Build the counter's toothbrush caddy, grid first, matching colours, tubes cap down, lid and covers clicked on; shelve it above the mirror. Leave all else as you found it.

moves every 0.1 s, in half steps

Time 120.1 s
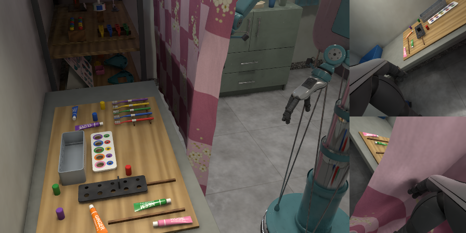C533 R541649577500600500417500445096t515488623i521606624m504606625e606561629 L607653493500600500583500555096t515512623i521394624m504394625e693600473

hold
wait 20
R522488482 L504484476
R546472462 L506464450
R568458446 L510448428
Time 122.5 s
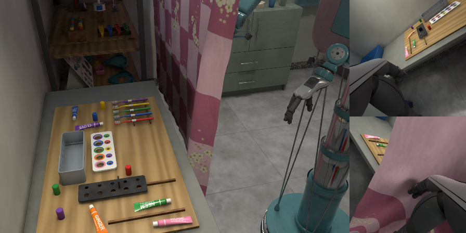C533 R545647573500600500417500445096t515488623i521606624m504606625e610562630 L607649489500600500583500555096t515512623i521394624m504394625e694600470

R576450436 L514442418
R570444422 L514438412
R558440412 L512436412e512494438
R544438404 L510436412
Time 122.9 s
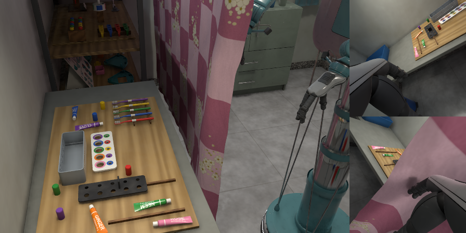C533 R559635558500600500417500445096t515488623i521606624m504606625e620568629 L610637471500600500583500555096t515512623i521394624m504394625e698600458

R532438400 L510438410
R517438396 L512438410
R505438394 L512438412
R499438394 L512436412
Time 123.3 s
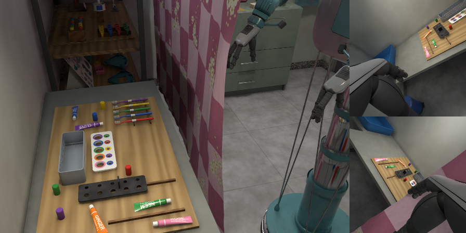C533 R563622536500600500416500445096t515488623i521606624m504606625e613580616 L612623452500600500583500555096t515512623i521394624m504394625e700597446

R499440394 L512436412
R499440396 L512438412
R498442400 L512440416e498474442
R498452416 L510450428
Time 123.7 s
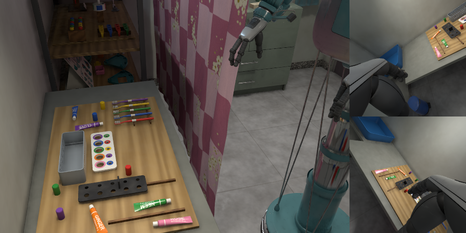C533 R563610514500600500417500445096t515488623i521606624m504606625e602589593 L614610434500600500583500555096t515512623i521394624m504394625e700593435

R498464436 L506460444
R500480466 L504478470
R500492488
hold
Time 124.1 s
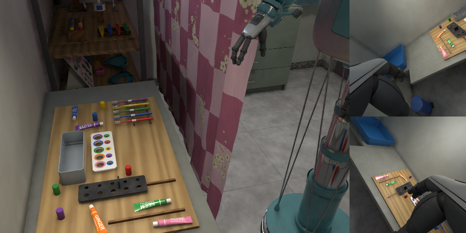C533 R562605506500600500417500445096t515488623i521606624m504606625e598590582 L615605426500600500583500555096t515512623i521394624m504394625e699590430

hold
hold
L500500500 B501502498
B504510488
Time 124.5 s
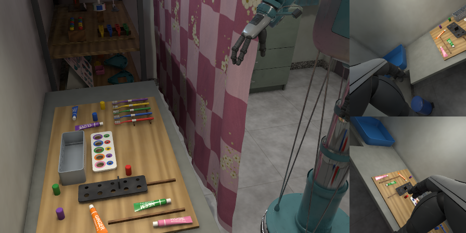C533 R562605506500600500417500445096t515488623i521606624m504606625e598590582 L615605426500600500583500555096t515512623i521394624m504394625e699590430

B509522472
B515534456
B520544444
B523551436
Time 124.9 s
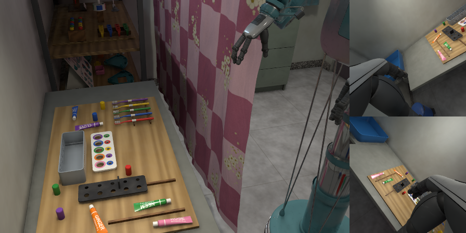C533 R564605505500600500411500455096t515488623i521606624m504606625e608590576 L606605420500600500590500545096t515512623i521394624m504394625e690590412

B524554432
B524554432
B523550437
B520543445
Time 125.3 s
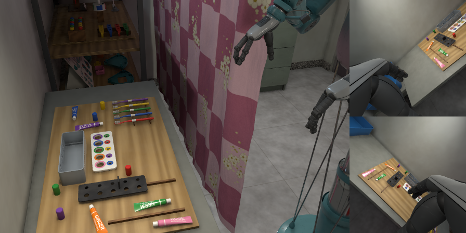C533 R565605501500600500403500474096t515488623i521606624m504606625e624590563 L590605409500600500597500525096t515512623i521394624m504394625e670590386

B515533457
B509521472
B504509488
B506501498
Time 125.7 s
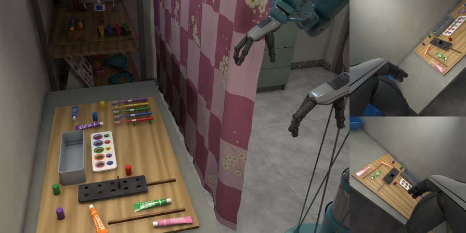C533 R565605500500600500401500484096t515488623i521606624m504606625e630590556 L581605406500600500599500516096t515512623i521394624m504394625e659590375

B515498501
B527498501
B538499500
B547499499
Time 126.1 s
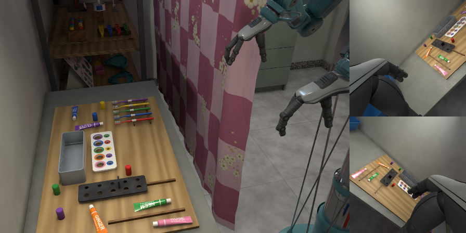C533 R555605499500600500401500483096t515488623i521606624m504606625e619590555 L571605405500600500599500516096t515512623i521394624m504394625e649590374

B555499499
B561498499
B564498499
B564498499
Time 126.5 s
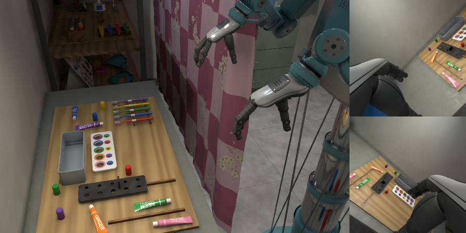C533 R529605496500600500401500484096t515488623i521606624m504606625e593590551 L545605402500600500599500516096t515512623i521394624m504394625e623590371

B563498500
B559498500
B554499499
B546499499
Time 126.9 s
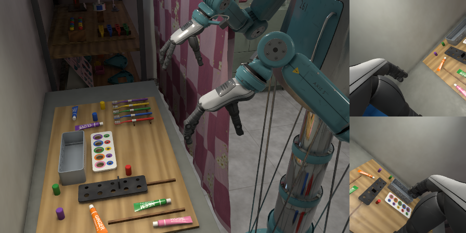C533 R503605493500600500401500484096t515488623i521606624m504606625e567590548 L518605399500600500599500516096t515512623i521394624m504394625e597590367

B537499500
B526499500
B515499500
hold
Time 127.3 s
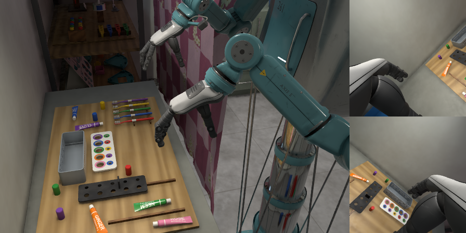C533 R490605491500600500401500484096t515488623i521606624m504606625e555590546 L505605397500600500599500516096t515512623i521394624m504394625e584590366

B501499499
B502497498
R500500500 B504496497
B505494496
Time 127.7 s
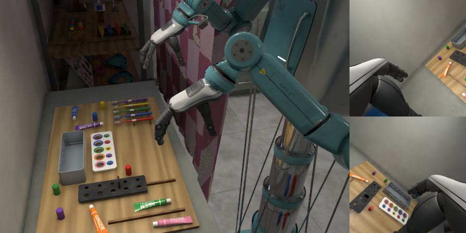C533 R490605492500600500401500484096t515488623i521606624m504606625e554590547 L505605399500600500599500515096t515512623i521394624m504394625e583590367

B506493495
B507493495
B507493495
B506493495
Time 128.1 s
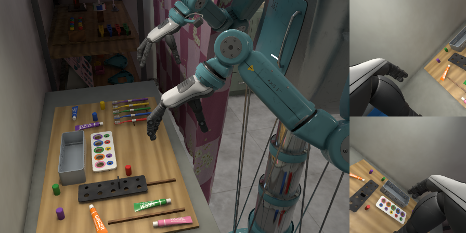C533 R487605497500600500401500486096t515488623i521606624m504606625e552590551 L501605403500600500599500514096t515512623i521394624m504394625e578590369

B505494495
B504495496
B503497498
B502498499
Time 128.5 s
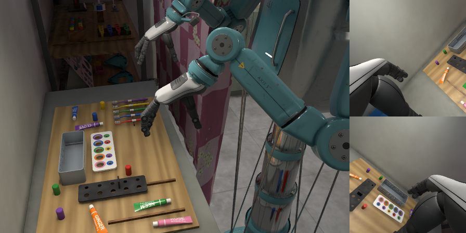C533 R486605500500600500401500487096t515488623i521606624m504606625e551590553 L498605406500600500599500513096t515512623i521394624m504394625e575590372

hold
hold
hold
B501499499
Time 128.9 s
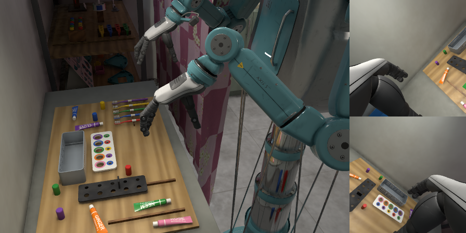C533 R485605500500600500401500487096t515488623i521606624m504606625e551590553 L497605406500600500599500513096t515512623i521394624m504394625e575590372

hold
B501499499
B501498499
B502498499
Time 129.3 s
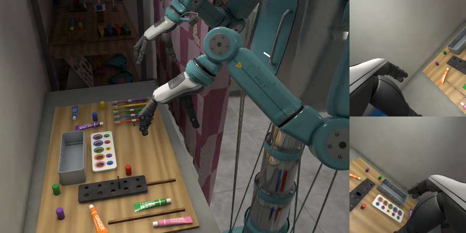C533 R485605501500600500401500488096t515488623i521606624m504606625e551590554 L497605407500600500599500512096t515512623i521394624m504394625e574590372

B502498498
B502498498
B502497498
B503497498
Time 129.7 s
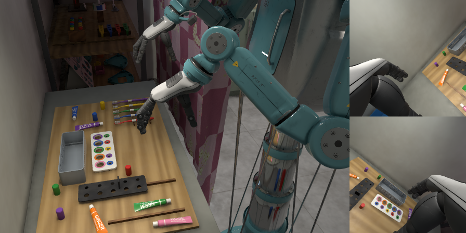C533 R484605502500600500401500488096t515488623i521606624m504606625e550590555 L495605408500600500599500512096t515512623i521394624m504394625e572590373

B503497498
B503497498
B503497498
B503497498
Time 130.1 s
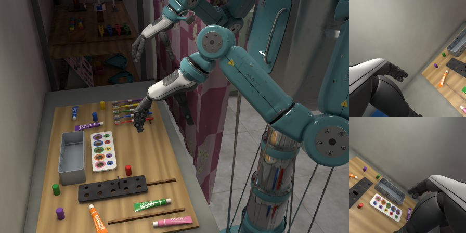C533 R483605504500600500401500489096t515488623i521606624m504606625e549590557 L493605410500600500599500511096t515512623i521394624m504394625e570590375

B503496497
B503496497
B503496497
B503496497
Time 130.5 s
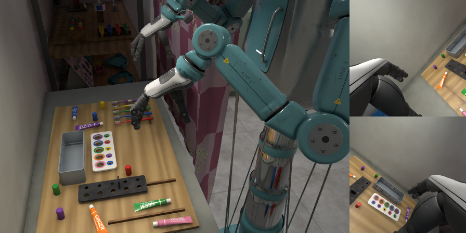C533 R482605507500600500401500490096t515488623i521606624m504606625e549590558 L491605412500600500599500510096t515512623i521394624m504394625e568590376

B503496497
B504496497
B504496497
B504496497
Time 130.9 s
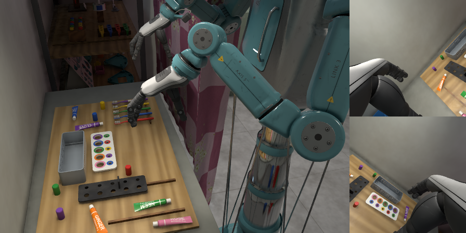C533 R480605509500600500400500491096t515488623i521606624m504606625e548590560 L489605415500600500600500509096t515512623i521394624m504394625e565590378

B503496498
B503496498
B503496497
B504496497
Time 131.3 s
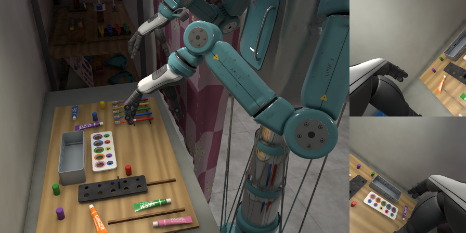C533 R479605512500600500400500491096t515488623i521606624m504606625e547590562 L487605417500600500600500509096t515512623i521394624m504394625e563590380

B504496497
B503497497
B503497497
B503496498
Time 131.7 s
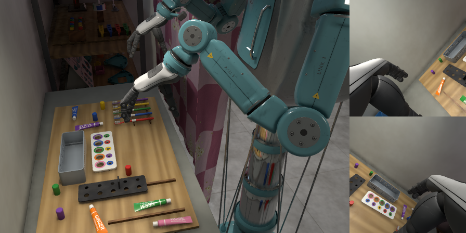C533 R478605514500600500400500492096t515488623i521606624m504606625e546590564 L485605420500600500600500508096t515512623i521394624m504394625e560590381

B503496498
B503497498
B503497498
B502497498
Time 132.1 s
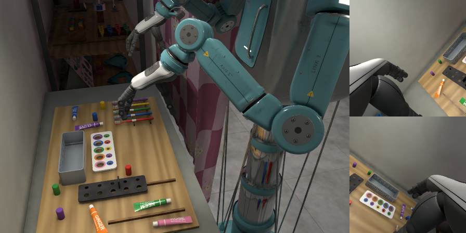C533 R476605516500600500400500493096t515488623i521606624m504606625e545590566 L483605422500600500600500507096t515512623i521394624m504394625e558590383

B502498498
B502498498
B502498498
B502498498
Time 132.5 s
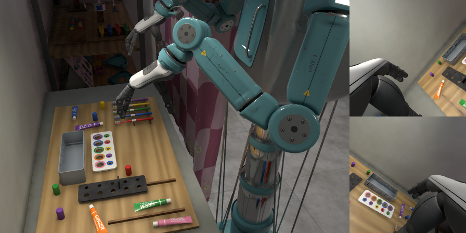C533 R476605518500600500400500493096t515488623i521606624m504606625e545590567 L482605423500600500600500506096t515512623i521394624m504394625e557590384

B502498499
hold
B501499499
hold
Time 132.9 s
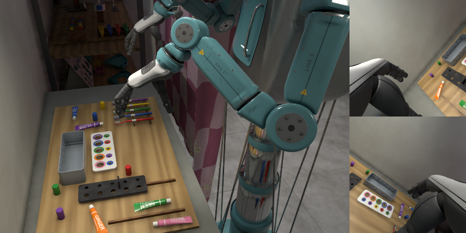C533 R475605519500600500400500494096t515488623i521606624m504606625e544590567 L481605424500600500600500506096t515512623i521394624m504394625e556590385

hold
hold
B500499500
B502497499
B504496497
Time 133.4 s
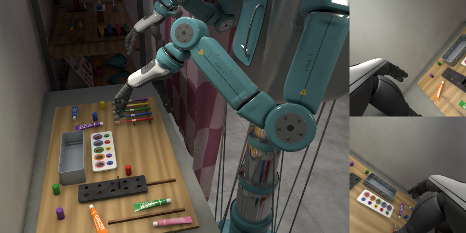C533 R475605519500600500400500494096t515488623i521606624m504606625e544590568 L481605424500600500600500506096t515512623i521394624m504394625e555590385

B505495496
B505494495
B505493495
B505495496
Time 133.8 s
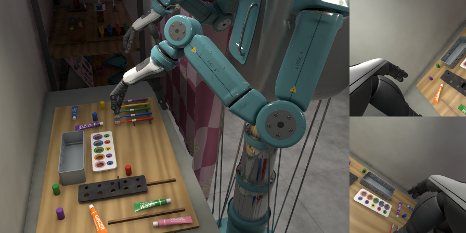C533 R473605523500600500400500495096t515488623i521606624m504606625e543590571 L477605428500600500600500505096t515512623i521394624m504394625e552590388

B503497498
hold
hold
B500500500
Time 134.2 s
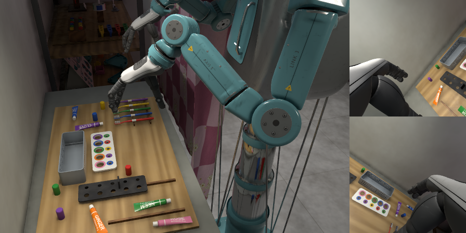C533 R472605524500600500400500496096t515488623i521606624m504606625e543590572 L476605430500600500600500504096t515512623i521394624m504394625e550590389

B501499499
hold
B501499499
B501498499
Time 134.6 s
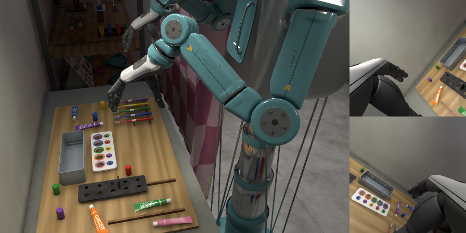C533 R472605525500600500400500496096t515488623i521606624m504606625e542590572 L476605430500600500600500504096t515512623i521394624m504394625e550590389

B502498499
B502498499
B502498498
B502497498
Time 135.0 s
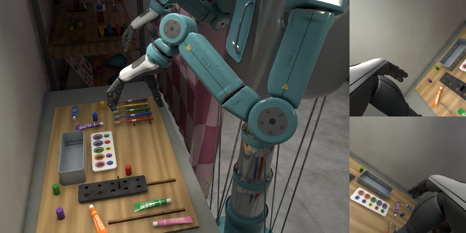C533 R471605526500600500400500496096t515488623i521606624m504606625e542590573 L475605432500600500600500504096t515512623i521394624m504394625e549590390

B503497498
B503497498
B503497498
B502497498
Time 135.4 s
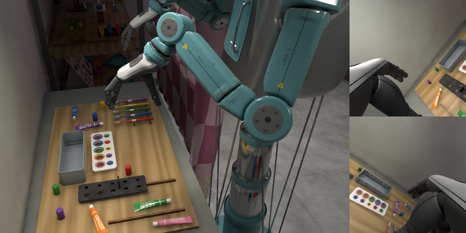C533 R470605528500600500400500497096t515488623i521606624m504606625e541590575 L473605433500600500600500503096t515512623i521394624m504394625e547590392

B503497498
B503496497
B503496497
B503496497
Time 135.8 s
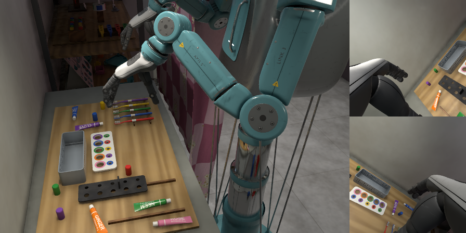C533 R470605531500600500400500498096t515488623i521606624m504606625e541590577 L472605436500600500600500502096t515512623i521394624m504394625e545590394

B504496497
B504496497
B503496497
B503496497
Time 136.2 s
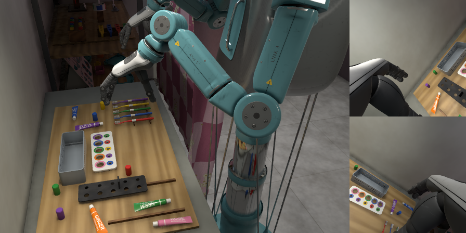C533 R468605533500600500400500499096t515488623i521606624m504606625e540590579 L470605438500600500600500501096t515512623i521394624m504394625e542590396

B504496498
B504496498
B503496497
B503496497
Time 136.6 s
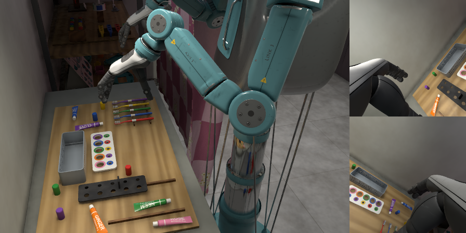C533 R467605536500600500400500500096t515488623i521606624m504606625e539590581 L468605441500600500600500500096t515512623i521394624m504394625e540590397

B504496497
B504496497
B503497497
B503497497
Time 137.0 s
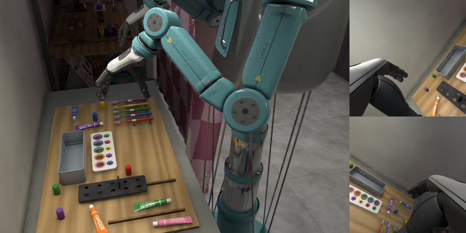C533 R466605539500600500400500500096t515488623i521606624m504606625e538590582 L466605444500600500600500499096t515512623i521394624m504394625e538590399

B503497498
B503496498
B503496498
B503497498
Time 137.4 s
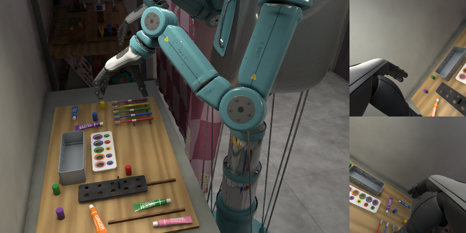C533 R465605541500600500400500501096t515488623i521606624m504606625e538590584 L464605446500600500600500499096t515512623i521394624m504394625e536590401

B502498498
B502498498
B502497498
B502497498
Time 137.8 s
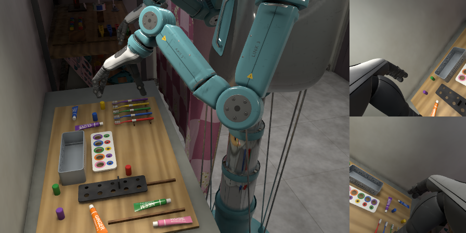C533 R465605542500600500400500502096t515488623i521606624m504606625e537590586 L463605447500600500600500498096t515512623i521394624m504394625e534590402

hold
B502499499
B502498499
hold
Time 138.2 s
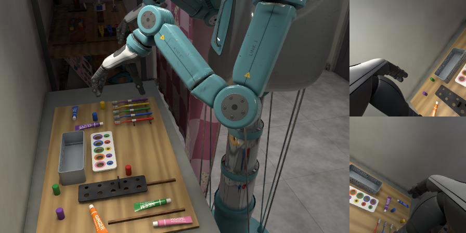C533 R464605543500600500400500502096t515488623i521606624m504606625e537590586 L462605448500600500600500498096t515512623i521394624m504394625e533590403

B501499499
hold
hold
hold
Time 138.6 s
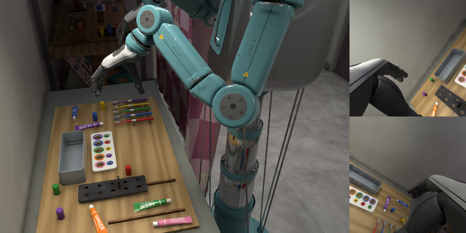C533 R464605544500600500400500502096t515488623i521606624m504606625e537590587 L462605449500600500600500498096t515512623i521394624m504394625e533590404

B501498499
B503496497
B505495496
B506494496
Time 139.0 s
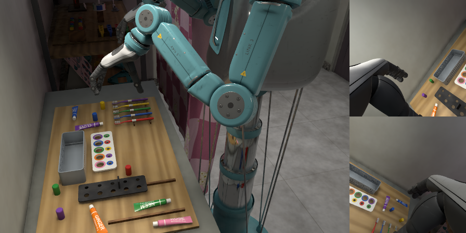C533 R463605546500600500400500503096t515488623i521606624m504606625e536590588 L460605451500600500600500497096t515512623i521394624m504394625e531590405

B506493496
B505494496
B503496497
hold
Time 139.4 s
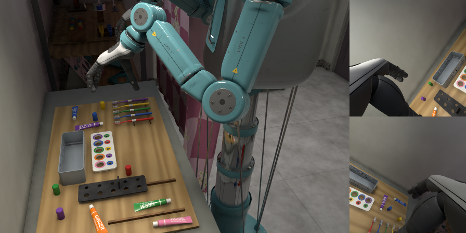C533 R461605550500600500400500504096t515488623i521606624m504606625e535590591 L457605455500600500600500496096t515512623i521394624m504394625e528590408

hold
B500500499
B501499499
hold
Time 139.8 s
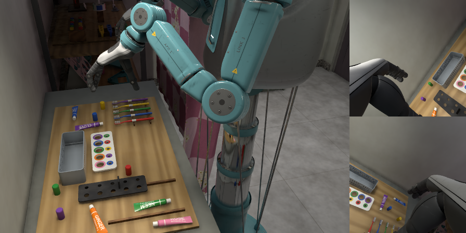C533 R462605550500600500400500504096t515488623i521606624m504606625e535590591 L457605455500600500600500496096t515512623i521394624m504394625e527590409

B502498499
hold
B502498498
B502497498
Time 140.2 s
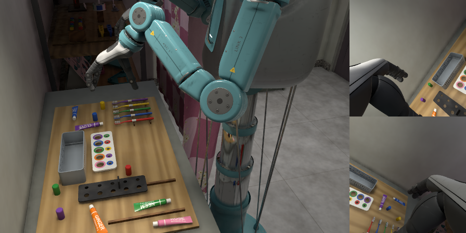C533 R461605551500600500400500505096t515488623i521606624m504606625e535590592 L457605456500600500600500495096t515512623i521394624m504394625e527590409

B503497498
B503497498
B503497497
B503496497
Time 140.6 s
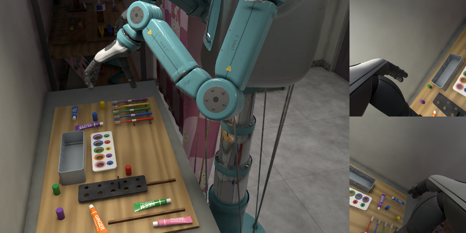C533 R460605554500600500400500505096t515488623i521606624m504606625e535590594 L455605459500600500600500494096t515512623i521394624m504394625e525590411

B503496498
B503496498
B503496497
B504496497
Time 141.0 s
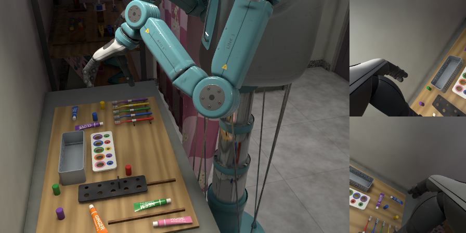C533 R459605556500600500400500506096t515488623i521606624m504606625e534590596 L453605461500600500600500494096t515512623i521394624m504394625e523590413

B504496497
B503496497
B503496497
B503497497
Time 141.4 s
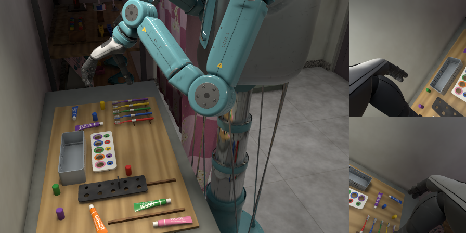C533 R458605559500600500400500507096t515488623i521606624m504606625e533590598 L452605464500600500600500493096t515512623i521394624m504394625e520590415

B504497497
B504496498
B503496498
B502497498
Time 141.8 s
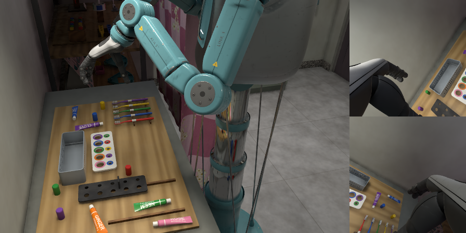C533 R457605561500600500400500508096t515488623i521606624m504606625e533590600 L450605467500600500600500492096t515512623i521394624m504394625e518590417

B502497498
B502497498
B502498498
B502498498
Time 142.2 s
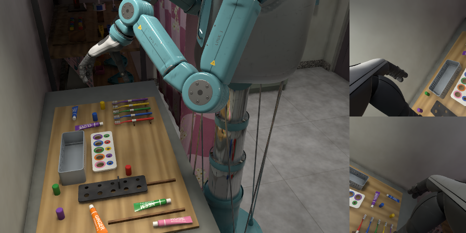C533 R457605563500600500400500508096t515488623i521606624m504606625e533590601 L449605468500600500600500491096t515512623i521394624m504394625e517590419

hold
B502499499
hold
B501499500
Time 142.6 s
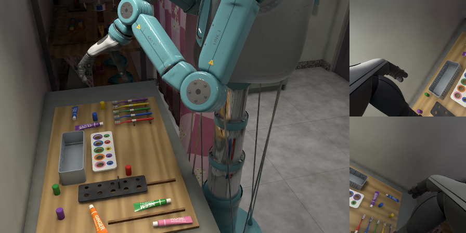C533 R457605564500600500400500509096t515488623i521606624m504606625e532590602 L448605469500600500600500491096t515512623i521394624m504394625e516590419

hold
hold
hold
hold
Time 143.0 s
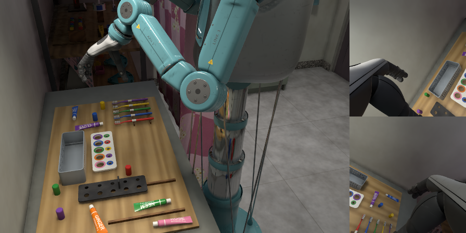C533 R457605564500600500400500509096t515488623i521606624m504606625e532590602 L448605469500600500600500491096t515512623i521394624m504394625e516590420

hold
hold
hold
hold
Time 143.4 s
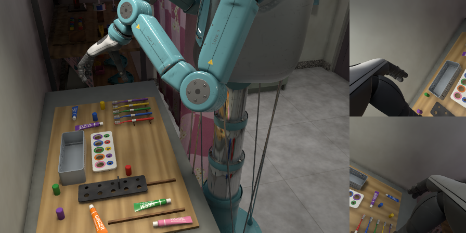C533 R456605564500600500400500509096t515488623i521606624m504606625e532590602 L448605469500600500600500491096t515512623i521394624m504394625e516590420

R500506500 L500506500
R500516502e502518494 L500516502e502518504
R500526502e500532492 L500526502e502532508
R500534502e498542492 L500534502e500542508
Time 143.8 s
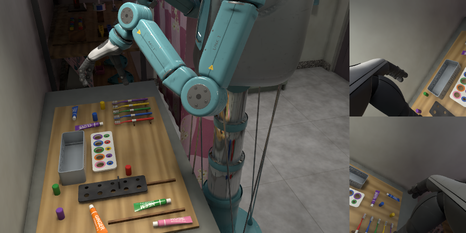C533 R457609564500600500400500509096t515488623i521606624m504606625e533593601 L448609469500600500600500491096t515512623i521394624m504394625e517594420

R498540500e500544494 L498540502e502544506
R498550502e504548494 L498550502e506548506
R500554500e508548496 L500554500e508548504
R500552500e506548496 L500550498e506548504
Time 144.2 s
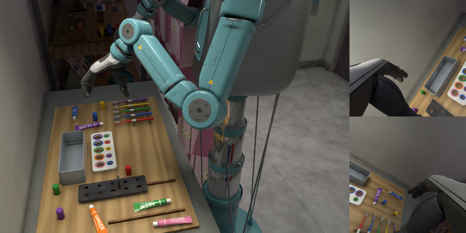C533 R456619564500600500400500509096t515488623i521606624m504606625e533603600 L448619470500600500600500491096t515512623i521394624m504394625e518603421

R500546500e502546496 L500544500e502546504
R500542502e500546496 L500542502e500546504
R500542500e500546496 L500544500e500546502
R500544500e500546496 L500544500e500546502
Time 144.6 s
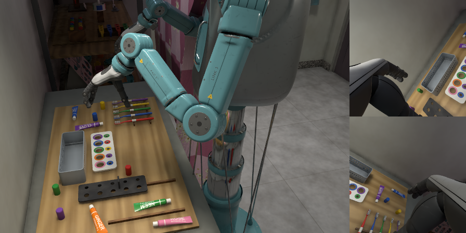C533 R456628564500600500400500509096t515488623i521606624m504606625e534613599 L448629469500600500600500491096t515512623i521394624m504394625e518613422

R500542500e498546498 L500542500e498546502
R498544500e498546498 L500544502e500546504
R498544502e498546498 L498542502e500546504
R498546502e500546496 L498544504e500546502
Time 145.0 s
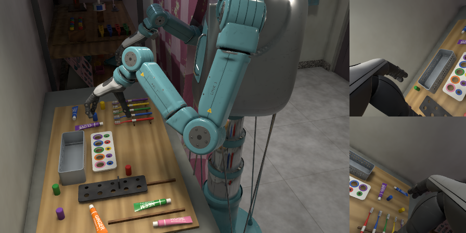C533 R456637564500600500400500509096t515488623i521606624m504606625e534622599 L448638469500600500600500491096t515512623i521394624m504394625e518623422

R500546504e500546496 L498544504e498546502
R498548504e500548496 L498544506e500546502
R498546506e498546496 L496542508e498546504
R496546508e498546496 L496542510e498546504
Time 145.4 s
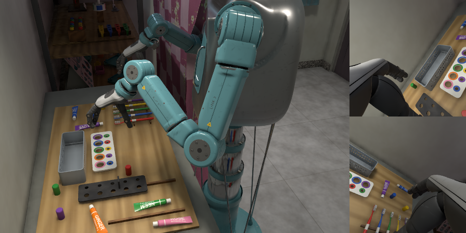C533 R457646563500600501400499509096t515488623i521606624m504606625e534632598 L449647468500600501600500491096t515512623i521394624m504394625e518632423

R496548510498500498500e498548496 L496544510e498546504
R496550512e498548496 L494544512e498548502
R494550512e498550496 L492542514e496548504
R494550514e496550496 L492538518e494548504
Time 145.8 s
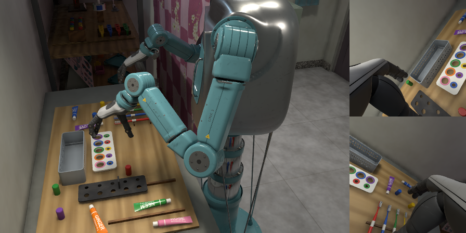C533 R456657564501600499400501509096t515488623i521606624m504606625e534642597 L448656470500600500600500491096t515512623i521394624m504394625e519642423

R492538510e496542500 L496538508e496544504
R502536494e500542498 L504542490e500542504
R502538496e500544498 L504542494e500544504
R498544506e500546498 L498542504e500546504
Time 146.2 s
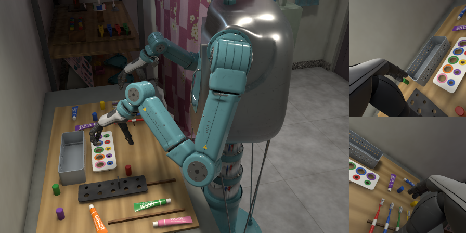C533 R456665564500600500400500509096t515488623i521606624m504606625e533652597 L448665469500600500600500491096t515512623i521394624m504394625e518652424

R498542504e498546496 L498540504e498546506
R502532498e494544496 L500534498e494544506
R502522498e494538496 L500524498e492538506
R498514502e498524494 L500514500e496524506
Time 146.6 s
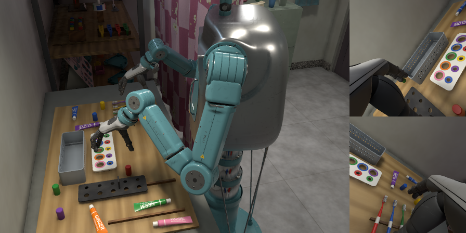C533 R456671564500600500400500509096t515488623i521606624m504606625e532661596 L448671470500600500600500491096t515512623i521394624m504394625e517661425

Le502508504
hold
hold
hold
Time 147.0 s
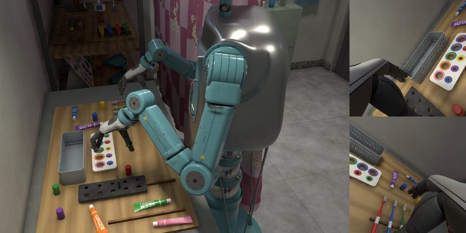C533 R456671564500600500400500509096t515488623i521606624m504606625e532662595 L448671469500600500600500491096t515512623i521394624m504394625e517662426

hold
hold
hold
hold
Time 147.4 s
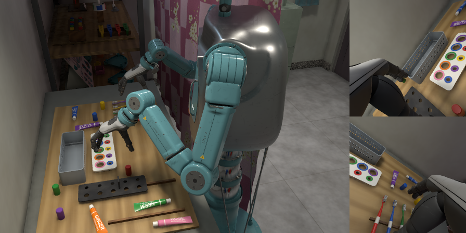C533 R456671564500600500400500509096t515488623i521606624m504606625e532662595 L448671469500600500600500491096t515512623i521394624m504394625e517662426

hold
hold
hold
hold
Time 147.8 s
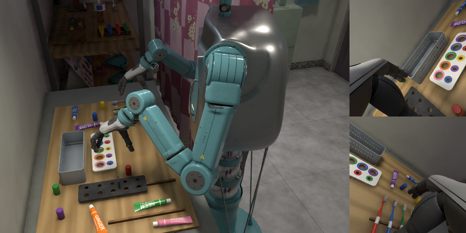C533 R456671564500600500400500509096t515488623i521606624m504606625e532662596 L448671469500600500600500491096t515512623i521394624m504394625e517662426

hold
hold
hold
hold
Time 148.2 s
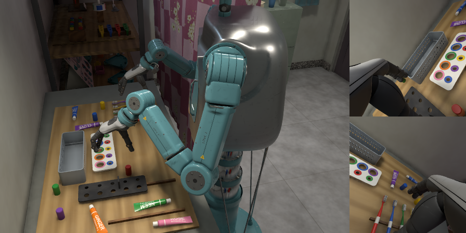C533 R456671564500600500400500509096t515488623i521606624m504606625e532662596 L448671469500600500600500491096t515512623i521394624m504394625e517662426

hold
hold
hold
hold
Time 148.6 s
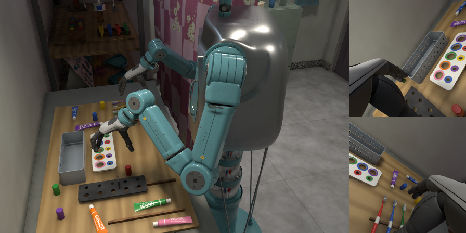C533 R456671564500600500400500509096t515488623i521606624m504606625e532662596 L448671469500600500600500491096t515512623i521394624m504394625e517662426

hold
hold
hold
hold
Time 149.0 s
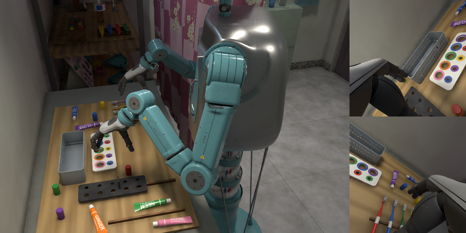C533 R456671564500600500400500509096t515488623i521606624m504606625e532662596 L448671469500600500600500491096t515512623i521394624m504394625e517662426

hold
hold
hold
hold
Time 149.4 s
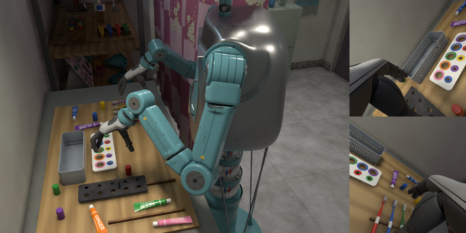C533 R456671564500600500400500509096t515488623i521606624m504606625e532662595 L448671469500600500600500491096t515512623i521394624m504394625e517662426

hold
hold
hold
hold
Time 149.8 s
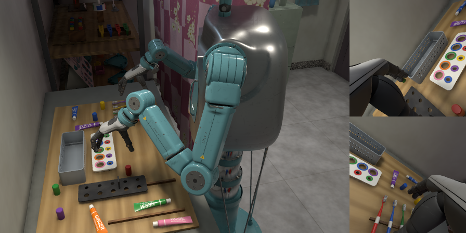C533 R456671564500600500400500509096t515488623i521606624m504606625e532662595 L448671469500600500600500491096t515512623i521394624m504394625e517662426

hold
hold
hold
hold
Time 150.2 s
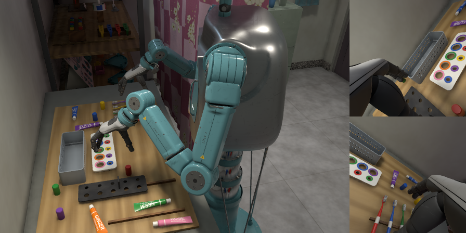C533 R456671564500600500400500509096t515488623i521606624m504606625e532662596 L448671469500600500600500491096t515512623i521394624m504394625e517662426

hold
hold
hold
hold
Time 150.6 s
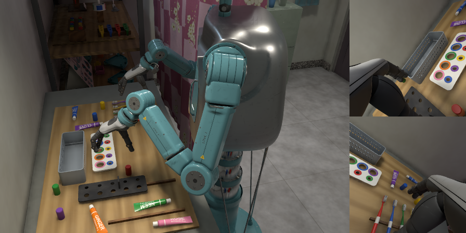C533 R456671564500600500400500509096t515488623i521606624m504606625e532662596 L448671469500600500600500491096t515512623i521394624m504394625e517662426

hold
hold
hold
hold
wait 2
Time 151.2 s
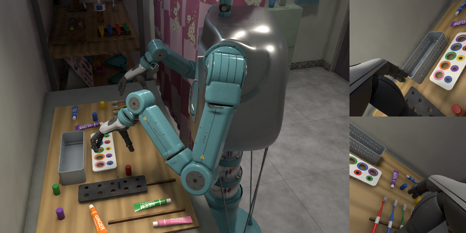C533 R456671564500600500400500509096t515488623i521606624m504606625e532662596 L448671469500600500600500491096t515512623i521394624m504394625e517662426

hold
hold
hold
hold
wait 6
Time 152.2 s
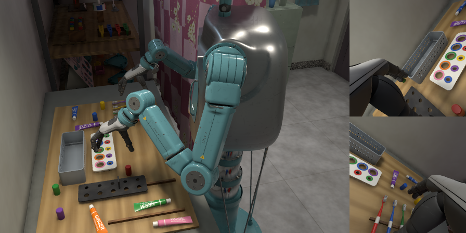C533 R456671564500600500400500509096t515488623i521606624m504606625e532662596 L448671469500600500600500491096t515512623i521394624m504394625e517662426

L502504498500520504500t500499500i500501500m500501500
L502510496500542508500t500494501i500506501m500507500
L504514492500560510500t500489501i500512501m500512500
L504516488498568512500t500485501i500514501m500512500
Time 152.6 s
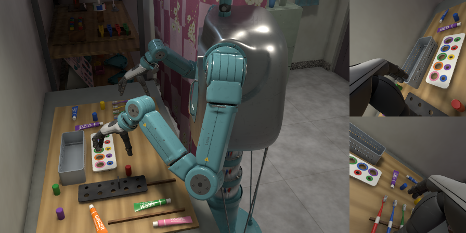C533 R456671564500600500400500509096t515488623i521606624m504606625e532662596 L448673469496600500594504466091t515507624i521401625m504400625e521659417

L506516488500574514500t500487500i500512500m500512500
L506516488500576514500t500488500i500511500m500512500
L504516488500578512500t500488500i500511500m500512500e496444430
L502516488500578512500t500486500i500512500m500512500e484448444
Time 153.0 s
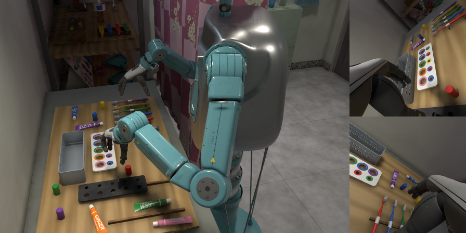C533 R456671564500600500400500509096t515488623i521606624m504606625e532662596 L449676466487599504562511422061t515491624i521416626m504415625e522648400

L504516488500576514500t500488500i500512500m500512500e476454458
L504518488500576514500t500490500i500512500m500512500e470466472
L504518488500576514500t500491500i500511500m500512500e464480490
L502516488500578514500t500492500i500506500m500505500e460490504
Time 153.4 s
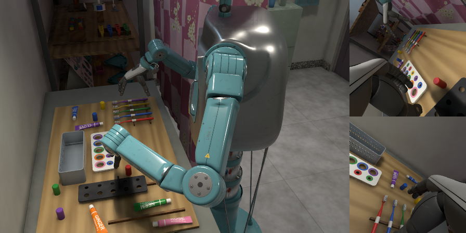C533 R456671564501600500400501509096t515488623i521606624m504606625e532662596 L449680464482598513511515402033t515478624i521430626m504429625e516641394

L504516488498578514500t500497500i500504500m500505500e454498514
L504516488498578514500t500497500e450502522
L504518488498578512500t500495498i500506498m500504499
L502516488498578512500t500498500i500501500m500501500
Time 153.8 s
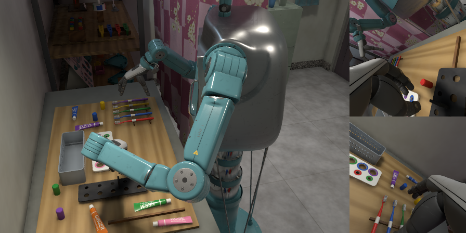C533 R456671564500600500400500509096t515488623i521606624m504606625e532662596 L450683462482596522456513411023t515473624i521435625m504434625e506641398

L502516488498578514500i500499500
L500516488498576514500
L500516490498574514500
L500516490498570512500
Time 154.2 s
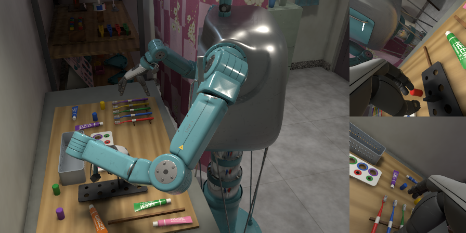C533 R456671564500600500400500509096t515488623i521606624m504606625e532662595 L450687460488594530415506448023t515472624i521434625m504434625e496640404

L500512492500558510500
L500510494500544508500e470482506
L500506496498524506500e482482498
L500502496498508502500
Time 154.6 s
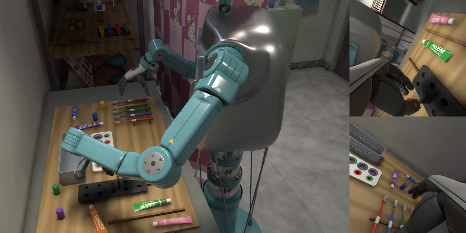C533 R456671564501600500400501509096t515488623i521606624m504606625e532662596 L451689458493594533402500478023t515472624i521434625m504434625e490637407

hold
hold
hold
L500516504
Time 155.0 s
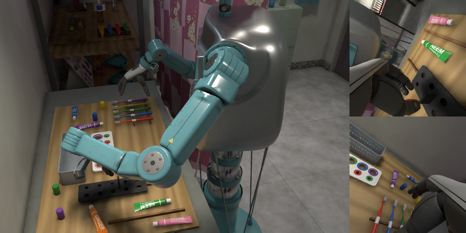C533 R456671564500600500400500509096t515488623i521606624m504606625e532662595 L451689458493594533402500478023t515472624i521434625m504434625e490637407

L502532504
L502540504
L500540500t500497500i500503500m500503500
L500534500t500495500i500505500m500505500
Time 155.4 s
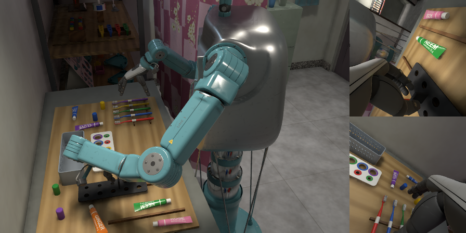C533 R456671564500600500400500509096t515488623i521606624m504606625e532662595 L451697459493594533402500478020t515471624i521435625m504435625e490639409

L500524500t500495500m500505500
L500512500t500495500i500505500m500505500
Lt500495500i500505500m500505500
L500502500t500495500i500505500m500505500
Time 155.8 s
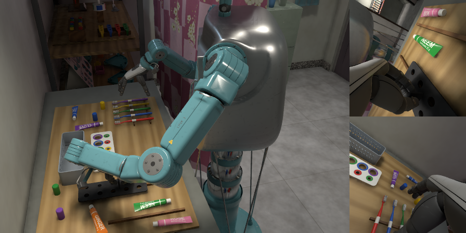C533 R456671564500600500400500509096t515488623i521606624m504606625e532662596 L451699459493594533402500478008t515465625i521441626m504442626e490640410

Lt500495500i500505500m500506500
Lt500495500i500506500m500506500
Lt500500499i500506500m500501500
Lt500497499i500502499m500502499
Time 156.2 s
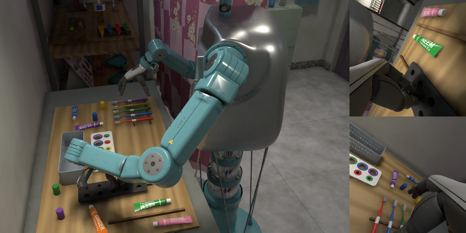C533 R456671564500600500400500509096t515488623i521606624m504606625e532662595 L451699459493594533402500478003t515464625i521446626m504445626e490640410

Lt501491497i500504498m500503498
Lt501486496i499505497m500504498
L498484500500498500500t501486495i499506497m500504498
L494456502500494500500i499507497m500505498
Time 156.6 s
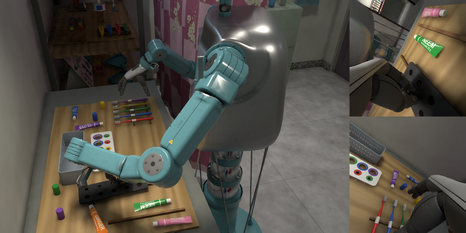C533 R456671564500600500400500509096t515488623i521606624m504606625e532662595 L451697459492594533403500477001t516461624i521445625m504446626e490640410

L478430506502480502500i500508497
L456416516502456504500t501488496
L434418528504436506500
L422434538506424506500
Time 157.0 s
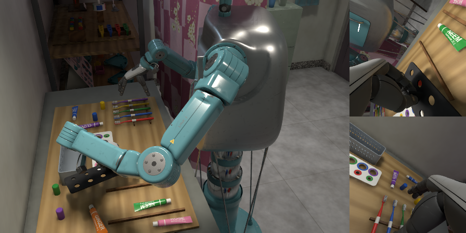C533 R456671564500600500400500509096t515488623i521606624m504606625e532662595 L440681463478593530416498446001t516462624i522445625m504446626e489637407

L418452548506420504500
L416466554504418500500
L414478558504416498500
L414490560502416498500
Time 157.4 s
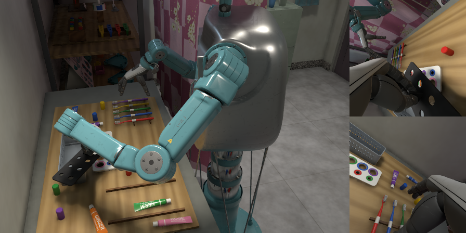C533 R456671564500600500400500509096t515488623i521606624m504606625e532662595 L422675474465593515461500408001t516462624i522445625m504446626e487638411

L416502564502420498500
L420512566500422496500
L430522562500432496500
L444528552498448496500
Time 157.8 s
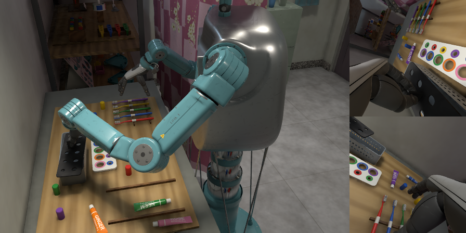C533 R456671564500600500400500509096t515488623i521606624m504606625e532662595 L407677486466594497512501401001t516462624i522445625m504446626e482641423

L464524534498468498500
L484514516498486500500
hold
R502500500
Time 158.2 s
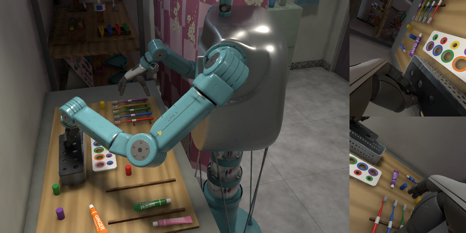C533 R456671564500600500400500509096t515488623i521606624m504606625e532662595 L403680489467594492522499402001t516462624i522445625m504446626e480642429

L502500500500500502500
hold
L500500500
L500500502
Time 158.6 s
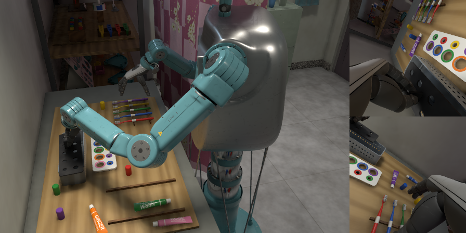C533 R456671564500600500400500509096t515488623i521606624m504606625e532662596 L404680489467594492522500402001t516462624i522445625m504446626e480642429

L498500512494502506500
L498498522486504514500
L498498534480506520500
L498498540478508522500
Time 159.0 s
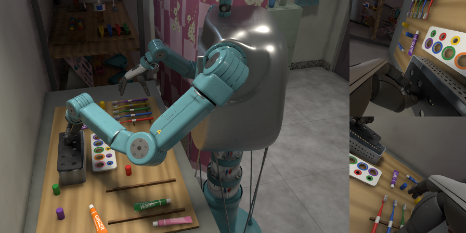C533 R456671564500600500400500509096t515488623i521606624m504606625e532662596 L403679494456589484519492402001t516462624i522445625m504446626e480643432

L498500542478508522500
L498500538480506522500
L498500530484506518500
L500500522490504514500
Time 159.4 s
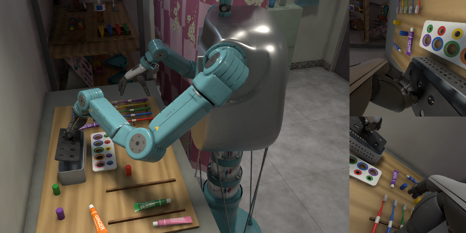C533 R456671564500600500400500509096t515488623i521606624m504606625e532662596 L402679501443579476516482403001t516462624i522445625m504446626e479643437

L500510512494502508500
L504522510
L506528510
L510530514
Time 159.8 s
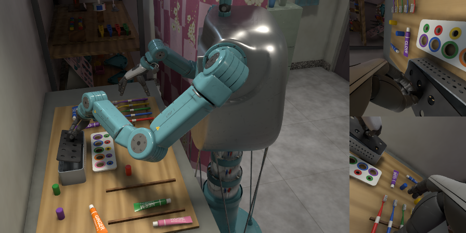C533 R456671564500600500400500509096t515488623i521606624m504606625e532662596 L403683503442577475516481403001t516462624i522445625m504446626e480645439

L508532510
L504536504500500498500
L498538500504500494500t499487496
L494534498510500490500
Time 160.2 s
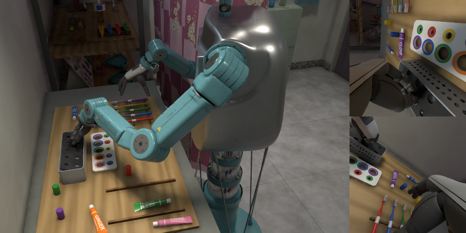C533 R456671564500600500400500509096t515488623i521606624m504606625e532662596 L403691504444579476516482403001t516462625i522445625m504447625e481646441

L492530494514500484500
L490526490518498478500
L488524488520498476500
L488524488518498476500
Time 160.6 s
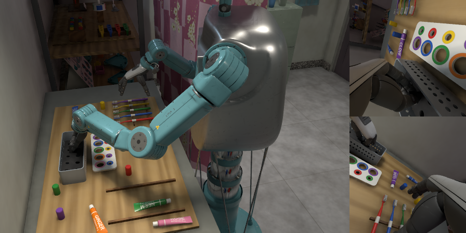C533 R456671564500600500400500509096t515488623i521606624m504606625e532662596 L402697503457589486515492401001t515462625i522445625m504446626e479645442

L490520488516498480500
L494518490512498484500
L498512494506498492500
hold
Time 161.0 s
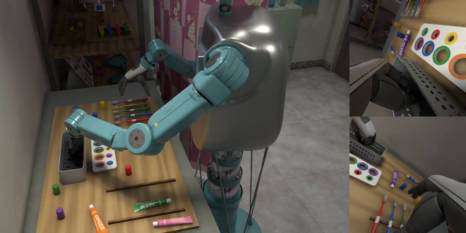C533 R457671564500600500400500509096t515488623i521606624m504606625e532662596 L401699502466594493516498401001t515461625i522445625m504446626e477643443

L500506496500500500500
hold
hold
L500500500500500500500
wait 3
L500500500
Li498509497m501505497
hold
hold
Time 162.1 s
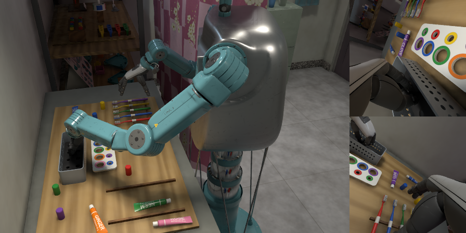C533 R456671564500600500400500509096t515488623i521606624m504606625e532662596 L401699502465594493516498401001t515462625i520445626m504446625e478643443

Lt500491497i500506497m500504498
Lt500497499i501502499m500501499
Lt500501500i501499500m500499500
Lt500501500i500498500m500498500
Lt500502500i500498500m500498500
Lt500502500i500497500m500497500
Lt500506500i500494500m500494500
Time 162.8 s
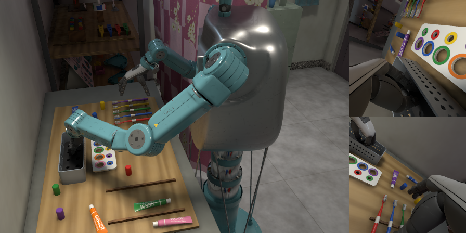C533 R456671564500600500400500509096t515488623i521606624m504606625e532662596 L401699502465594493516498401007t515464625i521443625m504443625e478643443

Lt500508500i500491500m500491500
Li500493500
hold
hold
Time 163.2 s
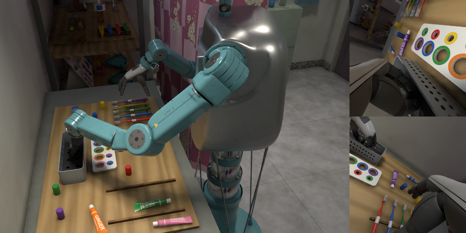C533 R456671564500600500400500509096t515488623i521606624m504606625e532662596 L401699502465594493516498401022t515472625i521434626m504435625e478643443

hold
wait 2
L500496500
L500476498
L498452498500496498500
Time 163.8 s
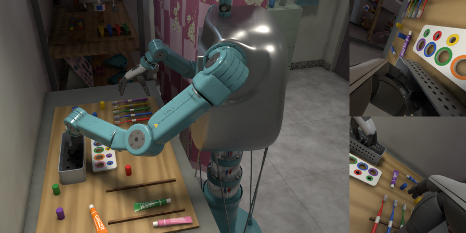C533 R456671564500600500400500509096t515488623i521606624m504606625e532662596 L401696502466594493516499401023t515472625i521434626m504434625e478643442

L496432504502482492500
L494428512506466486500t500502500i500498500m500498500
L494448514510446482500t500508500i500493500m500492500
L494472510512434480500t500513500i500487500m500487500
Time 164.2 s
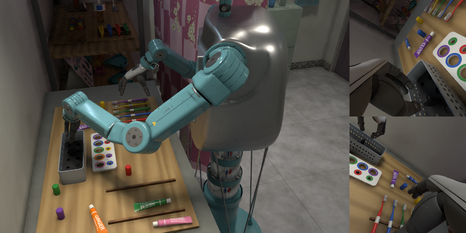C533 R456671564500600500400500509096t515488623i521606624m504606625e532662596 L400684504478597489544500410031t515476625i521430626m504430625e476641443

L496490506512428480500t500517500i500483500m500483500
L494492500512424482500t500518500i500482500m500482500
L498496496510424486500t500519500i500482500m500482500
L498500490508424490500t500519500i500482500m500482500
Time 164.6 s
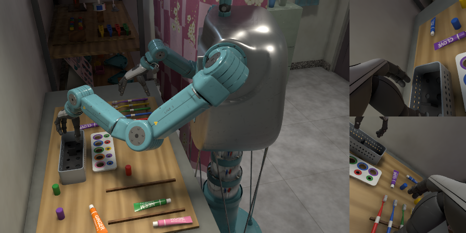C533 R456671564500600500400500509096t515488623i521606624m504606625e532662596 L400683503496599490583498445074t515497625i521408626m504408626e477643449

L500502486508424496500t500518498i500486499m500483500
L500502482508424498500i500489498
L502506478510426500500
L502508476510430504500
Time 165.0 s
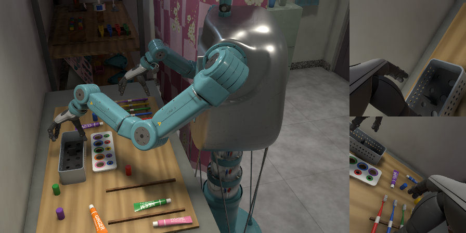C533 R456671564500600500400500509096t515488623i521606624m504606625e532662596 L400683500501600496600498495096t515512623i521395625m504394626e480646455

L504510476508442504500
L504508480506458504500
L502506488502478502500
hold
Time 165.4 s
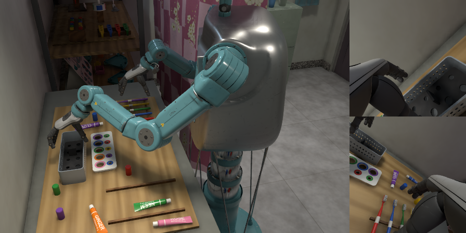C533 R456671564500600500400500509096t515488623i521606624m504606625e532662596 L401685496500600500598500521096t515512623i521394624m504394626e483648457

hold
L502516502
L504532504
L504542504
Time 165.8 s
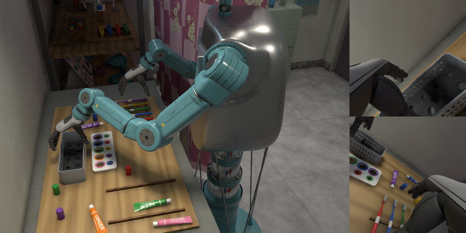C533 R456671564500600500400500509096t515488623i521606624m504606625e532662596 L401689497500600500598500521096t515512623i521394624m504394626e484649458

L502540502t500498501i500503501m500502500
L500534500t500496501i500505501m500504499
L500524500
L500514500t500494501i500506501m500504500
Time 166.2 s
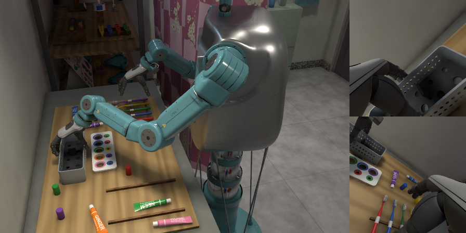C533 R456671564500600500400500509096t515488623i521606624m504606625e532662596 L402695497500600500598500521095t515509624i521399625m504398625e485650459

Lt501494501i500506500m500506500
Lt501498500
Lt501501500i500499500m500505500
Lt500497502i500502501m500501501
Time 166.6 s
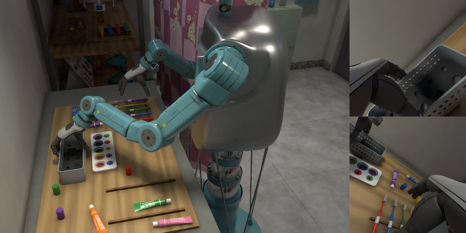C533 R456671564500600500400500509096t515488623i521606624m504606625e532662596 L402696497500600500598500521092t515509623i521401625m504402625e485650459

Lt500489503i500507501m500502500
Lt499481504i499513502m500505501
Lt500481503i499513501m500506500
Lm500507500
L500490500
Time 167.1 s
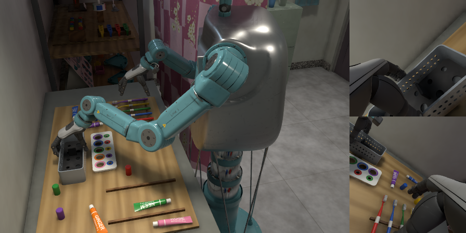C533 R456671564500600500400500509096t515488623i521606624m504606625e532662596 L402696497500600500598500521085t515503625i521403625m504403625e485650459

L502470500t500485502i500513502
L514452508500500498500
L536442518e502502492
L560444530498502498500e506506484
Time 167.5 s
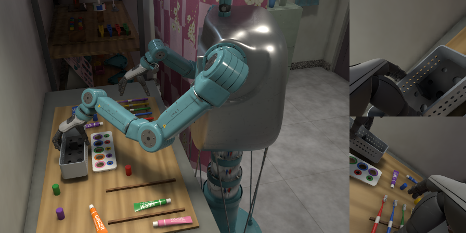C533 R456671564500600500400500509096t515488623i521606624m504606625e532662596 L405688498501600500598499521085t515503625i521403626m504403625e485650458

L584448538498502496500e514514488
L602460543e530522502
L612474547500502498500e544528512
L618496547e554532514
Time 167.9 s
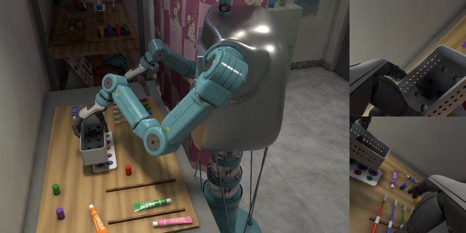C533 R456671564500600500400500509096t515488623i521606624m504606625e532662596 L425679506502600499598499519085t515503625i521404626m504403625e491654457

L620518545e560536514
L612532541500498500500e564534510
L600540538502498502500e562528508
L580546530
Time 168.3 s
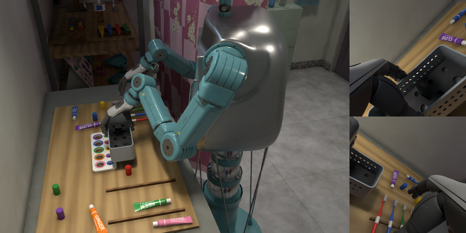C533 R456671564501600500400501509096t515488623i521606624m504606625e532662596 L448685515500600500598500520085t515503625i521404626m504403625e504661459

L558550520502498500500
L534546512
L514536504
L502524500t499485502
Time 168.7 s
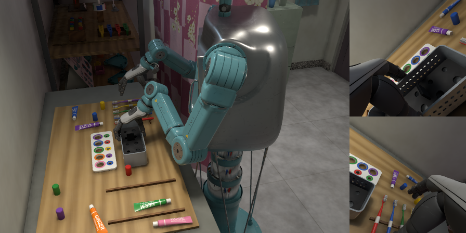C533 R456671564500600500400500509096t515488623i521606624m504606625e532662596 L456694517500600500598500521085t515503625i521404626m504403625e511664458

hold
L500502500
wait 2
Lt500493501i500506501m500503500
Lt501500500i500500501m500501500
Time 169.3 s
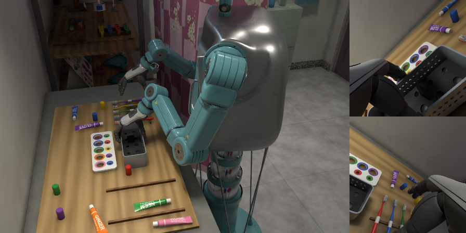C533 R456671564500600500400500509096t515488623i521606624m504606625e532662596 L456696517500600500598500521086t514504625i521403626m504403625e512664458

Lt500501500i500499500m500499500
Lt500501500i500498500m500498500
Lt500501500i500498500m500497500
Lt500501500i500497500m500497500
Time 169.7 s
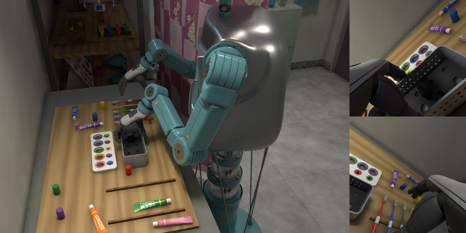C533 R456671564500600500400500509096t515488623i521606624m504606625e532662596 L456696517500600500598500521092t514507624i521400626m504401625e512664458

Lt501503499i500494498m500492500
Lt501505499i500494498
Li500494498
hold
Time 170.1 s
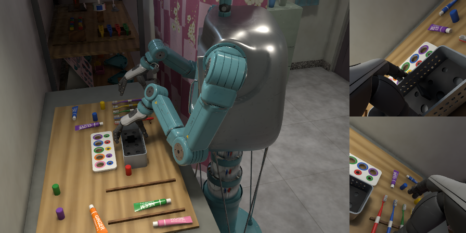C533 R456671564500600500400500509096t515488623i521606624m504606625e532662596 L456696517500600500598500521096t515512623i522394624m504394625e512664458

Li500499500
hold
hold
hold
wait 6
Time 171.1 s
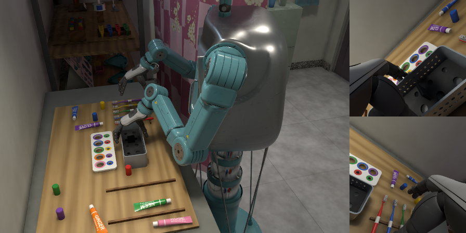C533 R456671564500600500400500509096t515488623i521606624m504606625e532662596 L456696517500600500598500521096t515512623i522394624m504394625e512664458

L500488500
L500468500
L496442500
L490420498500500502500e460486508
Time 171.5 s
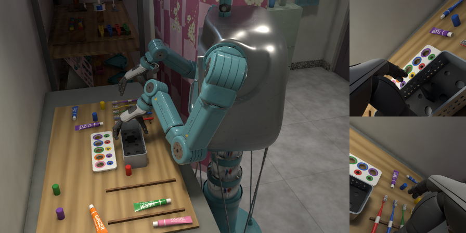C533 R456671564500600500400500509096t515488623i521606624m504606625e532662596 L456689517500600501598500521096t515512623i522394624m504394625e510663459

L464432492500502504500e438478494
L422470482502502506500e438476480
L392500477e446474484
L382504477500496498500e444470500
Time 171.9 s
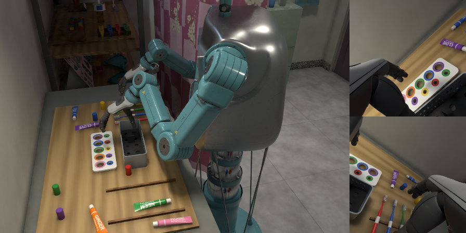C533 R456671564500600500400500509096t515488623i521606624m504606625e532662596 L442681515497600501598502520096t515512623i522394624m504394625e498659457

L400520482498494496500
L432550490498496496500
L466568496
L488568498
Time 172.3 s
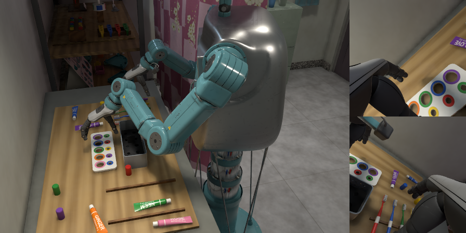C533 R456671564500600500400500509096t515488623i521606624m504606625e532662596 L426689512500600500597500523096t515512623i522394624m504394625e492655459

L498552500
L502526500
hold
L500500500
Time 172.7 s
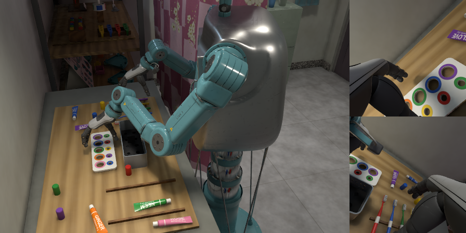C533 R456671564500600500400500509096t515488623i521606624m504606625e532662596 L426696512500600500597500523096t515512623i522394624m504394625e494656459

hold
hold
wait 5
L502516500500498500500
L502534500
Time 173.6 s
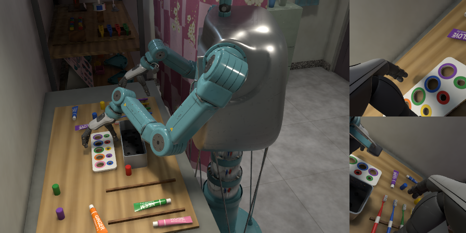C533 R456671564500600500400500509096t515488623i521606624m504606625e532662596 L426698512500600500597500524096t515512623i522394624m504394625e494656459

L502542500
L502542500500500498500t500492502i500507502m500503500
L500534500t500490502i500509502m500505500
L500524500500500500500t500491501i500508501
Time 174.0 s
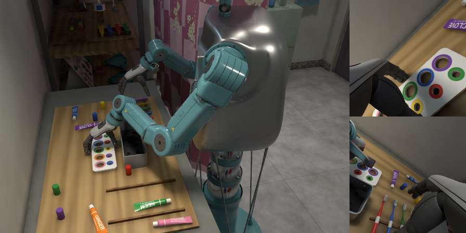C533 R456671564500600500400500509096t515488623i521606624m504606625e532662596 L427706512501600500597499524091t515505625i521401626m504397625e496657460

L500512500t500495500i500504500m500505500
Lt500501500i500498500m500505500
Lm500505500
Lm500505500
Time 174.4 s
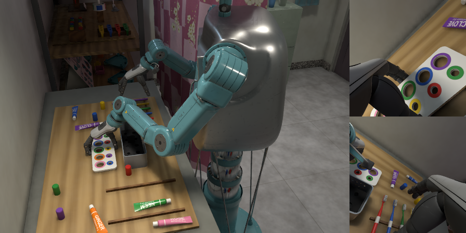C533 R456671564500600500400500509096t515488623i521606624m504606625e532662596 L427707512500600500597500524091t515506624i521400626m504401625e496657460

Li500499500m500505500
Lm500505500
Lt500492501i499504501m500502500
Lt500483502i499510502m500504500
Lt500475502i499514502m500507500
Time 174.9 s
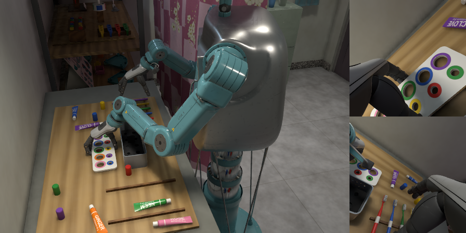C533 R456671564500600500400500509096t515488623i521606624m504606625e532662596 L427707512500600500597500524087t515504625i521402626m504403625e496657460

L500486500t500478502m500508500
L498458502500504500500t500478501i500512501m500509500e488494490
L494422506500514500500e478488482
L492392510502528500500e468482476
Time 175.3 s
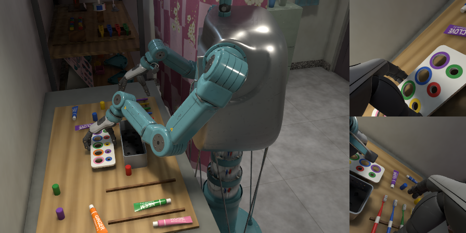C533 R456671564500600500400500509096t515488623i521606624m504606625e532662596 L426698513500600500598500520085t515503625i521403626m504403625e494656458

L490376514504544500500
L490372516504560500500
L494380518504572500500
L498392516504578502500e440450448
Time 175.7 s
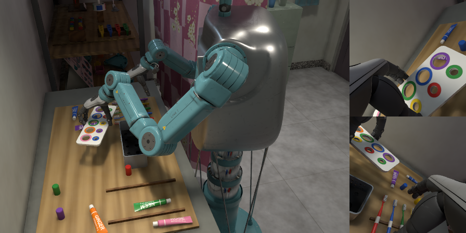C533 R456671564500600500400500509096t515488623i521606624m504606625e532662596 L425673516500600503598500480085t515503625i521403626m504403625e485650452

L500412514504580502500e442444442
L504430512504582502500
L508444512504582502500
L508454512504582504500
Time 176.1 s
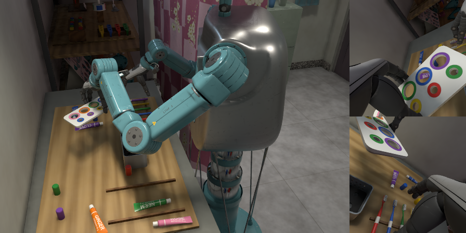C533 R456671564500600500400500509096t515488623i521606624m504606625e532662596 L426657519500600504570503429085t515503625i521403626m504403625e475640443

L508466510504582504500
L510476508502582504500
L514486506500582504500
L516498508500582504500
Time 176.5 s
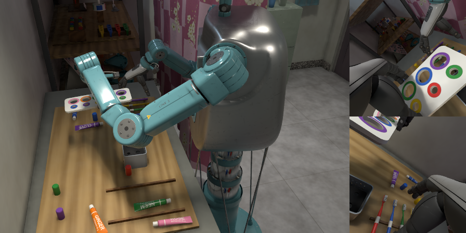C533 R456671564500600500400500509096t515488623i521606624m504606625e532662596 L428652521500600505518505402085t515503625i521403626m504403625e470633442

L518510506500582504500
L520516506498582504500
L522524504498582504500
L524538502498582504500
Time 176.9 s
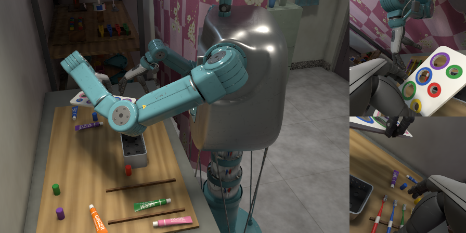C533 R456671564500600500400500509096t515488623i521606624m504606625e532662596 L432655522500600505460504408085t515503625i521403626m504403625e466627449

L526552502496582504500e488474552
L526560500496582504500e490470556
L528574498496578504500e498480560
L532594496496572502500e506490560
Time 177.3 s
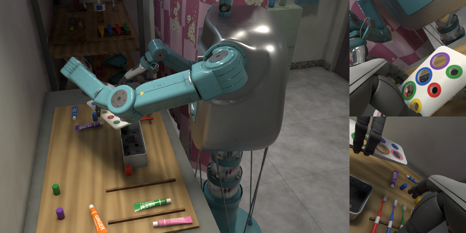C533 R456671564500600500400500509096t515488623i521606624m504606625e532662596 L438668521500600502416501445085t515503625i521403626m504403625e465622461

L530596494496560502500e508494554
L522580494498546502500e508494546
L514550496498530502500e506494532
L506522498
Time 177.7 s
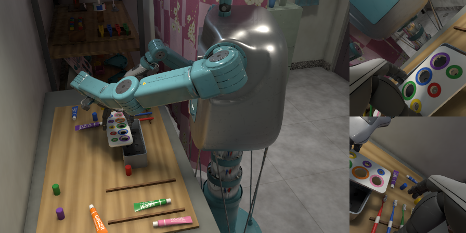C533 R456671564500600500400500509096t515488623i521606624m504606625e532662596 L443684520500600500403500477085t515503625i521403626m504403625e466621471

hold
hold
hold
L520502496502500500500t501475501i499515502m500511500
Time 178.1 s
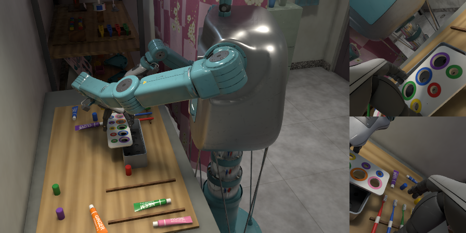C533 R456671564500600500400500509096t515488623i521606624m504606625e532662596 L443685520499600500402499478085t515503625i521403626m504403625e467621471

L542504490504502500500t501468500i499519502m500514500e492518434
L558506484506502500500t501467500i499520502e494522418
L562506484506502500500t501466499i500521501m501514500e500522426
L548514488
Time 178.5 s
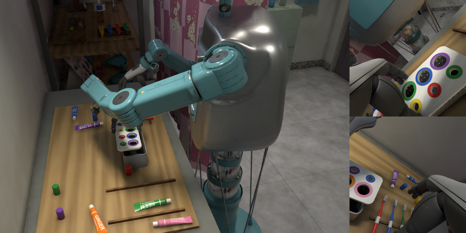C533 R456671564501600500400501509096t515488623i521606624m504606625e532662596 L453686517499600503402499480084t515503625i521404626m504404625e465625457

L526522494
L510524498
L502520500
L500516500
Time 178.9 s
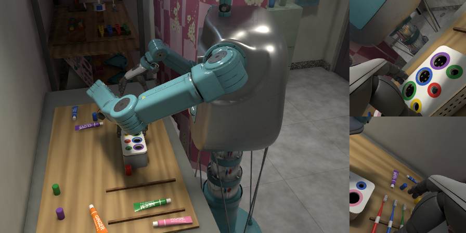C533 R456671564500600500400500509096t515488623i521606624m504606625e532662596 L457691516499600504402500480084t515503625i521404626m505404625e467628455

L500514500
L500516500
L500520500500500500500
hold
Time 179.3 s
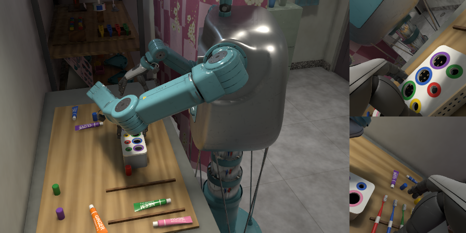C533 R457671564500600500400500509096t515488623i521606624m504606625e532662596 L457692517499600504402500480084t515503625i521404626m505404625e467629455

hold
L500514498
L500514498500500500500
hold
L500510498t501482501i499510501m500507500
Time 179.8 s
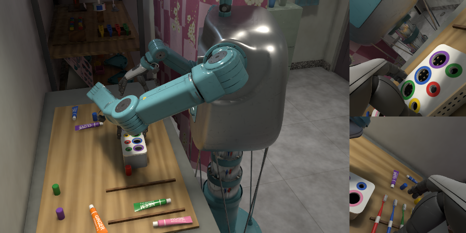C533 R457671564500600500400500509096t515488623i521606624m504606625e532662596 L457692517499600505402500480084t515503625i521404626m505404625e467629455

L500504498t500501500i500500501m500501500
L500502498i500499500m500499500
Lt500501500i500499500m500498500
Lt500501500i500499500m500498500
L500500500t500502500i500498500m500497500
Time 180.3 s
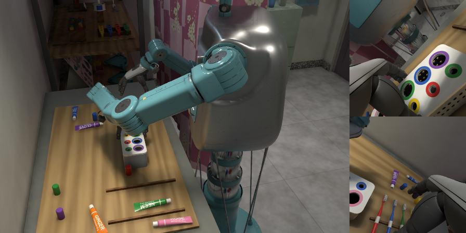C533 R456671564500600500400500509096t515488623i521606624m504606625e532662596 L457693516499600504402500480090t515506624i521401626m505401625e467629455

L500490500t501506499i500494499m500492500
L500474500i500494498
L496470510t500494501i500502500m500505500
L492480528t500492501i500508500m500507500
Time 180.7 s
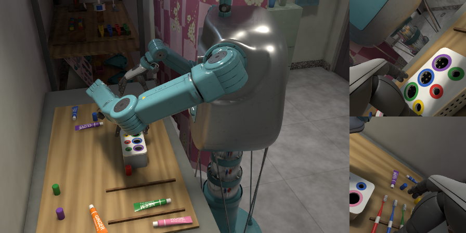C533 R456671564500600500400500509096t515488623i521606624m504606625e532662596 L456689517499600504402500480096t516510624i521398625m505396625e467628455

L492492532i500508500m500510500
L496498520t500496500i500502499
Li500500499
Lt500488501i500505501m500504500
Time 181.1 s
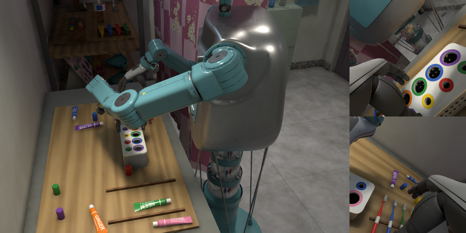C533 R456671564500600500400500509096t515488623i521606624m504606625e532662596 L456688521499600504402500480082t515502625i521405626m505405625e467627460

Lt500499500i500501500m500502500
Lt500495500i500506500m500507500
Lt500493499i500509499m500511500
hold
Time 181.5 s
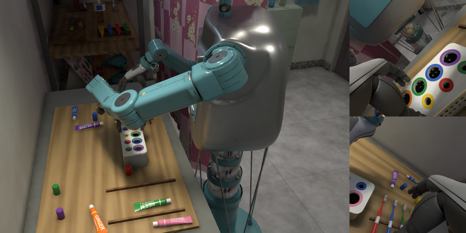C533 R456671564500600500400500509096t515488623i521606624m504606625e532662596 L456688521499600504402500480068t515495625i521411626m505412625e467627460

Lt500497500i500504500m499505500
Lt500497500i500503500m499503500
Lt500490500i500507500m500503500
Lt500499500i500502500m500501500
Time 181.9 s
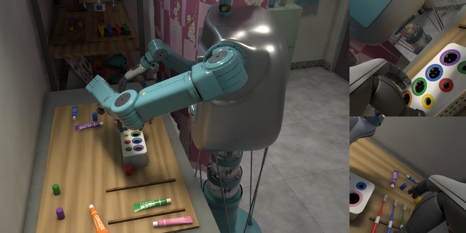C533 R456671564500600500400500509096t515488623i521606624m504606625e532662596 L456688521499600504402500480055t515488625i521418625m504418625e467627460

Lt500495500i500504500m500502500
Lt500503500i500498500m500499500
L500502500
L500508500m500499500
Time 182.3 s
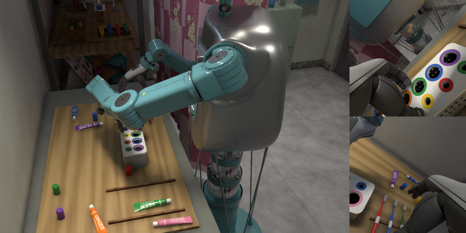C533 R456671564500600500400500509096t515488623i521606624m504606625e532662596 L456688521499600504402500480053t515487625i521419625m504419625e467627460

L500514500
L500518500
L500520500
L500526500
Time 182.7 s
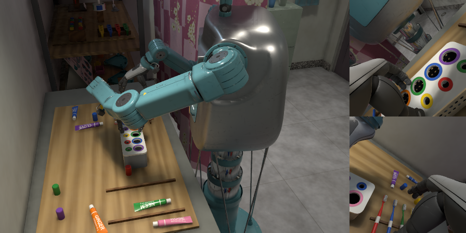C533 R457671564500600500400500509096t515488623i521606624m504606625e532662596 L456689522499600504402500480054t516488624i521419625m504419625e467627460

L500530498
L498528498t499499500
hold
Lt498499500
Li499499501
L500526498t498502500i499496501m500498500
L500514498t498505500i499493501m500495500
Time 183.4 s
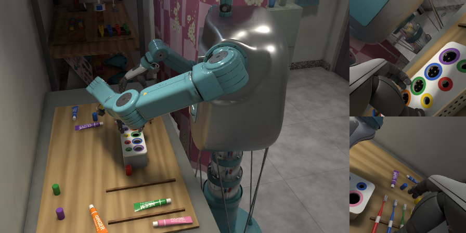C533 R457671564500600500400500509096t515488623i521606624m504606625e532662596 L456689521500600504402500480055t516488624i521419625m504417625e467628461

L498502498t498506500i499492501
L498486500t498507500i500490500m500497500
L502472500t499504500i500491500
L500464500t501500500i500499499
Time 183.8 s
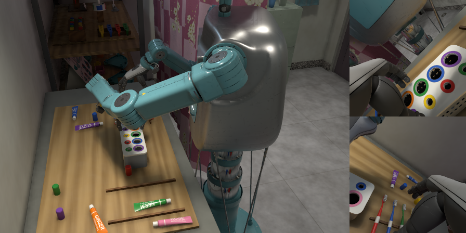C533 R457671564500600500400500509096t515488623i521606624m504606625e532662596 L456685521499600504402500480068t514494624i521409626m504414625e466627459

L500468500i500503500e490480492
L500480500
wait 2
L500500500i500501500
hold
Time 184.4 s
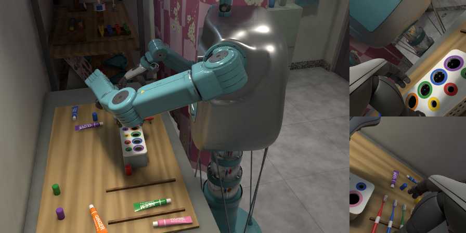C533 R456671564500600500400500509096t515488623i521606624m504606625e532662596 L456682521499600504402500480065t515493624i521413626m504414625e465624458

B498503504
B492510517
B483519535
B474528551
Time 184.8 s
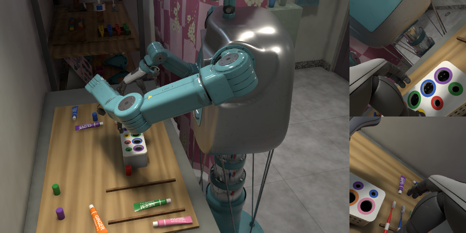C533 R457671551501600500400501502096t515488623i521606624m504606625e531662590 L459682509499600504404500473065t515493624i521414626m504414625e471624449

B469533560
B468535563
B470533560
B474528551
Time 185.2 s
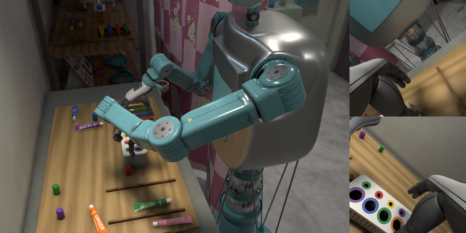C533 R464671517501600500401501483096t515488623i521606624m504606625e529662569 L474682475498600504411500455065t515493624i521414626m504414625e496624420

B481520537
B491511519
R496502504
hold
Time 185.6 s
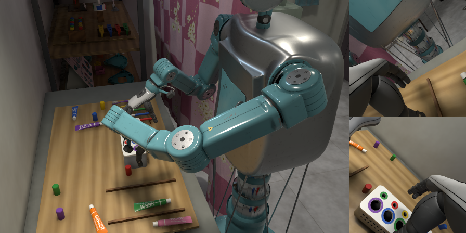C533 R467671508500600500402501478096t515488623i521606624m504606625e529662561 L479682467498600504413500451065t515493624i521414626m504414625e507624409

hold
hold
hold
hold
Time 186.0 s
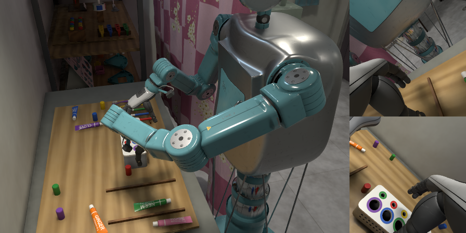C533 R466671508500600500402500478096t515488623i521606624m504606625e529662561 L479682467498600504413500451065t515493624i521414626m504414625e507624410

hold
hold
R486498526500518500500t500503501i500497501m500497500
R468496554498540500500t500508501i500492501m500491500
R456496578498556500500t500511501i500489501m500488500
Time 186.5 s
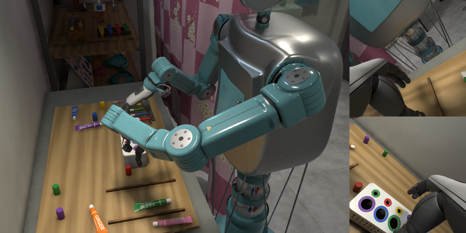C533 R463671514500600499400500491096t515491624i521602625m504603625e529662561 L479682467498600504413500451065t515493624i521414626m504414625e507624410

R448500590500566500500t500512500i500487500m500488500
R444506598500572500500t500511500i500489500m500488500
R442514600500574500500t500512500i500489500m500488500
R442526600500574500500t500513500i500488500m500488500
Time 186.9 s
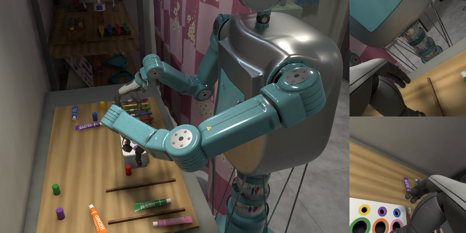C533 R453672534500600498408501540068t515505624i521587626m504588625e527662559 L479682467498600504413500451065t515493624i521414626m504414625e507624410

R442538598502574500500t500513500i500489500m500488500e472494486
R442548596502574500500t500511500i500488500m500488500e468492484
R444556594502574500500t500510500i500488500m500488500e462490480
R448562590504570500500t500509500i500489500m500489500
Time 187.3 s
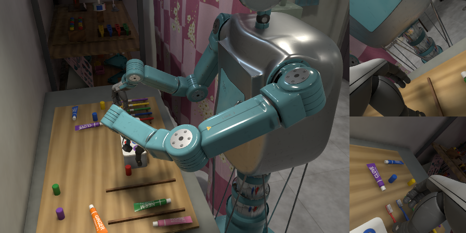C533 R441681554501600498441502581039t515519624i521573626m504573625e521660556 L479682467498600504413500451065t515493624i521414626m504414625e507624410

R452562582504562500500t500509500i500494500m500495500
R460554566502550502500t500503500i500496500m500496500
R470540548502538502500t500503500
R482522526502520502500t500505499i500495499m500496499
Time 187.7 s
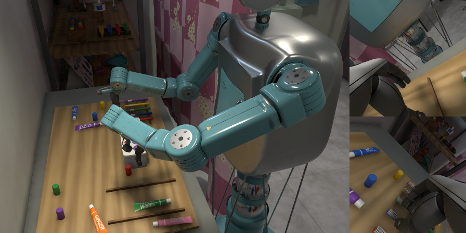C533 R434692568500600499475501597026t515526624i521566626m504567625e512657552 L479682467498600504413500451065t515493624i521414626m504414625e507624410

Rt500502500i500500499m500499500
R500500500502500500500i500501500
R500500500
hold
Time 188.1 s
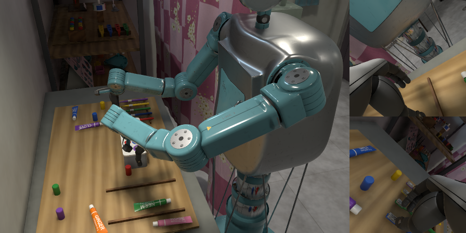C533 R433693569500600500478500598023t515528624i521566625m504565625e511656552 L479682467498600504413500451065t515493624i521414626m504414625e507624410

hold
hold
R502516500
R502534500500502502500
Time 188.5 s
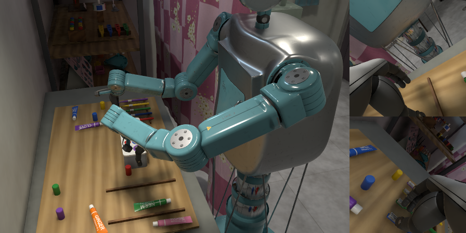C533 R433696569500600500478500598023t515528624i521566625m504565625e511657552 L479682467498600504413500451065t515493624i521414626m504414625e507624410

R502544500
R500544500t500503500i500497500m500497500
R500536500t500505500i500495500m500495500
R500526500t500505500i500495500m500495500
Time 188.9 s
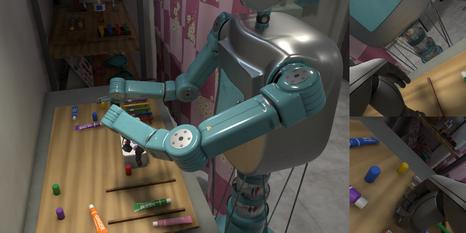C533 R433704570500600500479500598017t515531624i521563626m504562625e512657550 L479682467498600504413500451065t515493624i521414626m504414625e507624410

R500514500t500505500i500494500m500495500
Rt500505500i500494500m500495500
Ri500494500m500495500
Rt500501500i500494500m500494500
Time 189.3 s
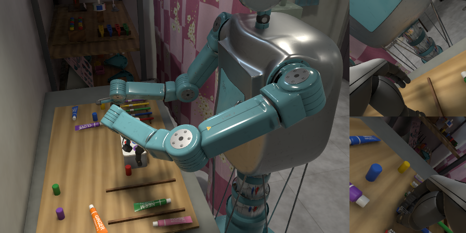C533 R433705569499600500479500598009t515534625i521557626m504557626e512657550 L479682467498600504413500451065t515493624i521414626m504414625e507624410

Rt500504499i500497499m500499499
Rt501511496i500495497m500498498
Rt502518494i499492496m500497497
Ri499491496m500496498
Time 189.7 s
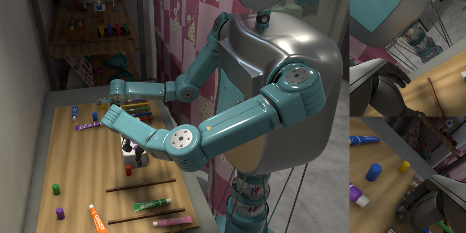C533 R433705569499600500479500598006t515536624i521557625m504557625e512658550 L479682467498600504413500451065t515493624i521414626m504414625e507624410

Ri499490496m500494497
R500486500
R500460498498498502500
R502432490494496508500m501495498
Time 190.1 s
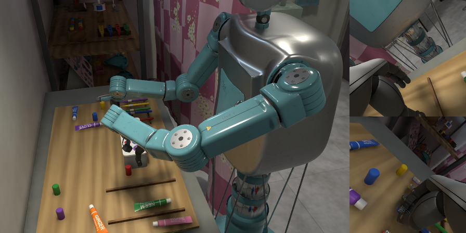C533 R433700569498600499478500598006t515536624i521556625m504557625e512658551 L479682467498600504413500451065t515493624i521414626m504414625e507624410

R504408478490492518500e520508514
R508394468484486530500
R512386460478480540500
R518390454470474548500
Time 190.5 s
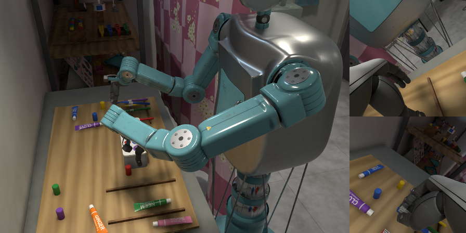C533 R434677561475596485466506594006t515536624i521556625m505557625e519660553 L479682467498600504413500451065t515493624i521414626m504414625e507624410

R522396452464470552500
R524408458462468554500e574520516
R524422462460466554500e582512540
R524436464456464552500e588508540
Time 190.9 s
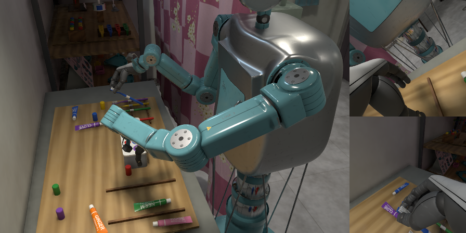C533 R437658551449572453442511580006t515536624i521556625m505557625e534664556 L479682467498600504413500451065t515493624i521414626m504414625e507624410

R524446466454464550500e586506524
R524456468454464550500
R524464470452464550500
R522476474452466546500
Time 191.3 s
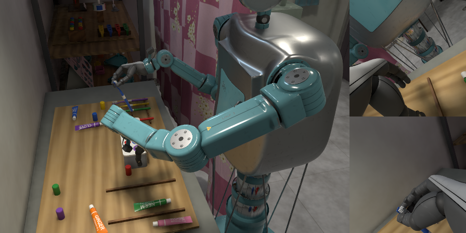C533 R442648543447532422419508558006t515536624i521556625m505557625e551664561 L479682467498600504413500451065t515493624i521414626m504414625e507624410

R522488480456472540500
R518500484462476534500e538486526
R514516488472484524500e522494508
R508524494482490516500e510502492
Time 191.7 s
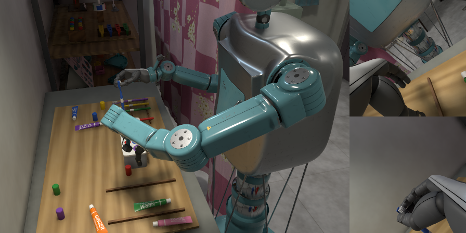C533 R446648539455502411411501545006t515536624i521556625m505557625e560662565 L479682467498600504413500451065t515493624i521414626m504414625e507624410

R504518496490494508500e504504490
hold
hold
hold
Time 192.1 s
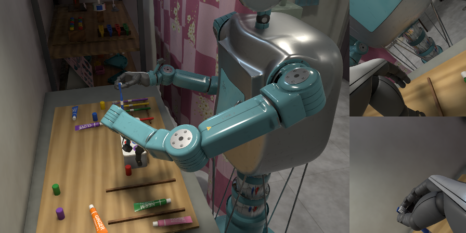C533 R446649539457498410410501543006t515536624i521556625m505557625e560662564 L479682467498600504413500451065t515493624i521414626m504414625e507624410

hold
hold
hold
hold
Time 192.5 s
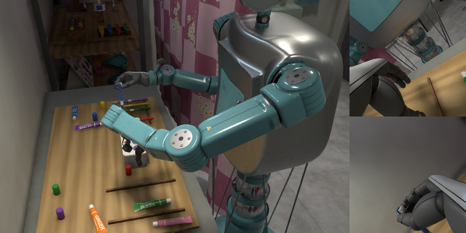C533 R446649539457498410410501543006t515536624i521556625m505557625e560662564 L479682467498600504413500451065t515493624i521414626m504414625e507624410

R500504498504500498500
R498508496506500496500
R498514498504500496500
R500520500
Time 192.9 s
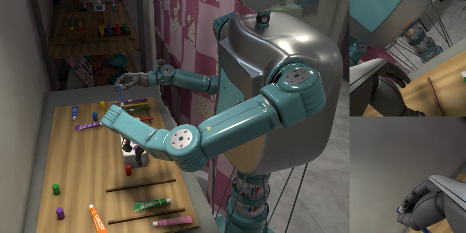C533 R446651539457502410410501543006t515536624i521556625m505557625e560662565 L479682467498600504413500451065t515493624i521414626m504414625e507624410

R500532500
R500542498
R500548498e502504490
R500548500e502500500
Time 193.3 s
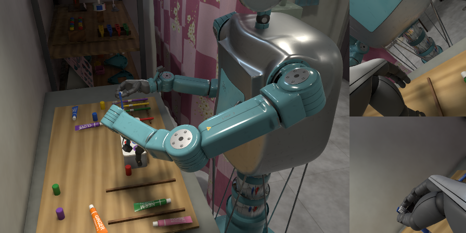C533 R446660538457501410410501543006t515536624i521556625m505557625e560663562 L479682467498600504413500451065t515493624i521414626m504414625e507624410

R500544502e500500498
R500536500e498500498
R500528498e498500500
R500520500e500500504
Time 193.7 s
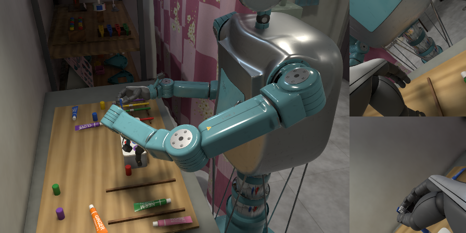C533 R446667538457501410410501543006t515536624i521556625m505557625e560663562 L479682467498600504413500451065t515493624i521414626m504414625e507624410

R500512502e500500504
hold
hold
hold
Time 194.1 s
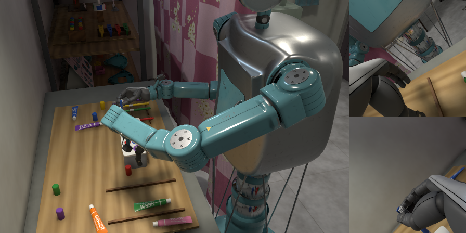C533 R446668539457502410410501543006t515536624i521556625m505557625e560663562 L479682467498600504413500451065t515493624i521414626m504414625e507624410

R500500500
hold
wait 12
Ri499492497
Rt501507498i500496499m500498499
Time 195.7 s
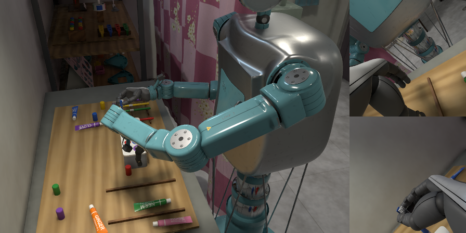C533 R446668539457502410410501543006t515536624i521556625m505557625e560663562 L479682467498600504413500451065t515493624i521414626m504414625e507624410

Rt500499500i500501500m500501500
hold
Rt500498500i500502500m500502500
Rt500498500i500502500m500502500
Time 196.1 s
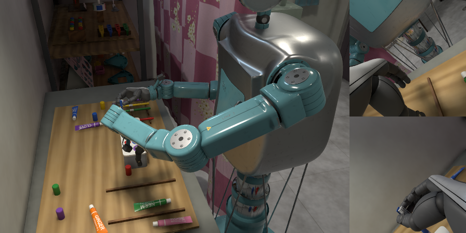C533 R446668539457502410410501543010t515534625i521558625m505559625e560663562 L479682467498600504413500451065t515493624i521414626m504414625e507624410

Rt500496500i500504500m500504500
Rt500493500i500508500m500508500
hold
hold
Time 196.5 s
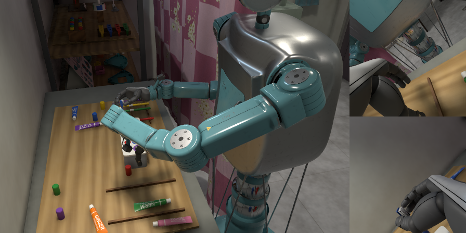C533 R446668539457502410410501543022t515528624i521565625m505565625e560663562 L479682467498600504413500451065t515493624i521414626m504414625e507624410

hold
hold
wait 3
R510500516
R524498538t500501500i500499500m500499500
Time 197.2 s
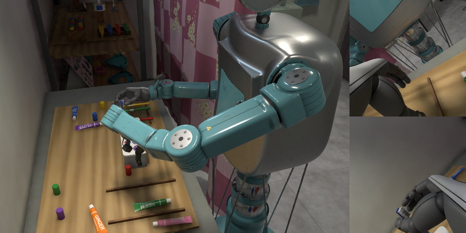C533 R447668540457502410410502543026t515526624i521567625m505567625e560663563 L479682467498600504413500451065t515493624i521414626m504414625e507624410

R508494566498502500500
R472488588498506498500
R441490602502512490500t500501500
R427496606510516478500
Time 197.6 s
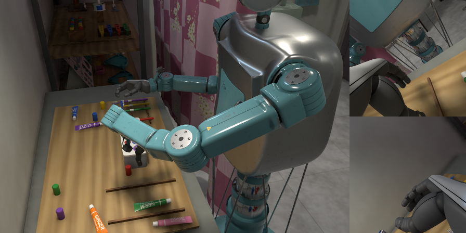C533 R443666557453503412412504547024t515527624i521566625m505566625e556661570 L479682467498600504413500451065t515493624i521414626m504414625e507624410

R434504596518518468500
R450512580526520462500e471414624
R462520566530522462500e473406612
R472520552530520464500e472436566
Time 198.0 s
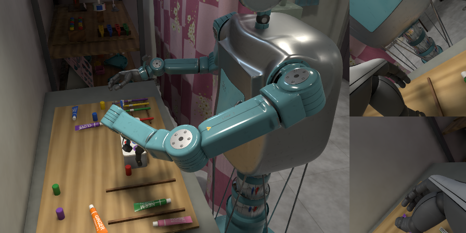C533 R432670575446529421422517560023t515528624i521566625m505566625e549645593 L479682467498600504413500451065t515493624i521414626m504414625e507624410

R480520544528518464500e472476520
R484522542530520462500e470498498
R484528544534522458500
R482536546542526450500
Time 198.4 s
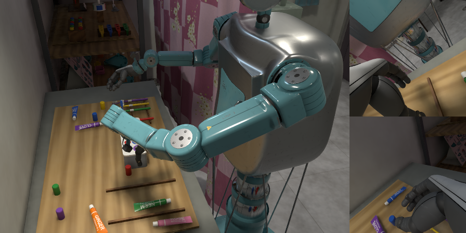C533 R428676584449559437436523573023t515528624i521566625m505566625e542642595 L479682467498600504413500451065t515493624i521414626m504414625e507624410

R482542548548528444500
R484544548552530442500
R486546546552530442500
R488546542550528444500
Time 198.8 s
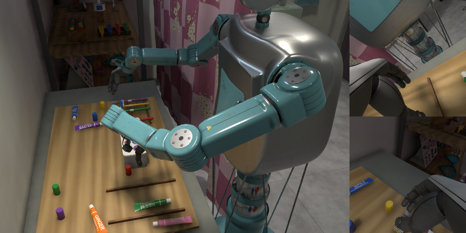C533 R426686596471592472462516591023t515528624i521566625m505566625e523640592 L479682467498600504413500451065t515493624i521414626m504414625e507624410

R490540534544524450500
R492534524534520458500
R494524514524512472500
hold
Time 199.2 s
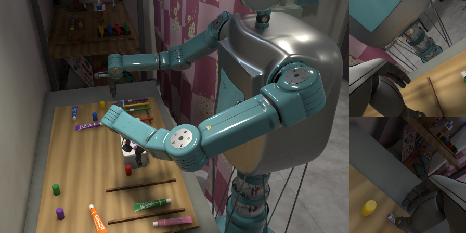C533 R425693603499600499478501598023t515528624i521566625m505566625e505638581 L479682467498600504413500451065t515493624i521414626m504414625e507624410

hold
R502500500500500500500
R500500500
hold
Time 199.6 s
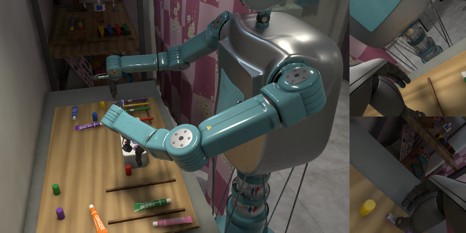C533 R425693603500600500479500598023t515528624i521566625m505566625e504638580 L479682467498600504413500451065t515493624i521414626m504414625e507624410

hold
hold
hold
hold
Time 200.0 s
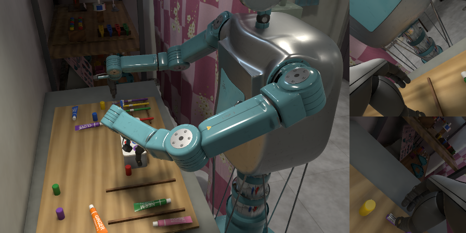C533 R425693603500600500478500598023t515528624i521566625m505566625e504638580 L479682467498600504413500451065t515493624i521414626m504414625e507624410

hold
hold
hold
hold
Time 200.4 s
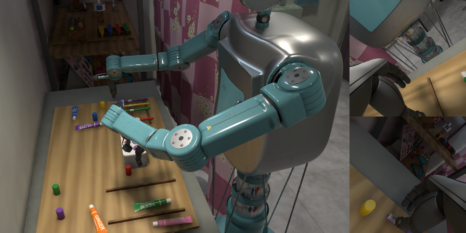C533 R425694603500600500478500598023t515528624i521566625m505566625e504638580 L479682467498600504413500451065t515493624i521414626m504414625e507624410

hold
hold
hold
R502518500
R504536500
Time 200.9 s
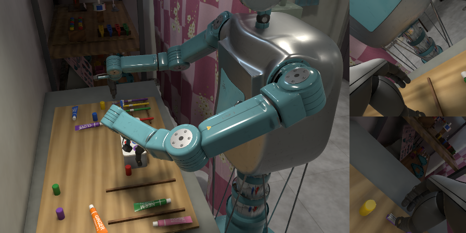C533 R425695603500600500478500598023t515528624i521566625m505566625e504638580 L479682467498600504413500451065t515493624i521414626m504414625e507624410

R504546500
R502544500t500503500i500497500m500497500
R500536498t500505500i500495500m500495500
R500526500500502500500i500495500
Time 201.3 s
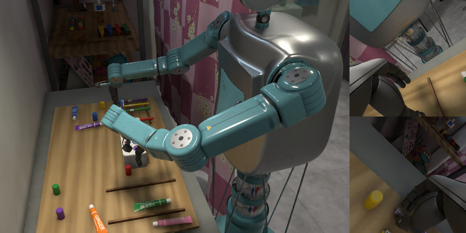C533 R426703603500600500478500598019t515530624i521564626m505564625e503640577 L479682467498600504413500451065t515493624i521414626m504414625e507624410

R500514500t500505500i500494500m500495500
Rt500504500i500494500m500495500
R500500500t500504500i500494500m500495500
Rt500505500i500494500m500495500
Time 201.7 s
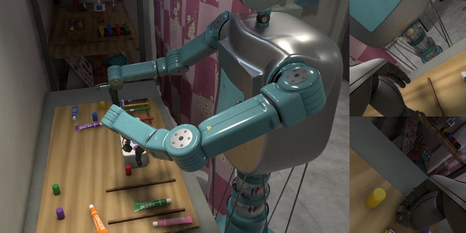C533 R426705603500600500479500598009t515534625i521558626m505558626e503640576 L479682467498600504413500451065t515493624i521414626m504414625e507624410

Rt500500499i500499500m500495500
Rt500507498i500495498m500498499
Rt501513495i499492496m500497497
Rt502519494i499489496m500497497
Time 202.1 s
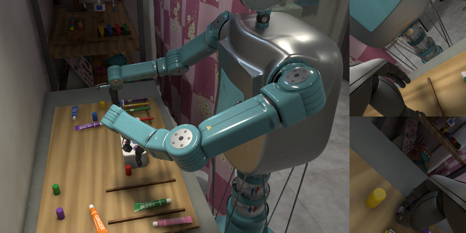C533 R426705603500600500479500598007t515534625i521556626m505556625e503640576 L479682467498600504413500451065t515493624i521414626m504414625e507624410

Ri499490496m500496498
R502484498500498500500t502517494
R506458494498496502500t501516495m500495498
R516436480490488504500i499489496
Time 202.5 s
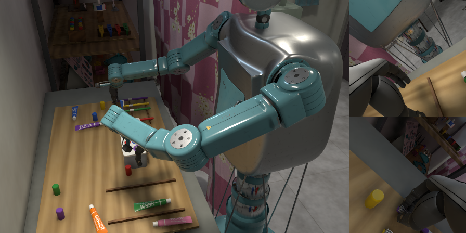C533 R426701602499600499478500598006t515536624i521556626m504557625e505640578 L479682467498600504413500451065t515493624i521414626m504414625e507624410

R534428460482478506500e564492570
R550424442474468510500
R560420426466460512500
R562416418458454512500
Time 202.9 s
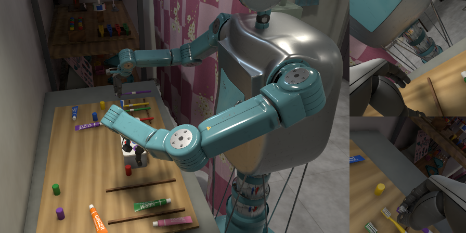C533 R435686590494598482458514590006t515536624i521556626m504557625e520638593 L479682467498600504413500451065t515493624i521414626m504414625e507624410

R562416414454452512500
R558418412452452512500
R556420410448452514500
R552420408442454516500
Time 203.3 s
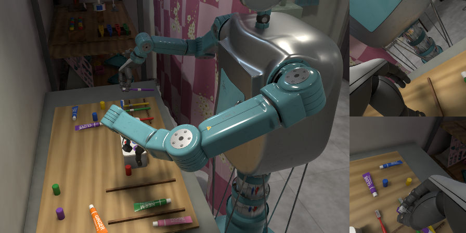C533 R447668570496586450429533562006t515536624i521556626m504557625e535634601 L479682467498600504413500451065t515493624i521414626m504414625e507624410

R546424408438454518500
R538430408436454520500
R530438410432456522500
R520444412430458526500e502560444
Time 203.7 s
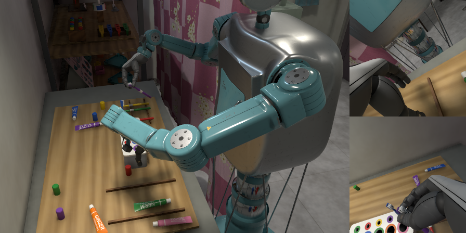C533 R455653550507557418410539519006t515536624i521556626m504557625e542642596 L479682467498600504413500451065t515493624i521414626m504414625e507624410

R506456418430460528500e486566430
R490470424432464530500
R470490432434466530500
R458506444442470528500
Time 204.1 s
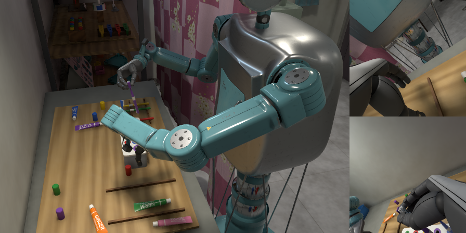C533 R454645533524516404404517479006t515536624i521556626m504557625e536654581 L479682467498600504413500451065t515493624i521414626m504414625e507624410

R460524462458478520500
R472532478476488512500
R486522490490496506500
Rt503516494
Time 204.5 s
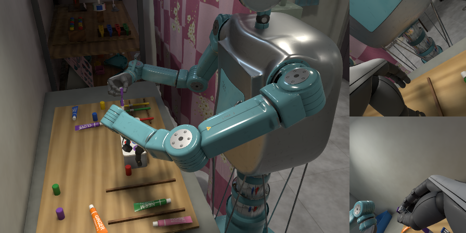C533 R448649528534499406406500466006t515536624i521556626m504557625e525657570 L479682467498600504413500451065t515493624i521414626m504414625e507624410

hold
hold
hold
hold
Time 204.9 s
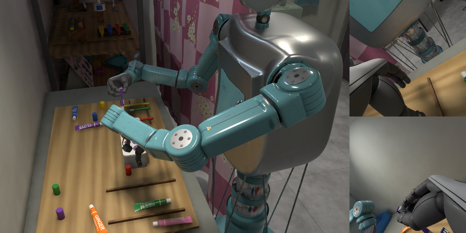C533 R448649528533499406406500467006t515536624i521556626m504557625e525657570 L479682467498600504413500451065t515493624i521414626m504414625e507624410

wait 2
R504504502498500500500
R506508504494500500500
R506516502
R502522500
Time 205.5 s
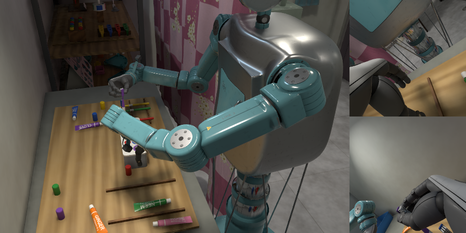C533 R449650528533497406406499467006t515536624i521556626m504557625e526658569 L479682467498600504413500451065t515493624i521414626m504414625e507624410

R500532500
R498540500
R500548500
R500548500
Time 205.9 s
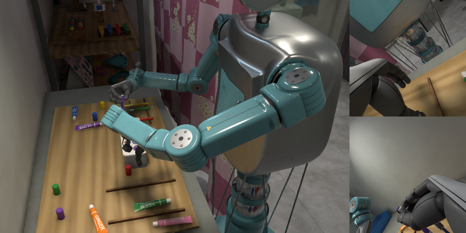C533 R449658528533497406406499467006t515536624i521556626m504557625e526658568 L479682467498600504413500451065t515493624i521414626m504414625e507624410

R500544498
R500536498
R500528500
R500520502
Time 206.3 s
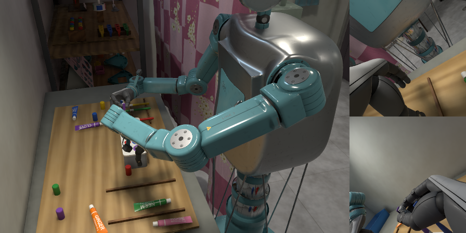C533 R449666528533496406406499467006t515536624i521556626m504557625e524658566 L479682467498600504413500451065t515493624i521414626m504414625e507624410

R500512500
hold
R500500500
hold
hold
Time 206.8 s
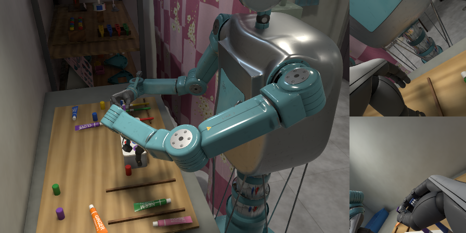C533 R449668528533497406406499467006t515536624i521556626m504557625e524658566 L479682467498600504413500451065t515493624i521414626m504414625e507624410

hold
Rt501511496i499491497m500496498 L512490474t500497500i501502500m500503500
Rt500504499i500497499m500499499 L526480448t500491500i501507500m500508500
Rt500499500i500501500m500501500 L536474426t500488500i500511500m500512500
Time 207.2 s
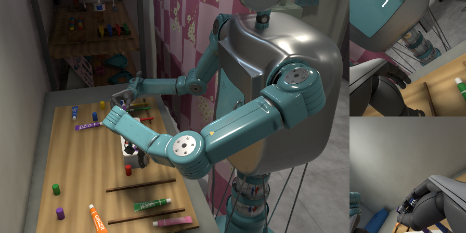C533 R449668528533497406406499467007t515535624i521556626m504557625e524658566 L482679460498600504413500451056t515489624i521418626m504418625e509624403

R500496498t500499500i500502500m500502500 L540474420t500488500i500511500m500512500
R498474500t500499500i500502500m500502500 L536476430t500497500i500502500m500501500
R494448506506502498500t500501500i500500499m501500500 L528480446t501487498i500508498m500504499
R476428524524508494500t501498500i500503500m500503500 L516488470t500499500i500503500m500502500
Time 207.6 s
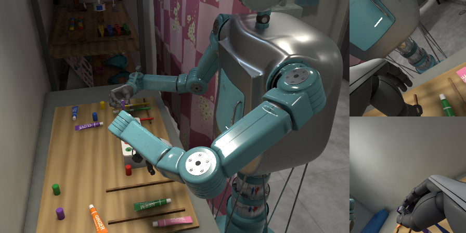C533 R448661529532500405405502468010t515533625i521558626m505559625e525658567 L488674447498600504413500451036t515477624i521427625m504425625e515624388

R456420544544516490500t500493500i500508500m500507500 Lt500499500i500503500m500502500
R444428560560526488500 Lt501490498i500509499m500505499
R442444568566532486500t500496500i500505500 Lt500501500i500501500m500501500
R448466570568536486500 Lt500493499i500505499m500503499
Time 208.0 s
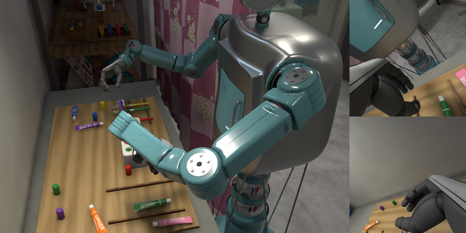C533 R436649542517538409403521491024t515527625i521566626m504566625e523648584 L489674447498600504413500451028t516473623i521432625m504429625e515624387

R454486570566540484500 Lt499506502i500495501m500499501
R462506570564542482500 Lt499504501
R468518570562544482500e482448534
R474536568562548480500 Lm500499500
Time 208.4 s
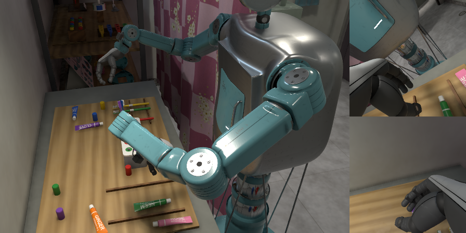C533 R429652558500574433410529532023t515528625i521566626m504566625e519634595 L489674447498600504413500451034t515478624i521428626m504429625e515624387

R482554568558550476500 Lt500501500
R486568568556552474500
R490576568556552474500
R494588566554552470500
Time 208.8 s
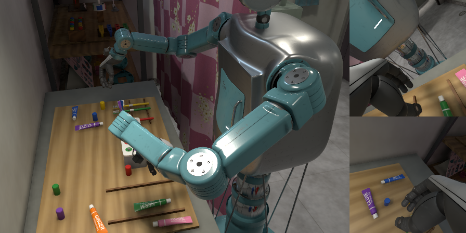C533 R426667573498595468435523572023t515528625i521566626m504566625e513630594 L489674447498600504413500451035t515478624i521428626m504428625e515624387

R496598564552552468500
R498602562548550466500
R500598558546548466500
R502584546538538470500
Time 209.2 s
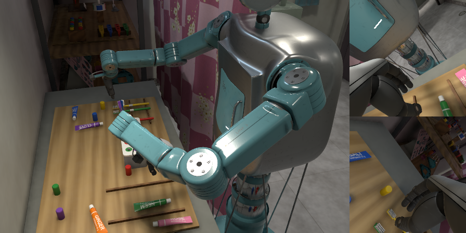C533 R427687588516599498469507595023t515528625i521566626m504566625e501634581 L489674447498600504413500451035t515478624i521428626m504428625e515624387

R502564532528528476500
R502538518516516486500
hold
hold
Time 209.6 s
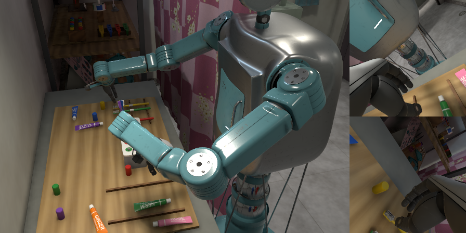C533 R427693591525597505479500598023t515528625i521566626m504566625e493633570 L489674447498600504413500451035t515478624i521428626m504428625e515624387

hold
hold
hold
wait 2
R502518500
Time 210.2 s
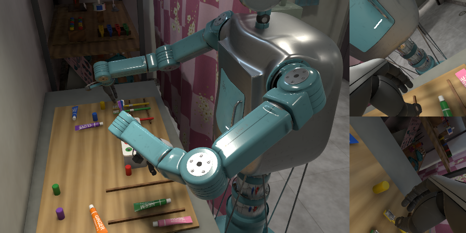C533 R427694591525597505479500598023t515528625i521566626m504566625e493633570 L489674447498600504413500451035t515478624i521428626m504428625e515624387

R502536502
R502546502
R500544500t500504500i500496500m500497500
R502536498t500506500i500494500m500495500
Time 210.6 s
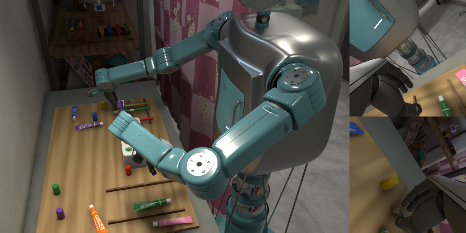C533 R428703591525597505479500598020t515529625i521564626m504565625e492634566 L489674447498600504413500451035t515478624i521428626m504428625e515624387

R502526498i500494500m500495500
R500514500t500505500i500493500m500495500
Rt500505500i500493500m500495500
Rt500505500i500493500m500495500
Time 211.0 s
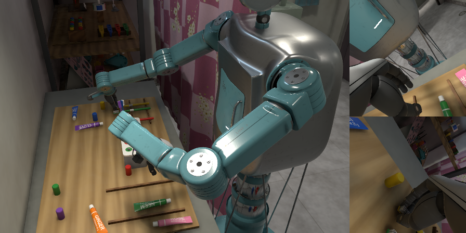C533 R428705591525597505479500598009t515534625i521557626m504559626e491635564 L489674447498600504413500451035t515478624i521428626m504428625e515624387

Rt500500499i500498499m500495500
Rt500504498i500495498m500499499
Rt501511496i499492497m500498498
Rt502518495i499489497m500497498
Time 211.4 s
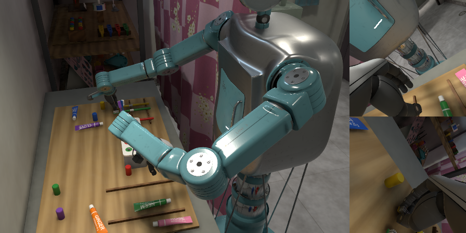C533 R428705591525597505479500598007t515534624i521556626m504557625e491635564 L489674447498600504413500451035t515478624i521428626m504428625e515624387

Rt502519494i499488496m500496498
Ri499488495
Ri499487495m500495498
hold
R500498502
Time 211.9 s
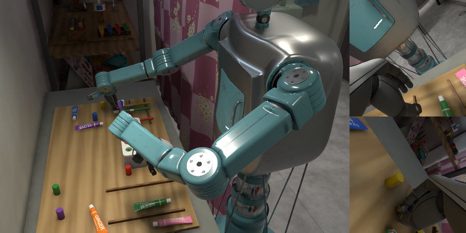C533 R428705591525597505479500598006t515536624i521556626m504557625e491635564 L489674447498600504413500451035t515478624i521428626m504428625e515624387

hold
hold
hold
R498472500
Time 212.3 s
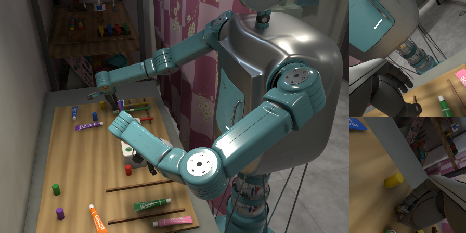C533 R428705591525597505479500598006t515536624i522556626m504557625e491635564 L489674447498600504413500451035t515478624i521428626m504428625e515624387

R496440500
R484410494496494510500
R468396484488488522500
R446396472480480538500e522482558
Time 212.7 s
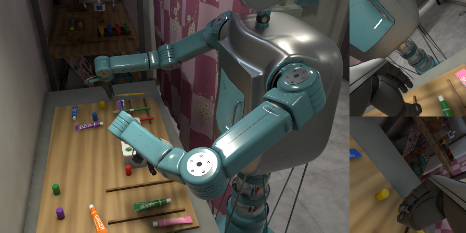C533 R422686589514599501473502596006t515536624i522556626m504557625e495633574 L489674447498600504413500451035t515478624i521428626m504428625e515624387

R434406462472474550500
R444416454466470558500
R462424448460470562500
R476428442458470564500
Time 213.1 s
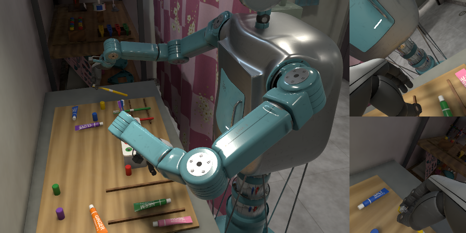C533 R410668579474594477451508587006t515536624i522556626m504557625e504633585 L489674447498600504413500451035t515478624i521428626m504428625e515624387

R484430436456474566500
R498430426454480566500
R512430414452486564500
R530434404454496556500
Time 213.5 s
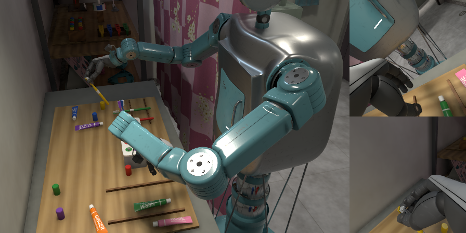C533 R409652561442561447437507577006t515536624i522556626m504557625e519639591 L489674447498600504413500451035t515478624i521428626m504428625e515624387

R543440398458508548500
R559448394466520540500
R571454392474532532500e549598366
R585462394484544522500e547584340
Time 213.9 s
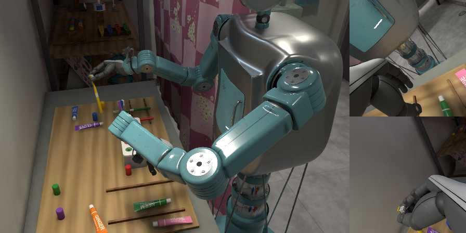C533 R421640539420531448448508585006t515536624i522556626m504557625e530658572 L489674447498600504413500451035t515478624i521428626m504428625e515624387

R597470398494550514500e541560342
R608482403502552508500e529532386
R612496413506548506500e512514436
R606518429508540506500e508506468
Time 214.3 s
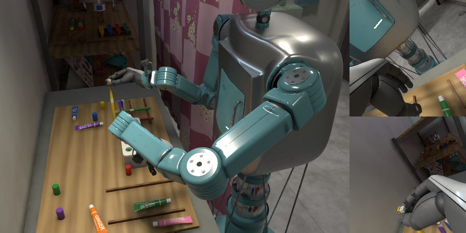C533 R443637522406526479480504598006t515536624i522556626m504557625e536666548 L489674446498600504413500451035t515478624i521428626m504428625e515624387

R592540446508530506500e524506474
R558554466506518502500e532506488
R524558484
R504540496502502500500
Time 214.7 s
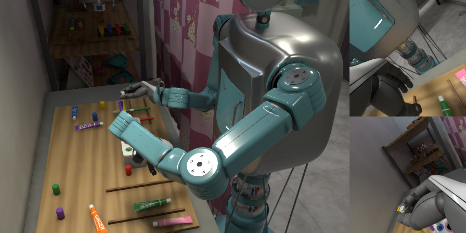C533 R452648516404525491491500600006t515536624i522556626m504557625e541667546 L489674447498600504413500451035t515478624i521428626m504428625e515624387

hold
hold
hold
hold
R502506500496500504500
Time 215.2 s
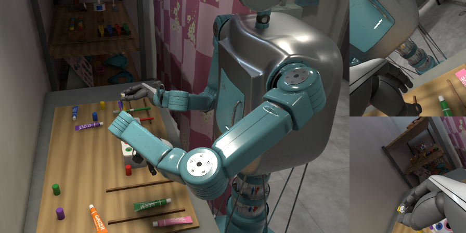C533 R452648516404525491491500600006t515536624i522556626m504557625e542667546 L489674447498600504413500451035t515478624i521428626m504428625e515624387

R506512498492500508500
R506518498494500508500
R502522500
R498532500
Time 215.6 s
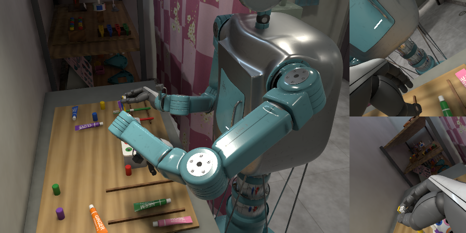C533 R453651516402519490491503600006t515536624i522556626m504557625e544667548 L489674447498600504413500451035t515478624i521428626m504428625e515624387

R500542500
R500554502
R500550502
R500542500t500516494i498487494e502498510
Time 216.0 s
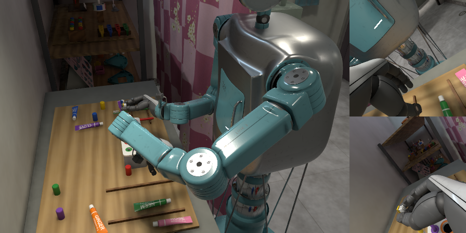C533 R453661516402520490491503600006t516536624i522556626m504558625e546667549 L489674447498600504413500451035t515478624i521428626m504428625e515624387

R500536500
R500528500
R500522500
hold
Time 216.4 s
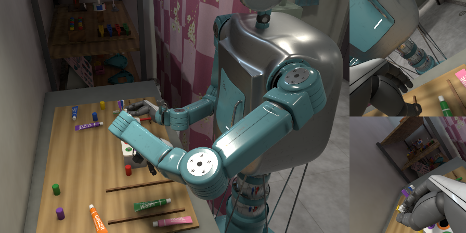C533 R453666516402519490491503600006t517535624i520556626m504557625e546667550 L489674446498600504413500451035t515478624i521428626m504428625e515624387

R500512500
hold
Rt498516494i500487495
hold
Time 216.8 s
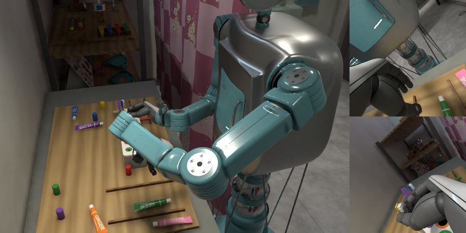C533 R453667516402519490491503600005t517536624i520556626m504556625e546667550 L489674447498600504413500451035t515478624i521428626m504428625e515624387

R500496500
R500478500500500500500
R500460500
R500452500
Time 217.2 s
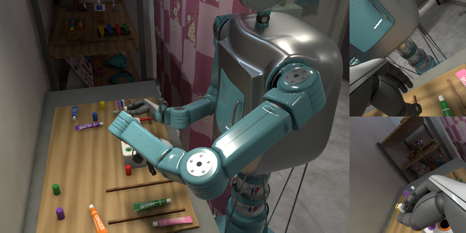C533 R453663516402519490491503600005t516536624i520556626m504556625e546667550 L489674447498600504413500451035t515478624i521428626m504428625e515624387

R500450500
R500450500e486500496
R500452500
R500456500
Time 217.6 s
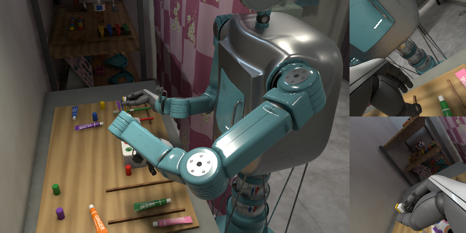C533 R453653516402519490491503600006t516536624i520556626m504556625e544667549 L489674447498600504413500451035t515478624i521428626m504428625e515624387

R500468500
R500484500
hold
hold
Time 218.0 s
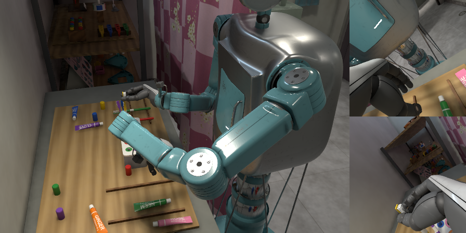C533 R453649516402519490491503600006t515536624i520556626m504557625e543667547 L489674447498600504413500451035t515478624i521428626m504428625e515624387

R498502498486500488500
R496504494474500476500
R496504494480500482500t499516495
R498504498492500492500
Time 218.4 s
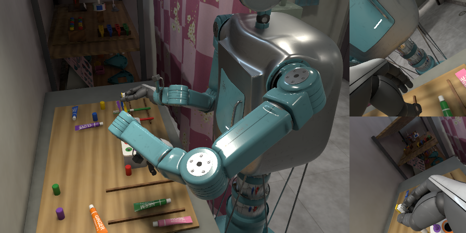C533 R453649515405528487492516598006t515536624i520555626m504557625e543667542 L489674446498600504413500451035t515478624i521428626m504428625e515624387

R500510502
R500520502
R500532500e508500516
R500542500e508500518
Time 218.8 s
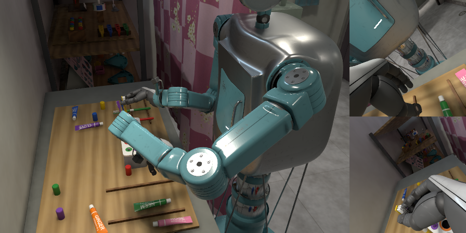C533 R453653516405528487492517598006t514535625i520555625m504557625e544667544 L489674447498600504413500451035t515478624i521428626m504428625e515624387

R500550500
R500556500
R500544500t504510496
R502536500t503497502i501502502m500501502
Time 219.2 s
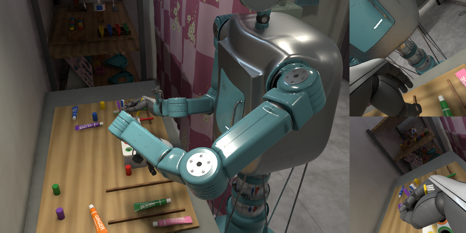C533 R453663516405529487492516598000t512543622i520550624m504553624e547667546 L489674447498600504413500451035t515478624i521428626m504428625e515624387

R500524500t503499502i501500502m500498502
Rt502500502
R500502500t501500500i500498499m500499500
Rt502508497i499494497m500497498
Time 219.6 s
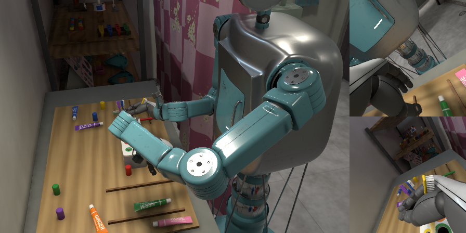C533 R453666516405529487492516598000t514541625i521551626m504552626e548667546 L489674447498600504413500451035t515478624i521428626m504428625e515624387

R500500500t502511496i499493497m500497498
Rt501506498i500498499m500501500
Rt501493500i500509501m500511501
Rt501483501i501519501m500517501
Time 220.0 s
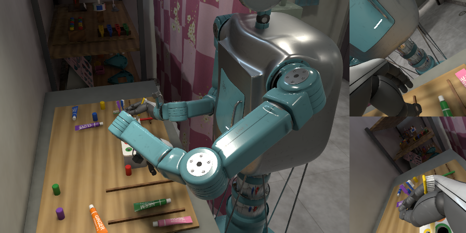C533 R453666516405529487492517598000t514542624i521552625m504553625e548667546 L489674447498600504413500451035t515478624i521428626m504428625e515624387

Rt501482501m500516501
Ri500512499m500510500
Ri499504499
hold
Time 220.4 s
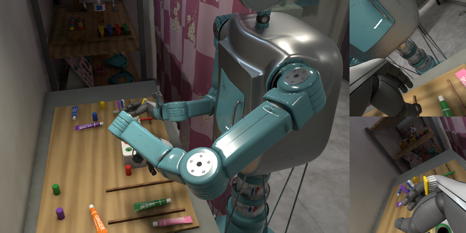C533 R453666516405529487492517598029t515525624i521569625m504569625e548667546 L489674447498600504413500451035t515478624i521428626m504428625e515624387

hold
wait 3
R500498500
R500480500
R500458500
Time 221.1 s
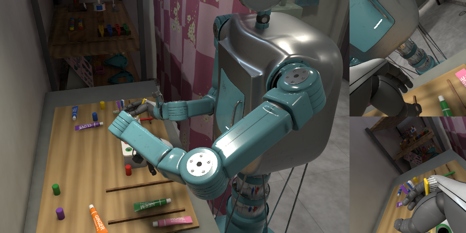C533 R453665516405529487492517598030t515524624i521569625m504570625e547667546 L489674447498600504413500451035t515478624i521428626m504428625e515624387

R500448500
R500450500
R500466500
hold
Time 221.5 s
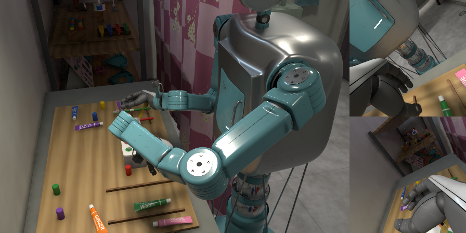C533 R453655516405529487492517598030t515524624i521569625m504570625e546667543 L489674447498600504413500451035t515478624i521428626m504428625e515624387

hold
hold
hold
hold
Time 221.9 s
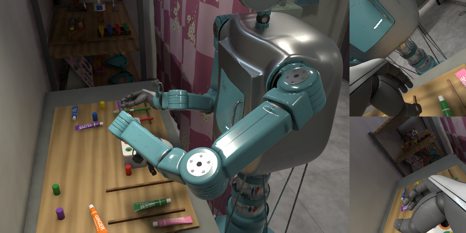C533 R453655516405529487492517598030t515524624i521569625m504570625e545667543 L489674447498600504413500451035t515478624i521428626m504428625e515624387

hold
hold
hold
hold
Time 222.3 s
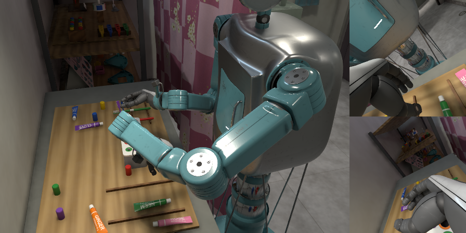C533 R453655516405529487492517598030t515524624i521569625m504570625e546667543 L489674447498600504413500451035t515478624i521428626m504428625e515624387

hold
R478496526510488488500t500498500i500503500m500502500e470496536
R454494552522476472500e446488570
R432500574532466460500t500498500m500502500e432476590
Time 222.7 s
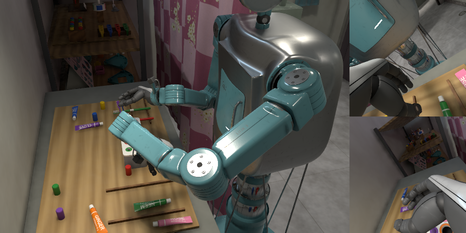C533 R448655521409538482485510598033t515523624i521571625m504571625e540666550 L489674446498600504413500451035t515478624i521428626m504428625e515624387

R422512584538460454500e430464598
R418526590540456450500e431452604
R416538590542456448500e430442596
R416548588540456448500e432434582
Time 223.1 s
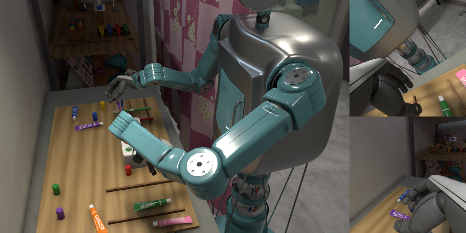C533 R433661539436573474457494590035t515522624i521572625m504572625e526657571 L489674447498600504413500451035t515478624i521428626m504428625e515624387

R416556586540458450500e432434564
R418564584538458452500
R422572582538460452500
R428578576534464456500
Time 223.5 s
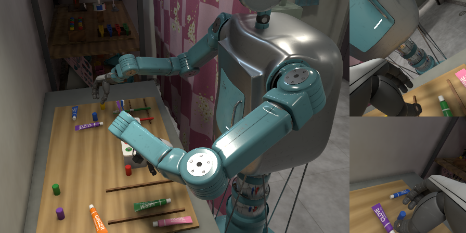C533 R418675557473595484430492571035t515522624i521572625m504572625e512644581 L489674447498600504413500451035t515478624i521428626m504428625e515624387

R434582566532466462500
R448574550526472470500
R464560534518480478500
R482536516510490488500
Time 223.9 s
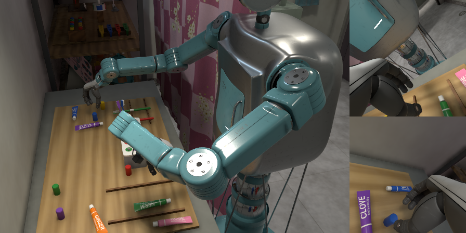C533 R408689569498600498416499555035t515522624i521572625m504572625e500638576 L488674447498600504413500451035t515478624i521428626m504428625e515624387

hold
hold
hold
hold
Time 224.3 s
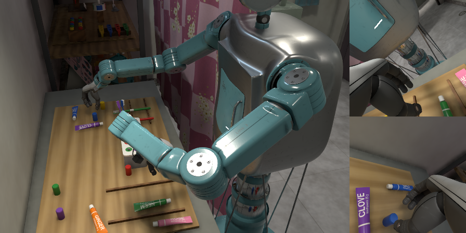C533 R407691570500600500416500554035t515522624i521572625m504572625e499638575 L489674447498600504413500451035t515478624i521428626m504428625e515624387

hold
R500504498
hold
hold
hold
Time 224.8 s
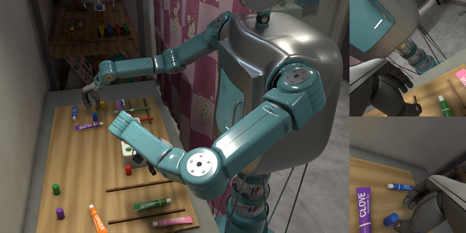C533 R407691570500600500416500554035t515522624i521572625m504572625e499638574 L489674447498600504413500451035t515478624i521428626m504428625e515624387

R500516500
R502532500
R502542500
R500542500t500504500i500498500m500497500
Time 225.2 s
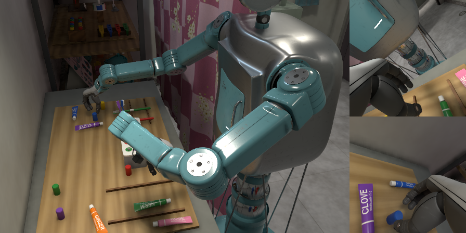C533 R407696570500600500416500554035t515522624i521572625m504572625e499639573 L489674447498600504413500451035t515478624i521428626m504428625e515624387

R500536500t500506500i500495500m500495500
R500526500
Rt500505500i500495500m500495500
R500504500t500504500i500495500m500495500
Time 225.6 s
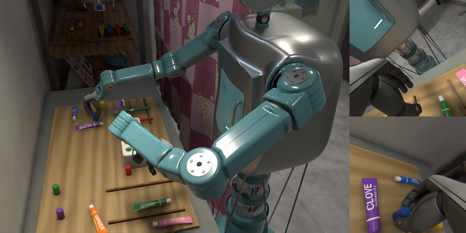C533 R407702570500600500416500554024t515528624i521567625m504567625e499641570 L489674447498600504413500451035t515478624i521428626m504428625e515624387

Rt500504500m500495500
Rt500504500i500495500m500495500
Rt500505500i500495500m500495500
Rt500499500i500497500m501500500
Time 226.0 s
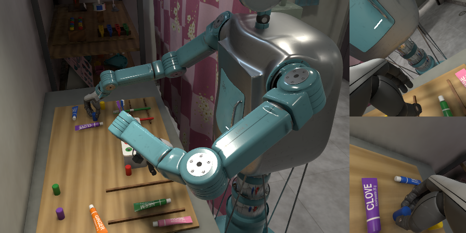C533 R407702570500600500416500554017t515530625i521563626m504562626e499641570 L489674447498600504413500451035t515478624i521428626m504428625e515624387

Rt501509497i500496498m500498498
Rt502518493i500491496m500495497
Rt502525491i499487495m500492497
Ri499486495
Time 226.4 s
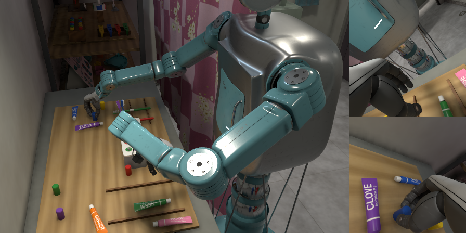C533 R407702570500600500416500554014t516533624i521562625m504562625e499641570 L489674447498600504413500451035t515478624i521428626m504428625e515624387

Rt501518494i499488496m501493497
R500498502t501514496i500490497m501494498
hold
hold
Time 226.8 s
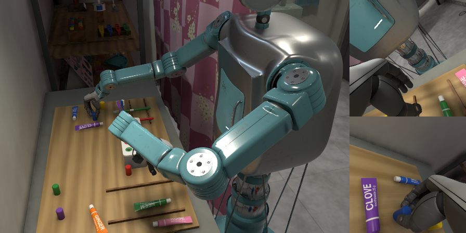C533 R407702570500600500416500554014t515533624i522562625m504562625e499641571 L489674447498600504413500451035t515478624i521428626m504428625e515624387

Rt502515495
hold
hold
R502474500500498498500
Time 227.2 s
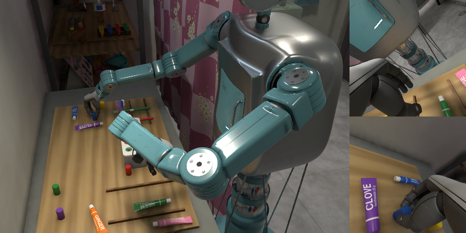C533 R407702570500600500416500554014t515533624i522562625m504562625e499641571 L489674447498600504413500451035t515478624i521428626m504428625e515624387

R506444498500494498500
R522418492500478494500
R544406482500458490500t502517494i499490496m500493497e526468572
R562402468500442488500t502519493i499488496e532458580
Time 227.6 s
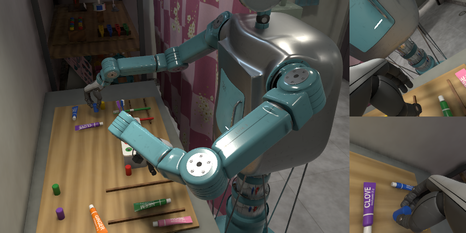C533 R412687568503600500408503540014t516533624i522562625m504562625e503637580 L488674447498600504413500451035t515478624i521428626m504428625e515624387

R574406456498432486500t502521492i499487495m500492496
R578410446496428490500i499486495
R578412440494426494500
R580416436492426498500
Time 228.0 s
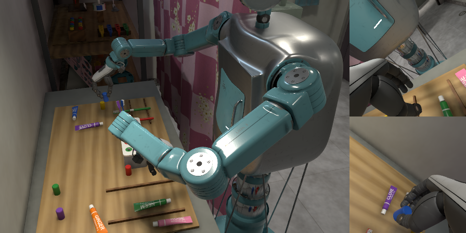C533 R427668557509600502401509491013t516534624i522561625m504562625e510627594 L489674447498600504413500451035t515478624i521428626m504428625e515623387

R582422432490424504500
R578430430492428508500
R570442432494434510500
R552470444494450510500
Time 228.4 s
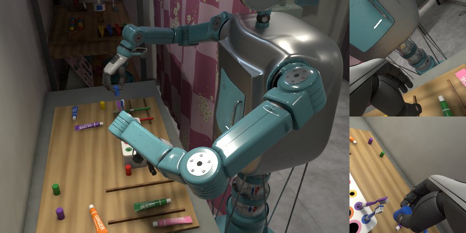C533 R443653543502600502417503444013t516534624i522561625m504562625e515620602 L489674447498600504413500451035t515478624i521428626m504428625e515623387

R534498462494468506500
R516506480496484502500
Rt502514495i498491497m501494497
R500500498m501494498
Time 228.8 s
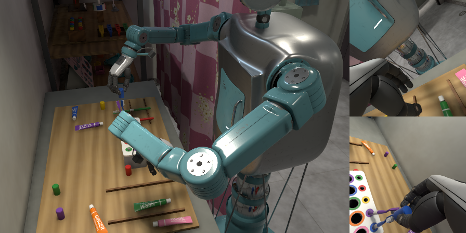C533 R447653538499600499427499432013t516533624i522561625m504562625e516619602 L489674447498600504413500451035t515478624i521428626m504428625e515623387

hold
hold
R500506502498500502500
R502514502496500504500
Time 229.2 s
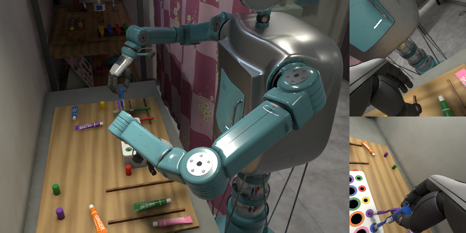C533 R447654538499600499427498432014t516533624i521562625m504561625e517619603 L489674447498600504413500451035t515478624i521428626m504428625e515623387

R502524500
R502528500
R500520500
hold
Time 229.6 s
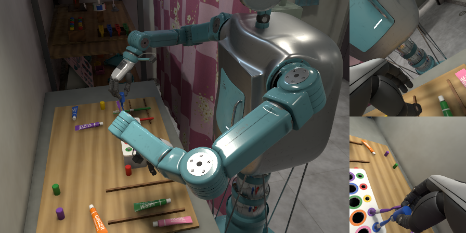C533 R447658538497600497427496432014t516533624i521562625m504561625e519621603 L489674447498600504413500451035t515478624i521428626m504428625e515623387

hold
R500500500
hold
R500508500
R500520500
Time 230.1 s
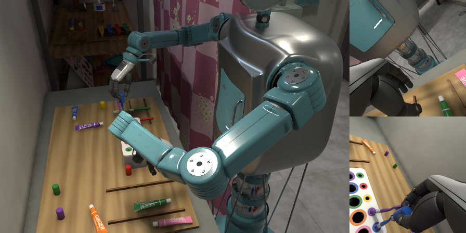C533 R447659538497600497427496432014t516533624i521562625m504561625e519621603 L489674447498600504413500451035t515478624i521428626m504428625e515623387

R500532500
R500536500t501515495
R502536500t501516495
R502532500500500500500t501517494i499489496m500494497
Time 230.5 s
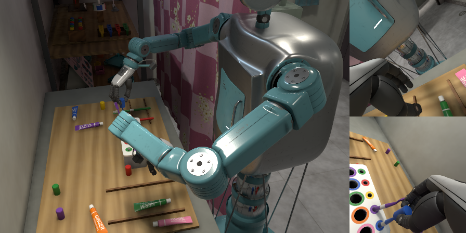C533 R447665538496600497427495432014t516533624i521562625m504561625e520623602 L489674447498600504413500451035t515478624i521428626m504428625e515623387

R502528500t501519493i499488496m500493497
Rt501521492i499487495m501493497
R502522502t502522492m501494498
hold
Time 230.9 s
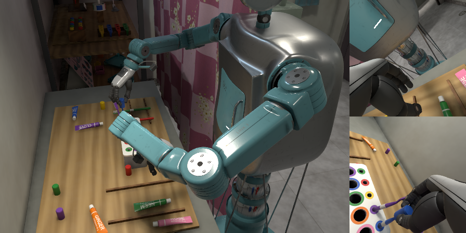C533 R447666538496600497427495432013t516533624i521561624m504561624e520624602 L489674446498600504413500451035t515478624i521428626m504428625e516623387

hold
R504510502t501511497i500494498m500497499
R504502502t500500499i500500501m500499500
R502502502t500499500i500501500m500501500
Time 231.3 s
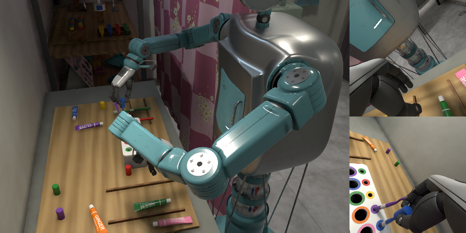C533 R447665538497600497427496432016t516531624i521562625m504561624e520623602 L489674447498600504413500451035t515478624i521428626m504428625e515624387

R500498502t500499500i500501500m500502500
R500474500t500499500i500502499m500503500
R500448500t500498500i500503500m500503500
R498434500t500492500i500508500m500507500
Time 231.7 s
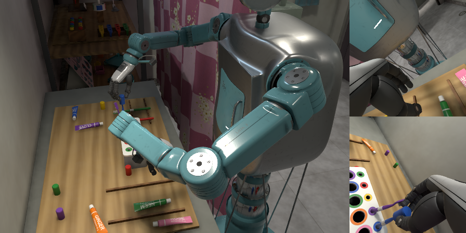C533 R447659538497600497427496432021t516529624i521565624m504565624e519621603 L489674447498600504413500451035t515478624i521428626m504428625e515623387

R500440500i500507501m500507501
R500462500t499494500
hold
hold
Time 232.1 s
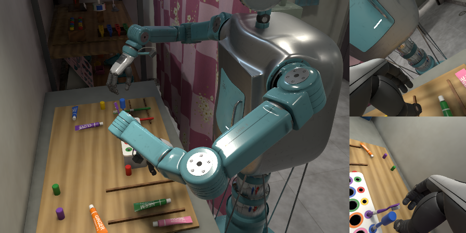C533 R447652538497600497427496432034t515522624i521571625m504571625e518618604 L489674447498600504413500451035t515478624i521428626m504428625e515623387

hold
hold
B502500497
B510501485
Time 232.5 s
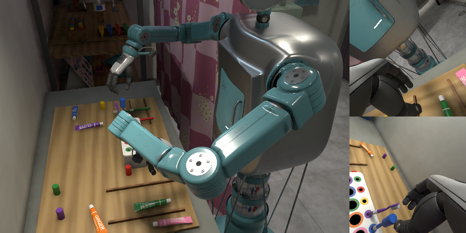C533 R447652539497600497426496433034t515522624i521571625m504571625e518618604 L488674447498600504412500452035t515478624i521428626m504428625e515623387

B522502467
B534502451
B540502443
B539502444
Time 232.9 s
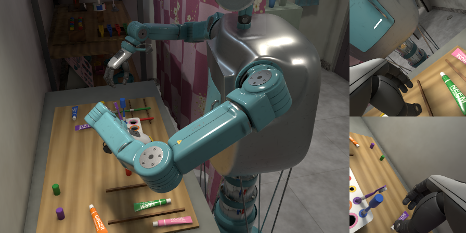C533 R442652553497600498417496444034t515522624i521571625m504571625e522618607 L468674457499600504406500465035t515478624i521428626m504428625e490623392

B533502452
B523501466
B510500484
hold
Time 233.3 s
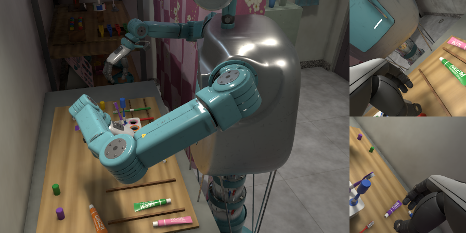C533 R440652562497600498412496452034t515522624i521571625m504571625e525618609 L458674464499600504404500473035t515478624i521428626m504428625e470623399

hold
hold
hold
hold
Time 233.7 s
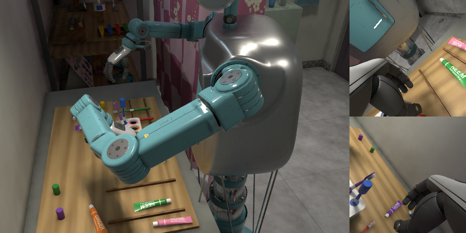C533 R441652562497600498413496452034t515522624i521571625m504571625e525618609 L459674464499600504404500473035t515478624i521428626m504428625e471623399

hold
R498530494500494500500i500501500m500501500 L496496516500480494500t500497500i500503500m500502500
R496562488502488498500 L492492534502460488500m500501500
R494588484502482496500 L488488548502442484500t501487497i500509498m500504499
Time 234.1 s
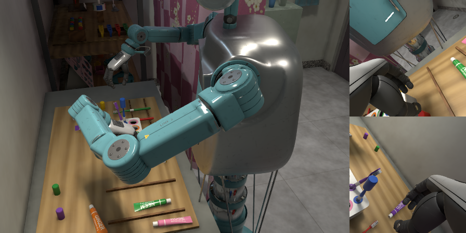C533 R440660560498600499415497447035t515522624i521572625m504572625e525621608 L458673468504600505410505456031t515476624i521431626m504429625e471624400

R496594482502482496500 L486486554504432480500t500497500i500503500m500504500
R496584482502484498500 L484484554506428478500t501490498i500507498m500504499
R496566488502486498500 L482484554508428478500t500504502i500498501m500501501
R498536494 L482484554510428476500t500503501e516518482
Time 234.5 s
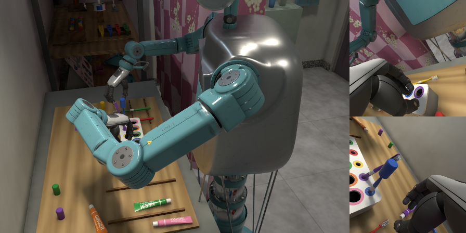C533 R439676558500600500422500437035t515522624i521572625m504572625e523629603 L455670480515598513446519418021t516470624i521435625m504433625e473628399

R500512498 L484486554512426474500e518518480
L484486552512428472500t500503500
L482486550512430470500
L482486550514430468500
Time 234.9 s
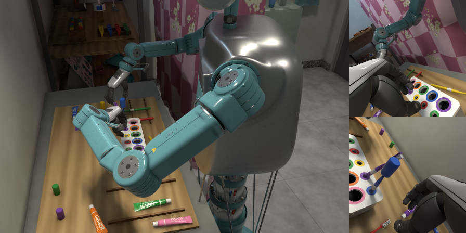C533 R439677557500600500422500437035t515522624i521572625m504572625e522630603 L452666492524592531498532405026t515474624i521433625m504432626e477632396

L482488550514430468500
L484488550514432466500
L484488548512434462500
R500500500 L482488548512434460500
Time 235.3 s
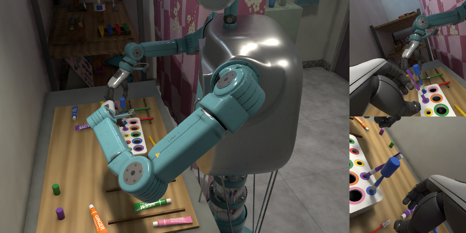C533 R439677557500600500422500437035t515522624i521572625m504572625e522630603 L449663503527582551551533420026t515474624i521433626m504432626e480636395

L484488548512436458500
L484488548512438456500
L482486546508436456500
L480488544506436454500
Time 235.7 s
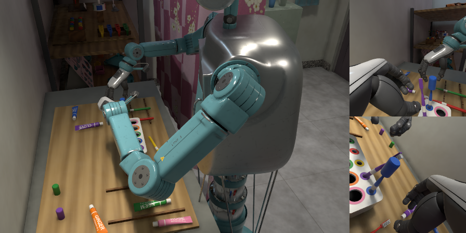C533 R439677557500600500422500437035t515522624i521572625m504572625e522630603 L445660513524570567588514454026t515474624i521433626m504432626e485644403

L478488542504436452500
L478490538502440452500
L478490532500444454500
L482492524498454462500
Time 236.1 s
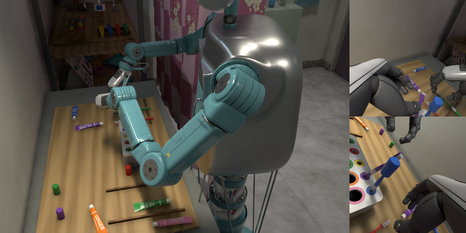C533 R439677557500600500422500437035t515522624i521572625m504572625e522630603 L441658521516562577598483493026t515474624i521433626m504432626e490651421

L488494516498466470500
L494498508498480484500
hold
hold
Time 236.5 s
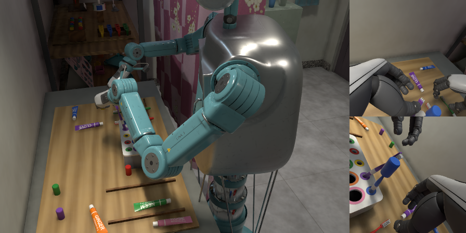C533 R439677557500600500422500437035t515522624i521572625m504572625e522630603 L439657523513562578596473505026t515474624i521433626m504432626e491651428

hold
L502514508e494496496
L504528516e490492494
L504534522500500498500e494494500
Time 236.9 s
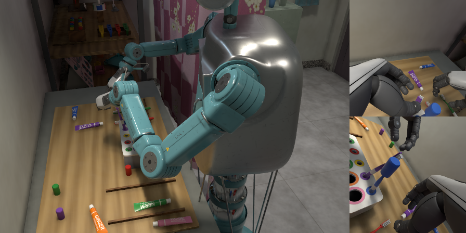C533 R439677557500600500422500437035t515522624i521572625m504572625e522630603 L440661525513562577596473505026t515474624i521433626m504432626e490650428

L504530524t500497500i500503500m500504500e492494504
L504524524t500495500i500505500m500506500e488490504
L504520522t500495500i500506500e484488502
L502512514t500495500i500506500m500506500e490490500
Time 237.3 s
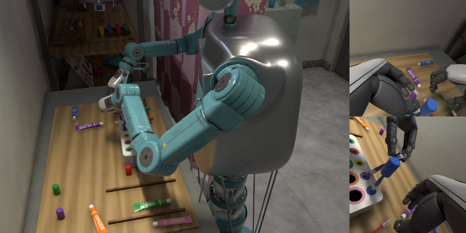C533 R439677557500600500422500437035t515522624i521572625m504572625e522630603 L441666530514562577596472505017t515470624i521438626m504438626e487648428

Lt500496500i500506500m500506500e496496500
Lt500496500i500506500m500506500
Lt500496500i500506500m500506500
Lt499500500i500506500m500506500
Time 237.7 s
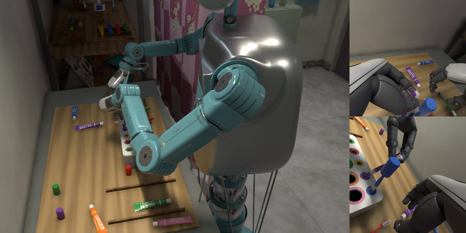C533 R439677557500600500422500437035t515522624i521572625m504572625e522630603 L441666530514562578596472505009t515467625i521443626m504444626e487648428

Lt500496499i500503499m500502499
Lt501489496i499506497m500503497
Lt502482494i499508496m500503497
Li499509496m501505497
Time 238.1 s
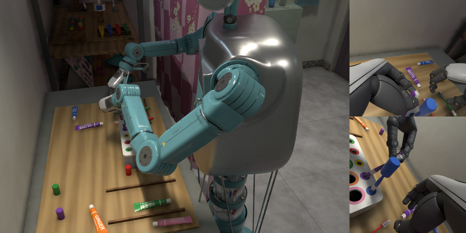C533 R439677557500600500422500437035t515522624i521572625m504572625e522630603 L441666530514562577596472505006t515465624i521444626m504444626e487648428

L504496498502500504500i499510496m501506497
L510488494506500512500
L516486490510500518500
L522490488512500520500
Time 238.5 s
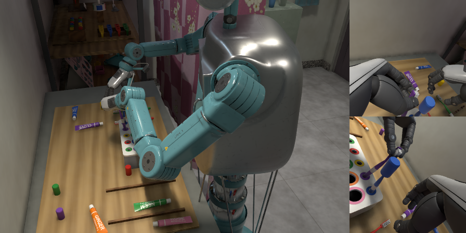C533 R439677557500600500422500437035t515522624i521572625m504572625e522630603 L443664528508559581598481504006t515465624i521445625m504444625e489650426

L524494488512500520500
L524498488512500520500
L524500488510500520500
L522500490510500520500
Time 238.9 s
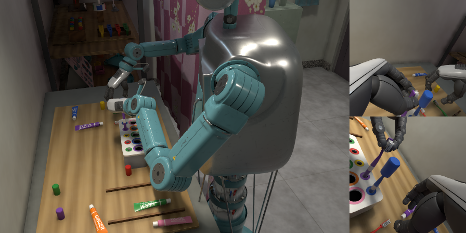C533 R439677557500600500422500437035t515522624i521572625m504572625e522630603 L448663526500553585600495503006t515465624i521445625m504444625e496656420

L516500492508500514500
L510500498
L502500500502500502500
hold
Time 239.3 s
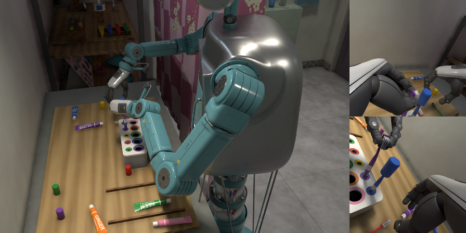C533 R439677557500600500422500437035t515522624i521572625m504572625e522630603 L449663525497550587600500503006t515465624i521445625m504444625e500658418

hold
L496504496502500498500
L494506494504500498500
L496512494504500498500
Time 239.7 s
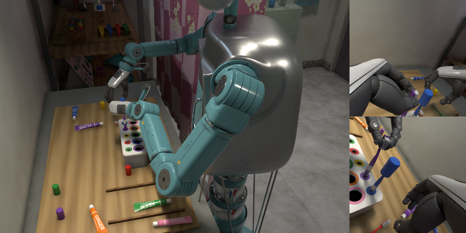C533 R439677557500600500422500437035t515522624i521572625m504572625e522630603 L448664525498548588600499503006t515465624i521445625m504444625e501658418

L498516498
L500518500
L500516502
L500510500
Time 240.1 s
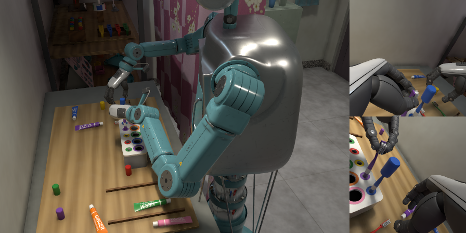C533 R439677557500600500422500437035t515522624i521572625m504572625e522630603 L448667525498548588600499503006t515465624i521445625m504444625e502659417

hold
hold
hold
R506474502 Lt501492498i500505498m500503499
R512448504 Lt501500500i500501500m500501500
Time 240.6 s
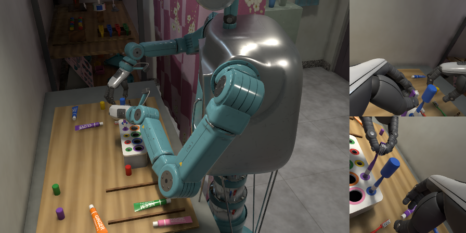C533 R440675558500600500422500437035t515522624i521572625m504572625e523629603 L448667525498548588600499503006t515465624i521444625m504444625e502659417

R516438504 Lt500501500i500499500m500499500
R514446504 L500498496t500502500i500498500m500498500
R508468502 L500488480t500502500i500498500m500497500
L504470462498504502500t500499500i500501500m500501500e482488456
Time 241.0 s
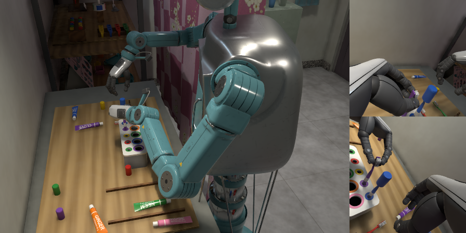C533 R442665558500600500422500437035t515522624i521572625m504572625e524624607 L448666523498548588600499503011t515468624i521442626m504442626e502659416

L514438460492516506500t500504500i500495500m500494500e452466442
L524410472484532512500t500504500i500492500m500493500e422440442
L534400488476548518500e400412452
L540406498472560522500e392390461
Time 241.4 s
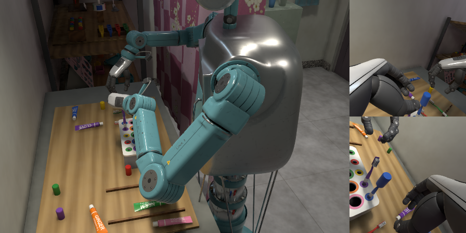C533 R442664558500600500422500437035t515522624i521572625m504572625e524624607 L453650517511556582598506483021t515472624i521436626m504436626e488648405

L544424502472568522500e400376468
L542442500474572520500
L540462496476574518500
L538476496480574518500
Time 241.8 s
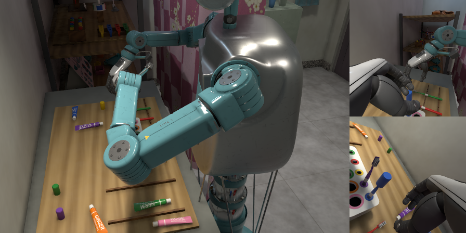C533 R442664558500600500422500437035t515522624i521572625m504572625e524624607 L463639515536574558576513437023t515472624i521434626m504435626e470623401

L536490494486574516500
L538498494488576516500
L538508494492576516500
L540518492496576518500
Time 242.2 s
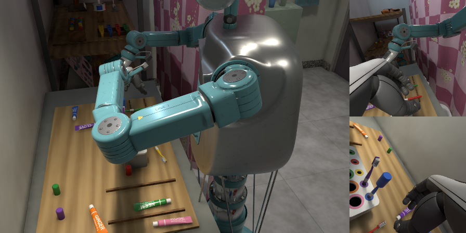C533 R442665558500600500422500437035t515522624i521572625m504572625e524624607 L471638513549583527532512406023t515472624i521434626m504435626e465612406

L540536490500576520500
L538548486504574522500
L536558484506574524500
L536566482506574528500
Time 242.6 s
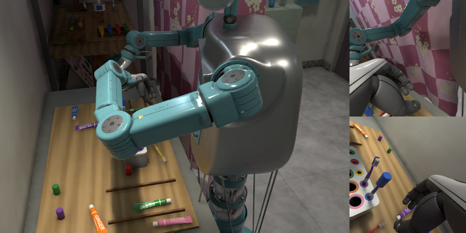C533 R442665558500600500422500437035t515522624i521572625m504572625e524624607 L479648509544590504477515404023t515472624i521434626m504435626e466618416

L536582482508572530500
L536596478512568532500
L532608476514566532500e514532518
L528614474514562532500
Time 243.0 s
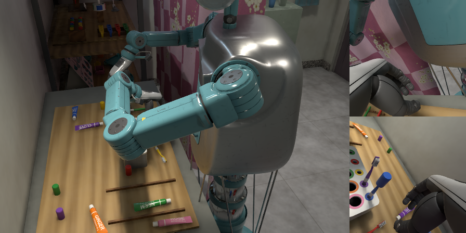C533 R442665558500600500422500437035t515522624i521572625m504572625e524624607 L486667504522597495431512429023t515472624i521434626m504435626e468625422

L522616476512552528500
L516614478510540524500
L510596482508530520500
L508572486506522514500
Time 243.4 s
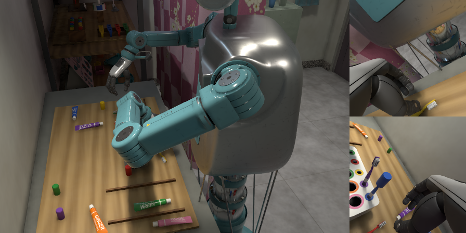C533 R442664558500600500422500437035t515522624i521572625m504572625e524624607 L488691499503600499411502454023t515472624i521434626m504435626e473632423

L504538492504512508500
hold
L500500500
hold
hold
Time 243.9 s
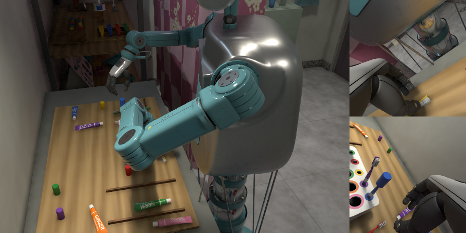C533 R442664558500600500422500437035t515522624i521572625m504572625e524624607 L489695498500600500409500459023t515472624i521434626m504435626e474634423

L500516500498500500500
L502534500e506506508
L504544500
L500542500t500497500i500504500m500504500
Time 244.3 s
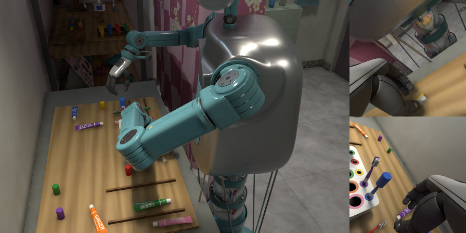C533 R442664558500600500422500437035t515522624i521572625m504572625e524624607 L489701498500600499409500459023t515472624i521434626m504435626e475636424

R500500500 L500534500t500495500i500507500m500506500
L500524500t500495500
L500514500t500495500i500507499m500506499
Lt500496500i500507499m500506499
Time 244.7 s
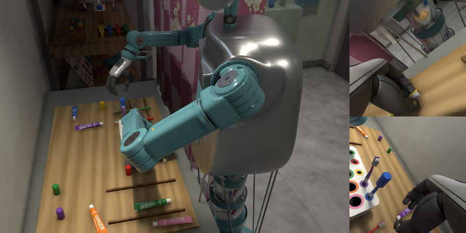C533 R442664558500600500422500437035t515522624i521572625m504572625e524624607 L489707498500600500409500459012t515467624i521441626m504441626e477638426

Lt500496500i500506500m500506500
Lt500499500i500501500m500501500
Lt500492498i500504498m500501499
Lt501486495i500507496m500503497
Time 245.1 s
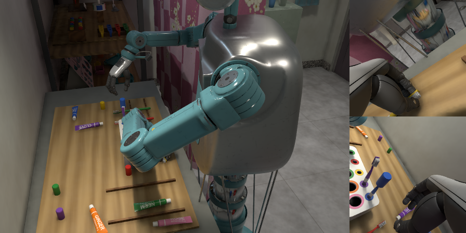C533 R442664558500600500422500437035t515522624i521572625m504572625e524624607 L489706498500600500409500459010t516467625i521443626m504443626e477638426

Lt501483494i499510496m500505497
hold
Lt501484495i499510497m500506498
L502486500500498498500i500510496
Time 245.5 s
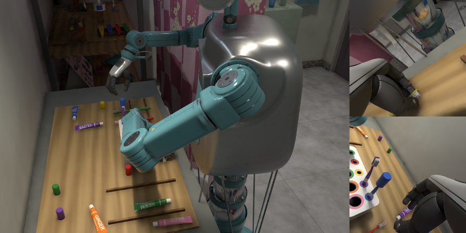C533 R442664558500600500422500437035t515522624i521572625m504572625e524624607 L489707498500600499409499459008t515466624i521444625m504443625e477638425

L502456500
L504420502498494492500
L508392504496490484500
L514374506494486478500e472458488
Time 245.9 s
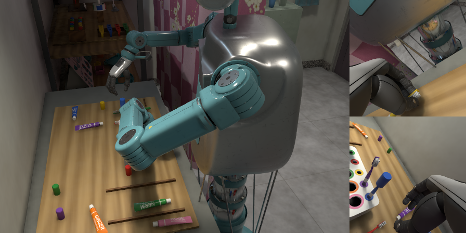C533 R442664558500600500422500437035t515522624i521572625m504572625e524624607 L490692499506600498411504455007t515466624i522444625m504443625e474634423

L516364508494482474500e472456492
L510362510492476468500e478460494
L502362512488470458500e484468496
L492364512486462448500e486474496
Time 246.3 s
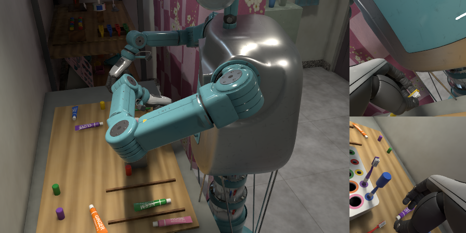C533 R442664558500600500422500437035t515522624i521572625m504572625e524623607 L493663500528596495422519440007t515466624i522444625m504443625e469625421

L484366514486456442500e490480490
L476376514484452440500e494486482
L468394514484448438500e498494476
L460412514484446438500
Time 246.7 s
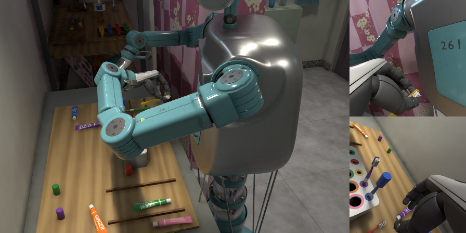C533 R442664558500600500422500437035t515522624i521572625m504572625e524624607 L490637503565576500458536416007t515466624i522444625m504443625e467622418

L454426514484444438500
L448442512486442438500
L442464512488440440500
L434486510490440444500
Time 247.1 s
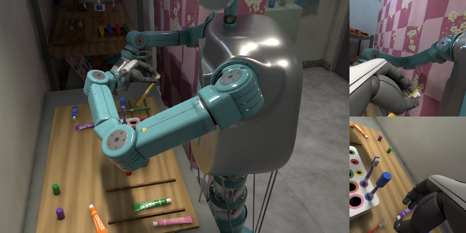C533 R442664558500600500422500437035t515522624i521572625m504572625e524624607 L481623507586543525512532406007t515466624i522444625m504443625e469625409

L426506510492440444500e526526450
L418532510496438446500
L412560512498440448500
L416584510500448456500
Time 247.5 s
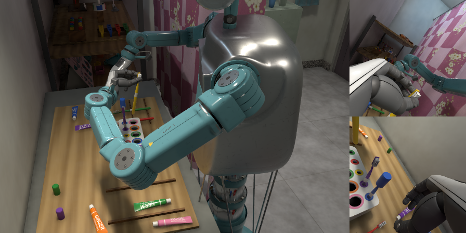C533 R442664558500600500422500437035t515522624i521572625m504572625e524624607 L464628511579512561559514421007t515466624i522444625m504443625e476633401

L424600508500460466500
L442598506500472478500
L464582504500484488500t502483494
L484554502500492494500
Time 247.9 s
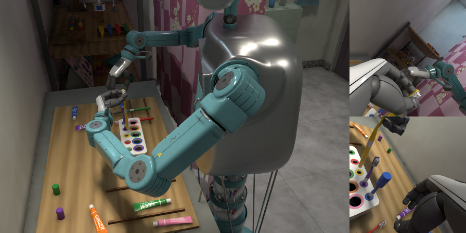C533 R442664558500600500422500437035t515522624i521572625m504572625e524624607 L450646513565499576576501435007t515466624i522444625m504443625e483643406

L494524502
hold
L500500500
hold
hold
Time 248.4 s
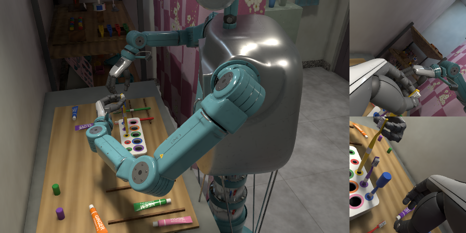C533 R442664558500600500422500437035t515522624i521572625m504572625e524624607 L450649513564498577577500436007t516466624i522444625m504443625e484645407

L500504502496500502500
L498508504492500504500
L500514504494500504500
L500520502
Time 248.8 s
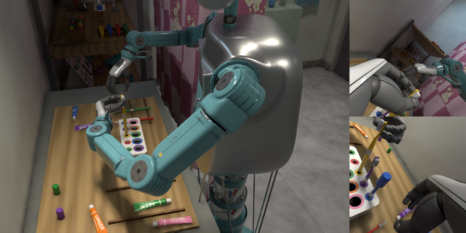C533 R442664558500600500422500437035t515522624i521572625m504572625e524624607 L450651514564502577577499436007t516466624i522444625m504443625e483644407

L500532500
L500540500
L500548500
L500548500
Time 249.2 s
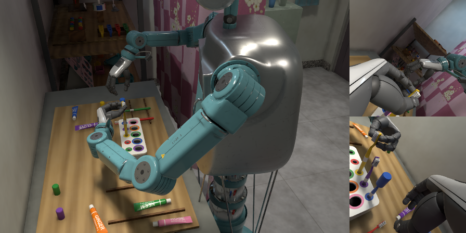C533 R442664558500600500422500437035t515522624i521572625m504572625e524624607 L450659514564502577577500436007t516466624i522444625m504443625e486647410

L500542500m501507497
L500536500
L500528502
L500520500
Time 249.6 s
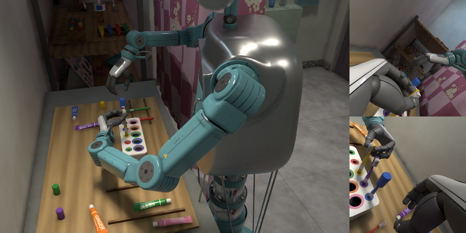C533 R442664558500600500422500437035t515522624i521572625m504572625e524624607 L450667514564502577577500436007t516466624i522444625m505443625e488649414

L500512500
hold
hold
hold
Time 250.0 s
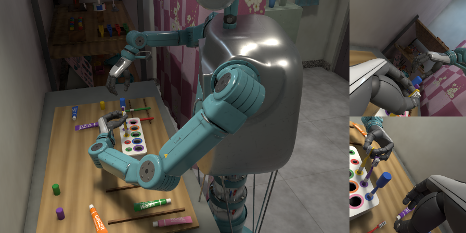C533 R442664558500600500422500437035t515522624i521572625m504572625e524624607 L450668514564502577577500436007t516466624i522444625m505443625e488650415

R490508502510518500500t500504500i500496500m500495500 Lt501492498i499505499m500503499
R480516502520540502500 Lt499500500i500501500m500501500
R470522502528558504500i500496500m500495500 Lt500501500i500499500m500499500
R466526504530568504500t500503500i500497500 L498500496t500501500i500498500m500498500
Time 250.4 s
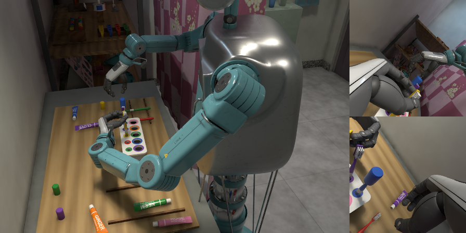C533 R438668560501599514407506464027t515526624i521568625m504567625e520628603 L450668514564502577577500436011t515468625i522443626m505442626e488650415

R466528504528574506500t500504500i500497500 L486498482t500501500i500497500m500497500e490490490
R470532504526578506500t500500501i500499500 L472498462498500502500t500499500i500501500m500501500
R476534502524580502500t500502500i500498500m500498500 L472496438490506516500t500504500i500495500m500495500
R480536500522580500500t501511497i500492498m500495499 L482494422480512532500t500510500i500490500m500489500
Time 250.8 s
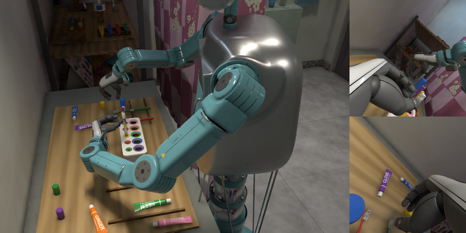C533 R432675561512595528402506520023t515528624i521565625m504565625e509640589 L445668505565511575575502434015t515469625i522440626m505439626e486647411

R486540496520580498500t500501500i501500500m501500500 L494492420472512548500i500487500m500487500
R492542496516576498500i500502500m500501500 L504496428468508556500
R498536496512562498500 L506500448472502548500e498464422
R502528496510546496500 L504502466478496536500
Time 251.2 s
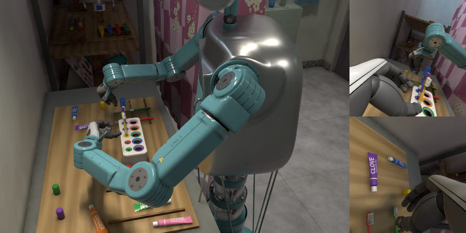C533 R432682560528592528424503565022t515529624i521566625m504565625e498646572 L445669491557547567570514430034t515478625i522428626m505428626e484639394

R504524498508538496500 L502502478482494528500
R498520496506534498500t500499500e490520436 L502502478482496528500i499500500
R500524498506540496500e499536396 L504506476478492532500
R508534498506552492500e493528376 L504510472472488540500
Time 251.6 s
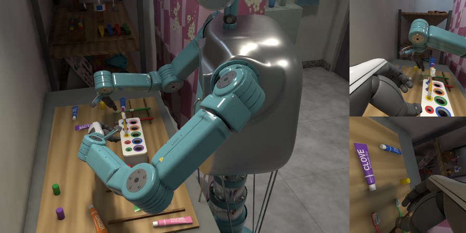C533 R432687560538590522446502584023t515528624i521566625m504565625e495650558 L445671486540568561570520431035t515478625i521428626m505428626e484633385

R512540496508556490500e481504394 L504510470470484542500
R508530494506542494500e478490432 L504506476474486536500e484432464
R504520496504526496500e484488462 L506506484480490530500e502474478
R504514500504518498500e486488478 L504506488482490526500e524524488
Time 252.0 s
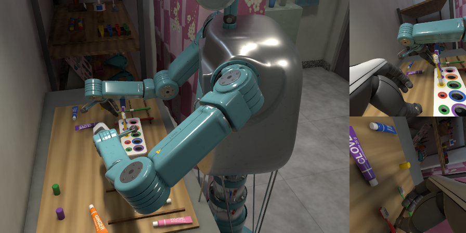C533 R434692559547587513472501596023t515528624i521566625m504565625e491650542 L445673481516585551570527434035t515478625i521428626m505428626e482622377

R504512500504516498500e486488484 L502508488482488526500e540552494
R502508498502512498500 L500512484474484532500e546562502
L500516480466480540500
L498514480466478540500
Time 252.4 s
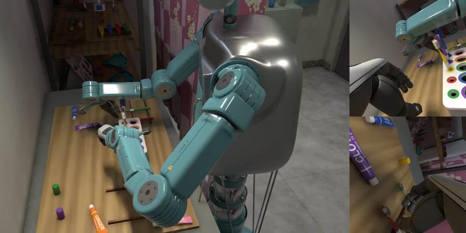C533 R434694558549587511478500598023t515528624i521566625m504565625e489648540 L444676477489593534571531437035t515478625i521428626m505428626e491634377

L498510484472482534500
L498506490482490522500
L500502496492496510500
hold
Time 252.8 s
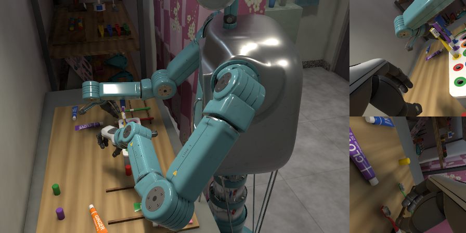C533 R434694558549587511478500598023t515528624i521566625m504565625e489648540 L443677475474594523571534438035t515478625i521428626m505428626e495640379

hold
R500518500
R498536498500502500500
R498544498
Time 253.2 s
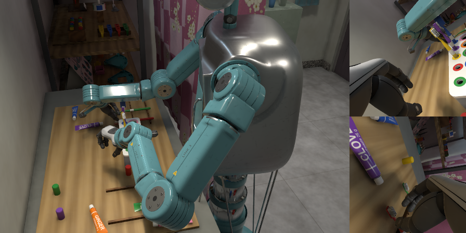C533 R434698558549587510479500598023t515528624i521566625m504565625e488647539 L443677475474594523570534438035t515478625i521428626m505428626e495640379

R498542498t500503500i500499500m500498500
R500534500t500505500i500496500m500495500
R504530502
R504522502t500505500i500496500m500495500
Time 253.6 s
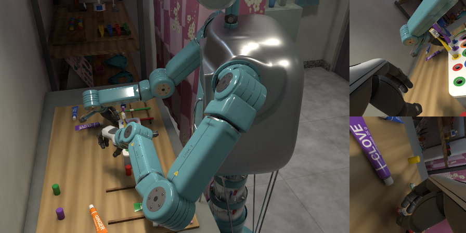C533 R433703558548587511479500598015t515532624i521563625m504561625e487646538 L444677475474594523570535438035t515478625i521428626m505428626e495640379

Rt500504500i500496500m500495500 L496502502
R506514504t500504500i500496500m500495500
Rt500504500i500496500m500495500
Rt500499500i500496500m501500500
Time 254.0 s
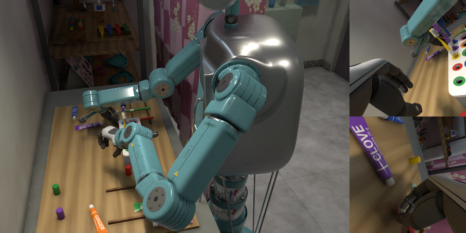C533 R433704558547587511479500598007t515535625i521559625m504556625e486645537 L443677474474594523570535438035t515478625i521428626m505428626e495640379

R508512504t500501500i501500500m500499500
Rt501507498i500497499m500498499
Rt501515495i500494497m500496498
Rt501512496
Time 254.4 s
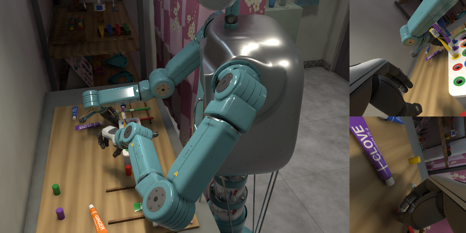C533 R433704558547588511479500598005t515537624i521558625m504556625e486646537 L443677475474594523570535438035t515478625i521428626m505428626e495640379

R508498506m500496498
R508472504i499493498m500495498
R500448502500496498500
R488432496498490502500
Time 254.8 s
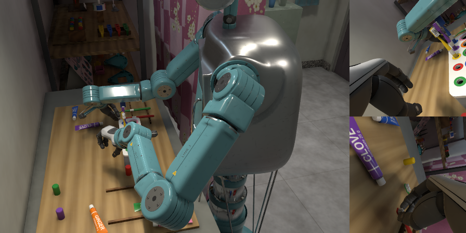C533 R433696558548587511477500597005t515538624i521559625m504556625e488648539 L443677475474594523570534438035t515478625i521428626m505428626e495640379

R472438490496478506500
R458464484492466508500
R446486482492458510500
R444494480490456514500
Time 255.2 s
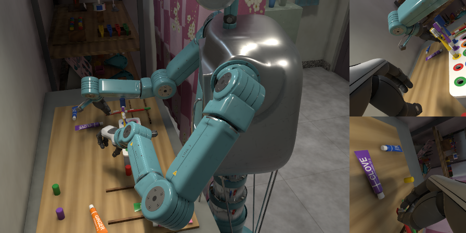C533 R424689555538591518454502589005t515537624i521559625m504556625e488648540 L443677475474594523570534438035t515478625i521428626m505428626e495640379

R448494480490456514500i500492497
R458492482490454512500t501512496i500491497m501495498
R470490482490454510500t501510496i500492497
R482486480490454508500t501510497i499493498m501496498
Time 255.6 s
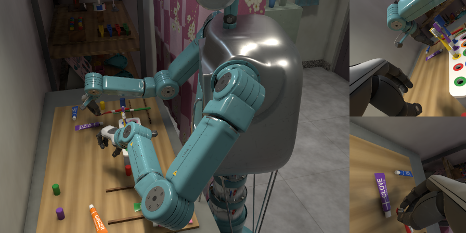C533 R415687551524595521427503568005t515537624i522558625m504556625e491650543 L443677475474594523570534438035t515478625i521428626m505428626e495640379

R490484480490454506500e524516538
R492484480488454506500e518508556
R492486482488454506500t501512496i500492497e514500566
R492484482488454506500t501513496i500491497m500495498e514498558
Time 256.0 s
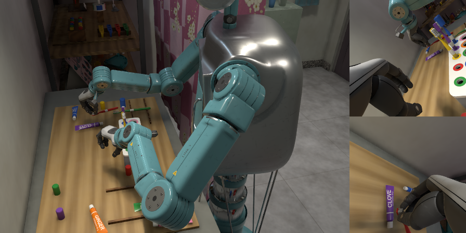C533 R413684547512597520408503540005t515537624i521558625m505555625e495652553 L443677475474594523570534438035t515478625i521428626m505428626e495640379

R494484482488454504500t502515495e514500544
R494484482488454504500t502513496i499492497e514500536
R496480480488456502500t501510497i499493498m500496498
R500476478486456500500
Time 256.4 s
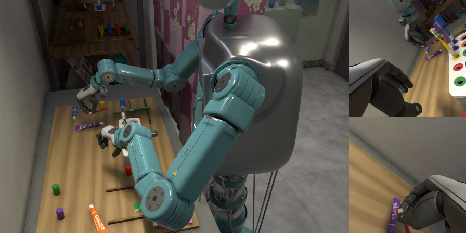C533 R411680543504599515400503508005t515537624i521558625m504555625e498651561 L443677475474594523570534438035t515478625i521428626m505428626e495640379

R504474478486454496500
R506472476486454494500
R506470474486456492500t502512496i500492497
R508472474486456492500t501510497i500493497
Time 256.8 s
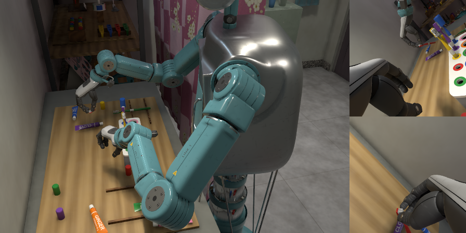C533 R413674537505600506404506475005t515537624i521558625m504555625e497649565 L443677475474594523570534438035t515478625i521428626m505428626e495640379

R510470474484456490500
R512466470482458488500
R518462466478464482500
R528456462474472476500
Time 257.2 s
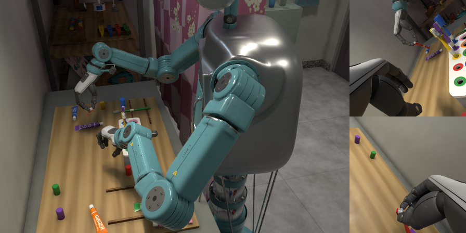C533 R416667530514599495415510447005t515537624i522558625m504555625e492644567 L443677475474594523570534438035t515478625i521428626m505428626e495640379

R534450462470478472500t502511496
R536450460468482470500
R538452462466490470500
R544454464464498472500t502512496i499492497m500495498
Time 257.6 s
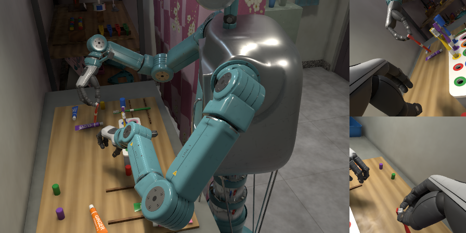C533 R424656521535590474424511436005t516537624i522558625m504555625e488641564 L443677475474594523570534438035t515478625i521428626m505428626e495640379

R546456470464508474500t501510497i499493498m500496498e514516498
R548460472464516476500t501512496i499492497e528522510
R552462474462520478500t501513496i499491497m500495498e538532508
R556462474462520480500t501512496i499492497m500496498
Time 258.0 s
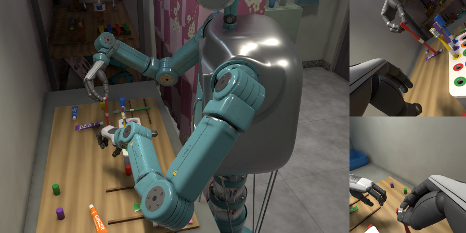C533 R435647514543573447418507443005t515537624i521558625m504555625e493646564 L443677475474594523570534438035t515478625i521428626m505428626e495640379

R560462476464522482500t502513496i499491497m500495498
R564464478466522486500t502515495i500490496
R566476480468522490500i500490496
R566494482470522494500
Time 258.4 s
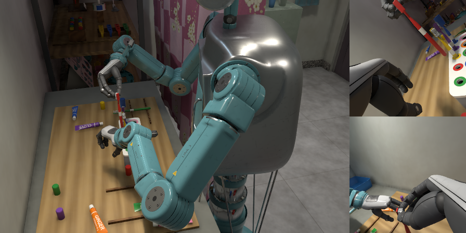C533 R448640508538554425410502455004t515537624i521558625m504555625e506656562 L443677475474594523570534438035t515478625i521428626m505428626e495640379

R550518486478518496500m501495497
R524544494t502513496i499491497
R506546498t501510497i499493498m501496498
R500526500500498498500
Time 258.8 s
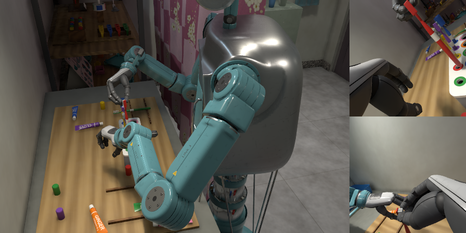C533 R453647507534548419408500461005t516537624i521558625m504555625e520662558 L443677475474594523570534438035t515478625i521428626m505428626e495640379

hold
hold
R498496502508500508500
R496492504514500516500
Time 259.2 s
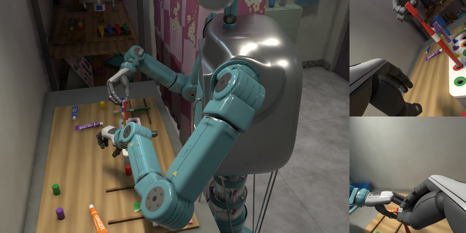C533 R453647507533552421408498461005t516537624i521558625m504555625e520662559 L443677475474594523570534438035t515478625i521428626m505428626e495640379

R496492504510500514500
hold
R500500500
hold
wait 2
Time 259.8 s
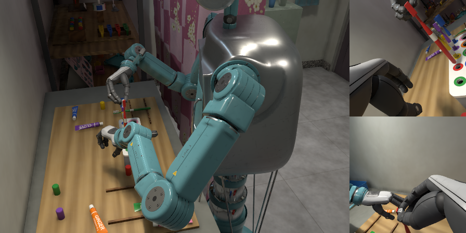C533 R452646507530556423408495460005t516537624i521558625m504555625e519662560 L443677475474594523570534438035t515478625i521428626m505428626e495640379

R500506500498500500500
R500512500496500500500
R502518500
R502522500e512506490
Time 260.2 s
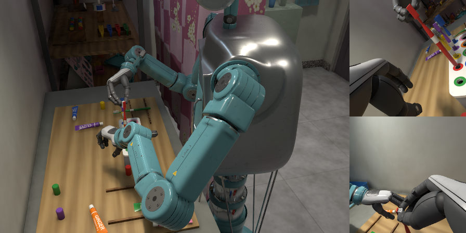C533 R453648507530554422408495461005t516537624i521558625m504555625e521662559 L443677475474594523570534438035t515478625i521428626m505428626e495640379

R500532500
R500542500
R500548500
R500548500
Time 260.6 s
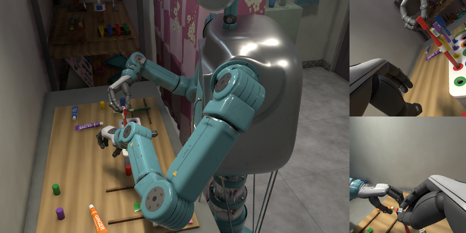C533 R453656507531554422408495460005t516537624i521558625m504555625e524664558 L443677475474594523570534438035t515478625i521428626m505428626e495640379

R500542500
R500536500
R500528500
R500520500
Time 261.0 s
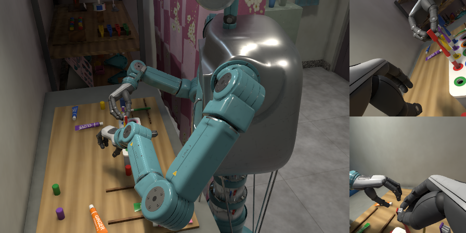C533 R453664507531554422408495460005t516537624i521558625m504555625e527664557 L443677475474594523570534438035t515478625i521428626m505428626e495640379

R500512500
hold
hold
hold
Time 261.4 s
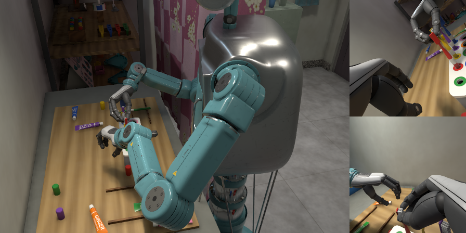C533 R453666507530554422408495461005t516537624i521558625m504555625e528664557 L443677475474594523570534438035t515478625i521428626m505428626e495640379

R500484500
R500468500
R500456500
R500452500
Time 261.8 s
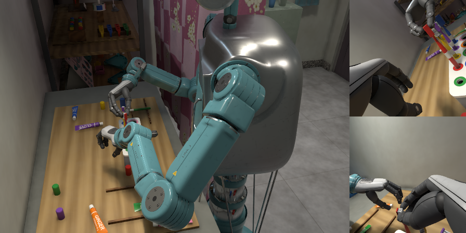C533 R453659507530555422408495461005t516537624i521558625m504555625e526664558 L443677475474594523570534438035t515478625i521428626m505428626e495640379

R500450500e480496500
R500452500
R500454500
R500460500
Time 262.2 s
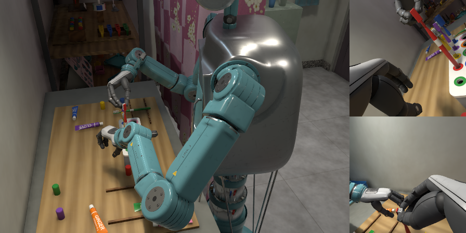C533 R453649507530555422408495461005t516537624i521558625m504555625e522663558 L443677475474594523570534438035t515478625i521428626m505428626e495640379

R500476500
hold
R500498500
hold
R500500500
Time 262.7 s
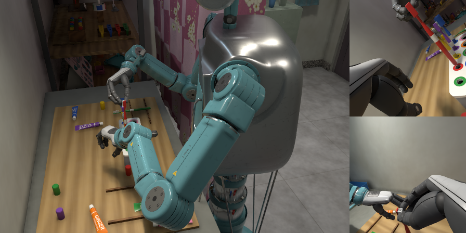C533 R453647507530555422408495460005t516537624i521558625m504555625e520662559 L443677475474594523570534438035t515478625i521428626m505428626e495640379

R500486500
R500460500
R500468502500496502500
R500512502502492502500
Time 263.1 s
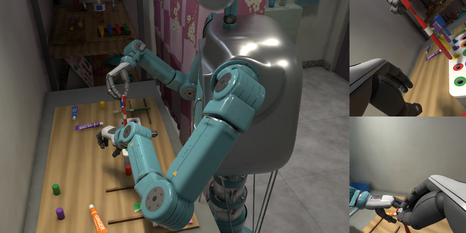C533 R453642508531555423409494459005t516537624i521558625m504555625e517661560 L443677475474594523570534438035t515478625i521428626m505428626e495640379

R500536502502492500500t500509497i500492497m500497499
R500524502502496500500
hold
hold
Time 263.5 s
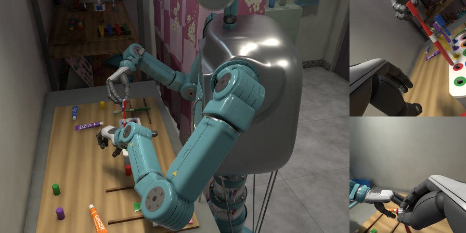C533 R453646508533556424410495456005t515537624i521558625m504555625e518661560 L443677475474594523570534438035t515478625i521428626m505428626e495640379

hold
R498504496502500494500
R496508494504500490500
R496516496504500492500
R498522498502500496500
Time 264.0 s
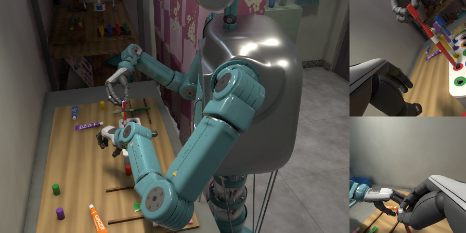C533 R452648507536556425410500456005t515537624i521558625m504555625e517661560 L443677475474594523570534438035t515478625i521428626m505428626e495640379

R500532500e514506490
R500542500
R500548500
R500548500t502510497m500496498
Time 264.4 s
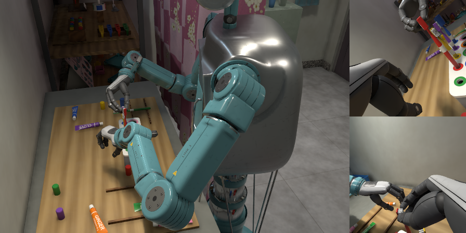C533 R452656507537555425410501456005t515537624i521558625m504555625e520662559 L443677475474594523570534438035t515478625i521428626m505428626e495640379

R500542500
R500536500
R500528500
R500522500
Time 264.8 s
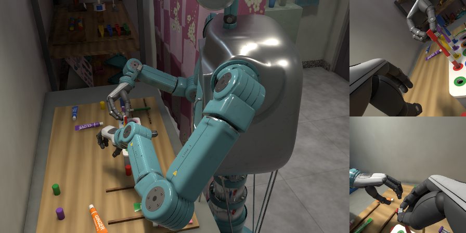C533 R452664507537555425410500456005t515537624i521558625m504555625e523663558 L443677475474594523570534438035t515478625i521428626m505428626e495640379

hold
R500504500
R500500500
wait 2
Rt501505499i500496499m500498499
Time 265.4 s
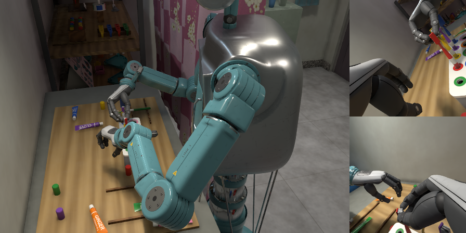C533 R452665507537555425410500456005t515537624i521558625m504555625e524663558 L443677475474594523570534438035t515478625i521428626m505428626e495640379

Rt499500500i500499500m500499500
Rt500499500i500501500m500501500
Rt500499500i500502500m500502500
Rt500498500i500503500m500503500
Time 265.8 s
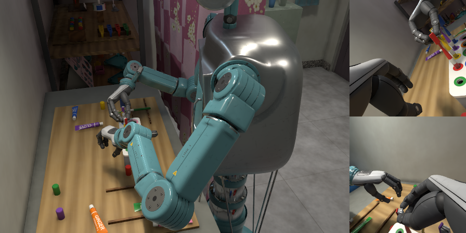C533 R452665507537556425410500456008t515535625i521559625m504556625e524663558 L443677475474594523570534438035t515478625i521428626m505428626e495640379

Rt500497500i500503500m500504500
Rt500492500i500508500m500510500
hold
Ri500505500m500507500
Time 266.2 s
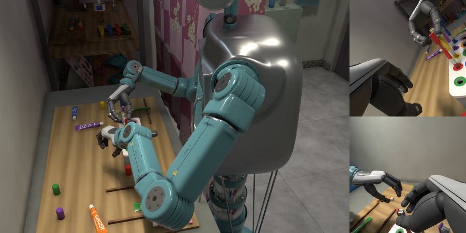C533 R452665507536556425410500456021t515529625i522566625m504564625e524663558 L443677475474594523570534438035t515478625i521428626m505428626e495640379

hold
hold
hold
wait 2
R500490500
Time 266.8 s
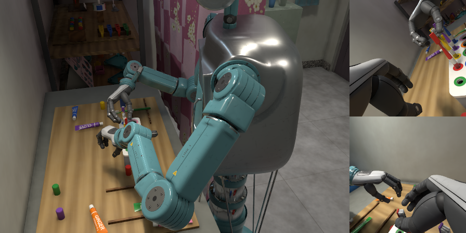C533 R452665507536556425410500456025t515527625i522567625m504567625e524663558 L443677475474594523570534438035t515478625i521428626m505428626e495640379

R500472500
R500458500
R500454500
R500464500
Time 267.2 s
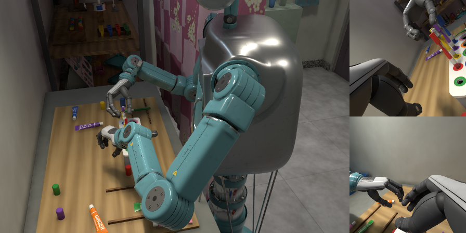C533 R452658507536556425410500456025t515527625i522568625m504567625e521662559 L443677475474594523570534438035t515478625i521428626m505428626e495640379

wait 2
R500500500
hold
B500499500
B503491500
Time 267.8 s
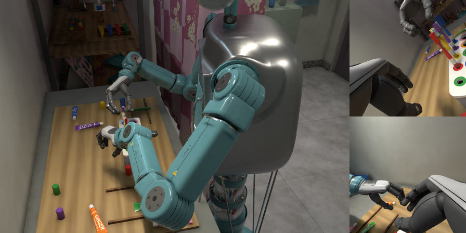C533 R452656507536556425410500456025t515527625i522568625m504567625e520662560 L443677475474594523570534438035t515478625i521428626m505428626e495640379

B507478499
B510467499
B511467499
B508478499
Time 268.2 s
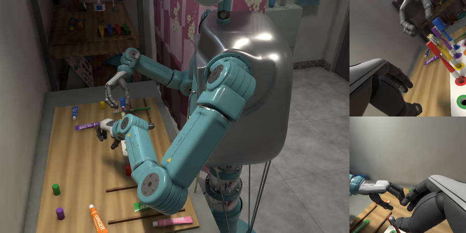C533 R449656520536555425410500457025t515527625i522567625m504567625e517662572 L439677488474594523570534438035t515478625i521428626m505428626e491640391

hold
hold
hold
hold
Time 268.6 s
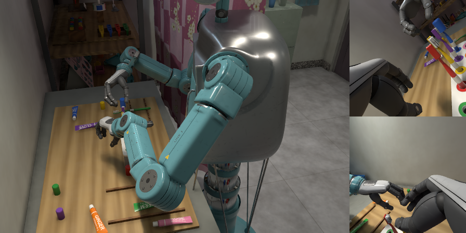C533 R448656521536556425410500457025t515527625i522568625m504567625e516662573 L439677489474594523570534438035t515478625i521428626m505428626e490640393

hold
hold
hold
hold
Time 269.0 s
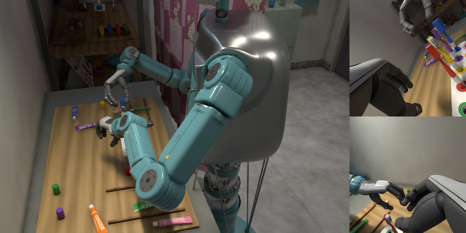C533 R448656521536556425410500457025t515527625i522568625m504567625e516662573 L439677489474594523570534438035t515478625i521428626m505428626e490640393

R506490528t500501500i500498500m500499500 L486512470508482500500
R514480556 L470522438518462500500
R518474578 L458532408524444498500
R520474586 L451534394528436496500
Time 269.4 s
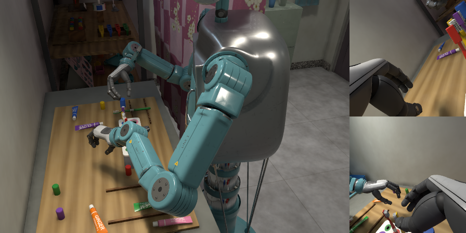C533 R451653531536556425410500457023t515528625i522566625m504566625e518661579 L433681478470592526583539459035t515478625i521428626m505428626e500644390

R516474578 L445534384530432490500e560520488
R514480558 L443530382530432484500e536512494
R508490532 L441526380526432476500e514504498
L441524382524432470500e494500502
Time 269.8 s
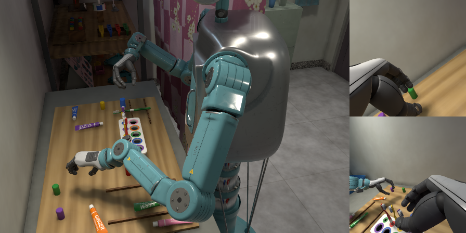C533 R454649543536556425410500457023t515528625i522566625m504566625e520658586 L421687454467590529594531511035t515478625i521428626m505428626e508647388

L441518386520434468500
L445514394516440466500
L456510412512450470500
L468506434506462476500
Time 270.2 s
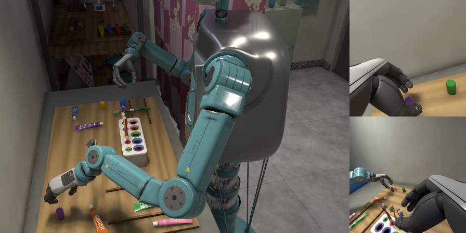C533 R454649544536556425410500457023t515528625i522566625m504566625e520658586 L410691433476593528585505553035t515478625i521428626m505428626e503646389

L482504464502480486500
hold
hold
L500498500500500502500
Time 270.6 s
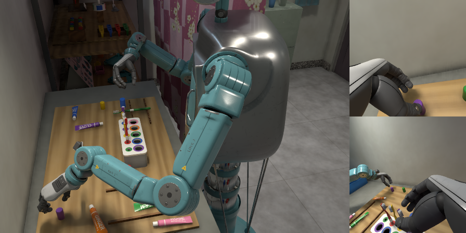C533 R454649544536556425410500457023t515528625i522566625m504566625e520658586 L408691428480594527580500560035t515478625i521428626m505428626e500645391

hold
L500500500
L500508502
L500524504498498500500
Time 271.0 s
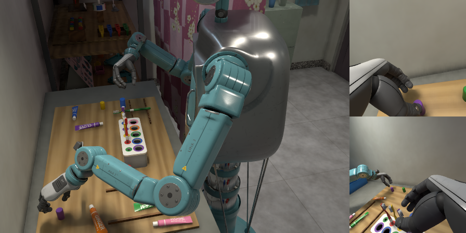C533 R454649544536556425410500457023t515528625i522566625m504566625e520658586 L408691428479594528580500560035t515478625i521428626m505428626e500645391

L500538504
L500544504
L500540500t500494500i500506500m499506500e502504508
L500532500
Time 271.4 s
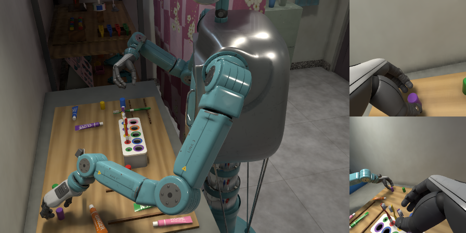C533 R454649544536556425410500457023t515528625i522566625m504566625e520658586 L408700429479594527579500561033t515477625i521429626m505429626e501648394

R500500500 L500518500t500494500i500506500m500506500
Lt500495500i500507500m500507500
Lt500495500i500506500m500507500
L500500498t500495499i500507499m500507499
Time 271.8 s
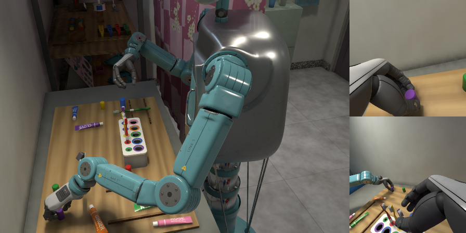C533 R454649544536555425410500457023t515528625i522566625m504566625e520658586 L408702429479594527579501561018t516471625i521437626m504437626e501648394

Lt500499499i500503499
Lt500490497i500506498m500503498
Lt501481494i500511496m500505497
Lt502474491i499515495m500507497
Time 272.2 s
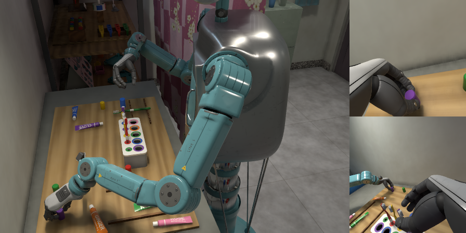C533 R454649544536556425410500457023t515528625i522566625m504566625e520658586 L408702428479594527579500561015t515469624i521440625m504439625e501648394

Lm501508496
R500504504502502500500 L500496502t502480493i499513495m501507497
R500524518512516500500 L500474504t502485495i500511496m501506497
R502548534524532498500e550510504 L502448514500502500500
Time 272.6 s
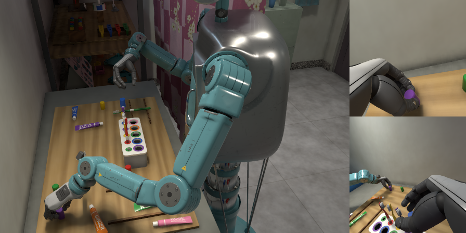C533 R453651545533558426408502461023t515528625i522566625m504566625e522658587 L408700429479594527579500561014t515468624i521440625m504439625e501648394

R500568548534546494500e566510502 L512432548500508502500
R496578556540556490500e570508498 L522434582498512504500t502484495m500506498
R490576556544560486500e556504496 L527440608498516506500t502483495
R486570552544558482500e530506492 L531446618496518506500t502480493i498512495m500507497
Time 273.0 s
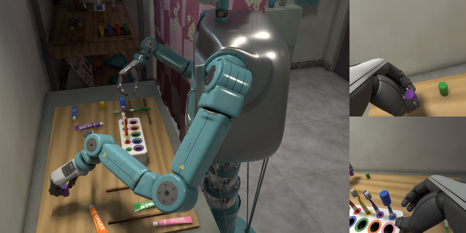C533 R452666556512575435401515499023t515528625i522566625m504566625e535660586 L412687444479594527584503555014t515468624i522440625m504439625e499648396

R478562546544556476500 L533446620496520506500t502482494i498511496m501507497
R472556542544556472500 L535448620496522504500t502484495i499510496m501506497e470510550
R468550538546554470500 L537448620498524504500m501506498e468506552
R464544534548552468500 L541450620498528502500e466504556
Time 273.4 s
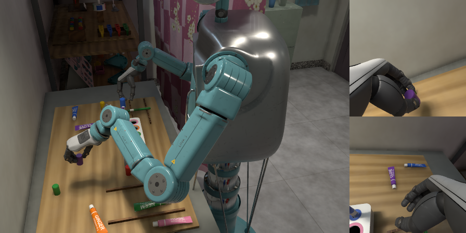C533 R447679566507590458414527544023t515528625i522566625m504566625e530660584 L420676468479594528591508541014t516468624i522440625m504439625e493650406

R460540532550552466500 L543450618496530502500e466500560
R456538530550550466500 L543448616496532500500e464496562
R454534528550548466500 L547450616498538498500t502483494i498511496e464492562
R454532528550546464500e392476447 L549450614498544496500e464488560
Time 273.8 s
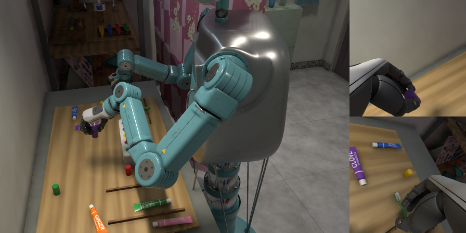C533 R439688574522597486444524579023t515528625i522566625m504566625e510658579 L430665493486594530598509518014t516468624i522440625m504439626e486650419

R454528526548542466500e402476416 L549452608500546494500t502481494i499513496m500508497e464482558
R458526520544536468500e408468410 L551456604500548494500t503477492i499515495m500509496e466478558
R466524514538530472500 L552458600502550492500e468476556
R472520514532524480500 L550458598502552490500
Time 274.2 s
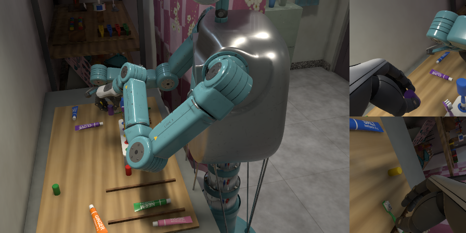C533 R431693579543590506473507596023t515528625i522566625m504566625e489651564 L441656515500595532599505484013t516468624i521440625m503439625e479646432

R484512510518514488500 L540476578502544490500t502478492i499515494
L528498552504530494500
R500502500 L516508526504516496500t501480493i499514495m501508497
L506506508502506498500t501485495i499510496m501506497
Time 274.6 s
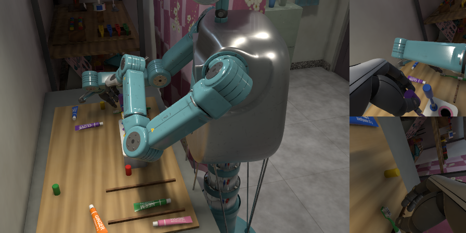C533 R429694581549587510479500598023t515528625i522566625m504566625e483646561 L448653527512594531592501461013t516468624i521440625m503439625e477643438

hold
hold
Lm501506498
L500500498496500504500
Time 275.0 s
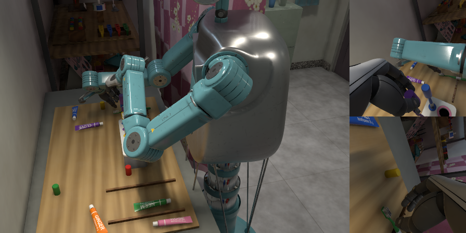C533 R429694581549587510479500598023t515528625i522566625m504566625e483646561 L449654527513594532592501461014t516468624i521440625m504439625e477643438

L504502494488500512500
L506502492486500516500
R500500500502500500500 L504502494490500510500
L500508498
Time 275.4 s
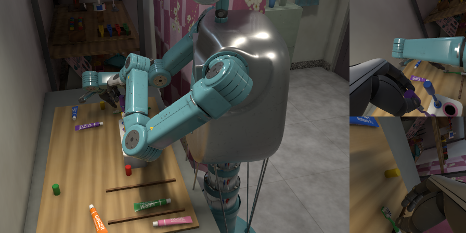C533 R429694581549587511479500598023t515528625i522566625m504566625e483646561 L449654525505597524592505460014t516468624i521440625m504439626e476642439

L500520500
L502526500
L500516500
hold
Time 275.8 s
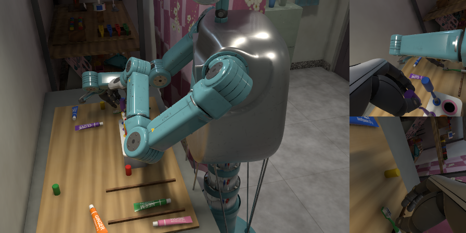C533 R429694581549587511479500598023t515528625i522566625m504566625e483646561 L449658525505597524592505460014t516468624i521440625m504439626e478644438

Lt500485495
hold
hold
L500512500
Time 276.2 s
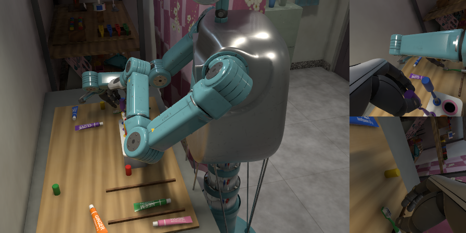C533 R429694581549587511479500598023t515528625i522566625m504566625e483646561 L449658525505597524592505460014t516468624i521440625m504439626e478644438

L500526500
L502534500
L502534500
L500532500
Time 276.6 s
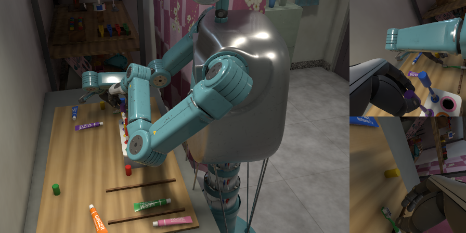C533 R429694581549587511479500598023t515528625i522566625m504566625e483646561 L449664525505597524592505460014t516468624i521440625m504439626e480646437

L500528500
L500526500t500482494i499512496m501507497
Lt500480493i499512496m501508497
Lt500479492i499510496m501510495
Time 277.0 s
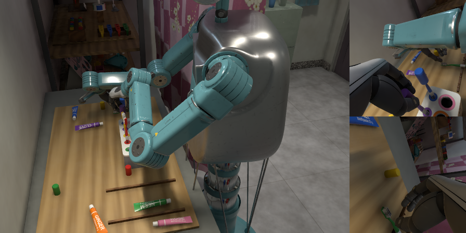C533 R429694581549587511479500598023t515528625i522566625m504566625e483646561 L449667526505597524592505460010t517466623i521445624m504438626e481647436

Lt499480493i500508497m501511495
R500500500 Lm500512495
L500506496t498486495i500505498m500510496
L500504496t499495498i499501499m500504499
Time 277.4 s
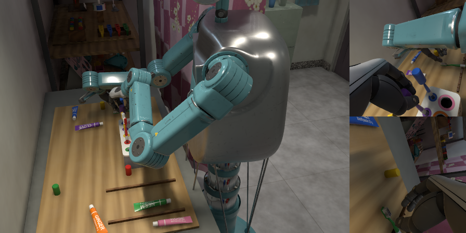C533 R429694581549587511479500598023t515528625i522566625m504566625e483646561 L449667526505597524592506460006t518464623i521447623m504438625e481647436

L500500496t500501500i499498500m501500500
Lt500502500i499498500m501499500
L498498496t499502500i500498500m500498500
L498480496t499502500i500498500m500498500e488488500
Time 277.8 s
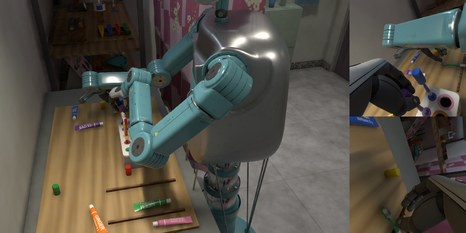C533 R429694581549587511479500598023t515528625i522566625m504566625e483646561 L449667526505597524592505460011t519466623i520444623m504436626e481647436

L500456498t499506500i500493501m500496500e480480504
L502442498t498510500i500488501m500494499
L504444498t497502501i501495502m500503500
L502466498t497498501i501500501
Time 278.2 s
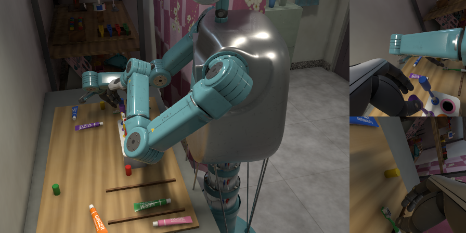C533 R429694581549587511479500598023t515528625i522566625m504566625e483646561 L449657525505597524592505460026t517473623i521434625m504431625e477643438

L500492500t498496501i500502501m500505500
Lt499495500i500505500m500506500
L500504500t500495500i500505500m500506500
Li500505500
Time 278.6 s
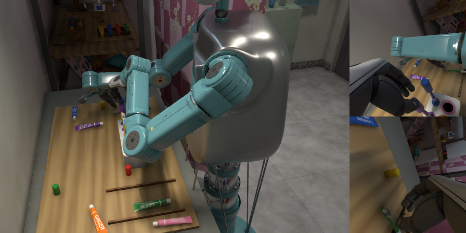C533 R429694581549587511479500598023t515528625i522566625m504566625e483646561 L449656525505597524592505460013t515468624i521439625m504439626e477643438

L500502500t500496500i500505500m500506500
L500502500t500496500i500505500m500506500
L500504500t500496500i500506500m500506500
L500504500t500496500i500506500m500505500
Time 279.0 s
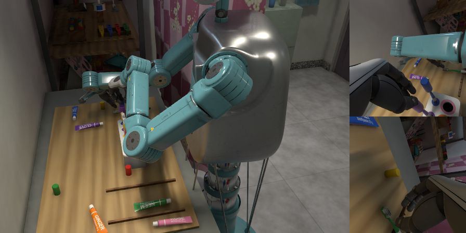C533 R429694581549587511479500598023t515528625i522566625m504566625e483646561 L449656525505597524592505460002t515463624i521445626m504446626e477643438

L500504500t500496500
L500506500t500496500
L500508500t500498499i500503499m500502499
L500512500t501489496i499509497m500504498
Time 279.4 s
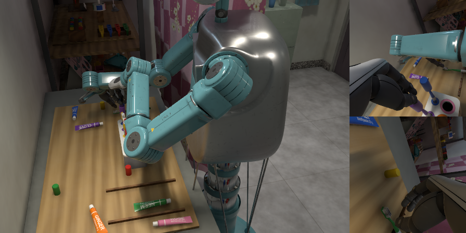C533 R429694581549587511479500598023t515528625i522566625m504566625e483646561 L449658525505597524592505460000t515460624i521448626m504449626e477644438

L500514500t502481492i498514494m500507496
L500516500t502486495i499510496m500504498
L500518500t501495499i500504498m500500499
L500522498t501499499i501502499m500498501
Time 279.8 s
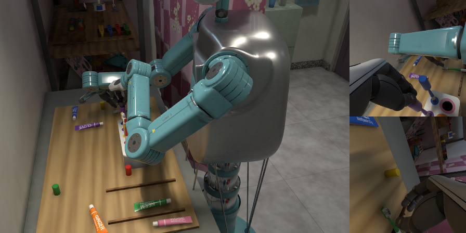C533 R429694581549587511479500598023t515528625i522566625m504566625e483646561 L449660525505597524592506460000t514458624i521450625m504453623e478644437

L500526498t501492497i499506497m500500501
L500528498t503484493i498513494m500503499
Lt503479491i498516493m501504499
hold
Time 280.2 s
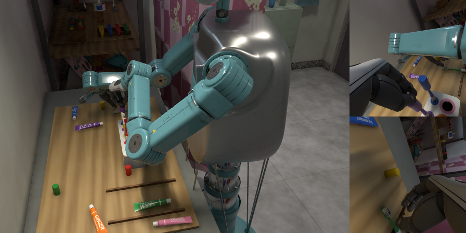C533 R430694581549587511479500598023t515528625i522566625m504566625e483646561 L449660525504597525592506460000t514457623i521450625m504453622e479645437

hold
R498518498498500500500 L500506498
R496534496 L500488498t503486494i502513494m499500500
R498542498 L500464500t502498499i503503498m499493502
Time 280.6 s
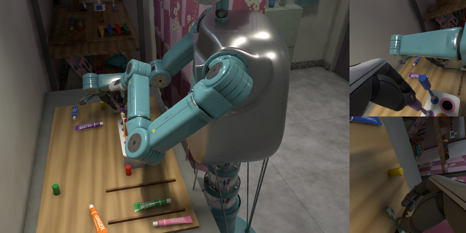C533 R429698580549587510479500598023t515528625i522566625m504566625e483646560 L449659525505597524592505460000t514457623i517449625m505453623e478644437

R500540498t500504500i500497500m500497500 L500448500t501507501i504493500m499489502
R500534500t500506500i500495500m500495500 L502462500t501509501i503492500m500489502
R498526500m500495500
R498514500t500506500i500495500m500495500
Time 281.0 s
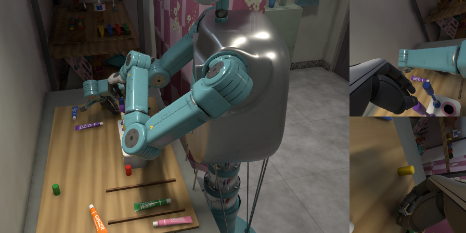C533 R429705580549587510479500598014t515532625i522562625m504562625e482645558 L449652525505597524592505460007t515464624i521442625m504442625e476642439

Rt500505500i500495500m500495500
Rt500506500i500495500m500495500
Rt500501500i500494500m500499500
Rt500506498i499497499m500499499
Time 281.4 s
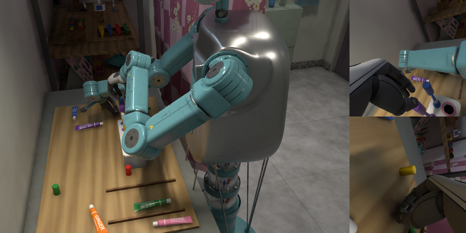C533 R429705580549587510479500598008t515535626i522558626m504558626e482645558 L450652525505597524592505460010t515466624i521441625m504441625e476642439

Rt501512495i499494497m500497498
Rt502518493i499492496m500495497
Rt502517494i499490496
hold
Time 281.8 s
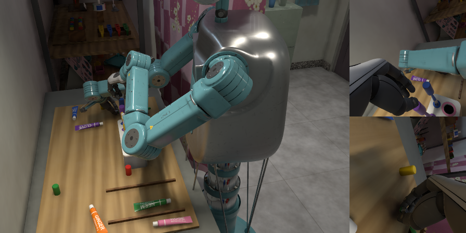C533 R429705580549587510479500598006t515537624i521557625m504559625e482645558 L450652525505597524592505460010t515466624i521441625m504441625e476642439

R500486498498498500500m500494498 L496498484494506498500t500506501i500494500m500494500
R500460494494494500500 L492496454484514494500t500512501i500488500m500488500e476474464
R498442484482486504500 L488500420476522492500t500512500e464454432
R496438468464472508500 L487510396474526492500e474458410
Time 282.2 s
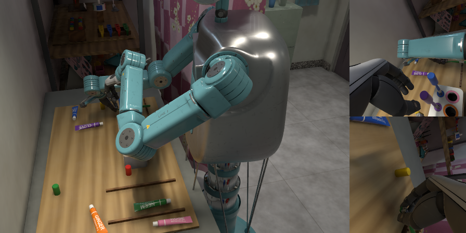C533 R429698578547588507474506596006t515537624i521558625m503558625e485648560 L448652516510599514588498452029t515475625i521431625m504431625e472637432

R494440454450458510500 L489522384476526494500i500497500m500497500
R490440448444452510500 L491536382482522498500
R484440444440452512500e512506518 L493550384490518504500
R480436442438454514500e498492534 L495562386494514508500e565518390
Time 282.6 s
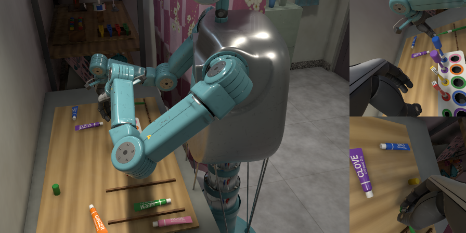C533 R426686567540591487444536574006t515537624i521558625m503558625e491652565 L446659491511599499579491439035t515478624i521428625m504428625e475635410

R478434440438454512500e490482544 L499566392498510510500
R476434438438454512500e482476538 L501568398502508512500
R474434434438454512500e478478516 L500562410502506512500
R474430428436454514500e474476508 L500550428502504510500
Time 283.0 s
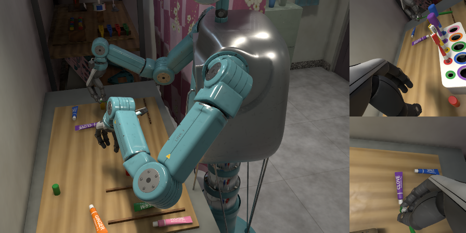C533 R421672553540583462421552531006t515537624i521557625m503558625e488648571 L445673470503600499575497434035t515478624i521428625m504428625e491636389

R474426422436456514500e472470510 L502532454502502506500
R476422420436458514500e468468504 L500514480
R478422414436458514500e466466496
R482424408434458516500e466466490
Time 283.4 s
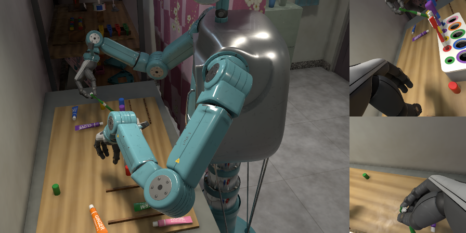C533 R417656536547566442413545481006t515537624i521558625m503558625e481641572 L445677464500600500575500434035t515478624i521428625m504428625e496635383

R496426404438460516500e476474490
R517434398446466518500e490492490
R543448398454472518500e512516494
R570466404464478516500t501515495e532540492
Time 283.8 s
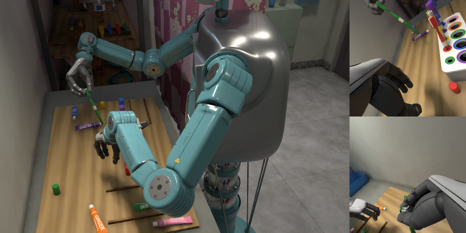C533 R420641515556549433418518445006t515537624i521558625m503558625e479639570 L445677464500600500575500434035t515478624i521428625m504428625e496635383

R592486416474484514500e554560488
R608504427484492512500e572568490
R614516443492496510500e580558514
R614524455498500510500e580548526
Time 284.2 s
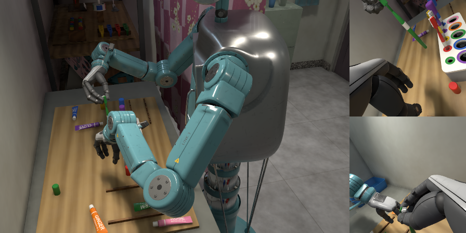C533 R441641499556546431422503438006t515537624i521557625m503558625e492652570 L445677464500600500575500434035t515478624i521428625m504428625e496635383

R594530468500500508500e570540518
R562536480 L500502500
R532532490
R512516496502500500500
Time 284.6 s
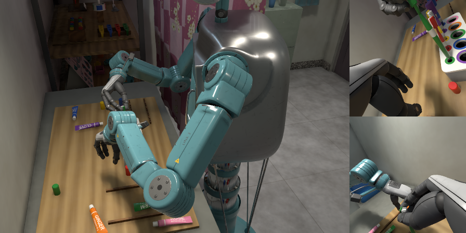C533 R455647494554548431421500438006t515537624i521557625m503558625e504658572 L445677464500600500575500434035t515478624i521428625m504428625e496635383

R502504500
hold
hold
R502502502498498504500
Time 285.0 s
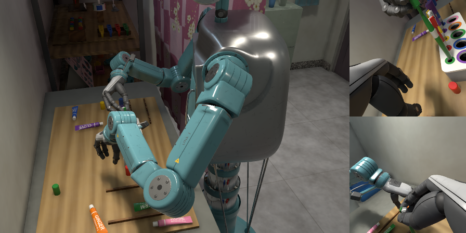C533 R455648494554549432421500438006t515537624i521557625m503558625e505658572 L445677464500600500575500434035t515478624i521428625m504428625e496635383

R504506502496500508500
R504512500
R502520500498500502500
R500532500
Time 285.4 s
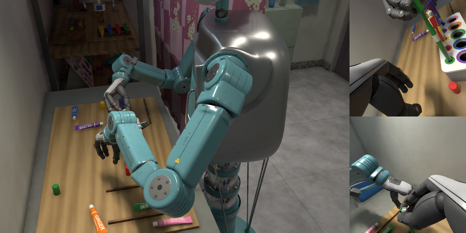C533 R456651494552550431422496438006t515537624i521557625m503558625e507659572 L445677464500600500575500434035t515478624i521428625m504428625e496635383

R498542500
R500546500
R500548500
R500544500
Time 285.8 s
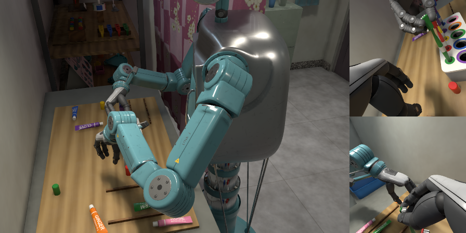C533 R456661494552550431422496438006t515537624i521557625m503558625e511661572 L445677464500600500575500434035t515478624i521428625m504428625e496635383

R500536500
R500528500t500515495
R500520500
R500512500
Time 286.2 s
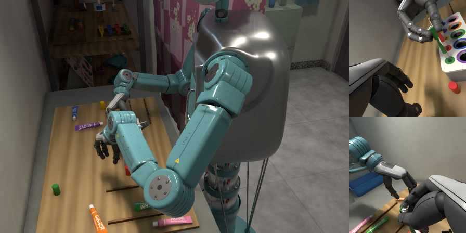C533 R456666494552550431422496438006t514537624i521557625m503558625e512661571 L445677464500600500575500434035t515478624i521428625m504428625e496635383

hold
hold
hold
Rt500508498i500495498m501497499 L470508496498496500500
Rt501500500i500499500m500499500 L438518492498492498500
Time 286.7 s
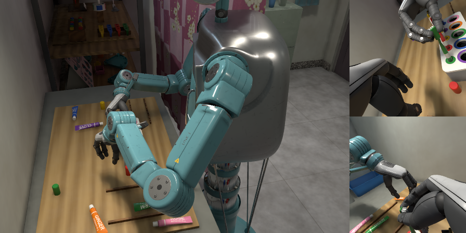C533 R456666494552550431422496438006t514536624i521557625m504558625e512661571 L443677464500600499575499434035t515478624i521428625m504428625e495636384

R500500500t500499500i500501500m500501500 L410526486496488498500
R500496500t500499500i500502500m500502500 L394528483496488498500
R500476500t500499500i500502500m500503500 L386530481498488500500
R496452508502500502500t500501500i500499500m500500499 L386532479500488502500
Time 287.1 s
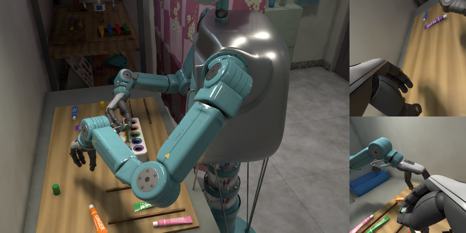C533 R456664494552550431422496438011t515534625i521560626m504560625e512661572 L422683461502600497581496441035t515478624i521428625m504428625e487636392

R484440536510502506500t500495500i500504500m500505500 L390534477502490502500
R470438566518504510500t500490500i500510500m500510500 L396530477502492504500
R458448594524506514500t500488500i500512500m500511501 L414524480502494504500
R453462606526506518500i500509500m500508500e466460558 L438518484504496504500
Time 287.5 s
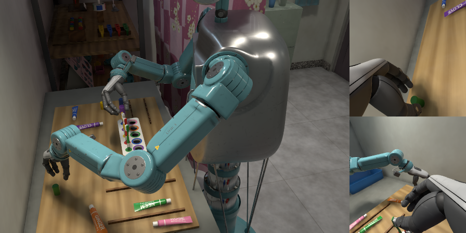C533 R450653507547561436420498440026t515527625i521567626m504568625e505656581 L401690457502600499584498446035t515478624i521428625m504428625e479635402

R449474612528506520500e472458556 L466510490
R449482612530506518500e476456556 L488504496
R449494614530506518500e484456554
R451508614530506518500
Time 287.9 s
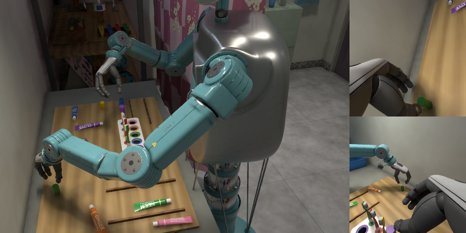C533 R439650531535578449418500443034t515522625i521571626m504572625e501647592 L397691456501600500584500446035t515478624i521428625m504428625e477635405

R451522612530506518500
R451534608530506518500
R453546604528504518500
R454556600528504518500
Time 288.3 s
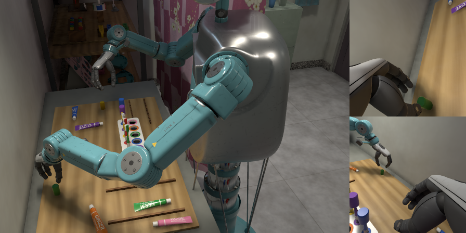C533 R429657555523591466415501447034t515522625i521572626m504572625e502641600 L397691456500600500584500446035t515478624i521428625m504428625e477635405

R456564596526506518500
R458570594526506516500
R460578590524506516500
R460582586524506516500
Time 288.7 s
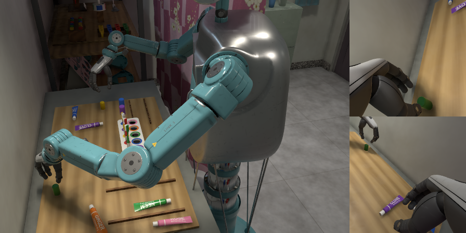C533 R420671575511598482413501450035t515522625i521572626m504572625e504639603 L397691456500600500584500446035t515478624i521428625m504428625e477635405

R462582582522504514500
R466578576522504512500
R472566560518504512500
R478550544514504510500
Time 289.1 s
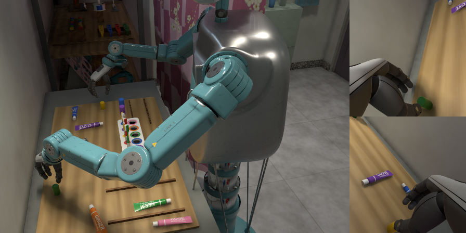C533 R413687592502600497412500453035t515522625i521572626m504572625e503640602 L397691456500600500584500446035t515478624i521428625m504428625e477635405

R488528524
hold
hold
hold
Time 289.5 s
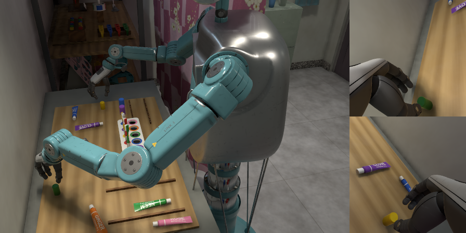C533 R412691595500600500411500454035t515522625i521572626m504572625e502641601 L397691456500600500584500446035t515478624i521428625m504428625e477635405

hold
hold
L500518500
L500534500
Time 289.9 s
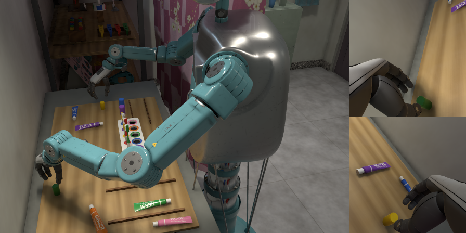C533 R412691595500600500411500454035t515522625i521572626m504572625e502641601 L397693456500600500584500446035t515478624i521428625m504428625e477635405

L502544500
L500544500498500502500t500498500i500503500m500503500
L500536500t500495500i500505500m500505500
L500526500m500505500
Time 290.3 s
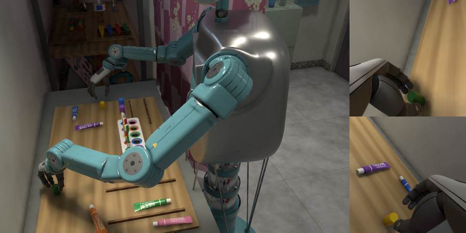C533 R412691595500600500411500454035t515522625i521572626m504572625e502641601 L397701455500600499584500446029t515476624i521431625m504431626e478638408

L500514500i500505500m500505500
Lt500497500i500505500m500505500
Lt500497500i500505500m500505500
Lt500497500i500505500m500506500
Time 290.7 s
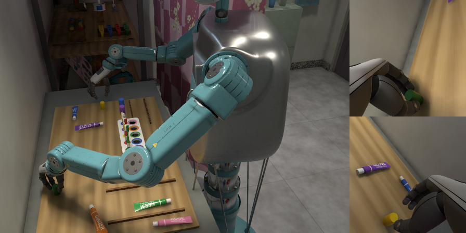C533 R412691595500600500411500454035t515522625i521572626m504572625e502641601 L397702455499600499584500446020t515472624i521437625m504437626e478638409

Lt500496500i500505500m500506500
Lt500499500i500503500m500506500
Lt500501500i500500499m500503500
Lt501491498i499506498m500502498
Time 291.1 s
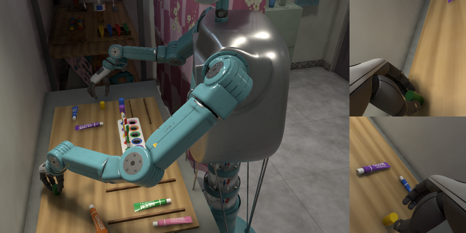C533 R412691595500600500411500454035t515522625i521572626m504572625e502641601 L397702455499600499584500446018t515473624i521439625m504442626e478638409

Lt502482495i499511496m500504497
L502486500t502481495
L504462502t501483495i500511497m500505498
L520438514t501484495
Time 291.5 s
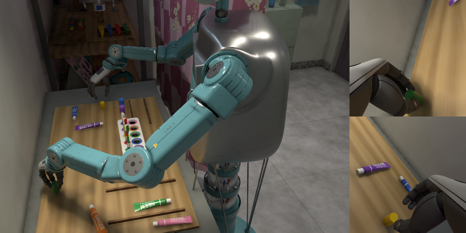C533 R412691595500600500411500454035t515522625i521572626m504572625e502641601 L397697456499600499584500447014t515470624i521440625m504441625e478638407

L546428532i499511496e512488460
L570426550t501484495i499512496m501506498
L584428558t501482494i499513495m501507497
L592430564t501479493i499515494m501508497
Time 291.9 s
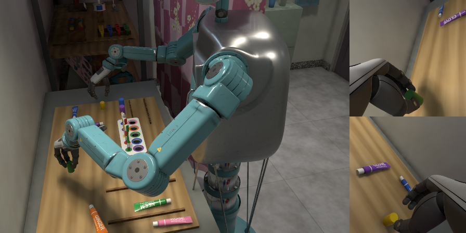C533 R412691595500600500411500454035t515522625i521572626m504572625e502641601 L412682466499600499585500447014t515469624i522440625m504441625e482637400

L592430564t502478492
L592432564500502498500
L592432564t502478492
L594432566
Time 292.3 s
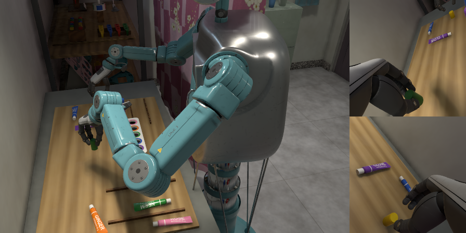C533 R412691595500600500411500454035t515522625i521572626m504572625e502641601 L432668478499600499584500446013t515469624i522441625m504441626e482638400

L594432566500502500500
L590434564
L584436560
L570452550
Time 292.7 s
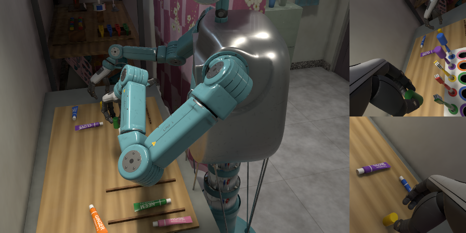C533 R412691595500600500411500454035t515522625i521572626m504572625e502641601 L450654491498600500584501445013t515469624i522441625m504441626e478639410

L550482534
L528500520
L512504508
hold
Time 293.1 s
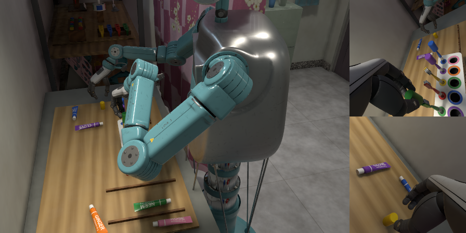C533 R412691595500600500411500454035t515522625i521572626m504572625e502641601 L456653494499600499584501445013t515469624i522441625m504441626e476640417

hold
L504504496504500502500
L508510494506500504500
L506520494506500504500
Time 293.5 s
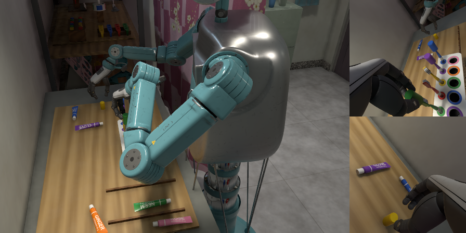C533 R412691595500600500411500454035t515522625i521572626m504572625e502641601 L457655493497600502584503445013t515469624i522441625m504441626e478641415

L502528498e514506482
L500520500
L500508500
hold
hold
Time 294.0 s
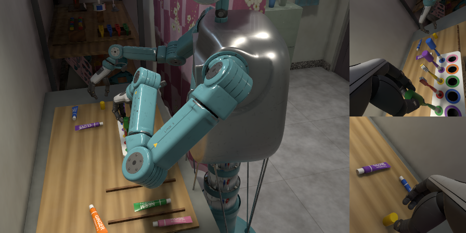C533 R412691595500600500411500454035t515522625i521572626m504572625e502641601 L457658493497600503584504445013t515469624i522441625m504441626e480642412

hold
L500514500
L500528500
L500536500
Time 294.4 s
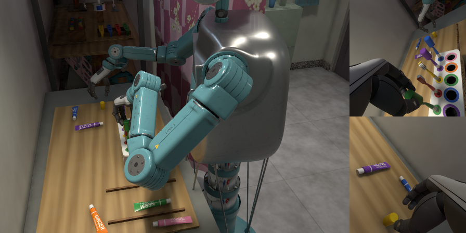C533 R412691595500600500411500454035t515522625i521572626m504572625e502641601 L457662493497600503584504445013t515469624i522441625m504441626e481643411

L500536500
L500532500
L500526500
L502526498
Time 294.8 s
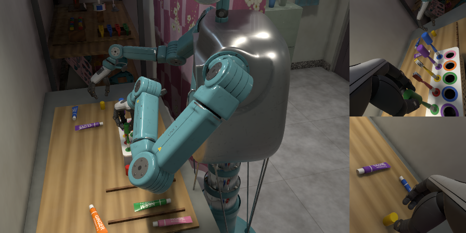C533 R412691595500600500411500454035t515522625i521572626m504572625e502641601 L457666494496600504584505445013t515469624i522441625m504442625e484644410

hold
hold
L502510498t502483495i499511497m500506498
L500502498t501494499i500504499m500502499
L500502498498500498500t500501500i500499500m500499500
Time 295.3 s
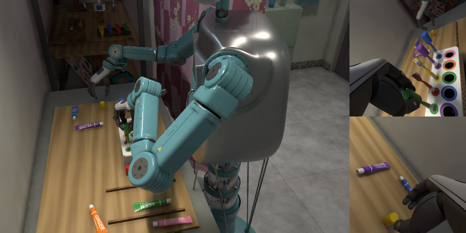C533 R412691595500600500411500454035t515522625i521572626m504572625e502641601 L457666494496600503584505445014t515470624i522441625m504442625e484645410

L500500498t500501500
L502484500t500501500i500498500m500498500
L502464500t500502500i500498500m500497500
L502452500t500505500i500493500m500492500
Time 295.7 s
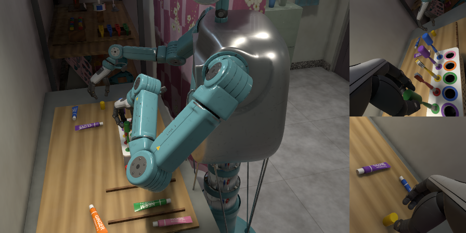C533 R412691595500600500411500454035t515522625i521572626m504572625e502641601 L457662493497600503584504445018t515472624i522439625m504439625e482644411

L504454500t500496500i499502500m500503500
L504474500t500494500i499504500
L500494500t500494500i499505500m500505500
L500504500t500495500i500505500m500506500
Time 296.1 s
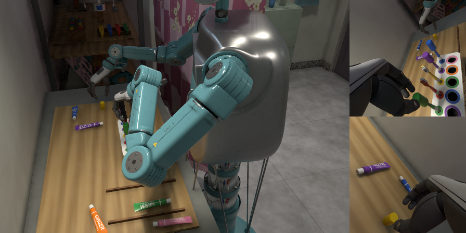C533 R412691595500600500411500454035t515522625i521572626m504572625e502641601 L457656493497600503584504445013t515469624i521440625m504441625e480642413

L500504500t500495500i500505500m500505500
Li500505500m500505500
L500502500t500495500i500506500m500506500
L500504500t500495500i500505500
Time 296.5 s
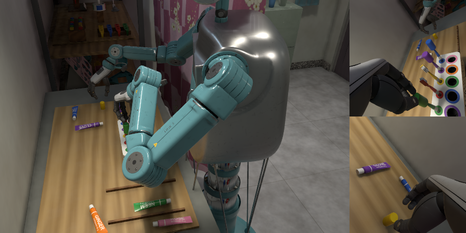C533 R412691595500600500411500454035t515522625i521572626m504572625e502641601 L457657493497600503584504445003t515464624i521445626m504447626e480642413

L500504500t500495500
L500504500t500495500
L500504500t500497499i500504499m500501499
L500506500t501488495i499509496m501504497
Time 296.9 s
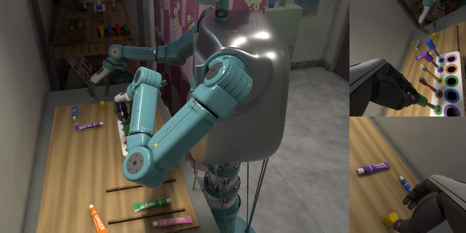C533 R412691595500600500411500454035t515522625i521572626m504572625e502641601 L457658493497600503584504445000t515460625i521448626m504450626e480642413

L500508500t502483493i499513495m501505497
L500510500t501486495i499510496m501504498
L500512500t501496499i499504499m500501500
L500516500t501499500i498502499m500499501
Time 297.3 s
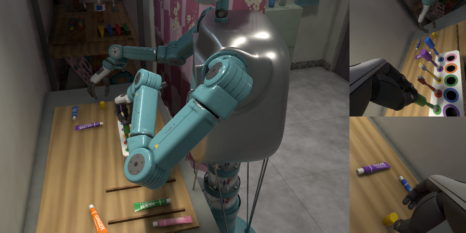C533 R412691595500600500411500454035t515522625i521572626m504572625e502641601 L457659493497600503584504445000t515458624i522450625m505451624e481643412

L500520500t500499499i499501499
L500526498
L502530498t501489496i500505498m500501500
L502530496t503479492i499510495m500503499
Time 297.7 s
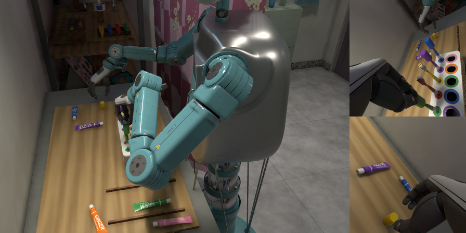C533 R412691595500600500411500454035t515522625i521572626m504572625e502641601 L457660494495600504584506445000t514461624i521453624m505454623e482644411

Lt504475490i498512494m500503499
hold
Lm500505499
Lt504478491i497508496m500502499
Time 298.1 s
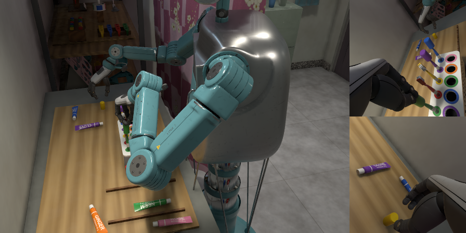C533 R412691595500600500411500454035t515522625i521572626m504572625e502641601 L457660494496600504584506445000t513458624i523456623m504455622e482644411

Lt504479491
Lt504481492i497506496
Lt504481492i496507496
R498502500 L500524498
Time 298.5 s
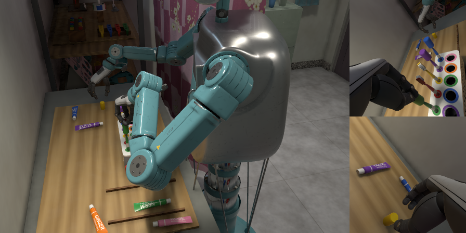C533 R412691595500600500411500454035t515522625i521572626m504572625e502641601 L457661494496600503584505445000t513455622i522454624m504454622e482644411

R498516500 L500508498t504487495i498505497m500500501
R496532500 L498488496t503500499i500496500m500493503e488488502
R498542500 L498466498t502509502i500490501m499488503
R500542500t501505500i500497500m501498500 L498450500t502511502i500490501
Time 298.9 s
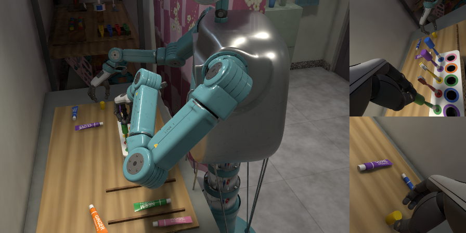C533 R411696595500600500411500454035t515522625i521572626m504572625e502642599 L457658493497600502584504445000t513456622i521448625m504448624e480642412

R502538500t501508500i500494500m501495500 L502460500m500493501
R500528500
R498516500t500506500i500494500m500495500
Rt500505500i500494500m500495500
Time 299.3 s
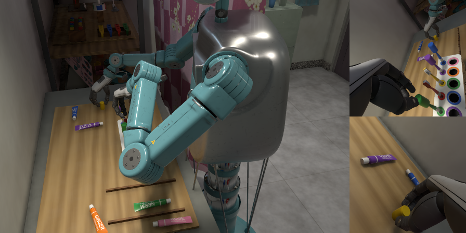C533 R411702595500600500411500454022t516530625i521566626m505567625e501643597 L457653493497600503584504445009t515465624i521441626m504441625e478640414

Rt500505500i500494500m500495500
Rt500501500i500499500m500495500
Rt500500499m500495500
Ri500500499m500495500
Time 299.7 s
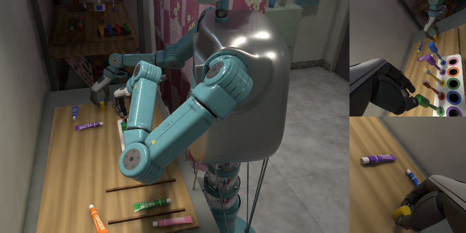C533 R411702595500600500411500454018t515530625i521564626m504562626e500643597 L457653493497600503584504445010t515465624i521441626m504441625e478640414

Rt500507498i500495498m500499499
Rt501517496i500489497m500498498
Rt502522494i500487497m500497498
R500488498t502520494m500495498 L500494488502498496500t500505500i500496500m500495500
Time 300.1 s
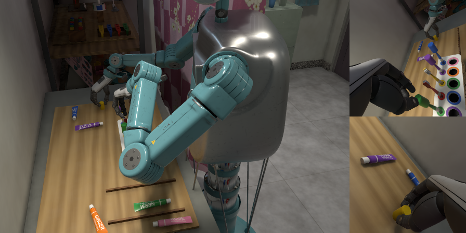C533 R411702595500600500411500454014t515533625i522563626m504561625e501643597 L457653493497600503584504445010t515465624i521441626m504441625e478640414

R500464496t502518494i499487496m500494498 L502480460504492488500t500510500i500490500m500489500
R502440484502502502500 L504466428506486480500t500512500i500488500m500488500e508480446
R504424456504504504500 L506460402508482474500e510456410
R508418428504506506500 L503462386508480472500e521432382
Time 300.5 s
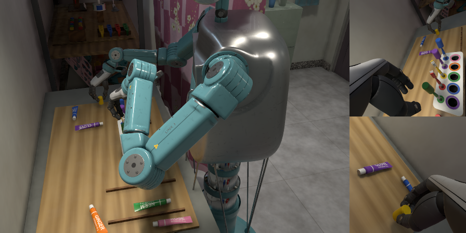C533 R412691591499600501411499455014t515533625i522563626m504561625e504642600 L458647480509599507588495453032t515476624i521430626m504430625e479636403

R512418410504506506500t502520493i498485495m500493497 L499472378506480474500e545434376
R516422402504504506500t502522492i498484494 L495486376502484480500
R519424398504498504500t503524491i498482493m501492496 L493502376500488486500
R523426398502494504500 L489518378496490496500e602462409
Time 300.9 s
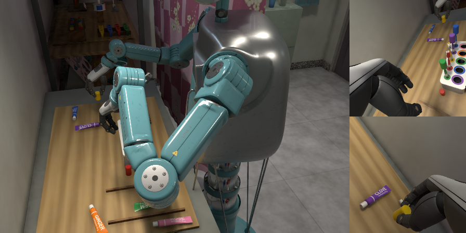C533 R414675571495600505410497457013t515533625i521562626m504561625e505644599 L458643455523597511591483463035t515478624i521428626m504429625e492624378

R525428398502490502500 L483534382492494508500e612456417
R533434396500484500500m500493497 L481546388490500518500e612440431
R539436398500478498500 L479554398488504524500
R549444398500472496500 L482554414486504526500
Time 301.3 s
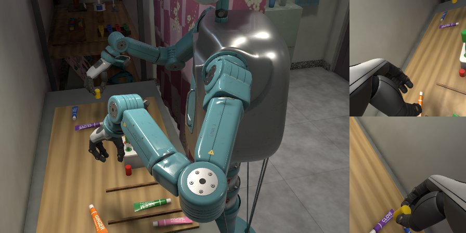C533 R421660550493600505415497448013t516533625i520562626m504560625e499644595 L453652431512599506593490465035t515478624i521428626m504428625e515612363

R558452400498466494500 L486546434488504524500
R566460404496464492500 L490532456492504516500
R574466406496462492500e476506462 L496516480
R582476412496464494500
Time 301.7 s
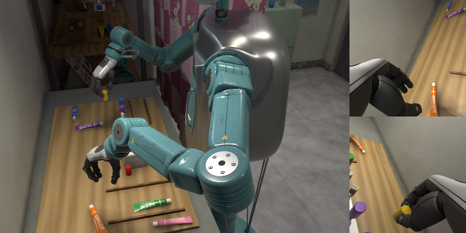C533 R434651529496600503430499428013t516533625i520562626m504560625e493644588 L451659421501600500593499463035t515478624i521428626m504428625e522601359

R586490424496466494500t501522492i500484494m501494498
R576506442498474494500i500483494
R554520462498482496500t501524490i500482493
R528524480t502524491m501493497
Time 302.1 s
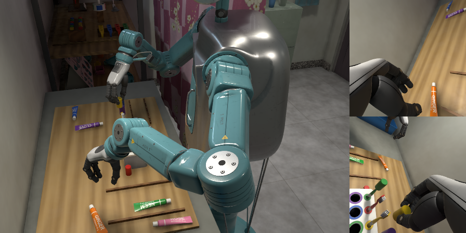C533 R449652516499600501446500416013t515533625i522562626m504561625e493647584 L451659421501600500593499463035t515478624i521428626m504428625e522601359

R510514492498496498500
R502504498
hold
hold
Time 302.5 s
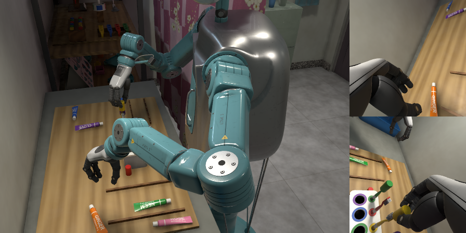C533 R450654515499600500447499415013t514533625i522561626m505561625e494648584 L451659421501600500593499463035t515478624i521428626m504428625e522601359

R498506496496500498500
R498512492494500494500
R500522494t504524491
R500528498498500498500
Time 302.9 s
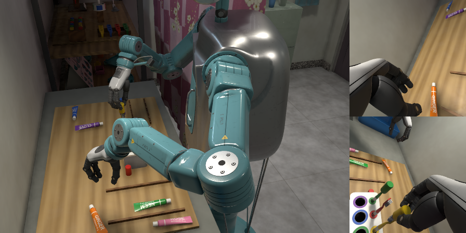C533 R450656514502600497447499415013t514533625i522561626m505561625e496649583 L451659421501600500593499463035t515478624i521428626m504428625e522601359

R500520500
hold
hold
hold
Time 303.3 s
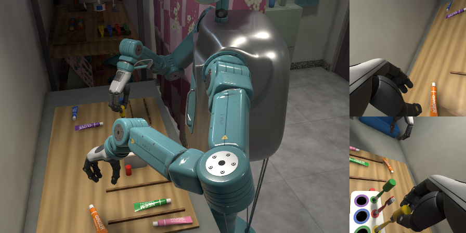C533 R450659514502600497447498415013t514533625i522561626m505561625e497650584 L451659421501600500593499463035t515478624i521428626m504428625e522601359

R500514500498500504500
R500526502496500506500
R502528502t505524491
R500522500t504518494i498487495m500494497
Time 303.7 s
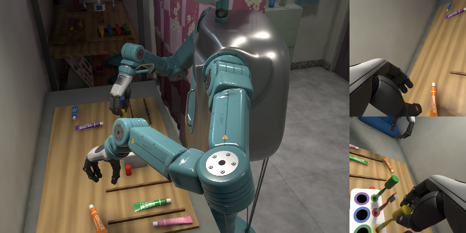C533 R450663514499600495447495415013t515533625i522562626m505561625e501651585 L451659421501600500593499463035t515478624i521428626m504428625e522601359

R500516498t501506498i499495498m500498499
R500510500t499500500i500501500m500501500
R500506500t499499500m500502500
R500502500t499499500i500502500m500503500
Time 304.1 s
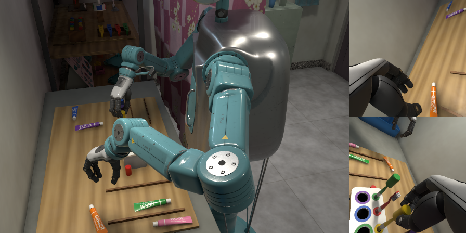C533 R450665514499600495447495415017t515531625i522564626m505562625e502652585 L451659421501600500593499463035t515478624i521428626m504428625e522601359

R500484500t500498500i500502500m500503500
R500466500t500494499i500505499m500506500
R502456500t500492499i500507499m500507500
R506460500t500505500i499496500m500497500
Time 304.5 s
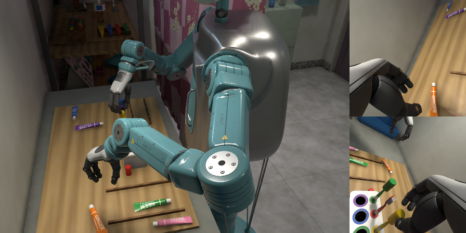C533 R450658514499600495447495415029t515525624i522569625m504569625e499650585 L451659421501600500593499463035t515478624i521428626m504428625e522601359

Rt500506500i499497500m500496500
R502498498t500506500
Rt500506500i499495500m500495500
Ri500496500
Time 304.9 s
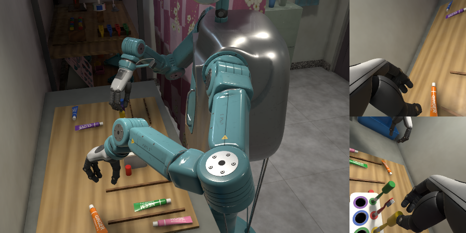C533 R451657513499600495447495415015t515533625i521563625m505562625e498650585 L451659421501600500593499463035t515478624i521428626m504428625e522601359

R500502500i500496500m500496500
Rt500505500i500495500m500495500
R500504502t500505500i500495500m500495500
Rt500505500i500495500m500495500
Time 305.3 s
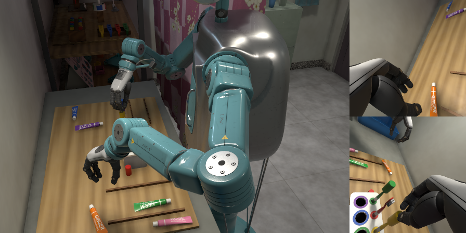C533 R451657514500600495447495415004t515538625i521557625m505557625e498650585 L451659421501600500593499463035t515478624i521428626m504428625e522601359

R500504500t500505500i500495500m500495500
R500504500t500504500i500495500m500495500
R500506500t500502500m500498500
R500508500t501507497i500496498m500499499
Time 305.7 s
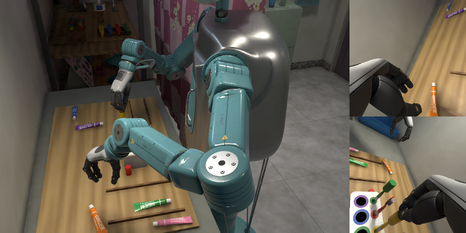C533 R451658514499600495447495415000t515542625i521553626m505552625e499650585 L451659421501600500593499463035t515478624i521428626m504428625e522601359

R500512500t502516494i499491496m500496498
R500514500t502517494i499490496
R500516500t501507498i499495499m500498500
R500520500i499495498m500499499
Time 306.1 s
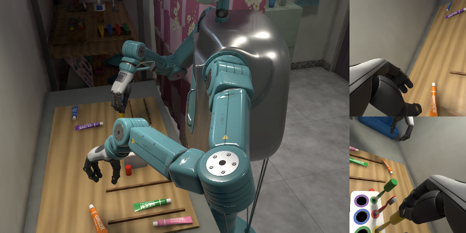C533 R451660514499600494447495415000t515546624i521554626m504551625e500650585 L451659421500600500593499463035t515478624i521428626m504428625e522601359

R500528500t502514495i499489496m500496498
R500532500t503521490i499484492m500494496
R500532502
Ri497485493
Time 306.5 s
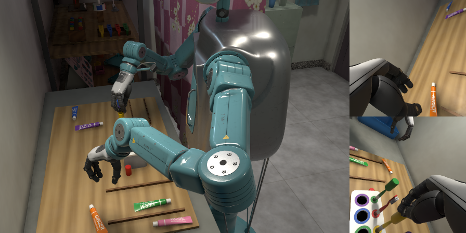C533 R451660514498600494447494415000t514549622i524548623m504552624e501651585 L451659421500600500593499463035t515478624i521428626m504428625e522601359

Ri496490495
R500530500m501493498
Ri499490495
hold
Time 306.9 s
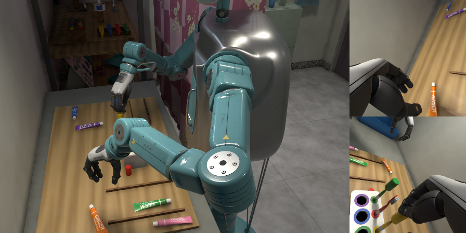C533 R451660513497600494447493415000t513550622i521548623m504553623e501651585 L451659421500600500593499463035t515478624i521428626m504428625e522601359

R500524502t505515493i498491496
R500508502t504506497i499497498m501497499
R500490500t503492501i500506501m500503501e490500490
R498478500t503485503i500511502m500507502
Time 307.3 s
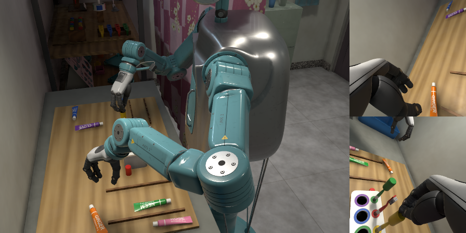C533 R451659514499600495447495415000t512548621i521550623m504555624e500651585 L450659421501600500593499463035t515478624i521428626m504428625e522601359

R500468500t503485503
R502468500 L500500500500500502500
R500474500
R498486500
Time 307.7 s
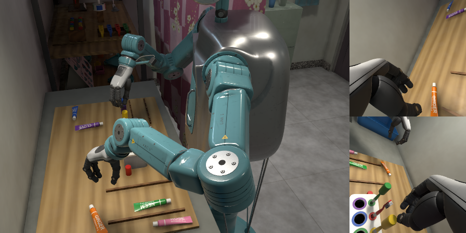C533 R451653514499600495447495415010t515535624i521559626m504559626e496649584 L450659421500600500593500463035t515478624i521428626m504428625e522601359

L500500500
hold
R500500500
hold
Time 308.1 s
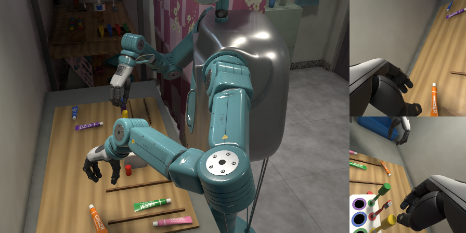C533 R451653514500600495447495415010t515534625i521559626m504559626e496649584 L450659421500600500593500463035t515478624i521428626m504428625e522601359

B500500501
B499498504
B498496507
B497495511
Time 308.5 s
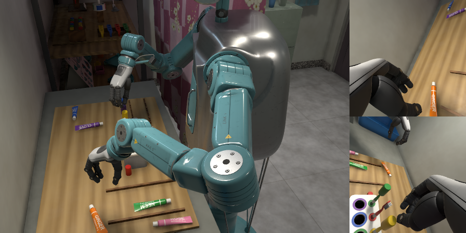C533 R451653513500600495448495414010t515534625i521559626m504559626e495649584 L452659421500600500594500465035t515478624i521428626m504428625e524601359

B496494514
B495493515
B495492515
B496493514
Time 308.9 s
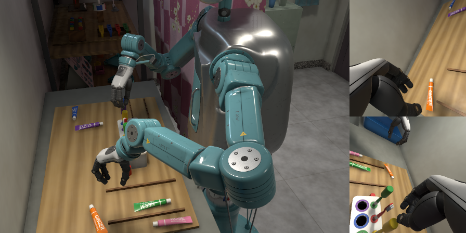C533 R453653512500600495452495412010t515534625i521559626m504559626e493649584 L458659420500600500595500469035t515478624i521428626m504428625e532601361

B497494512
B498496508
B499498505
hold
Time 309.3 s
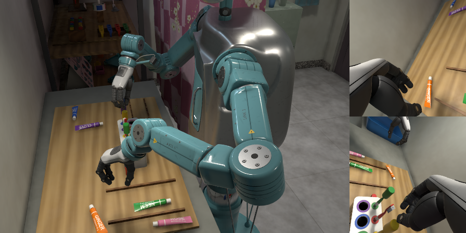C533 R453653511500600495454495411010t515534625i521559626m504559626e492649585 L460659419500600500596500471035t515478624i521428626m504428625e537601363

hold
B499499501
hold
B499499503
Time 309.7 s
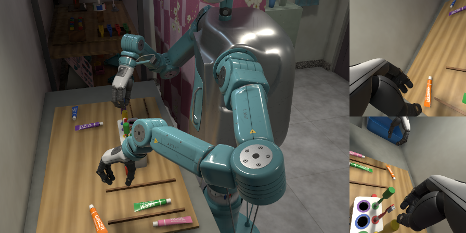C533 R453653511500600495455495411010t515534625i521559626m504559626e492649585 L461659419500600500596500472035t515478624i521428626m504428625e537601363

B499498504
B499498504
B499498504
B499497505
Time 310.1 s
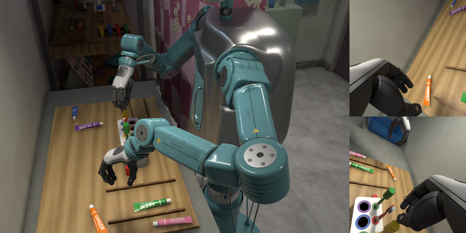C533 R453653511500600495456495410010t515534625i521559626m504559626e491649585 L462659419500600500596500473035t515478624i521428626m504428625e539601364

B498497506
B498497507
B498497507
B498496507
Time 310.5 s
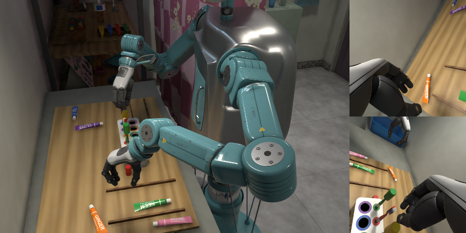C533 R454653510500600495458495410010t515534625i521559626m504559626e490649585 L465659418500600500597500475035t515478624i521428626m504428625e543601365

R500500500 B498496508
B498496508
B497496508
B497496508
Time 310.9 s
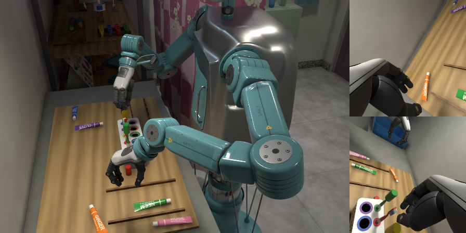C533 R455653510500600495460495408010t515534625i521559626m504559626e489649586 L468659418500600500597500477035t515478624i521428626m504428625e547601367

B498496509
B498496509
B497496509
B497496509
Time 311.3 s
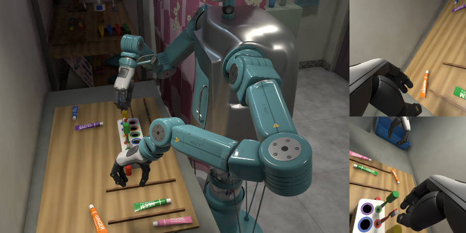C533 R455653509500600495462495407010t515534625i521559626m504559626e488649586 L471659418500600500598500480035t515478624i521428626m504428625e551601369

B498496509
B498496508
B498496508
B497496508
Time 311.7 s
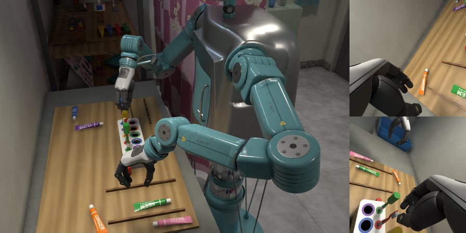C533 R456653508501600495465495406010t515534625i521559626m504559626e486649586 L474659418500600500598500483035t515478624i521428626m504428625e556601370

B497496508
B498496507
B499497507
B498497506
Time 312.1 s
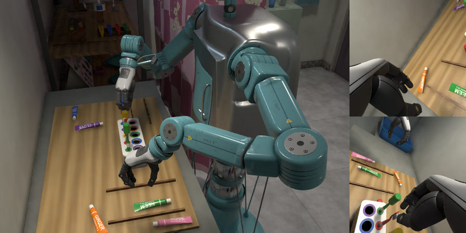C533 R457653508501600495467495406010t515534625i521559626m504559626e485649586 L476659418500600500599500485035t515478624i521428626m504428625e559601372

B498497506
B498497505
B499498505
B499498504
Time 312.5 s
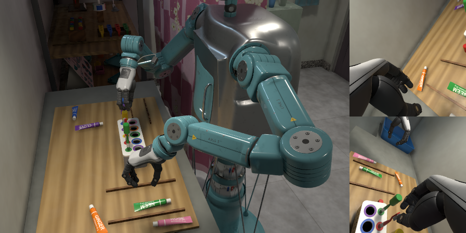C533 R457653508501600495468495405010t515534625i521559626m504559626e484649586 L478659418500600500599500486035t515478624i521428626m504428625e562601374

B499498504
hold
B499499502
hold
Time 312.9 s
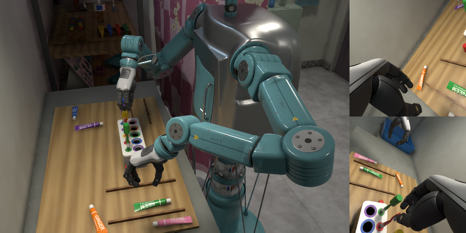C533 R457653507501600495469495405010t515534625i521559626m504559626e484649586 L479659418500600500599500487035t515478624i521428626m504428625e564601374

hold
hold
hold
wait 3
R478490520500494504500t500496500i500504500m500504500 L488520528504498502500
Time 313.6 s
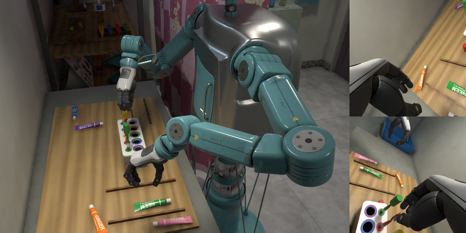C533 R457653508501600495470495405010t515534625i521559626m504559626e484649586 L479660418500600500599500487035t515478624i521428626m504428625e564601375

R456480544502486508500t500491500i500509500m500509500 L476540558506496506500
R434476566502480510500t500489500i500511500m500511500 L466556586510492506500
R424482576502476512500 L460562600512490508500
R418502582502472514500 L457564608514490506500
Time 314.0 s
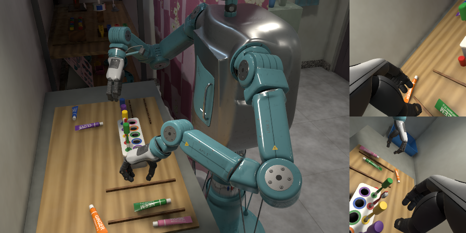C533 R443649522493600496485495401031t515524625i521570626m504570626e481642595 L472672437495600508600505493035t515478624i521428626m504428625e556627382

R418524582504472514500 L457564610516490504500
R422548578504476514500e512490532 L455560612520488502500
R428568572502478514500 L455558614522486500500
R436584564502478512500 L455552612522486496500
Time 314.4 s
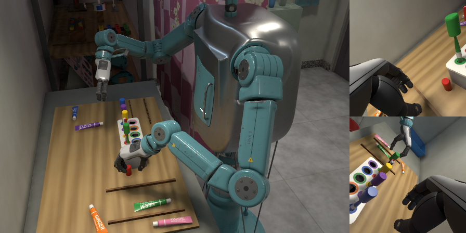C533 R428660538485599495503496400033t515523625i521571626m504571626e483639602 L463684461494598521600505503035t515478624i521428626m504428625e547650402

R440590560502480512500 L457546608524486494500
R444596556502482510500 L464536590520486494500e466540576
R450600552504484510500 L472526566516488496500
R454598546504484510500 L484514536
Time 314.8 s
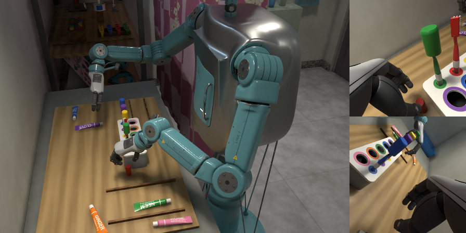C533 R416680550479598495516498401033t515523625i521571626m504571626e484640602 L456691478496594533599500512035t515478624i521428626m504428625e539659419

R458592542502486510500 L494506512504498500500
R466576534502490508500
R476558526502492506500 L502500500
R486532514
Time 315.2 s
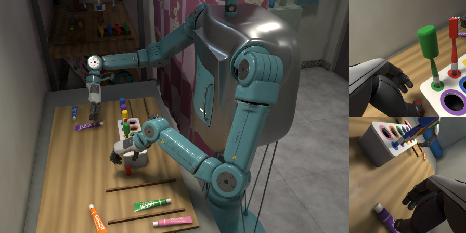C533 R410695556475597494523499403033t515523625i521571626m504571626e481641598 L456691479496594534599500513035t515478624i521428626m504428625e539659420

hold
hold
hold
hold
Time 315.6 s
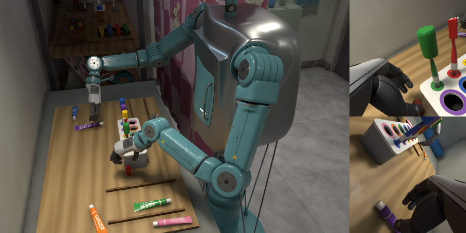C533 R410695557475597494523500403033t515523625i521571626m504571626e481641597 L456691479496594534599500513035t515478624i521428626m504428625e539659420

L500516498
L502534500
L502542500
L500540500t500497500i500504500m500502500
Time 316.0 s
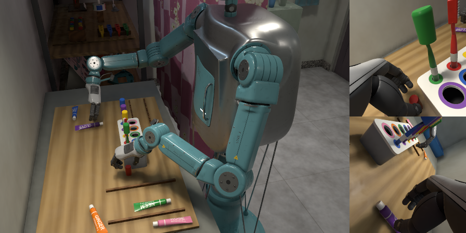C533 R410695557475597494523500403033t515523625i521571626m504571626e481641597 L456698479496594534599500513035t515478624i521428626m504428625e541660421

L500534500t500494500i500506500m500504500
L502526500i500506500
Lt500495500i500506500m500504500
L500504500t500496500i500506500m500504500
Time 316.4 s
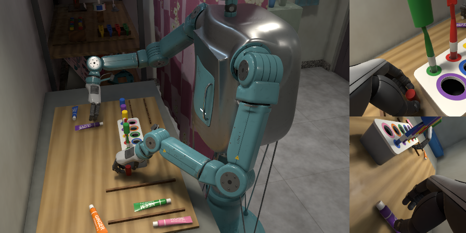C533 R410695557475597494523500403033t515523625i521571626m504571626e481641597 L457702479496594534599500513023t515472624i521435626m504433625e542661422

Lt500496500i500506500m500504500
R500502500 Lt500496500i500507499m500504500
Lt500501500i500501499m500504500
Lm500504500
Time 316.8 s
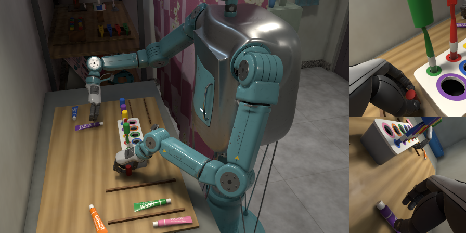C533 R410695557475597494523500403033t515523625i521571626m504571626e481641597 L456702479496594534599500513019t515472625i521438626m504438625e542661422

Lm500505500
Lm500505500
Lm500502500
L500486500t501489498i500505499m501501499
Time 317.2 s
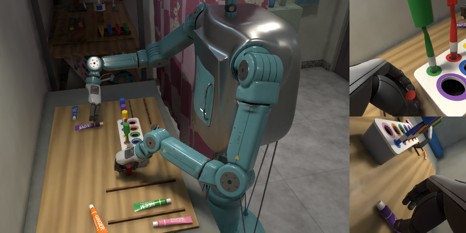C533 R410695557475597494523500403033t515523625i521571626m504571626e481641597 L457702479496594534599500513018t515473625i521438625m504441626e542661422

L500462500t501482495i499509497m501503498
L502432498500500498500t501481495i499510497m501504498
L506408496500502496500t501483495i499511497m500506498e474486480
L508390496502502496500t501483495i499511496m500507497e464482478
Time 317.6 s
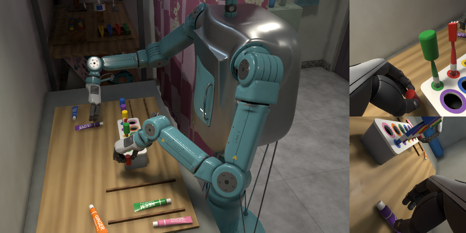C533 R410695557475597494523500403033t515523625i521571626m504571626e481641597 L457687478497594534599499512014t515469624i521439625m504440625e539659420

L510380496504502494500t501481493i499513495m500508496e454480486
L512376500504502492500t502478492i499514494e444478494
L510374504504502492500t502477492i500514495
L508374512504504492500m501508497
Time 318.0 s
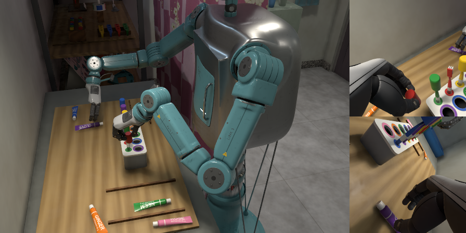C533 R410695557475597494523500403033t515523625i521571626m504571626e481641597 L460661479502593537599494511014t515469624i521440625m504441625e528655418

L506374518504506492500
L502378530504510494500e396436505
L496386544502514498500e392404485
L486426562500520504500e412414492
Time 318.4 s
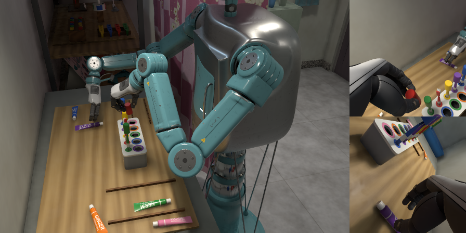C533 R410695557475597494523500403033t515523625i521571626m504571626e481641597 L460636486507592538600492503014t515469624i522440625m504440625e507642420

L474486584496524510500e448460522
L470542588496524512500
L470574572496518512500
L478582546498512508500
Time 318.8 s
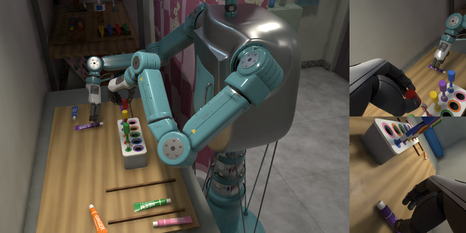C533 R410695557475597494523500403033t515523625i521571626m504571626e481641597 L454645502506594534599498488014t515469624i522440625m504440625e501638425

L488572524500506506500
L494548512
L498522504t501481493i498512495
Lt501485496i498510497m500507497
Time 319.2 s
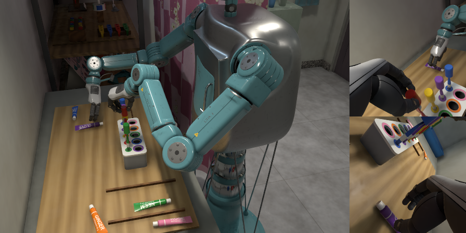C533 R410695557475597494523500403033t515523625i521571626m504571626e481641597 L453653504504594534599500486014t515469624i522440625m504441625e505643426

hold
Lt501484495
L500502500498500502500
L502504502490500506500
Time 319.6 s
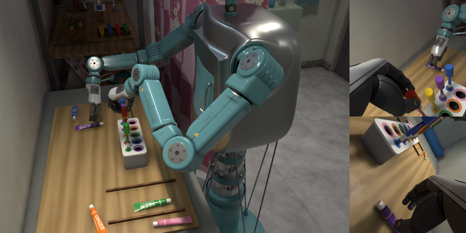C533 R410695557475597494523500403033t515523625i521571626m504571626e481641597 L453654504503594533599501486014t515469624i521439625m504441625e505643426

L502506504482500512500
L502504502486500510500
L500502502
L500514500
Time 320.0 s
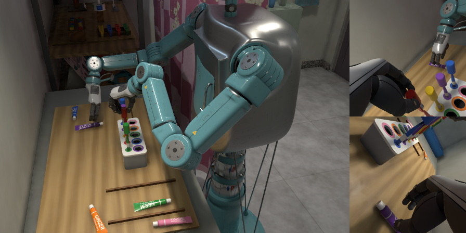C533 R410695557475597494523500403033t515523625i521571626m504571626e481641597 L453655504498597526599506486014t515469624i521439625m504441625e504642428

L500526500
hold
L500508500
hold
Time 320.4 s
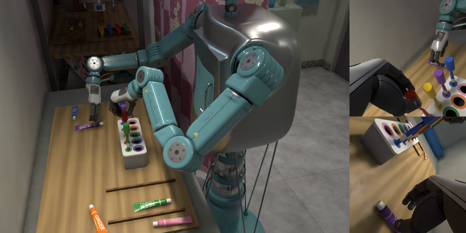C533 R410695557475597494523500403033t515523625i521571626m504571626e481641597 L453658504498597526599505486014t515469624i521439625m504441625e506644427

hold
hold
L500512500t500484495
L500524500
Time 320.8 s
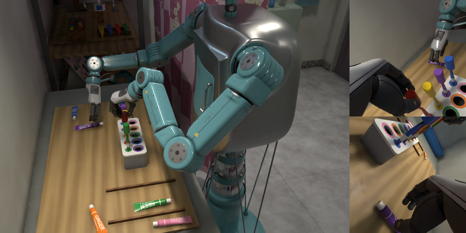C533 R410695557475597494523500403033t515523625i521571626m504571626e481641597 L453660504498597526599505486014t515469624i521439625m504441625e506644427

L500528500
L500524500t500488497i500508497m501505498
L500518500t500496499i500503499m500502499
L500510500t500501500i500499500m500499500
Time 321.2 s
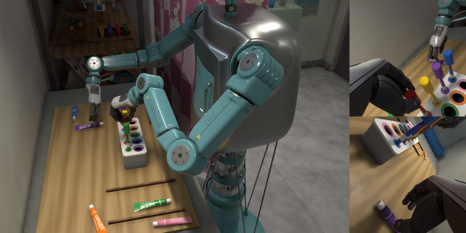C533 R410695557475597494523500403033t515523625i521571626m504571626e481641597 L453664504498597526599506486015t515470625i521439625m504441625e508646427

Lt500501500i500498500
L500500500t500501500i500498500m500498500
L500484500t500502500i500498500m500497500
L500466500t500505500i500494500m500492500
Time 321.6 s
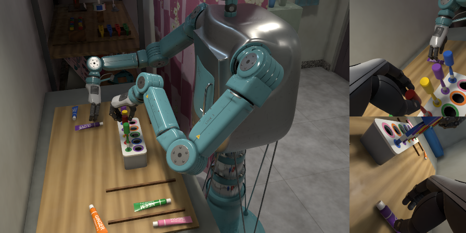C533 R410695557475597494523500403033t515523625i521571626m504571626e481641597 L453662504498597526599505486020t515472625i521437625m504438625e508646427

L502458500t500507500i500493500m500491500e478480500
L504460502t500495500i500504500m500504500
Lt500492500i500505500m500505500
L500496502
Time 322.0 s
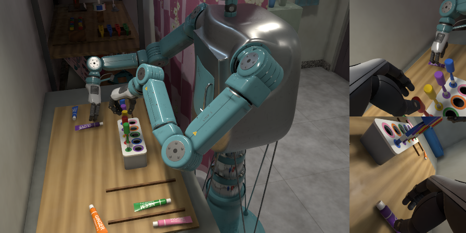C533 R410695557475597494523500403033t515523625i521571626m504571626e481641597 L454656504498597526599505486017t515470625i521437626m504438626e504643427

L500504500t500493500i500506500m501506500
Lt500494500i500505500m500506500
L500502500t500494500i500506500m500506500
L500502500t500494500i500506500m500506500
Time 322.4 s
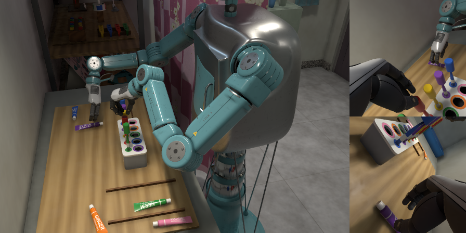C533 R410695557475597494523500403033t515523625i521571626m504571626e481641597 L454657504498597526599505486005t515463625i521443626m504444626e505643427

Lt500494500i500506500m500506500
L500502500t500494500i500506500m500505500
L500504500t501492497i499505498m500503498
L500506500t501485494i499510496m501505497
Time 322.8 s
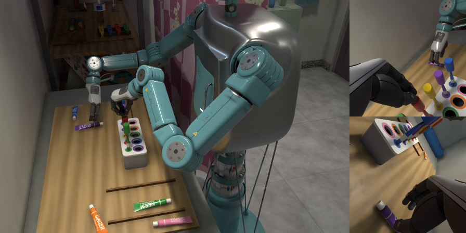C533 R410695557475597494523500403033t515523625i521571626m504571626e481641597 L454657504498597526599506486000t515457625i521448626m504449625e505643427

L500508500t501488496i499508497m500504498
L500508500t501493498i499506498m500502500
L500510500t501497499i499503499m500501500
L500512500t501497499
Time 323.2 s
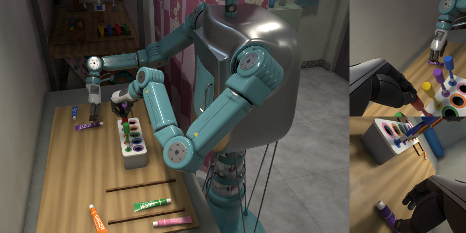C533 R410695557475597494523500403033t515523625i521571626m504571626e481641597 L454659505498597526599506486000t515457624i521448626m504450625e506644427

L500516500t501497499i500503499
L500522500
L500526500t501492497i500505498
L502530500t502483493i499512495m500503499
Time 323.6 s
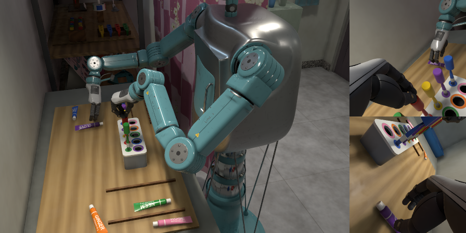C533 R410695557475597494523500403033t515523625i521571626m504571626e481641597 L454660505497596526599507486000t515457624i521448626m504451623e506644427

L502532498t503476489i498517492m500505498
Li498516493
hold
Lt502480491i496515493
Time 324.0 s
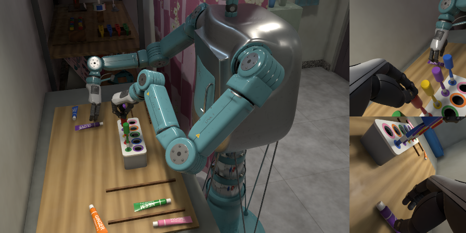C533 R410695556475597494523500403033t515523625i521571626m504571626e481641597 L454660505497596526599507486000t516451622i525449626m504454622e507645427

Lt502483492i495514493
hold
hold
Li496516493
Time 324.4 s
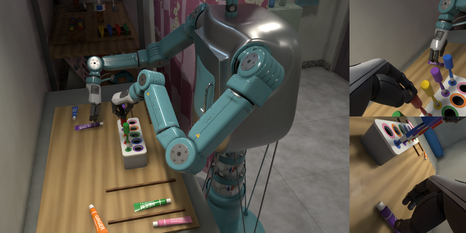C533 R410695557475597494523500403033t515523625i521571626m504571626e481641597 L454660505497596526599507486000t515450622i523448626m504454622e507645427

R498504500 L500522498
R496518500500498500500 L500508498t502491496i498511495m500499501
R496534500 L500490498t502504500i501502498m500492502
R496540500 L498468498t501513502i501496499m500487503
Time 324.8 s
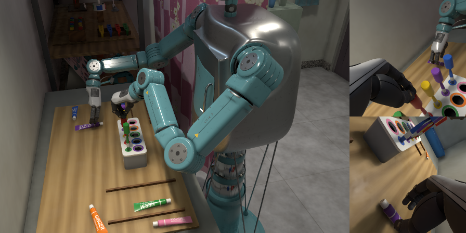C533 R409700557475597494524500403033t515523625i521571626m504571626e480641595 L454659504498597526599506486000t515451622i521445626m504452622e506645427

R500540502t500504500i500496500m500497500 L500448500t501515503i500495500
R502534500t500507500i500494500m500494500 L502462500t500514503i500497500m500489503
R502526500i500494500
R500514500t500505500i500494500m500494500
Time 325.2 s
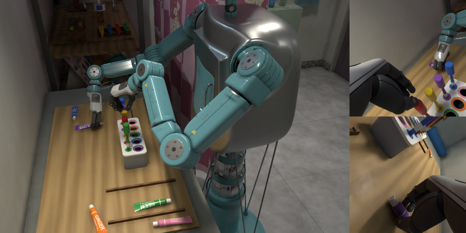C533 R409706557475597494524500403021t515529625i521565626m504565626e479642593 L454653504498597526599506486009t515465624i521441626m504441625e503642428

R500506500t500504500i500494500m500494500 L498500500
Rt500499500i500494500m500494500
Rt500502499i500497499m500499499
Rt501508498i500495498m501499499
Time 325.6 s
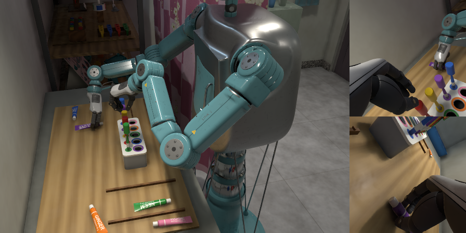C533 R409706556475597493524500403019t515528625i521562626m504562626e479642592 L454652504498597526599506486010t515466624i521441626m504440625e503642428

Rt501514496i500494497m501498498
Ri500492497
Ri499491497m500496498
Rm500495498
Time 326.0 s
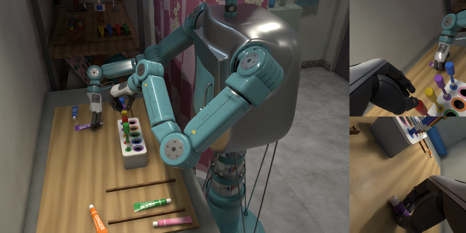C533 R409706557475597494524500403016t515532624i521563625m504563625e479642592 L454652504498597526599506486010t515466624i521441626m504440625e503642428

R502486500500498500500 L500492502502510502500t500505500i500494500m500495500
R504458500500496500500 L500476504508528506500t500507500i500493500m500493500
R518426500494488502500t501507498i500494498m500498499 L498462506512548508500
R540402502488478506500 L498452508516562512500
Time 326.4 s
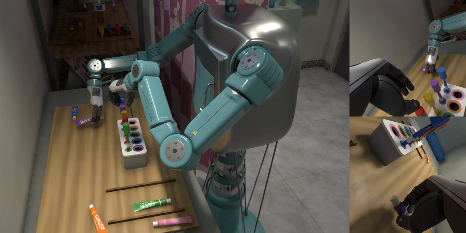C533 R412695556474596490530498405015t515531624i521562625m504562625e481642596 L454647506501595531592511463022t515472624i521435626m504434625e503640424

R556388500482468508500 L498448510518570514500
R568384498478460508500t501509498i500493499 L498450512520572514500i500499500
R574384494474458506500t501511497i500492498m500497499 L496454510522572514500
R578390488468460506500 L494458510522572514500
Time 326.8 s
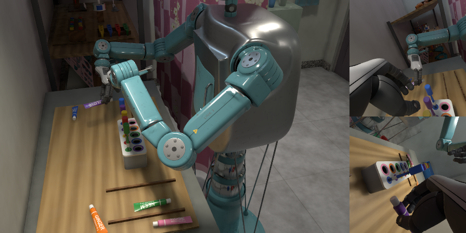C533 R426671555474591468554487417015t515532624i521562626m504562625e488640608 L453637508511590542561527426024t515472624i521434626m504434625e501634419

R584396480460460506500 L496464512520572516500
R588404470454462506500t502511497 L496470514520574516500
R594420458446466506500 L498476514520574516500
R598442442436472508500 L498480514520570514500
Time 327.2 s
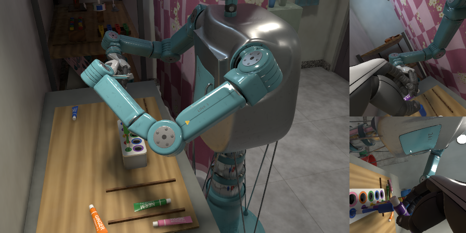C533 R445653546481573434574467442015t515532624i522562626m504561625e495642612 L453630511525586545513543411024t515472624i521434626m504434625e494629426

R600466430428480510500 L498486512518562512500
R598488420424486514500 L498490510514550510500
R584502422430492514500 L498494506508532508500
R566508434442498512500
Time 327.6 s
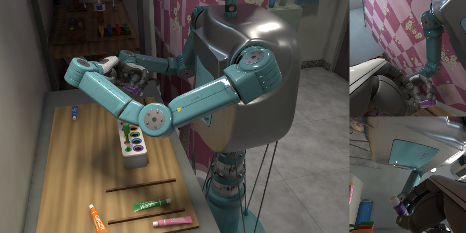C533 R463649529482530406583453469015t515532624i522562626m504561625e513656602 L453628513534583544483551416024t515472624i521434626m504434625e488623438

R542508454462500508500t501507498i499494498m500499500
R520504478 L500502500500500500500
R504502496496498502500
Rt502508498
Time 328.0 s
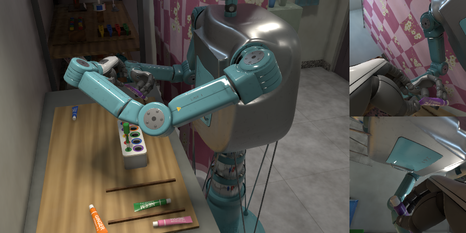C533 R467649524481518403584452475016t515531624i521562625m504562625e519661595 L453628513534583544483551416024t515472624i521434626m504434625e488623439

R500500500
hold
hold
L510508506498500500500
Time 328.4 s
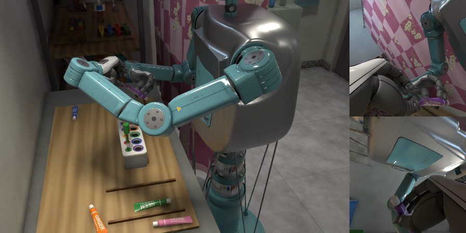C533 R467649524481518403584452475016t516531624i521562625m504561625e519661595 L453629513534583544483551416024t515472624i521434626m504434625e488623439

L518518510
L522524512
L518524512t500497500i500504500m500503500
L514520510t500495500i500506500m500505500
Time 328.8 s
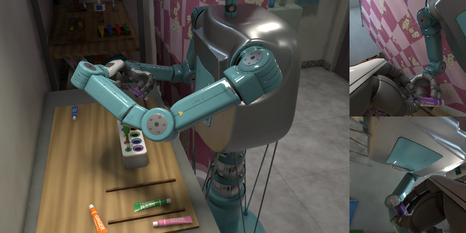C533 R467649524481518403584452475016t516531624i521562625m504561625e519661595 L457633515534584543483551415021t515471624i521435626m504435625e490627438

L510514506t500495500i500506500
L506508504t500495500i500507500m500505500
Lt500496500i500506500m500505500
Lt500496500i500507500m500505500
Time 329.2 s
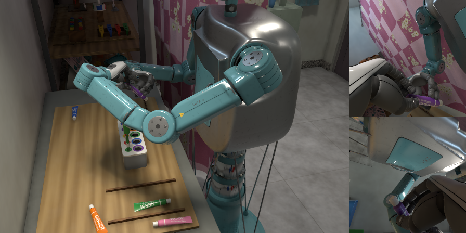C533 R467649524481518403584452475016t516531624i521562625m504561625e519661595 L458635516534584543483551415009t515466625i521443626m504441625e491629438

Lt500501500i500507500m500505500
Li500506499m500505500
Li500504499m500505500
Lt500499500i500503499m500503500
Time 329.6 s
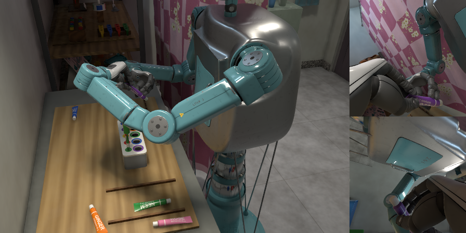C533 R467649524481518403584452475016t516531624i521562625m504561625e519661595 L458635516534584543483551415005t515468625i521449625m504447625e491629438

Lt501488497i499507498m500502499
Lt502479493i499513495m500504497
Lt503473489i498518492m501506496
Lm501507496
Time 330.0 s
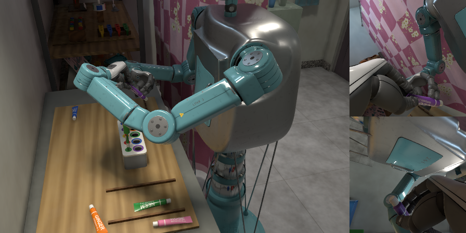C533 R467649524481518403584452475016t516531624i521562626m504561625e519661595 L458635516534584543483551415000t515464624i522451625m504448625e491629438

Lt503474490i497519491m501508496
hold
hold
Rt500508498
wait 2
Rt500504499i500496499m500499500
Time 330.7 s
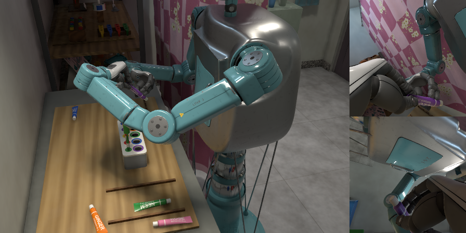C533 R467649524481518403584452475016t516531624i521562626m504561625e519661595 L458635516534584543483551415000t514464624i520451625m505448624e491629438

Rt501500500i501500500m500499500
Rt500499500i500501500m500501500
Rt500499500i500502500m500502500
Rt500498500i499503500m500503500
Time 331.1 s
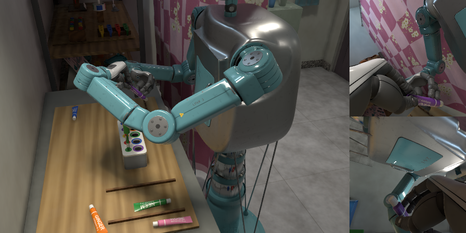C533 R467649524481518403584452475019t516529624i521564626m504562625e519661595 L458635516534584543483551415000t514464624i520451625m505448624e491629438

Rt500498500i500503500m500504500
Rt500493500i500507500m500508500
Rt499493500
Rt499495500
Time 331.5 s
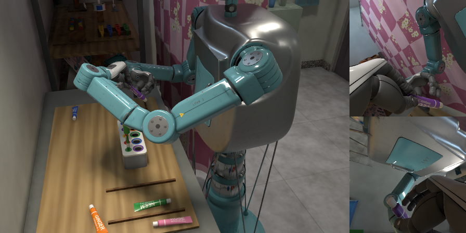C533 R467649524481518403584452475031t516523624i521570626m504569625e519661595 L458635516534584543483551415000t514464624i520451625m505448624e491629438

Rt500499500
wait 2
Lt505474489m499506497
hold
R500498514502502498500
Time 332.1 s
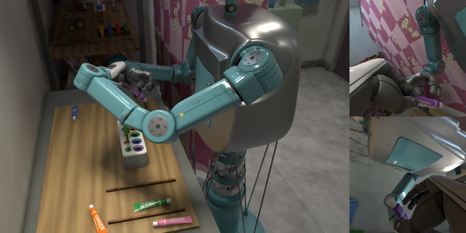C533 R467649524481518403584452475034t515522624i521572626m504571625e519661595 L458635516534584543483551415000t514464624i520451625m504448624e491629438

R498494538502504498500
R478492556506516490500i500499500e512482540 L500500500
R442496562514534476500
R412506560522550464500 L502512492496500508500
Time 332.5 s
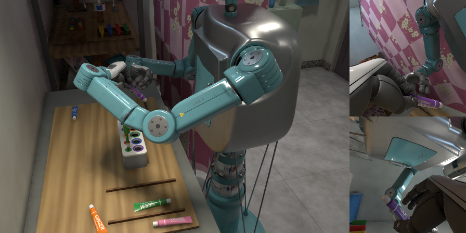C533 R462648534472525407576447462034t515522624i521571626m504571625e521658602 L458635516534584543483551415000t514464624i520451625m503448624e491629438

R398518555526560460500 L508530474490500520500
R394530551526564460500 L520552456480500536500
R394538547524566460500 L536574442470500550500
R396544547524568460500 L548586436462500558500
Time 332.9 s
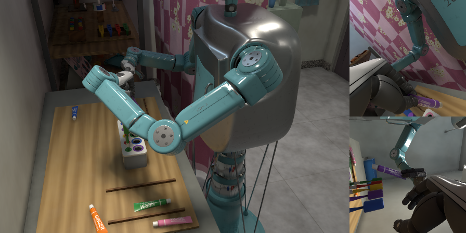C533 R439655546447552432534440428034t515522624i521571626m504571625e522654608 L461645508512594532473534410000t514464624i520451625m503448624e496633428

R398546545524570462500 L556588438458500556500m501505498
R398548543522570462500 L542572452464500544500
R398552541520570462500 L506550468478500526500
R400556540518570462500 L484528482490500510500
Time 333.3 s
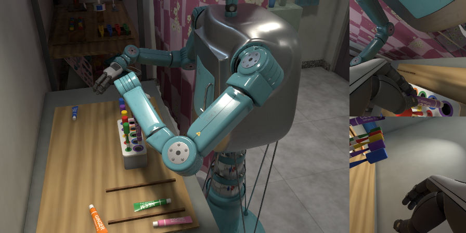C533 R418666557442576470478451416034t515522624i521571626m504571625e516651612 L467660496480598509467502405000t514464624i520451625m504448625e504636416

R400558540518572464500e442512460 L486512492
R400560540518572464500e432528424 L496502498
R402562538516572462500e420526402
R404568538514572462500
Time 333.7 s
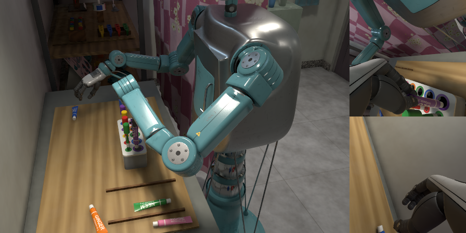C533 R399679568459591505429472435034t515522624i521571626m504571625e502654600 L465662495479598507467500405000t514464624i520451625m504448625e504636416

R408572536512570462500
R422568530512560466500
R438558522510548472500
R460540514508532482500
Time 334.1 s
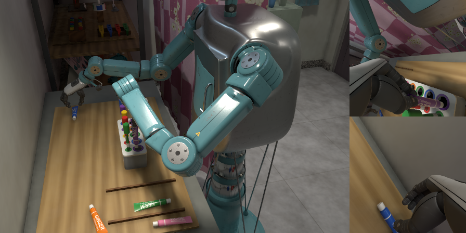C533 R383693576489597523404496471033t515522624i521571626m504571625e482649582 L465662495479598507467500405000t514464624i520451625m504448625e504636416

R482518504504514492500
R496506500502504498500
hold
R500500498
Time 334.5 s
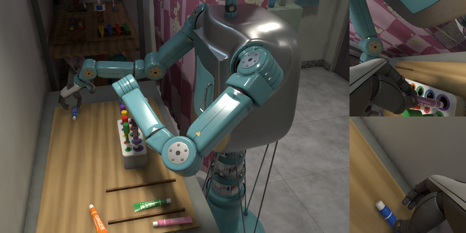C533 R381695577494597525403500478034t515522624i521571626m504571625e478646579 L465662495479598507467500405000t514464624i520451625m504448625e504636416

hold
hold
L506504500504500502500
L510512500508500502500
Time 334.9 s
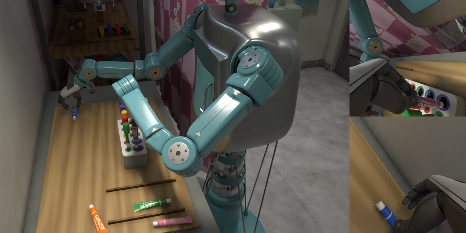C533 R381695577494597525403500478034t515522624i521571626m504571625e479646579 L466662495479597508467501405000t514464624i520451625m504448625e505636415

L508524500508500502500
L502534500
L500546500
L500552500
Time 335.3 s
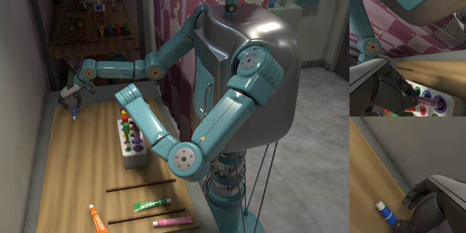C533 R381695577494597525403500477034t515522624i521571626m504571625e479646579 L466669495478597512467504406000t514464624i520451625m504448625e509640414

L500548500
L500540500
L500532500
L500524500
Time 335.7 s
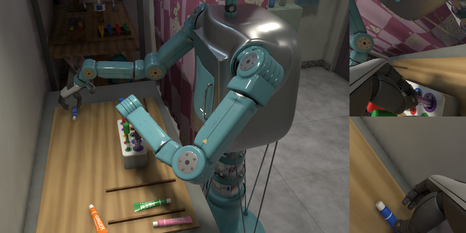C533 R381695577494597525403500477034t515522624i521571626m504571625e479646579 L466678495478597512467504406000t514464624i520451625m504448625e512643415

L500514500
hold
hold
L500510500
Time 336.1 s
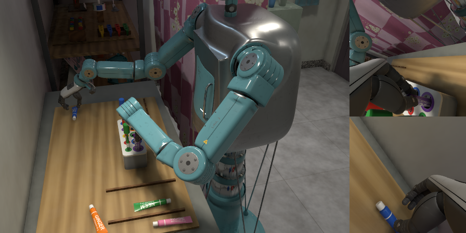C533 R381695577494597525403500477034t515522624i521571626m504571625e479646579 L466679495478597512467504406000t514464624i520451625m504448625e512643415

L500516500
L500522500
L500528498
hold
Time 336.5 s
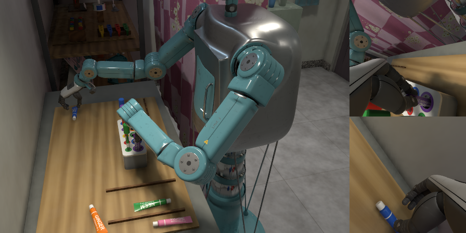C533 R381695577494597525403500477034t515522624i521571626m504571625e479646579 L466681496477597512467504406000t514464624i520451625m504448625e513644416

hold
hold
R500516502 L500508498t505480492i499514493m500504498
R500534502 L500502498t502493498i500505498m500501499
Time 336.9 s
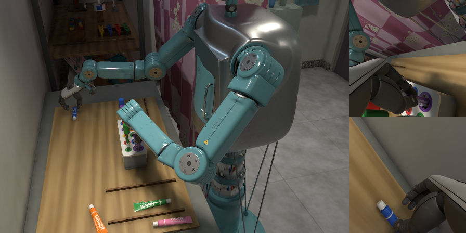C533 R382697577494597525403500478034t515522624i521571626m504571625e479646579 L466681495478597512467504406000t514464624i521451625m504448625e513644416

R502544500 L500502498t500501500i500499500m500499500
R500542500t500503500i500496500m500498500 L500500498t500501500m500499500
R500534500t500505500i500494500m500496500 L500488498t500502500i499499500m500498500
R500524500i500494500m500496500 L500474500t500502500i499498500m500498500
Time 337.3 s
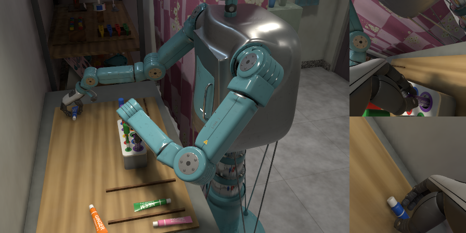C533 R382705577494597525403500478027t515525624i521566626m504568625e478646578 L466680495478597512467504406004t514466624i520449626m504446625e512644415

R500512498t500505500i500493500m500496500 L500462500t500505500i500493500m500494500
Rt500504500i500494500m500496500 L500462500t501504500i500488500m500493500
R500502500t500504500i500493499m500496500 L500474500t501501500i501491500
Rt500499500i500498499m500496500
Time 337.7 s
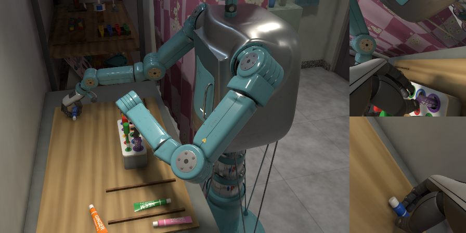C533 R381706577494597525403500477020t515528625i521562626m504564625e478646577 L467674495478597512467504406016t515470624i521439625m504439625e510642415

R502504502500502498500m500495500
hold
Rt500502500m500501500 Lt500499500
Rt500507499i500495499m500500499 Lm501500500
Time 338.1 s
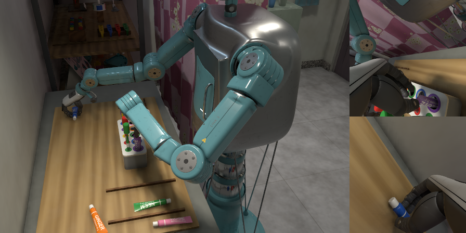C533 R381706577495597525402500478020t515527625i521562625m504562625e478646577 L467674495478597512467504406015t515469624i521438625m504439625e510641415

Rt501512497i499493498m500499499
R502488500500498500500t501513496i499491497m500496498 L498490494508498494500t500504500i500495500m500495500
R506462496498496502500t501511497m500496499 L498472486522496484500
R518430488494486506500t501508498 L496450476536494476500i500496500
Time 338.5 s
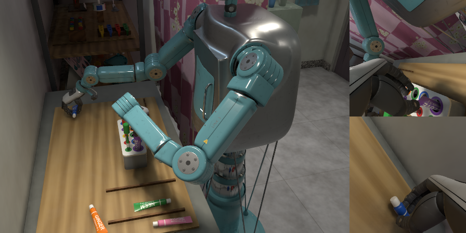C533 R382701576493597524403499476015t515531624i521561625m504561625e479647578 L466670494485597521470516406022t515471624i521434625m504434625e511642413

R542412472490470510500t501506499i500493499m500498500 L492434470548492470500
R564404460484456516500t501508498i500493498 L486422470554490464500
R578402452480446520500t501509498i500492498m500498499 L478412474558490462500
R582404448478442522500t501511497 L468408478556492464500
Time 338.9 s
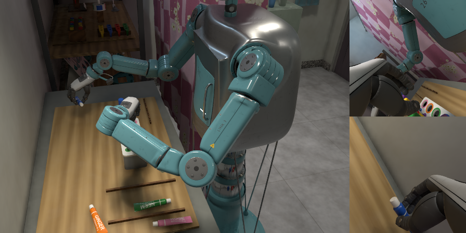C533 R395681567475597508416483448015t515530624i521560625m504560625e492653590 L464652489506583556485556419024t515472624i521434625m504434625e514642411

R584408446478440522500 L462408484552494468500e482496516
R584412446478440524500t501512497i499491497m500497499 L460416492542494474500
R586414446478438526500 L466434496530496480500
R588420442476436526500e536496536 L478458500520498488500
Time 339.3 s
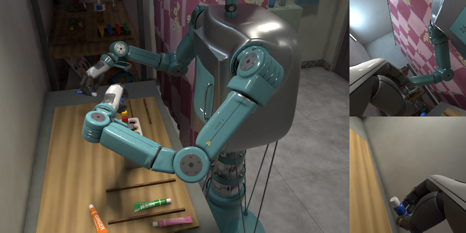C533 R412663554461590481450461422015t515531624i521561626m504560625e504653602 L457635488517562576500577437024t515472624i521434625m504434625e510641415

R590426440476434526500e528500520 L490482500
R594432438476432528500e522504506 L498496500
R594436436476432530500
R596448432478432532500
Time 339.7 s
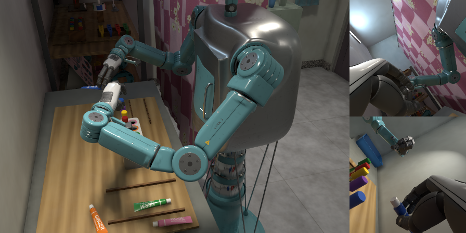C533 R431649540460576448500444417015t515531624i521561626m504560625e509654604 L456634489517560578501579439024t515472624i521434625m504434625e509641416

R598462428480430532500
R602476423480430532500
R602486421482430532500
R600498422484432530500
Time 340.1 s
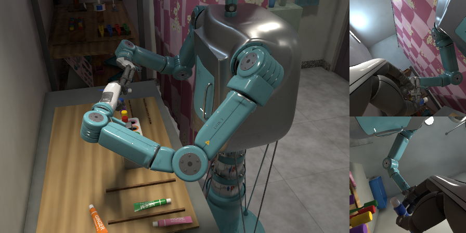C533 R453644523476561424551441437015t515531624i521561626m504560625e508657598 L456634489517561578501579438024t515472624i521434625m504434625e510641416

R596510424486436528500
R584516432488444526500
R568514446492454520500
R544510464496470512500
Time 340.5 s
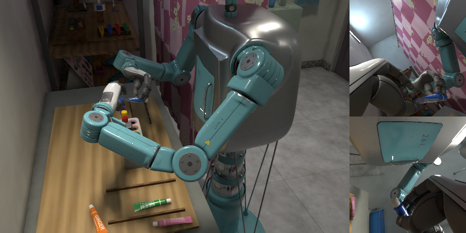C533 R470646509497553415578449465015t515531624i521561626m504560625e505659590 L456634489517561578501579438024t515472624i521434625m504434625e510641416

R520506484
Rt501507499i500493498m500499500
R500500500500500500500
R500500500t502507498
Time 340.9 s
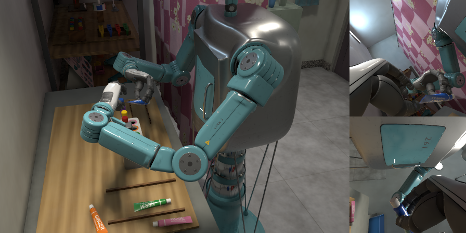C533 R471647508499552415580449468015t515530625i522560626m504560625e504659589 L456634489517561578501579438024t515472624i521434625m504434625e510641416

Rt502508498 L500502500
L508506508500500498500
L516512518
L520516522
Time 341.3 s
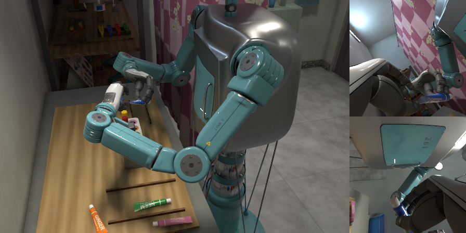C533 R471647508499552415580449468015t515530624i522560626m504560625e504659588 L458636491518561578501579438024t515472624i521434625m504434625e511642416

L520516522t500497500i500503500m500502500
L516514518t500495500i500505500m500504500
L510510512i500505500m500504500
L506506506t500495500i500506500m500504500
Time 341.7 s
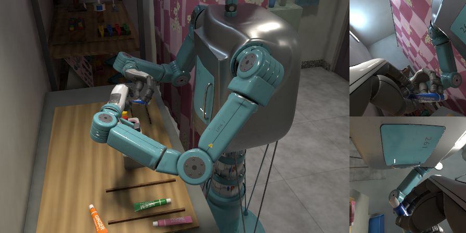C533 R471647508499552415580449468015t515530624i522560626m504560625e504659588 L461638494518561578501579438016t515468624i521438626m504437625e513645417

Lt500496500i500506500m500504500
Lt500496500i500506500m500504500
Lt500501500i500506500m500505500
Li500506500m500505500
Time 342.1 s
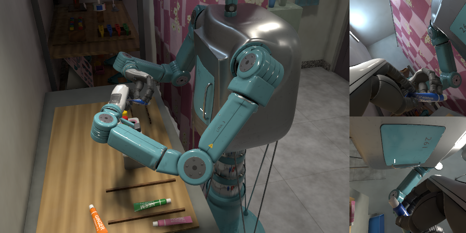C533 R471647508499552415580449468015t515530624i522560626m504560625e504659589 L461639494518560578501579438008t514466625i521445626m504442625e513645417

Li500505500m500505501
Lt501501500m500505500
Lm500505500
Lt501489497i499508497m501502498
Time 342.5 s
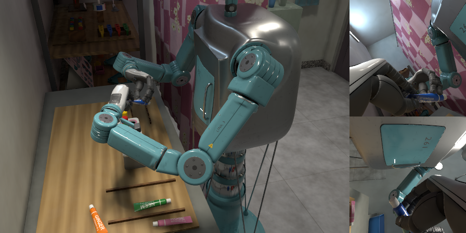C533 R471647508499552415580449468015t515530624i522561626m504560625e504659589 L461638494518560578501579438005t515468625i521449626m504448625e513645417

Lt502479493i499513494m501503497
Lt503472489i498518491m501505496
Rt501504499i499496499 Lt503475490
Rt501500500i500499500m500499500 Lm500506497
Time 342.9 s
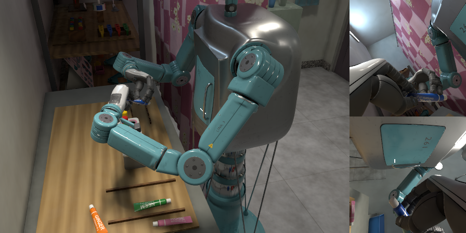C533 R471647508499552415580449468016t515530624i521561626m504560625e504659589 L461638494518560578501579438000t515464624i522450625m505448624e513645417

Rt500499500i500501500m500501500
Rt500499500i500502500m500502500
Rt500498500i500502500m500503500 Li497518491
Rt500497500i500503500m500504500
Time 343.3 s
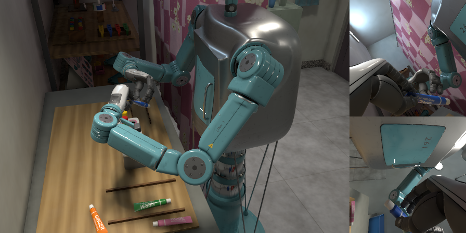C533 R471647508499552415580449468020t515528625i522563626m504562625e504659588 L461638494518560578501579438000t514464624i522450625m504448624e513645417

Rt500493500i500509500m500509500
Rt500495499
hold
Rt500499500
hold
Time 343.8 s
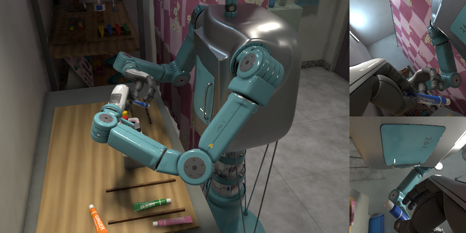C533 R471647508499552415580449468034t515522624i522572626m504571625e504659588 L461638494518561578501579438000t514464624i522450625m504448624e513645417

hold
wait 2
R500494510 Lt505477491
R500484526
R500474550t500505500i500495499m500496500
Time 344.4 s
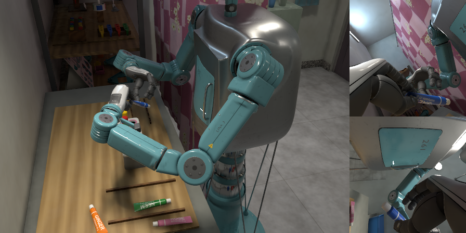C533 R471645511499552415580449467034t515522625i522572626m504571625e504659590 L461638494518560578501579438000t515464624i522450625m504448624e513645417

R498468574t501505499m500499500
R498466588t500503500m500499501 L502504506494496504500
R498466594t500502500i500499500m501500500 L508516514486490514500
R498470586t500505499i499497499m501498499 L514530524476482524500
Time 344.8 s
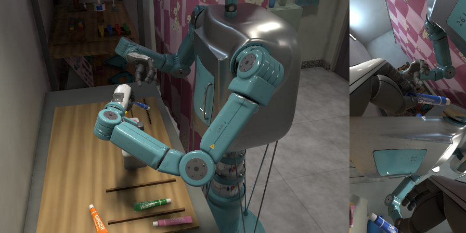C533 R471638530498552415580449467027t515526624i522567625m504569625e506655601 L462641496510567574499574433000t515464624i522450625m504448624e515645416

R498478570t500501500i499500500m500499500 L518540532464474532500
R500486546t500504499i500497500m500498500 L520546536454468536500
R500494520t500499501i500501501 L520548538448464534500
Rt500502500i500499500m500499500 L520544538446466530500e490484484
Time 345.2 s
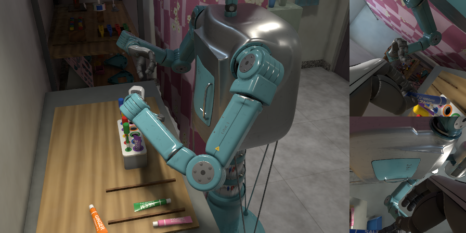C533 R471635538499552415580449468023t515529624i521566625m504567625e508652606 L465652503477586546502548412000t515464624i522450625m504448624e520645410

Rt500498500i500501500m500499500 L516538536444468524500e470492516
L510536532442468518500
Rt500498500 L504532528442470512500
L492526518450474508500
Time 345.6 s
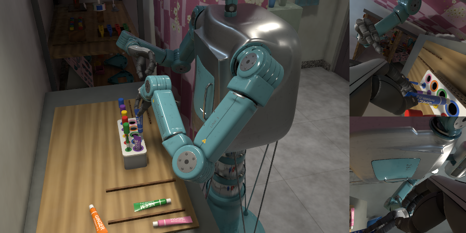C533 R471635538499552415580449468024t515528624i521566625m504566625e507652606 L467659507461592503517511402000t515464624i522450625m504448624e512645418

L474524506466484506500
L470520496482492502500
L482510496
hold
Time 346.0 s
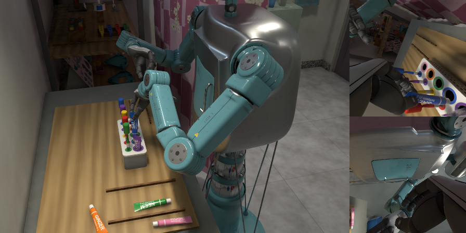C533 R471635538499552415580449468024t515527624i521566625m504566625e507652606 L462662507459591490523500403000t515464624i522450625m504448624e506643425

hold
hold
L502498498508500500500
L502498498514500498500
L502502496514500498500
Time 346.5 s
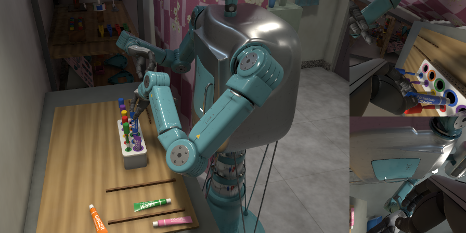C533 R471635538499552415580449468024t515527624i521566625m504566625e507652606 L463662507460591495523504403000t515464624i522450625m504448624e508644423

L502504498512500498500
Lt505477491i497519491
L500502500
hold
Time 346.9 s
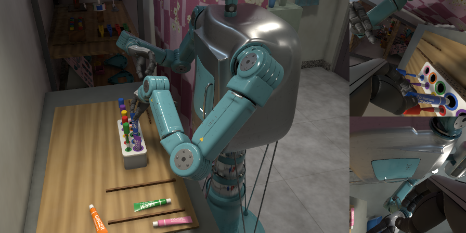C533 R471635538499552415580449468024t515527624i521566625m504566625e507652606 L463663507461592500523509403000t515464624i521450626m504448624e510645421

hold
hold
L500502502500500498500
L500508504500500496500
L498520502
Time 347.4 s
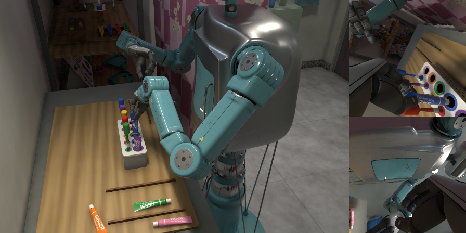C533 R471635538499552415580449468024t515527624i521566625m504566625e507652606 L463663507462592499523509403000t515464624i521450626m504448624e510645422

L500534500
L500546500
L500552500
L500548500
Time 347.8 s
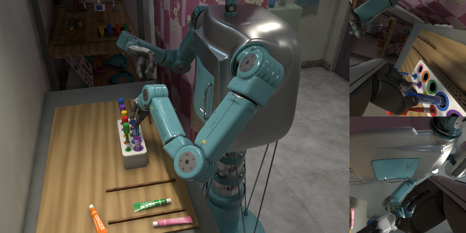C533 R471635538499552415580449468024t515527624i521566625m504566625e507652606 L463672507462593499523509403000t515464624i521450626m504448624e514648422

L500540500
L500532500
L500526498
hold
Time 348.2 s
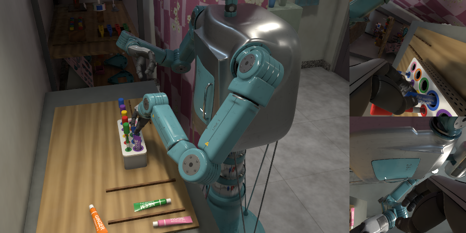C533 R471635538499552415580449468024t515527624i521566625m504566625e507652606 L462679507462592500523509403000t515464624i521450625m504448624e517650421

L502510498
hold
hold
L500500498
L500492500
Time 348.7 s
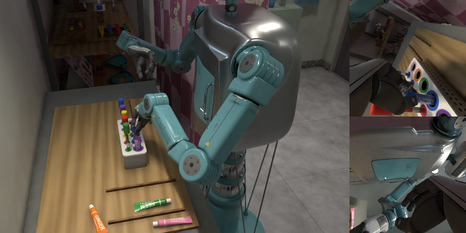C533 R471635538499552415580449468024t515527624i521566625m504566625e507652606 L463678507462592499523509403000t515464624i521450625m504448624e517650421

L496492502
L494494504
L494506502
L498516500
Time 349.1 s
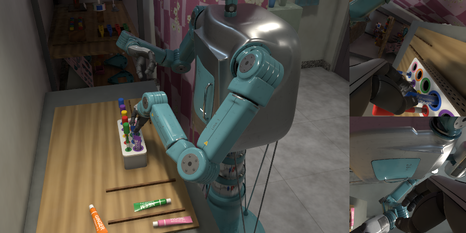C533 R471635538499552415580449468024t515527624i521566625m504566625e507652606 L462678508462593499523509403000t515464624i521450625m504448624e516650422

L500514500
hold
hold
L500502498
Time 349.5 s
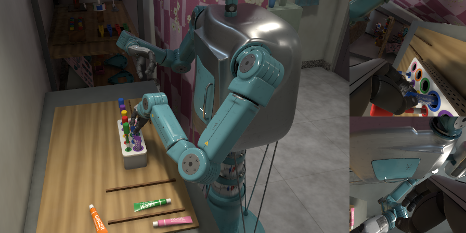C533 R471635538499552415580449468024t515527624i521566625m504566625e507652606 L462679508462592500523509403000t515464624i521450625m504448624e516650422

L502492498
L506492494
L510496492
L510508494
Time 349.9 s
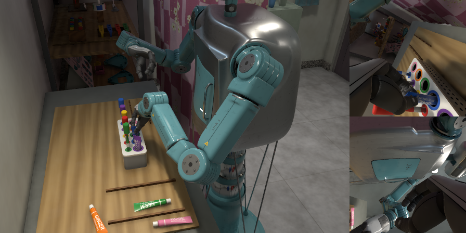C533 R471635538499552415580449468024t515527624i521566625m504566625e507652606 L463678507462593499523509403000t515464624i521450625m504448624e516650421

L504516498t506477491i498520490m500505498
L500514500
hold
hold
L502502500
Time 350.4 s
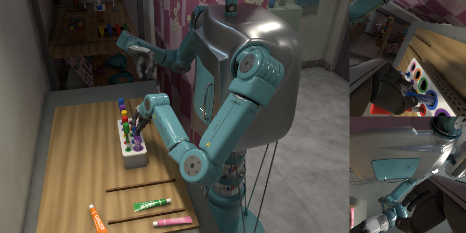C533 R471635538499552415580449468024t515527624i521566625m504566625e507652606 L463679507462592500523509403000t515464624i521450625m504448624e517650421

L500492500
L494492500
L488496500
L490508500
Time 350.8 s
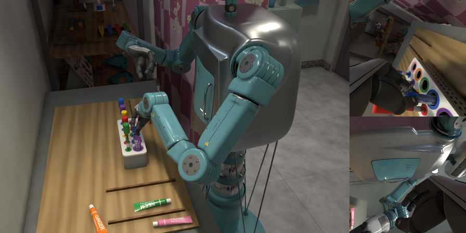C533 R471635538499552415580449468024t515527624i521566625m504566625e507652606 L462678507462593499523509403000t515464624i521450625m504448624e516649421

L496516500
L500514500
R500500500
hold
hold
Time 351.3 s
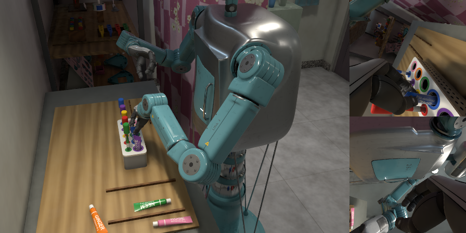C533 R471635538499552415580449468024t515527624i521566625m504566625e507652606 L462679507462592500523509403000t515464624i521450625m504448624e516650421

L500502498
L502494498
L506492502
L510496506
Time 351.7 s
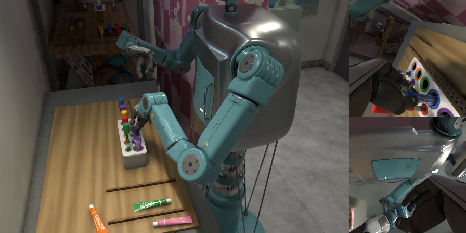C533 R471635538499552415580449468024t515527624i521566625m504566625e507652606 L462678507462593499523509403000t515464624i521450625m504448624e516650421

L510508506
L504516502
L502514500
hold
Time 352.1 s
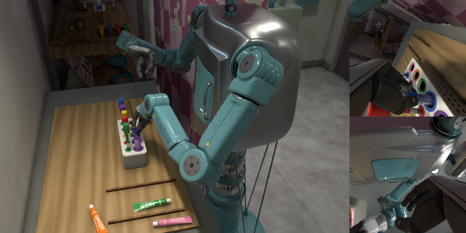C533 R471635538499552415580449468024t515527624i521566625m504566625e507652606 L463680508462593499523509403000t515464624i521450625m504448624e517650422

hold
L500510500
L500516500
L502524500
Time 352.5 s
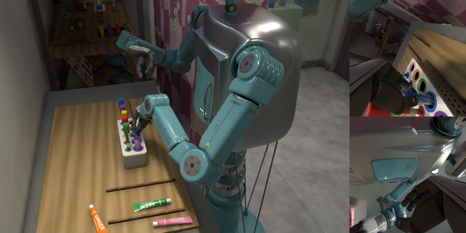C533 R471635538499552415580449468024t515527624i521566625m504566625e507652606 L463680508462592500523509403000t515464624i521450625m504448624e517651422

L500528498
hold
hold
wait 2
L502508498t503488497i499510496m500503499
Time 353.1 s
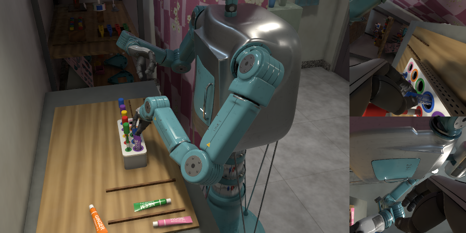C533 R471635538499552415580449468024t515527624i521566625m504566625e507652606 L463682508461592500523510403000t514464624i521450625m504448624e518651422

L502502498t501500500i500501500m500501500
L500502498t500501500i500499500m500499500
L500498498500500498500t500501500i500499500m500498500
L502478496t500501500i500498500m500497500
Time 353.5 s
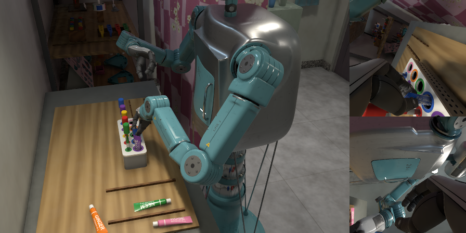C533 R471635538499552415580449468024t515527624i521566625m504566625e507652606 L464681508462593499523509403003t514467624i521450625m504447625e518651422

L506454490500500496500t501498499i500499500m500500499
L524434472498500484500t501503499i500489501m500494500
L542432448496500472500t501509500i501478499m500488501
L556442424494502462500t501514500i500481498m500484501
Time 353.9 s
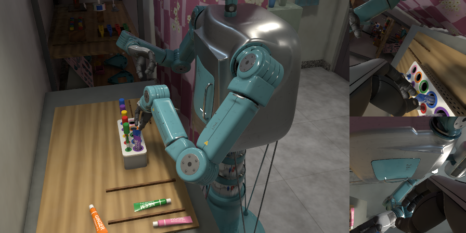C533 R471635538499552415580449468024t515527624i521566625m504566625e507652606 L469670502472596498524505403012t515469624i521443626m504441624e514646417

L562458406494502456500t500509501i500485499
L559482394494502458500t500504500i500494501
R500500500 L551506388496502464500
L541534386498502474500t500499500
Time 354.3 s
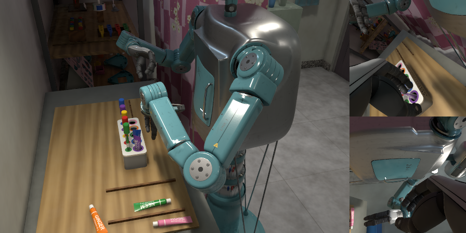C533 R471635538499552415580449468024t515527624i521566625m504566625e507652606 L481665481499600494522494403033t515478624i521429625m504430625e520638402

L529556388502502484500
L519574394
L512582400504500498500
L508586406506500504500
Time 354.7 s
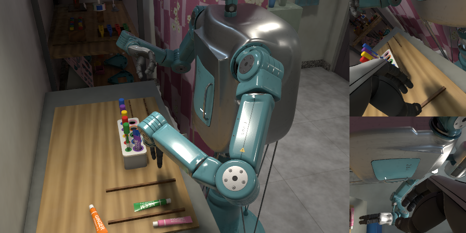C533 R471635538499552415580449468024t515527624i521566625m504566625e507652606 L486679458506600496521495402033t515477624i521429626m504430625e538634389

L504584414506502508500
L502570430504502510500
L500554448502500508500
L500530472500500504500
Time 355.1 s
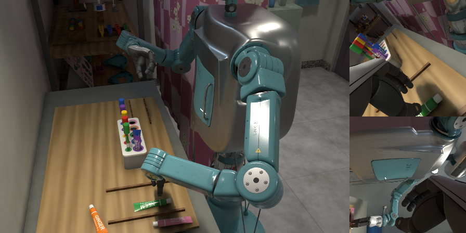C533 R471635538499552415580449468024t515527624i521566625m504566625e507652606 L486694444501600500521500402033t515477624i521429626m504430625e548631385

hold
hold
hold
hold
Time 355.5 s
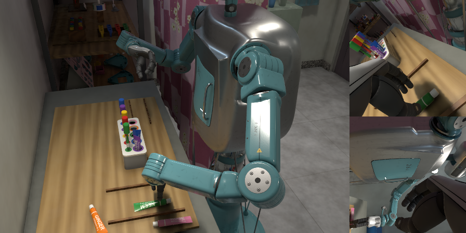C533 R471635538499552415580449468024t515527624i521566625m504566625e507652606 L486695442500600500520500402033t515477624i521429626m504430625e548631385

hold
L502518500500502500500
L502536498
L502544498500502500500
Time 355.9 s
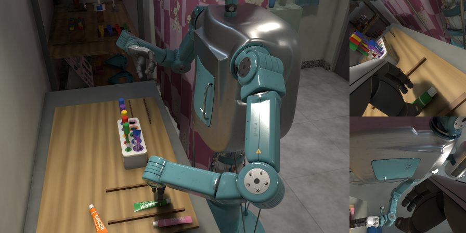C533 R471635538499552415580449468024t515527624i521566625m504566625e507652606 L486699442500600500519500402033t515477624i521429626m504430625e548633386

L500542498t500497500i500504500m501502500
L500536500t500495500i500506500m501505500
L500526500
L500514500t500496500i500506500m500505500
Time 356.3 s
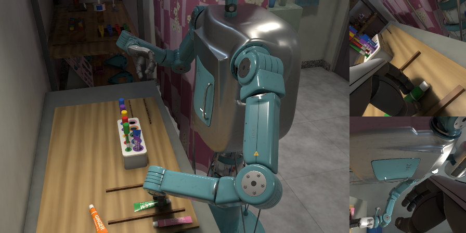C533 R471635538499552415580449468024t515527624i521566625m504566625e507652606 L486706442500600500519500402025t515473624i521434626m504433625e548636389

Lt500496500i500506500m500505500
Lt500495500i500506500
Lt500498500i500507499m500505500
Li500504499m500501500
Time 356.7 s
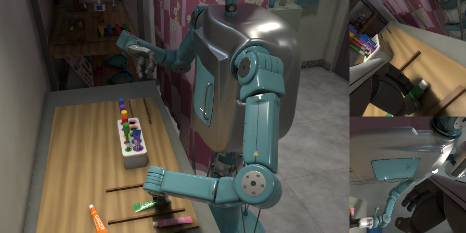C533 R471635538499552415580449468024t515527624i521566625m504566625e507652606 L486706443500600500519500402019t515472625i521437626m504437626e548636389

Lt500493498i499506498m500501499
Lt501488496i499508497m500502498
Lt501487496i499509497
Li500510497m500504499
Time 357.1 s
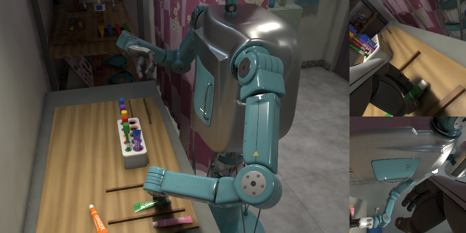C533 R471635538499552415580449468024t515527624i521566625m504566625e507652606 L486707443500600500519500402017t515469624i521438626m504437625e548636389

R500508486506504494500 L500488500500502502500
R502524460514512482500 L500462504502506506500m500505499
R504540432522520468500 L498440524508516518500
R506552414530528460500 L498434552516530536500
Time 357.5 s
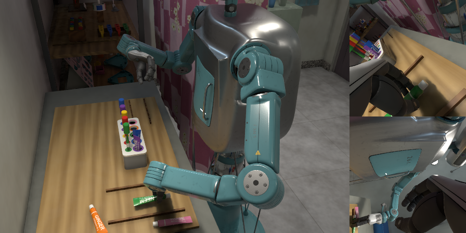C533 R471640530499560420570443457024t515527624i521566625m504566625e508653605 L486700444494600503514504401016t515470624i522439626m504438625e549634387

R506558404534532456500 L498438576522542548500
R504558404534532456500 L496444586524550556500
R502552414528528460500e496520460 L496448592524552558500
R502542430522522468500e496518462 L498452600524554558500
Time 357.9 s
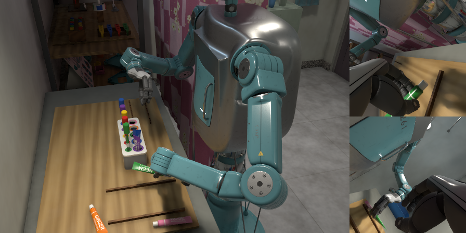C533 R472652512505576435540439432024t515527624i521566625m504566625e508657598 L484687463463589527476518405016t515470624i522439625m504438625e551636388

R502526454516516478500e498510474 L503456606522556554500
R500512480 L505462612518556552500
L507468604514550546500
L506476586512540536500
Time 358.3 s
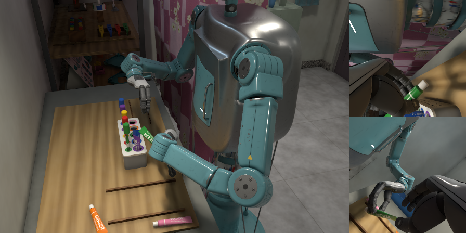C533 R472656506509579440529440425024t515527624i521566625m504566625e507658594 L485678486450567555436514425016t515470624i522439625m504438625e545645397

L504486556508526522500
L502494524504512510500
hold
hold
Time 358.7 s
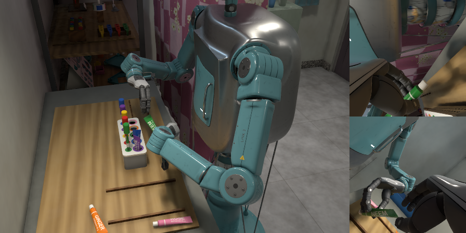C533 R472656506509579440529440425024t515527624i521566625m504566625e508658595 L486676494451559564426510434016t515470624i522439625m504438625e541648401

hold
R504506496
R508512490
R512520486502500500500 L500500500
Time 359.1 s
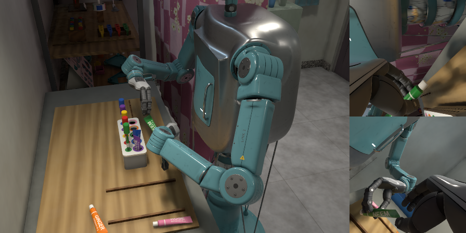C533 R473658505509579440529440425024t515527624i521566625m504566625e508659594 L486676493451559564426510433016t515470624i522439625m504438625e541648401

R514524486t500502500i500498500m500498500
R514520490t500504500i500496500m500495500
R510514492i500496500
R506508496t500504500i500496500m500495500
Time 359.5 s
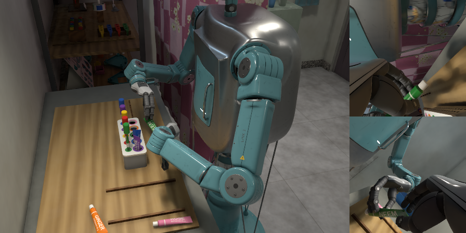C533 R476662503509580440529441425017t515531624i521563625m504562625e511660593 L486676493451559564426510433016t515470624i522439625m504438625e541648401

Rt500503500i500496500m500495500
Rt500503500i500496500m500495500
Rt500503500i500495500m500495500
Rt500503500i500495500m500495500
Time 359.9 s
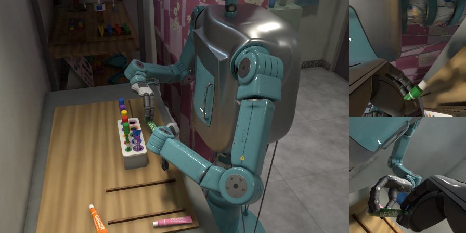C533 R476662503509580440529441425008t515534624i521558625m504556625e511660593 L486676493451559564426510433016t515470624i522439625m504438625e541648401

Rt500503500i500495500m500495500
Rt500504500i500495500m500495500
Ri500495500
Rt499500500i500499500m500499500 Lt502489497i499508498m500504498
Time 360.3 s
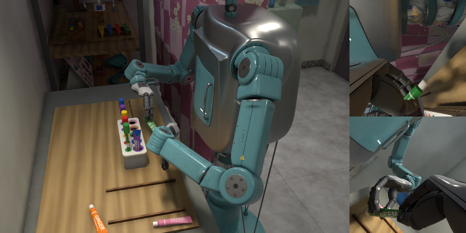C533 R476662503509580440529441425002t515536625i521553626m504552626e511660593 L486676493451559564426510433016t515470624i522439625m504438625e541648401

Rt501509497i499494497m500497498
Rt502519492i499489494m500494496
Rt503525489i499485493m500492495 Lt501494499i500504499m500502499
Lt500499500i501500500m500500501
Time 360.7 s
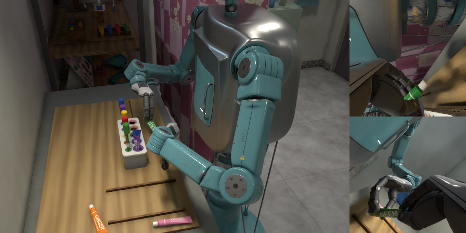C533 R476662503509580440529441425000t516538623i523552625m503551625e511660593 L486676494451559564426510433017t515471624i522439626m504438625e541648401

Ri498485493m501491496 Lt500501500i500499500m500499500
Lt500501500i500498500m500498500
Lt500502499i500498499m500498499
Rm501492496 Lt500502500i500497500m500497500
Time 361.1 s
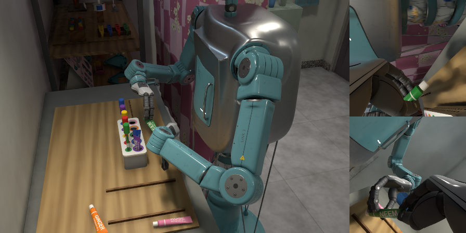C533 R476662503509580440529441425000t516539623i522552625m504551625e511660593 L486676494451559564426510433021t515473624i522437626m504436625e541648401

Lt500507500i500491499m500493500
Lt500505500i499492500m500493500
hold
hold
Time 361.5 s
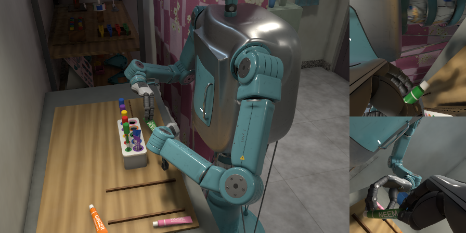C533 R476662503509580440529441425000t516539623i521552625m504551625e511660593 L486676493451559564426510433034t515478624i521429626m504429625e541648401

hold
hold
L504492492
L514478476500496498500
L508472462500482488500t500499500i500501500
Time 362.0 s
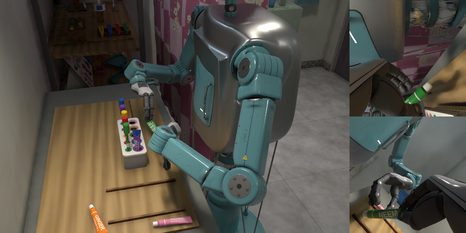C533 R476662503509580440529441425000t516539623i521552625m504551625e511660593 L487673490450560562428511432034t515478624i521429626m504429625e543646399

L486474454502460476500
R494496508502494504500 L464484454502444468500
R486492526508484512500 L452492458504436466500m500501500
R476488540514474522500 L446496458504432466500
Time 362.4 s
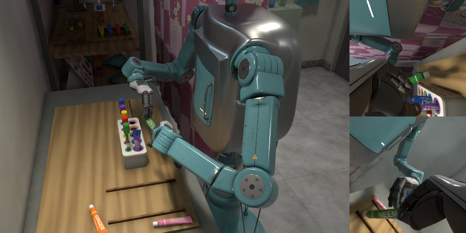C533 R474661506508583444538446425000t516539623i521552625m504551625e508659594 L479671480444572541465524410033t515477624i521429626m504429625e548642393

R472488548520466532500 L446500458504430466500
R470490548522460542500 L446504456504428468500
R472494542522458550500 L446508454504428472500
R476498534520462552500 L446512452504426474500e516546546
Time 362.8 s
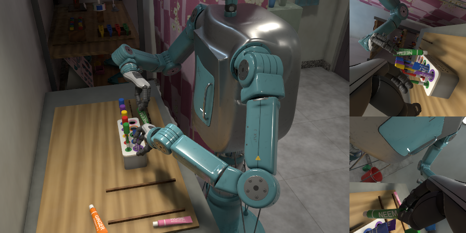C533 R468659516494591458571474434000t516539623i521552625m504551625e494651597 L467672470447583515519528406032t515477624i521429626m504430625e550643394

R478504524518466552500 L446516452506426474500e514560564
R474510512514474542500 L448520450508424476500
R466514500508484524500 L448524446508424480500
R468514494504494510500 L448528444510424480500
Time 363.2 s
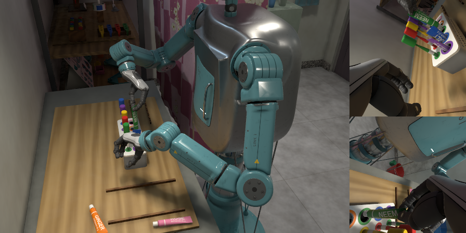C533 R461662518478591464584499446000t516539623i521552625m504551625e487646597 L457677459459591494568526432032t515477624i521429626m504430625e552655408

L450530444512424480500
R496502498 L450532442512424482500
L452536440514426482500
L452540440518426482500
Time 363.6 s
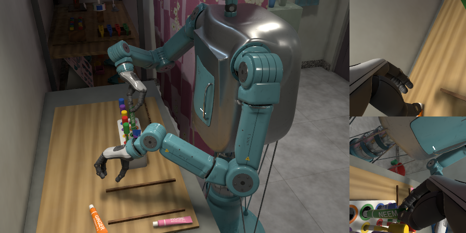C533 R460662518477591465584500445000t516539623i521552625m504551625e486646596 L447684446477596487596520479032t515477624i521429626m504430625e548663426

L452540440520426484500e444506548
L454540442520428484500e436490512
L454540440520432484500e430480488
Rt501522490m500492495 L460536446520440486500e434476480
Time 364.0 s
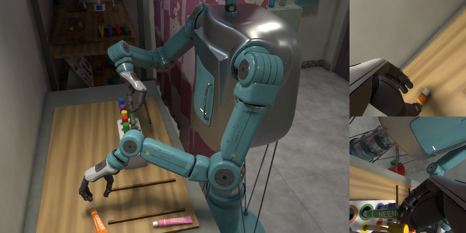C533 R460662518477591465584500445000t516539623i521552625m504551625e486646596 L437692434495600494595507530032t515477624i521429626m504430625e535662431

L470528456516450488500e446480490
L480516472510468492500
L492508490506486498500
L498502498502496500500
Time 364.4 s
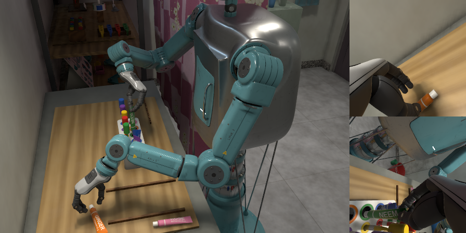C533 R460662518477591465584500445000t516539623i521552625m503550625e486646596 L434695430500600501587500549032t515477624i521429626m504430625e527659430

hold
hold
R504500502494500500500
R508502504490500498500
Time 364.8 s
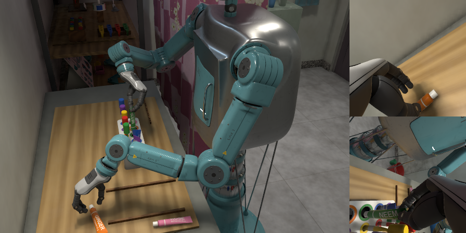C533 R460662518477590462584498445000t516539623i521552625m503550625e487647597 L434695430500600500587500549032t515477624i521429626m504430625e527659430

R506516504
R502532500
R500546498
R500550500
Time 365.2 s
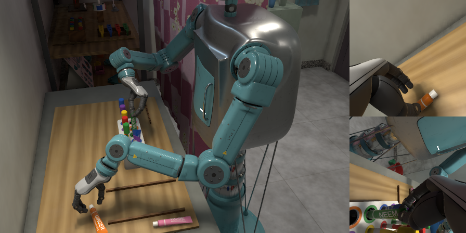C533 R461669518478589461584497445000t516539623i521552625m503550625e491648598 L434695430500600500587500549032t515477624i521429626m504430625e527659430

R500546500
R500540500
R500532500
R502524500
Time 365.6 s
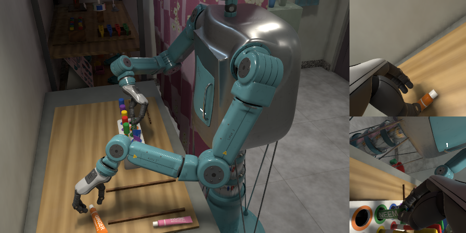C533 R461677518478589461584497445000t516539623i521552625m503550625e494650598 L434695430500600500587500549032t515477624i521429626m504430625e527659430

R502514500
hold
hold
R498496502
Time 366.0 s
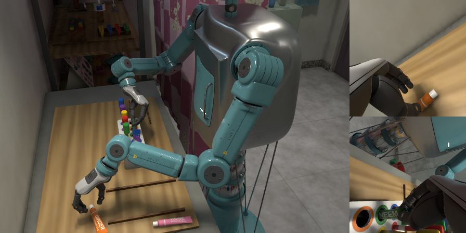C533 R461678518478589460584497445000t515539623i521552625m503551625e494651598 L434695430500600500587500549032t515477624i521429626m504430625e527659430

R498488500
R498486496t501522491m502491495
R502494492
R502508494e506508492
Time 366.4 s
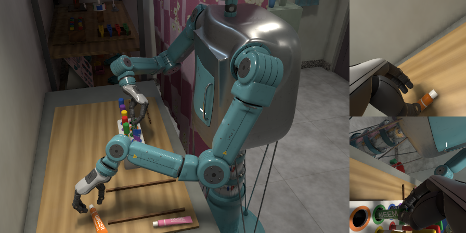C533 R461676517478589461584497445000t516539623i521552625m504551625e493650598 L434695430500600500587500549032t515477624i521429626m504430625e527659430

R500516498
R500514500
Rm500492496
hold
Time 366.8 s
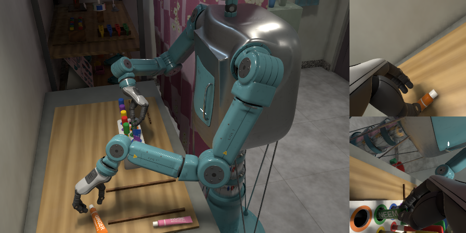C533 R461678517478589460584497445000t515539623i521552625m504551625e494651597 L434695430500600500587500549032t515477624i521429626m504430625e527659430

hold
R500496502
R500488502
R498488508
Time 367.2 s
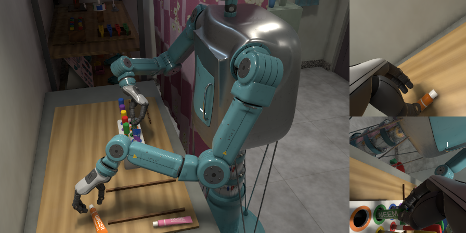C533 R461676517478589461584497445000t515539623i521552625m503551625e494651597 L434695430500600500587500549032t515477624i521429626m504430625e527659430

R498494514m501491495
R500508512
R500516504
R500512500
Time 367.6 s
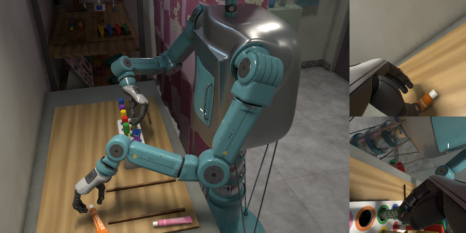C533 R461678519478589460584497445000t515539623i521552625m503551625e495651599 L434695430500600500587500549032t515477624i521429626m504430625e527659430

R500506500
hold
hold
R500512500
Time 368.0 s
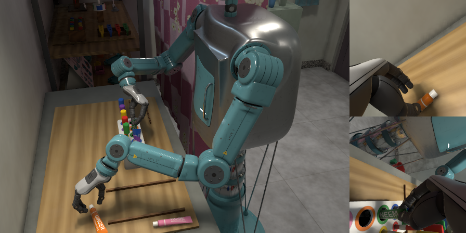C533 R461678519478589460584497445000t515539623i521552625m503551625e495651599 L434695430500600500587500549032t515477624i521429626m504430625e527659430

R500520500
R500526502
R500530502t503523490m502493496
R498528502
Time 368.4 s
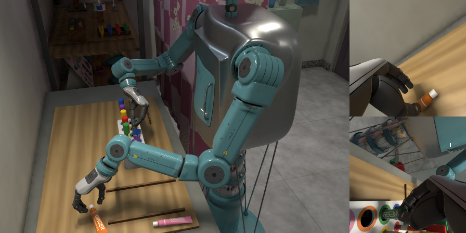C533 R461679519477589460584497446000t515539623i521552625m504551624e495651599 L434695430500600500587500549032t515477624i521429626m504430625e527659430

hold
hold
hold
R500510500t502512496i499492497m500496498 L500516498e504498490
R500502500t500499500i500499500m500499500 L502534498498498500500e506498490
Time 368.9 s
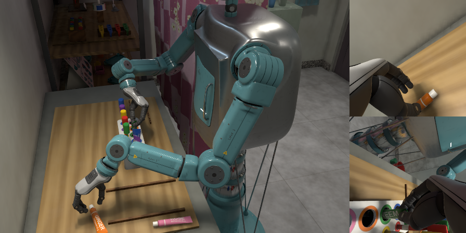C533 R461680519477589460584497445000t515539623i521552625m504551625e496651599 L434696430500600500587500549032t515477624i521429626m504430625e527659430

R500502500i500501500m500501500 L502544498e506498488
R500500500t500498500i500501500m500502500 L502544500500500500500t500499500i500503500m500502500
R498488500t500499500i500502500 L500536500t500497500i500506500m500505500
R498474500t500498500i500503500m500503500 L500526502
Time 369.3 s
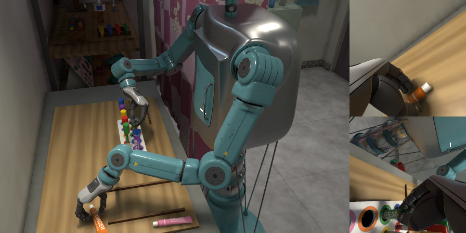C533 R461679519478589461584497445003t515536624i521554625m504553625e495651599 L435705429500600500587500549030t515476624i521432626m504431625e528659428

R500464500t500495500i500507500m500508500 L500514502t500497501i500506500m500505500
R500462500t500496500 Lt500497501i500506500m500505500
R500474500i500505500 Lt500497500i500506500m500505500
Lt500495500i500507500m500505500
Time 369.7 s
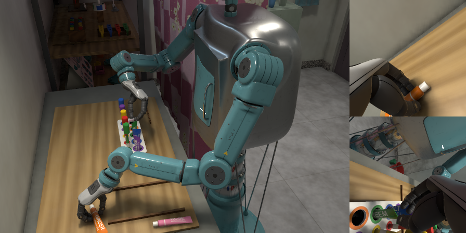C533 R461672519478589461584497445013t515532624i521560625m504561625e493649599 L435707429500600500587500549021t515473625i521438626m504437625e528659429

Ri500501500 Lt500498499i500502499m500500499
Lt501493498i500504498m500501499
Lt501489497i500506497m500502499
Lt501487497i499508497m500504499
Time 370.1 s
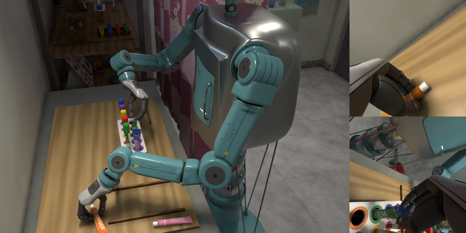C533 R461672519478589461584497445014t515532624i521561625m504561625e493649599 L435707430500600500587500549018t515472624i521440625m504438625e528659429

hold
R510488508496500496500t500495500i500505500m500505500 L502486500500502500500
R528468522492502490500 L504462500498504500500i500508498
R548446538486506480500 L520436506496518496500
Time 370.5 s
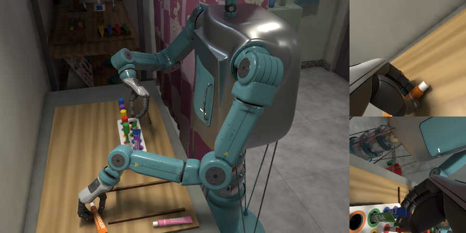C533 R463669521480589458583493445021t515529624i521565625m504565625e494649601 L435703430500600499588500548016t515470624i521440625m504438625e529659428

R560428550482508470500 L544418516494538492500
R558412548474506458500e542492546 L564412532494558492500
R546402540468506446500t500500501 L574412544496570492500
R522400522470502436500 L572418556502576496500
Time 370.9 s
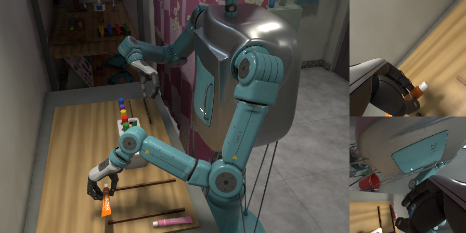C533 R476651530502582443574461445024t515527624i521566625m504566625e502647611 L447686435503600494599497514016t515471624i521440625m504438625e535657417

R492404500474494430500 L564424568508578502500e526474440
R456420472484486432500 L556432574512576508500e522474450
R422442442498480438500 L550436578514576512500e518478462
R404468426508478450500 L544442580518574518500e516484474
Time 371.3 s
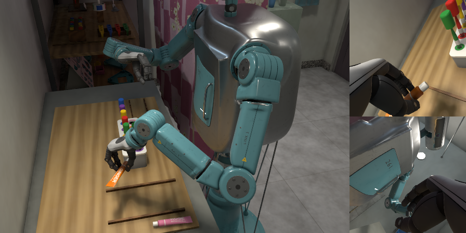C533 R470634525542565436550425457024t515527625i521566625m504566625e489646599 L459671450496600500592503460016t515471624i521440625m504438625e540652407

R402492422512482464500 L538448584520572524500
R414508430512488478500 L532454586520568530500
R432512444510492488500 L528456586520568534500
R456512464508496494500 L526460586520568536500
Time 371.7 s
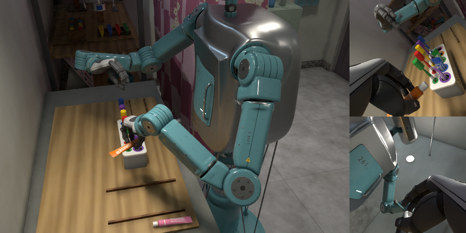C533 R452633512561559446539419456024t515527625i521566625m504566625e471638578 L466661468481596519558526423016t515471624i521440625m504438625e542651404

L522462586518566538500
L518466586516564542500e476512522
L516468586514562544500e468514532
R498500500 L514470582512560544500e458512536
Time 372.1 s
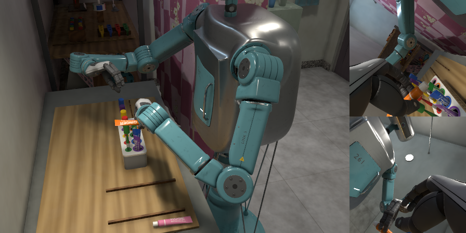C533 R450634510561559448538420455024t515527625i521566625m504566625e469637575 L470653486469585541508546412016t515471624i521440625m504438625e537652408

L512472578510558544500
L510476570508552540500
L508482556506542532500
L506488536502526522500
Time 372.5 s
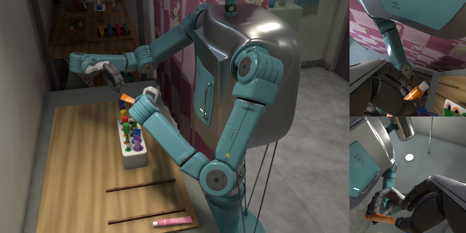C533 R450634510561559448539420454024t515527625i521566625m504566625e469637575 L473648502465573559463547420016t515471624i521440625m504438625e528653416

L502496516502512510500
hold
L500500498
hold
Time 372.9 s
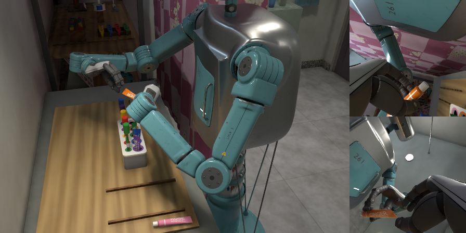C533 R450634510561559448539420454024t515527625i521566625m504566625e469637575 L473647504465571562457546423016t515471624i521440625m504438625e526653417

hold
hold
R508512512468494504500
R518522520440490508500
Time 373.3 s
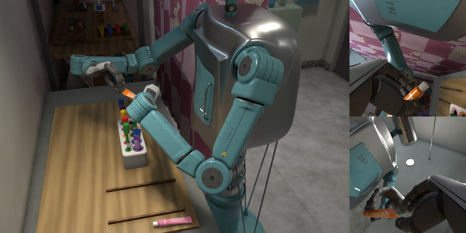C533 R451635511561553441541415467024t515527625i521566625m504566625e470638575 L473647504465571562457546423016t515471624i521440625m504438625e526653417

R524524514452492506500
R526518500480498504500t500504500i500498500m500498500
R522514494t500506500i500495500m500496500
R516510494m500496500
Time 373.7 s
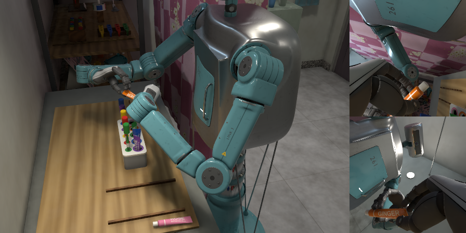C533 R456639511561545435544412481018t515531625i521563625m504564625e475644574 L473647504465571562457546423016t515471624i521440625m504438625e526653417

R508504498t500506500i500495500m500496500
R504502498t500505500i500495500m500496500
Rt500505500i500495500m500496500
R500500500t500505500i500495500m500496500
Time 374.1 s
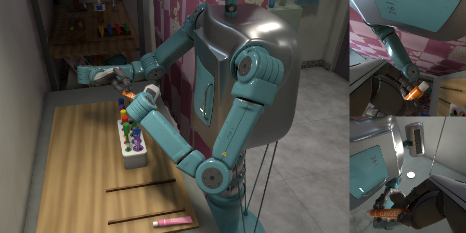C533 R456639511561545435544412481007t515537625i521558626m504559625e476645574 L473647504465571562457546423016t515471624i521440625m504438625e526653417

Rt500505500i500495500m500496500
Rt500506500i500494500m500496500
Rt500501499i500500499m500495500
Rm500495500
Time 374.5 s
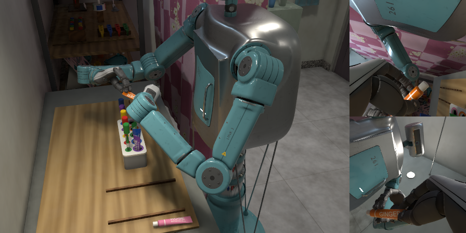C533 R456639511561545435544412481002t515539625i522556626m504554625e476645574 L473647504465571562457546423016t515471624i521440625m504438625e526653417

Rm500495500
Rt501513497i499490498m500499499
Rt502523492i498484495m500497497
Rt503529487i498480492m501494495 Lt500495499i500504499m500502499
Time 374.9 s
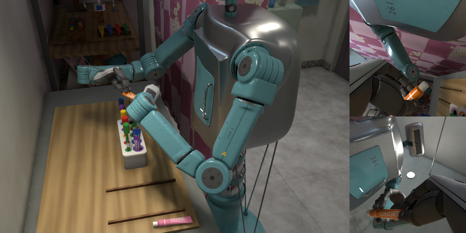C533 R456639511561545435544412481000t515541625i521555626m504554625e476645574 L473647504465571562457546423016t515471624i521440626m504438625e526653417

Rt503527487 Lt499500500i500501500m500501500
Rt503526488i499480491 Lt500501500i500499500m500499500
Rm500492496 Lt500501500i500498500m500498500
Lt500502500i500497500m500497500
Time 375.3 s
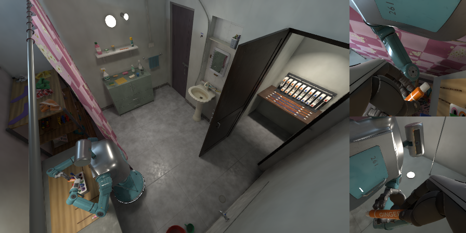C549 R243864346581545463548412499000t514542624i519554625m505554625e237870412 L261873346445571544489546412020t515473625i521439626m504437625e343879286

Lt500502500i500497500m500496500
Lt500507500i500490500m500492500
Lt500507499
Lt501506499
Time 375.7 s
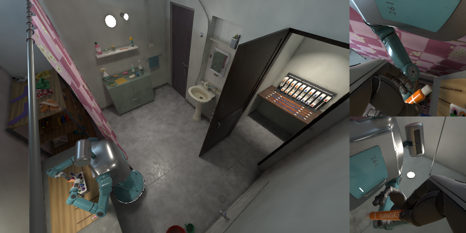C549 R243865346581545463548412499000t513542624i518554625m504554625e237870412 L261873346445571544489546412035t515479624i522430626m504430625e343879286

Lt500501500i500498500
Lt500498500
hold
L507494494498500499500
L520480482
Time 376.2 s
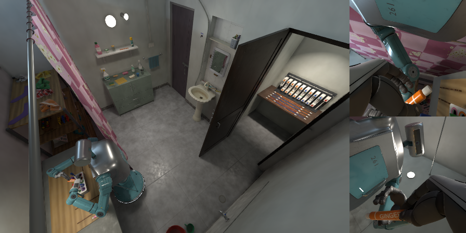C549 R243865346581545463548412499000t513542624i518554625m504554625e237870412 L262872345445571543489546412035t515479624i522429626m504429625e343879286

L537486463498496495500i500502499
L549512442498492488500t500496500i499504499m500501500
R499502508501500507500 L555542427498488484500t500499500i500503500m500502500
R497506525505502519500e485492537 L556562421494486483500t500499500i500501500m500501500
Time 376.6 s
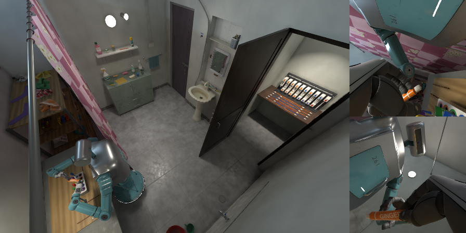C549 R243865347579548463551414499000t513542624i518554625m504554625e237870413 L272876332448576539499545411031t515476624i521432625m504430625e355876280

R492510542507506535500e472482570 L555570418493484480500t500495499i500503499m500502499
R490516556508510551500t505525489i501480491e470478589 L555572418494484478500t500501500i500501500m501500500
R492522563508510559500 L555572418495482476500t500496500i500503500m500501500
R494528562508510566500 L555570417493482475500t501494499i500504499m500502500
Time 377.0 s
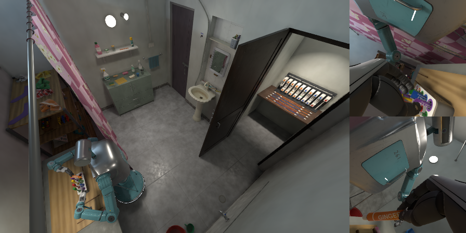C549 R240870359553576463579439489000t514541624i522552625m504554625e232866429 L283891314457585529517539410027t515475624i521434625m504431625e373871276

R499534556506508569500i498483493 L557570417493482474500t500500501i500498500m500501500
R505544545502508570500 L557570417494480472500
R510552528497508566500 L559568418492480471500i500496501
R514558512492506562500t506526489i501481491 L559566418490480470500t500501500
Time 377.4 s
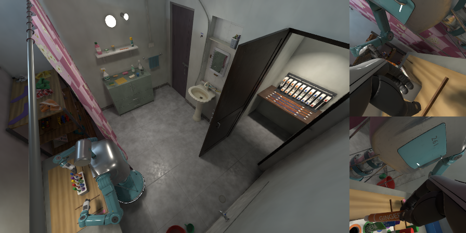C549 R240880367508592462597484483000t512541624i517553626m504554625e233863446 L296906296471594519536529412028t515475625i521432625m504432625e384864274

R506554496492504546500 L559566418491480468500
R488540482494502526500 L556564421493478469500
R480522481 L549554431494480472500
R487508488 L540542445494484478500
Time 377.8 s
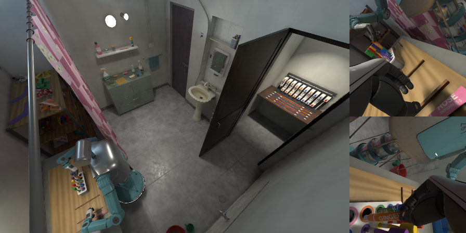C549 R237888364492591459598500482000t513541625i519552625m504554625e235865449 L307918281489599512553516417028t515474624i521432625m504432625e388860272

R496502499 L527528466495490485500
L512514486
hold
hold
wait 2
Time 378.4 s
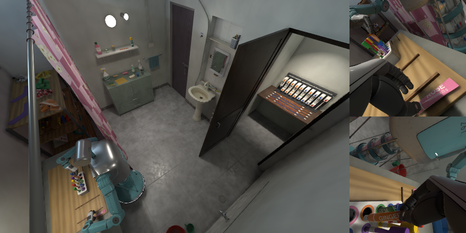C549 R237888364493591459598500482000t513541625i519552625m504554625e235865448 L310921277493599510557512419028t515474624i521432625m504432625e389859272

R500494504496500494500
R499490508490500487500
R498494510489502485500
R499500508492502488500
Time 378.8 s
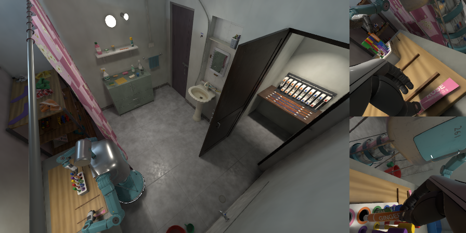C549 R237886365499589454598492481000t513541625i519552625m504554625e237865451 L310921277493599510557512419028t515474624i521432625m504432625e389859272

R500502504497500492500t508526488m500492496
hold
hold
hold
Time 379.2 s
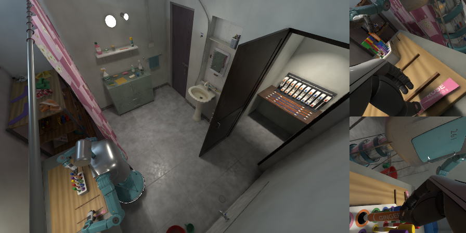C549 R237887366502588452598488482000t513541625i519553625m503554625e237866452 L310921277493599510557512419028t515474624i521432625m504432625e389859272

R502504501499500502500
R502510501
R502522501499500502500
R500534500
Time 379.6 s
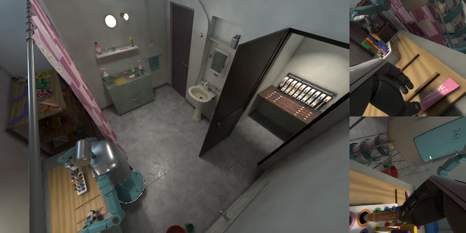C549 R237889366501588452598489482000t513541625i519553625m503554625e238866452 L310921277493599510557512419028t515474624i521432625m504432625e389859272

R500546500t507526489i501481491m501493497
R500550500
R500548500
R500540500
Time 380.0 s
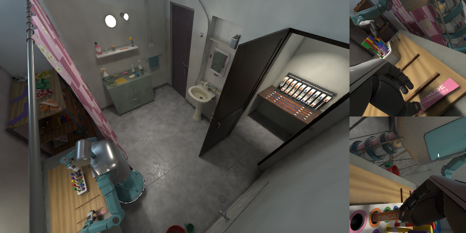C549 R237899366501588452598489482000t513541625i519552625m504554625e241869453 L310921277493599510557512419028t515474624i521432625m504432625e389859272

R500532500
R500524500
R500514500
hold
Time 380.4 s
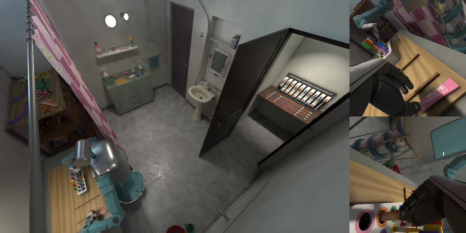C549 R238903366501587451598489482000t513541625i519552625m504554625e242870453 L310921277493599510557512419028t515474624i521432625m504432625e389859272

hold
R499498502
R500490500
R501490496
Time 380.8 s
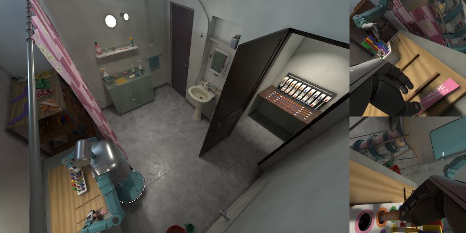C549 R238902366501588452598489482000t513541625i519552625m504554625e242870453 L310921277493599510557512419028t515474624i521432625m504432625e389859272

R503494493
R502506494
R501516498
R502514501
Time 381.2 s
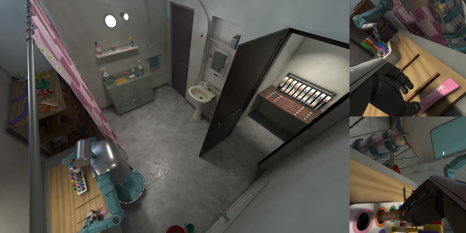C549 R238903365501588452598489482000t513541625i519552625m504554625e242870452 L310921277493599510557512419028t515474624i521432625m504432625e389859272

R501508503
hold
hold
hold
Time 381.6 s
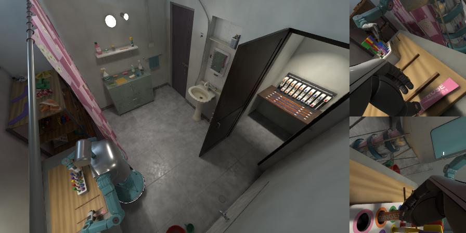C549 R238903365501587452598489482000t513541625i519552625m504554625e242870452 L310921277493599510557512419028t515474624i521432625m504432625e389859272

R499498502t508525489
R499490502
R495490507
R491494511
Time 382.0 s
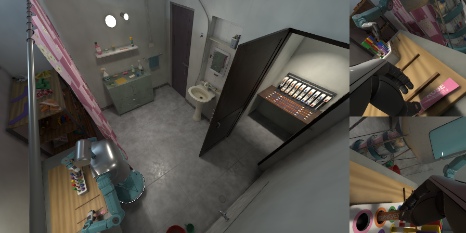C549 R237902366501588452598489482000t513541625i519552625m504554625e242870452 L310921277493599510557512419028t515474624i521432625m504432625e389859272

R494508510
R499516504
R500514500
hold
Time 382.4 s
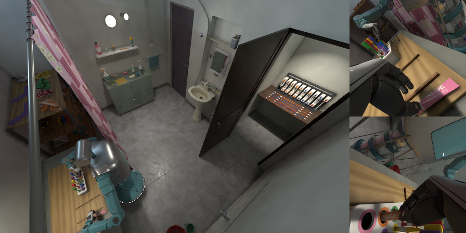C549 R237903367501587451598489482000t513541625i519552625m504554625e242870453 L310921277493599510557512419028t515474624i521432625m504432625e389859272

hold
R500498500
R502490501
R506490496
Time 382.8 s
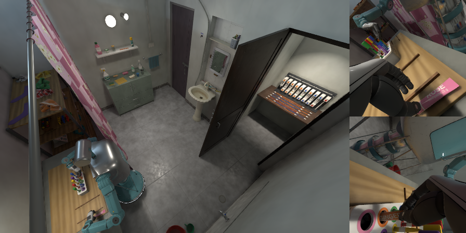C549 R237902367501588452598489482000t514540625i519552625m504554625e242869453 L310921277493599510557512419028t515474624i521432625m504432625e389859272

R511494494
R509506495
R503516499
R500514500
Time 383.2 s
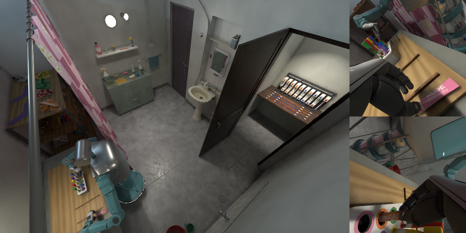C549 R238903366501588452598489482000t513541625i519552625m504554625e243870453 L310921277493599510557512419028t515474624i521432625m504432625e389859272

R502508501
hold
hold
hold
R499498502
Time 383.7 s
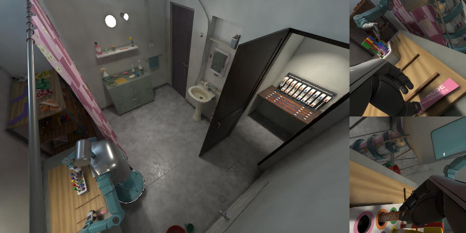C549 R239903366501588452598489482000t513541625i519552625m504554625e243870453 L310921277493599510557512419028t515474624i521432625m504432625e389859272

R497490501
R492488499
R486494498
R489508500
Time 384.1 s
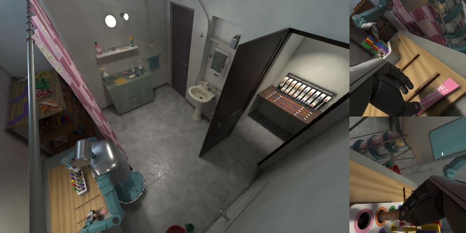C549 R237902366501588452598489482000t514540625i519552625m504554625e242869453 L310921277493599510557512419028t515474624i521432625m504432625e389859272

R496516500
R500514500
R499508502500500500500t508524490m500492496
hold
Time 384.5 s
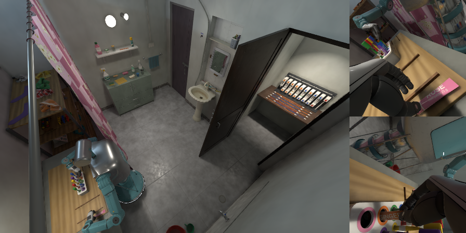C549 R237903366501587451598489482000t513540625i519552625m503554625e242870452 L310921277493599510557512419028t515474624i521432625m504432625e389859272

hold
R500508500m501494497
R500502500
R500494500
R504490501
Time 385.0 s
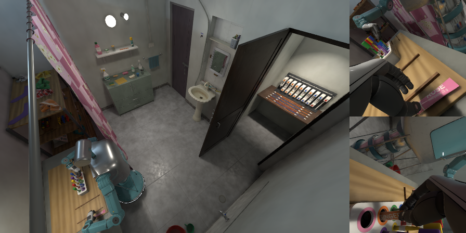C549 R237903366501588452598489482000t514540625i519552625m503554625e242870453 L310921277493599510557512419028t515474624i521432625m504432625e389859272

R509490504
R510500506
R505512504
R501516503
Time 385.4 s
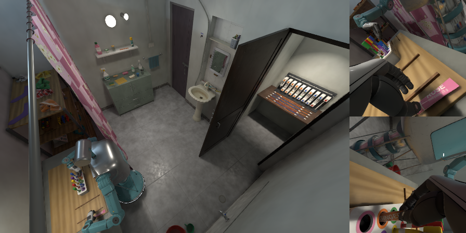C549 R238903367501587451598489482000t514540625i519552625m503554625e243870454 L310921277493599510557512419028t515474624i521432625m504432625e389859272

R500510500
hold
R500508500
hold
R500506500
R500498500
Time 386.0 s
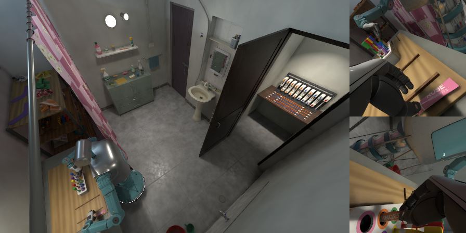C549 R238903367501587451598489482000t513540625i519552625m503554625e243870454 L310921277493599510557512419028t515474624i521432625m504432625e389859272

R498490499
R496488494
R494494489
R496508490
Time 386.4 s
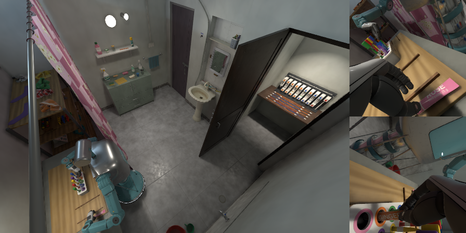C549 R237902365501588452598489482000t514540625i519552625m503554625e242870452 L310921277493599510557512419028t515474624i521432625m504432625e389859272

R498516495
R500514500
hold
hold
hold
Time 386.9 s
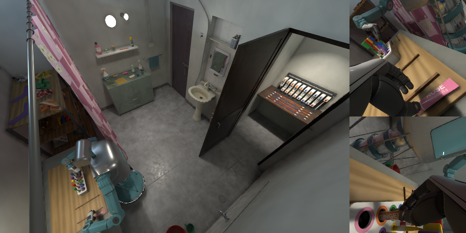C549 R237903365501587451598489482000t513540625i519552625m503554625e242870452 L310921277493599510557512419028t515474624i521432625m504432625e389859272

R500486500
R500464500500500500500
R501446498
R500444500
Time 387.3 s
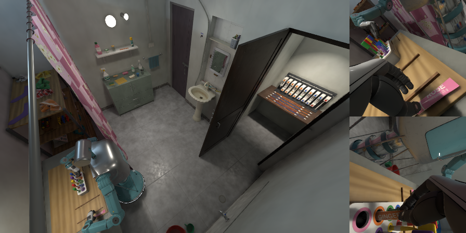C549 R237897365501587451598489482000t514540625i519552625m503554625e240869452 L310921277493599510557512419028t515474624i521432625m504432625e389859272

R500444500
R500454500t506524490m501493496
R500472500
hold
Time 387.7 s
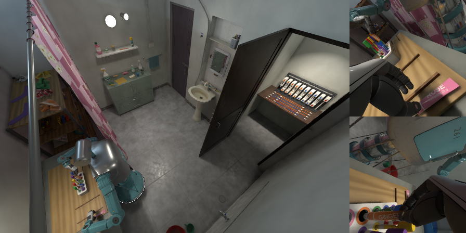C549 R237888365501587451598489482000t514540625i519552625m504554625e238866451 L310921277493599510557512419028t515474624i521432625m504432625e389859272

hold
hold
R501500503499500502500
R502500505499500504500
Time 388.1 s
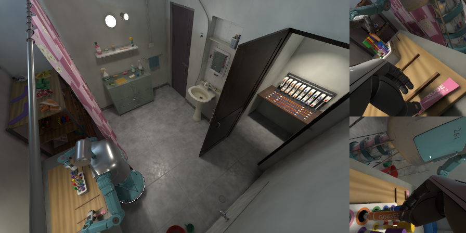C549 R237888365500587451598490482000t514540625i519552625m504554625e238866452 L310921277493599510557512419028t515474624i521432625m504432625e389859272

R502514505
R502532501
R500546500
R500552500
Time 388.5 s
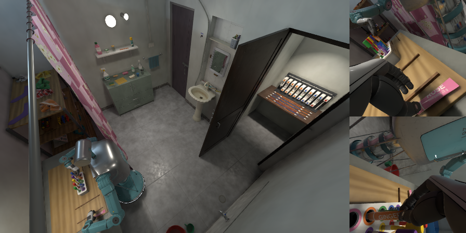C549 R237895366499587451598490482000t514540625i519552625m504554625e240867453 L310921277493599510557512419028t515474624i521432625m504432625e389859272

R500548500
R500540500
R500532500
R500524500
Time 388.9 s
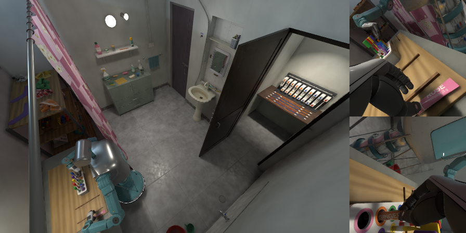C549 R237903366500587451598490482000t514540625i519552625m504554625e242870453 L310921277493599510557512419028t515474624i521432625m504432625e389859272

R500514500
hold
hold
hold
R500498500
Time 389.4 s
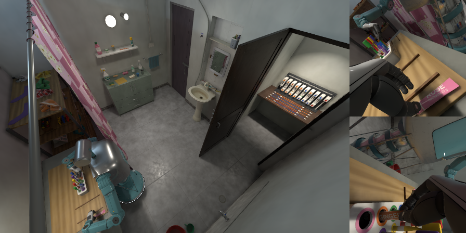C549 R238903366499587450598490482000t513540625i519552625m504554625e243870453 L310921277493599510557512419028t515474624i521432625m504432625e389859272

R500488500
R501488496
R502494494
R502508494
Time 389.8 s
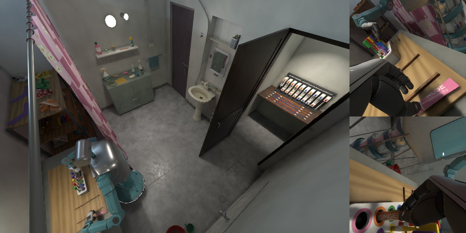C549 R238902365499587451598491482000t514540625i519552625m504554625e242870453 L310921277493599510557512419028t515474624i521432625m504432625e389859272

R501516496
hold
R501508503
hold
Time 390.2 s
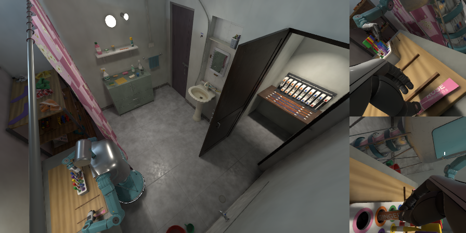C549 R238903365499587450598491482000t513540625i519552625m504554625e243870453 L310921277493599510557512419028t515474624i521432625m504432625e389859272

hold
hold
R500498500
R497490501
R496488505
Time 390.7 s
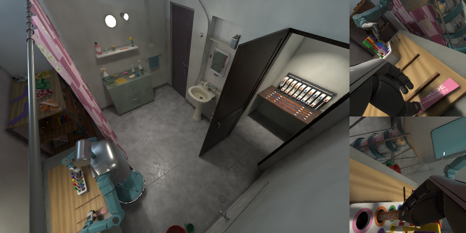C549 R238902365499587451598491482000t514540625i519552625m504554625e242870453 L310921277493599510557512419028t515474624i521432625m504432625e389859272

R494494510
R494508510
R498516506
R499514502
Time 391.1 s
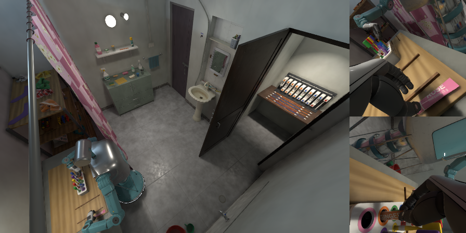C549 R237903366499587450598490482000t514540625i519552625m504554624e243870454 L310921277493599510557512419028t515474624i521432625m504432625e389859272

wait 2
R500506500
hold
R500502500
R500492500
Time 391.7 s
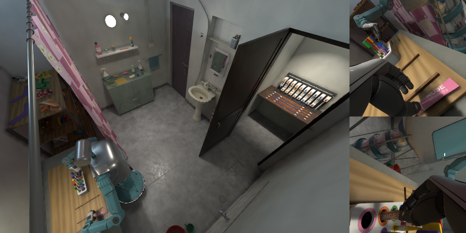C549 R237903366499587450598490482000t514540625i519552625m504554624e243869454 L310921277493599510557512419028t515474624i521432625m504432625e389859272

R503488497
R509490495
R510500496
R506514496
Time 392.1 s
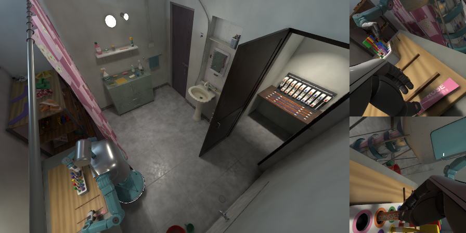C549 R238902366499587451598491482000t514540625i519552625m504554625e242869454 L310921277493599510557512419028t515474624i521432625m504432625e389859272

R503516499
hold
hold
hold
R500498500
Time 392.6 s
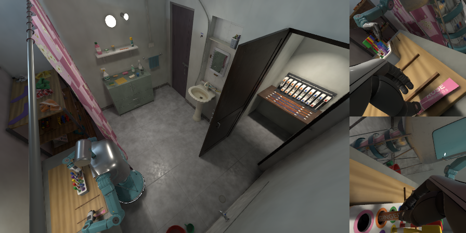C549 R238903365499587450598491482000t513540625i519552625m504554625e243870454 L310921277493599510557512419028t515474624i521432625m504432625e389859272

R498490499
R492488499
R487494499
R489508500
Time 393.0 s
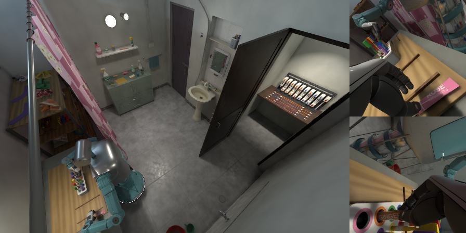C549 R237902365499587451598491482000t514540625i519552625m504554625e242869453 L310921277493599510557512419028t515474624i521432625m504432625e389859272

R496516500
R499512502
R499508502
hold
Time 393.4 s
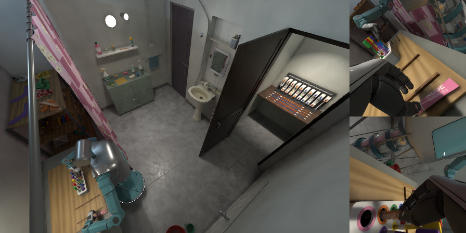C549 R236903366499587450598490482000t514540625i519552625m504554624e242870453 L310921277493599510557512419028t515474624i521432625m504432625e389859272

hold
hold
R500496500
R502488501
R506488502
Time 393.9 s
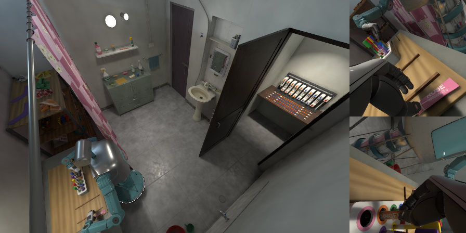C549 R237902366499587451598490482000t514540625i519552625m504554624e242869453 L310921277493599510557512419028t515474624i521432625m504432625e389859272

R510496506
R509508506
R504516501
R500514500
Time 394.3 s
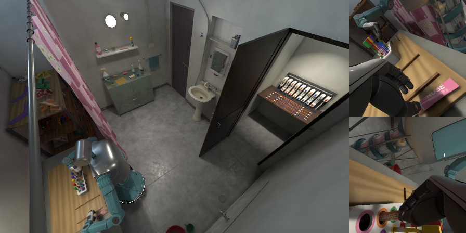C549 R238903366499587451598491482000t514540625i519552625m504554624e243870454 L310921277493599510557512419028t515474624i521432625m504432625e389859272

Rt505524490i500481490m500494497
hold
R500506500
Ri499482491m501495498
R500500500
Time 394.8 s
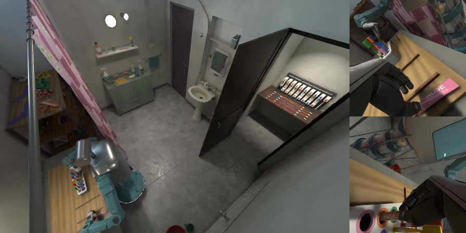C549 R238903366499587450598491482000t513540625i521552625m503554625e243870454 L310921277493599510557512419028t515474624i521432625m504432625e389859272

R500492500
R497488497
R493490491
R494500489m500493497
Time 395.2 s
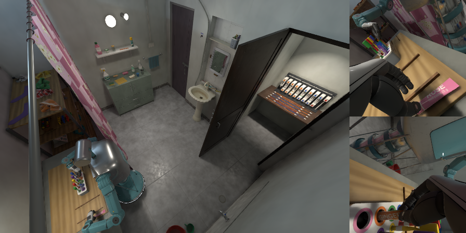C549 R237902365499587451598490482000t514540625i520552625m504554625e242869453 L310921277493599510557512419028t515474624i521432625m504432625e389859272

R497514492
R499516497
hold
Rt506524490m501494497
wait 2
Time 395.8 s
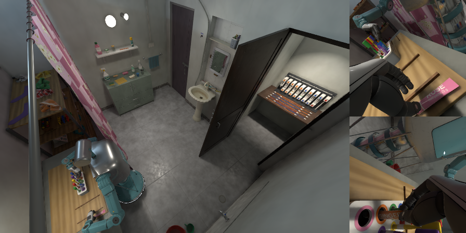C549 R237903364499587450598490482000t513540625i520552625m503554625e242870452 L310921277493599510557512419028t515474624i521432625m504432625e389859272

R500486500
R500464500500500500500
R501446498
R500444500
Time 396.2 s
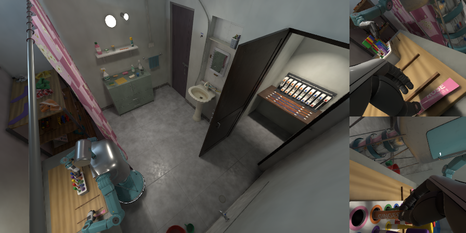C549 R237897364499587450598491482000t514540625i520552625m503554625e240868452 L310921277493599510557512419028t515474624i521432625m504432625e389859272

R500448500
R500456500
R500472500
hold
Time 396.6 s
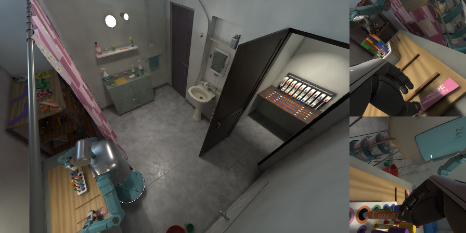C549 R237888364499587450598491482000t514540625i520552625m503554625e238866452 L310921277493599510557512419028t515474624i521432625m504432625e389859272

hold
hold
R500500506496500500500
R502502512491500501500
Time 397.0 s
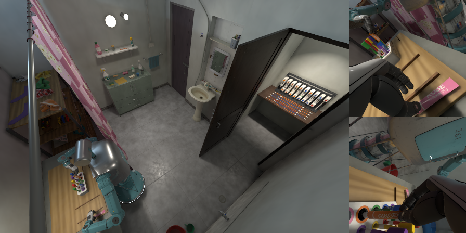C549 R237888365499586449598491482000t514540625i520552625m503554625e238866452 L310921277493599510557512419028t515474624i521432625m504432625e389859272

R503516510
R500532504
R500546500
R500552500
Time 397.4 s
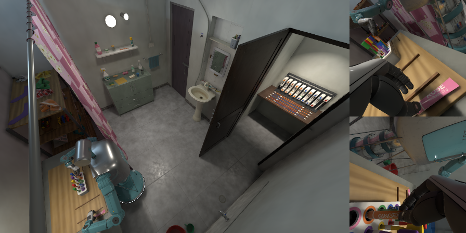C549 R237895366499585447598490482000t514540625i520552625m503554625e241867455 L310921277493599510557512419028t515474624i521432625m504432625e389859272

R502548501
R500540500
R500532500
R500524500
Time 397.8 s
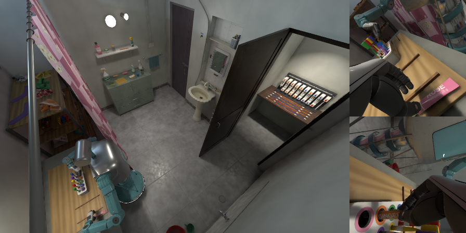C549 R237903366499585447598490482000t514540625i520552625m503554625e243870455 L310921277493599510557512419028t515474624i521432625m504432625e389859272

R500514500
hold
hold
R500498500
R500490500
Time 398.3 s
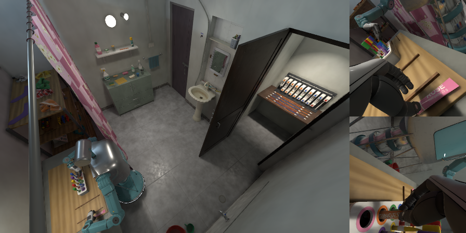C549 R237903366499585447598490482000t514540625i520552625m503554625e244870455 L310921277493599510557512419028t515474624i521432625m504432625e389859272

R501488496
R504494495
R504506495
R501516498
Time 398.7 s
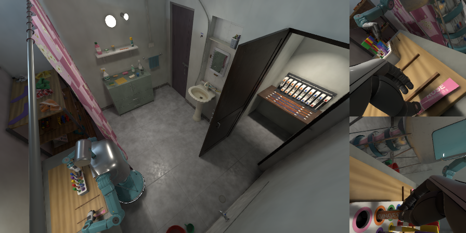C549 R238902365499585447598490482000t514540625i520552625m503554625e243870454 L310921277493599510557512419028t515474624i521432625m504432625e389859272

R500514500
hold
hold
hold
R500498500
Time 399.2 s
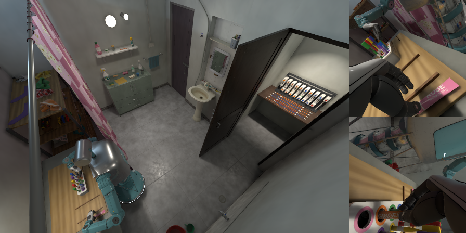C549 R238903365499585447598490482000t514540625i520552625m503554625e244870454 L310921277493599510557512419028t515474624i521432625m504432625e389859272

R499490502
R496488505
R494494510
R494508510
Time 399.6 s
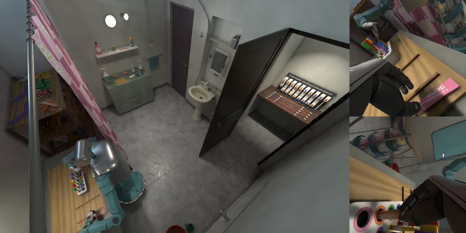C549 R237902366499585447598490482000t514540625i520552625m503554625e243870455 L310921277493599510557512419028t515474624i521432625m504432625e389859272

R498516506
R499514502
hold
hold
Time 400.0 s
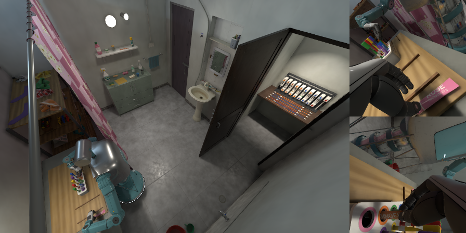C549 R237903367499584447598490482000t514540625i520552625m503554625e244870456 L310921277493599510557512419028t515474624i521432625m504432625e389859272

hold
R500496500
R501488498
R506488496
R511496494
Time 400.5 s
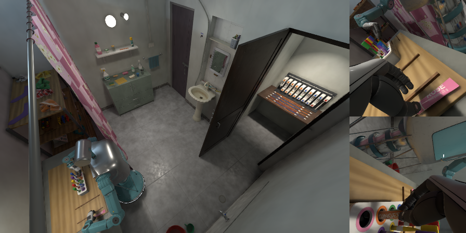C549 R237902366499585447598490482000t514540625i520552625m503554625e243869455 L310921277493599510557512419028t515474624i521432625m504432625e389859272

R509508495
R503516497
R500514500
hold
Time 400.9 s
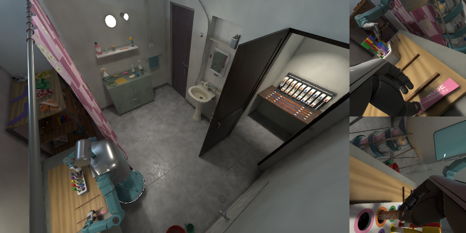C549 R238903366499585447598490482000t514540625i520552625m503554625e244870455 L310921277493599510557512419028t515474624i521432625m504432625e389859272

hold
hold
R500498500
R499488502
R492488499
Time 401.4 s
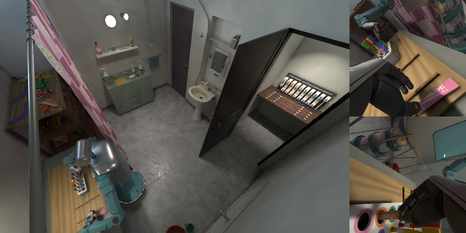C549 R238902366499585447598490482000t514540625i520552625m503554625e244870455 L310921277493599510557512419028t515474624i521432625m504432625e389859272

R487494501
R489508500
R496516500
R498514499
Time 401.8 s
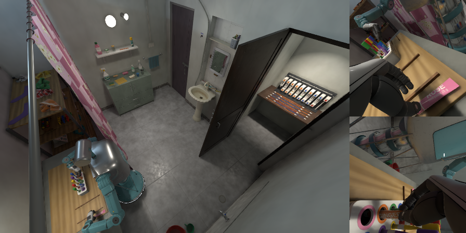C549 R236903366499585447598490482000t514540625i520552625m503554625e243870454 L310921277493599510557512419028t515474624i521432625m504432625e389859272

hold
hold
hold
R502498501
R502490501
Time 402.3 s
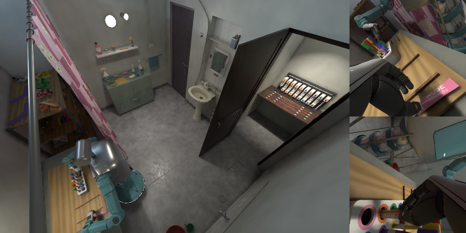C549 R236903366499585447598490482000t514540625i520552625m503554625e243870455 L310921277493599510557512419028t515474624i521432625m504432625e389859272

R506488502
R510494506
R509508506
R503516503
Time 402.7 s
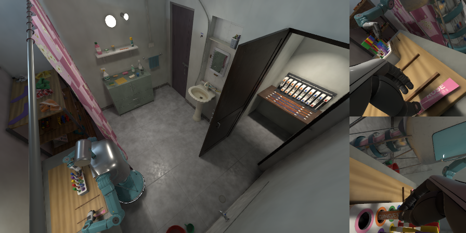C549 R238902367499585447598490482000t514540625i520552625m503554625e244869456 L310921277493599510557512419028t515474624i521432625m504432625e389859272

R500514500
R500506500
hold
hold
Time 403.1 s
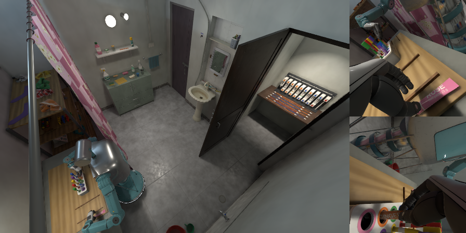C549 R238903367499585447598490482000t514540625i520552625m503554625e244870456 L310921277493599510557512419028t515474624i521432625m504432625e389859272

R500512500
R500520500
R500526500
R500528500
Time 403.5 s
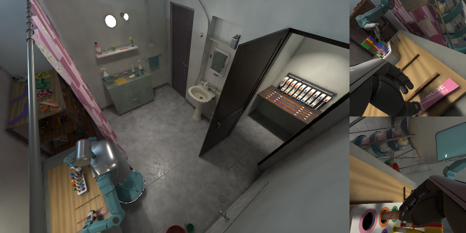C549 R238905367499584446598490483000t513540625i520552625m503554625e245870456 L310921277493599510557512419028t515474624i521432625m504432625e389859272

hold
hold
hold
hold
Rt507523491 L498502499
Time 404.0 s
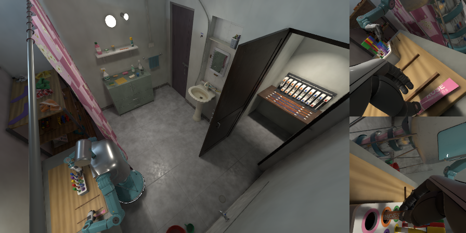C549 R238906367499584446598490483000t513540625i520552625m503555625e245870456 L310921277493599510557512419028t515474624i521432625m504432625e389859272

R500508500t503511497i500491497m500497499 L498516499501504498500
R500500500t500499500i500501500m500500501 L496532499501508498500
R500500500m500501500 L496542499
R500500500t500499500i499502500m500502500 L498542499498502499500t500497500i500502500m500502500
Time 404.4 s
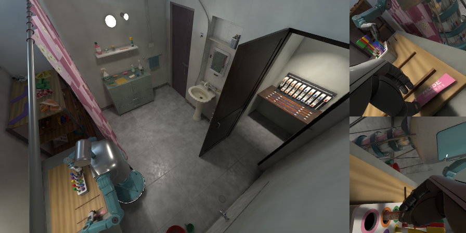C549 R238905367499585447598490482001t512538625i521553625m503556626e245870456 L309926277494599511554512417028t515474624i521432625m504432625e386862273

R500488500t500499499i500502499m500502499 L500534500t500495500i500504500m500504500
R500472500t500497500i500503500m500504500 L500524500i500504500
R500462500t502492499i500507500m500507500 L500514500t500496500i500505500m500504500
R500462500t502494500i500507501m501505501 Lt500496500i500505500m500504500
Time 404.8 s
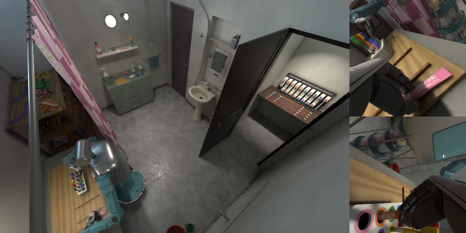C549 R238901367499585447598490482008t513535625i520557625m503560625e243869456 L309932277494599510554512417020t515470624i521435625m504435625e384865274

R500476500m501502500 L502504501t500498500i500501500m499500500
Rt501499500i501502500 Lt500494498i500503498m500500499
Rt501500500 Lt501489497i499506498m500502499
hold
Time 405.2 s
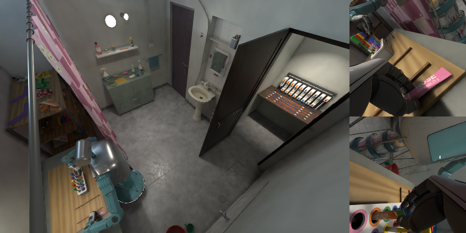C549 R238898367499585447598490482015t514532624i521561625m504562625e243868456 L310932277494599510554511416018t515469624i521436625m504435625e384864274

Li499507498m500504499
Lt501490497
Li500507498m500504499
R500484504500494506500t500496500i500505500m500505500 L499490504
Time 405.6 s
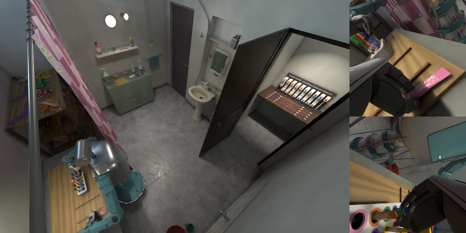C549 R238898367499585447598490482015t515532624i521561625m504562625e243868456 L310932277494599510554511416016t515468624i521437625m504437625e384864274

R502456516498484514500 L495464507503500499500
R506424522498470521500m500504500 L485436516506498491500
R512402524498460525500 L467418534511494483500
R516390513494452526500 L449414553517492474500
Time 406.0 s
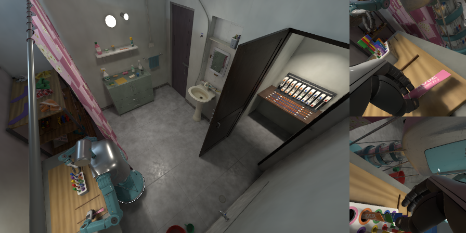C549 R239883371497584446600504501023t515528624i521566625m504566625e237862456 L306920281500599513556511418016t516468624i521438625m504437625e383862272

R522386498491446522500e444458445 L438414563519492469500
R526390483488444514500e441450433 L434414568520492467500
R530400469484446507500e443442432 L433416570520490467500
R528418464482454501500e453442440 L430420571522490466500
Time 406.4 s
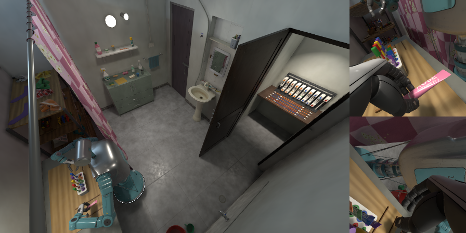C549 R245861368510579440591518538024t515528624i521566625m504566625e225852444 L294902296521594527563508423016t516468624i521438625m504437625e367865269

R524436467483464500500e469458449 L429426575523490464500
R515458478488476497500e483480461 L425430578524488462500
R506480490 L424436581524488462500t499491497
L421444583525488460500
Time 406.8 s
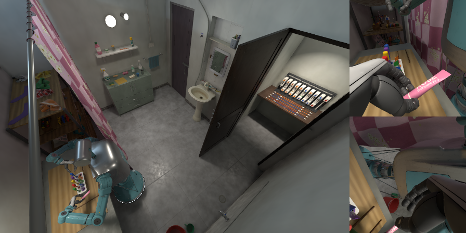C549 R249851362522574436582521553024t515528624i521566625m504566625e220846435 L280887312542580543570502429016t515468624i521438625m504437625e344867271

L420454586525488458500
R500502500 L418464590526488457500
L416474591526486457500
L417482589526486457500
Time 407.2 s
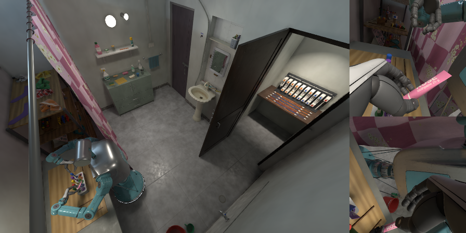C549 R249851362522574436583521552024t515528624i521566625m504566625e220846435 L264878332559554560575491434016t514468623i521438625m504436625e322866282

L421490589525486458500
L431496580523488464500
L444502564518490473500
L462504541511492483500
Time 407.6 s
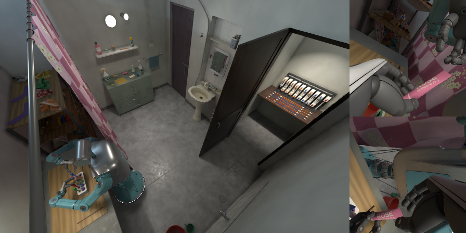C549 R249851362522574436583521552024t515528624i521566625m504566625e220846435 L250875349566526571575481437016t514468623i521438625m504436625e307864296

L482502517506496491500
L497500503
hold
hold
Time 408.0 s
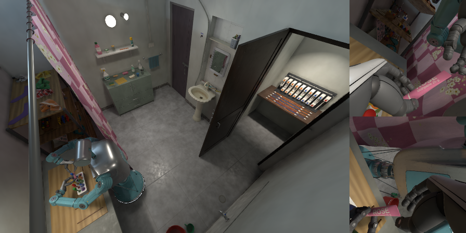C549 R249851362522574436583521552024t515528624i521566625m504566625e220846435 L248875351565522572576479438016t514468623i521438625m504436625e305864298

R512514498497516503500 Lt501491498m500505498
R520528497495532507500
R517532496496526505500
R504530491t500504500i500498500m500497500
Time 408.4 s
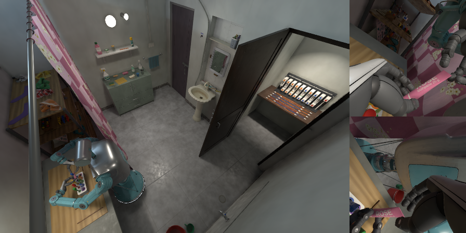C549 R251855362509573432589525539024t515528624i521566625m504566625e222849441 L248875352565522572576479438016t515468624i521438625m504437625e306864298

R498526488t500506500i500496500m500495500
R497518492500500500500t500506500i500496500
R499510497t500505500i500496500m500495500
Rt500505500i500496500m500495500
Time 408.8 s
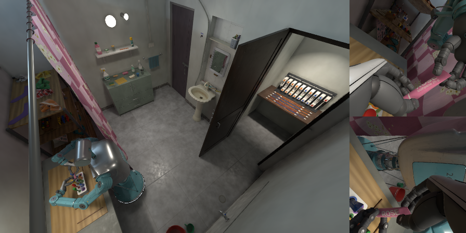C549 R251859360509573432589525538013t515534625i521562625m504561625e223851441 L248875351565522572576479438016t515468624i521438625m504437625e306864298

Rt500505500i500496500m500495500
Rt500505500i500495500m500495500
Rt500505500i500495500m500495500
Rt500505500i500495500m500495500
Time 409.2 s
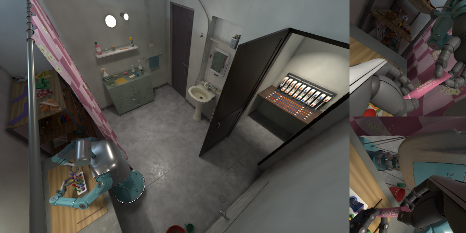C549 R251859360509573432589525538003t515538625i521557626m504556626e223851441 L248875351565522572576479438016t515468624i521438625m504437625e306864298

Rt500502499i500499499m500499499
Rt501512496i499494498m500497498
Rt502521491i499489495m500494496
Rt503526488i499484493m501492496
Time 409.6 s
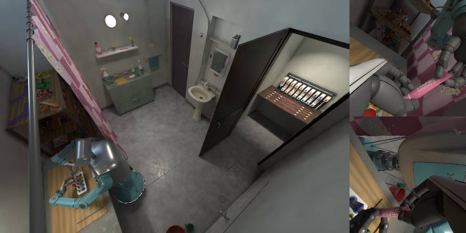C549 R251859360509573432589525538001t515540624i521556625m504555625e223851441 L248875351565522572576479438016t515468624i521438625m504437625e306864298

Rm501491496
Rt503525489i498483493m501490496 Lt500495499i500503499m500502499
Rt503524489 Lt500499500i500499500m500501500
Lt500501500m500499500
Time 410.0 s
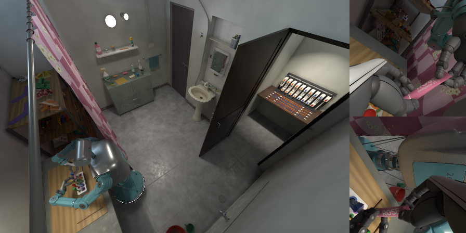C549 R251859360509573432589525538000t515541624i519556625m504554625e223851441 L248875351565522572576479438016t515469624i521438625m504437625e306864298

Lt500502500i500498500m500498500
Lt500502500i500497500m500497500
Lt500503500i500496500m500497500
Lt500507500i500493500m500494500
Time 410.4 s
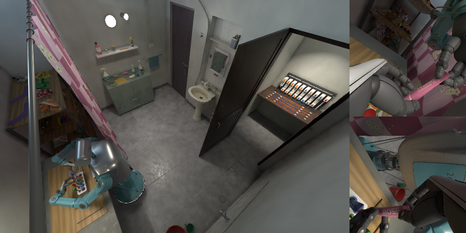C549 R251859360509573432589525538000t515541624i518556625m504553625e223851441 L248875351565522572576479438022t514471624i521435625m504434625e306864298

hold
Lt501505500
hold
Rt501524489m500493496
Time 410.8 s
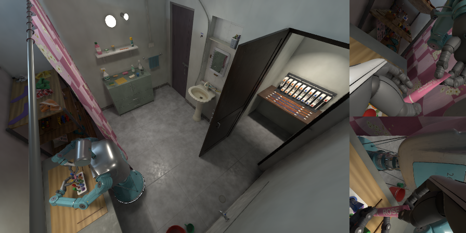C549 R251859360509573432589525538000t516541624i518556625m504553625e223851441 L248875351565522572576479438033t515477624i521430625m504429625e306864298

hold
L491498490499500502500i500499500
L476492473499500504500
L461490458493502517500t500501500m500499500e462442487
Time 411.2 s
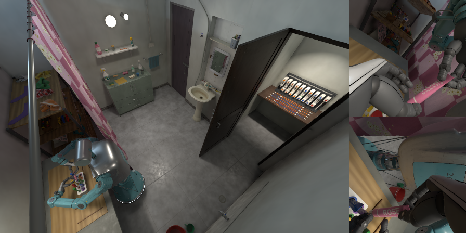C549 R251859360509573432589525538000t515541624i518556625m503553625e223851441 L244875348565524572576481438034t515477624i521429625m504429625e304861298

L454492449486506535500e459422479
R504502512506502500500 L452498444478506554500e467424474
R509508532518508503500t501524489i502482492 L456506448474506565500e488450471
R505524552530514501500 L466516452472506570500e512482464
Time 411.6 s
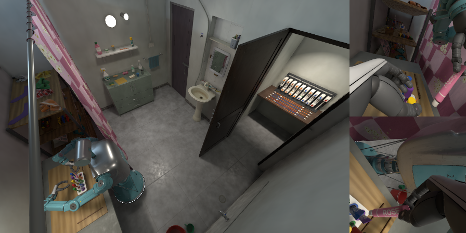C549 R252861364506578438590523537000t515541624i520556625m503554625e223850442 L234876337551558563577502436035t515478624i521429625m504428625e297847293

R490546563541524499500 L475526455470502570500
R470568559539532494500t500524489i498485493 L485540457470498570500
R449582546529536486500 L494554461469494567500
R434584525516534483500 L506566464466490564500
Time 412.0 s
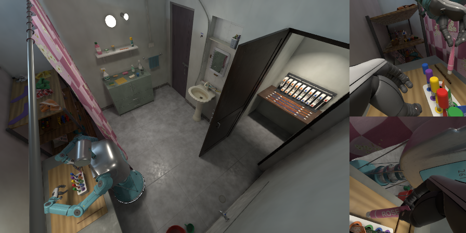C549 R244876376501591458598508520000t514541624i520555625m503555625e226849453 L230887327513587547571525435035t515478624i521429625m504428625e307853284

R426576502505528483500 L515576469463488559500
R432560486501520487500 L519576475466488551500
R449540477499510493500 L518564481473490541500
R467522480499504497500 L513542488481492527500
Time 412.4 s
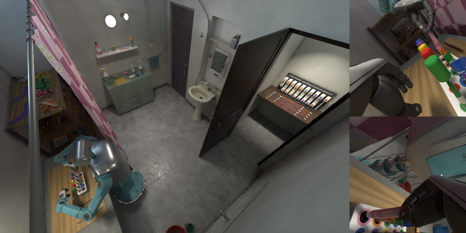C549 R232887374504591458600500508000t514541624i519555625m503555625e229852454 L232901322479594526567534434035t515478624i521429625m504428625e325864278

R485508490 L508520497
hold
hold
hold
R496504499500500494500
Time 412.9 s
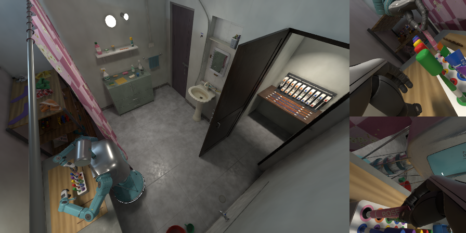C549 R230888373503591458600500507000t514541624i519555625m503555625e228853452 L232903321476594524566534434035t515478624i521429625m504428625e328866277

R494510498501500487500
R496522499502500490500
R498536499i501484493m501490495
R500546500
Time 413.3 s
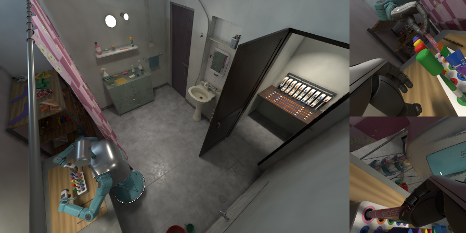C549 R230892373509591459600494507000t514541624i520555625m503555625e229855451 L232903321476594524566534434035t515478624i521429625m504428625e328866277

R500550500500500500500
R500548500i498486494
R500540500
R500532500
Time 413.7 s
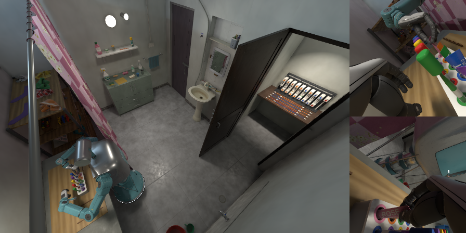C549 R230902373509591459599493508000t514541624i521555625m503555625e231858450 L232903321476594524566534434035t515478624i521429625m504428625e328866277

R500524500i499485493
R500514500
hold
hold
R500508500
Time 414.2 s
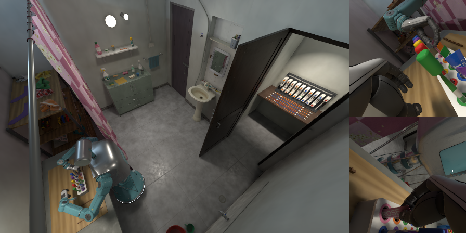C549 R230905373509590458600494507000t513541624i520555625m503555625e231860450 L232903321476594524566534434035t515478624i521429625m504428625e328866277

R500516500
R500522500
R499526502
Re500500500
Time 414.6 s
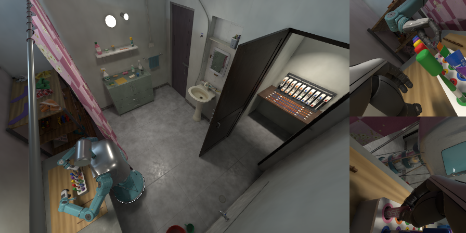C549 R230907372509590458599493508000t513541624i520555625m503555625e232860449 L232903321476594524566534434035t515478624i521429625m504428625e328866277

hold
Rt504523490 L498500499
hold
hold
R499506502t502512496i500492497m501495498 L501498487507482492500t500506500i500493500m500494500
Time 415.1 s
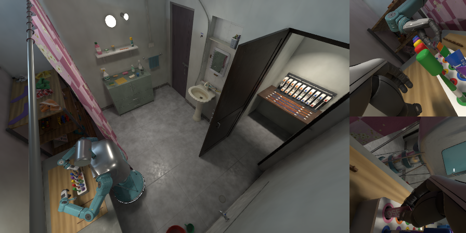C549 R230907372509590458600493508000t513541624i520555625m503555625e231860450 L232903321476594524566534434035t515478624i521429625m504428625e328866278

R499500502t499500500i500499500m500499500 L505498478516464481500t500512500i500488500m500488500
R500500500t500499500i500501500m500501500 L513502473524450473500t500517500i500483500m500484500
R500498500t500499500i500502500m500502500 L523506475527440470500t500519500i500482500m500482500
R502478501503502499500t500499499i500502499m500502499 L534512479527434470500t500519500i500482500m500482500e553524502
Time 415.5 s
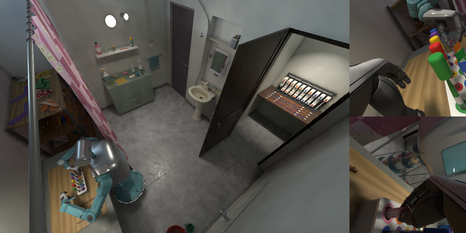C549 R230907373509591459600493507003t512539624i519557625m503556626e231859450 L235903316483593531589528464066t515494624i521412625m504412625e334867275

R503450503506506496500t500502500i500499500m500499500 L542516487527432470500t500518499i500485500m500482500
R505428515519518490500t500496500i500504500m500505500 L552524495526428474500t500513499m500487500
R508418527533532483500t501489500i500511501m500510500 L561528503522426479500i500494499
R513414538542544480500t502483500i501517500m501515499 L575536513520426487500
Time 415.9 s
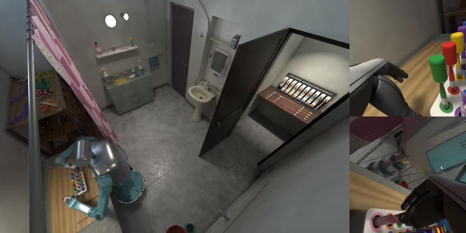C549 R231894376511595469599487493010t513536624i520561625m503561626e229855452 L246907315483590539598512516096t515512623i521396625m504394626e348876280

R514412540548552483500t502480500i501520501m501517500 L583540523517430494500
R515414543547558485500t501480500i501519500m501518500 L578538527513444499500
R515420543545562486500t501480500i501519500m500519500 L562532527511460500500
R510434539539564488500t501481500i501518500m500519500 L536520519504478500500
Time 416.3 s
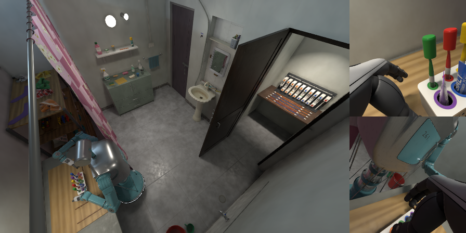C549 R234876386515599496586485450056t514513624i521584626m504582625e228844461 L261914320468587539583506555096t515512623i521395624m504394625e367885296

R505446535535568493500t501481500i500515500m500518500
R502458531530570495500t500481499i500515499m500518500 L500502500
R500470528525572497500
R493498519517574496500 L500500500500500500500
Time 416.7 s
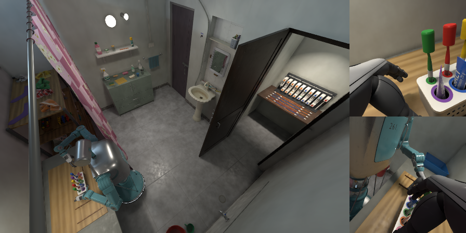C549 R235867393521597509550498413096t515490624i521604625m504604626e233831474 L262915321467587538581505558096t515512623i521395624m504394625e369886299

R486524507510574496500
R480542501504574495500
R477552497500576496500
R471574491496576494500
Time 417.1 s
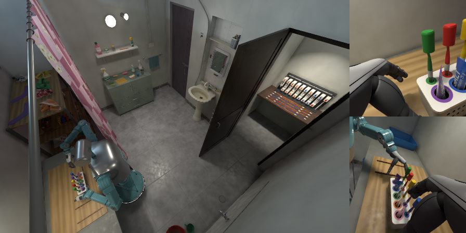C549 R232874393527596501498501400096t515488623i521605624m504606625e241817484 L262915321467586538581505558096t515512623i521395624m504394625e369886299

R466592482490574492500
R465596479489566491500
R470590479489558491500
R472592478487556490500
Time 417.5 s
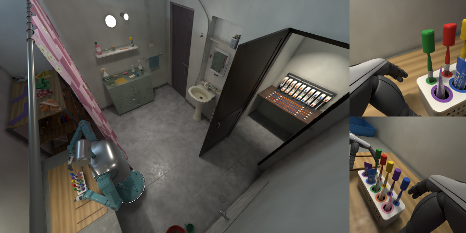C549 R225893389529594481452497412096t515488623i521605624m504606625e241821484 L262915321467587538581505558096t515512623i521395624m504394625e369886299

R469600475484556487500
R469600475484554487500
R474586479487544488500
R480562485490532492500
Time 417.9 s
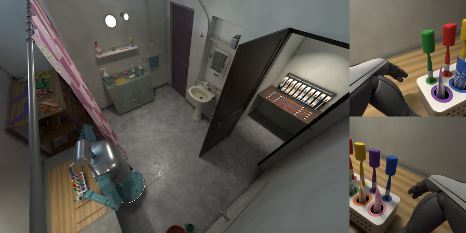C549 R220911384527588461423495436096t515488623i521605624m504606625e242838481 L262915321467587538581505558096t515512623i521395624m504394625e369886299

R489534491
R494512498500506500500
hold
hold
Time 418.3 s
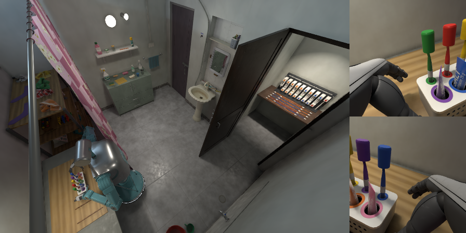C549 R218916383525587457419495442096t515488623i521605624m504606625e244844480 L262915321467587538581505558096t515512623i521395624m504394625e369886299

hold
hold
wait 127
L507468499496508499500t500497501i500507501m501503500
L515432500492518499500t500491501i500513501m501509500
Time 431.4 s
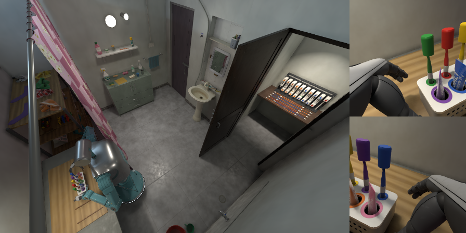C549 R218916383525587457419495442096t515488623i521605624m504606625e244844480 L263911320469587538583506555096t515511623i521399625m504395625e369886297

L519400501486530498500t500489502i500515501m500512500
L520384504481540499500t500488501i500512500m500512500
L517378511475550498500t500488500i500512500m500512500
L512382518470558501500t500490500i500511500m500512500
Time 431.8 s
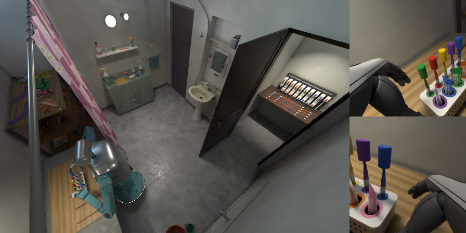C549 R218916383525587457419495442096t515488623i521605624m504606625e244844480 L267888322479593531596512526068t515496625i521415625m504410625e361879283

L505400524466566504500t500491500i500512500m500512500
L499422530465568507500t500490500i500512500m500512500
L493450534463568511500t500490500i500512500m500512500
L485472537462566513500t500491500i500505500m500512500
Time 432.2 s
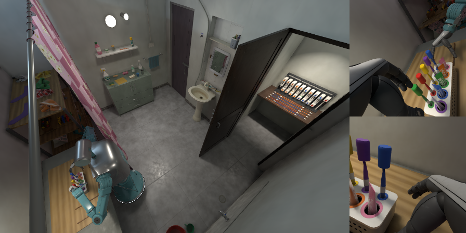C549 R218916383525587457419495442096t515488623i521605624m504606625e244844480 L267874327484598514595519475043t515485625i521430626m504425626e346868273

L478496539462564515500t500491500i500506500m500511500
L473514541461564517500t500490500m500506500
L467534545459564516500t500499499m500501499
L462554545458560518500t501494499i500505499m500503499
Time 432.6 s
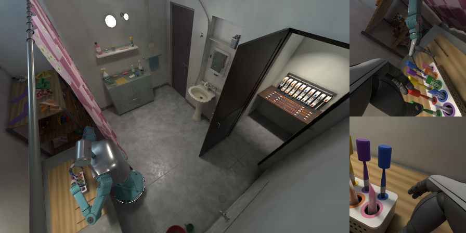C549 R218916383525587457419495442096t515488623i521605624m504606625e244844480 L261878335475597494571514431030t515478624i521434626m504432625e335864272

R500500500 L458576546464552515500t500496500i500501500m500501500
L457588543469544513500t500495499i500502499
L462580536474534511500t500493499i500503499m500502500
L472562527482524508500t500499500i500499500m500501500
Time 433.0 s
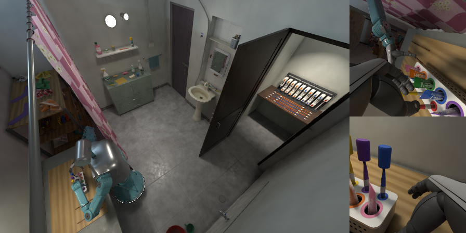C549 R218916383525587457419495442096t515488623i521605624m504606625e244844480 L252894343463591483547503412020t515471624i521437624m504434625e328866278

L486536514492512503500i500497501m500499500
Lm500499500
L500502500
hold
hold
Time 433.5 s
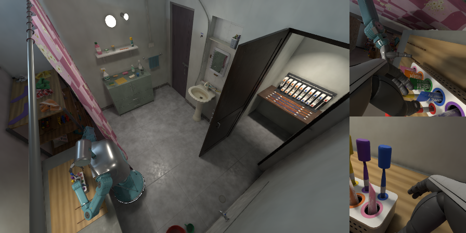C549 R218916383525587457419495442096t515488623i521605624m504606625e244844480 L251897345462591483544501410024t515473624i521434626m504434625e326867280

L500498500
hold
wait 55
L500512500497498501500
L500524500497496501500
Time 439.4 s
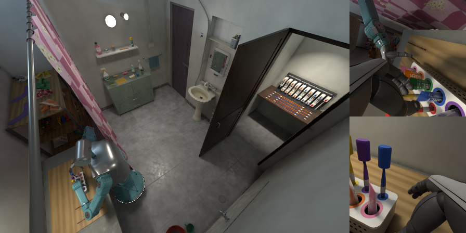C549 R218916383525587457419495442096t515488623i521605624m504606625e244844480 L251898344461590482544501410024t515473624i521434626m504434625e327867280

L500532500
L500532500t500497500i500504500m500503500
L500528500t500495500i500506500m500505500
L500520500t500495500
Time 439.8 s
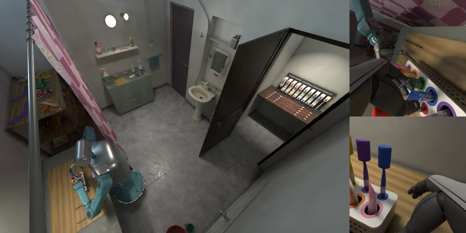C549 R218916383525587457419495442096t515488623i521605624m504606625e244844480 L251904344461590481545501411019t515471624i521436626m504436625e329870281

L500510500t500496500i500506500m500505500
Lt500496500i500506500m500505500
Lt500496500i500506500m500505500
Lt500496500i500506500m500505500
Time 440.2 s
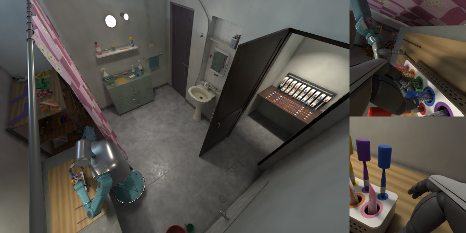C549 R218916383525587457419495442096t515488623i521605624m504606625e244844480 L251906344461590481545501411008t515466624i521443626m504442625e329870281

Lt500496500i500505500m500505500
Lt500496500i500501499m500505500
Lt500499500i500503499m500501500
Lt501490496i499509496m500502498
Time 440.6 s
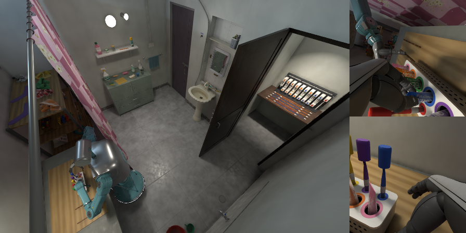C549 R218916383525587457419495442096t515488623i521605624m504606625e244844480 L251905345461590481545501411003t515464625i521445626m504446626e329870281

Lt502481492i499515494m500505496
Lt503474489i498519492m500507496
Lt503476489
Lm501507497
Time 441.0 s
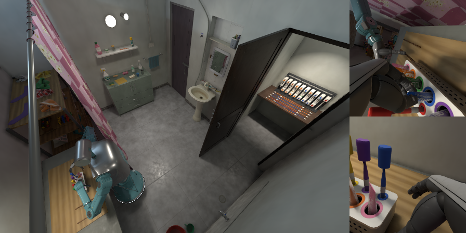C549 R218916383525587457419495442096t515488623i521605624m504606625e244844480 L251905344461590481545501411000t516462624i523448626m504447624e329870281

Lt503476489
Lt503474488i496518491
L500508500t503470485i495521489m500508495
L497518501499500497500t503469485m500509495
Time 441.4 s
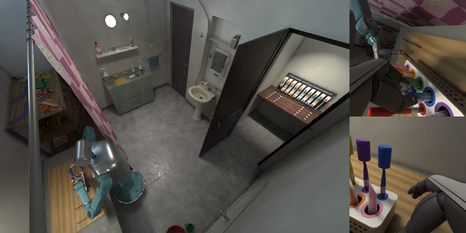C549 R218915383525587457419495442096t515488623i521605624m504606625e244844480 L251906345461590481545501411000t515461624i521448625m504447624e329870282

L498522499
L501524498t505469485
L501520496
hold
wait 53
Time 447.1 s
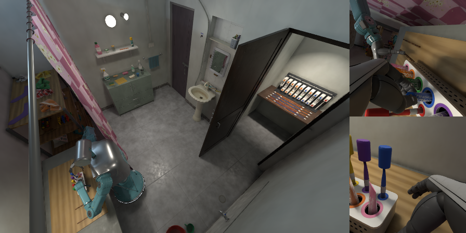C549 R218915383525587457419495442096t515488623i521605624m504606625e244844480 L250907345461590481545501411000t514462624i522449625m504447624e329871282

R497500497 L501510496t503481492i498513494m500505497
R498500495 L501502496t500497499i500502499m500501500
R498500495 L501502496t500501500i500499500m500499500
L501498498t500502500i500499500m500499500
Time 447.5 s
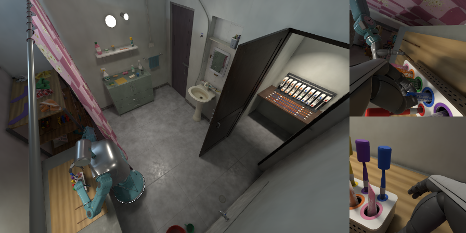C549 R218915382525587457419495442096t515488623i521605624m504606625e244844480 L251907345462591481545500411002t514464624i522447626m504446625e329870282

L501478498t500502500i500499500m500498500
L500450500t500499500i500501500m500500499
L500416500t500504500i500496500m500496500
L501394498500498500500t500502500i500494499
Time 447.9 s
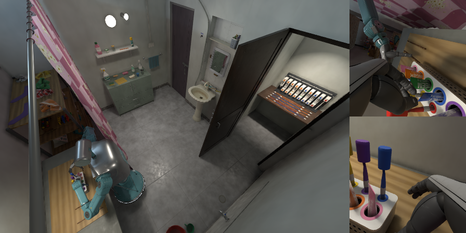C549 R218915382525587457419495442096t515488623i521605624m504606625e244844480 L251894344462591481546500411006t514465624i522445626m504444624e326867280

L508386490503492497500t501508500i500489499m500490501
L522396477505482493500t501512500i500485500m500487501
L545438452509462489500t501517501i500483501m500483501
L563484430516444483500t500519500i499482500m500482500
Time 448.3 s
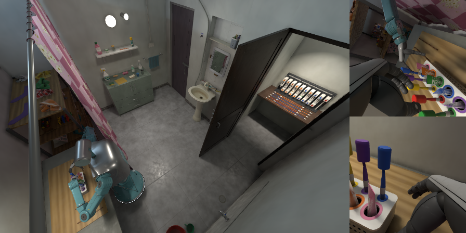C549 R218915382525587457419495442096t515488623i521605624m504606625e244844480 L258877337472594479562501421036t515479625i522428626m504428625e322860276

L562516428518432481500t500519500i499482500m500481500
L549524438519428484500t500519500i500481500m500481500
L536530448520426489500t500519500i500481500m500481500
L528534451522426494500t500519499i500482499m500482500
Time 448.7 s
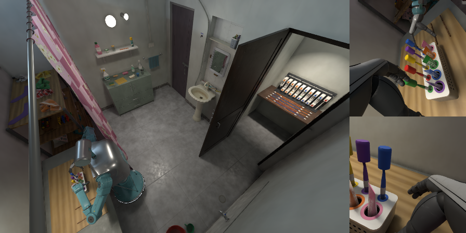C549 R218915382525587457419495442096t515488623i521605624m504606625e244844480 L268882325491598484593502463082t515502625i521405626m504405626e336865273

L522540455525428497500t500513498i500486498m500486500
L518544460527430502500
L512548466534432507500
L504552474538436513500
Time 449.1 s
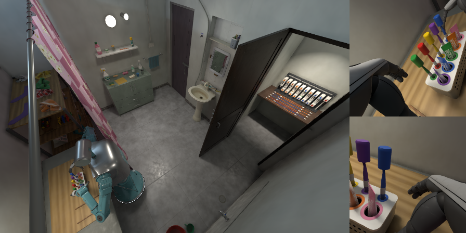C549 R218915382525587457419495442096t515488623i521605624m504606625e244844480 L271891317493600504599507513096t515512623i521394624m504394626e350873277

L495558481543442517500e581532535
L482564491547446521500e573532543
L466572504550454520500e552536558
L456576517546464519500e531538567
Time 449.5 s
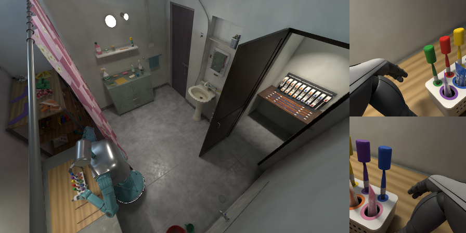C549 R218915382525587457419495442096t515488623i521605624m504606625e244845480 L266905317474591531586507550096t515512623i521394624m504394626e365880286

L465574518532476513500e516530556
L482564512515488506500
L493538506
hold
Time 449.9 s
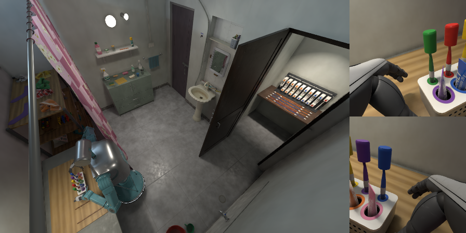C549 R218915382525587457419495442096t515488623i521605624m504606625e244845480 L262916320468587538581505558096t515512623i521394624m504394626e367884294

L497502501499500502500
hold
L500500500
hold
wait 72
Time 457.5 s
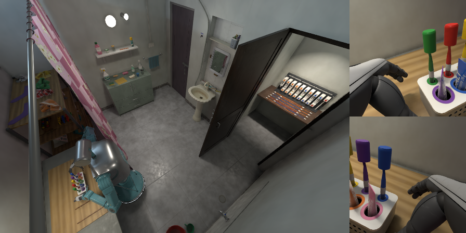C549 R218915382525587457419495442096t515488623i521605624m504606625e244845480 L262916320467587538581505558096t515512623i521394624m504394626e367885294

R514510486498502499500 L491508518
R526520472 L481516536
R532524463 L476520544
R529522464t500508501i500494501m500497500 L475520540t500492502i500508502m500502500
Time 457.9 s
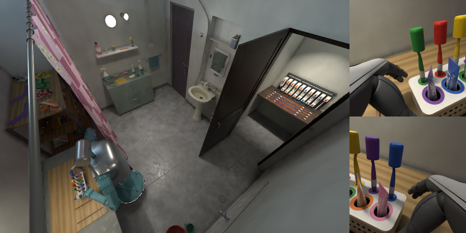C549 R222919377525586456418495443096t515488623i521605624m504606625e247852478 L259918326467587538581505558096t515512623i521394624m504394626e364887299

R523516470t500510501i500491501m500495500 L477516530t500490502i500510502m500505500
R515512478t500509501 L483512521i500509501
R510506487t500507500i501500500m500495500 L490506513t500494500i500501500m500504500
Rt500501500i500502500m500495500 Lt500501500i500499500m500504500
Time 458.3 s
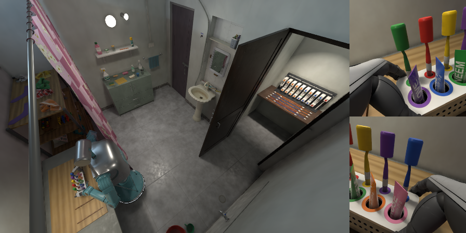C549 R225921372525586456418495443088t514497624i521599625m504601625e249858475 L255921330467587538581505558090t514505624i521401625m504399625e361889304

Rm500495500 Lt501501500m500504500
Rm500495500 Lm500505500
Rt501511501i500493501m500499500 Lm500505500
Rt501525500i500485502m501495500 Lt500498501i500502501m500499500
Rt502537498i500478502m501491500 Lt500485502i500510502m500503500
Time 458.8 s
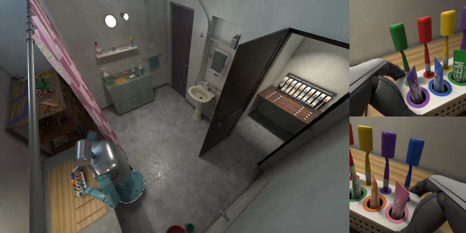C549 R226921372525586456418495443085t514498624i521598625m504598625e249858475 L255921331467587538581506558090t515506624i521400625m504403625e361889304

Rt502539497i499477502m501488500 Lt501472502i500518502m500508500
Rt502538496i499476501m500486499 Lt501463500i499525502m500513500
hold
Lt501467499m500513500
R498490499m500486500 L500492500
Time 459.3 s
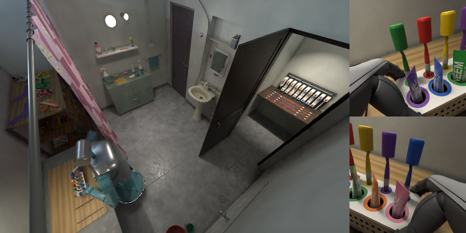C549 R226921372526586456418495443082t514501624i521598625m504598625e249858475 L255921331468587538581505558083t515501625i521402626m504403626e361889304

R498472499 L500474500i500524502
R495448496 L498448495e488494482
R495428491 L496428490
R490412481 L491412479
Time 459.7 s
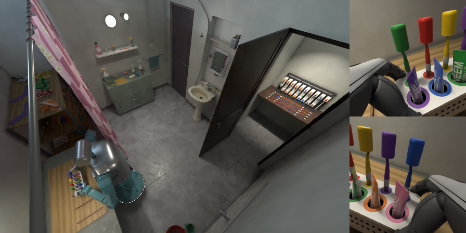C549 R225910371525586456418495443082t514501624i521599625m504598625e246854476 L254910329467587538581505558083t516501625i521402626m504404626e358888302

R484404470 L487402469
R483400463 L483398461t499467499
R482400460 L482400460
R483398461 L484398459500502500500e442470457
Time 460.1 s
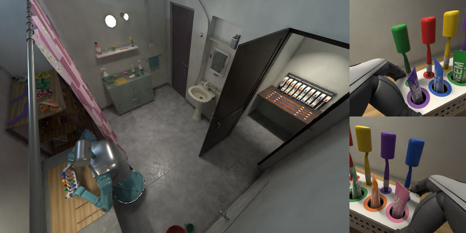C549 R221889363525586456418495443082t513501624i521599625m504598625e240850472 L251889322468587538581505558083t516501625i521402626m504404626e348885295

R485398462 L486398460e440466456
R487396462 L488396461e440462461
R486396464 L489396463e439458465
R488396465t504536497i499475502 L490396466e438454466
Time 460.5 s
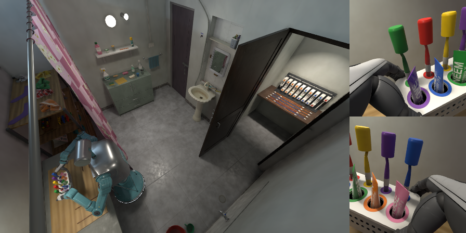C549 R219868355525586456418495443082t513501624i521599625m504598625e232849463 L248867314468586539582505558083t516501625i521402626m504404626e335877287

R492396467 L492396467e437450468
R496394468 L495396465e439444469
R497394471 L498394469e448430457
R500394472 L502394473t498467499m501513499e465410438
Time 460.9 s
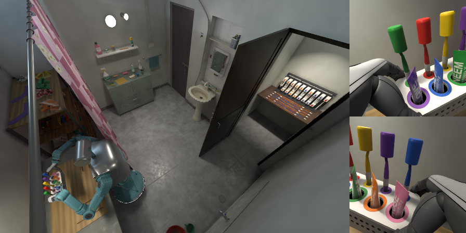C549 R217846349525586456418495443083t514501624i521599625m504598625e223845449 L247846307468586539582504557083t515501625i521402626m504404626e323865280

R504392474 L504392474e480392427
R506392474 L507392473e492384430
R507392477 L508392475e501382438
R511394478 L511392478e510380448
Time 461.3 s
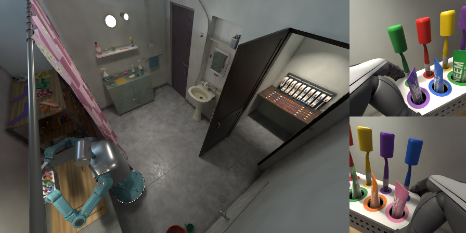C549 R219824344525586456418495443083t514501624i521599625m504598625e216834435 L248824302468587539582504558083t514501625i521402626m504404626e319842267

R513392479 L513390479e520380456
R514392482 L516390481e527382466
R518392483e497418449 L518392481e523390479
R519398486e501408466 L519396484e523402490
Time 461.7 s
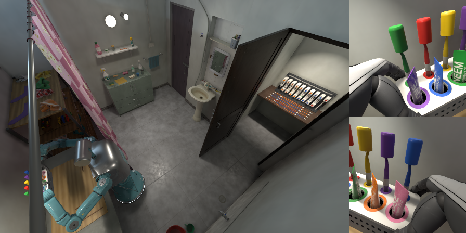C549 R222802340525586456418495442083t514501624i521599625m504598625e214819422 L251802298468587539582504558083t514501625i521402626m504404626e323817260

R516406487e506414474 L516404487e513420499
R513422490e508428480 L515420489e511436504
R510438491e508438490 L510438491e512446503
R506460496e509458499 L507460494e514464502
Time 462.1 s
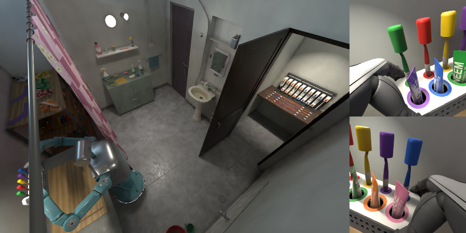C549 R224787337525586456418495443083t514501624i521599625m504598625e215803418 L254787296468587539582504558083t514501625i521402626m504404626e326802260

R503480499e504478501 L505480498e508482501
Re501498498
hold
Lt501468499i499523501
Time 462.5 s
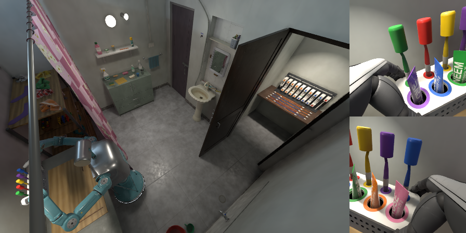C549 R225786337525586456418494443083t514501624i521599625m504598625e216801418 L254785295468586539582504558083t514501625i521402626m504404626e327800260

L500496500499502502500
R501498503 L502498501 B499501504
B498504510
B498507518
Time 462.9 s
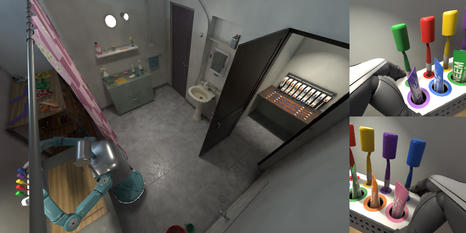C549 R226786335526586456420494441083t514501624i521599625m504598625e216801416 L257785294467586538581504559083t515501625i521403626m504404626e329800260

B497509526
B495511533
B494514539
B493516545
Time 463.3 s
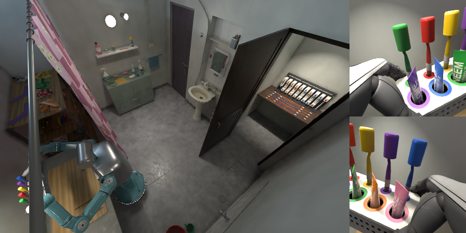C549 R237786320530586460426494433083t514501624i521599625m504598625e218801402 L272785283463586534574505567083t515501625i521403626m504404626e346800257

B492518551
B491520557
B490522563
B489523568
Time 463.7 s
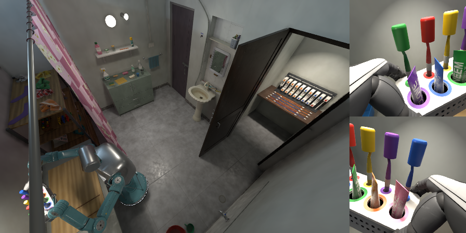C549 R259786299537586466440494420083t514501624i521599625m504598625e225801377 L300785268458586527561504579083t515501625i521403626m504404626e376800256

B488525571
B488526574
B487527577
B487527580
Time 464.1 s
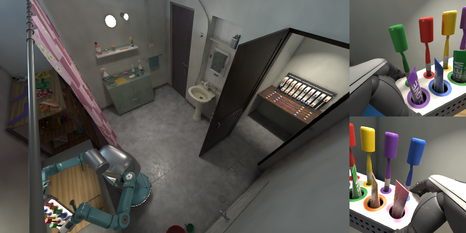C549 R292786278544586475460495409083t514501624i521599625m504598625e240801346 L339786257453586517541504591083t515501625i521403626m504404626e415800263

B486528582
B486529583
B486529582
B487528582
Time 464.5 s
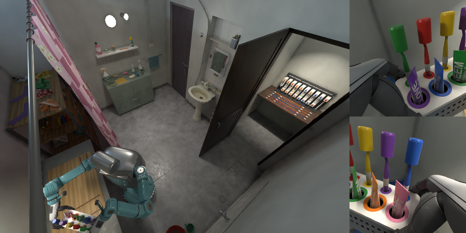C549 R333786264549586487484495401083t514501624i521599625m504598625e265801318 L384785256450586504516504599083t515501625i521403626m504404626e455800281

B487527581
B487527579
B487527576
B488526574
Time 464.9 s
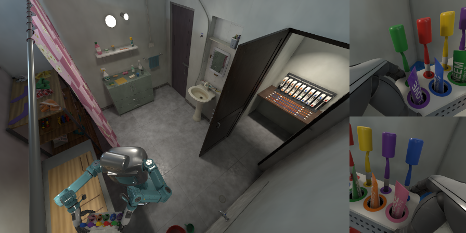C549 R374786261550586499508494400083t514501624i521599625m504598625e295801297 L424785266450586492492504600083t515501625i521403626m504404626e489800307

B489524570
B489522565
B490521560
B491519556
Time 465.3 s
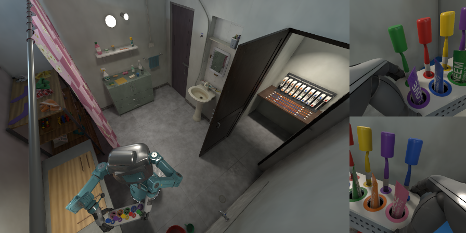C549 R406786267550586509527494404083t514501624i521599625m504598625e324801286 L455785281453586483473505596083t515501625i521403626m504404626e511800334

B493517550
B494515543
B495513537
B495511530
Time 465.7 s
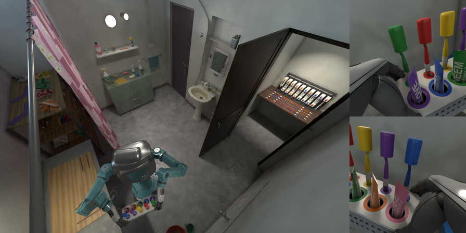C549 R427786273548586515539494408083t514501624i521599625m504598625e344801281 L474785293455586477461505592083t515501625i521403626m504404626e522800355

B496508523
B498506515
B499503508
B500501504
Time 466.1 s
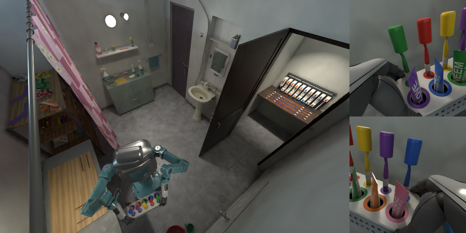C549 R433786276547586517543494410083t514501624i521599625m504598625e352801280 L479785298456586475457504590083t515501625i521403626m504404626e526800363

B501502505
B502504510
B502507516
L504498501t499467499 B503509522
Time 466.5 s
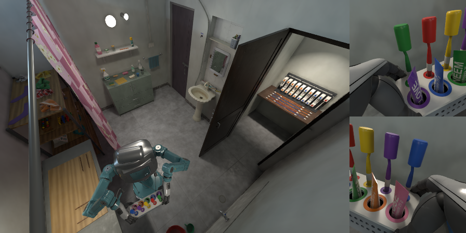C549 R439786277547586519546494412083t514501624i521599625m504598625e357801279 L485785301457586473454504589083t515501625i521403626m504404626e529800367

B504511527
B505513532
B505515537
B506517542
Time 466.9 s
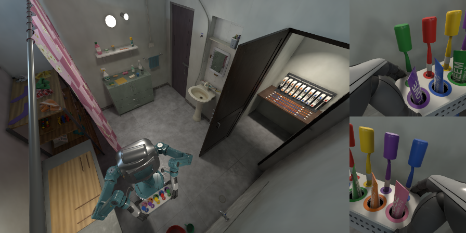C549 R458786282545586524555494417083t514501624i521599625m504598625e374801275 L500785310460586469445504583083t515501625i521403626m504404626e536800380

B506519547
B507521552
B507522556
B508524560
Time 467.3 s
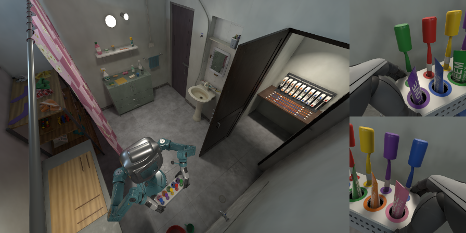C549 R485786293540586531568494427083t514501624i521599625m504598625e402801273 L522785328466586463432504573083t515501625i521403626m504404626e546800402

B508526564
B509527567
B509528570
B509530573
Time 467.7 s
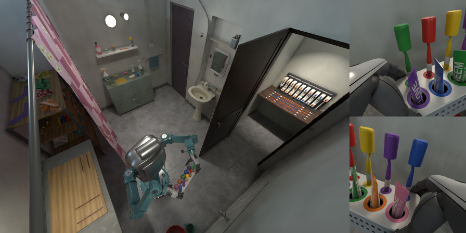C549 R516786314533586539582494443083t514501624i521599625m504598625e438801277 L545785356474586457418504557083t515501625i521403626m504404626e553800432

B510531576
B510532579
B510533581
B510533582
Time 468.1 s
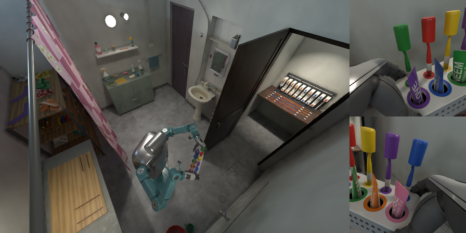C549 R547786346522586545593495464083t514501624i521599625m504598625e479801291 L565785394486586452407504536083t515501625i521403626m504404626e554800470

B510534583
B510534584
B511534584
B511535585
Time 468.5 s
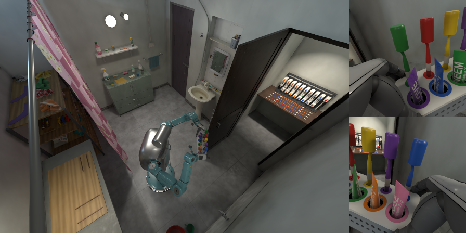C549 R569786387510586549599494490083t514501624i521599625m504598625e518801316 L574785438498586450401504511083t515501625i521403626m504404626e544800508

B510535585
B510534584
B510534583
B510533582
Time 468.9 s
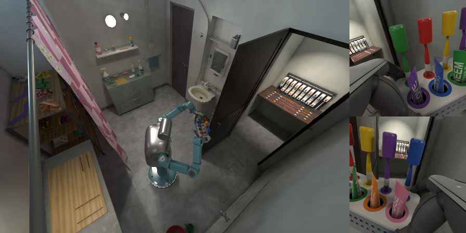C549 R580786433497586550599494515083t514501624i521599625m504598625e549801351 L572785483511586451401504485083t515501625i521403626m504404626e525800543

B510533581
B510532579
B510531576
B509530573
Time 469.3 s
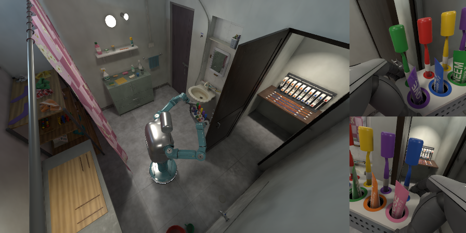C549 R580786476485586548592494538083t514501624i521599625m504598625e569801390 L560785523523586455408504462083t515501625i521403626m504404626e500800571

B509528570
B509527568
B508526564
B508524560
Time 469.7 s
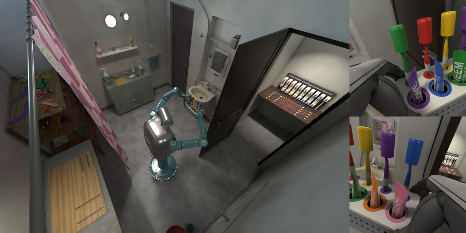C549 R571786512476586544582495556083t514501624i521599625m504598625e578801426 L542785554531586461417504444083t515501625i521403626m504404626e473800589

B507522556
B507521552
B507519547
B506517542
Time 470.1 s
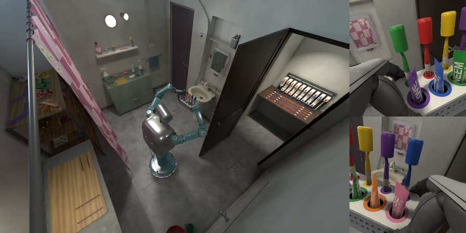C549 R560786537469586540573494568083t514501624i521599625m504598625e580801455 L525785574537586466427504432083t514501625i521403626m504404626e450800598

B505515538
B504513533
B504511527
B504509521
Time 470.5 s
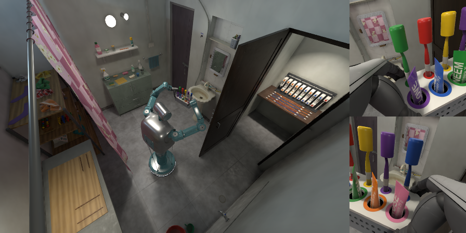C549 R551786552466586537566494575083t514501624i521599625m504598625e579801474 L513785586540586470434505425083t514501625i521403626m504404626e435800603

B503507516
B501504511
B500502506
hold
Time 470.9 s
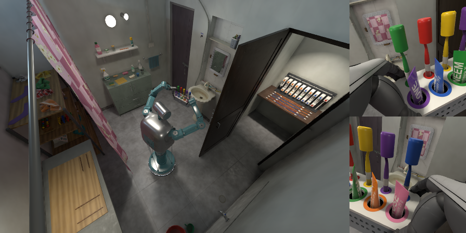C549 R548786556464586536564494577083t514501624i521599625m504598625e578801480 L509785588541586471436505423083t514501625i521403626m504404626e429800604

hold
hold
hold
hold
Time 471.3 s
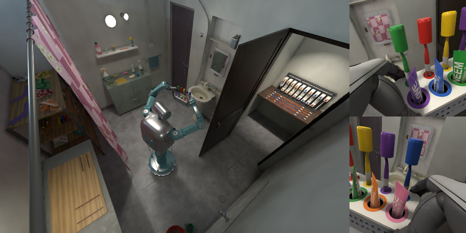C549 R548786556464586536564494577083t514501624i521599625m504598625e578801480 L509785588541586471436504423083t514501625i521403626m504404626e429800604

R500498500500500500500
R501494498 L500494500
R499488497e497490503 L498486499e501490498
R499478497e495484502 L497478497e503484497
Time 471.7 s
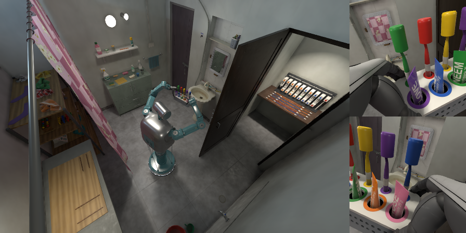C549 R548784556465586536564494577083t514501624i521599625m504598625e578800480 L509784589541586471436505423083t514501625i521403626m504404626e430799604

R499472497e495476502 L497472497e502478494
R499468497e494472500 L498468499e502472494
R500460500e491464501 L500462500e500464494
R500452500500500500500e491458501 L498452499e503460493
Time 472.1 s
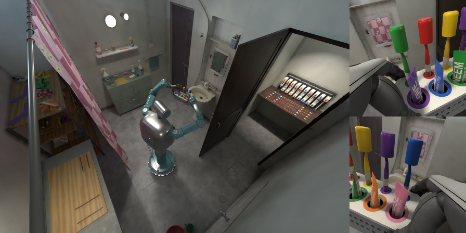C549 R548777556465586536564494577083t514501624i521599625m504598625e577794481 L509776588541586471436504423083t514501625i521403626m504404626e430793602

R499448497e491454501 L498448499e504456491
R499450497e491456501 L498450499e501456492
R500458500e493460501 L500458500e500460494
R502458501e494460500 L500458500e500460494
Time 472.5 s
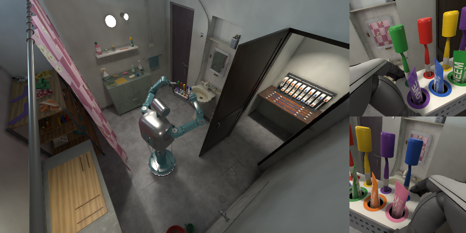C549 R548767556465586536564494577083t515501624i521599625m504598625e575785481 L509767588541586471436505423082t514501625i521403626m504404626e431785601

R500454500e494456500 L498454499e500458494
R499454497e494454498 L498454499e499456493
R500458500e494458498 L498458499e498460495
R500462500e496462500 L500460500e500462496
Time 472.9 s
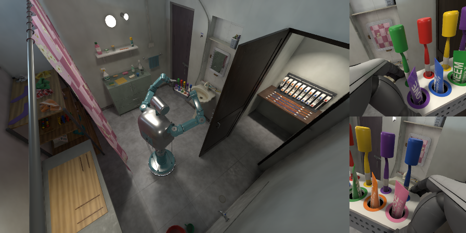C549 R548758556465586536564494577083t514501624i521599625m504598625e574776480 L509758588541586471436505423083t514501625i521403626m504404626e431776599

R500458500e496460500 L500458500e500460496
R500454500t502536497i500475502e496456500 L500454500e500456496
R501452498e494454500 L498452499e500456496
R501454498e496456500 L498454499e501458496
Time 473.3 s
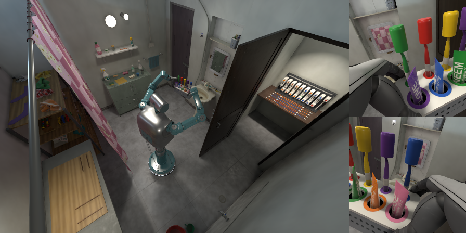C549 R548749556465586536564494577083t514501624i522599625m504598625e573768480 L509748588541586471436505423083t514501625i521403626m504404626e431767598

R500458500e496458499 L500458500e500460496
R500458500e496460500 L500458500e500460496
R500466500e497466501 L498466499t501468499i501522502m500513500e499466497
R500460500e497462501 L498460499e501462498
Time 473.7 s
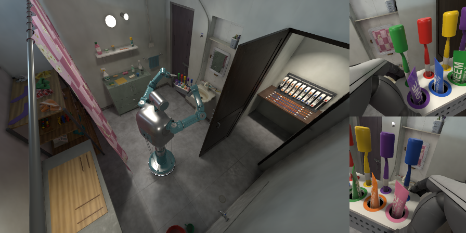C549 R548741556465586536564494577083t514501624i522599625m504598625e572760480 L509741588541586471436505423083t514501625i521403626m504404626e431759598

R500454500e496456500 L500454500e501456496
R501456498e496458500 L500456500e501460496
R499464497e497466501 L500464500e501466498
R500464500e497464501 L500464500e501464498
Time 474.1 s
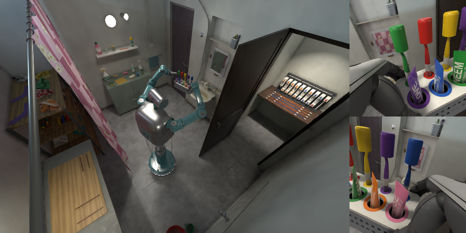C549 R548733556465586536564494577083t514501624i522599625m504598625e571752480 L509732588541586471436505423083t514501625i522403626m504404626e431751597

R500464500e497464501 L498464499e501464498
R500464500e497466501 L498466499e501466498
R498466499e497466501 L498466499e500466500
R500460500e497462501 L500460500e503462499
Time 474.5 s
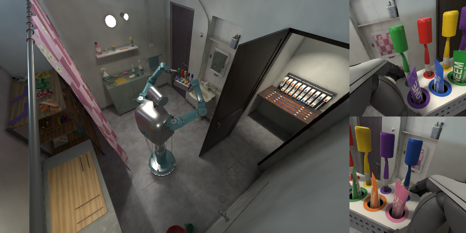C549 R548725556465586536564494577083t514501624i522599625m504598625e571745480 L509725588541586471436505423083t515501625i522403626m504404626e431744597

R501458498e497460501 L500456500e503460497
R501462498e497464501 L500462500e503464499
R498464499e499464502 L498464499e503464499
R498456499e497458501 L498456499e503458499
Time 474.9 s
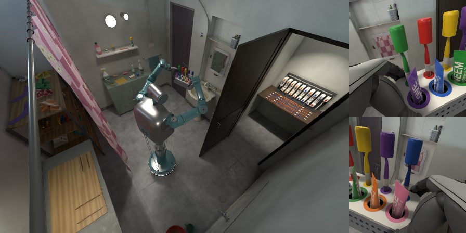C549 R548717556465586536564494577083t514501624i522599625m504598625e570737481 L509717589541586471436505423083t515501625i522403626m504404626e431737596

R500458500e497458501 L498456499e503458499
R501458498e499460504 L501458498e503460499
R501458498e499458504 L501458498e503458499
R500454500e499456504 L500454500e503456499
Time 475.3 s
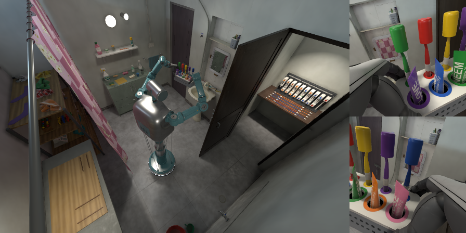C549 R548709556465586536564494577083t514501624i522599625m504598625e570729481 L509708588541586471436505423083t515501625i522403626m504404626e432728596

R500452500e497454503 L498454499e503456499
R498456499e497458503 L498456499e503458499
R498460499e499462504 L498460499e503462499
R500458500e499460504 L500458500e504460500
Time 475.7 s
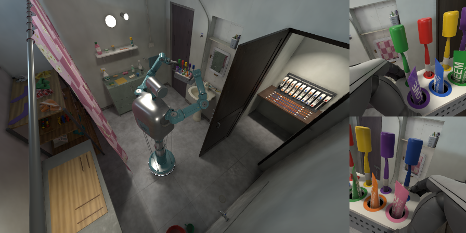C549 R548700556465586536564494577083t514501624i522599625m504598625e570720482 L509699589541586471436505423083t515501625i522403626m504404626e432720596

R500458500e499458502 L500458500e504460500
R501462498e499462502 L498460499e503462499
R499468497e499470502 L499468497t501469499i499523501e502468501
R498476499e499476504 L501474498e502476501
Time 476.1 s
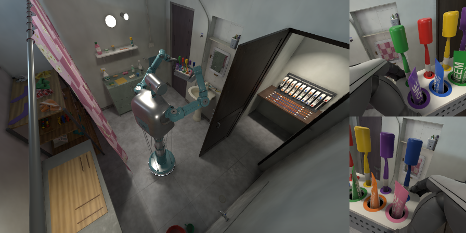C549 R548692556465586536564494577083t514501624i522599625m504598625e570713482 L509692588541586471436505423082t515501625i521403626m503404626e433712596

R500482500e499484504 L500482500e504484500
R500490500 L500490500
hold
hold
hold
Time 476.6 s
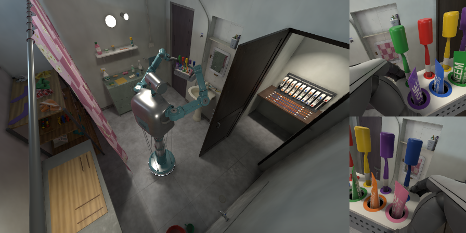C549 R548691556465586536564494577083t514501624i522599625m504598625e570711482 L509691589541586471436505423082t515501625i521404626m503404626e433710596

hold
B503503499
B509509499
B515517498
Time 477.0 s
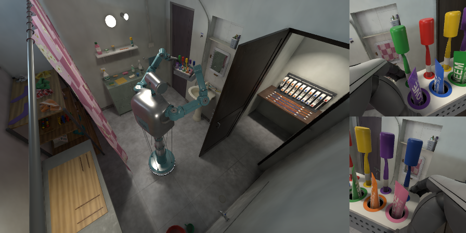C549 R548691558465586537564493576083t514501624i522599625m504598625e569711484 L509690590541587471436505423082t515501625i521404626m503404626e433710598

B522523497
B527529496
B532535495
B537539495
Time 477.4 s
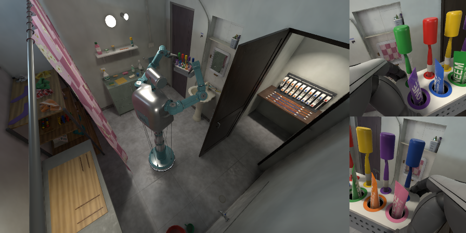C549 R547691576465586537565494576083t514501624i522599625m504598625e567711500 L508690609541586471435505424082t515501625i521404626m503404626e433710615

B540543494
B543546494
B545548494
B547549494
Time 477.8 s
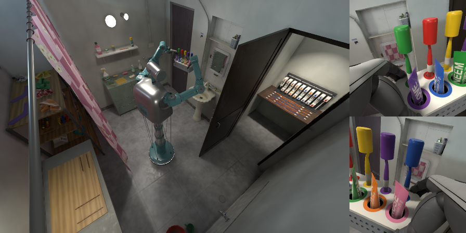C549 R545691603466586538566494574083t514501624i522599625m504598625e564711525 L507690637540586470434505425082t515501625i521404626m503404626e432710643

B547550493
B546550493
B545548493
B543545494
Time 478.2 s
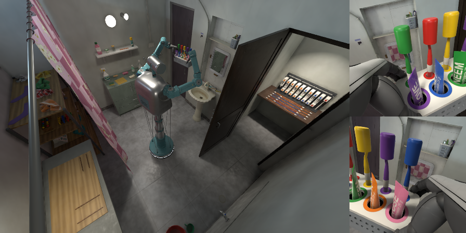C549 R544691631467586538568494573083t514501624i522599625m504598625e562711552 L507691665540586469432505427082t515501625i521404626m503404626e432710673

B540542495
B536539495
B531534495
B526528496
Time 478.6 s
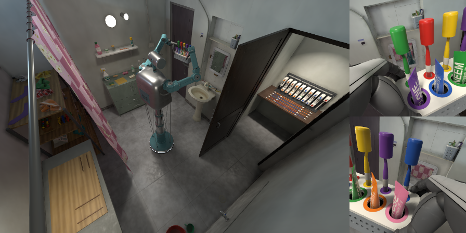C549 R544691652467586538569494572083t514501624i522599625m504598625e560711574 L507691687539586468431505428082t515501625i521404626m503404626e432710697

B521522497
B515516498
Lt500468499i499521501m502512499 B509509499
B504503499
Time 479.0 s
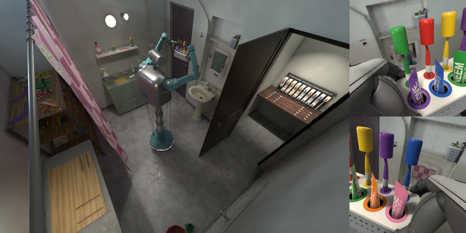C549 R544691660468586539569494572083t514501624i522599625m504598625e560711584 L507691695539586468430505428082t515501625i521403626m504404626e432710707

B504501499
Ri498475501m501485500 B509502499
B517504498
B524506496
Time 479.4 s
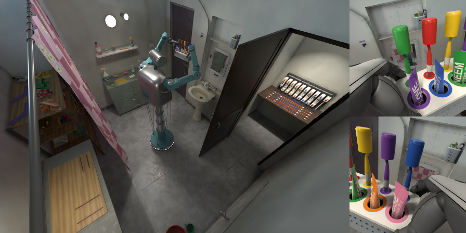C549 R546690661468586539570493571082t514501624i521598625m504598625e562711587 L510690697539586468430505429082t515501625i521403626m504404626e435710711

B530508495
B536509495
B542510494
B546510493
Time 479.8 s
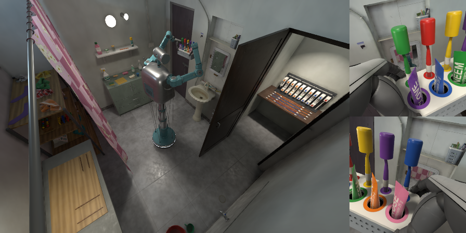C549 R557691675469586540571494570082t514501624i521598625m504598625e570711598 L521690711538586467429505430082t515501625i521403626m504404626e445710724

B551511493
B555513492
B559514491
B562514491
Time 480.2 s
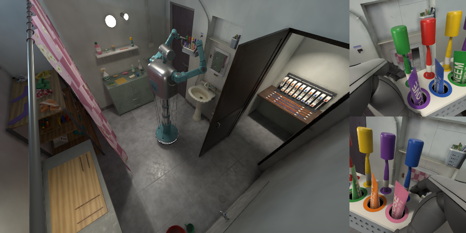C549 R573691695470586540573494568082t514501624i521598625m504598625e583711616 L538690732537586466427505432082t515501625i521403626m504404626e461710745

B565515491
B567515490
B568515490
B569516490
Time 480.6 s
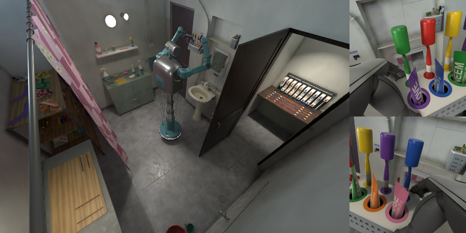C549 R592691716471586541575494566082t514501624i521598625m504598625e599711638 L558690755536586465425505434082t515501625i521403626m504404626e482710770

B570516490
B570516490
B569516490
B568515490
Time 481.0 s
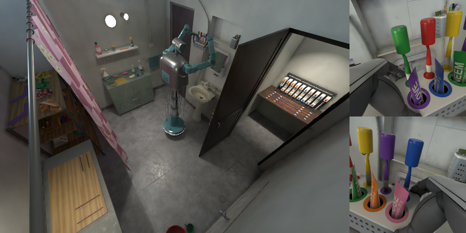C549 R612691739472586542577494564082t514501624i521598625m504598625e617711660 L580691778535586464423505436082t515501625i521403626m504404626e504710796

B565515490
B562514491
B559513491
B556513492
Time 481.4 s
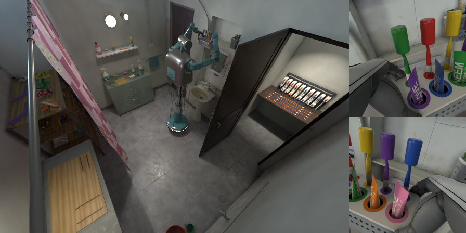C549 R631691758473586543579494561082t514501624i521598625m504598625e634711679 L600691798534586463421505439082t515501625i521403626m504404626e525710818

B552512492
B547511493
B541509494
B536508495
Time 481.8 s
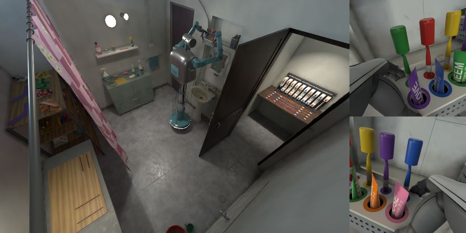C549 R646691772474586543580494560082t514501624i521598625m504598625e648711693 L615691813533586462420505440082t515501625i521403626m504404626e541710835

B530507496
B524506496
B518504497
B512503498
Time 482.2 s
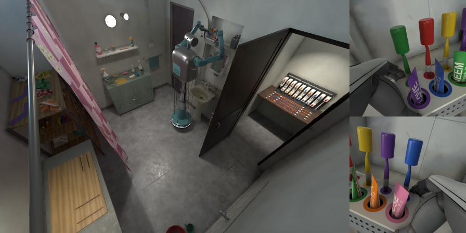C549 R653691778474586544580494559082t514501624i521598625m504598625e655711701 L623691819533586462419505441082t515501625i521403626m504404626e550710844

hold
hold
hold
hold
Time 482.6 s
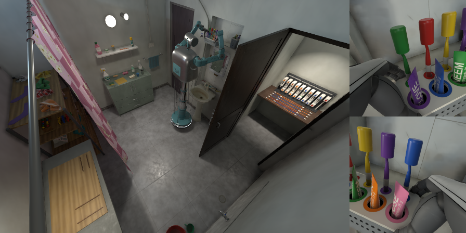C549 R652691778475586544581494559082t514501624i521598625m504598625e655711702 L622690819533586462419505441082t515501625i521403626m504404626e551710845

hold
hold
R502496501 L501496503
R499484497e497492512 L498484499e511492494
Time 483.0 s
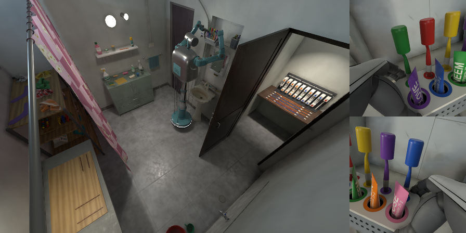C549 R653691778475586544581494559082t514501624i521598625m504598625e655711702 L623690820533586462419505441082t515501625i521403626m504404626e551710845

R497470497e496484520 L495470496e519484490
R496464499e495478522 L497464497e519478490
R500474500e496484520 L500474500e516484492
Re496498516 Le514498493
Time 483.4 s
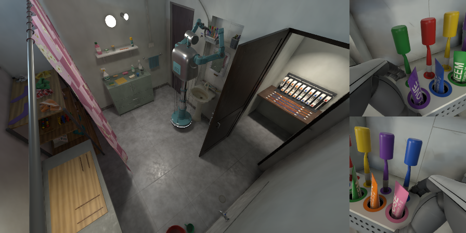C549 R653684778475586544581494559082t514501624i521598625m504598625e655707706 L622684819533586462419505441082t515501625i521403626m504404626e555707843

hold
hold
L498494499
Rt501536497i500476502
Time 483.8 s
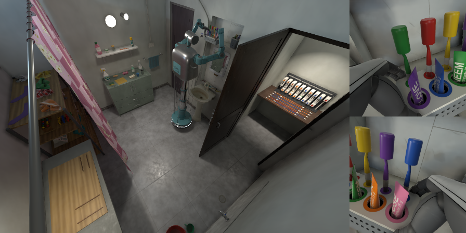C549 R653685778475586544581494559082t514501624i521598625m504598625e654708707 L623684819533586462419505441082t515501625i521403626m504404626e555707842

hold
R509498506 L509498506
R521498513499500502500e503488486 L524498514500502500500e493486501
R536500519499502502500e504480480 L540498523501504503500e488474502
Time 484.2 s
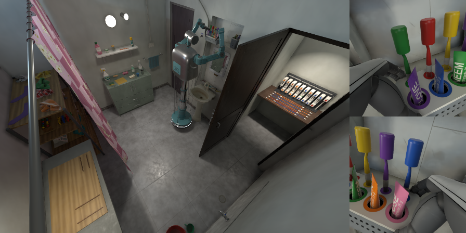C549 R656685780474586544581494558083t514501624i521599625m504598625e654707706 L626684821532587462419504442082t515501625i521403626m504404626e555706842

R545500522499502502500e502480484 L550496527e495470496
R555500529501502503500e500482496 L558498532500504500500e510474487
R563500536501502503500 L566498540500504500500
R570502541 L573498543
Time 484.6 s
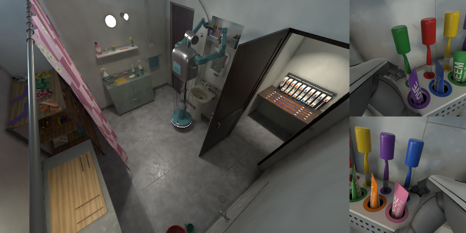C549 R668685786474586544582496557083t514501624i521599625m504598625e654703705 L639684828530587461417503444082t515501625i521403626m504404626e557700840

R573502543 L575500543
R569502538 L570502541
R560502533 L561502535
R548506526 L548506526
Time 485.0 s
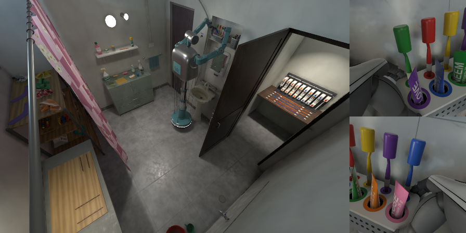C549 R682686794474586544582496557083t514501624i522599625m504598625e651698712 L653685836529587461417502444083t515501625i521403626m504404626e564693831

R533514520 L536514519
R519520512 L519520512
R507522505 L507520505
R500516500 L500514500
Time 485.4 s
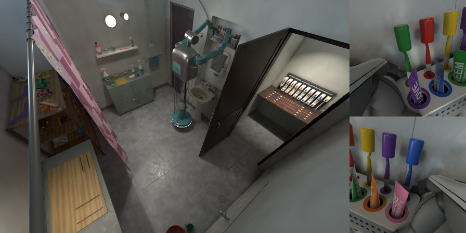C549 R686690796474586545582495557083t514501624i522599625m504598625e650698714 L657689838530587461418503444082t515501625i521403626m504404626e566692828

R496506499500500500500 L498506499
R498506499
Lt499468499i500521501m500513500
hold
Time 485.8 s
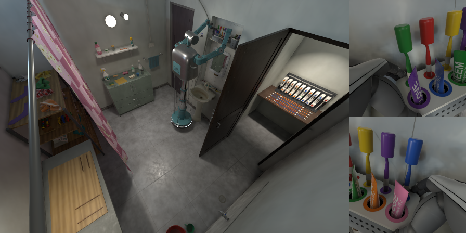C549 R685690796474586545583495556083t515501624i522599625m504598625e650699713 L656689838530587461418504444082t515501625i521403625m504404626e566693828

R499508502t500524499i499484502m500490500 L502506501t499479501i500514502m500508500
R499506502t500506500i500496501m500498500 L502504501t500495501i500503501m500502500
R501504503t500499500i500501500m500501500 Lt500501500i499499500m500499500
R501504503t500498500i500501500m500501500 Lt500501500i499499500m500499500
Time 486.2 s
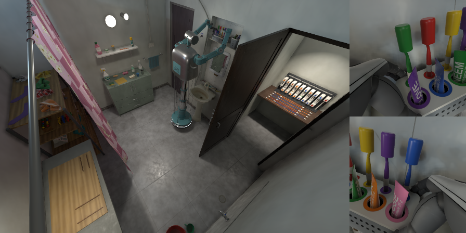C549 R685690796474586545582495556086t515499624i522601625m504599625e650699714 L656689838530587461417504444087t515503624i521401625m504403626e566693828

R500502500501502496500t500498500i500501500m500502500 L500500500503498497500t500501500i499499500m500498500
R499496497510506485500t500498500i500501500m500502500 L497494501510494487500t500501500i500498500m500498500
R499488493517510474500t500492499i500505499m500506500 L493488501519490475500t500506499i500494499m500493500
R497482492521510470500t500488498i499505499 L491484501523490470500t500507499m500494500
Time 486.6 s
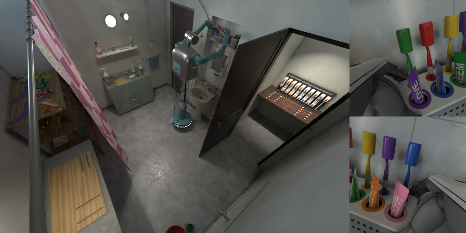C549 R686688795488584553584480551096t515493624i522605624m504603625e653704710 L656687839542586471422519441095t515508624i521396625m504398626e564699833

R498482495521510470500t501491499i499503500 L494482500523490470500t500506499i500498500
R501484496519510469500t501497500 L499484502524490473500t500502500
R505486498517512468500t500502501i500498501m500499500 L503484503524490473500e476530523
R504486500517512468500i500498501m500499500 L502486505525488471500e478526521
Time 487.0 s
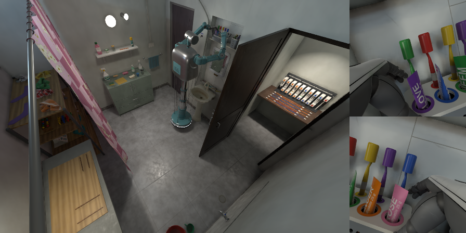C549 R687685795511577563580455540096t515487623i521606624m504605625e655711704 L656683840561578489433544440096t514513623i521396625m504396626e559706839

R502486501518512466500 L501488503526488474500
R502488501518512466500 L500488500528488474500t501497501
R504492501514510471500t500503501 L502490501524490477500
R506496502507506483500 L505496504514496486500t501496501
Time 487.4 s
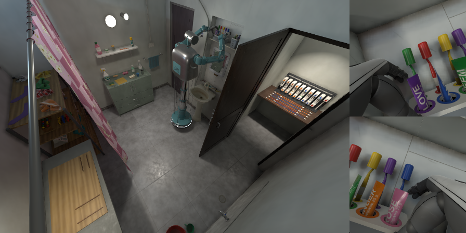C549 R688682795532565569570434529096t515487623i521605625m504605625e656717701 L657680841574567507447565445096t515513623i521396625m504396626e556712842

R505496498502502494500t501504501 L500496506
R496486477 L476486505
R480478453 L450478497t500496502
R453476436t500501500 L424476474t500499501
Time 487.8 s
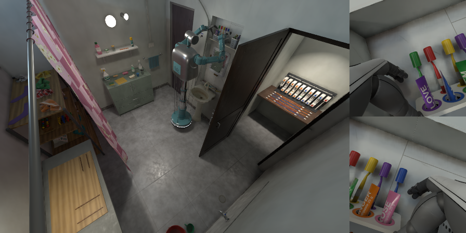C549 R686679789533564569569434528096t516491624i521605625m504605625e657717698 L650678841575566508447566446096t516509624i521396625m504396626e553712845

R427480430t500499500 L409480453t499501500
R414490429t500498500 L405488440e465494518
R414498435 L413498439e465490516
R425502446 L425502446t500501500
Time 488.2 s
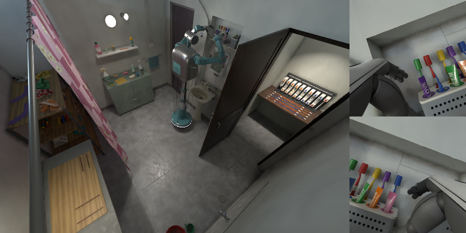C549 R668676775533563570569433528096t516489624i521605625m504605625e658716690 L631675829575566508448566446096t515510624i521396625m504396626e545712849

R443502460 L443502460
R470500479 L470502477t500501500
R490500494 L490500492
hold
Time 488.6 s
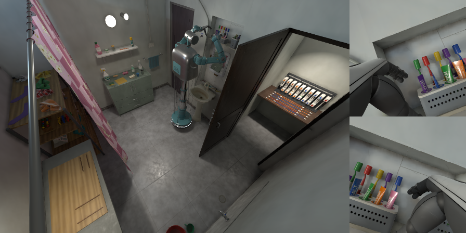C549 R662677771533564569569434528096t516489624i521605625m504605625e658715688 L625675825575566508448566446096t515511623i521396625m504396626e543711850

hold
hold
hold
L500500500
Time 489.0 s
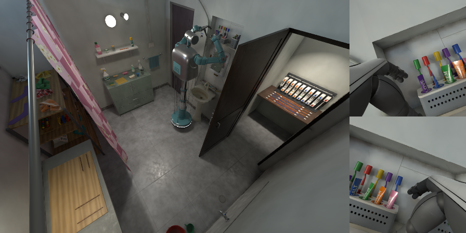C549 R662677771533564569569434528096t516489624i521605625m504605625e658715688 L625675825575566508447566446096t515511623i521396625m504396626e543711850

hold
hold
hold
hold
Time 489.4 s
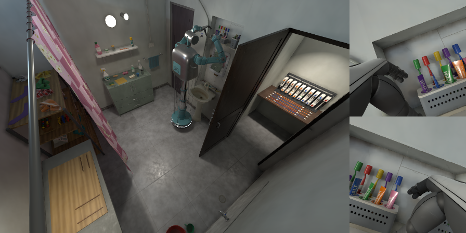C549 R662677771533564569569434528096t516489624i521605625m504605625e658715688 L626675825575566508447565446096t515511623i521396625m504396626e543711850

hold
hold
hold
hold
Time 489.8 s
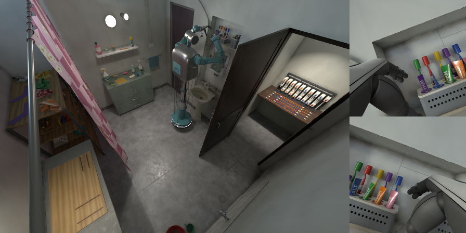C549 R662677771533564569569434528096t516489624i521605625m504605625e658715688 L625675825575566508447565446096t515511623i521396625m504396626e543711850

done
